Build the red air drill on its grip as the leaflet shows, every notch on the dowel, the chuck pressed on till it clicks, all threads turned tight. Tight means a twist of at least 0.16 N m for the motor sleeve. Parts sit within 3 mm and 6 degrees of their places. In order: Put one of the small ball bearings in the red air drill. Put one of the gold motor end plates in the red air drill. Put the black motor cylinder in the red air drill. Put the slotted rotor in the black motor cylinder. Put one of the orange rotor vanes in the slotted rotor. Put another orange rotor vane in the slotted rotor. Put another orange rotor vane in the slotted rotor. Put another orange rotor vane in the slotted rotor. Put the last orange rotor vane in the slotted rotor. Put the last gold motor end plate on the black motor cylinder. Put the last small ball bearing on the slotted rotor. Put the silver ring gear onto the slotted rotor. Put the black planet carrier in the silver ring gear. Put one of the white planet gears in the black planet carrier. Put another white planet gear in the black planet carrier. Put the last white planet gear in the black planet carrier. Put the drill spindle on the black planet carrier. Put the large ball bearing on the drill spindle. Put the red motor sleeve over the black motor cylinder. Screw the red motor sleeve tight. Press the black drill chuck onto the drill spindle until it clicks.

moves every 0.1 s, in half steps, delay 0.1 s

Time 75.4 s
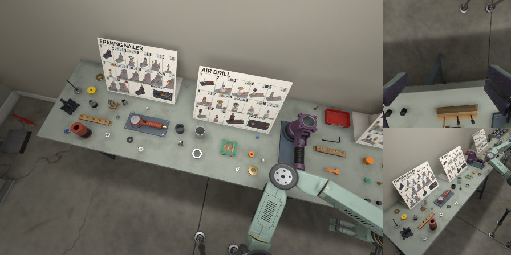C568 R653717223500600500406500534120e583681274

hold
R500494500
R500482500e500482500
R500472500e500470500
R500472500e499470502
R500484500e499484502
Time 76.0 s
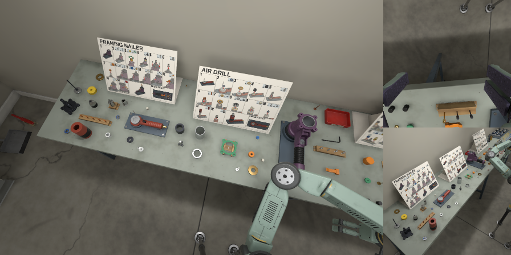C568 R653712223500600500406500534120e583677273

hold
hold
hold
hold
hold
B503497500
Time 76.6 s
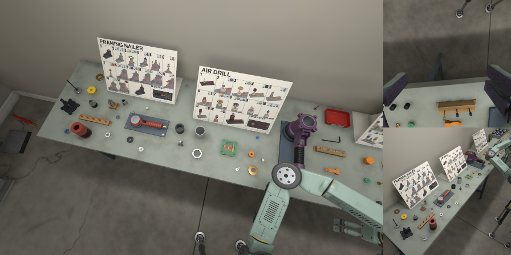C568 R653711223500600500406500534120e583675274

B511490500
B521482500
B529474500
B536468500
R502502501 B539465500
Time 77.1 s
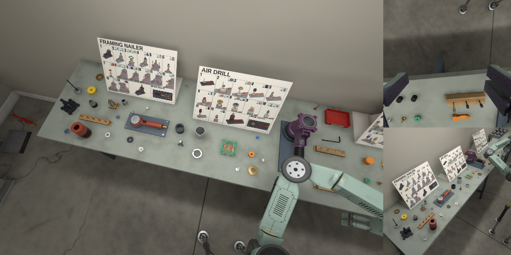C568 R665711229500600500406500534120e593675279

B540464501
B538466501
B534470500
B528476500
B519483500
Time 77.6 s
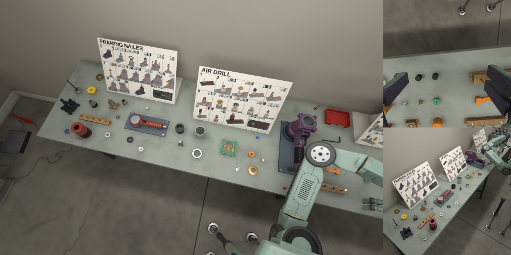C568 R690711242500600500406500534120e617675292

B508492500
hold
hold
hold
hold
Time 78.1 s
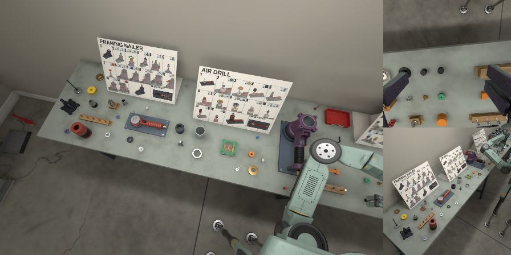C568 R693711244500600500406500534120e623675295

hold
hold
R486488523500488500496
R471476549500476500488
R457464573503464499500
R450456590504454500485
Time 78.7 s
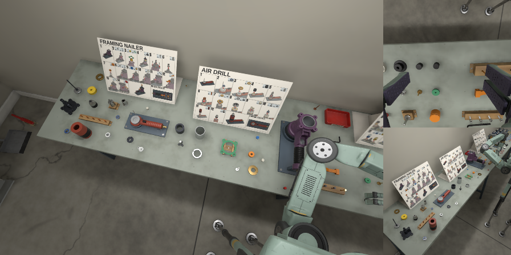C568 R690708249500600500403500526114e618674296

R445454596504452500500
R443456598504452500488
R442462599506454502500
R441466601506454502489
R441470601506456502500
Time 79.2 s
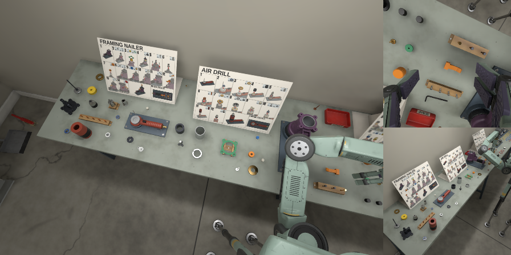C568 R675697276500600504402500482092e595669298

R441474601506458502486
R440480605505452504500
R440486603505448504485
R440490605507448505500e459484483
R438494604507450505488e466482482
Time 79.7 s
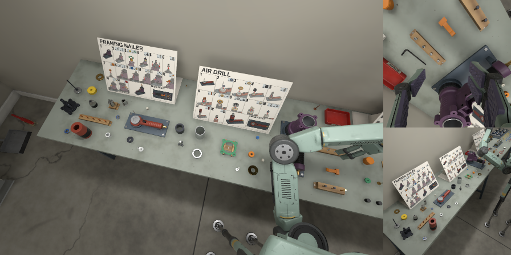C568 R658690304495600506420500440071e580667295

R438498604505452504500e473488487
R438502604503454503487e482492491
R440504603502456501500e491496496
R440504605502456501487e498500499
R440506605502456501500e510500502
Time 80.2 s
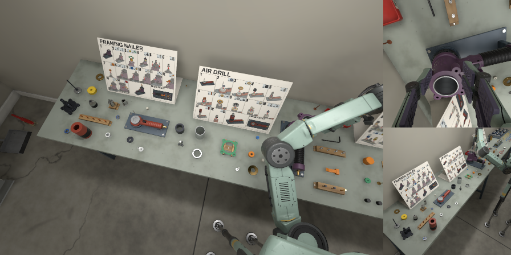C568 R641689332490599505454499411051e573664292

R440506603504456502490e521502507
R446504595504460502500e529502508
R454504585502464501494e540500508
R464504567502472501500e536500506
R477502547504482502500e528502505
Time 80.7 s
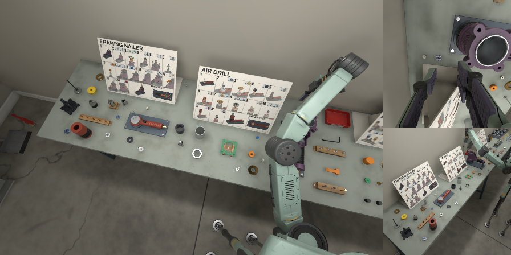C568 R625691359488599500493499400034e580665294

R488500523504492502500e514502502
hold
hold
hold
R504526502500496500500
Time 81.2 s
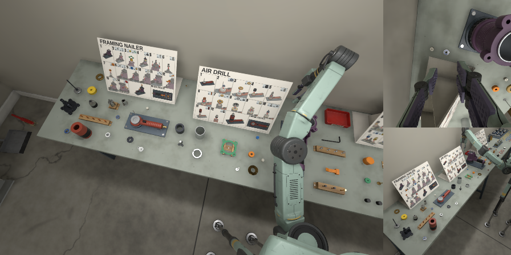C568 R621691365488599500501500400034e584665295

R503550503500492500500
R503568503499490502500
R503572503501488503500
R499578502501488503500
R495576502500490500500
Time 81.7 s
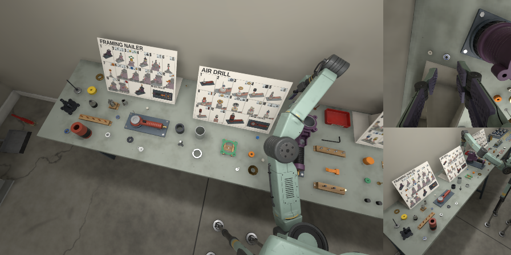C568 R622704366486599499509500400034e579670297

R490572503498494499500
R487568499
R487558499
R489540500
R494520500
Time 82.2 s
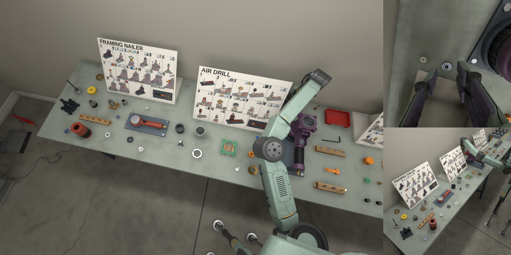C568 R619724366486599498514500401034e571678299

hold
hold
R496516500
R491532501
R489534500
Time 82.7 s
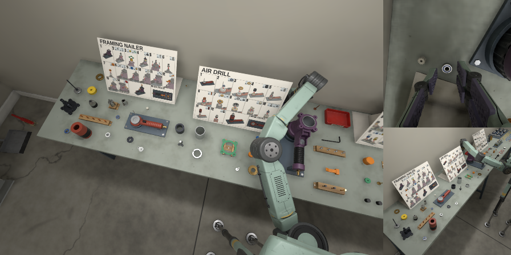C568 R618728366486599498514500401034e569680299

R493526497
R498516499
hold
R500502500
R500500500500500500476
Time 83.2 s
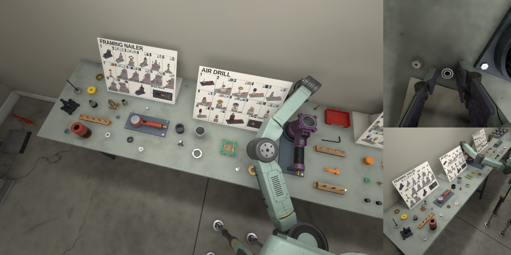C568 R617734366486599498514500401034e567683299

R500500500
hold
hold
hold
hold
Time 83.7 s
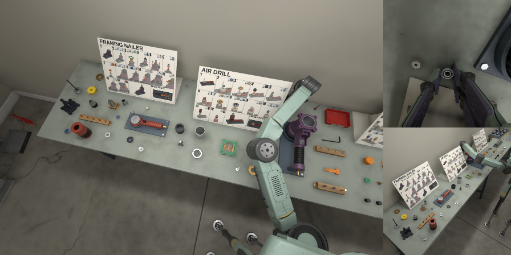C568 R617734366486599498514500401020e567683299

hold
hold
R508470501
R517438501
R525408497
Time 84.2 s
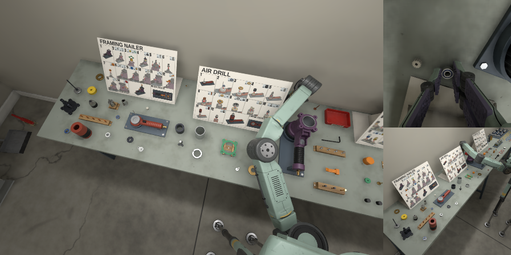C568 R617731366486599498514500401019e568682299

R529388497
R526378495
R520378489502500501500
R515388480
R515402469503504499500e528444473
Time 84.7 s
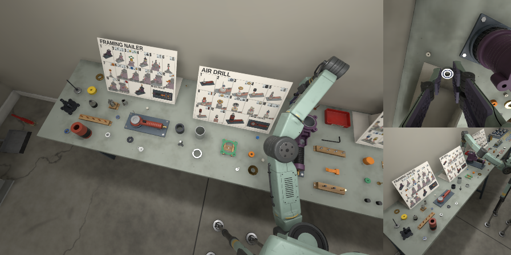C568 R623705365487599498514500401019e581669297

R519432449501528498500
R519462428500554500500
R519490406499570502500e428486475
R522506388497578501500e422498479
R522514384496580500500
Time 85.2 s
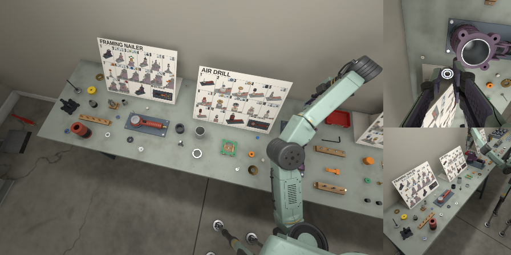C568 R629685348487599505479502402019e575659289

R523516382496582500500
R523518386496580500500
R525522387497578501500
R524526382497580501500
R524528384496578500500
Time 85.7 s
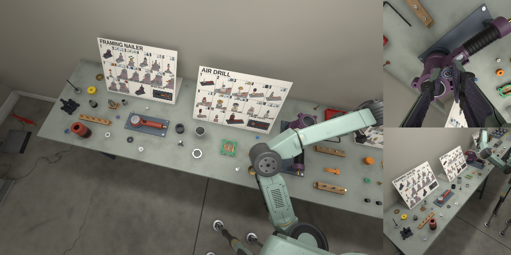C568 R636690316492599513417501444019e559662285

R522530388496576498500
R520528404498566499500
R516522424497552501500
R511516446497536501500
R507510473496520498500
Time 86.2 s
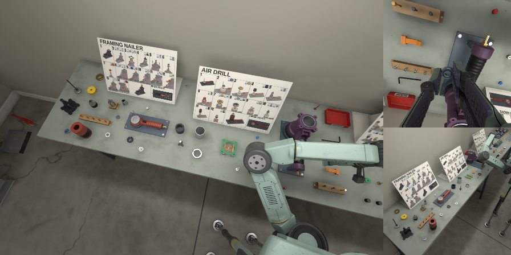C568 R641697289501599515400500505019e558670289

R502504490498508499500
R500500500
hold
hold
B500502500
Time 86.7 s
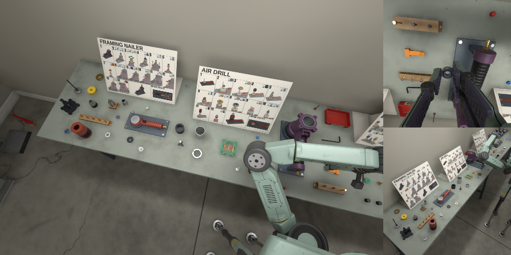C568 R642698285502599514401500514019e558671290

B500504501
B501506502
R500500500 B501509504
B502512504
B502514505
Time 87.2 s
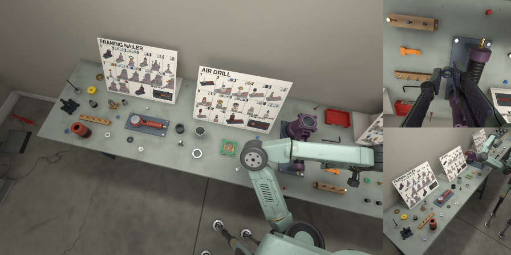C568 R638698287502599514401500514019e555671291

B503516506
B503519507
B503521507
B504523508
B504525509
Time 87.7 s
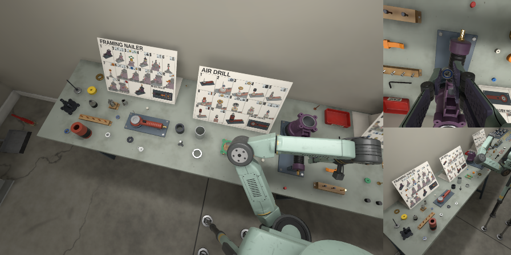C568 R626698294502599514401500511019e544671296

B504528510
B504530511
B505531512
B505533512
B506534512
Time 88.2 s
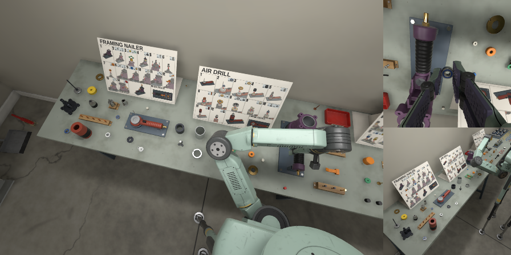C568 R609698302501599514400500507019e525671302

B506536513
B506538514
B505539514
B506540514
B506542515
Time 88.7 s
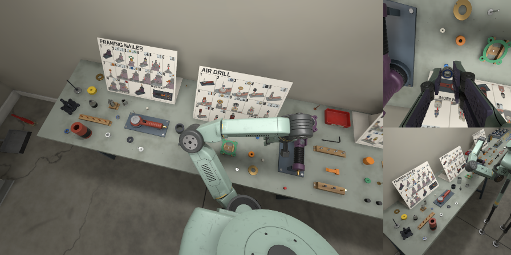C568 R581698315500599514400500502019e499671309

B506543516
B507543516
B507544516
B507544516
B506544516
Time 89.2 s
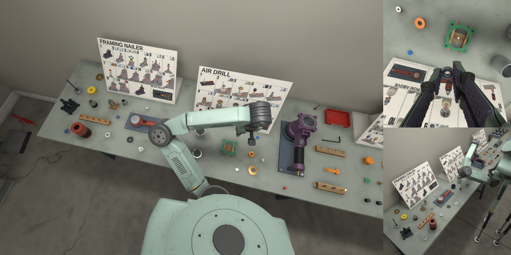C568 R550698326500599514400500496019e469671315

B507546516
B507546516
B507546516
B507546517
B506544516
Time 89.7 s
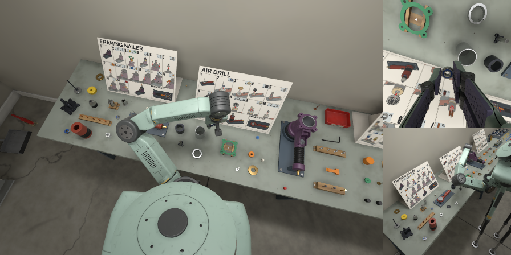C568 R517698336499599514401500490019e438671320

B506543516
B507543516
B507543516
B506542515
B506541514
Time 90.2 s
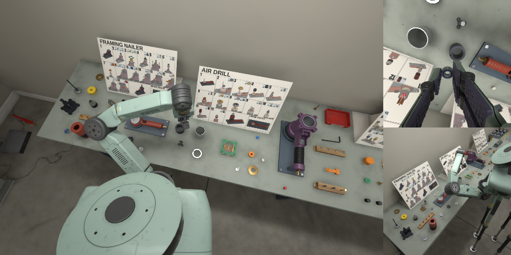C568 R485698344498599514401500483019e407671323

B506540514
B506538514
B506536513
B505535512
B505533512
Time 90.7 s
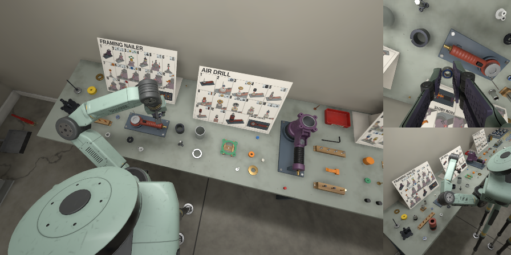C568 R457698349497599514402500478019e379671324

B505532512
B505530511
B504527510
B504526509
B504523508
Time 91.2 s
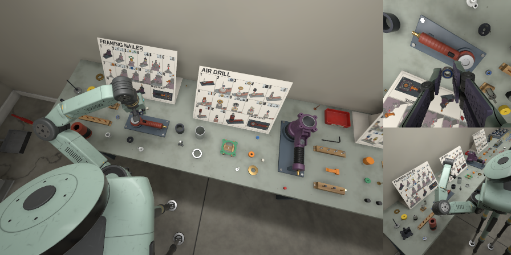C568 R434698352497599514403500474019e357671323

B503521508
B503519507
B503517506
B502514505
B502512504
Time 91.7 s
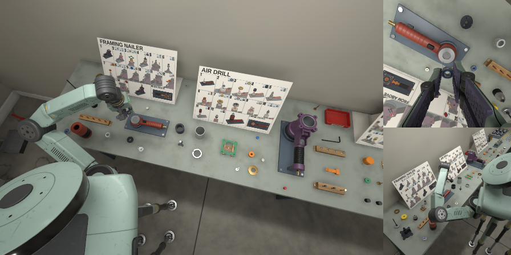C568 R421698353496599514404500472019e342671323

B501509503
B501507502
B501504502
hold
hold
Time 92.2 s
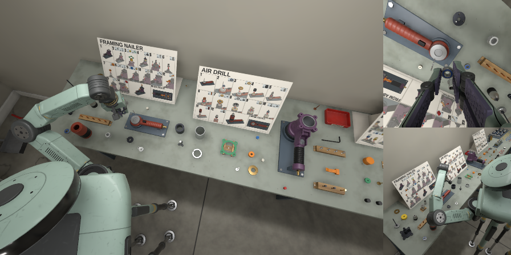C568 R414698353496599513404500471019e336671322

hold
hold
hold
R521524507
R539550512500498500500
R530574510
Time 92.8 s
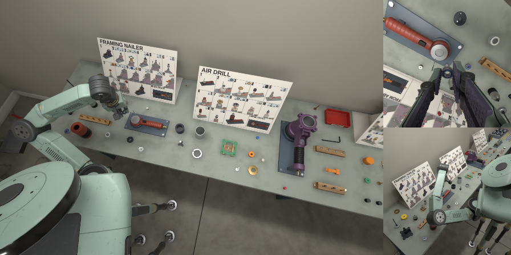C568 R416700354496599513404500470019e337671324

R514586503
R503574499
R500556500
R500530500
hold
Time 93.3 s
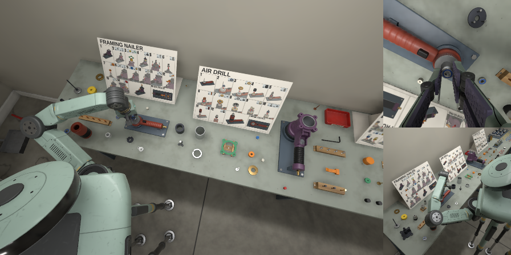C568 R420718355496599513405500470019e337678328

hold
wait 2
R500502500
R500506500
R500508500
R500506500
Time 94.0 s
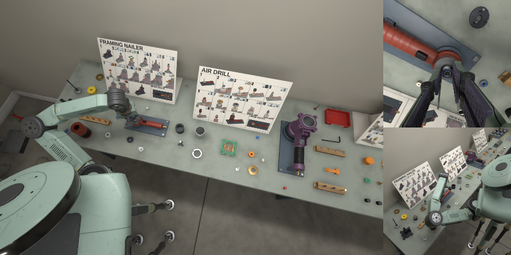C568 R420721355496599513405500470019e337679328

R500504500
R500502500500500500510
R500502500500500500509
hold
hold
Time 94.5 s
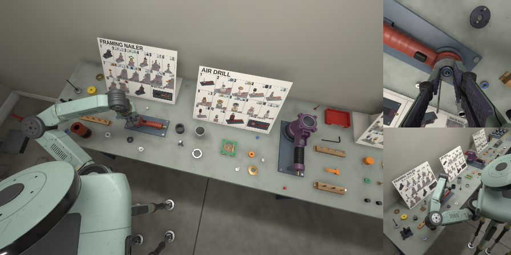C568 R420722355496599513405500470026e337680328

hold
hold
R502468501
R502436501
R500424500
R497424501
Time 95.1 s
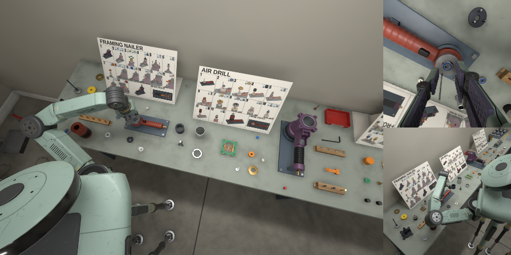C568 R421716355496599513405500470028e338677328

R486442507500498500500
R472464515500490500503
R449482529496462498500
R429496542494432498505e477480456
R412504550494418498500
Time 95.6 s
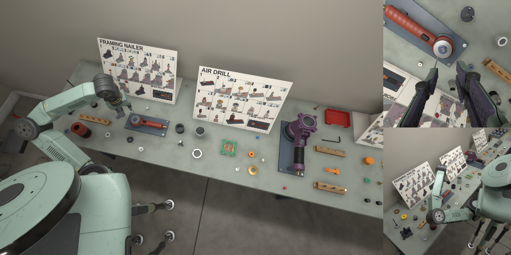C568 R414702359495599512409501458031e337672323

R406506554497418497504
R402510559498418495500
R405510563498418495504
R410510567498416495500
R420510569500420496503
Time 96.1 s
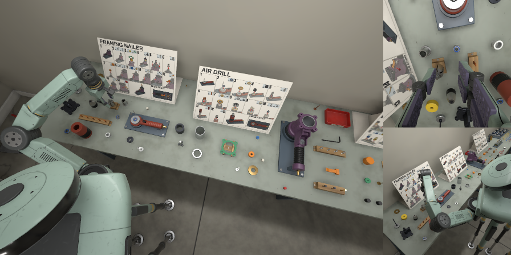C568 R389704374494600502467500406041e331669312

R423510577502418494500
R431510584502418494504
R439510592503418497500
R447510597503418499504
R456510601503418499500
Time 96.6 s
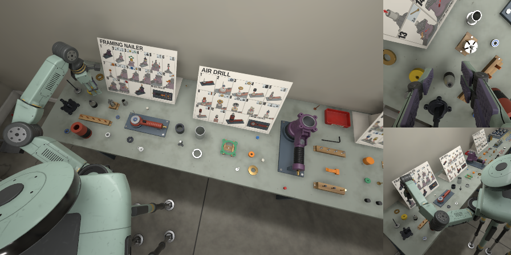C568 R368707396500600499543499410048e334669317

R467514597504420502503
R472516588503418503500
R477520577503422503503
R479524567504432502500
R484532560504446502503
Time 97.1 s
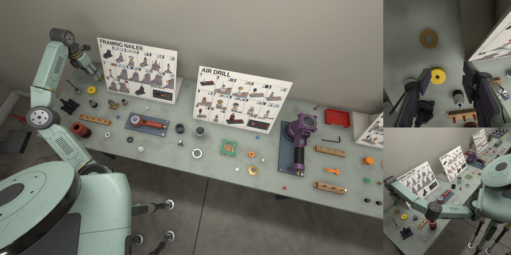C568 R358710420501600499594499466056e347672334

R485550557501470503500
R486566555
R491568537
R498554516
R502528505
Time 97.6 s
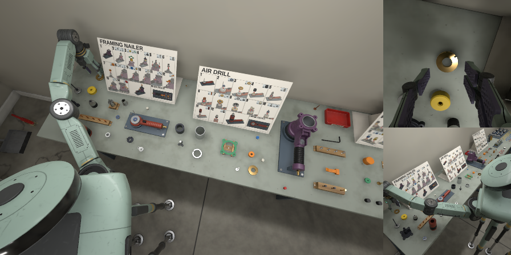C568 R353724434500600499600500492059e358682346

R503508503
hold
hold
R500514500501502498500
R500528500501504498500
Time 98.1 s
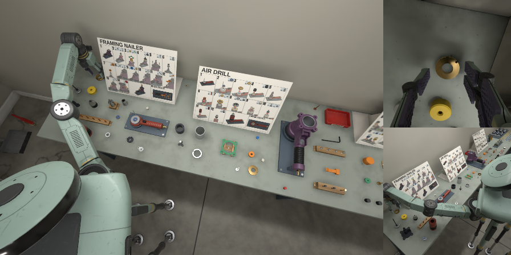C568 R353728435500600500600500491059e357683346

R502530501500504500500
R502524501
R501512498
R500506500
R500502500
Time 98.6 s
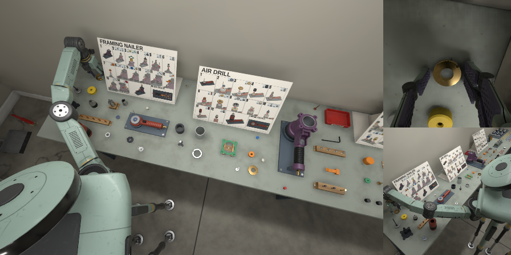C568 R353734435500600500599500489059e354686345

hold
hold
R500498500500500500478
hold
hold
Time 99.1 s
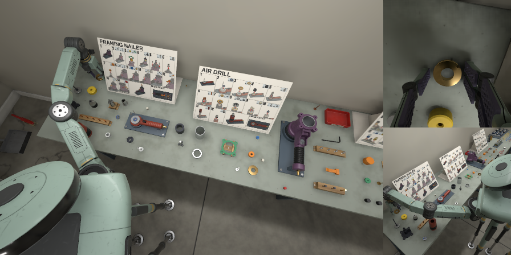C568 R353734435500600500599500489057e354686345

hold
hold
hold
hold
hold
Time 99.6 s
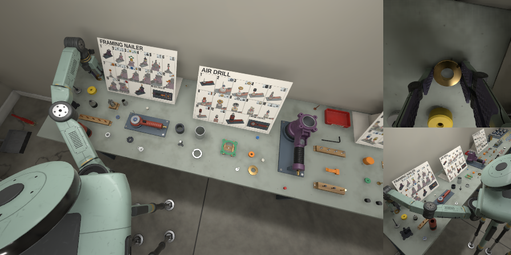C568 R353734435500600500599500489047e354686345

R501470498
R504436491
R511408468
R518402445500498500500
R529414419500486500500
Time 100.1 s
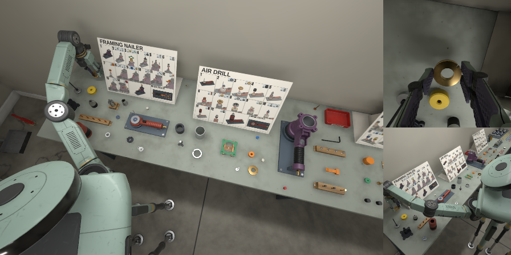C568 R355720430500600501599500489047e354680343

R535440398498472499500
R540462387497470497500e433464410
R545478380497472497500e431494420
R550486382496472498500e443500427
R559488388496472498500e456506443
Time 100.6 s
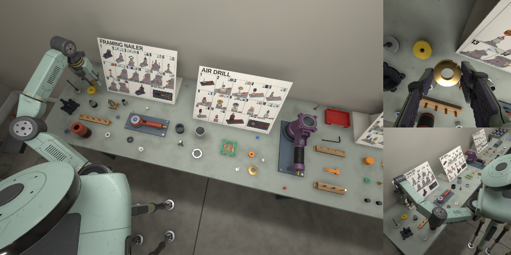C568 R366707401499600502599501512047e337668320

R575490392496474498500e470502453
R585492403497474497500e486490466
R597490412496472498500e497496490
R604490421498472499500e508496508
R606492431499472497500e516498524
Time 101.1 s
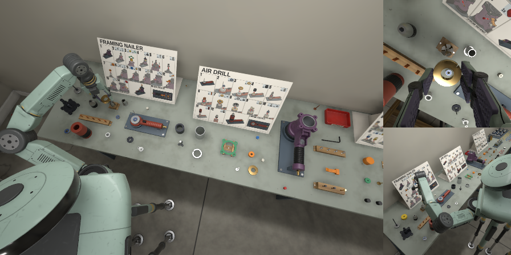C568 R386704377499600501594500535047e330667309

R612494433499470497500e523500540
R608498438496472498500e530502549
R593502447496478498500e532510554
R572508461499486497500e526510543
R548512472
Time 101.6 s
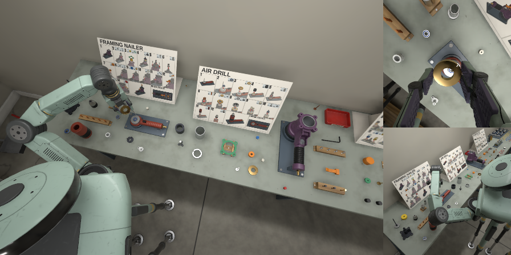C568 R416704358499600500581501558047e337666319

R523508486
hold
hold
R500500500
hold
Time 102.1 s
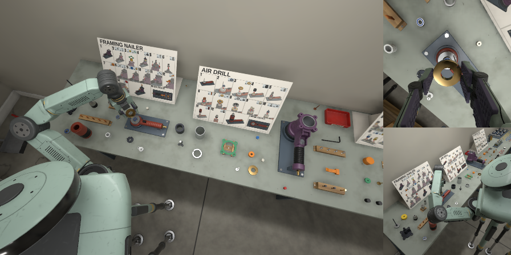C568 R420705356500600500581500559047e340666322

R500502500
R500504500
R500504500
R500504500
R500508500500502500500
R500510500
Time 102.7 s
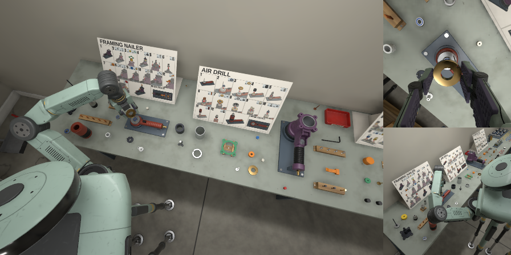C568 R420706356500600500581500559047e339667322

R500510500
R500510500
R500510500
R500510500
R500510500
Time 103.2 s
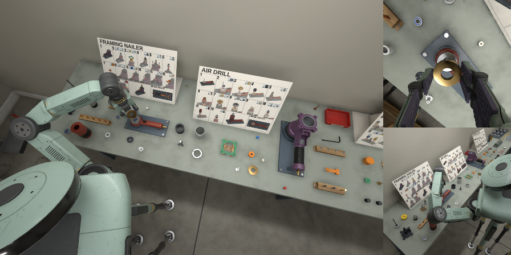C568 R420709356500600500581500558047e339668322

R500510500
R500510500
R500510500
R500510500
R500510500
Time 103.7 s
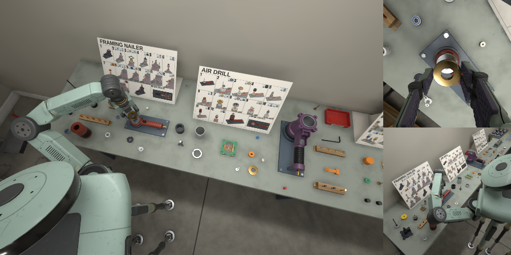C568 R420712356500600500581500558047e338669323

R500510500
R500510500
R500508500
R500508500
R500510500
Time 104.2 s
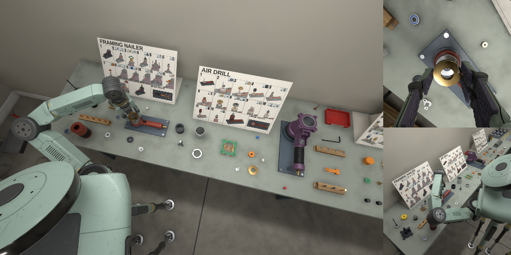C568 R420715356500600500581500558047e338670323

R500510500
R500510500
R500510500
R500510500
R500510500
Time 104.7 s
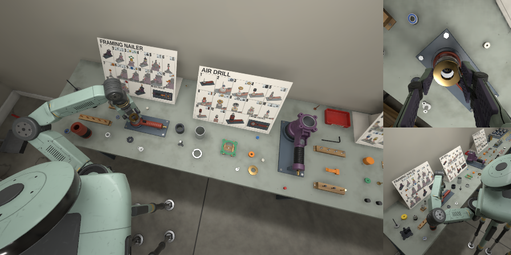C568 R420718356500600500581500558047e337671323

R500510500
R500510500
R500510500
R500510500
R500510500
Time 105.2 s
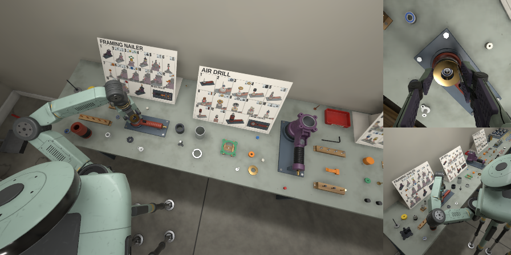C568 R420721356500600500581500558047e337672323

R500508500
R500506500
R500504500500500500510
R500502500500500500509
hold
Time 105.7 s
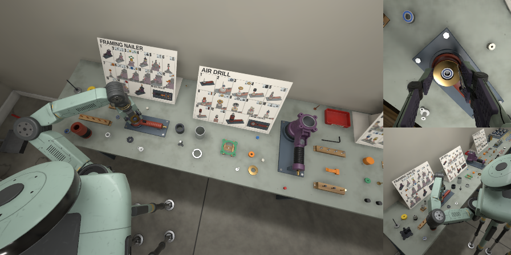C568 R420723356500600500581500558048e337673324

hold
hold
hold
R500476500e504496502
R503452499e509486499
R516450498e519480506
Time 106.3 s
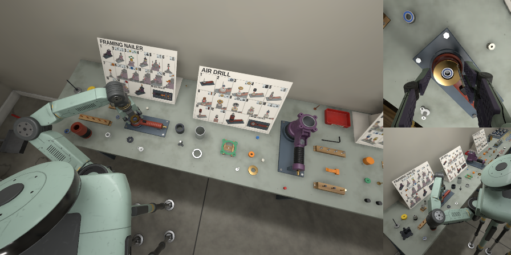C568 R420722356500600500581500558056e337672324

R530460495500502500500e526494526
R542474491500516500500e535514547
R549486490500534500500e540518551
R557492489500556500500
R559494488500570500500
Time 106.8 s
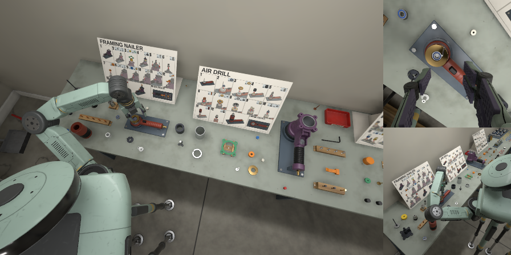C568 R429711354500600500588500547056e344672332

R565496488500576500500
R570498488500576500503
R578500484500576500500e577518553
R580500483500576500500e583520551
R575502485500576500500e580518542
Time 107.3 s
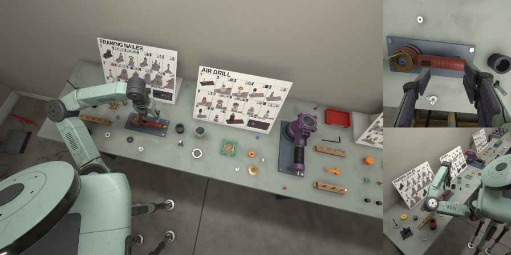C568 R448710351500600500598500479059e362676346

R568504487501578498500e565494520
R559506488501576498500e553494513
R552506489501574498500
R547510491501566498500e547514517
R547514491500556500500e539492505
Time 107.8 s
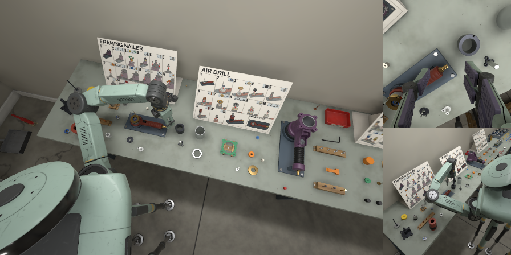C568 R466711347500600500559500419059e380678354

R552526489500532500500e542488502
R557538489501510498500
R542546491
R521542496
R507524499
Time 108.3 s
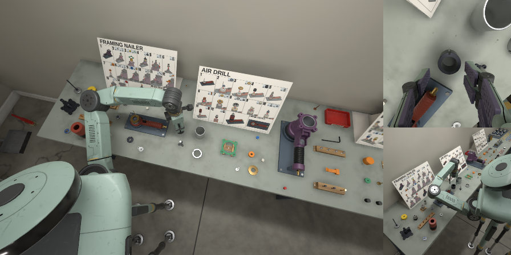C568 R479720345500600500535500406059e392679356

hold
hold
R500518500
R501536498500498500500
R501538498
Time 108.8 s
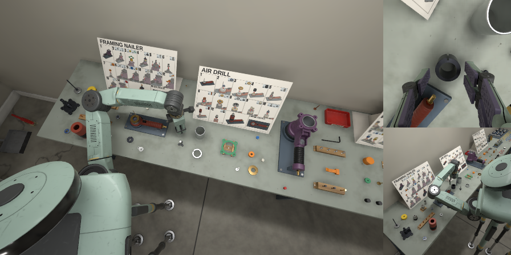C568 R480724344500600500536500407059e392681356

R500528500
R500516500
hold
hold
R500500500500500500478
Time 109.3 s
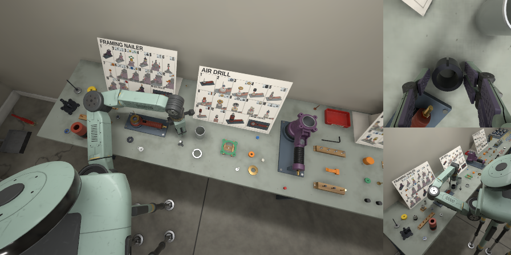C568 R480731344500600500536500407059e392683357

hold
hold
hold
hold
hold
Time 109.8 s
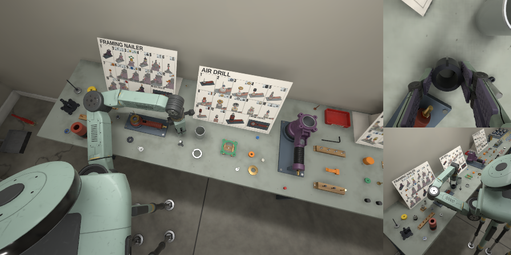C568 R480731344500600500536500407047e392683357

hold
hold
R496468500
R488432502
R469408507
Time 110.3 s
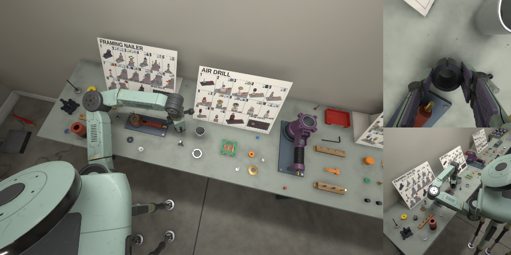C568 R480726344500600500536500407047e392682357

R446398510500496500500
R424414516500474500500
R410438519499448502500
R392456521499434502500e400478459
R382468523499432502500e392488453
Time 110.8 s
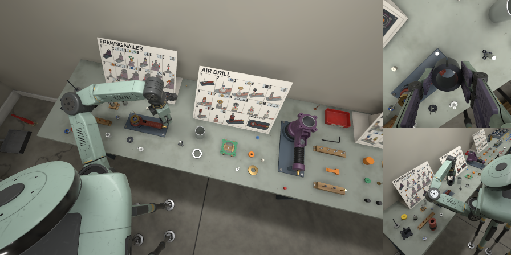C568 R461704348501600500560500420047e377672350

R379478526500428500500
R382484525499426502500
R392492521499438502500
R411496517499456502500
R429504514499476502500
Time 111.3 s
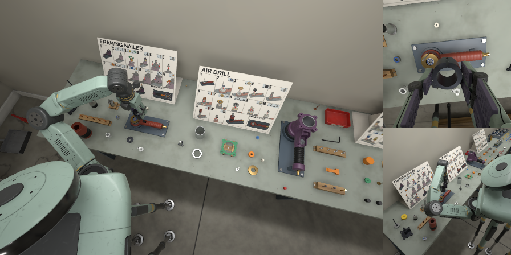C568 R430700354501600500595500469047e349669334

R448508511
R474506506
hold
R500500500
hold
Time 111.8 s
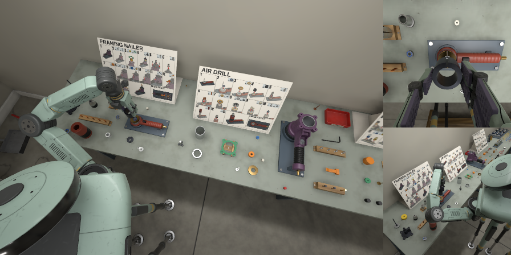C568 R420701356500600500597500476047e341672328

hold
R500500500503498499500
R501502498505498498500
R499504497503500497500
R500504500
R500506500
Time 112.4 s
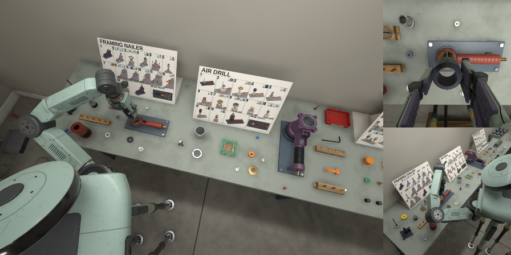C568 R420702356501600503597500476047e339673327

R500508500
R500510500
R500510500
R500510500
R500508500
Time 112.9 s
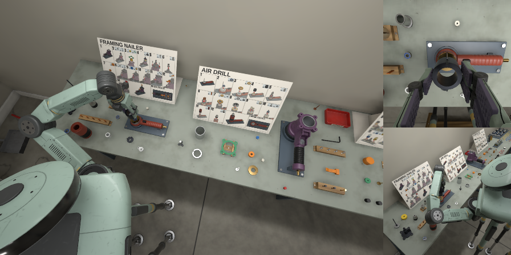C568 R420705356501600502597499476047e339674327

R500508500
R500508500
R500508500e500512506
R500510500e500512506
R500510500
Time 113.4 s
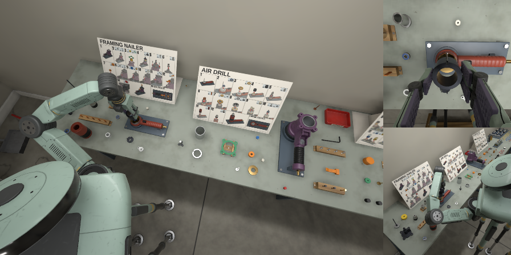C568 R420708356501600502597499476047e338676328

R500508500
R500508500
R500510500
R500510500
R500508500
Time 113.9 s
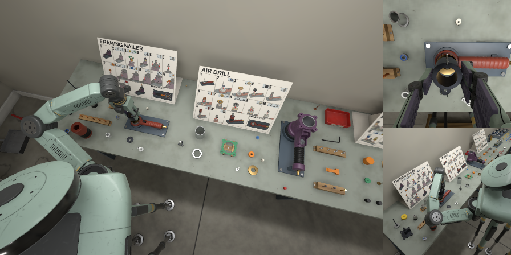C568 R420711356501600502597499476047e338678328

R500508500
R500510500
R500510500
R500508500
R500508500
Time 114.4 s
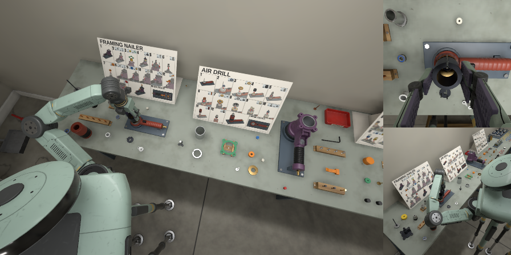C568 R420714356501600502597499476047e337679328

R500508500
R500506500
R500504500500500500510
R500500500500500500509
hold
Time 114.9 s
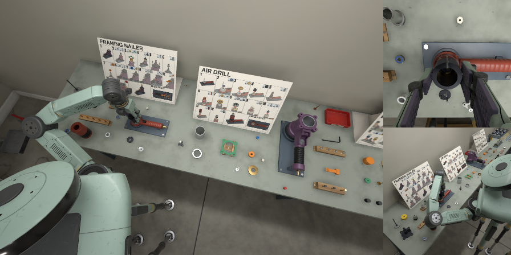C568 R420716356501600502597499476047e337680328

hold
hold
hold
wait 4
R500476500497500501500
R500452500495500502500
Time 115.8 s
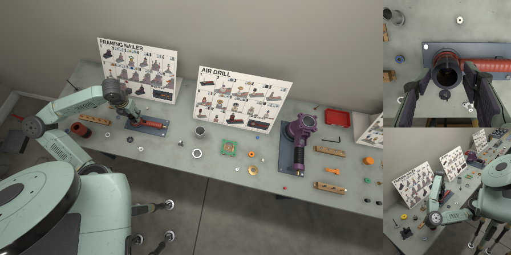C568 R420716356501600502597499476056e337680328

R497450503
R488462508499502502493
R464478524500506500500
R439492542500514500485e474500470
R421504556500520500500e467498458
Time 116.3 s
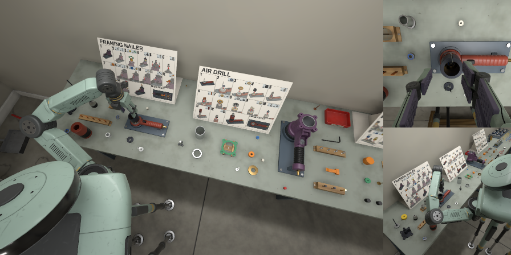C568 R417705358500600500597500474049e338676327

R409510564500522500484e467500458
R410516562500524500500e472512469
R413518559502524501488e478502469
R427518550502520501500e485502479
R439518542502516501497
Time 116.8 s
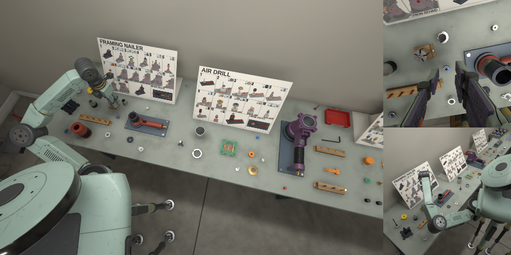C568 R393708374501600499589499455025e330677317

R455522531
R469522522
R487514512
hold
R500500500
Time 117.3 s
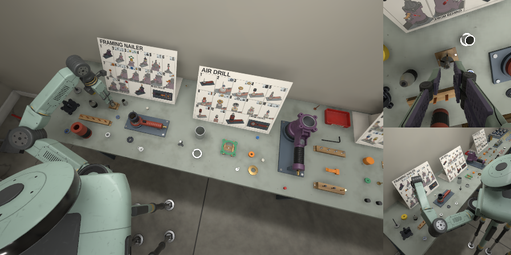C568 R382713382501600500586499448022e327681316

hold
R500502500
R501516498499502502500
R502530496e495500491
R501532498500502500500e493492484
R500526500e495492487
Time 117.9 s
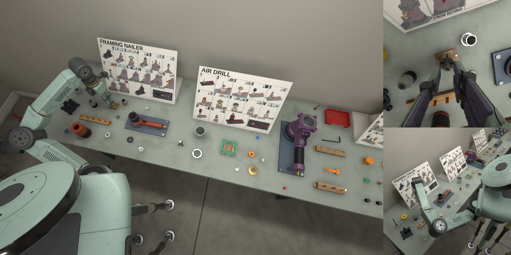C568 R382717382500600500585500448022e327681316

R500516500e497496492
R500508500
hold
R500500500500500500478
hold
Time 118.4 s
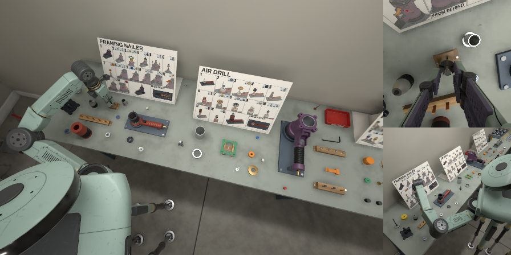C568 R382721382500600500585500447022e326680314

hold
hold
hold
hold
hold
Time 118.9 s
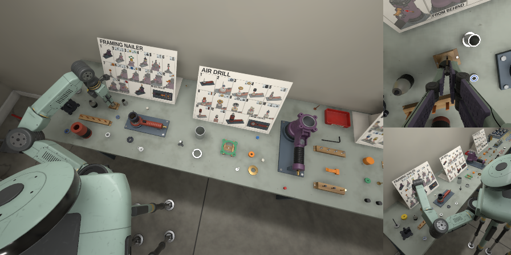C568 R382721382500600500585500447007e326680314

hold
hold
hold
R500470500
R503436497
R515410489
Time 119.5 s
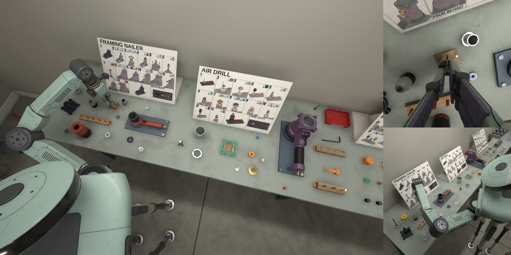C568 R382716382500600500585500447007e327679314

R531400476
R556412458
R577438443
R592456434500500500500
R596472429
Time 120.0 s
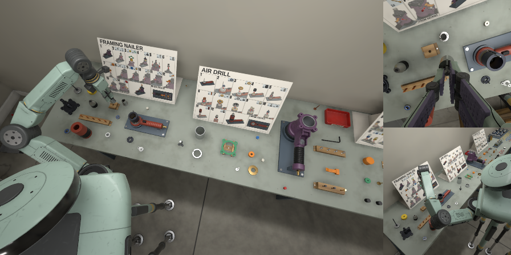C568 R397694371500600500585500447007e334666314

R590486433e524494527
R582492438e523500533
R559504455e519496521
R543514468e512508524
R521528487e500532530
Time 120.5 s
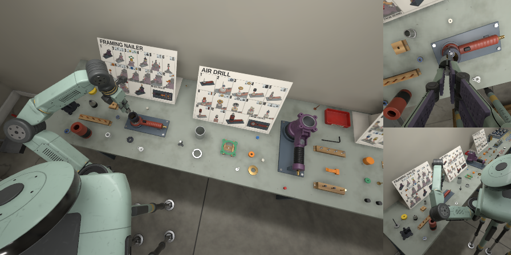C568 R417692356499600500585501447007e341661318

R505536498e493534523
R500524500
hold
hold
hold
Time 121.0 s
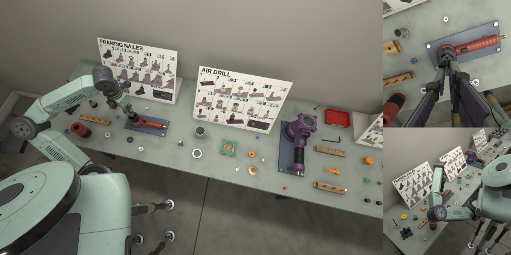C568 R420698354500600500585500447007e340666323

hold
R500502500
R500504500
R500504500
R500504500
R500506500
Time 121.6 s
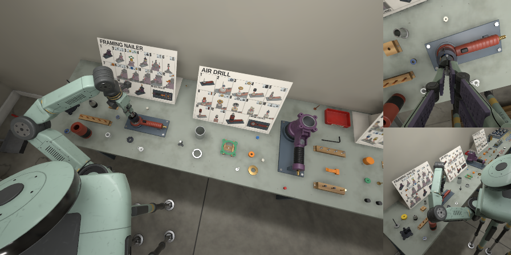C568 R420699355500600500585500447007e340666323

R500508500
R500510500
R500510500
R500510500
R498510499
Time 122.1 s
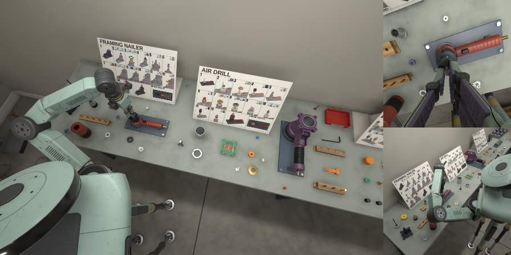C568 R420701355500600500585500447007e340667323

R498510499
R500510500
R500510500
R500510500
R500508500
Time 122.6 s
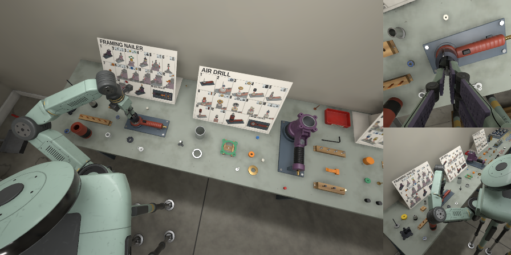C568 R419705354500600500585500447007e339669323

R500508500
R500510500
R500510500
R500508500
R500510500
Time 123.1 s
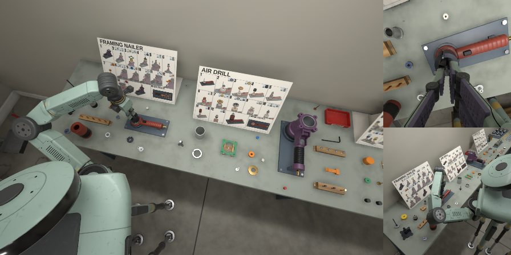C568 R420707355500600500585500447007e338670323

R500510500
R500510500
R500510500
R500508500
R500504500
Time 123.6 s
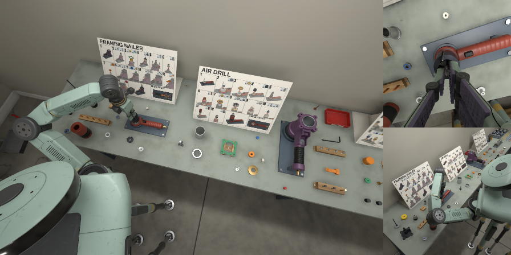C568 R419711355500600500585500447007e338671324

R500502500500500500510
R500502500500500500508
hold
hold
hold
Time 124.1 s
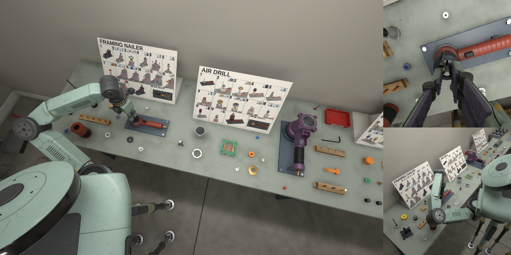C568 R420711355500600500585500447015e337671324

hold
R498472499
R494446500500502500500
R478448500500508500500
R460468503500518500500
R446490504500542500500
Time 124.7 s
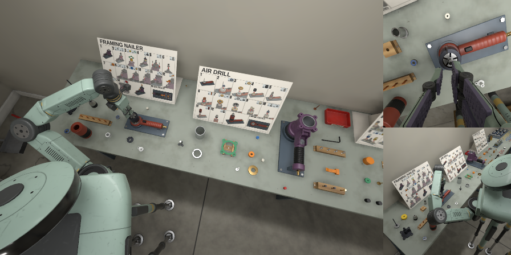C568 R417703354500600500583500445015e337669322

R438504505500566500500e464534477
R429514505500574500500e460516451
R422520505499574502500e457506437
R425524504499576502500e461504437
R432524502500578500500e468508441
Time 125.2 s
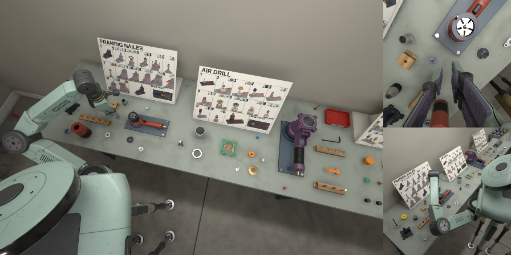C568 R397704356500600500534500406015e327676312

R440524504502580501500e474508448
R445524503502574501500e479506452
R443534502499548502500e479508452
R440544504e477520456
R455548503500504500500e484514461
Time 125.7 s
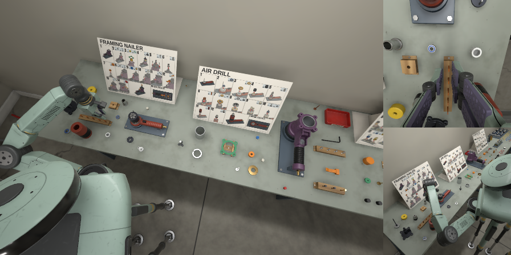C568 R382712356500600500477500403015e320678298

R475544503e492498467
R491526501e498490480
hold
R498500499
hold
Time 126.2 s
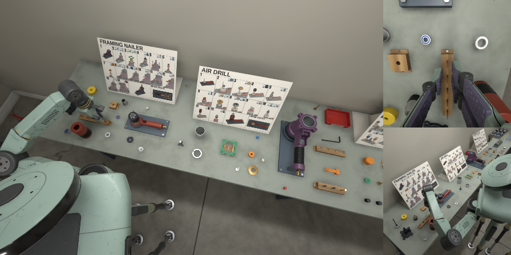C568 R376720357500600500475500403015e317679291

hold
hold
R500514500
R498528499
R498528499
R500522500
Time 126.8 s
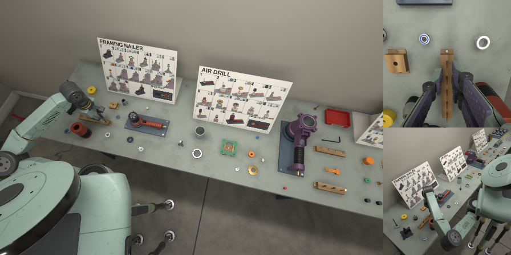C568 R375723357500600500475500403015e317681290

R500514500
hold
hold
R500500500500500500485
hold
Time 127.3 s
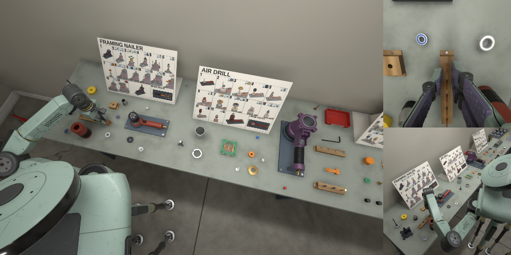C568 R375727357500600500475500403015e316682290

hold
hold
hold
hold
hold
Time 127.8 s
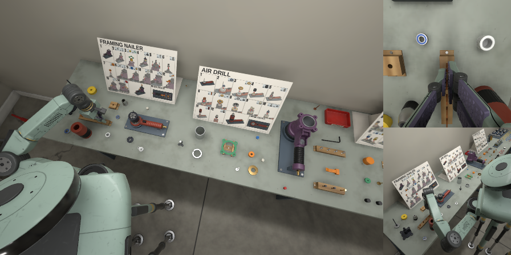C568 R375727357500600500475500403002e316682290

hold
R502470501
R504440500
R517418501
R532410500500498500500
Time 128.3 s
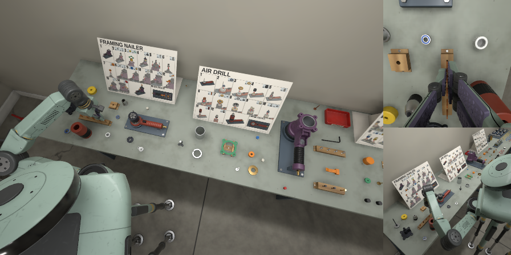C568 R376720357500600500475500403002e317679291

R543426500500484500500
R549446501500466500500
R554464501500446500500e529462525
R560472501500432500500e525482540
R569478500500428500500e530484549
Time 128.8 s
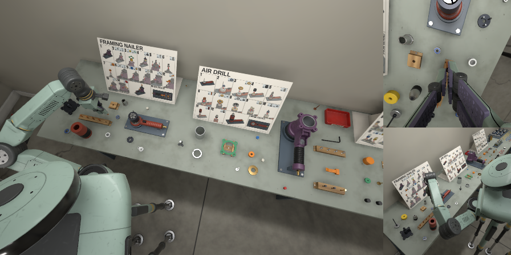C568 R389701357500600500507500400002e325666296

R578484500500430500500e532488554
R580486500501430498500e533494561
R575490501501428498500e535500562
R571494501501426498500e535506562
R563498500500434500500e533510557
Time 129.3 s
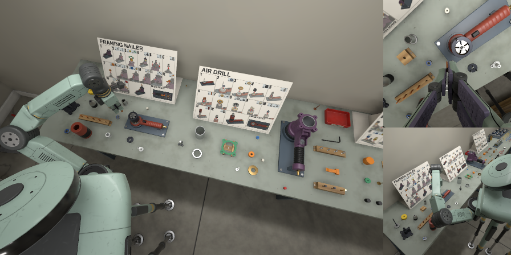C568 R410697357499600500569501427002e335663312

R552506500498460499500e528516553
R543516500e521514539
R523528501501498498500e506512518
R509536499
R500524500
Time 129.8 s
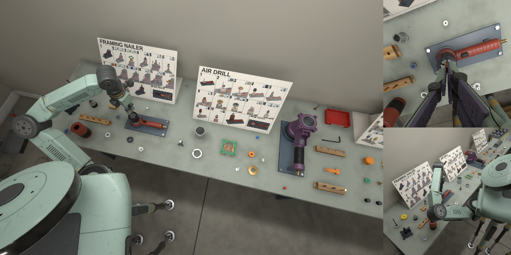C568 R421701357500600500584500446002e342666324

hold
R498500499
hold
hold
hold
R501500498500502500500
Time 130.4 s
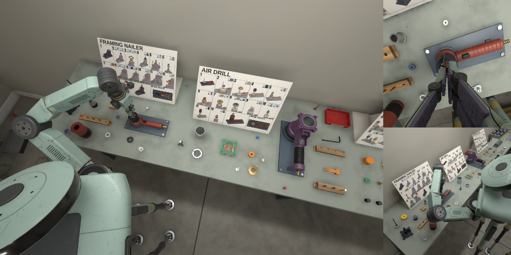C568 R421704357500600500584500446002e341667324

R499504497500504500500
R499506497500504500500
hold
R500504500
R500506500
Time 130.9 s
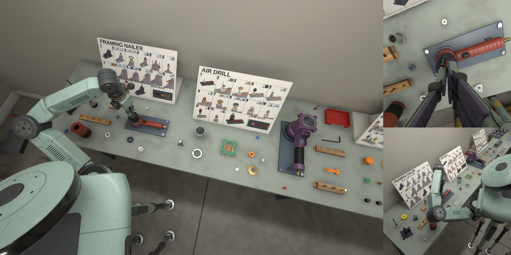C568 R421704357500600500583500444002e340668324

R500508500
R500508500
R500506500
R500504500
R500502500500500500510
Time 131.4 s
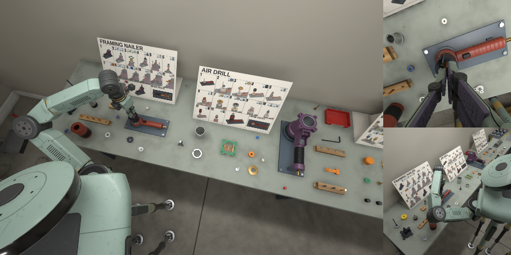C568 R421706357500600500583500444002e340668324

R500502500500500500506
hold
hold
hold
hold
R500478500
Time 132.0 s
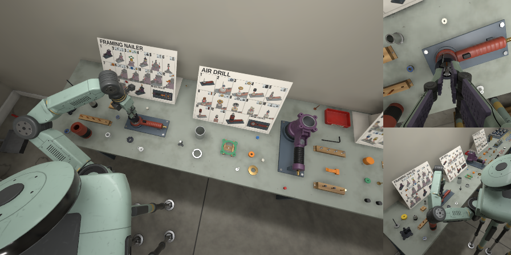C568 R421707357500600500583500444012e340669324

R497460501
R482464501
R463482500500506500500
R445494503500526500500
R434506503499550502500
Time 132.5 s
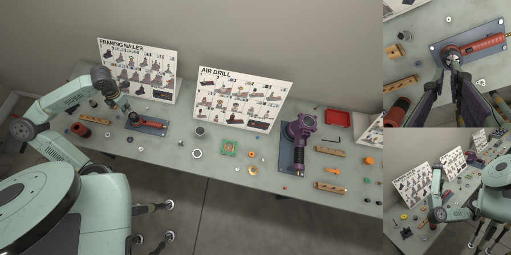C568 R415700357501600500581500441012e338668322

R425514504499562502500e456536469
R420516506500564500500e453510440
R414516504500562500500e457500426
R412520503502564501503e461506428
R420522504501564503500e466514441
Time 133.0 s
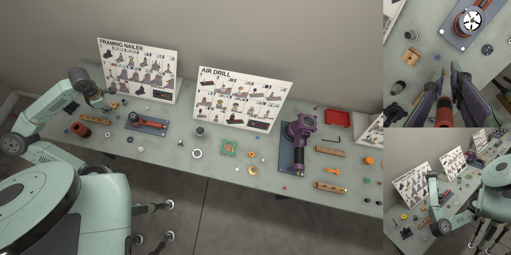C568 R393704358501600500535500406012e326675310

R427522505499566502500e474504442
R434524503499566502500e480504449
R443524502500560500500e482506454
R443536502500538500500e481516457
R443546502e483514456
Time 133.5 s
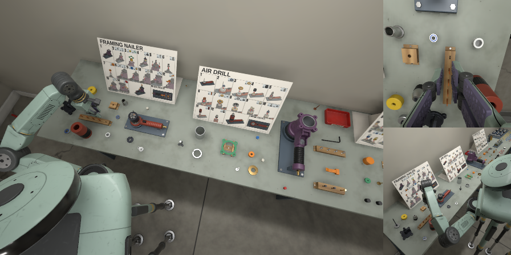C568 R374711359501600500477500403015e319678295

R458546502e492500462
R478538502e495500476
R494522500e496504490
hold
R500500500
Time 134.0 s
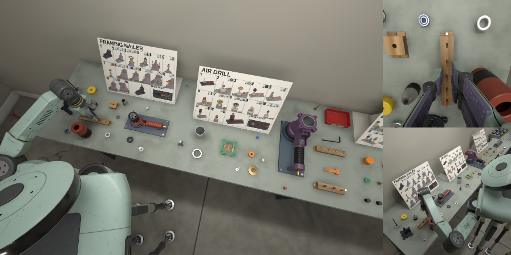C568 R367720359500600500476500403015e316680287

hold
R500502500
R500514500
R500526500
R500528500
R500524500
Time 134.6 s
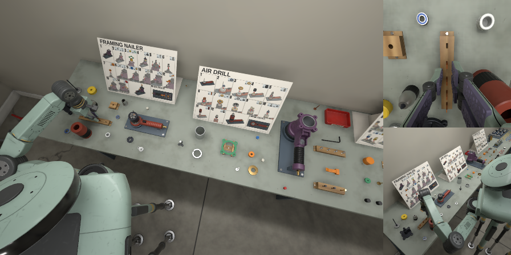C568 R367724359500600500476500403015e316681287

R500514500
R500506500
hold
R500500500500502500485
hold
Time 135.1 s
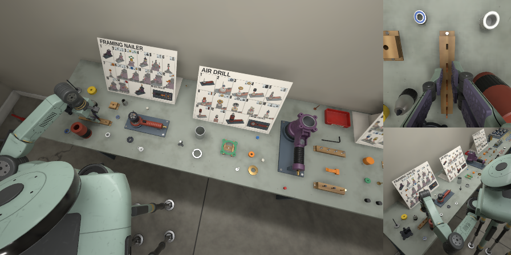C568 R367727359500600500476500403015e315683287

hold
hold
hold
hold
R502468501
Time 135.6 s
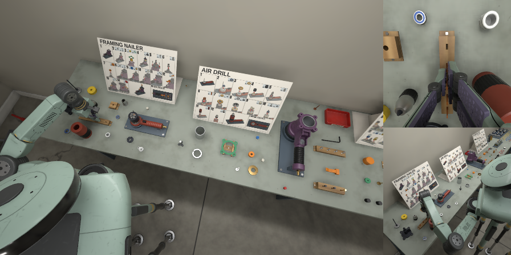C568 R367727359500600500475500403002e315683287

R506436500
R522416498
R541414495500502500500
R554430496499520502500
R562452495500542500500
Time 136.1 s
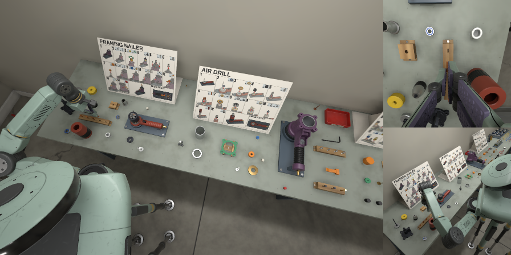C568 R373708358500600500472500404002e319675289

R571472495500560500500e518494551
R580480494500574500500e524500564
R594486493500580500500e529504577
R601492492498580499500e537506584
R590498492498580499500e538512581
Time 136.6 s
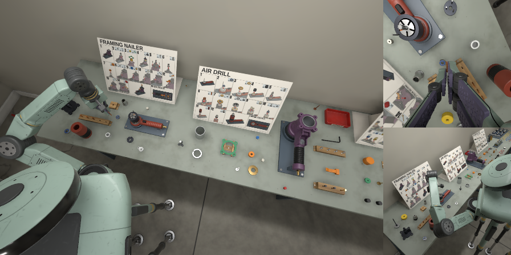C568 R395701357499600501420500440002e326672306

R581500492501580498500e540516577
R570502494501560498500
R562506495500540500500
R554512496500520500500
R545514497
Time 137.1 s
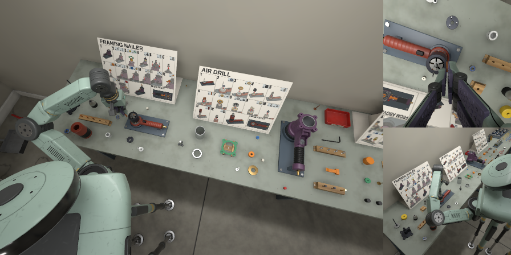C568 R416702355499600500400499493002e337674325

R525510497
hold
hold
hold
R500500500500502500500
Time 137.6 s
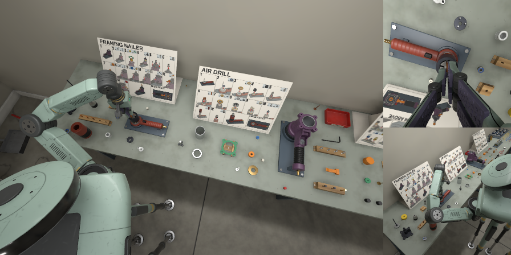C568 R420703355500600501400500493002e340674328

R501502503500504500500
R501504503500504500500
R499504502
R499504502500502500500
R500506500
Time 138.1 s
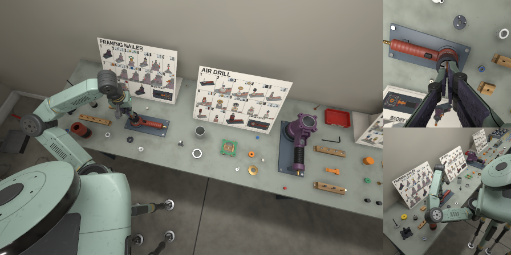C568 R420704355500600500400500496002e340674329

R500508500
R500508500
R500508500
R500506500
R500504500500500500510
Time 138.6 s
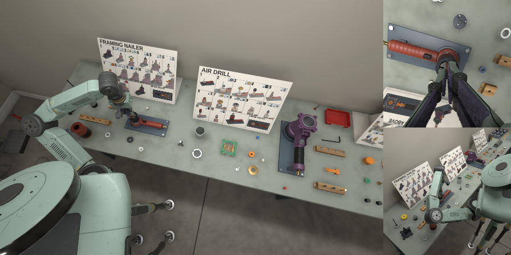C568 R420706355500600500400500497002e340676329

R500502500500500500506
R500500500
hold
hold
hold
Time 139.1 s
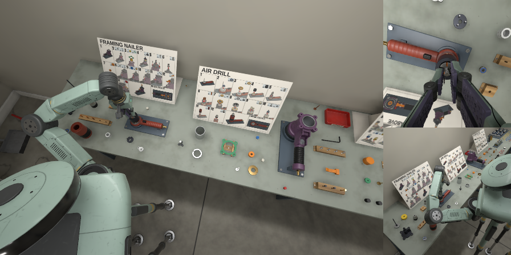C568 R420707355500600500400500497012e339676329

R500478500
R498460499
R482466501
R462482504500496500500
R439496505498476499500e464502457
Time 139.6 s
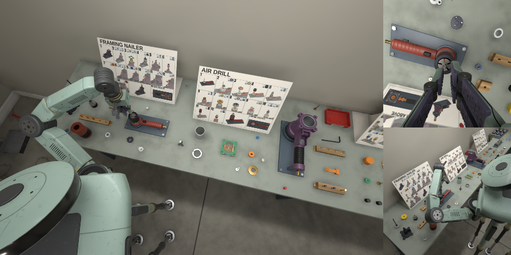C568 R418700355500600501400500496012e340674328

R425504508498452499500
R409512510500436500500
R400516511499430502500
R394520511499426502500
R394522511500428500503
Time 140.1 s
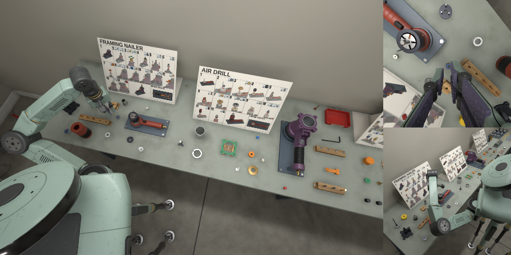C568 R394703358500600500415500447012e327675311

R399524510502426501500e468500420
R412522509501428503500
R425522508499434502500
R436526508500444500500
R435536506500466500500
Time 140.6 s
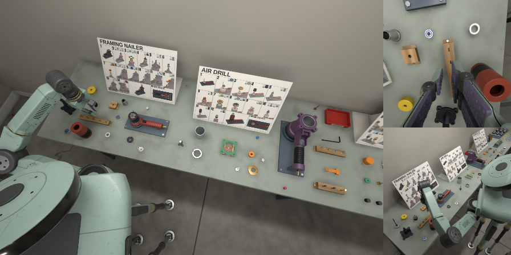C568 R370709360501600500467500406015e319676292

R439544505
R457544504
R477540503
R493522501
hold
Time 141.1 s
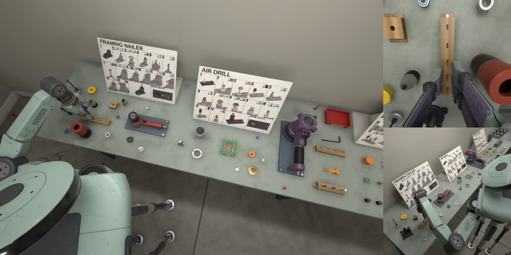C568 R358720361501600500475500403015e315683286

hold
R500514500
R500528500
R500530500
R500524500
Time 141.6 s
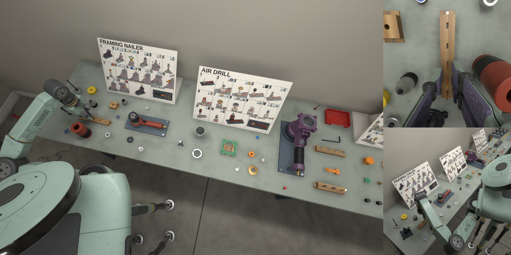C568 R358724361500600500475500403015e314685285

R500514500
R500506500
hold
R500500500501500503485
hold
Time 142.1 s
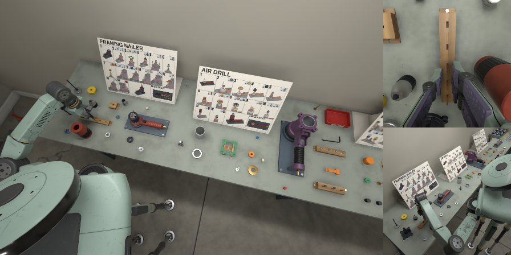C568 R358727361500600500475500403015e314687285

R500500500500500500500
hold
hold
hold
hold
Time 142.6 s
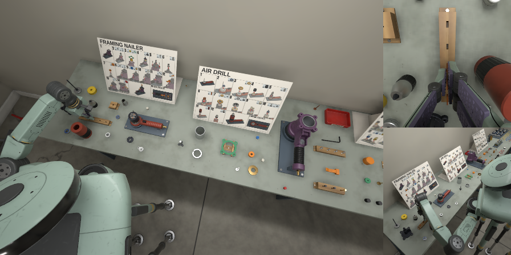C568 R358727361500600500475500403002e314687285

hold
R501470498
R505438498
R525416497e519448512
R548406498e528436522
R574414494
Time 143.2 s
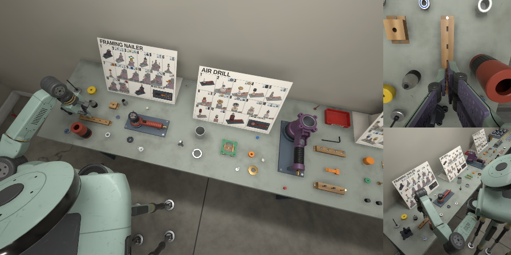C568 R360715361500600501475501403002e316680286

R593432490
R606450489
R617460490
R619470490e543468563
R619478490e545482575
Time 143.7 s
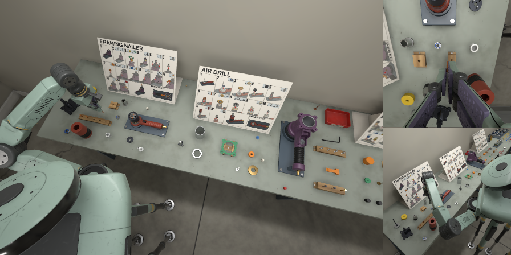C568 R386697359499600500475500403002e327664297

R614484491e546494582
R608486490e549502585
R593492490e547508575
R572504493
R540524497
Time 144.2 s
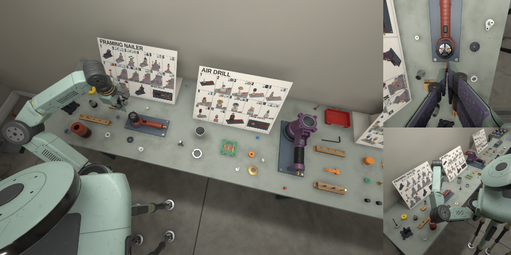C568 R416692356499600500475500403002e340662319

R515542500
R504550502
R500546500
R500526500
R498508499
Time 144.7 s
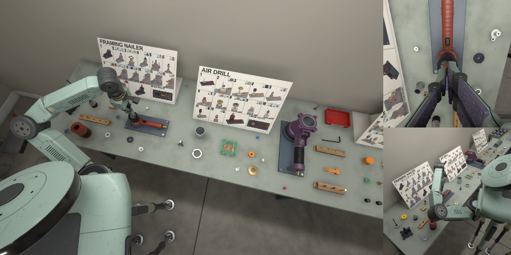C568 R422702356500600500475500403002e341665323

hold
R500500500
hold
R500502500500504500500
R497504501500506500500
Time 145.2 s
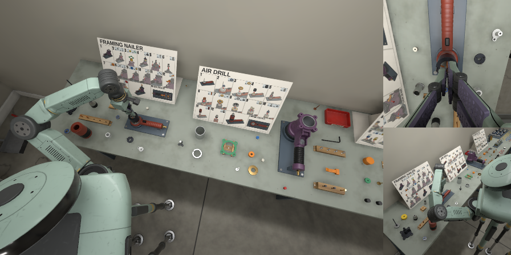C568 R422704356500600500475500403002e341665323

R497504501
R500504500
R500506500
R500508500
R500508500
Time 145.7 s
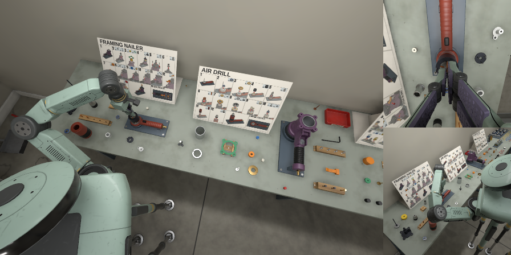C568 R421705356500600500473500404002e340666323

R500508500
hold
R500502500500500500510
R500500500500500500506
hold
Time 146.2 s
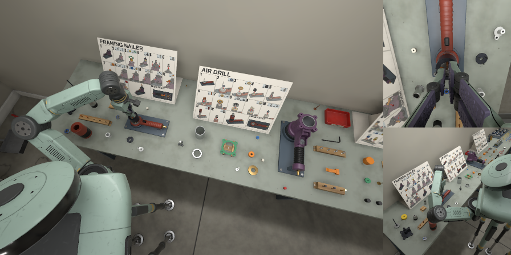C568 R421706356500600500473500404009e340667323

hold
hold
hold
R500478500
R496460500
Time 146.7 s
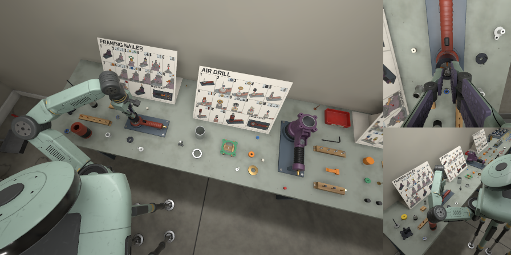C568 R421706356500600500473500404012e340667323

R476466501
R448484505
R416500511
R391508513
R380514513500498500500e438544440
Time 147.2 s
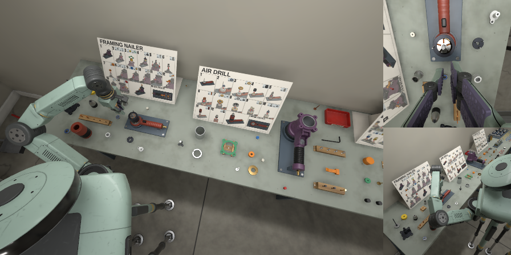C568 R407700357500600500473500404012e334669318

R375520514500498500503e445522419
R377522514499498502500e456506413
R378524513e467504417
R378530513499498502500e471516430
R382534514e479508431
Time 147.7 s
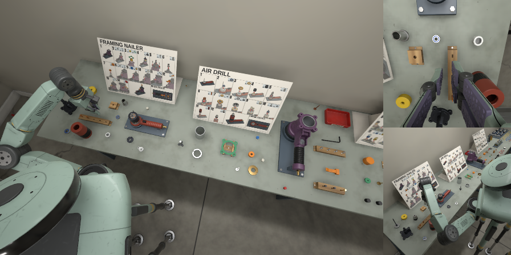C568 R373706361500600500474500403015e321676297

R393542514e484508444
R412548509
R443548507
R472542506
R488526502
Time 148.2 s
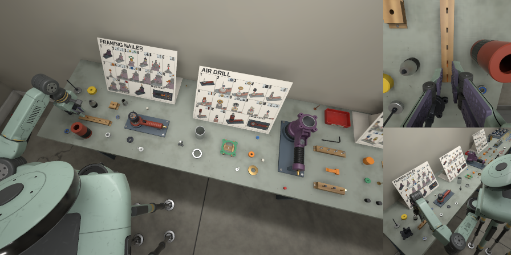C568 R351717363501600500475500403015e315682284

hold
hold
hold
R502514501e502488490
R500528500e504480484
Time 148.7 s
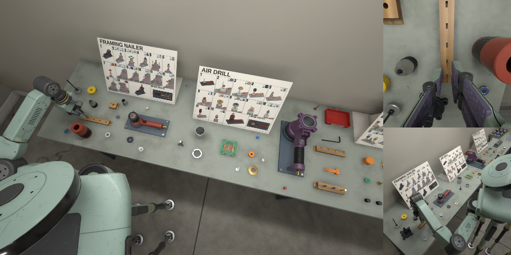C568 R349721363500600500475500403015e315684284

R500528500500498500500e501490487
R500522500e499502493
R500514500
hold
hold
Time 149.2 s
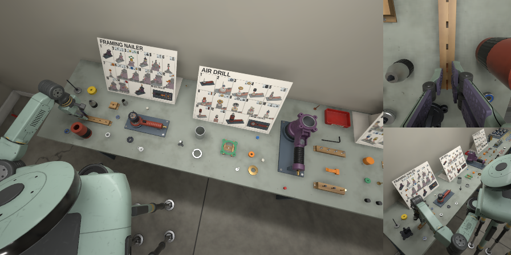C568 R349727363500600500476500403015e315682282

R500500500500500500485
hold
hold
hold
hold
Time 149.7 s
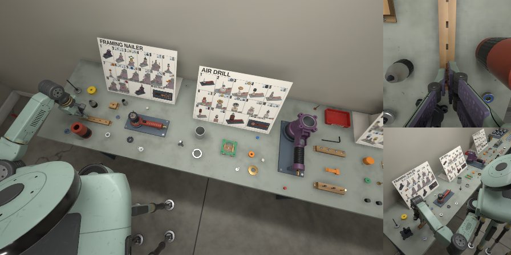C568 R349727363500600500476500403002e315682281

hold
hold
hold
R503468499
R509434499
R535410495
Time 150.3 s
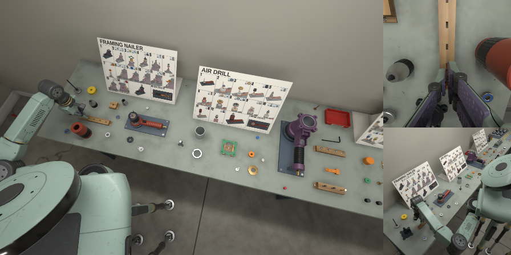C568 R349724363500600500476500403002e315681282

R564408492500498500500
R591426488500480500500e522464535
R612450485498462499500e524468542
R624472482498456499500e526472552
R631484482501456498500e530470553
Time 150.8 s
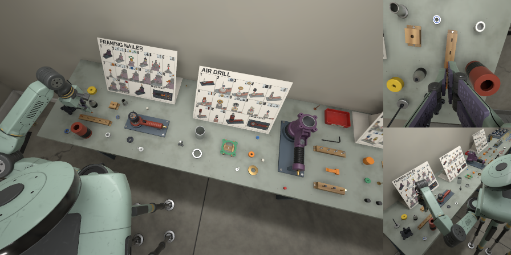C568 R369703361499600500490500401002e322669289

R631494480501454498500e532484569
R627500481499454497500e534496581
R619504484499462497500e539500583
R606506485499472497500e542502578
R583512489501484498500e534512566
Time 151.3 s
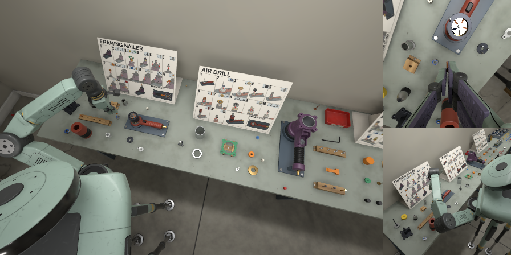C568 R400701356499600500527500404002e331664308

R555516492501494498500e523510544
R527512498
R507504499
hold
hold
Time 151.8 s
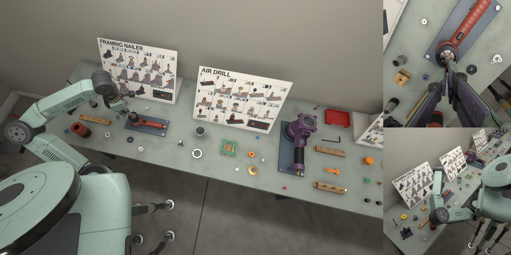C568 R416704354500600500537500407002e337665318

hold
R502502501500504500500
R502504501500506500500
R502504501
R500504500
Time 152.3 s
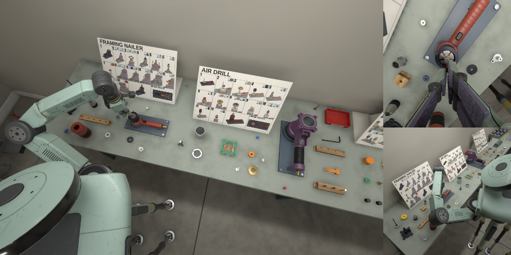C568 R416704354500600500534500406002e337666318

R500506500
R500508500
R500508500
R500506500
R500504500
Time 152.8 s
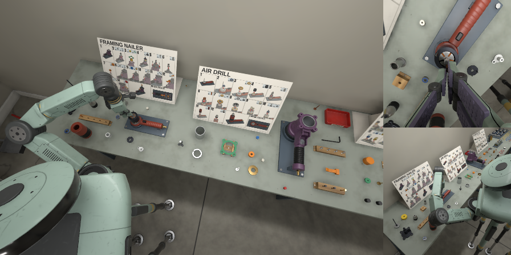C568 R416706354500600500534500406002e336667318

R500504500500500500510
R500502500500500500506
hold
hold
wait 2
R500478500
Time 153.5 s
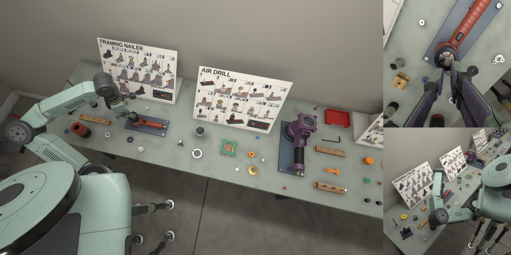C568 R416706354500600500534500406012e336667318

R496458500
R472464504
R442484509500504500500
R408500514500518500500
R385510517499532502500e444546451
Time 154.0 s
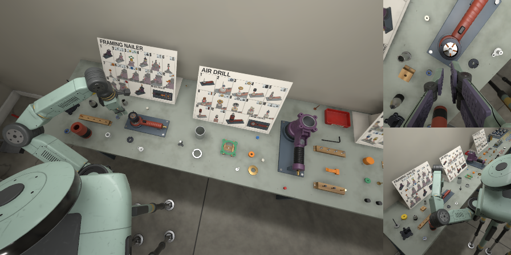C568 R412700355500600500534500406012e334667315

R378516519499534502500e449528429
R373518519499534502503e456512417
R372522521500534500500e464508418
R373524519500534500500e472514432
R376528518501538503500e479512440
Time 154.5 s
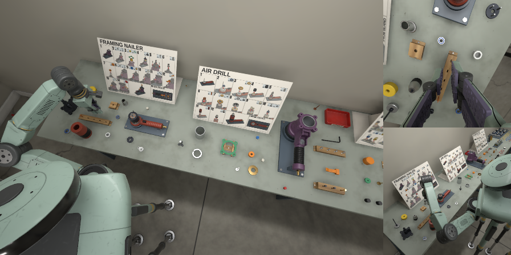C568 R380703360501600500506500400015e321675297

R377534521501544503500e487502443
R387542518501530503500e489502452
R403548514e488516467
R435550510
R467544508
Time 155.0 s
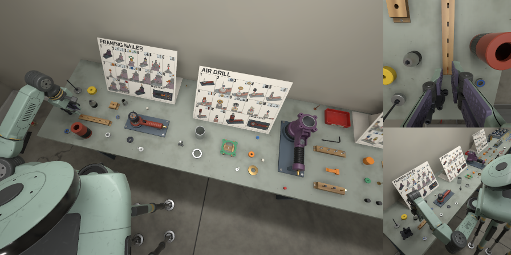C568 R345714365501600500475500403015e316679283

R486526503
R497508501
hold
hold
hold
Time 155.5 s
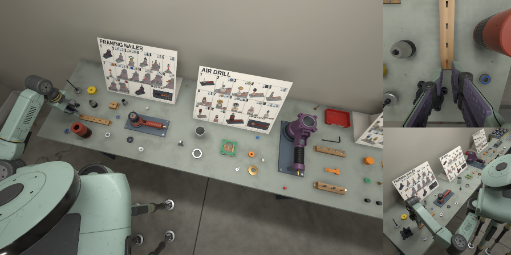C568 R340720365500600500476500403015e315683282

R500514500
R500528500
R502530501
R502522501
R500514500
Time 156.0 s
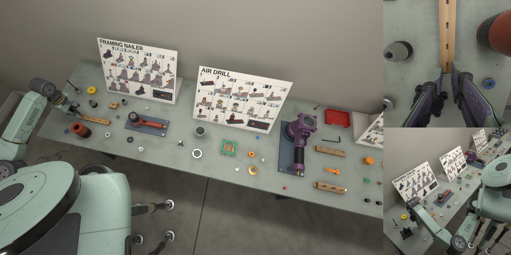C568 R341725365500600500476500403015e314685282

hold
hold
R500500500500502500485
hold
hold
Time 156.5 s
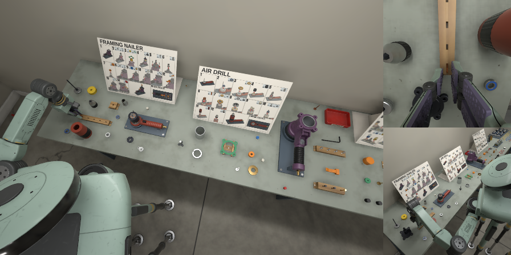C568 R341727365500600500475500403012e314686282

hold
hold
hold
hold
hold
R502468501
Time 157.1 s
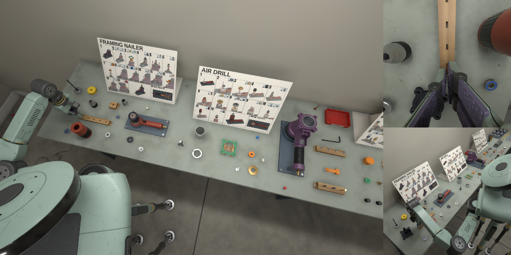C568 R341727365500600500475500403002e314686282

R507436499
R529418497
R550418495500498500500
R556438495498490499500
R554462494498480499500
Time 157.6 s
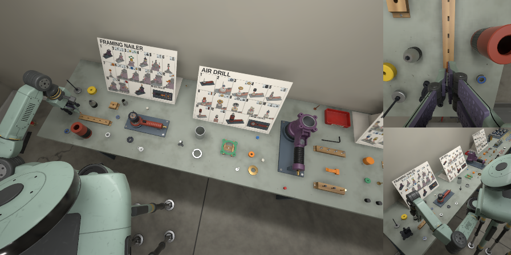C568 R347710365500600501476500403002e317677284

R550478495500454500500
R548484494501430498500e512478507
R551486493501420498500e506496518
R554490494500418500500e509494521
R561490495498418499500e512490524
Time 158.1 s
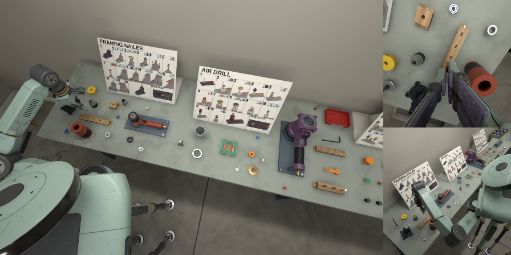C568 R361703363500600500524500403000e321670287

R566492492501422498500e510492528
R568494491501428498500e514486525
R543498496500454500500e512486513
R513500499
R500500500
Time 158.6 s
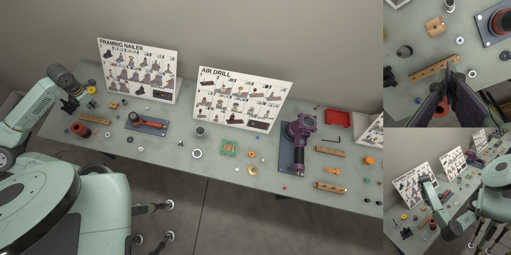C568 R377701362499600500578501437000e324666293

R498500499500500500510
R492512484500502500509
R480526464499504497520
R471542449499504497500
R468554446500504500500
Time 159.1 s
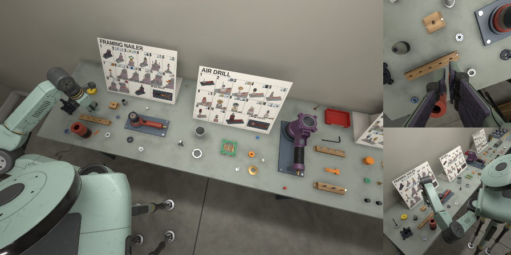C568 R375704358500600500578500437008e322669289

R472566452500504500500
R475574460
R483568473
R490554487
R496534494
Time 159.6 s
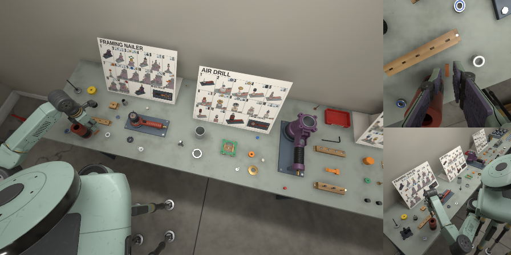C568 R368722346500600500576500435020e315681276

hold
hold
hold
hold
R497508497500500500497
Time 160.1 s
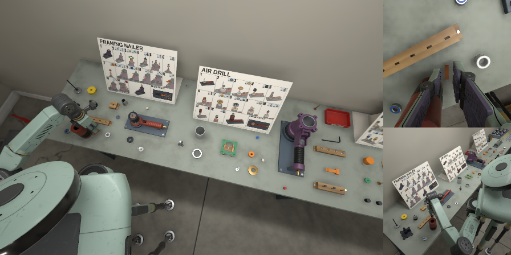C568 R368726345500600500576500435020e314683275

R493518495500498500494
R492528492500496500500
R492534492
R495530496500498500500
R498518499
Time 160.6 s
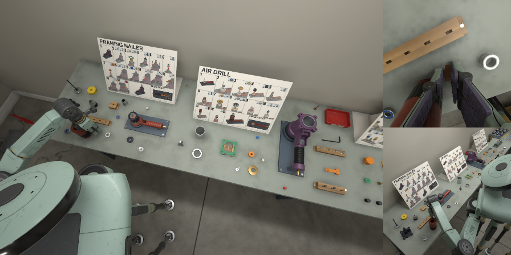C568 R366733344500600500577500437014e313687272

R500508500
hold
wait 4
R500502500
hold
hold
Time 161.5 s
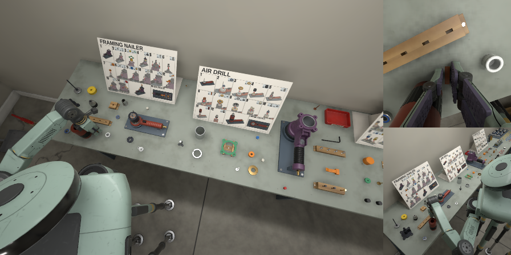C568 R366735344500600500578500437014e313688272

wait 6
R500502500
hold
hold
hold
hold
R500502500500500500495
hold
hold
hold
hold
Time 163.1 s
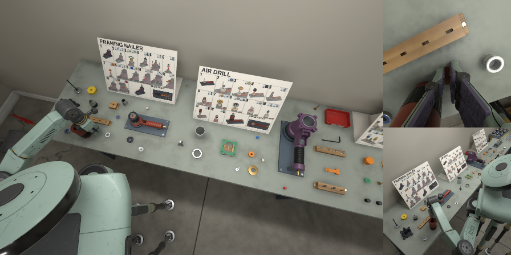C568 R366735344500600500578500437009e313688272

hold
R500502500500500500509
R500500500
hold
hold
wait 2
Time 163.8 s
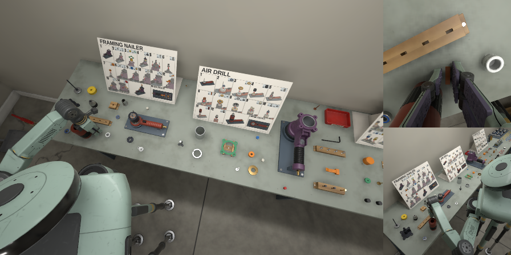C568 R366735344500600500578500437017e313688272

hold
R500500500500502500496
R502502501
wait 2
R500502500
R500502500500500500496
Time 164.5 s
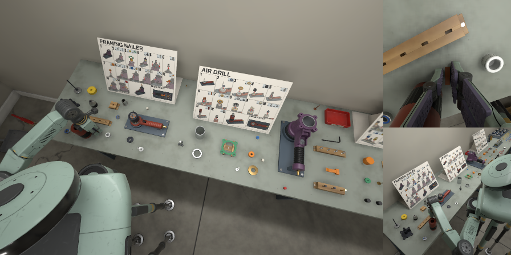C568 R366735344500600500577500436014e313688272

hold
hold
R500502500500500500497
hold
hold
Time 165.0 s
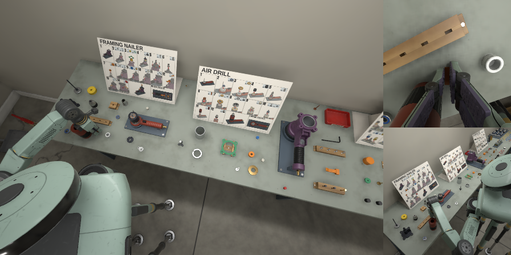C568 R366735344500600500577500436007e313688272

R500506500500500500503
hold
hold
hold
R500504500
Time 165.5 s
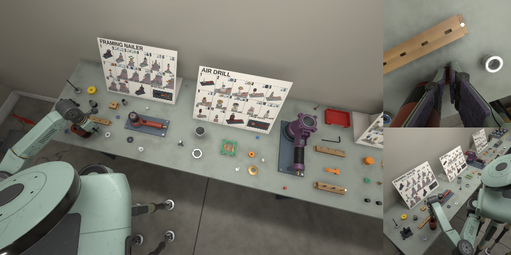C568 R366735344500600500577500436007e313688272

hold
hold
hold
hold
R500504500500500500510
R500502500
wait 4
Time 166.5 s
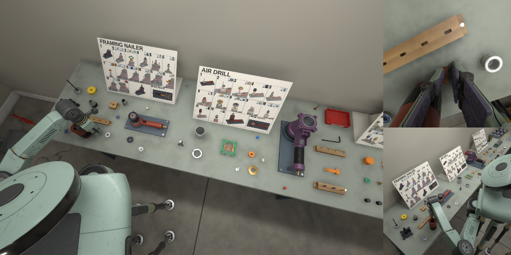C568 R366734344500600500577500436017e313688272

hold
R497502501500500500497
R496502500
R494502500498500499497
hold
R496504498500500500500
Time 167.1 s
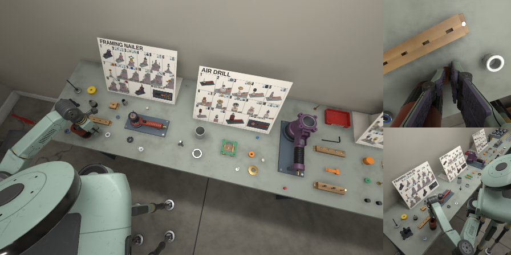C568 R366734344500600500577500436013e313688272

R498504499
hold
R500504500500500500495
hold
hold
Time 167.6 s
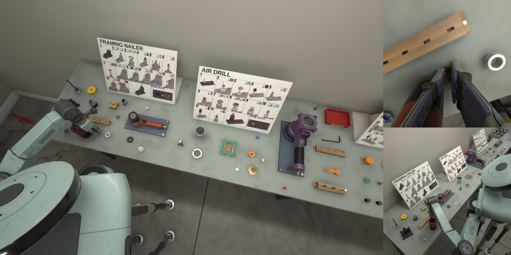C568 R365735344500600500577500436010e312688271

hold
hold
hold
R500504500500500500509
R500502500
hold
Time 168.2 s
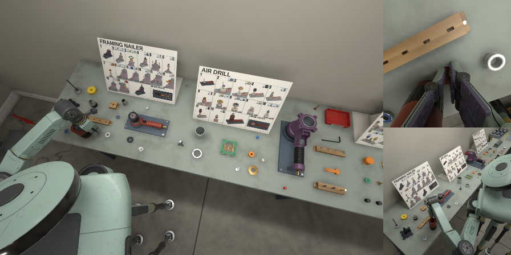C568 R365735343500600500577500436010e312688271

hold
hold
hold
hold
R500496500
R500490500
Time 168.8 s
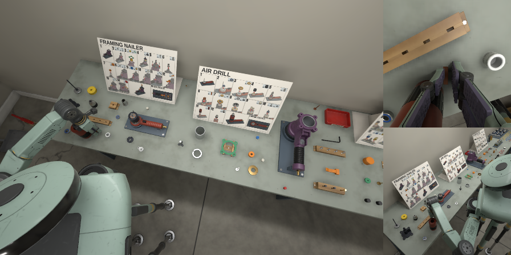C568 R365734343500600500577500436016e312688271

R504490506
R508494512
R507496509
hold
hold
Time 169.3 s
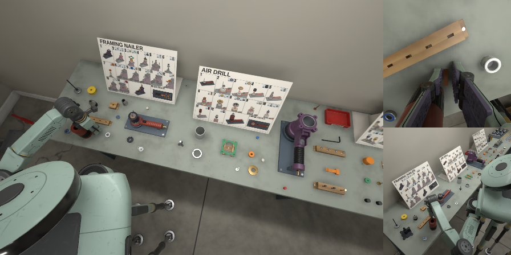C568 R366732345500600500577500436018e313687274

hold
R496502498500498500489
R490504498
R492508499
R498508499
R500508500
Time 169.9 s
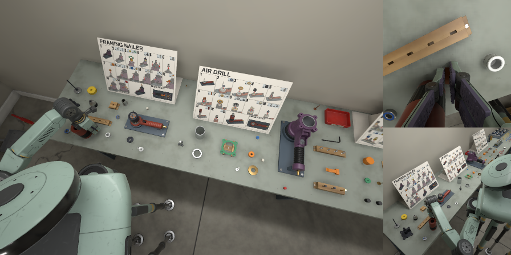C568 R365733345500600500578500437004e313687273

R500506500
R500504500
hold
hold
R500502500
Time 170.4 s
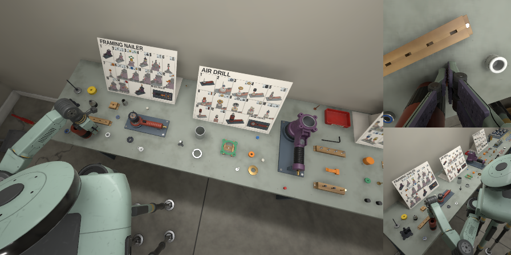C568 R365734345500600500578500437001e313688273

hold
hold
hold
R500504500
hold
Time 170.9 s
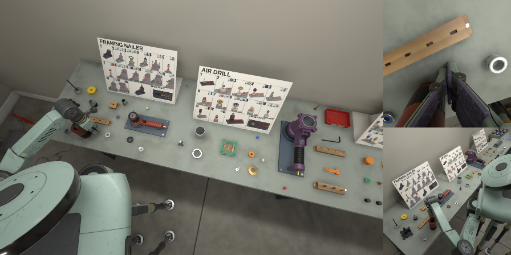C568 R365735345500600500578500437000e313688273

R500504500
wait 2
R508504490
R515504480
R516504476498498499500
R514506476498498499500
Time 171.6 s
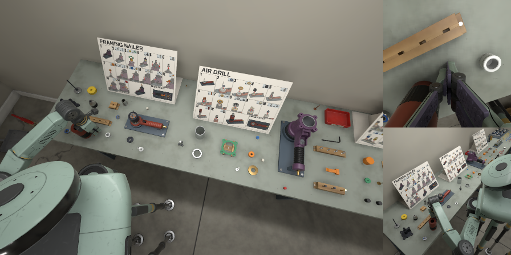C568 R367735342500600500578501437000e313688272

R511506474
R508504471
R501504470
R497506471
R494506472
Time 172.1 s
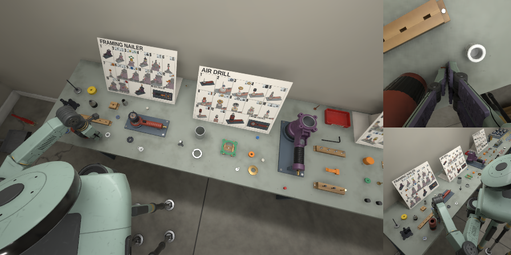C568 R369734335500600501578501438003e313688266

R494506472
R492506471
R492506471
hold
R498506495
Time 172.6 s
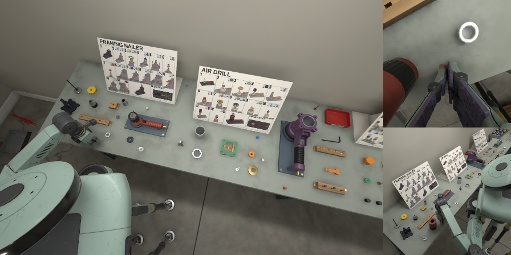C568 R367735328500600500578500438003e313690258

hold
hold
R493504491
R487504484
R484504481e507498466
R484504481e511490463
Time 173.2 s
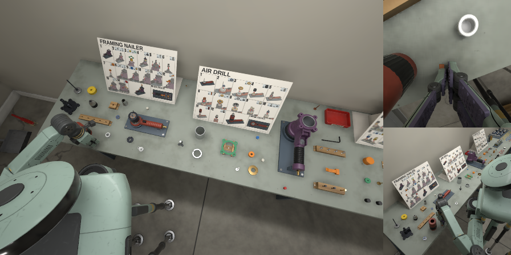C568 R366735326500600500578500438003e313691255

R486504481e512490461
R486504481e513492464
R485504483e509498467
R485504483
hold
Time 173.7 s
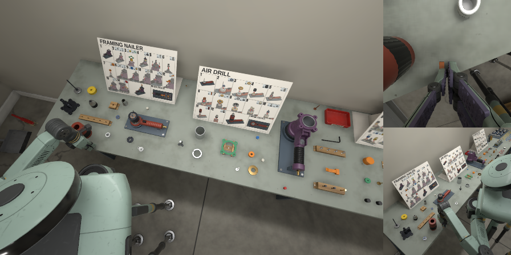C568 R362734321500600500578500438003e316689245

R497504497
hold
hold
R498504499
R497502497
R495502496
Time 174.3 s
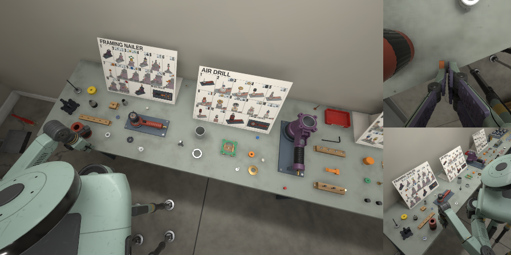C568 R361735320500600500578500438003e317690243

R495504496
R497504497
R497502497
hold
R498498499
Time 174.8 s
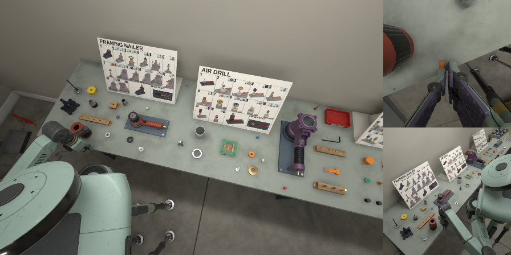C568 R360735319500600500578500438003e317691241

R500494500
R499488502500500500512
R493478506e509472495
R490472509500500500521e517452490
R493474506e513464495
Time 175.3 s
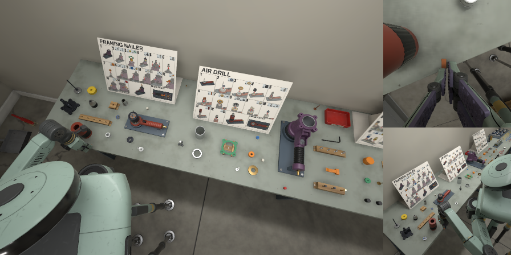C568 R359732319500600500578500437003e318688241

R496480505e506482500
hold
hold
R500500500
hold
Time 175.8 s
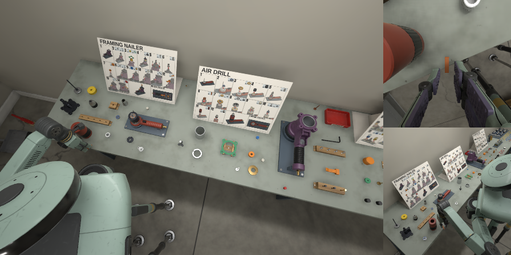C568 R358727320500600500578500437024e320683240

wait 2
B498498502
B491492510
B481484520
B471476530
B464469538
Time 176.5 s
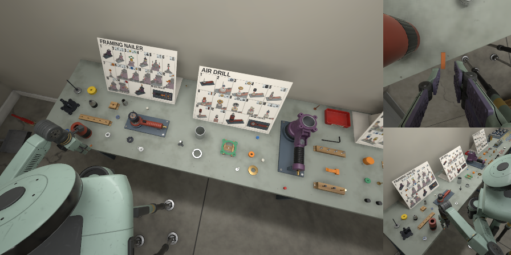C568 R359728315500600500580499440024e323683234

B459464544
B456462547
B455461548
B458463546
B462466543
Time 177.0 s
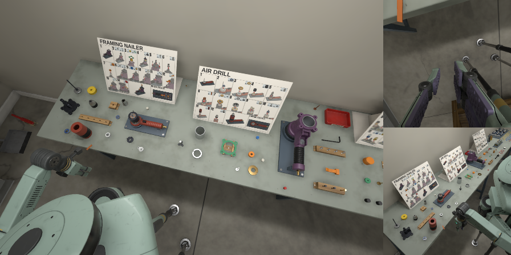C568 R365727286500600500589500454024e343683200

B468471535
B475478527
B484486518
B494495507
hold
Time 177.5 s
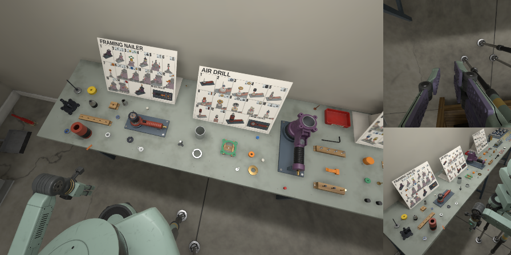C568 R373727266500600500594500465024e362683178

hold
hold
hold
hold
R498502506502496494500
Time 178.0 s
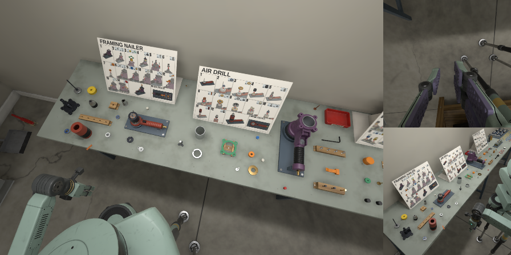C568 R373727266500600500594500465024e362683178

R495504513503492486500
R489508521505486476500
R486510529509480467500
R483510536512476461500
R481512540513474458500
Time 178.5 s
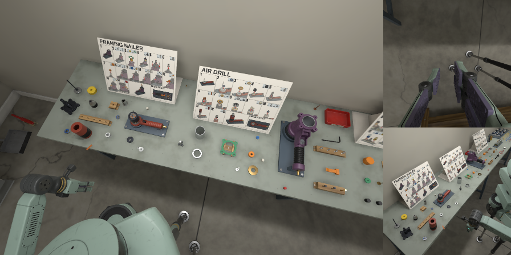C568 R370729272521597507596481477024e359688179

R481512542514472456500
R481512542513472453497
R479512541513472453500
R479512541514472456500
R478512543514472456500
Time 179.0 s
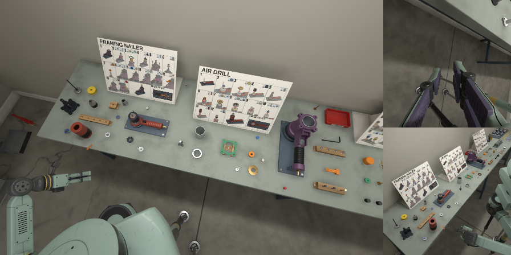C568 R365732282553581526584446495021e354704181

R478512543513470453500
R478510543513470453500
R479510541514472456500
R478510543514472456500
R476510542513470453500
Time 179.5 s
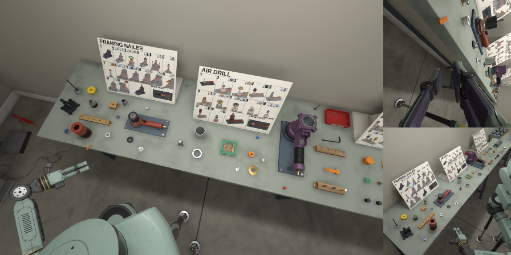C568 R359736295572545553550413506021e354724183

R476512542513470453500e521572502
R477510540514472456500e523568503
R478510537512476461500
R482508529509480467500
R488504519507484479500
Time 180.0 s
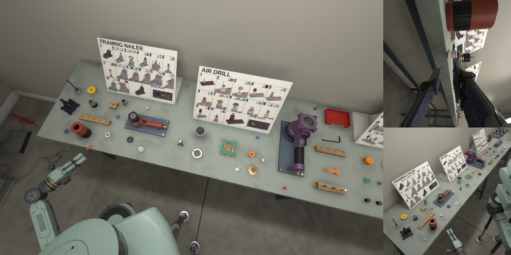C568 R352738306567508574509400502021e359743185

R494504510503490488500
R498502506502496494500
R499500502
R500500500500500500500
hold
R502500501500500500497
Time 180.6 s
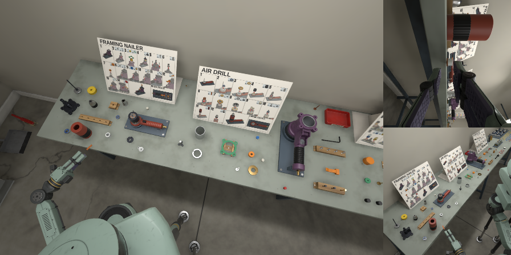C568 R351739308562500578500400500021e362748185

R506500507
R510500513500502500495
R515500517
R515500517
R513500516
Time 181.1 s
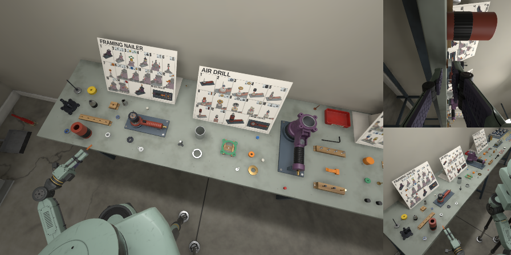C568 R353739311563500578500400500016e361749186

R510500513
R507500509
R506500507
hold
hold
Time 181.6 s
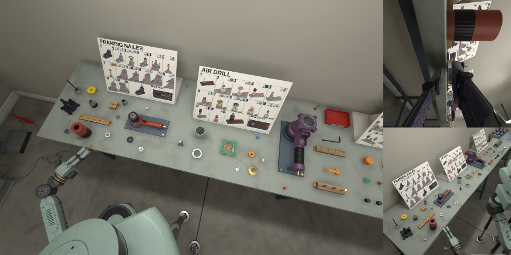C568 R356739314563500578500400500016e360749188

R500500500500500500484
hold
hold
hold
hold
hold
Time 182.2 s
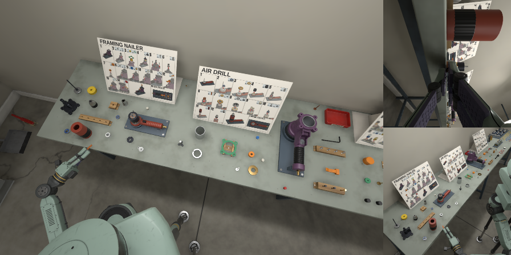C568 R356739314563500578500400500002e360749188

hold
hold
R500496500
R500492500
R500486500
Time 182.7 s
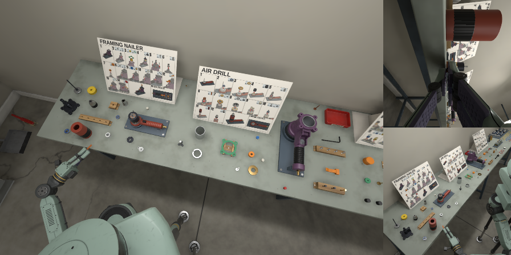C568 R356738314563500578500400500002e360749188

R500478500
R504476500496502505500
R508474501493504512500
R516464502489510521500
R524452504486514529500
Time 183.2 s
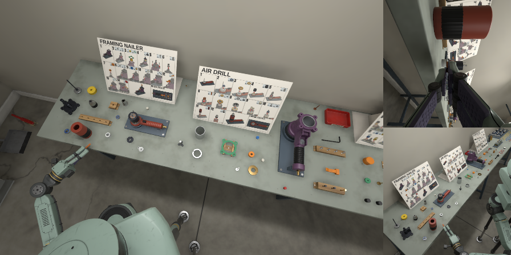C568 R357732314565507576507400504002e357743187

R531444504481516535500
R534440507480516539500
R536442508480518539500
R535446510479518541500
R532450511480518539500
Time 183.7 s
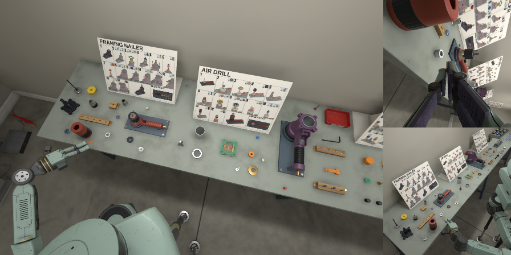C568 R366717316567544560543411518002e347714193

R534454512480518539500
R535458514479518541500
R534460516479518541500
R534462518479518541500e508412575
R535468519479518541500e503442583
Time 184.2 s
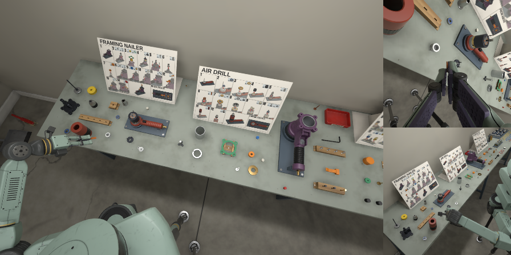C568 R375704320551578537576440523002e346682208

R535472521479518541500e501456593
R537476522477518540500e506462602
R536480523479518541500e511468606
R535484525480518539500e517472606
R531488524481516535500e522474598
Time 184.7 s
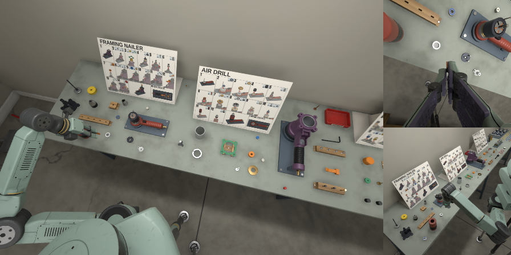C568 R385697326520597512596478516002e348669234

R524492521483512530500e528472574
R518494514489508521500e523480550
R512496507495506513500e510494532
R505500504
hold
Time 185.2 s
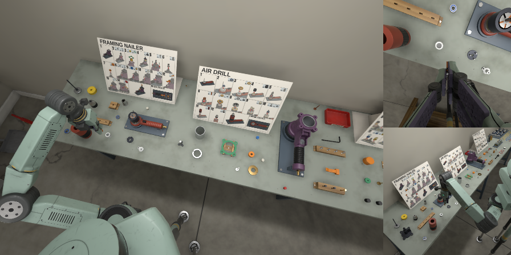C568 R390695330500600500600500508002e353664252

R500500500500500500500
R498500499
R501502503
R517504516
R538506533500496500500
R556508549500472500500e521502565
R564510559500448500500e525514582
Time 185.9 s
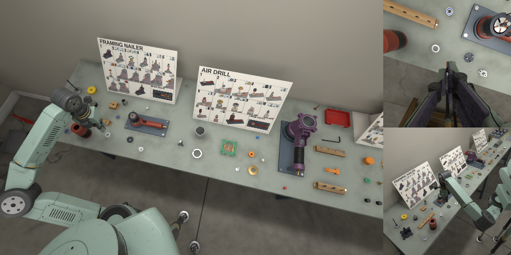C568 R394696334500600500600500510002e355663257

R572514566500440500500e536510586
R574514567502444501500e542508582
R570516561502452501500e539512574
R557518551503464499500e536508556
R540522538503478499500e526506537
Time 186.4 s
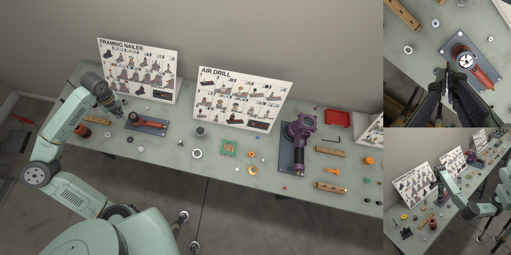C568 R413700351499600499583501556002e365665280

R525520523
R513512510
hold
R500502500
hold
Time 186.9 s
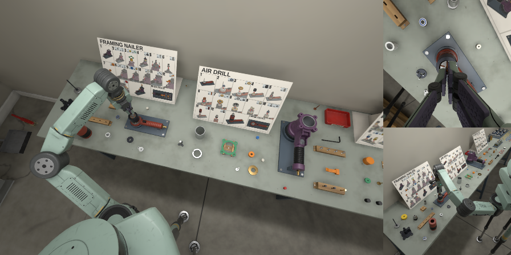C568 R420704357500600500577500564002e369667286

hold
hold
R500500500500502500500
R501502498500504500500
R501506498500504500500
R501508498
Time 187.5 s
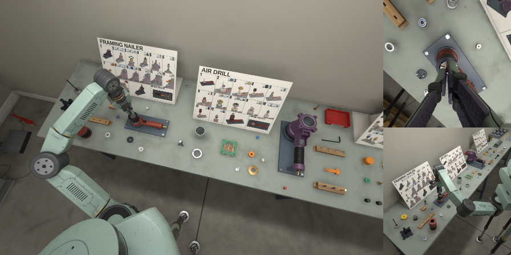C568 R420704357500600500578500563002e369667286

R500508500
R500508500
R500508500
hold
R500502500500500500510
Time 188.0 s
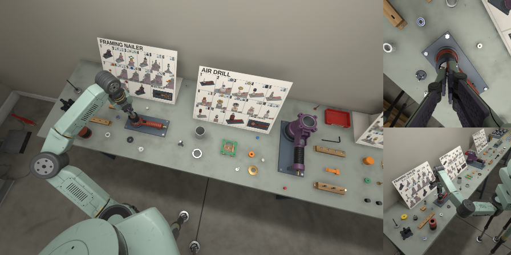C568 R420706356500600500579500562002e368668286

R500500500500500500506
R500500500
hold
hold
hold
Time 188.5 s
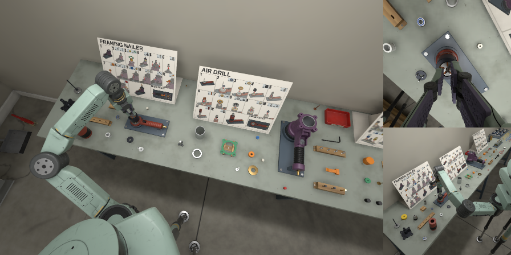C568 R420706356500600500579500562012e368668286

R500478500
R503458497
R521460485
R544476473e513488505
R572488456e512506518
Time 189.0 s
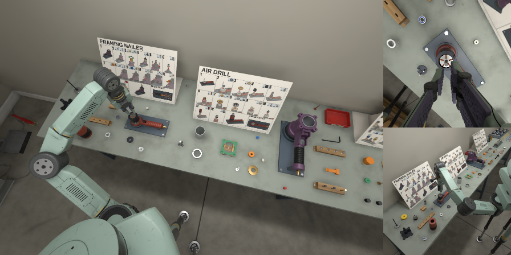C568 R423699354500600500579500562012e370665285

R593492441e517504522
R603496434e525490517
R605500433498500499500e533500531
R608504432e539504538
R605504435e545506542
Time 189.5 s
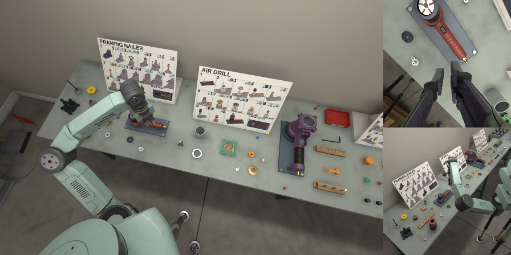C568 R450698338500600500579500562012e376665291

R605502433e555506544
R608504432e563498541
R605506435e571504544
R605506435e578500541
R599510437e582506538
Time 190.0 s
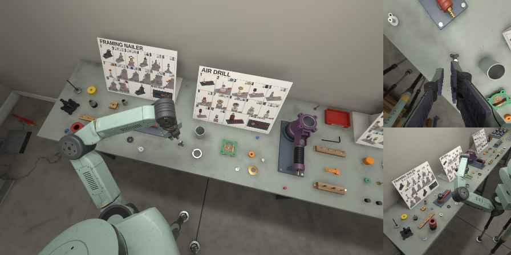C568 R479699319500600500579500562012e392665302

R586512444e577512534
R564516459e557510524
R543516474
R520510489
hold
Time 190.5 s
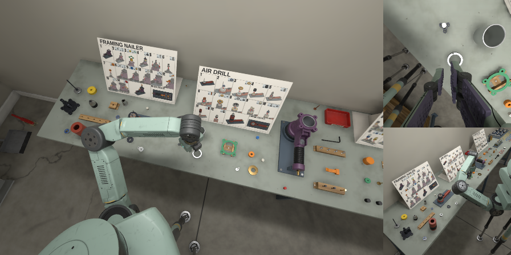C568 R497703308500600500579500562012e410666310

hold
hold
R500500500
B500499498
B499493492
B496485483
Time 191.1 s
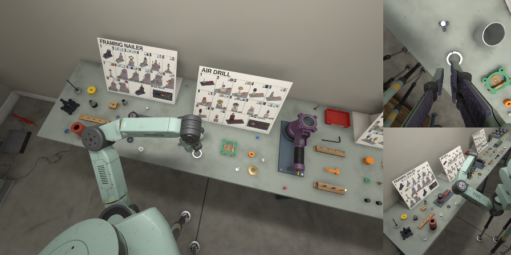C568 R497703308500600500579500562012e410666310

B493477474
B491471466
B490467462
B489464458
B489463457
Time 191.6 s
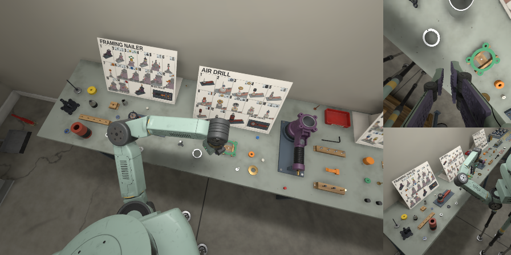C568 R524703304500600500585500553012e437666315

B489463457
B489465460
B490469464
B492474469
B495481478
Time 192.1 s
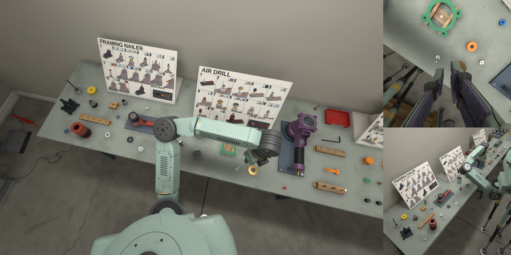C568 R562703292500600500592500539012e479666317

B497489487
hold
hold
hold
hold
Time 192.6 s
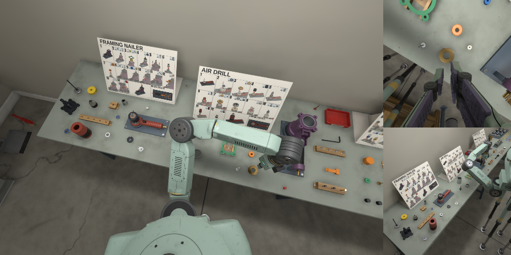C568 R573703288500600500594500535012e491666316

hold
hold
R500504500500500500510
R500518500500496500500
R500536500500494500520
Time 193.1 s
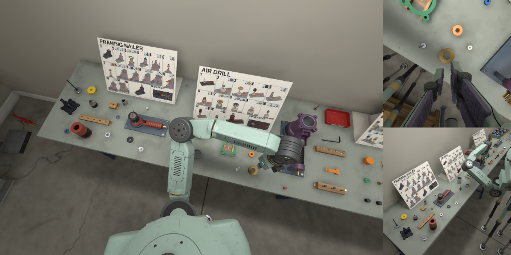C568 R573704288500600500594500535012e490666316

R500546500500492500500
R499548502500492500520
R499546502500492500500
R500546500500492500516
R500548500500492500500e498520510
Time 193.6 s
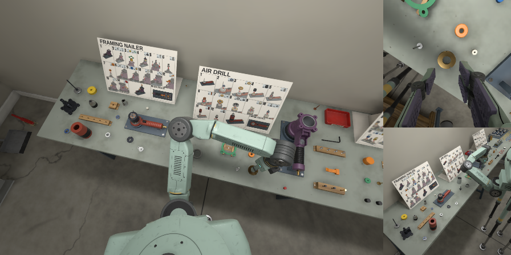C568 R573715288500600500591500541043e489669318

R500546500500492500515e500522511
R500542500500494500500
R500534500501494498500
R500522500
hold
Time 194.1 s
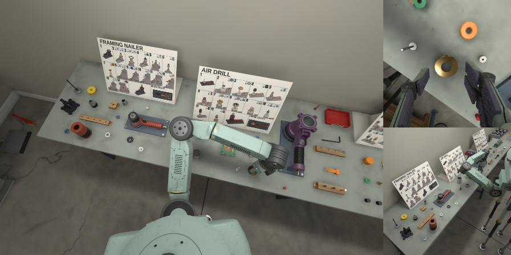C568 R573727288500600500588500548061e489673320

hold
hold
R498514499499496502500
R499528497499490502500
R499530497
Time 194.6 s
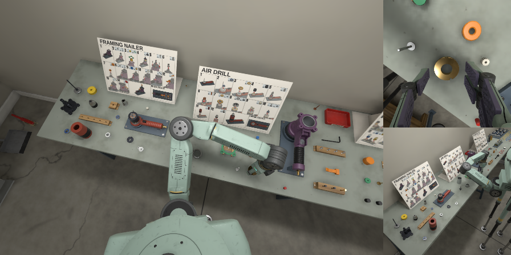C568 R573730288499600500586501550061e489674320

R500522500
R500514500
hold
R500500500
R500500500500500500476
hold
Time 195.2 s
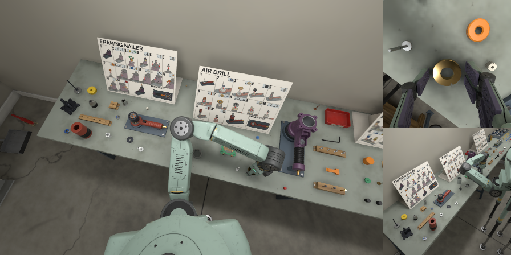C568 R573734288499600500585501552061e489675321

R500500500
hold
hold
hold
hold
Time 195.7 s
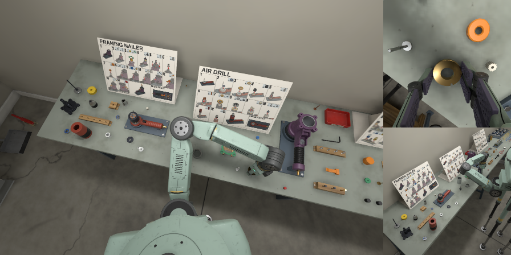C568 R573734288499600500585501552048e489675321

hold
R500470500
R495436502
R474412511e470472488
R452408521500498500500e448476489
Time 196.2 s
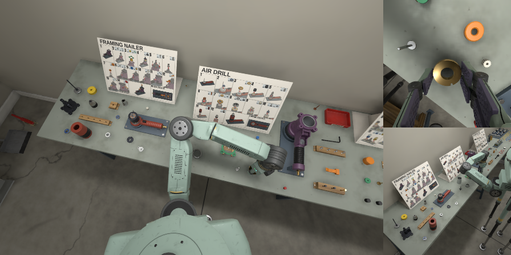C568 R572728288500600500585500552047e488672320

R430422534500492500500e425482489
R415446539500482500500e410490487
R405466543499460502500e396492479
R396478548499438502500e386490466
R391486550499438502500e383498458
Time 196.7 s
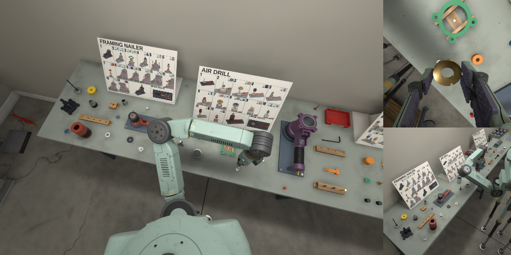C568 R553709296501600500576499565047e466668316

R385490552499448502500e386508455
R383492554499452502500e391516451
R385494552499456502500e401518446
R385496552499456502500e408518440
R383496554501454503500e413494417
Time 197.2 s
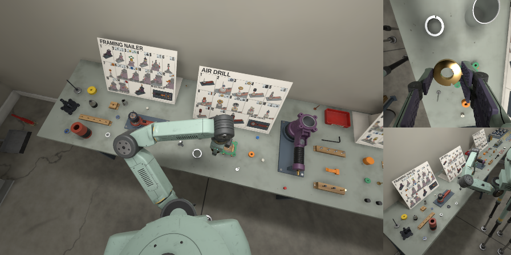C568 R522706310501600500535500594047e435671303

R388494551501456503500e427486414
R385492552499456502500
R383494554500458500500
R385496554501458503500e459496431
R385494552501456503500e471480428
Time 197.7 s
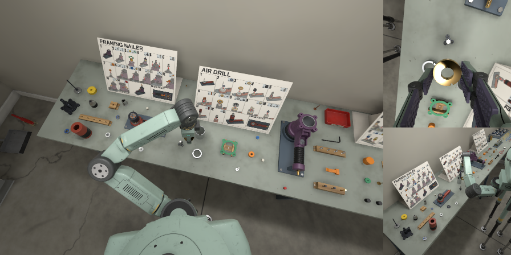C568 R490705325501600499494501600047e416672282

R386492551502456501500
R383492554502456501500
R387494553499456502500
R387496553501450503500
R387496553501444503500e496498490
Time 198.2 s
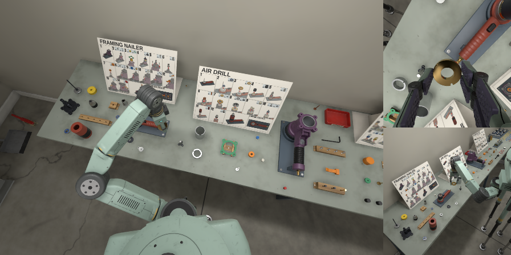C568 R459703339501600499454501589047e410670268

R399496547501438503500
R412500542501440503500
R414502540502462501500
R417504539
R434510534
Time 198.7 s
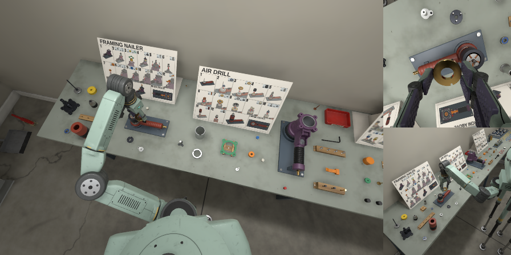C568 R434702350500600499418501557047e410669268

R456514523
R478510512
R494504504
hold
hold
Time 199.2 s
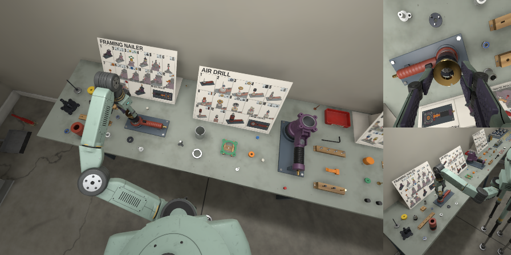C568 R420705356500600500417500556047e410671271

hold
R502502501
R502504501
R500506500
R500506500
R500506500
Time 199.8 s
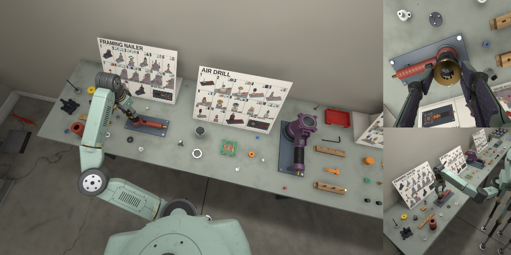C568 R420705356500600500417500556047e410672271

R500508500
R500510500
R500510500
R500510500
R500510500
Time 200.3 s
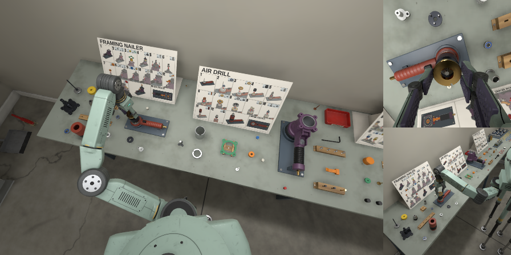C568 R420708356500600500417500556047e409673270

R500512500
R500512500
R500510500
R500508500
R500506500
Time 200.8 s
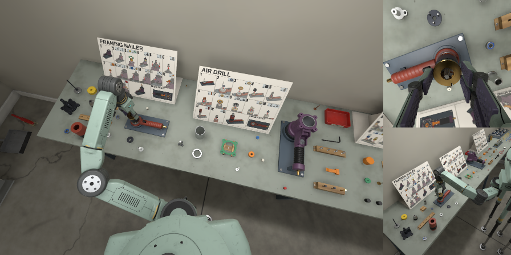C568 R420711356500600500417500556047e408674270

R499502502500500500510
R499500502500500500508
hold
hold
hold
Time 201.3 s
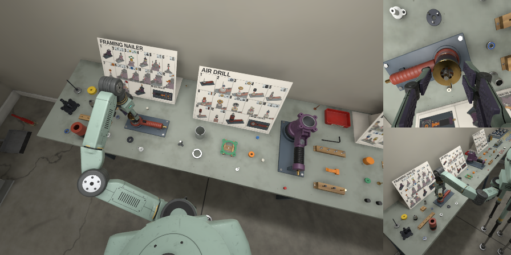C568 R420712356500600500417500556056e408674270

hold
R500472500
R498446499499502502500
R488446504499504502500
R470462509500504500493
R440496519500510500500
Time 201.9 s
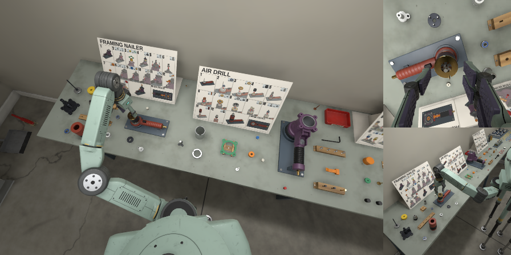C568 R420704356500600500418500557056e411670271

R418528525500516500486
R409554527500520500500
R411570528500520500493
R428580522501512503500
R453582515501504503496
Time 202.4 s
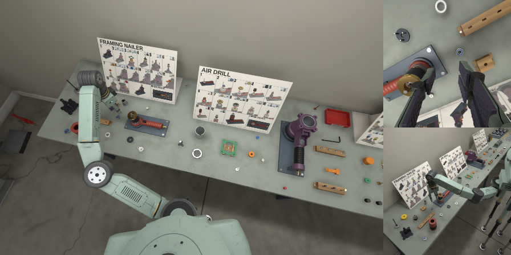C568 R398711363501600499427501568038e411677278

R473570508e485542500
R488550504
R497526501
R500508500
hold
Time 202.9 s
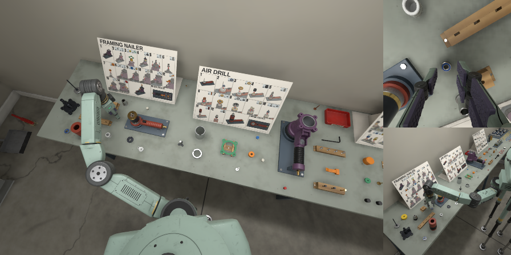C568 R391727365500600500428500570034e408686279

hold
R501514498
R502528496
R501530498
R501524498
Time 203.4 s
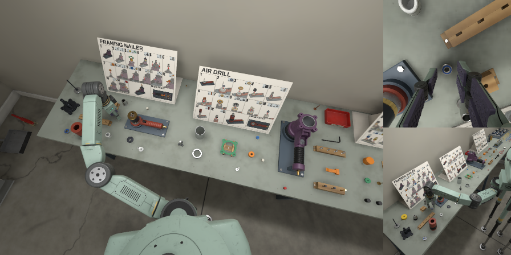C568 R392731365500600500428500570034e407687278

R501514498
R500506500
hold
R500500500500500500476
hold
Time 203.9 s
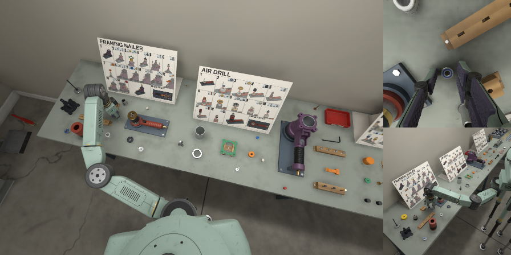C568 R392734365500600500428500570034e406689277

hold
hold
hold
hold
hold
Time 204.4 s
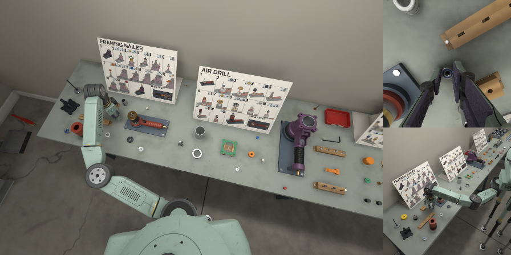C568 R392734364500600500428500570019e406689277

hold
R502470501
R504436500
R515408495
R532394491
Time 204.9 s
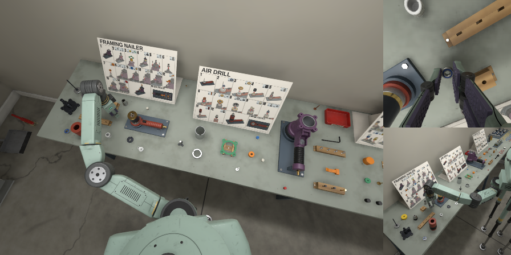C568 R392724364500600500428500569019e407685278

R557402482500492500500
R580422474500482500500
R589448472500478500500
R589472472499478497500
R572496478499486497500
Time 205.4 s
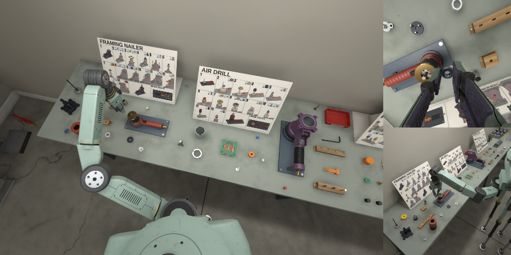C568 R412703359499600501420499560019e411672274

R545508486
R523510492
hold
R500500500
hold
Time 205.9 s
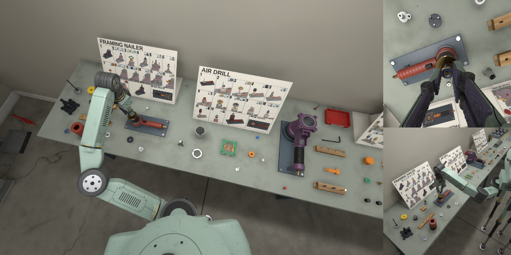C568 R420704356500600500418499557019e410671270

hold
R502504501
R502506501
hold
R501504498
R501506498
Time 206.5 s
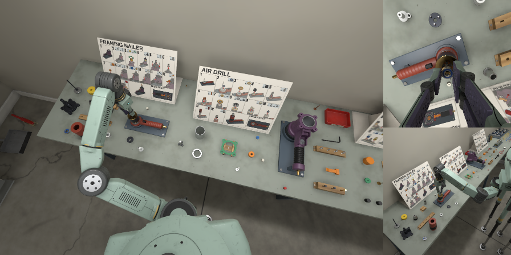C568 R420704356500600500418500557019e410671271

R500508500
R499510502
R500510500
R500510500
R500508500
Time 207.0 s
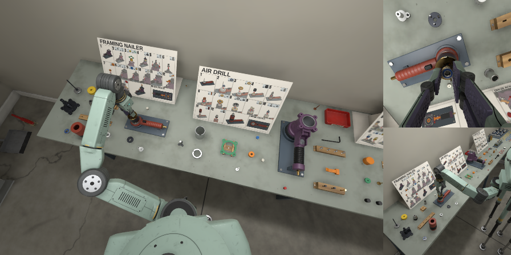C568 R420707356500600500418500557019e409672270

R500508500
R500510500
R500510500
R500510500
hold
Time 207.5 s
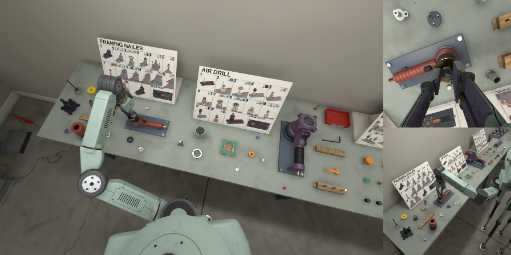C568 R420709356500600500417500557019e408673270

R500504500500500500510
R500502500500500500508
hold
hold
hold
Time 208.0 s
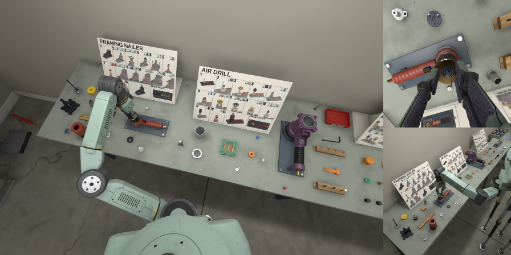C568 R420710356500600500418500557027e408673270

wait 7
R502472501
R505448498
R520448489500508500500
R535462478500518500505
R557486467498530499500
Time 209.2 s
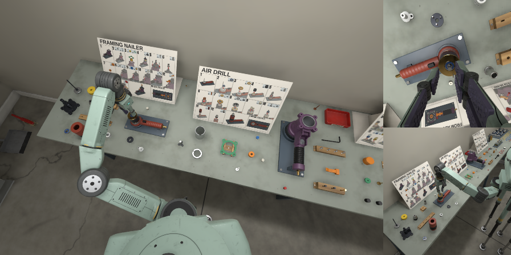C568 R423702355500600501419500559027e410670270

R578502458498544499508
R590512450500552500500
R599514443500556500505e488514487
R602514440498558499500e490516498
R604516441498558499505e495514507
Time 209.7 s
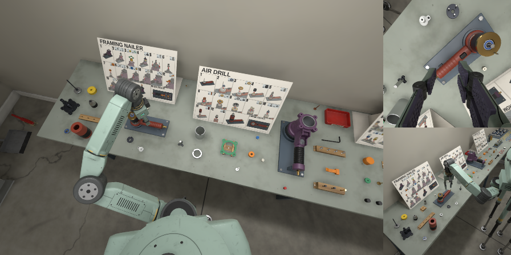C568 R444702343499600501450499586040e408670265

R604516441499558497500e498514514
R607516440497558497505e503514525
R604516441498562499500e509512536
R604520441498568499506e513514547
R592522449499572497500e515522554
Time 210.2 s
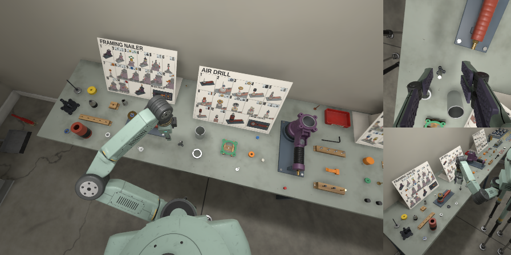C568 R473706327499600501504499600049e409673270

R580524457499570497505e518526557
R576532458498554499500
R572540461498534499503
R565554464498516499500
R553564470499504497500
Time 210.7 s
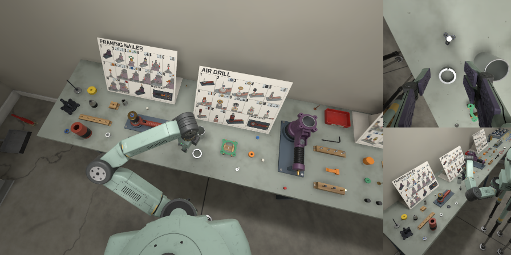C568 R495714314499600501555500584060e414676283

R532560481
R514548493e499520513
R505528498
hold
hold
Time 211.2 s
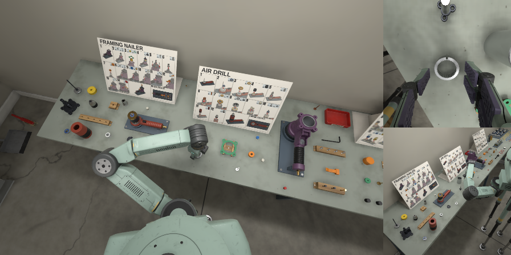C568 R503728310500600500556500583060e416679288

hold
R500514500
R498528499500502500500
R498528499
R501522498
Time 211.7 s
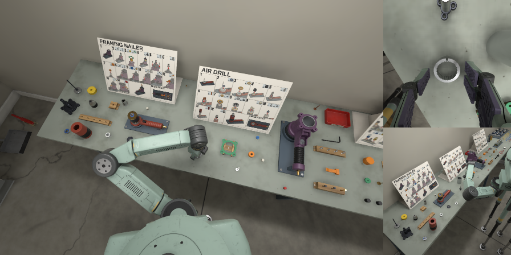C568 R503731310500600500557500582060e416680288

R500514500
R500506500
hold
hold
R500500500500500500477
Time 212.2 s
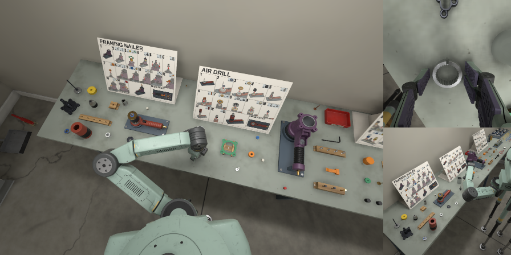C568 R503734309500600500557500582060e415681289

hold
hold
hold
hold
hold
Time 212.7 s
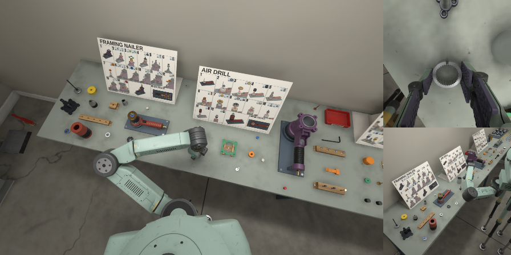C568 R503734309500600500557500582047e415681289

hold
hold
R500468500
R497434503e505478493
R477412514e496480483
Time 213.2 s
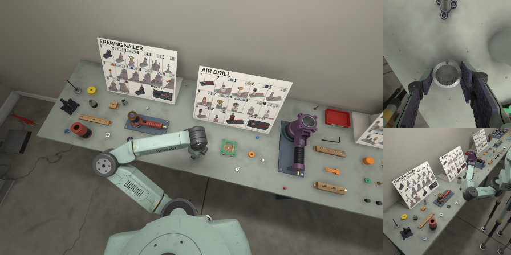C568 R503729310500600500557500582047e416680288

R453406526e487486473
R435424536497512501500e482498471
R426446543499526502500e477494460
R420464547500540500500e476492453
R412472550502552501500e479484446
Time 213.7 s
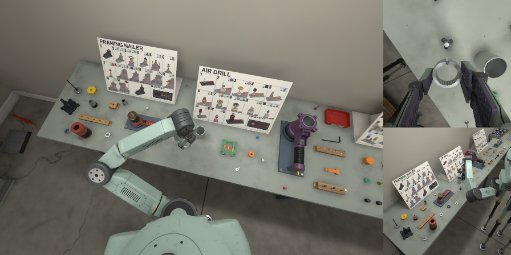C568 R490710317500600499565500576047e412677281

R402480555501554503500e480496455
R393484560501552503500e482498460
R392488562502550501500e488488461
R387488564502550501500e493494475
R391490561502550501500e497496486
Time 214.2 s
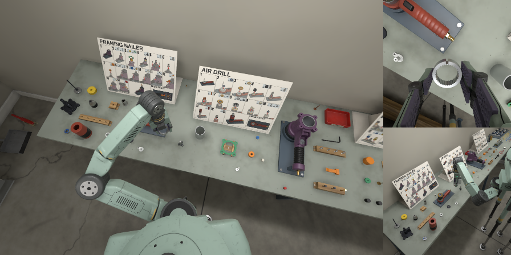C568 R460704334501600499595499533047e407675269

R392492562501552503500e499500497
R404492556503558503500e503496503
R412494550502560501500e505496509
R417498548502542501500e507500516
R423502546503520503500
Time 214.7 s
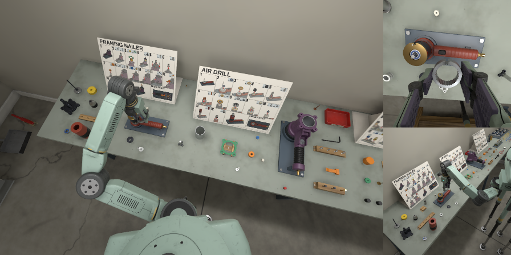C568 R433702349501600499598499482047e407675269

R439508538
R454512527501502503500
R477510514
hold
hold
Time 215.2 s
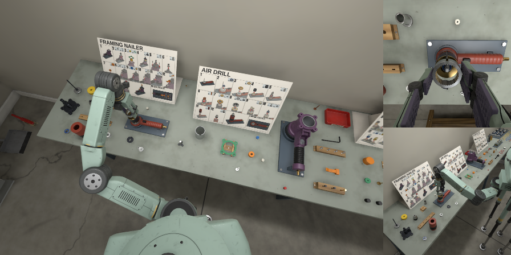C568 R420704356500600500597500476047e408677273

hold
hold
R500502500
R501504498
R499504497
R501504498
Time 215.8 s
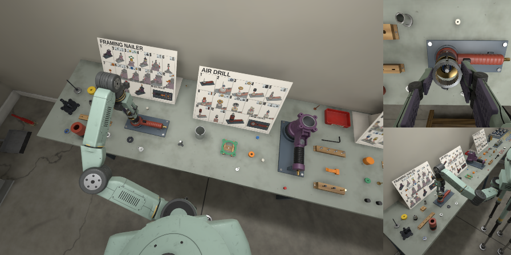C568 R420705356499600500597500476047e408677273

R500506500
R500508500
R500508500
R500508500
R500508500
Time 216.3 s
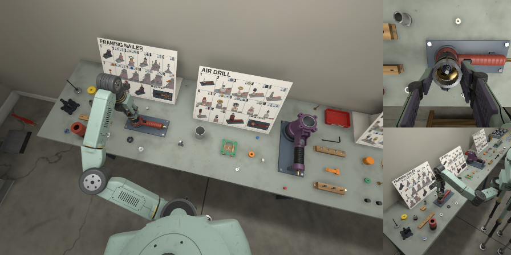C568 R420707356500600500597500476047e407678272

R500508500
R500508500
R500508500
R502506501
hold
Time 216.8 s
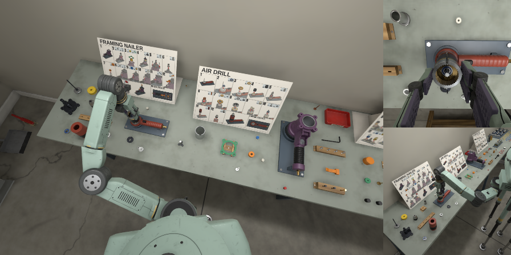C568 R420709356500600500597500476047e407679272

R500500500
hold
hold
R500500500500500500510
R500500500500500500509
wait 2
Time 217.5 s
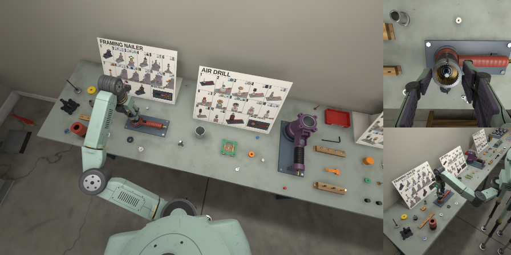C568 R420709356500600500597500476055e407679272

hold
hold
R500476500
R500452500
R506450492
R512464481
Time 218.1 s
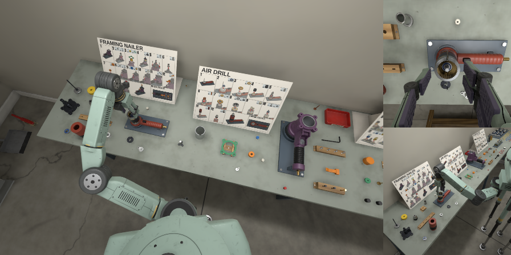C568 R421703355500600500597500476056e408677273

R527478455
R546488426
R554496405
R558500401499500497500
R562506396
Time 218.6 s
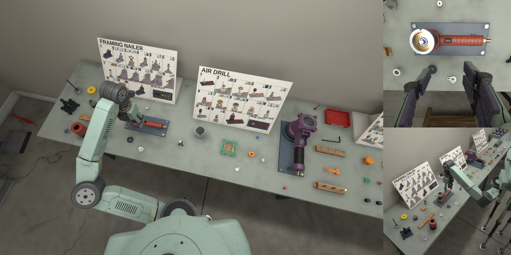C568 R431699338499600501597501476056e405673261

R561508398
R556510406
R549514417
R535518441
R522520462
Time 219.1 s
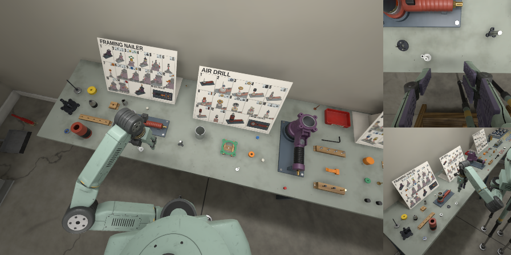C568 R446701313499600501597501476056e402674243

R512514481
R505504493
hold
hold
hold
B503504500
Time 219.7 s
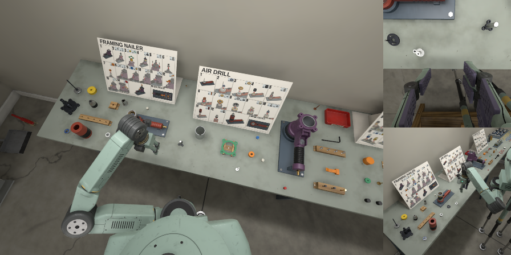C568 R449703309500600500597500476056e401675240

B509512500
R497502501 B516521500
B521528500
B526533500
B527535500
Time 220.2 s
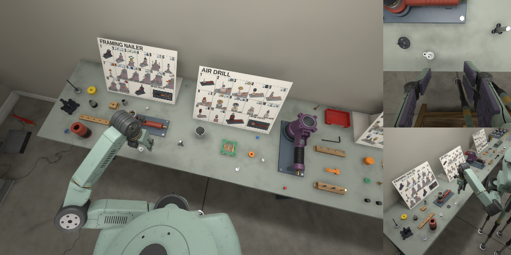C568 R440703314500600500597500476056e392676245

B528536500
B527536500
B524532500
B520526500
B515519500
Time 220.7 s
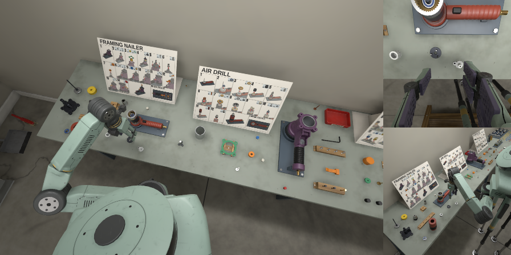C568 R419704327500600500597500476056e372676258

B509511500
hold
hold
hold
hold
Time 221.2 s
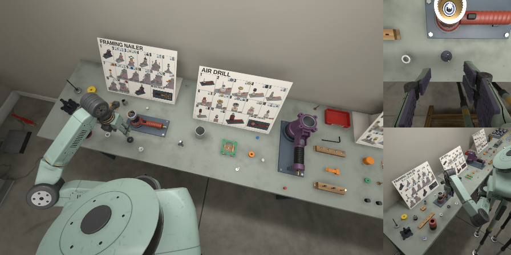C568 R413703331500600500597500476056e366676262

hold
hold
R498526499500496500493
R497554501500492500483
R496570500500490500500
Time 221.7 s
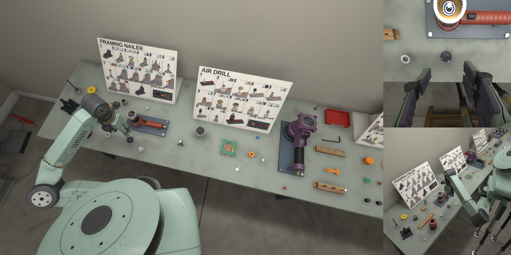C568 R413706331500600500597500477056e365677261

R496576500500490500478
R496564500502492501500
R497544501502494501500
R498522499
hold
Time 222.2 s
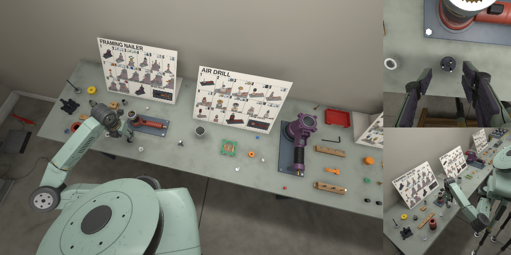C568 R412723331500600500599500485049e363684259

R500500500
hold
hold
hold
R500514500500498500500
R498528499498496499500
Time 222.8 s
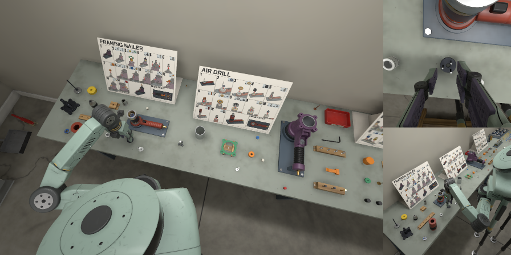C568 R412725331500600500599500486034e363684258

R498530499
R500524500500498500500
R500512500
R500506500
hold
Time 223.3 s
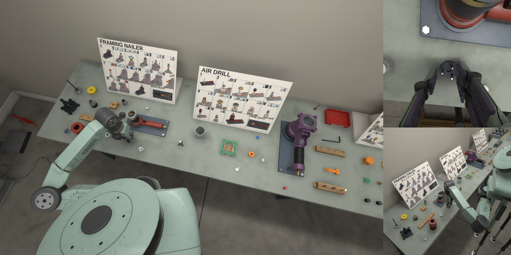C568 R412731331500600500599500488034e362687258

hold
R501500498500500500477
hold
hold
hold
hold
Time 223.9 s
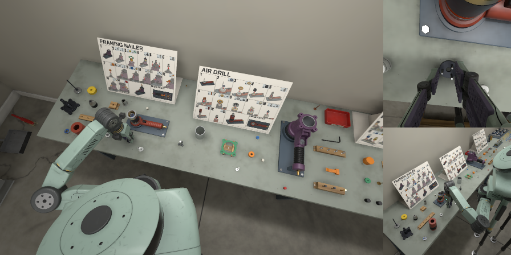C568 R412731331500600500599500488024e362687258

hold
hold
hold
R499468502
R500432504
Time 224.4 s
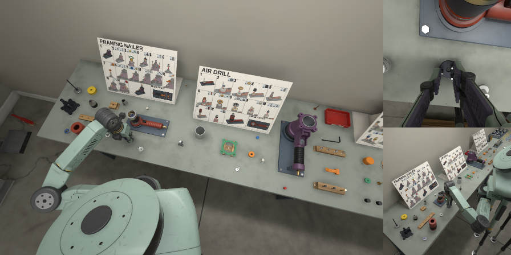C568 R412731331500600500599500488020e362687258

R505404515
R509390530500496500500
R517394553500478500500e531432560
R523410574500456500500e534442581
R528440585500448500500e534460592
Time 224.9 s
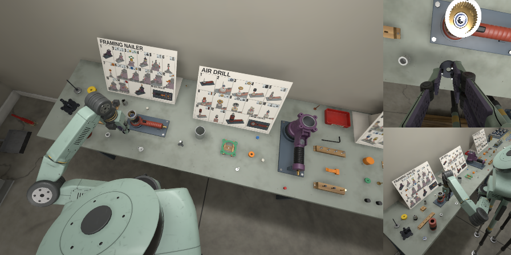C568 R414706337500600500600500495020e367673266

R527470582499452502500e527484587
R519502560502470501500e516500561
R511522537502488501500e505508530
R503520514e498510510
R500508504
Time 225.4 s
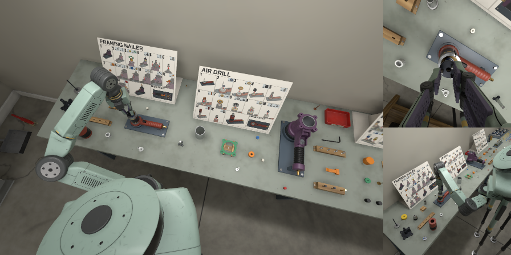C568 R420700355500600499596500528020e373669284

hold
hold
hold
R500502500
R500504500500502500500
R500504500
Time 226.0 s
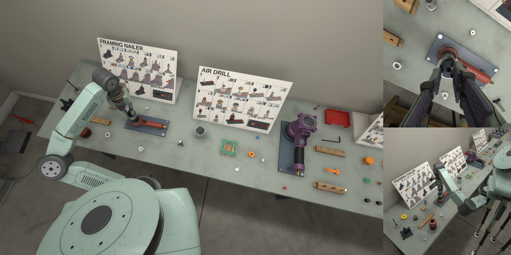C568 R420701356500600500596500528020e373670285

R500504500
R500506500
R500508500
R500510500
R500510500
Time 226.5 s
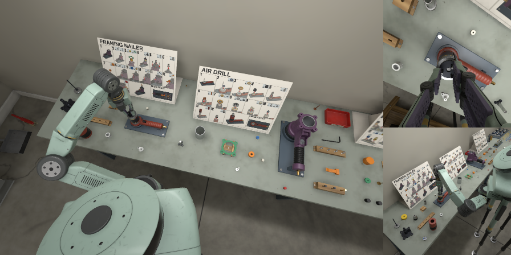C568 R420703356500600500596500527020e372670285

R500510500
R500508500
R500508500
R500508500
R500506500
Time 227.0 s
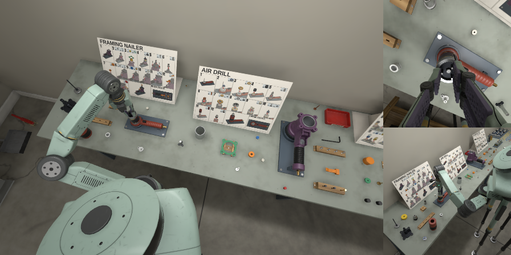C568 R420706356500600500596500527020e372672285

R500504500500500500510
R500502500500500500509
hold
hold
hold
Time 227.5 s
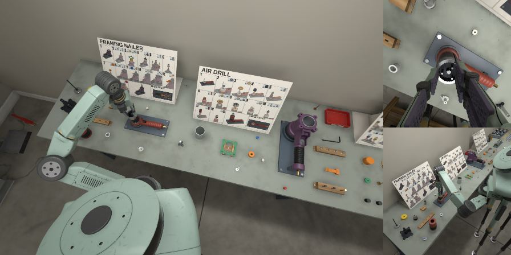C568 R420706356500600500596500527029e371672285

hold
R500476500
R501456503
R507460509
R515478521500504500500
R529506544500516500500
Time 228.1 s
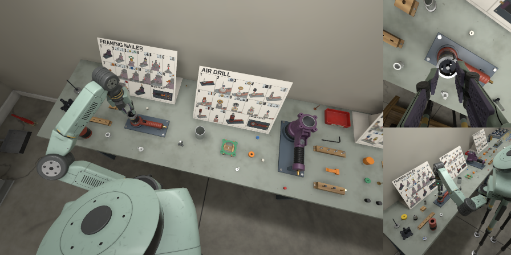C568 R420700356500600500596500527029e373669286

R539534563500530500497
R544560572500536500500
R542578567502534501500
R530586547502522501500
R519586527
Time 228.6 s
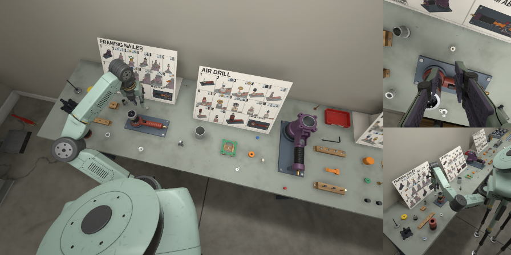C568 R430710373500600499600500502026e379674303

R508568512
R502550505
R499526502
hold
hold
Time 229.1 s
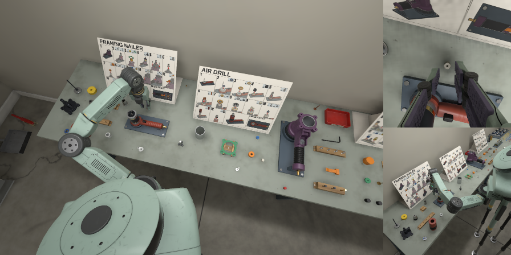C568 R433727377500600500600500498026e378681307

hold
R502514496501474498500
R502526494501452498500
R502528496500460500500
R503524499500480500500
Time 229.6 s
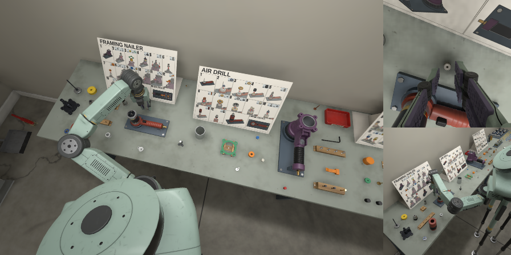C568 R433730376500600500599500516026e377681306

R500514500500492500500
R498506499500498500485
R500502500
hold
hold
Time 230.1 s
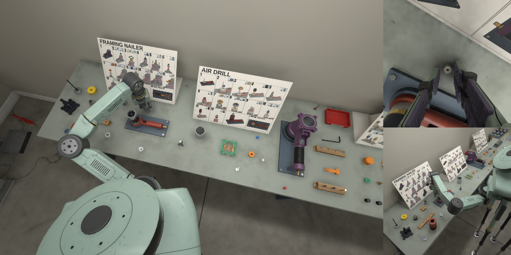C568 R433733376500600500597500526021e377682306

hold
hold
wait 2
R500472500
R499440497
R495412487
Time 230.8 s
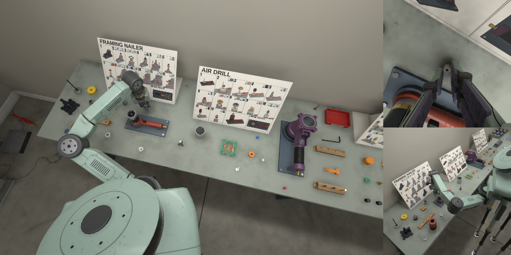C568 R433729376500600500597500526013e377681306

R488396476500498500500e508458480
R481398456500492500500e498460462
R474416437500484500500
R466438425497478501500
R467464424497478501500
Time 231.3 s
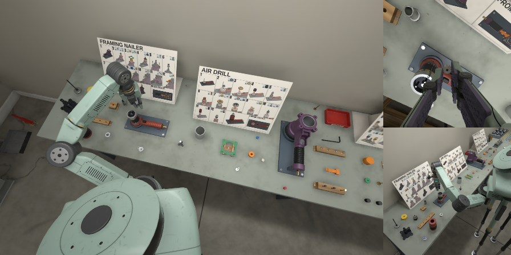C568 R429705366500600501595499532013e377670296

R473490439498486499500
R482506460498494499500
R491508479
hold
hold
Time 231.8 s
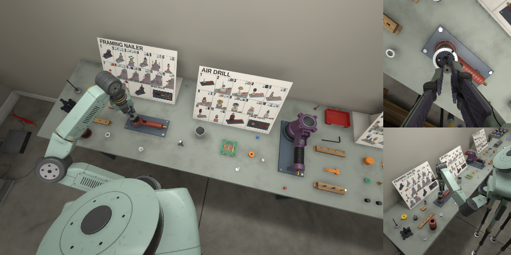C568 R423702352500600501591500542013e373668283

hold
hold
R500502500500504500500
R500506500500506500500
R500506500500504500500
R500506500
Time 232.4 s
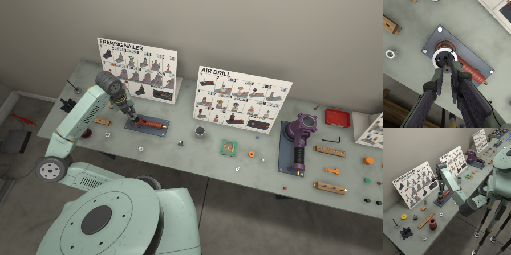C568 R423702352500600500592500540013e372669283

R500506500
R500508500
R500510500
R500510500
R500510500
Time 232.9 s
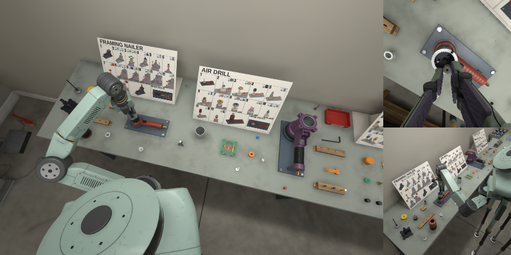C568 R423704353500600500592500539013e372670283

R500510500
R500508500
R500504500500500500503
hold
hold
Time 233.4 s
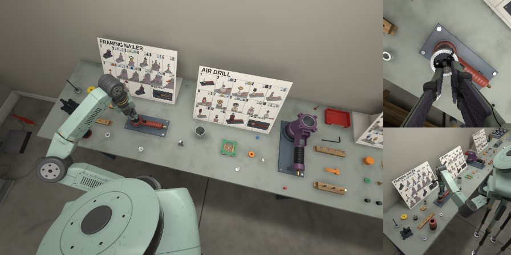C568 R423706352500600500592500539014e371671283

hold
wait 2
R500476500
R503454499
R516456493
R535470488500504500500
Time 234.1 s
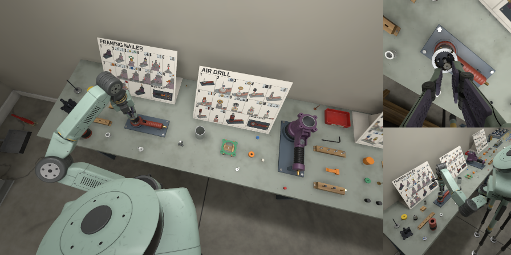C568 R423703353500600500592500539016e373669283

R565486479500514500500
R590496470500528500500
R605504465500546500500
R614506465500558500500
R617508462500558500500
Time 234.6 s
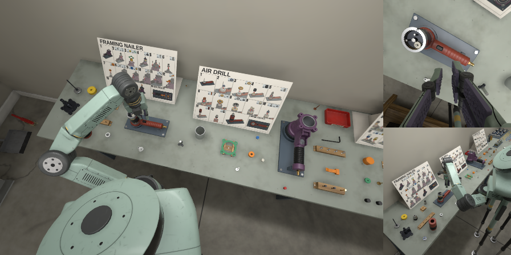C568 R443698346500600500598500519016e378664290

R620510461498554499503e546504584
R621510459498550499500e555508592
R617510462499546497500e567520599
R620510461499548497500e582516596
R619512462501548498500e593500579
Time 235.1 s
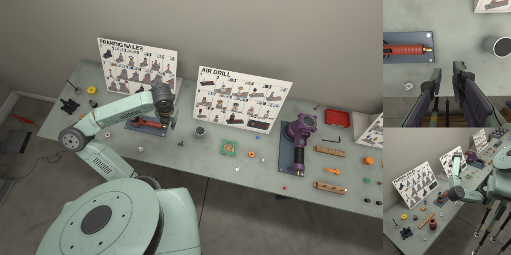C568 R475700335499600500595501469019e392665313

R617510462501546498500e603510581
R618510460499546497500e614518579
R622512461499546497500e620508560
R618512464501546498503e618496538
R619510462501548498500e624496529
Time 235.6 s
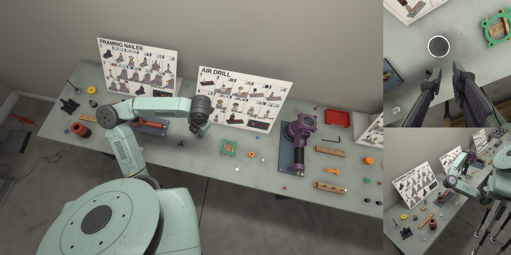C568 R508703325499600500572500431019e422666334

R619510462499546497500
R619512462499546497500
R620512461501548498500
R619510462501550498500
R616512465501552498500
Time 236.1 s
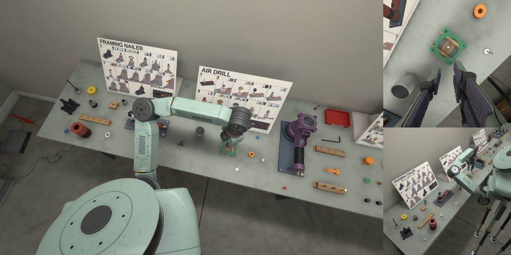C568 R541706314499600500534500406022e457666338

R606516468501562498503
R598520471502570496500
R593526473500554496500
R588536476499528497500
R581552477
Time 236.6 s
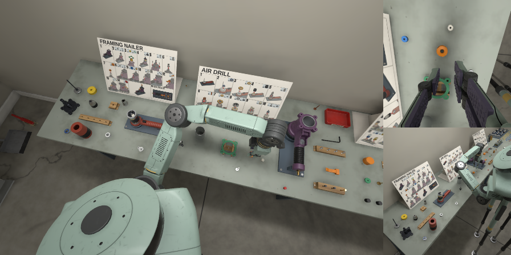C568 R570711305499600500481500402025e487672332

R566564482
R542562491
R520552499
R505530504
R501508503501500498500
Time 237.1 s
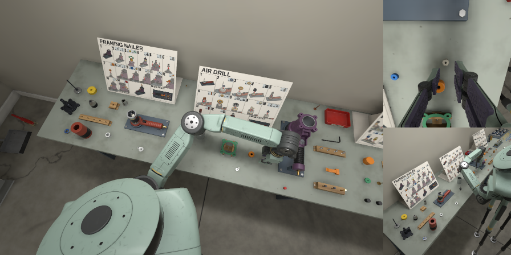C568 R584726300499600500476499403025e500680328

hold
R499500502
R499502502500498500500
R501514503500492500500
R501528503500486500500
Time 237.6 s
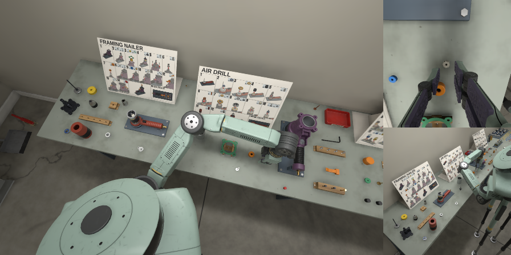C568 R585727300500600500476500403025e500680328

R499530502500488500500
R500524500
R500512500
R500506500
hold
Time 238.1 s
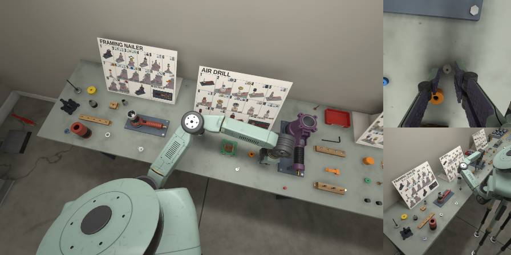C568 R585733300500600500484500401025e500683329

hold
R500500500500500500486
hold
hold
hold
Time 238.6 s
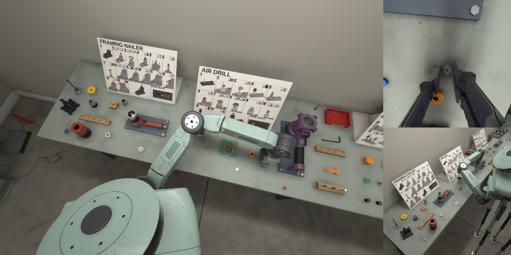C568 R585733300500600500484500401018e500683329

hold
hold
R500468500
R495434502
R473412508
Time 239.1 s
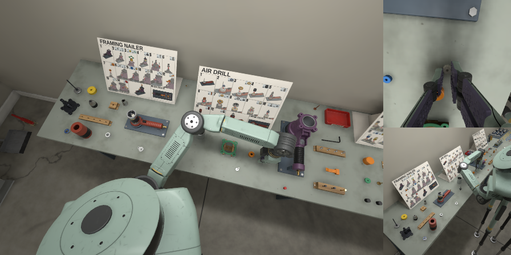C568 R585728301500600500483500401013e500682329

R445406518e457460510
R418424527e433470526
R397446535
R384464541499502502500
R382478540
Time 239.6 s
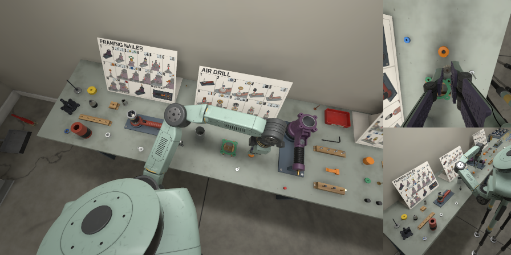C568 R564708307501600500483500401013e484672334

R383488538499502502500
R380492539
R377494540499502502500
R377494542e385526516
R377494540498502504500e383516502
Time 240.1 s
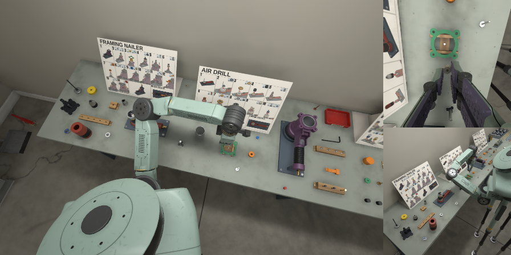C568 R531705318502600500481501402013e452673342

R377494540e373500482
R377494540501502503500e368496468
R380494539e375498457
R377494542499502502500e371492440
R377494542e380498434
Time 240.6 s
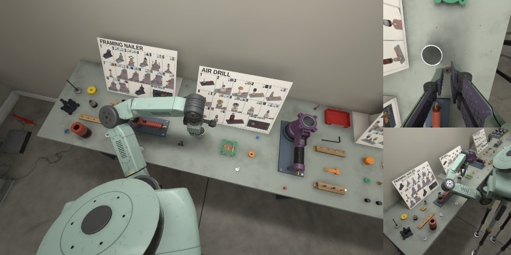C568 R498703329501600501480501402013e417675336

R377494540499502502500e390500427
R377494540e400498418
R380492539499502502500e413494412
R377492540e424496411
R379494541e437492411
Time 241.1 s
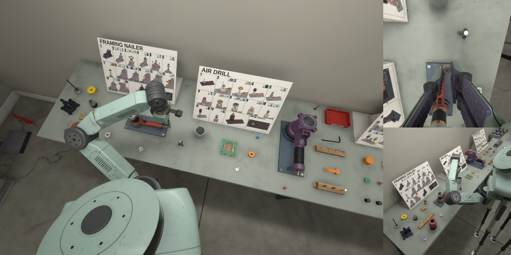C568 R464701340501600500478500402013e387675315

R377494542501502503500e446496415
R377494540e458494422
R379498541499502502500e468490426
R390500537e479490441
R399502534501502503500e482506460
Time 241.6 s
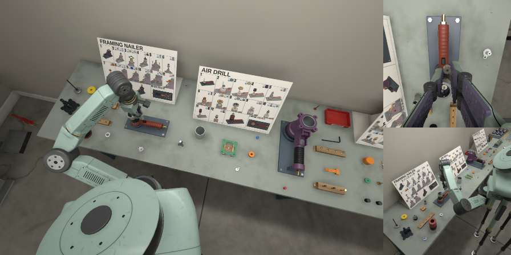C568 R431700351501600499477500403013e373673292

R422510526e486512477
R451514519e492504484
R476510512e497496486
hold
R500500500
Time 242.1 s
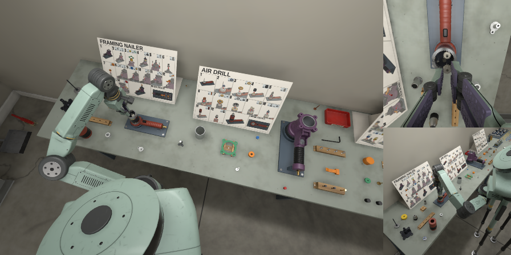C568 R416702356500600500476500403013e370674285

hold
hold
R500504500500502500500
R500506500500506500500
R500506500
R502504501
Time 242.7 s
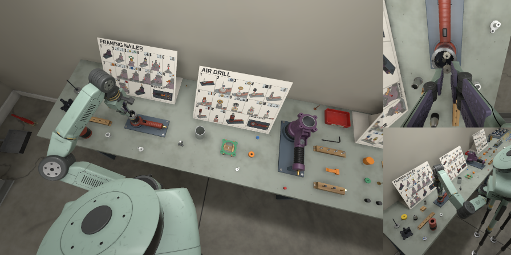C568 R416702356500600500474500404013e370675285

R500506500
R500508500
R499510502
R499510502
R500510500
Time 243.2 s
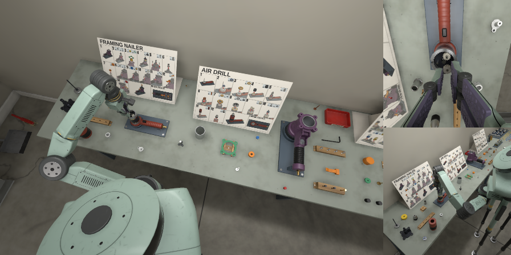C568 R416704356500600500473500404013e370676285

R501508498
R500506500
R500504500500500500503
hold
hold
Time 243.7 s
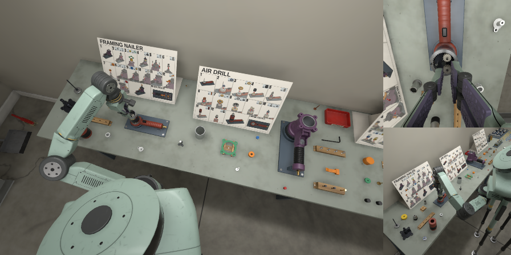C568 R416706356500600500473500404013e369677285

hold
hold
hold
R504472502
R509444504
R533436514
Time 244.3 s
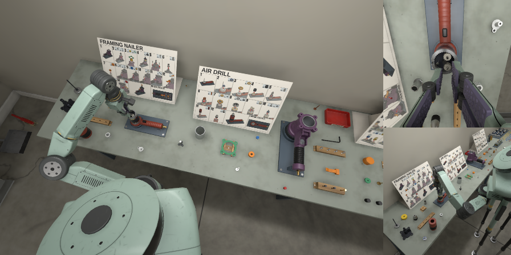C568 R417702356500600500473500404016e370676286

R557444525500500500504
R571454531
R574466530500498500500
R557484524
R537500515
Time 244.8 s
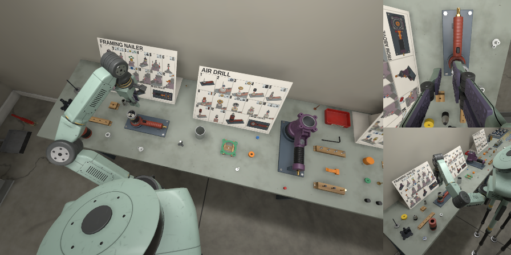C568 R433689363500600500474500403020e381665297

R520504508
hold
hold
hold
B500499500
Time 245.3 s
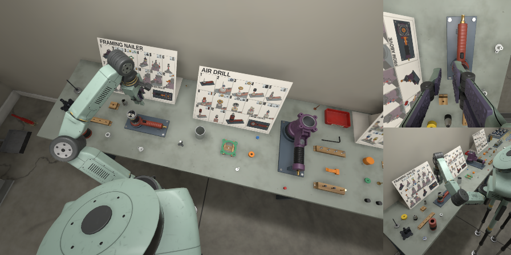C568 R437690364500600500474500403020e384664301

B499497500
B498495500
B497492500
B496489500
B495487500
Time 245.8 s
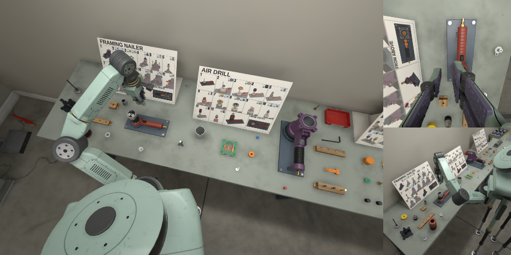C568 R439690364500600500474500403020e386664300

B494485500
B493482500
B493479501
B492477501
B491475500
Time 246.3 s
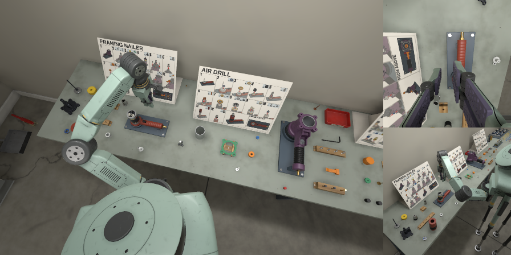C568 R449690361500600500474500403020e395664298

B490472500
B489470500
B489469500
B488466500
B487465501
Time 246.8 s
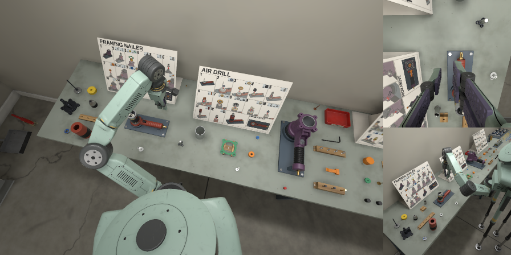C568 R466690357500600500474500403020e411664294

B486463501
B486462500
B486460500
B486459501
B485457501
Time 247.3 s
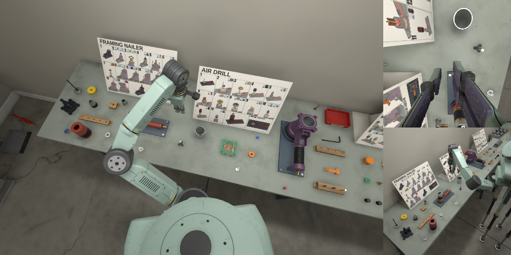C568 R487690352500600500474500403020e432664288

B484456500
B484456500
B484456501
R497500501 B484455501
B483454500
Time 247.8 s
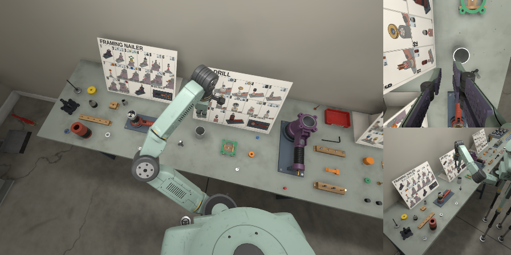C568 R512690346500600500475500403020e457664282

B483455500
B484455501
B485456501
B484455500
B484456500
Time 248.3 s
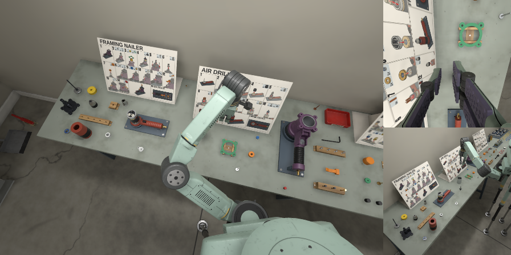C568 R537690340500600500475500403020e482664276

B484456501
B484457501
B485459500
B486460500
B486462501
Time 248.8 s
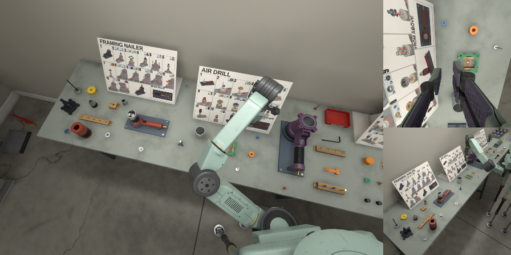C568 R562690334500600500475500403020e507664270

B486463501
B487464500
B488466500
B489467500
B489470500
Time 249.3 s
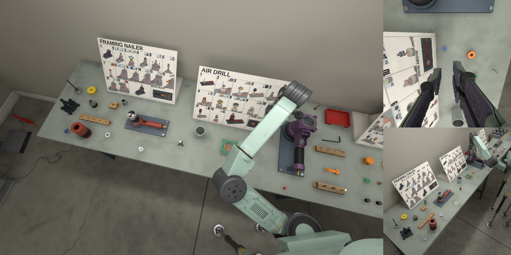C568 R582690329500600500475500403020e528664265

B490472501
B491474501
B491475500
B492478500
B493481500
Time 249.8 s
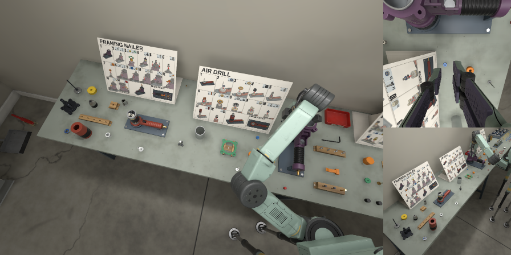C568 R597690325500600500475500403020e544664261

B494483500
B495486500
B495488500
B496491500
B498493500
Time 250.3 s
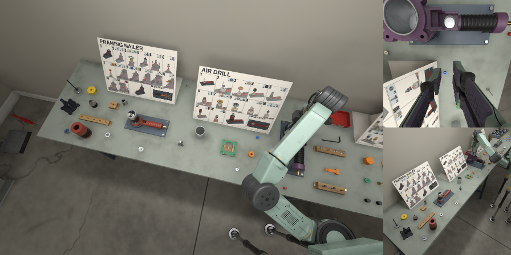C568 R606690323500600500475500403020e553664259

B499496500
hold
hold
hold
hold
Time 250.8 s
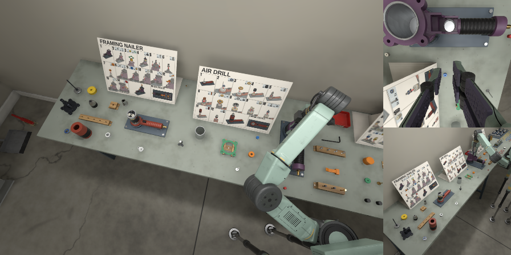C568 R607690323500600500475500403020e555664258

hold
R510500523
R522502552499500502503
R531504578502500505500
R536504592503502508503
R540502598504502510500
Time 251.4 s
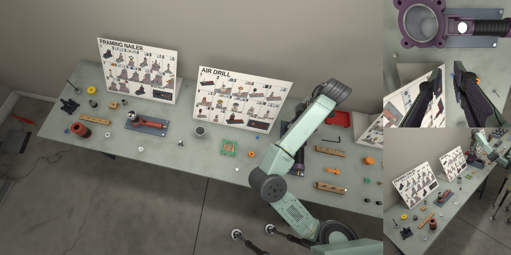C568 R611690333498600500475499403023e561663267

R539504600506500511500
R539510600504500510500
R535520599503502508500
R529544588505502504503
R521566576
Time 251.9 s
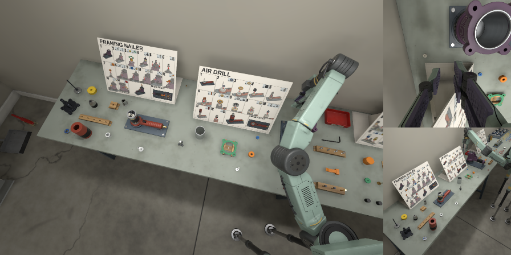C568 R621693360490600501474498403024e585665287

R509584562
R502594548
R495594533
R494586519
R493568512
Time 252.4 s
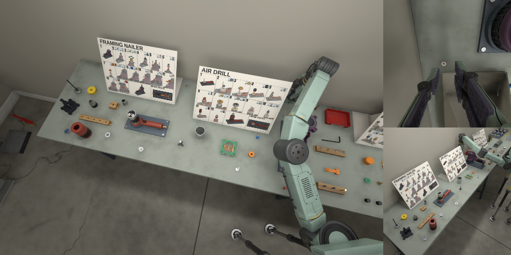C568 R624715376489599502474499404027e591676296

R496546509
R498524506
hold
R498500499
hold
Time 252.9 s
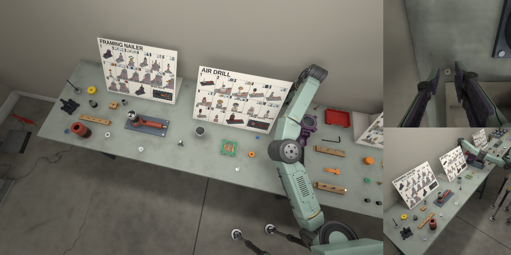C568 R623726378489599503474500403027e588682297

R500502500
R496516500
R491530501
R492532503
R495526502
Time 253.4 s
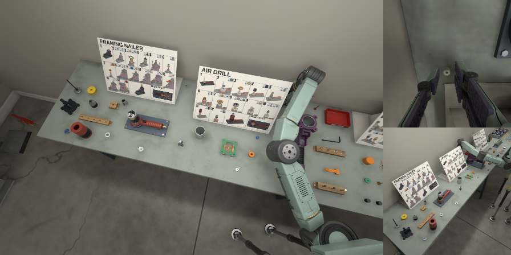C568 R621729378489599503474500403027e587683297

R498516499
R498506499500498500500
hold
hold
R500500500500500500485
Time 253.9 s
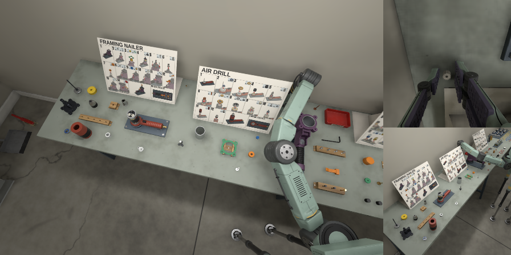C568 R621733378489599503474500403027e585685297

hold
hold
hold
hold
hold
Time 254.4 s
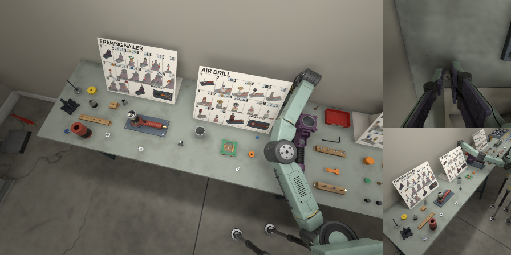C568 R621733378489599503475500403013e585685297

R507470499
R512436496
R513412490
R511404485
R509396482
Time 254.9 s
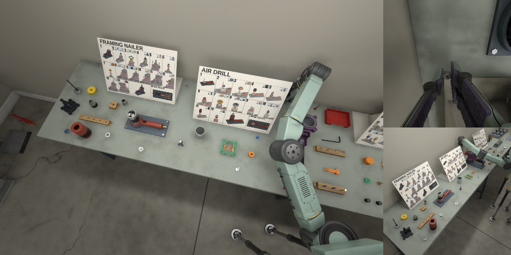C568 R623719376489599503475500403013e589679296

R509396478
R504402469
R496408457499496502500
R483424437499468502500
R471444419498440499500
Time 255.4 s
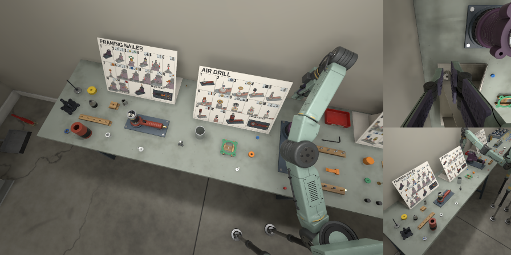C568 R624691367489599503479500402013e594666292

R461476411498432499500
R456496408498432499500
R456506417498434499500
R460508434498440499500e443498455
R464512444498430499500e451506462
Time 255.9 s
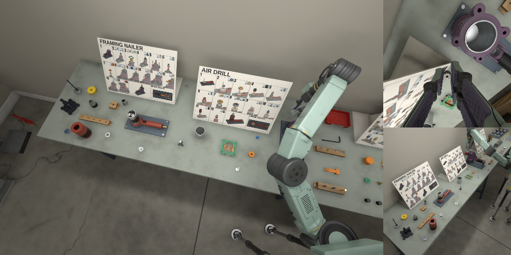C568 R613687344489599497539501408013e576658276

R466514451496422498500e459504464
R466516456496418498500e462500461
R467516460498418499500e463500459
R465516460498420499500e462502456
R465516460498418499500e461506454
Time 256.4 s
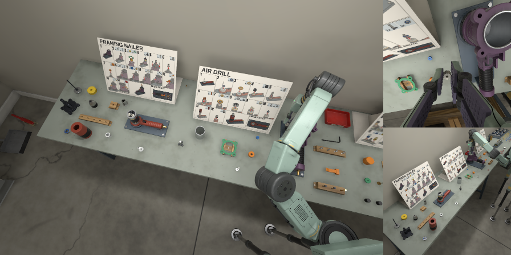C568 R604690331495599490591500459013e564658265

R465516460500418500500e457518458
R466516462500420500500e456526460
R467516465498426499500e460522460
R472514469498434499500e473508456
R484508481498462499500
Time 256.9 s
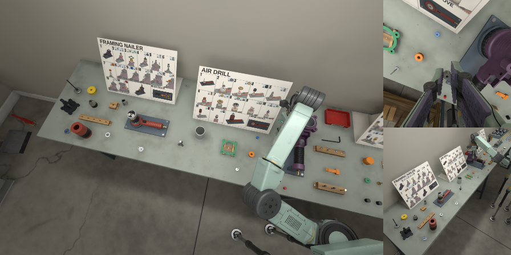C568 R594695321504599490595500532013e553663253

hold
hold
R501500503500500500500
R500500500
hold
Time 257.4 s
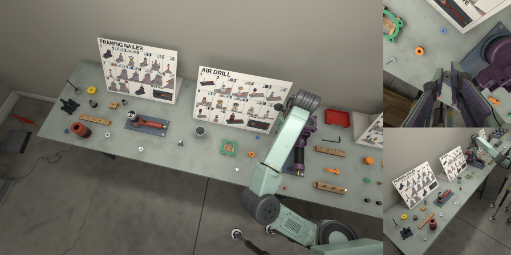C568 R593695319505599490591500542013e551663249

B501502500
B501504500
B502506500
B503509500
B505512500
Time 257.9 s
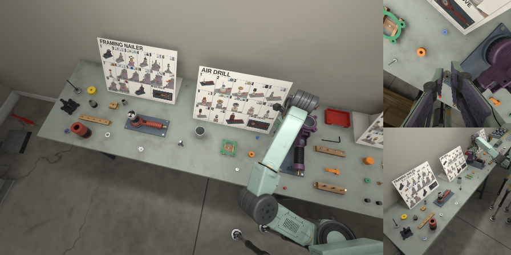C568 R591695319505599490591500542013e549663249

B506515500
B506517500
B507520500
B508522500
B509524501
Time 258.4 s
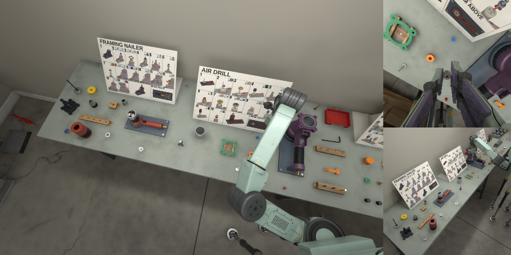C568 R581695322505599490591500542013e540663251

B510527501
B511529500
B511531500
B512532500
B513534500
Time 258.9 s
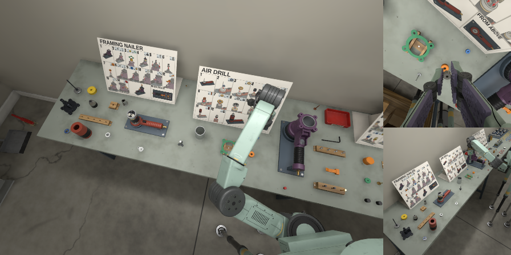C568 R565695326505599490591500542013e525663255

B513536500
B514538501
B514539501
B515541500
B515542500
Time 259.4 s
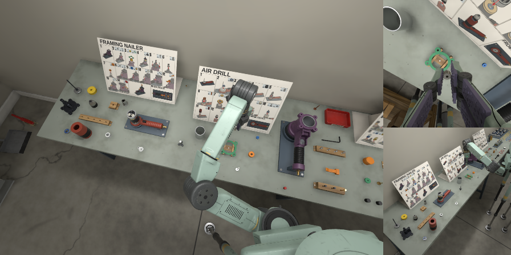C568 R543695331505599490591500542013e504663260

B516543500
B516544501
B516544501
B517544500
B517545500
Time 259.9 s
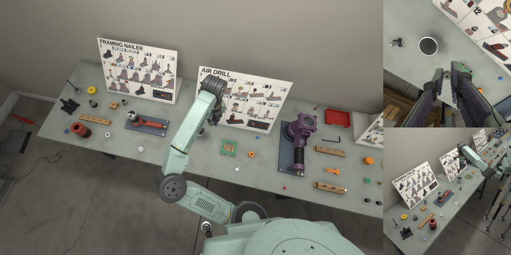C568 R518695336505599490591500542013e479663265

B517545501
B516545501
B517545500
B516544500
B516543500
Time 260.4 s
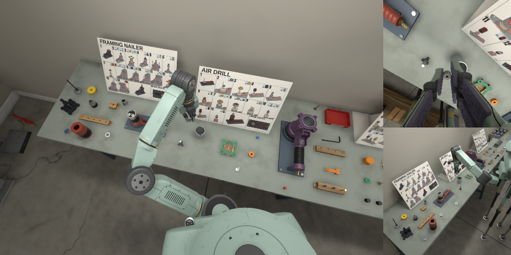C568 R492695343505599490591500542013e453663272

B516543500
B516543501
B515542501
B515541500
B515539500
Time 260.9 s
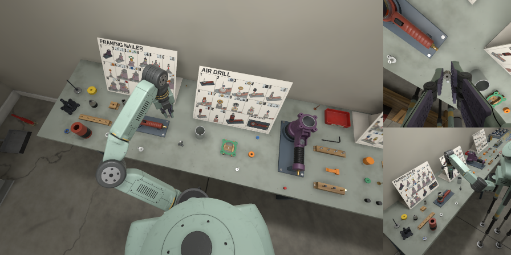C568 R469695348505599490590500543013e428663277

B514538500
B513537500
B513535501
B512533501
B511531500
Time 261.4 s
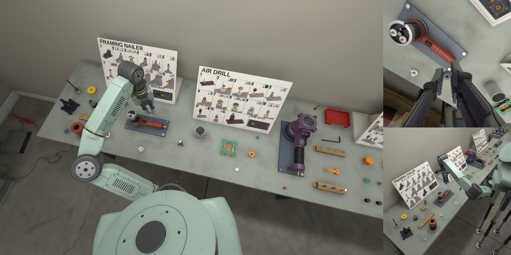C568 R445695353505599490590500543013e406663282

B511529500
B510527500
B509524500
B508522500
B507520501
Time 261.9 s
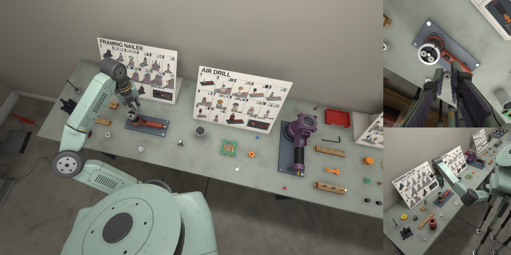C568 R431696357505599490590500543013e390663286

B507517500
B506515500
B505513500
B503510500
B502507500
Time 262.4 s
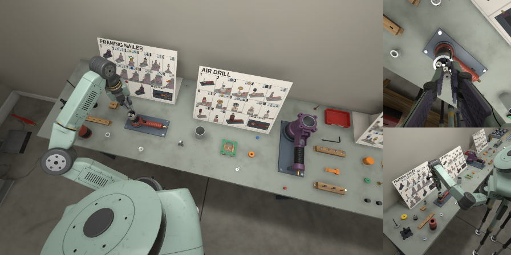C568 R420696359505599490590500543013e380663288

B502504500
hold
hold
hold
hold
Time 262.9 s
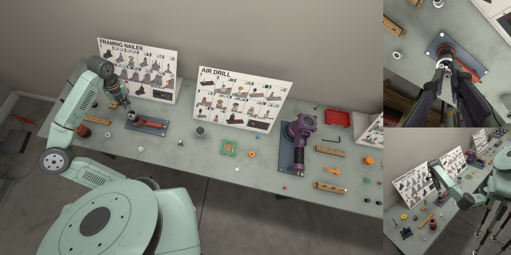C568 R419695359505599490590500543013e378663289

hold
R503514503
R504528506
R504532506500502500500
R505526504
R503514503
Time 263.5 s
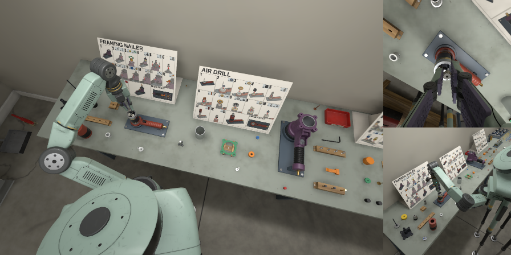C568 R420699360505599490590500543013e377664289

R500504500
hold
R500500500
hold
R500502500500504500500
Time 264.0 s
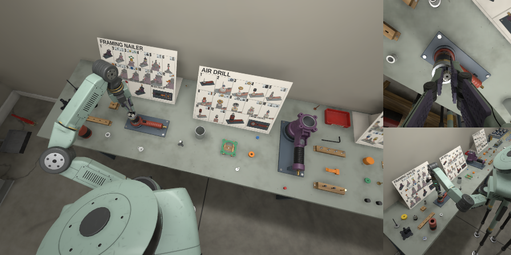C568 R420702361505599490591500542013e376665290

R501504498500506500500
R501506498
R500506500
R500508500
R500510500
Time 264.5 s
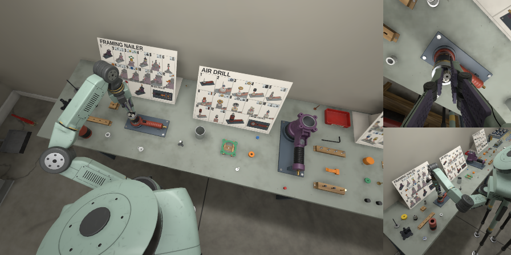C568 R420703360505599490592500540013e376666290

R500510500
R500510500
hold
R500502500500500500503
hold
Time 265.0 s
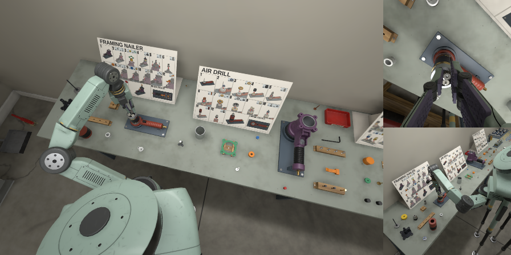C568 R420706360505599490592500540013e375667290

hold
hold
hold
R500476500
R503454499
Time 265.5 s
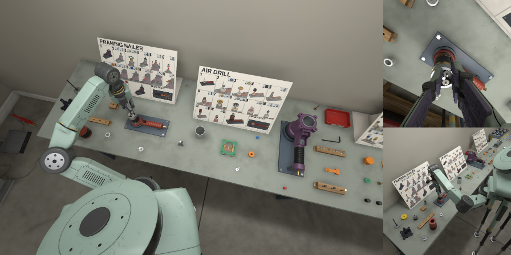C568 R420705360505599490592500540016e375667290

R517460490
R537480478499504502500e506490500
R566496460503518503500e497516514
R592508445507534503503e495522517
R604518437508540501500
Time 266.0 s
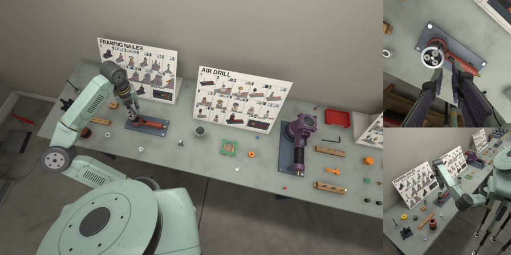C568 R431699354502600492595500531016e377665291

R607522434508542501504
R606526436509540499500
R606528436507540499503e520506545
R607532434505550498500e529516566
R604538437501554498500e541516575
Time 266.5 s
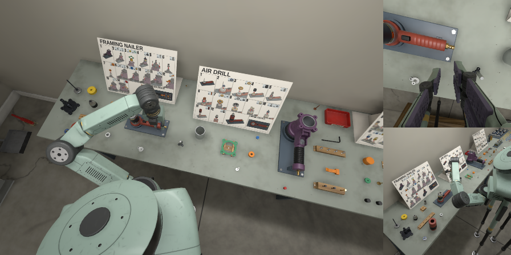C568 R461705336499600500600501491023e381665298

R592546445498534499500e545524581
R577552454e545534579
R552552467499502497500e534540564
R528546484e517532537
R511528494
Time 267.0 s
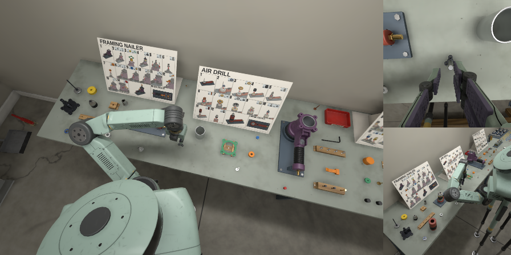C568 R481718324499600501595501470023e392672318

hold
hold
R500518500
R502534501498502499500
R502536501
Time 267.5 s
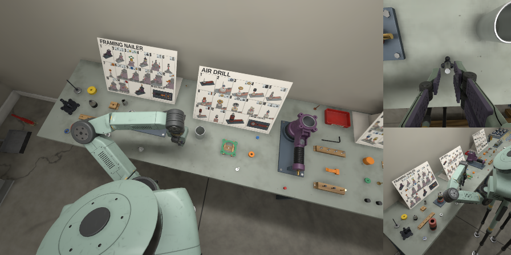C568 R482723323500600500595500470023e392675320

R500528500
R499516497
R500506500
hold
hold
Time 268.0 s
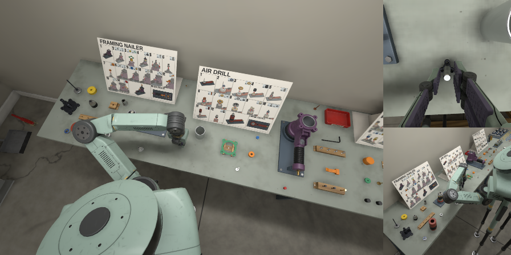C568 R482728323500600500595500470023e392677321

R500500500502500501477
hold
R500500500500500500500
hold
hold
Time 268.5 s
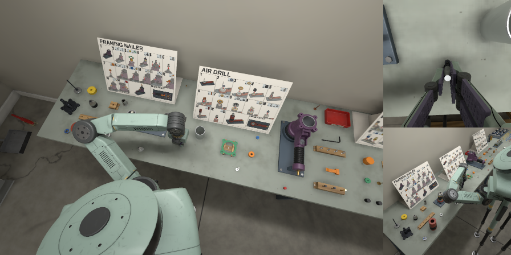C568 R482728323500600500595500470010e392677321

hold
hold
hold
R497474501
R492444503
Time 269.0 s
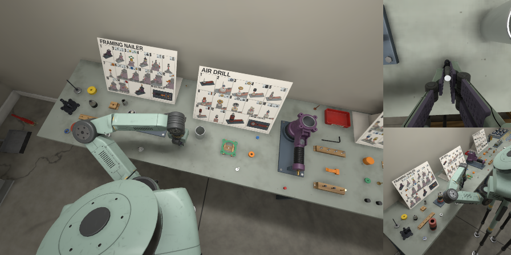C568 R482728323500600500595500470009e392677321

R478420511
R459408522e480490475
R438416535
R422432543500498500500
R409448549e454498444
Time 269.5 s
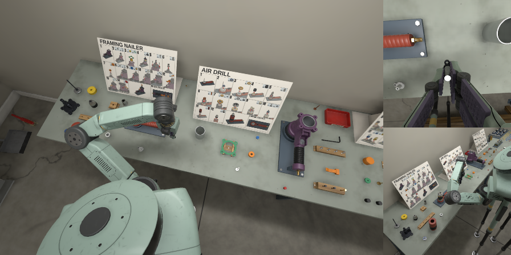C568 R473708328500600500595500470009e388674315

R403462551499498502500e456488434
R400472554501496503500e462484430
R395480556501496503500e466490436
R398486553501496503500e474488442
R397488555e479496457
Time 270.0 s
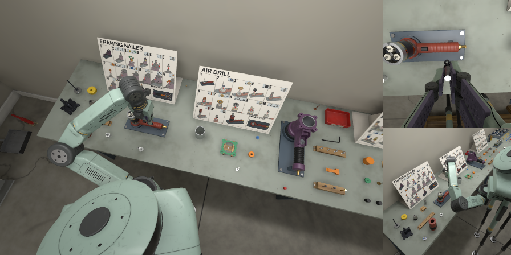C568 R443697344501600500596499473009e376673299

R408492551502498501500e487494464
R416496546e492486467
R436504534501498503500
R459510522
R479508513
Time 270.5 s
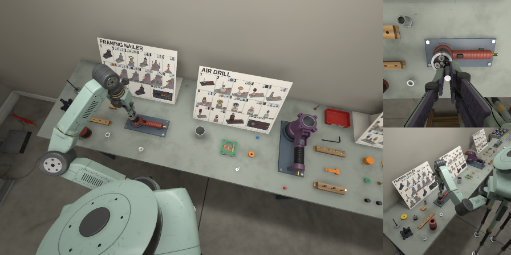C568 R422696355500600500597500475009e373671289

R494502504
hold
hold
R500500500500502500500
R498502499500512500500
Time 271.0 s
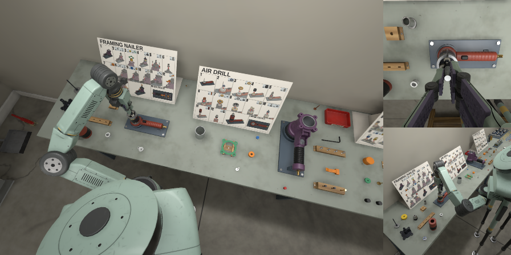C568 R420697356500600500597500475009e372672289

R498504499500520500500
R500506500500514500500
hold
R500506500
R500508500
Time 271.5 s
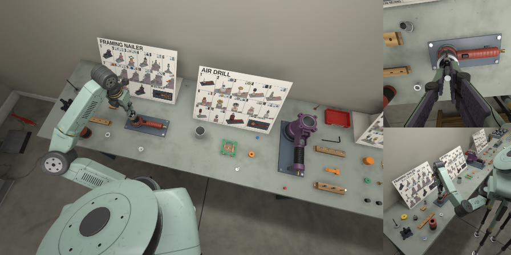C568 R420698356500600500594500465009e371674290

R500510500
R500508500
R500504500
R500502500500500500511
hold
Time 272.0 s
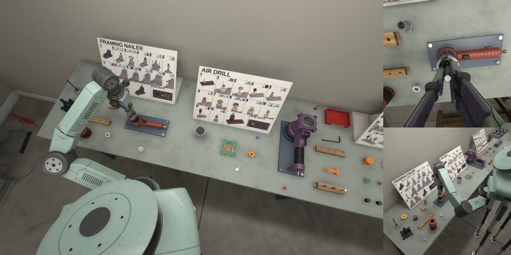C568 R420700356500600500594500465009e371675290

hold
hold
hold
hold
R500474500
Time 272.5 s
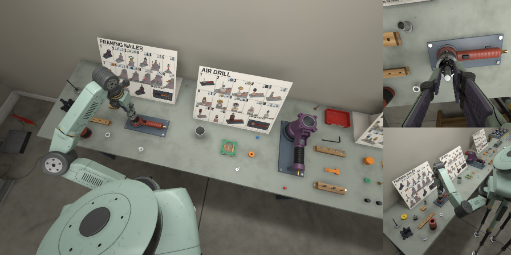C568 R420700356500600500594500465020e371675290

R500450500
R498446499
R489458500
R460478497e497492481
R432498492500500500503e486500462
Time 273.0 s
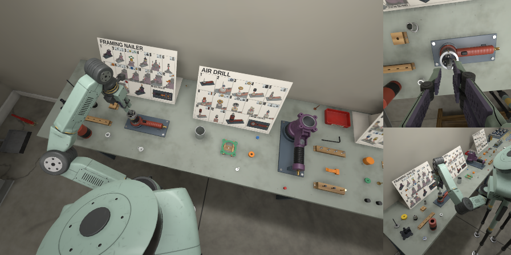C568 R418689356500600500594500465020e374670290

R406512487e477510450
R391520487500500500506e475516446
R386524488e482502439
R384526487e488500441
R389526487e486512455
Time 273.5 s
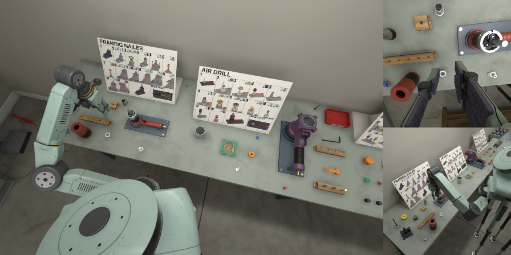C568 R390693353501600500594499465026e368672276

R387528486499500502504e491504458
R385530485e496500464
R382528486501500503503
R386528488
R386528488500500500503
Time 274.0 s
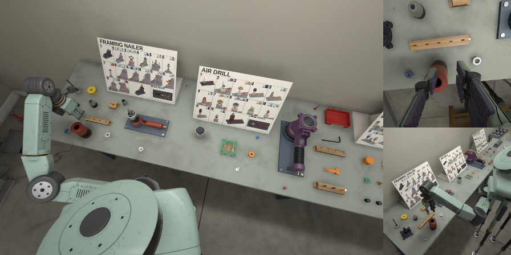C568 R359701349500600500594500465032e366674266

R386530488
R388534489501500503503
R396544490
R413554490
R446568495
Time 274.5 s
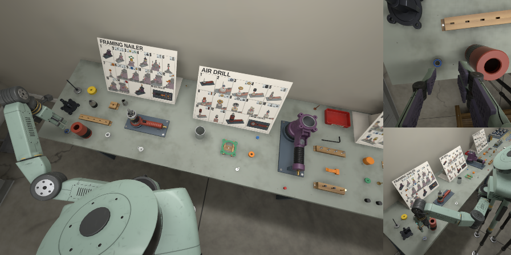C568 R329711345501600500594499465038e363681267

R478574500e493514484
R493566501
R500548500499500502503
R501526503500500500503
hold
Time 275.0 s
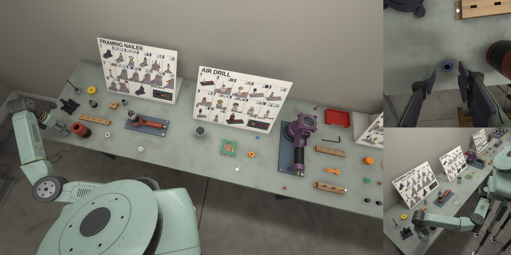C568 R324727344500600500594500465039e361686265

hold
hold
R500500500
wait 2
R500514500
R500528500
R500530500
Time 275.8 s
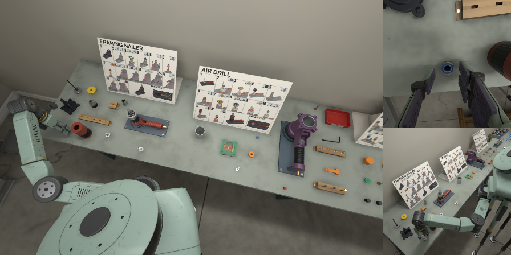C568 R324729344500600500594500465041e361687265

R500524500
R501514498
hold
hold
R499500502500500500475
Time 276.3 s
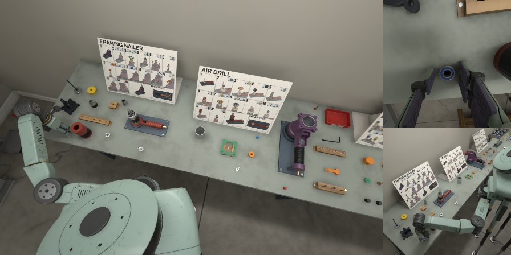C568 R324734344500600500594500465041e360690263

hold
hold
hold
hold
hold
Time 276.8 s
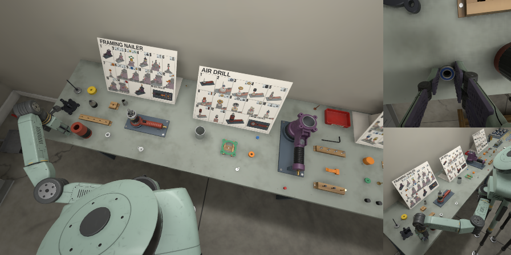C568 R324734344500600500594500465026e360690264

hold
hold
R503472499
R506438500
R519408501
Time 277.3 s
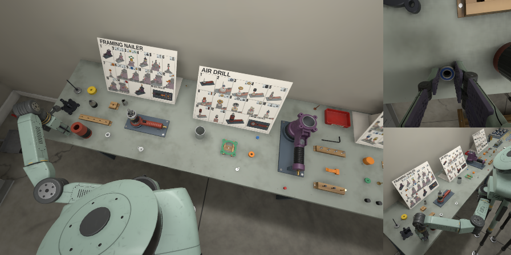C568 R324732344500600500594500465025e360689264

R535398504
R560406507
R584426511
R607448514
R618466514
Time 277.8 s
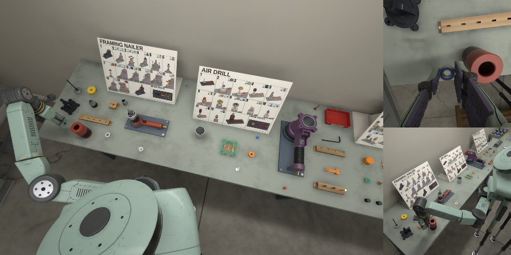C568 R337708346500600500594501465025e365676265

R618476514e504490500
R622478513e503496510
R622478513e503496519
R618476514e506492526
R621476515e509490536
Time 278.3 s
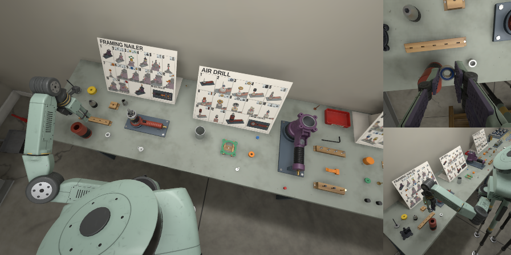C568 R369700350499600500594501465025e367672266

R621478515e514484538
R621478515e518482546
R618480514e519484549
R611484513
R601490513
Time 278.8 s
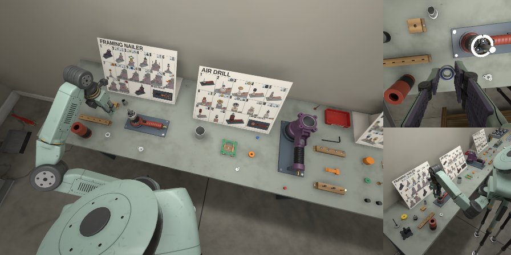C568 R402693354499600500594501465025e371668277

R573498511
R550506505
R523506503
R506502500
hold
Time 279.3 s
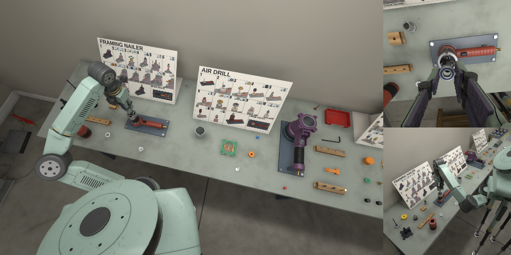C568 R420693356500600500594500465025e375663284

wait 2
R499502502
R500506500
R500506500
R500504500
R500506500
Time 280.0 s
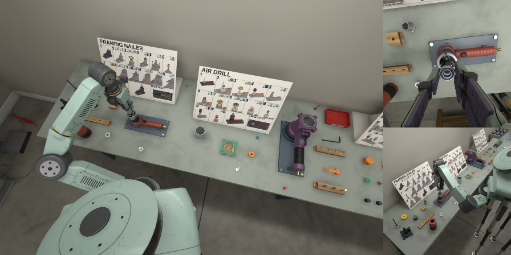C568 R420694356500600500594500465025e375664284

R500510500
R500510500
R500510500
R500510500
R500510500
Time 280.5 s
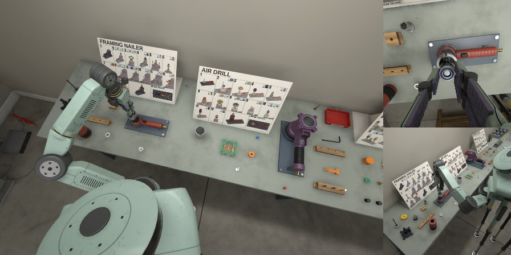C568 R420696356500600500594500465025e374665284

R500510500
R500510500
R500510500
R500510500
R500510500
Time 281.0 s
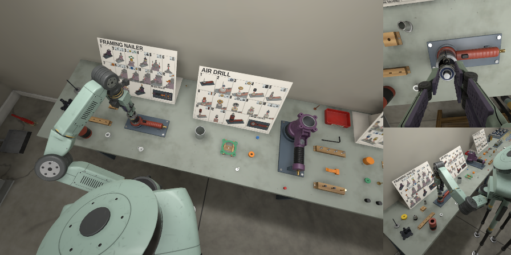C568 R420699356500600500594500465025e374666284

R500510500
R500510500
R500510500
R500510500
R500510500
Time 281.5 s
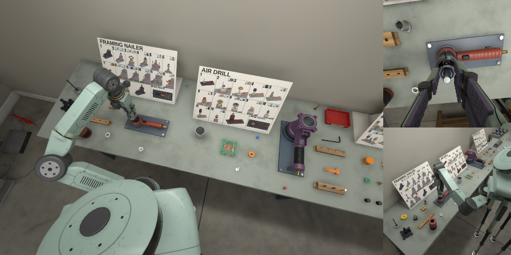C568 R420702356500600500594500465025e373667284

R498510499
R498508499
R500506500
R502504501500500500510
R500500500500500500509
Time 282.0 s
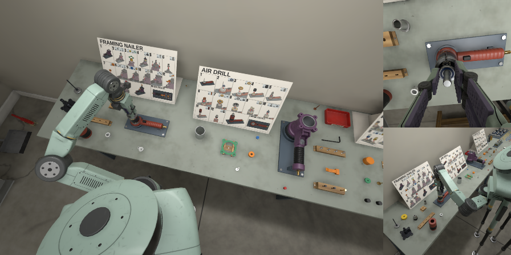C568 R420704356500600500594500465025e372668284

hold
R500500500
hold
hold
R500470500
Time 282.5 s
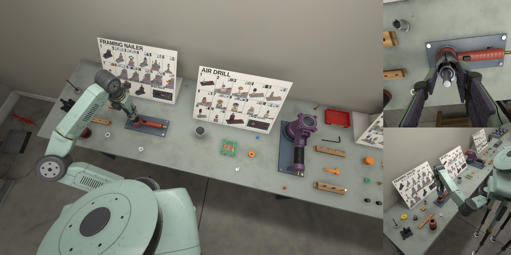C568 R420704356500600500594500465034e372668284

R497442501
R484438496500498500500
R463452491500496500508
R431480484500490500500
R404506480500486500514
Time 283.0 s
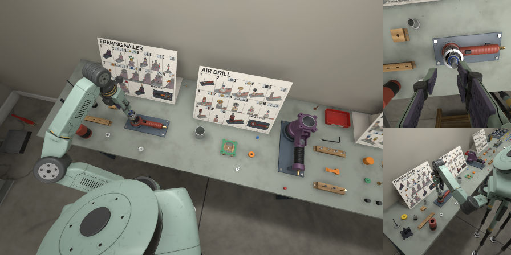C568 R416692355500600500594500466036e374664282

R388522478500484500500
R381526475499482502509
R381524473499482502500
R381524473499480502515
R384526476499478502500
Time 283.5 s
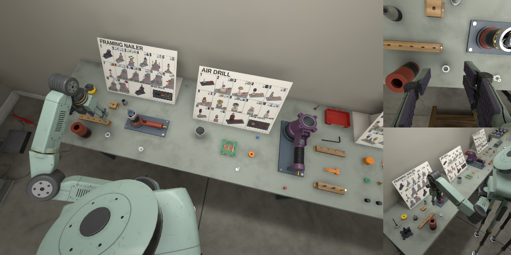C568 R383698348500600500599500483058e367672268

R388528478499476502511
R399528478500482500500
R409528480500490500500e496508472
R431526484501496503500e498502480
R454524490e497506486
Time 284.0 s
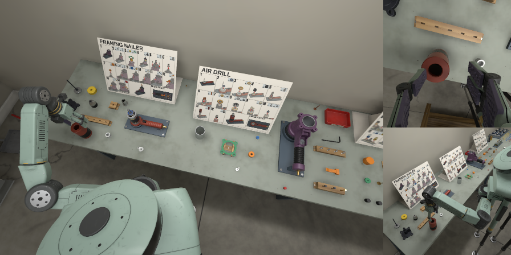C568 R355705341501600500600499499071e364677259

R480514496
hold
R499500502
hold
R500500500
hold
R500510500
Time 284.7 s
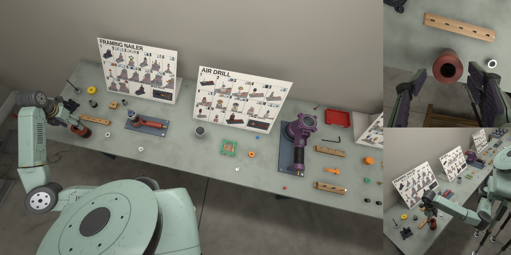C568 R351708341500600500600500499071e364678257

R502530501
R500546500
R501552498
R500548500
R500540500
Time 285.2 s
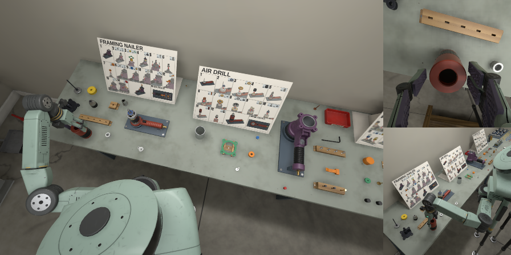C568 R351716340500600500600500499071e362682255

R502526501e502494496
R500512500e507480494
R500502500500500500500e506484496
hold
hold
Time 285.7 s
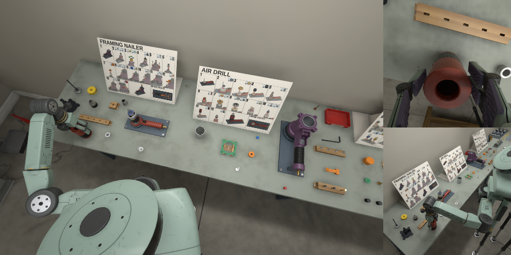C568 R351723340500600500600500499071e363682253

R500500500500500500478
hold
hold
hold
hold
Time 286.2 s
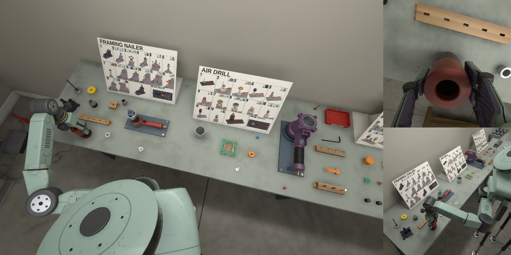C568 R351723341500600500600500499058e363681253

hold
hold
hold
R504468500
R510436502
R527410507
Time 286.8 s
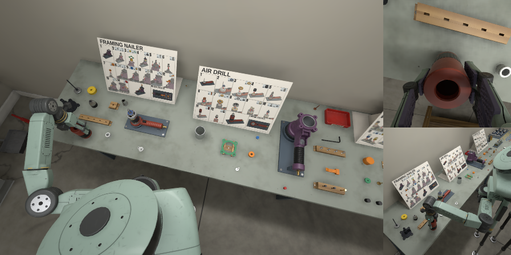C568 R351720341500600500600500499058e363680254

R544400509e513466527
R554416511500494500500e503488534
R554440511501482498500e502496533
R551456512501458498500e504496528
R551462512503432499500e503494523
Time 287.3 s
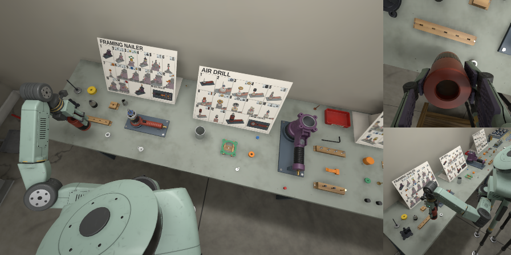C568 R363698343500600501600500505058e366674260

R557464513505422498500e504492517
R566464514509422495500e505492515
R573466517508422492500e505494519
R577468517506426492500e506494526
R585468520504428491500e510488532
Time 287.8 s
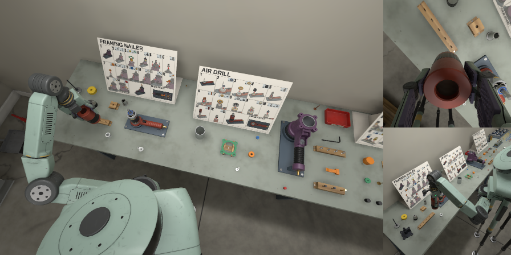C568 R380688347501600506573495568058e367672266

R587470520502428490500e515480537
R591468520500426489500e517482544
R592468518498428488500e521478548
R586470518495432491500e527472546
R576476516492436494500e533464542
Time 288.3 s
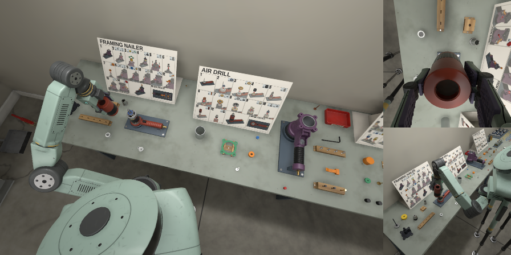C568 R404680353504599510512490599058e371667277

R564490513489444500500e532468537
R548508509488456504500e529476529
R528540505490476503500
R512566503495492502500
R504566502
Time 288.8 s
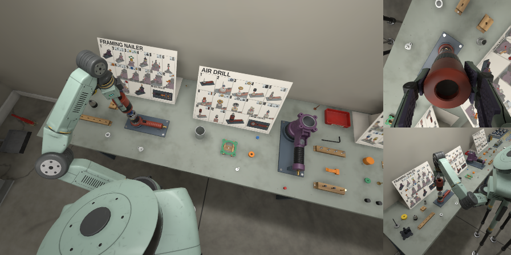C568 R420681356500600501467499594058e378660285

R500550500
R498524499
R500506500
hold
hold
hold
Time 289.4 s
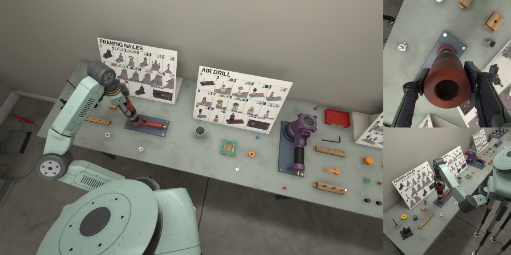C568 R420692356500600500466500594058e375664285

R500502500
R500504500
R500504500
R501504498
R501506498
R500508500
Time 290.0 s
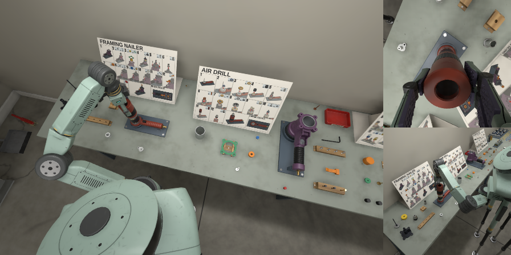C568 R420694356500600500467500594058e375664285

R500510500
R500510500
R500510500
R500508500
R500508500
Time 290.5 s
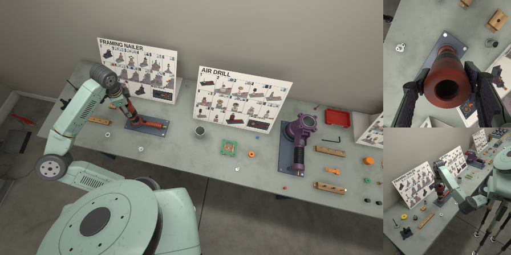C568 R420696356500600500467500594058e374666284

R500510500
R500510500
R500510500
R500510500
R500510500
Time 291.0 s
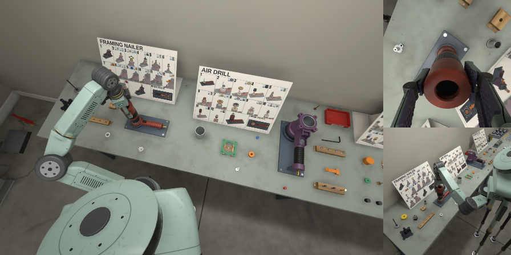C568 R420699356500600500467500594058e373667284

R500508500
R500508500
R500510500
R500510500e494510504
R500508500
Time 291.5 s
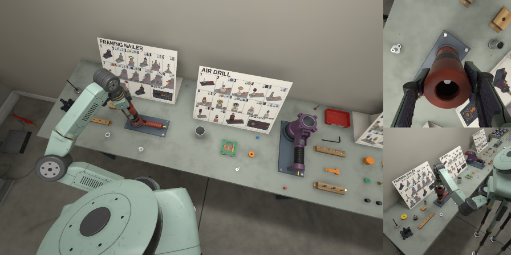C568 R420703356500600500467500594058e373668284

R500508500
R500510500
R500510500
R500510500
R500510500
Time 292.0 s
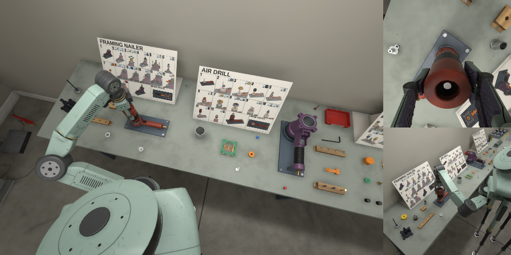C568 R420705356500600500467500594058e371670284

R500508500
R500508500
R500510500
R500510500
R500508500
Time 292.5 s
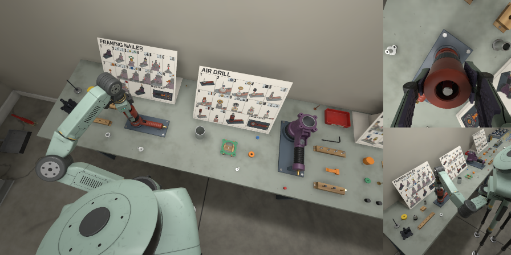C568 R420708356500600500467500594058e371671284

R500508500
R500510500
R500510500
R500510500
R500508500
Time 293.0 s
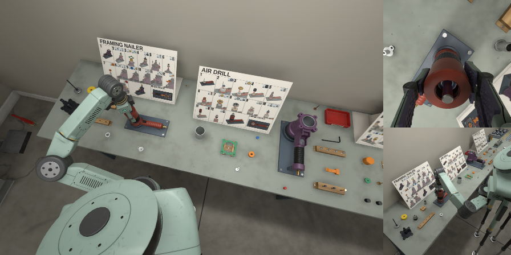C568 R420712356500600500466500594058e370672284

R500494500
R501490503
hold
hold
hold
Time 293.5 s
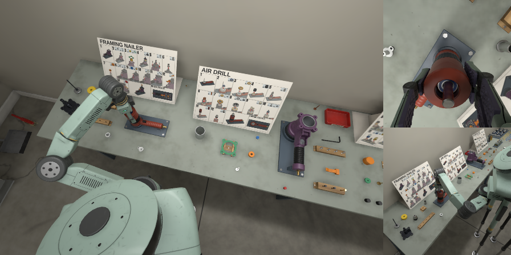C568 R420712356500600500466500594058e370673284

hold
hold
R500502500
R500504500
R500506500
R499506502
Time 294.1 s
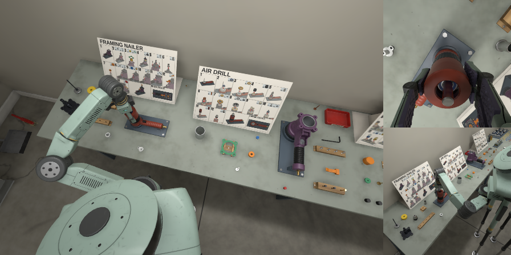C568 R420712356500600500467500594058e370672284

R500498500
hold
hold
hold
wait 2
R499498502500504500500
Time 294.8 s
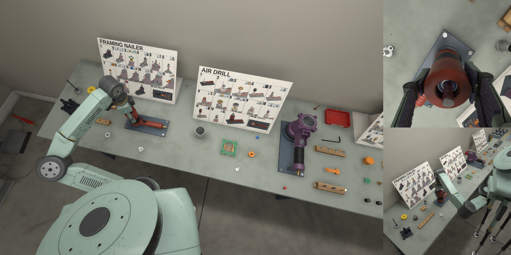C568 R420712356500600500467500594058e370672284

R499498502500524500500
R500500500500548500500
R500500500502578501500
R500500500502600501500e494526515
R501498503500608500500e497518512
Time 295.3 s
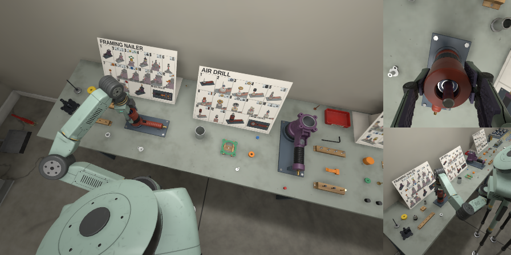C568 R420713356500600500503500600058e369677286

R501498503500610500500e501500503
R501498503500610500500e499502502
R502498501500612500500e499502502
R502498501500612500500e502492496
R502498501500612500500e500498500
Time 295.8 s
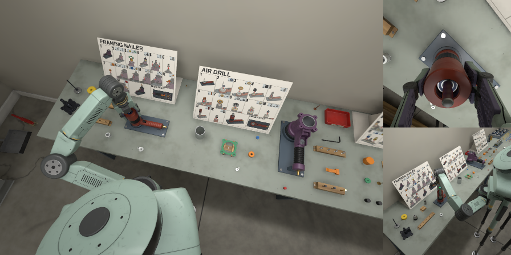C568 R420713356500600500593500538058e368679287

R502498501500612500500e500498500
R502498501500612500500e500500500
R502498501500612500500e500500500
R500498500500612500500e501498498
R500498500500610500500e500500500
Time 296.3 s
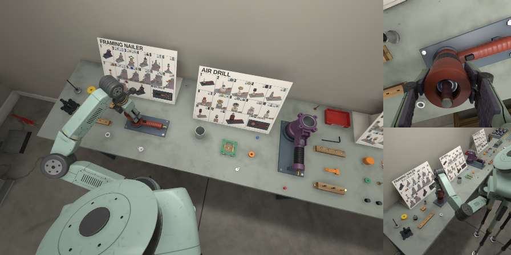C568 R420713356500600500577500437058e368679288

R500498500500610500500e501496498
R500498500500610500500e501496498
R500498500500610500500e499502502
R500498500500610500500e501496498
R499498502500612500500e499504502
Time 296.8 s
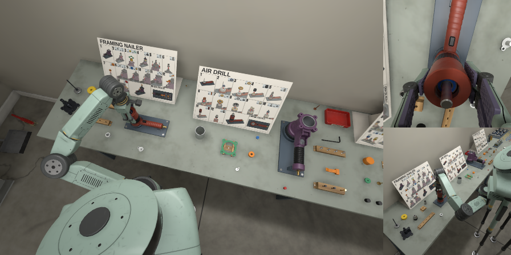C568 R420713356500600500482500402058e368679288

R499498502500612500500e500502500
R499498502500612500500e502492496
R499498502502612501500e500498500
R499498502502612501500e501496498
R499498502500610500500e498508504
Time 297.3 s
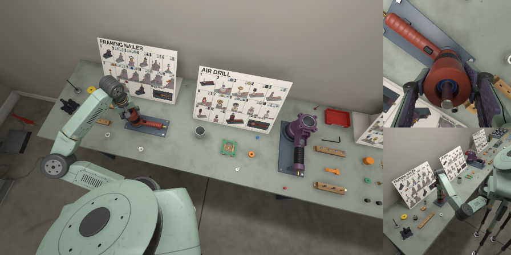C568 R420713356500600500405500468058e368679287

R499498502500606500500e495522511
R499498502500588500500e497506501
R501498503503564499500e501496498
R501498503503534499500
R501498503500512500500
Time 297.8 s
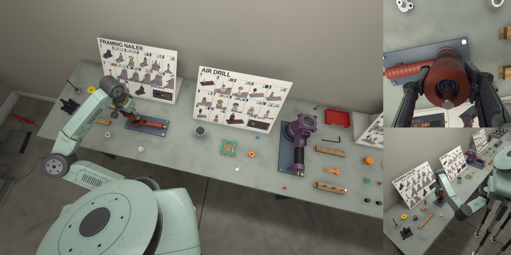C568 R420713356500600500411500545058e368681288

hold
hold
R500498500500500500500
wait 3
R500500500500500500510
R500500500500500500508
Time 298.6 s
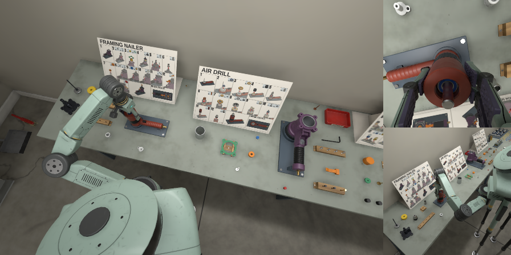C568 R420713356500600499412500548058e368681289

hold
hold
R500500500500498500500
R500500500501478498500
R501500503503454499500
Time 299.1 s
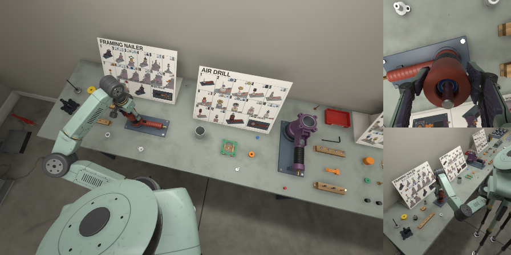C568 R420713356500600499412500547066e368681289

R501500503500424500500
R500500500500398500500e512452475
R498500499500388500500
R498498499500384500500e509472484
R500498500500386500500e501496498
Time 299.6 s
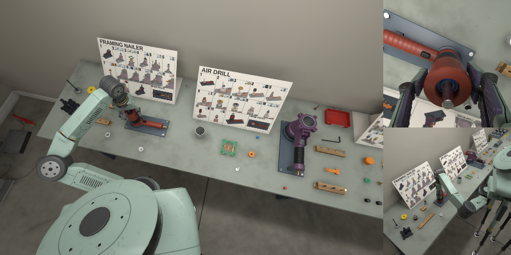C568 R420713356500600500404500472066e370671283

R502500501500386500500e501496498
R500500500500384500500e500500500
R500500500500382500500e496508500
R500502500500386500500e498502499
R500500500500384500500e501498498
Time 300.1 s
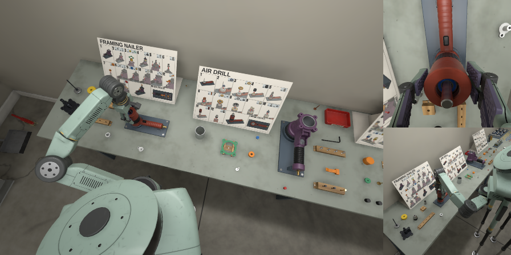C568 R420713356500600500482500402066e371671283

R500500500500384500500e497504501
R500500500500386500500e497504501
R500500500500384500500e501498498
R500500500500384500500e501498498
R500500500500384500500e502496496
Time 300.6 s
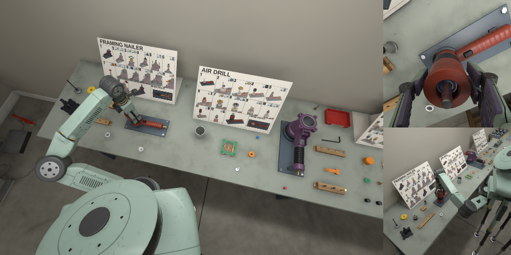C568 R420713356500600500580500439066e371671283

R500500500500382500500e501496498
R500500500500386500500e499504502
R500500500500386500500e499504502
R500500500500384500500e500500500
R500498500500386500500e499502502
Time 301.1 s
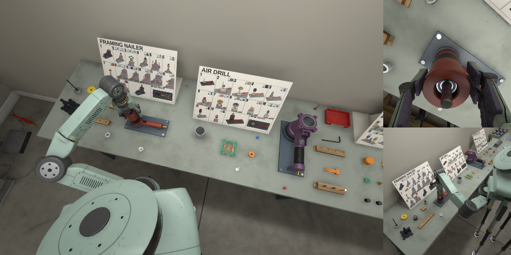C568 R420713356500600500589500545066e371670283

R500500500500384500500e499504502
R500500500500384500500e500498500
R500500500500382500500e500500500
R500500500500384500500
R500500500500404500500e511472485
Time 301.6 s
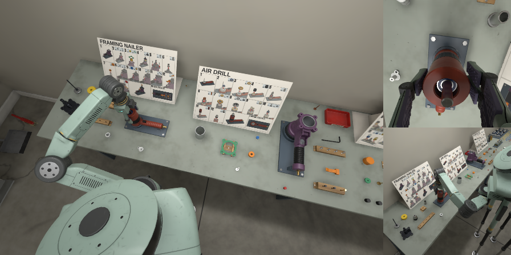C568 R420713356500600500501500600066e371670283

R500498500500430500483e500498500
R500500500500460500500e492516508
hold
R500500500500498500500
hold
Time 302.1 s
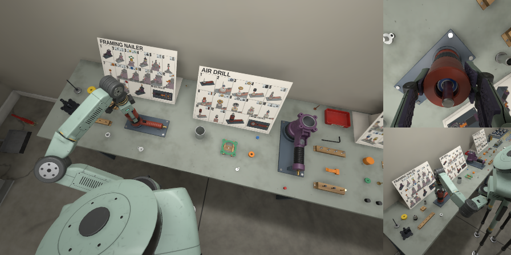C568 R420713356500600500447500585058e371669282

hold
R499500502500502500500
R499500502500520500500
R499500502500546500500
R499500502500576500500
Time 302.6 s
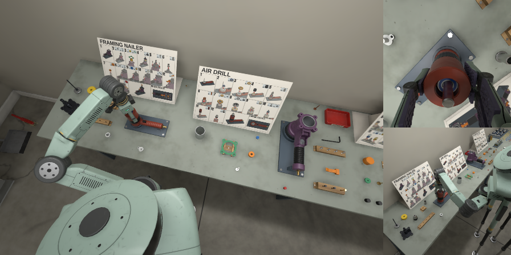C568 R420713356500600500452500588057e371669283

R499500502500602500500
R499500502500616500500
R499500502500620500500e494528515
R499500502500616500500e500500500
R499500502500616500500e499502502
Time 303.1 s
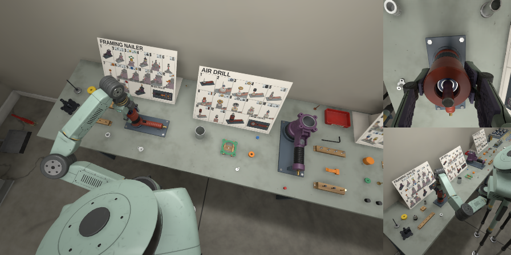C568 R420713356500600500542500591057e368679287

R499502502500618500500e501502503
R499500502500618500500e501502503
R501500503500618500500e500502504
R501500503500618500500e502494501
R501500503500620500500e501500503
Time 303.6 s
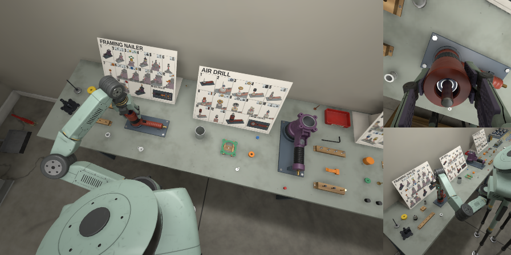C568 R420713356500600500600500505057e368679287

R501500503500618500500e501502503
R501500503500616500500e502494496
R501500503500618500500e498502499
R501500503501616498500e499502502
R501500503501618498500e502494496
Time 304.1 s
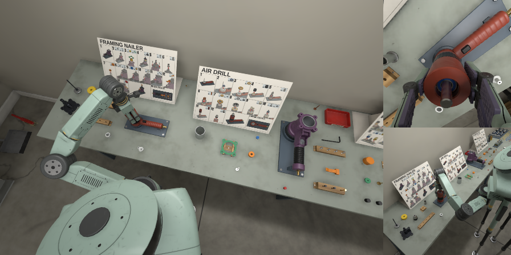C568 R420713356500600500549500413057e368679287

R501500503500618500500e499502502
R502500501500618500500e499502502
R502500501500616500500e502494496
R502500501500616500500e500502500
R502500501500616500500e500500500
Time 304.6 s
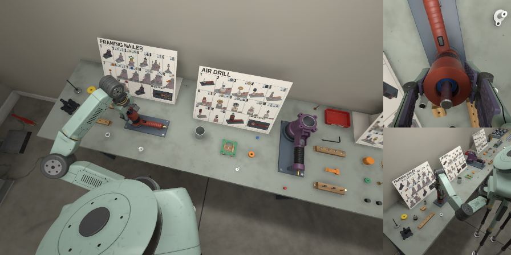C568 R420713356500600500443500418057e368678287

R502500501500616500500e498506504
R502500501500614500500e499502502
R502500501500614500500e497514507
R500500500500596500500
R500500500500570500500e497516507
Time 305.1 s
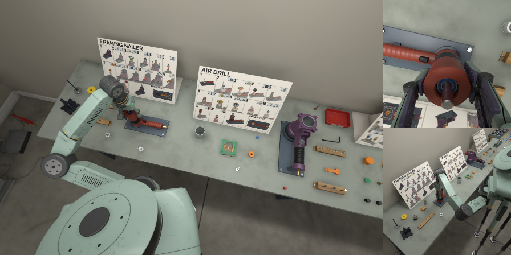C568 R420713356500600500400500503057e368681288

R500500500500540500500
R500500500500516500500e501496498
hold
hold
R500500500500498500510
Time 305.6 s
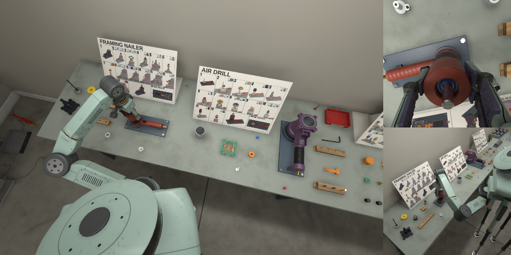C568 R420713356500600500412500547057e368682289

R500500500500494500508
R500500500500476500500
R500500500501450498500
R500500500501418498500
R500500500500396500500e512450475
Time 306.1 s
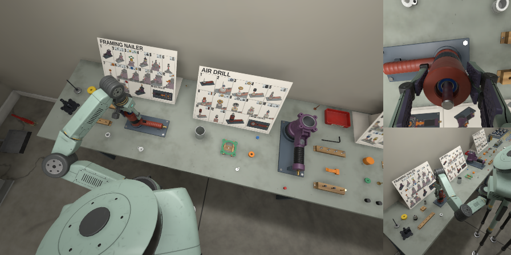C568 R420713356500600500404500529066e368680288

R500500500500386500500
R500500500500386500500e508472486
R500500500500386500500e506484492
R499500502501386498500e502492494
R500498500501386498500e497506501
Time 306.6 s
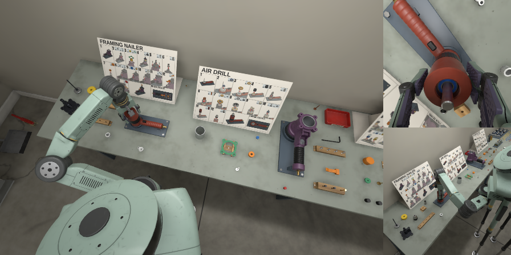C568 R420713356500600500428500430066e371670283

R500500500500386500500e499502502
R500502500500386500500e502498501
R500500500500386500500e499504502
R500498500500384500500e499504502
R500500500500384500500e500498500
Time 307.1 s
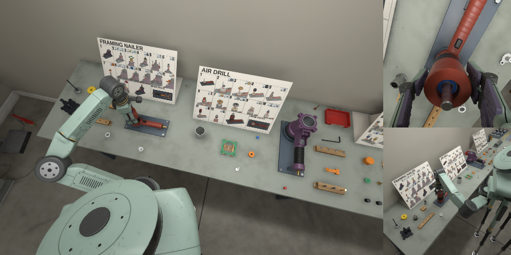C568 R420713356500600500529500404066e371671283

R500500500500384500500e497502501
R500500500500384500500e497506503
R500500500500382500500e502496496
R500500500500386500500e502496496
R500500500500386500500e500500500
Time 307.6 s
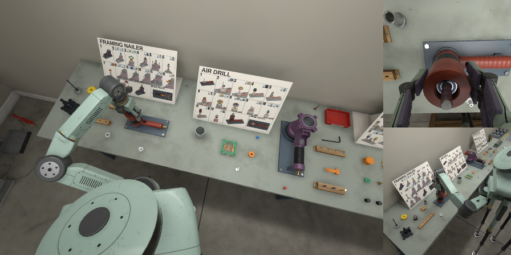C568 R420713356500600500599500484066e371670283

R500500500500382500500e501498498
R500500500500384500500e500502500
R500500500500384500500e497506501
R500500500500386500500e498500499
R500500500500386500500e500500500
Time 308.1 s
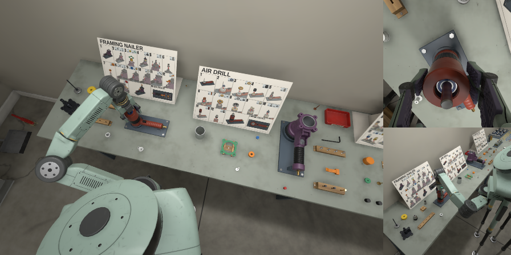C568 R420713356500600500559500581066e371671283

R500500500500382500500e497506501
R500500500500388500500e502494496
R500500500500408500500
R500500500500434500483
R500500500501466498500
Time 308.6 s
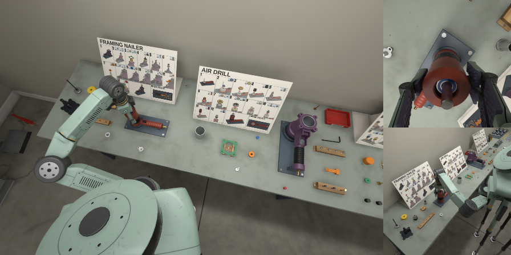C568 R420713356500600500461500592066e372668282

hold
R500500500500498500500
hold
hold
R499500502500506500500
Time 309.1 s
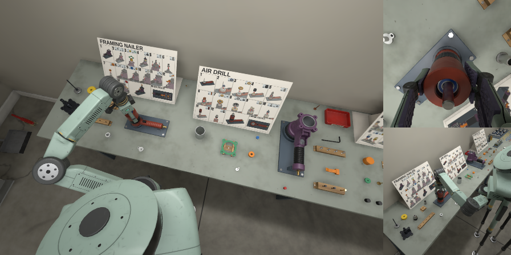C568 R420713356500600500447500585058e372666281

R499500502500526500500
R499500502500552500500e488530514
R499500502500582500500
R499500502500606500500
R499500502500616500500
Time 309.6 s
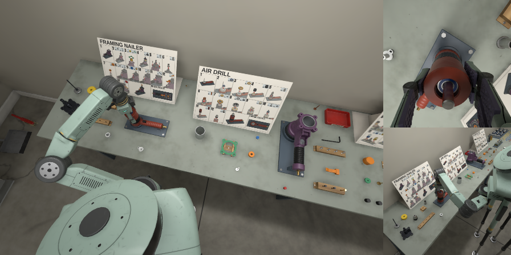C568 R420713356500600500481500598058e370671283

R499500502500618500500e492536520
R499500502500620500500e495520511
R499500502500620500500e499504502
R501500503500616500500e500500500
R501500503500616500500e498506504
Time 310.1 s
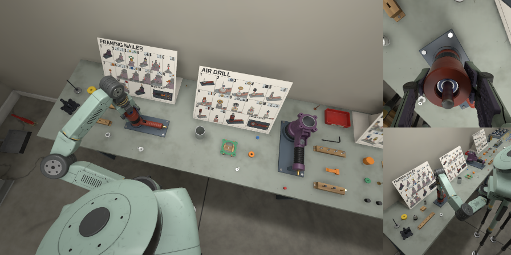C568 R420713356500600500579500561058e368679287

R501500503500620500500e499502502
R501500503500618500500e500498500
R501500503500620500500e501498498
R501500503500616500500e501498498
R501500503501616498500e500500500
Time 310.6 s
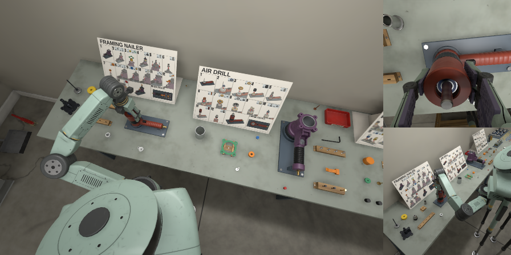C568 R420713356499600500590500456058e368679287

R501500503501618498500e499498497
R501500503501618498500e500500500
R502500501500618500500e498506504
R502500501500618500500e500500500
R502500501500616500500e500500500
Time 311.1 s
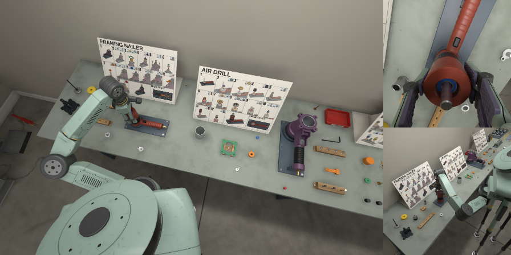C568 R420713356500600500500500400058e368679287

R502500501500618500500e499504502
R502500501500616500500e500500500
R502500501500616500500e500500500
R500500500500618500500e501498498
R500500500500616500500e500508506
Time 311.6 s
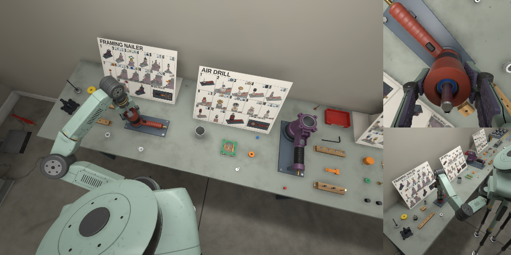C568 R420713356500600500411500455058e368679287

R500500500500610500500e500504504
R500500500500592500500
R500500500500566500500e498516510
R499500502500534500500
R499500502500512500500
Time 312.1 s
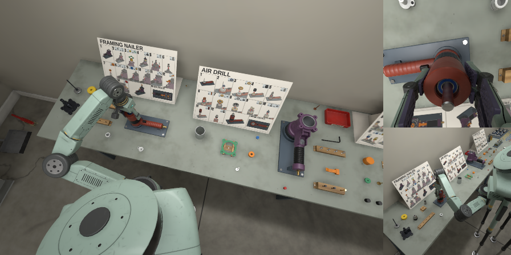C568 R420714356500600500410500543058e368682289

hold
hold
R499500502500498500510
R499500502500498500508
hold
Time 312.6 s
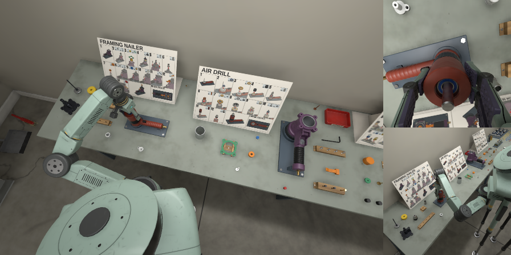C568 R420714356500600500412500548059e368682289

hold
R501500498500496500500
R501500498500476500500
R500500500500450500500
R500500500500418500500
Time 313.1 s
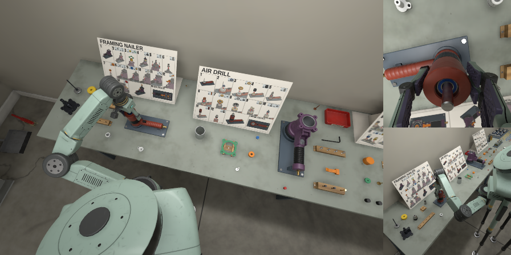C568 R420714356500600500409500541066e368681289

R500500500500396500500e511450472
R500498500500388500500
R500498500500386500500e509470484
R500500500500384500500e500496496
R500502500500386500500e499498497
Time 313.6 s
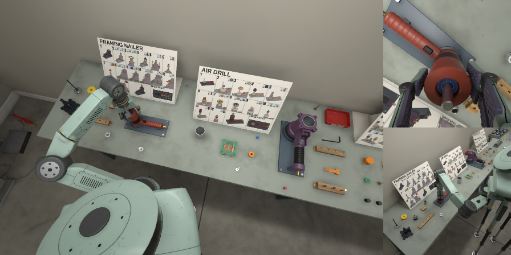C568 R420713356500600500414500448066e371671283

R500500500500384500500e498502499
R500498500500384500500e501498498
R499500502500384500500e502494496
R500500500500386500500e498502499
R500500500500384500500e497506501
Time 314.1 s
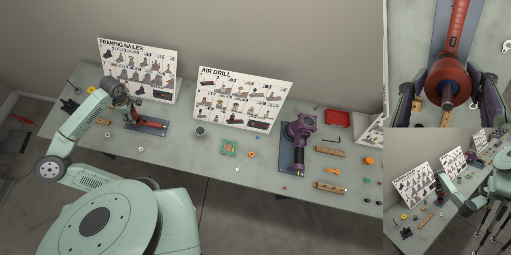C568 R420713356500600500507500400066e371670283

R500500500500386500500e501498498
R500500500500382500500e500502500
R500500500500384500500e497506501
R500500500500386500500e500500500
R500500500500384500500e500500500
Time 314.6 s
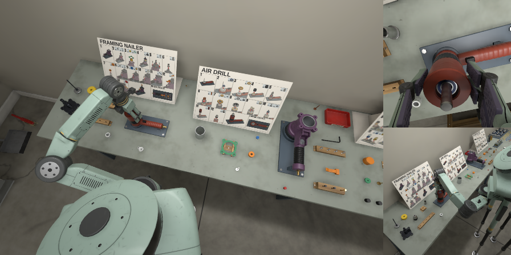C568 R420713356500600500593500462066e371671283

R500500500500384500500e497508503
R500500500500384500500e502494496
R500500500500384500500e502494496
R500500500500384500500e499502502
R500500500500384500500e500500500
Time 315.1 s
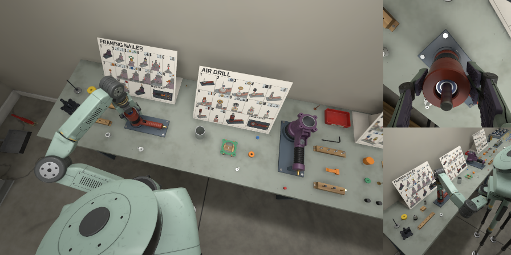C568 R420713356500600500582500557066e371670283

R500500500498386499500e500500500
R500500500500384500500e499504502
R500500500500388500500e502494496
R500500500500408500500
R500500500500434500483
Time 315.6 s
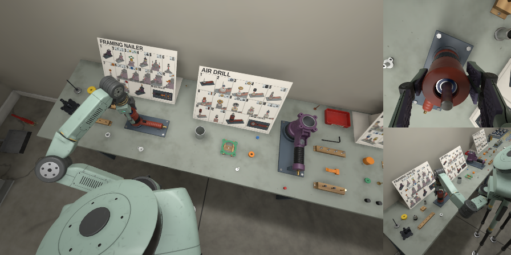C568 R420714356500600500476500597066e371670283

R500500500500466500500
hold
hold
R499500502500500500500
hold
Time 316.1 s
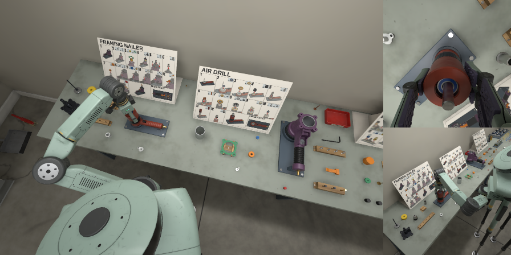C568 R420713356500600500447500585058e373666281

R499500502500504500500
R499500502500526500500
R499500502500552500500
R499500502501582498500e483546521
R499500502501606498500
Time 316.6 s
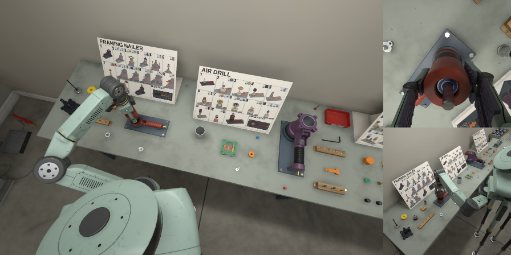C568 R421714356500600500464500593058e372668282

R499500502500614500500
R499500502500616500500e492532518
R499500502500620500500e495524513
R498500504500620500500e498506504
R498500504500618500500e501496498
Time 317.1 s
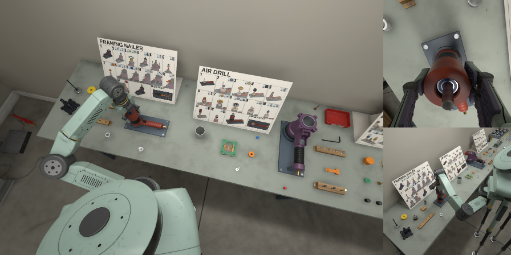C568 R420714356500600500563500577058e368679287

R498500504502620501500e500500500
R500500504502620501500e500500500
R501500503500618500500e498506504
R501500503500616500500e499502502
R501500503501616498500e502494496
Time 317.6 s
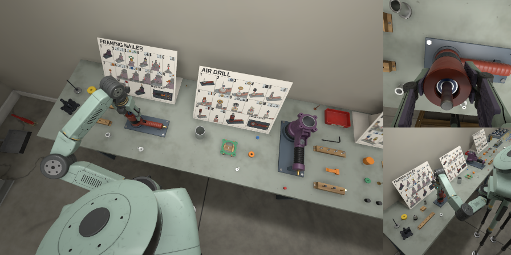C568 R420714356500600499597500477058e368679287

R501500503501618498500e498504499
R501500503501620498500e500502500
R501500503501618498500e501496498
R501500503500616500500e499502502
R502500501500618500500e501500503
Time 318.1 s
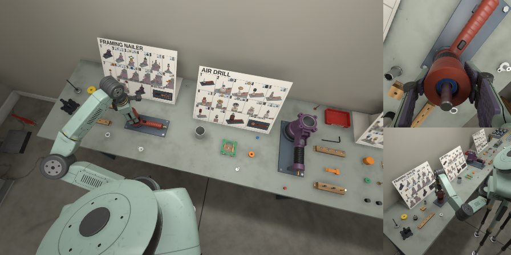C568 R420714356500600500523500403058e368679287

R502500501500616500500e498508504
R502500501500618500500e499504502
R502500501500618500500e501494498
R502500501500614500500e499502502
R502500501500616500500e500500500
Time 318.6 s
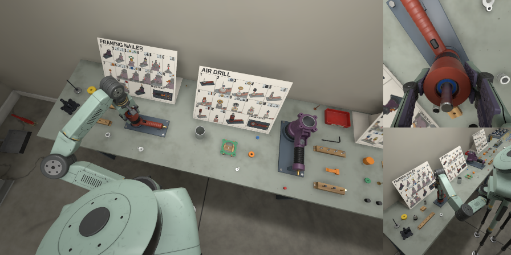C568 R420714356500600500423500436058e368679287

R500500500500616500500e500510506
R500500500500610500500e499512508
R500500500500590500500e501502503
R500500500500564500500
R500500500500534500500
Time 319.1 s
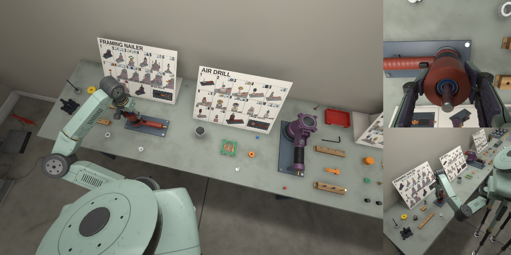C568 R420714356500600500406500533058e368681288

R500500500500512500500
hold
hold
R499500502500500500510
R499500502500500500508
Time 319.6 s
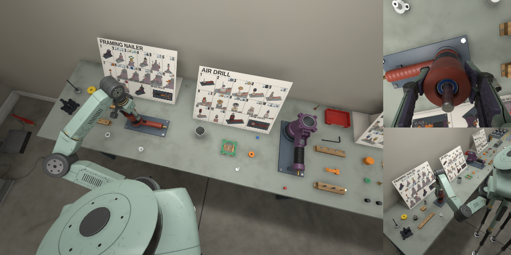C568 R420714356500600500412500547058e368682289

hold
hold
R501500498500488500500
R500500500500468500500
R500500500500442500500e505468483
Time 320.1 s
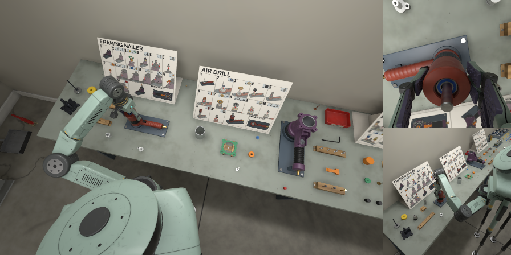C568 R420714356500600500410500544066e368682289

R500498500500416500500
R500498500500402500500
R500500500500396500500
R500500500500398500500e505480487
R500500500500398500500e502496496
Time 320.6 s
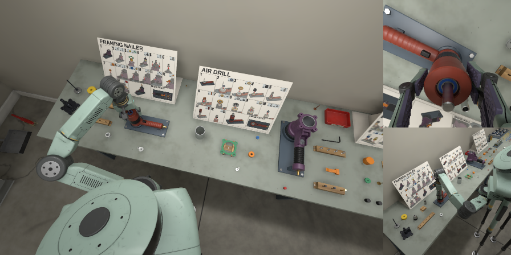C568 R420714356500600500405500468066e370672284

R500500500501400498500e500498496
R500500500500396500500e498502499
R500500500500398500500e500500500
R500500500500398500500e497504501
R500500500500396500500e498502499
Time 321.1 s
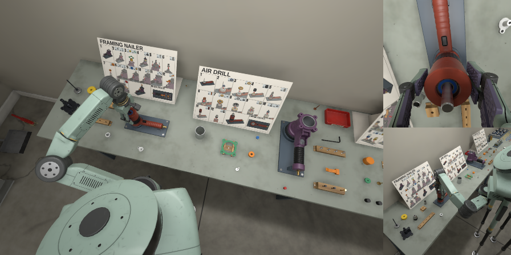C568 R420714356500600500473500404066e371671283

R500500500500396500500e501498498
R500500500500398500500e499504502
R500500500500398500500e500498500
R500500500500408500500e497504501
R500500500500432500500e499504502
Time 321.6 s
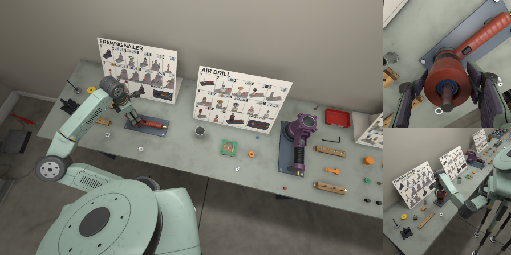C568 R420714356500600500567500425066e370671283

R500500500500456500483
R500500500500482500500
hold
hold
hold
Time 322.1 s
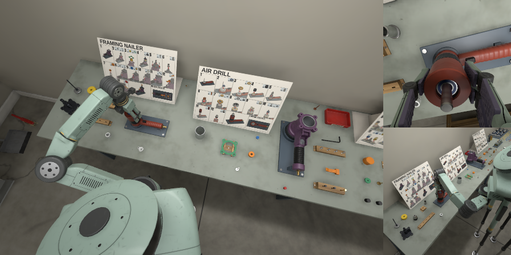C568 R420714356500600500588500453058e371671283

hold
R500500500500512500500
R500500500500532500500
R500500500500556500500
R500500500500580500500
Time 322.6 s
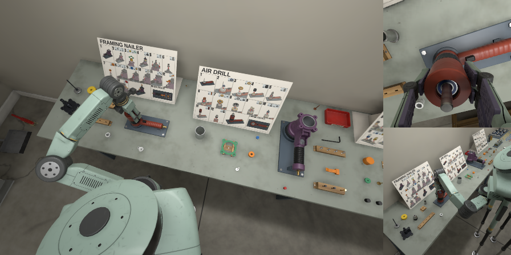C568 R420714356500600500583500444058e370672284

R500500500500594500500
R500500500500596500500e496516509
R498500499500598500500e497510503
R497500501500596500500e500500500
R497500501500598500500e499504502
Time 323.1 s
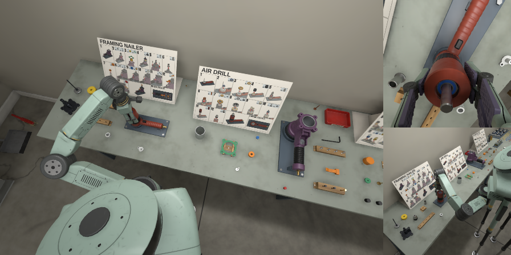C568 R421714356500600500521500402058e368679287

R497500501500598500500e500500500
R497500501500598500500e500500500
R499500502502598501500e503490497
R498500504502588501500
R498500504502566501500e498506504
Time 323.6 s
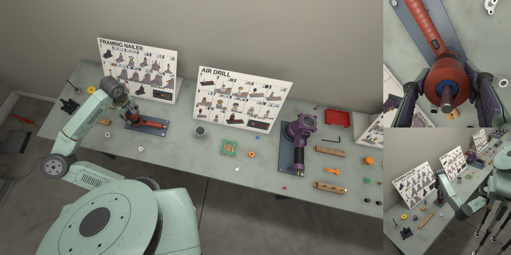C568 R421714356500600500427500432058e368679287

R498500504500556500500e501488492
R498500504500556500500
R498500504502558501500e498510504
R498500504502552501500e502494496
R498500504502538501500e502484490
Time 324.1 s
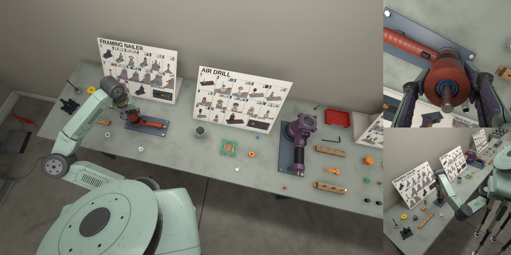C568 R420714356500600499401500484058e368680288

hold
hold
hold
R500500500500500500500
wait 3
R499500502500500500510
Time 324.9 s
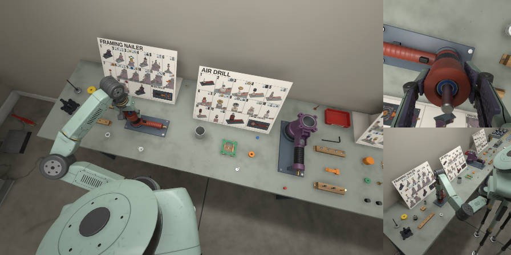C568 R420714356500600500400500500057e368678287

R499500502500500500509
hold
hold
hold
hold
R500468500
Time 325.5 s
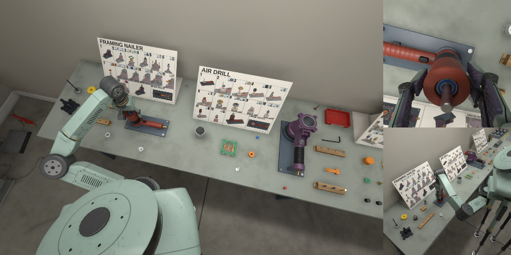C568 R420714356500600500400500500067e368678287

R501436503502502501500
R502422501
R497424501500498500500
R478448511500490500500
R452476521500480500496
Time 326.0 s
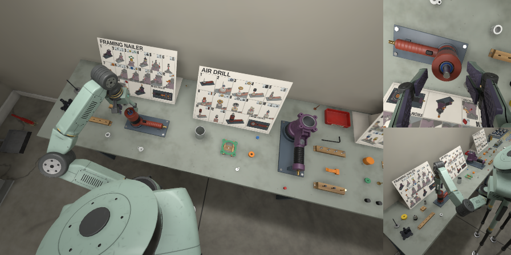C568 R419696356500600501400500499067e372671288

R423504535500464500500e496496488
R397522544500452500493e494502489
R387528549500448500500e494510498
R384530552500446500496e498512506
R385532552502444501500
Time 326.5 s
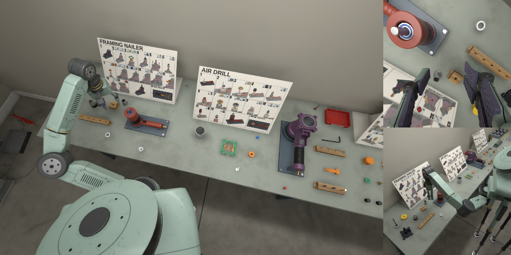C568 R395699367501600500408501461058e371671286

R386532551501440503494
R391534548501430503500
R397538546501426503496
R410540541501452503500
R420544536501480503500
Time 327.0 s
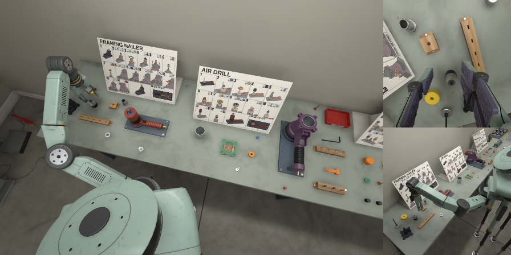C568 R365709380501600499446500416048e373675294

R444546527
R465542516
R486524507
R497508503
hold
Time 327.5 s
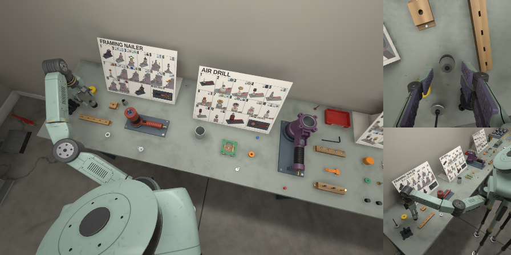C568 R354718385500600500450500413048e374681301

hold
R500522500
R500542500
R500554500
R500554500
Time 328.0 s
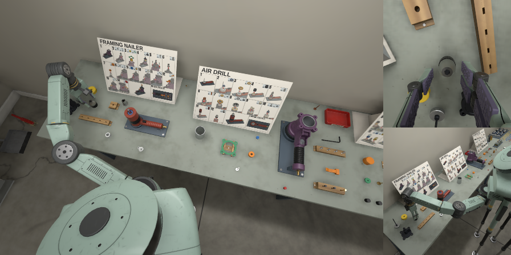C568 R354724385500600500450500414048e372683299

R500546500
R500536500
R500520500
hold
hold
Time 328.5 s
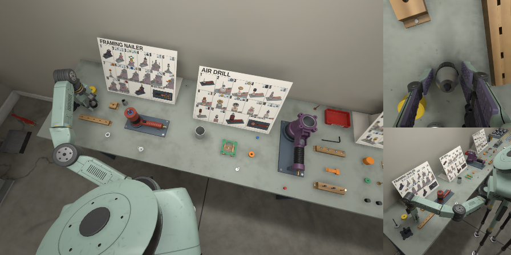C568 R354733385500600500450500414048e370688298

R500500500500500500476
hold
hold
hold
hold
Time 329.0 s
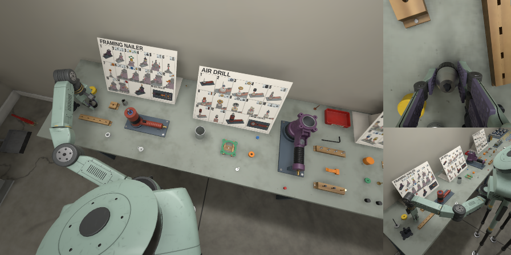C568 R354734385500600500450500414034e370688298

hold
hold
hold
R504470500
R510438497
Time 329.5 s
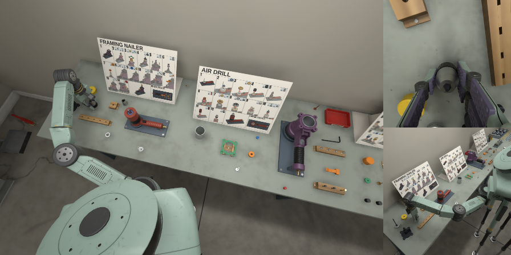C568 R354733385500600500450500414033e370688298

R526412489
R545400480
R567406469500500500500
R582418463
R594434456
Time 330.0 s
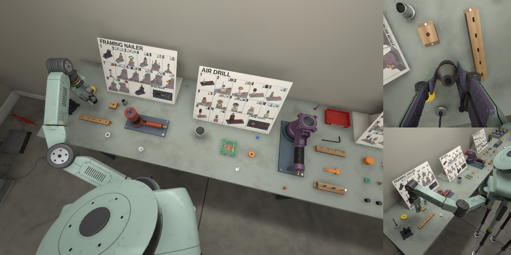C568 R366709380499600501450500414033e372677295

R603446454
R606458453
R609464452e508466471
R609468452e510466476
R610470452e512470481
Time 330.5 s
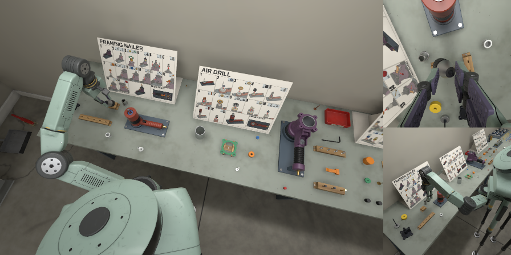C568 R395696367499600501450500414024e374667285

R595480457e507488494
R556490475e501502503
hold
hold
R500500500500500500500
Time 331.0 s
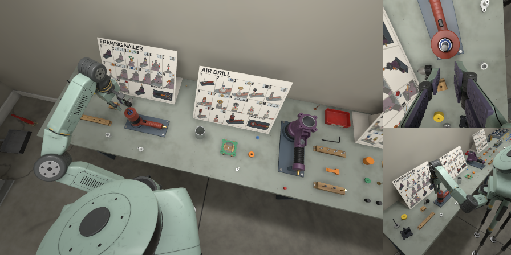C568 R410692360499600501450500414024e375663283

R502500501500498500503
R498508514500474500500
R497520533499446497503e505508526
R498526542499430497500e505512535
R497528544500424500500e504518538
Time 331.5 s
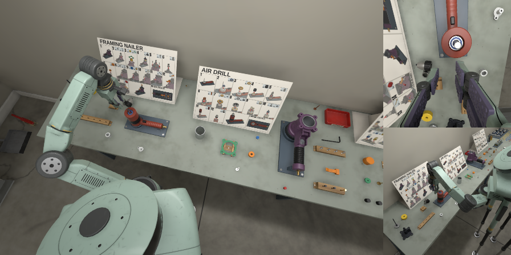C568 R410695365500600500475500403029e376663286

R498526547502420501500e506516537
R498528547502422501504
R498526542500424500500e510506528
R497524538502422501503e505516530
R497524533502424501500
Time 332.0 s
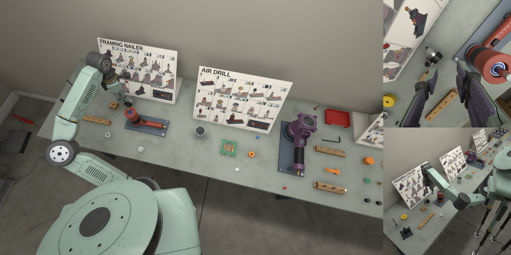C568 R410703377500600499548499412034e379666296

R499524530500424500500e508504516
R498522525502428501500e507504516
R499524523502434501504e503510514
R498534527500456500500e501522520
R498550532500482500503
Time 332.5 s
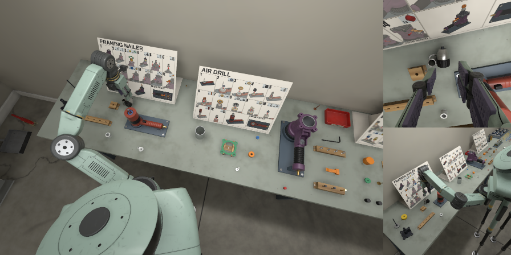C568 R409709384500600500590500456038e380669301

R498554525
R499548513
R500530504
hold
R500500500
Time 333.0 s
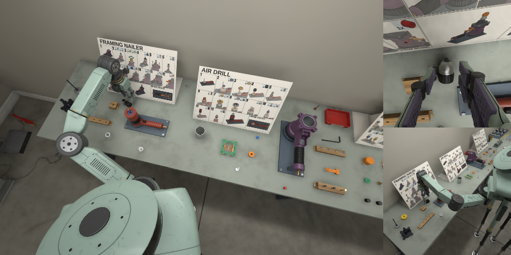C568 R409721389500600499593500464041e380675306

hold
hold
R498508504501502498500
R500518506501504498500
R500526506500504500500
R501532503
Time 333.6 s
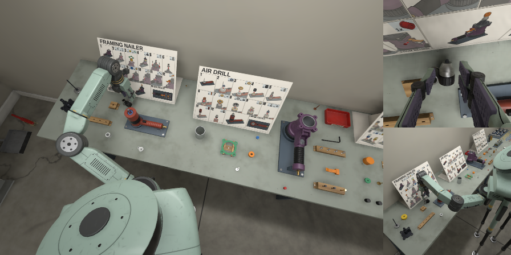C568 R408723390501600500593499462041e379676306

R500536500
R498536499
R500530500
R500522500
R502514501
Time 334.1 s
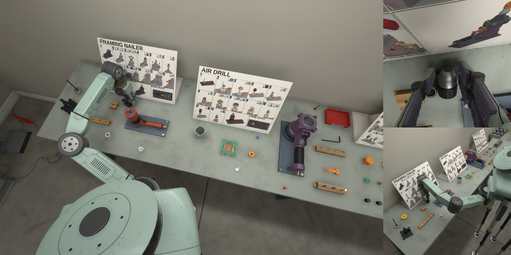C568 R409732390500600500592500461041e378680306

R503506499
R508502497
R513500495
R516498493
R516498493
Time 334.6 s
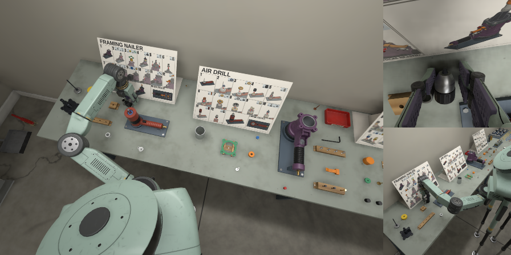C568 R410734390500600500592500462041e377681306

R514500493
R513500495
R508500497
R505500498
hold
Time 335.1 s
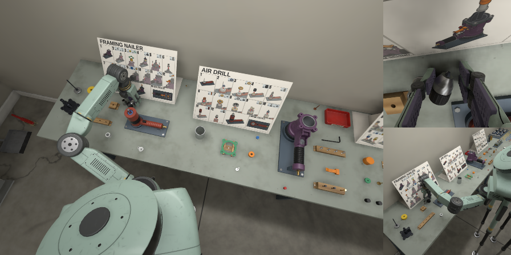C568 R414733388500600500592500462041e377680306

hold
R500500500500512500500
R499500497500526500500
R497500497500534500500
R495500496500538500500
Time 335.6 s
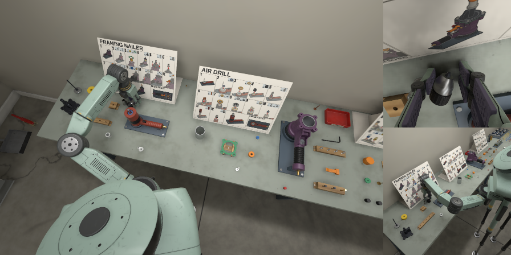C568 R414733388500600500588500453041e377681306

R494500493500536500500
R491502490500530500500
R490500487500518500500
R490500487
R494500489
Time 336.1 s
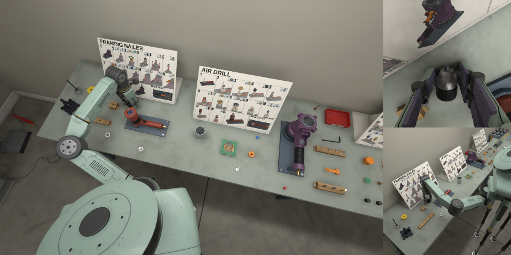C568 R412733386500600500571500429041e375682304

R496500490
R497500490
R502500490
R504500491
R503500493
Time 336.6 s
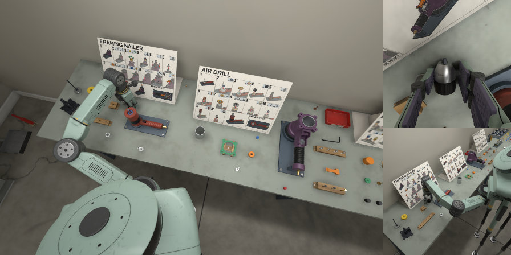C568 R411733383500600500571500429041e373682301

hold
R501500498
hold
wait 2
R497500497
R497500497500500500460
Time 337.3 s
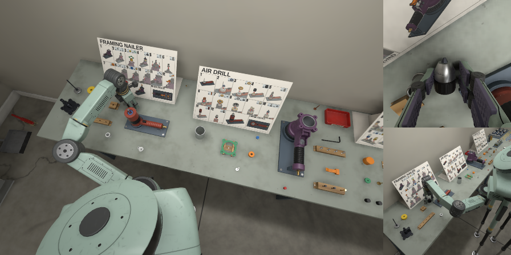C568 R411733382500600500571500429041e373682301

hold
R500500500
hold
hold
hold
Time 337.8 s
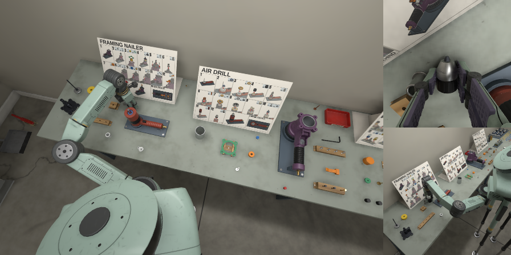C568 R411733381500600500571500429033e373682300

hold
hold
R500478500
R500454500501500498500
R500442500505502493500
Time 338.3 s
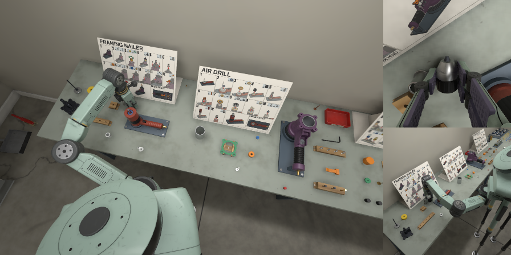C568 R411730381500600500571500429033e373681300

R498440499509506484500
R498440499514510471500
R498442499520512461500
R496440500526514452500
R496440498528516449500
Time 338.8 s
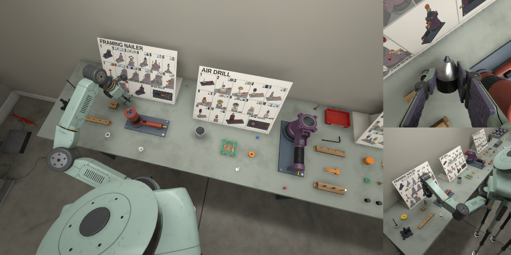C568 R411716381521597510565494424033e369683293

R497442497527518444500
R499442493529520440500
R501442487532520438500
R505446478533520440500
R507454466531518441500
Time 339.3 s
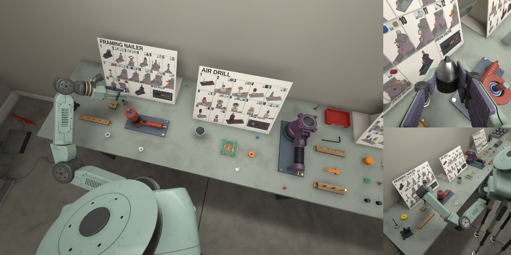C568 R410698379574561527543488411033e362705286

R511464457528518442500
R518478451528518447500
R519488447526516452500
R521496444522516457500
R522502446516514466500
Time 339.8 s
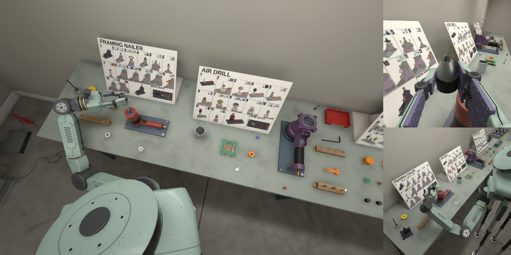C568 R414690366596511524525497403033e364736281

R522506451508508480500
R517506457
R511502474e499508480
hold
hold
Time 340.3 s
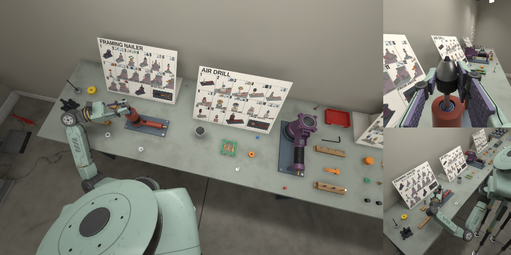C568 R418691356598497520520500402033e369751274

hold
hold
R500500500e484476481
Re471452460
Re469440455
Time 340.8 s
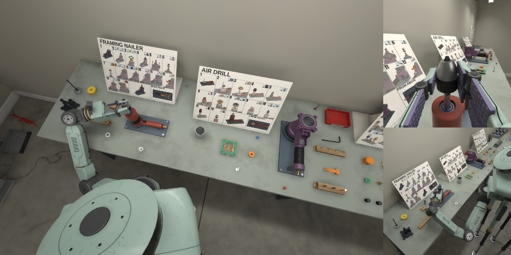C568 R419691356598497519519500402033e367748273

R500500500502500501500e474438459
Re475432460
Re478428463
Re483430467
Re486424471
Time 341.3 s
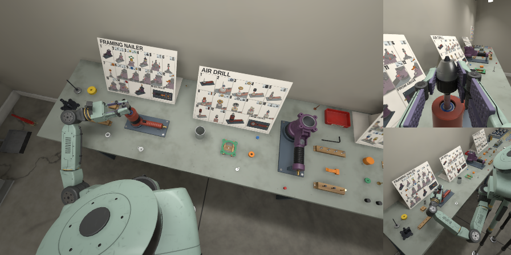C568 R419691356598497519519500402033e360731262

Re492446477
R498500499
hold
hold
hold
hold
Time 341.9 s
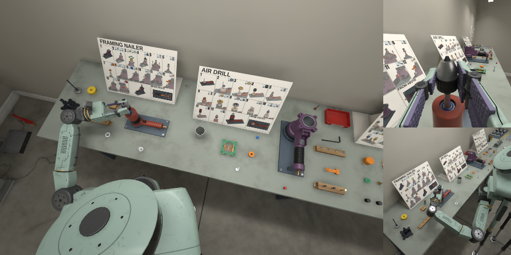C568 R418691356598497519519500402033e358720258

R500502500498500504500
R500504500498500506500
R500506500
R500506500
R500508500
R500510500
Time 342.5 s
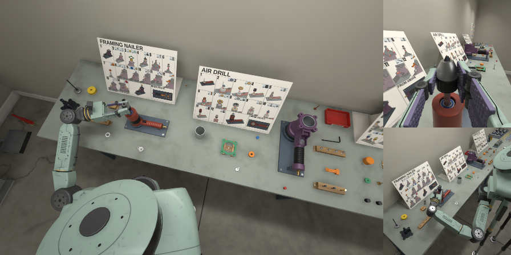C568 R418693356598500519519500402033e358719257

R500510500
R500510500
R500510500
R500510500
R500510500
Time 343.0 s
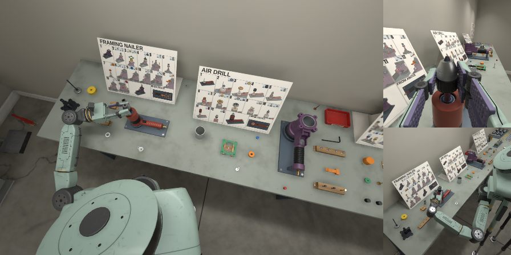C568 R418696356598500519519500402033e358721257

R500510500
R500510500
R500510500
R499510497e500496496
R499508497e500496496
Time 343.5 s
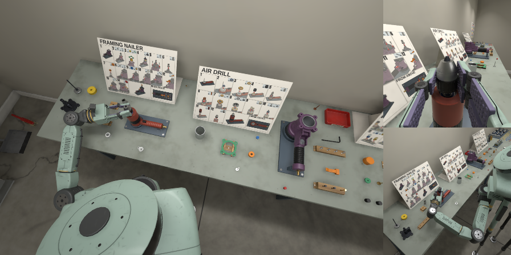C568 R419699356598500519519500402033e358723257

R500500500
hold
hold
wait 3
R500502500
R500504500
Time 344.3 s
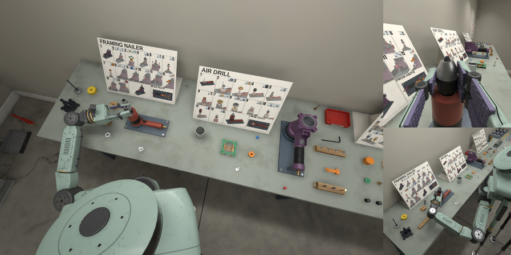C568 R418699356598500519519500402033e358722257

hold
R500506500499500502500
R500508500
R500510500
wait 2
R500512500
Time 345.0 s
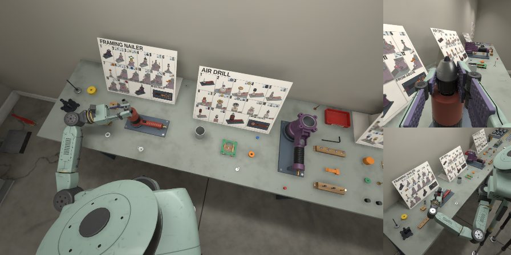C568 R418699356598499519519500402033e358722256

R500514500
hold
hold
hold
R500508500
R499504502
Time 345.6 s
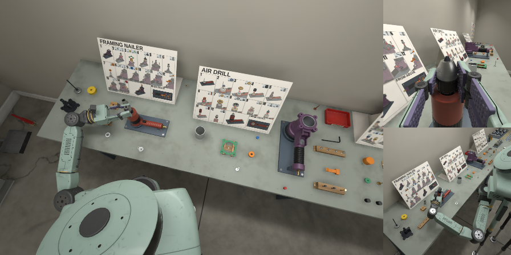C568 R419699356598499519519501402033e359723256

R500500500
R498494499
R498492499
R500492500
R500494500
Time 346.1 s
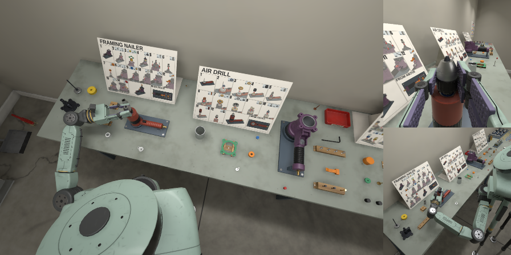C568 R418698356598500519519500402033e358722257

hold
hold
R500500500
R500506500503500499515
hold
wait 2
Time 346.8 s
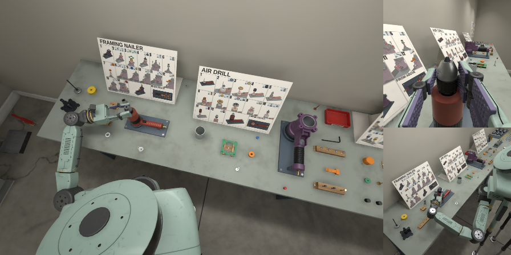C568 R418699356598500519519501402041e358722257

R496502498498500499505
R474496496
R447488491500500500510
R433480485e498482495
R428472486499500502514
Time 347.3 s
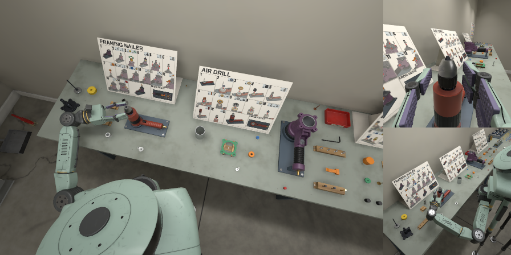C568 R412698355598500519519500402056e358722256

R428462486
R435460489500500500510
R447464491
R460472492e499480508
R480484496e499484502
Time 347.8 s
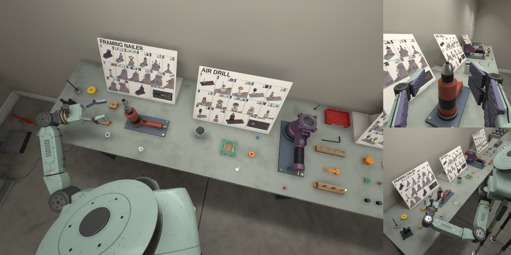C568 R394689351598500520520500402075e358716256

hold
hold
R500500500
hold
hold
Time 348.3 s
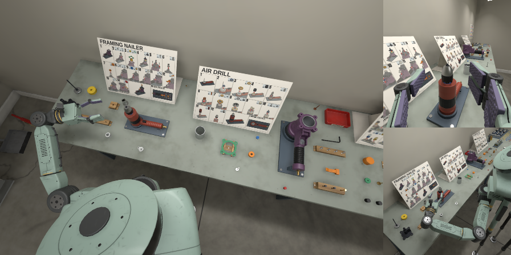C568 R392687350598500519519500402075e358714257

hold
hold
hold
hold
hold
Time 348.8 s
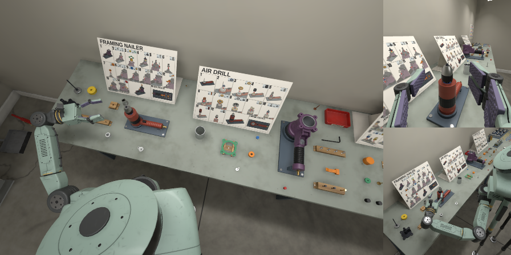C568 R392687350598500519519500402075e358714256

hold
hold
hold
hold
hold
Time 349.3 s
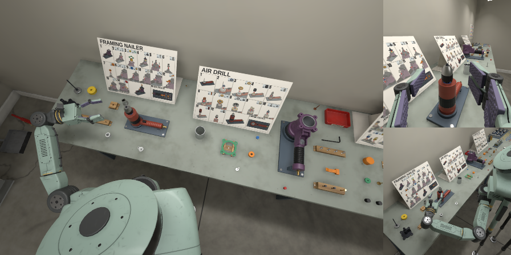C568 R392687350598500519519500402075e358714256

done
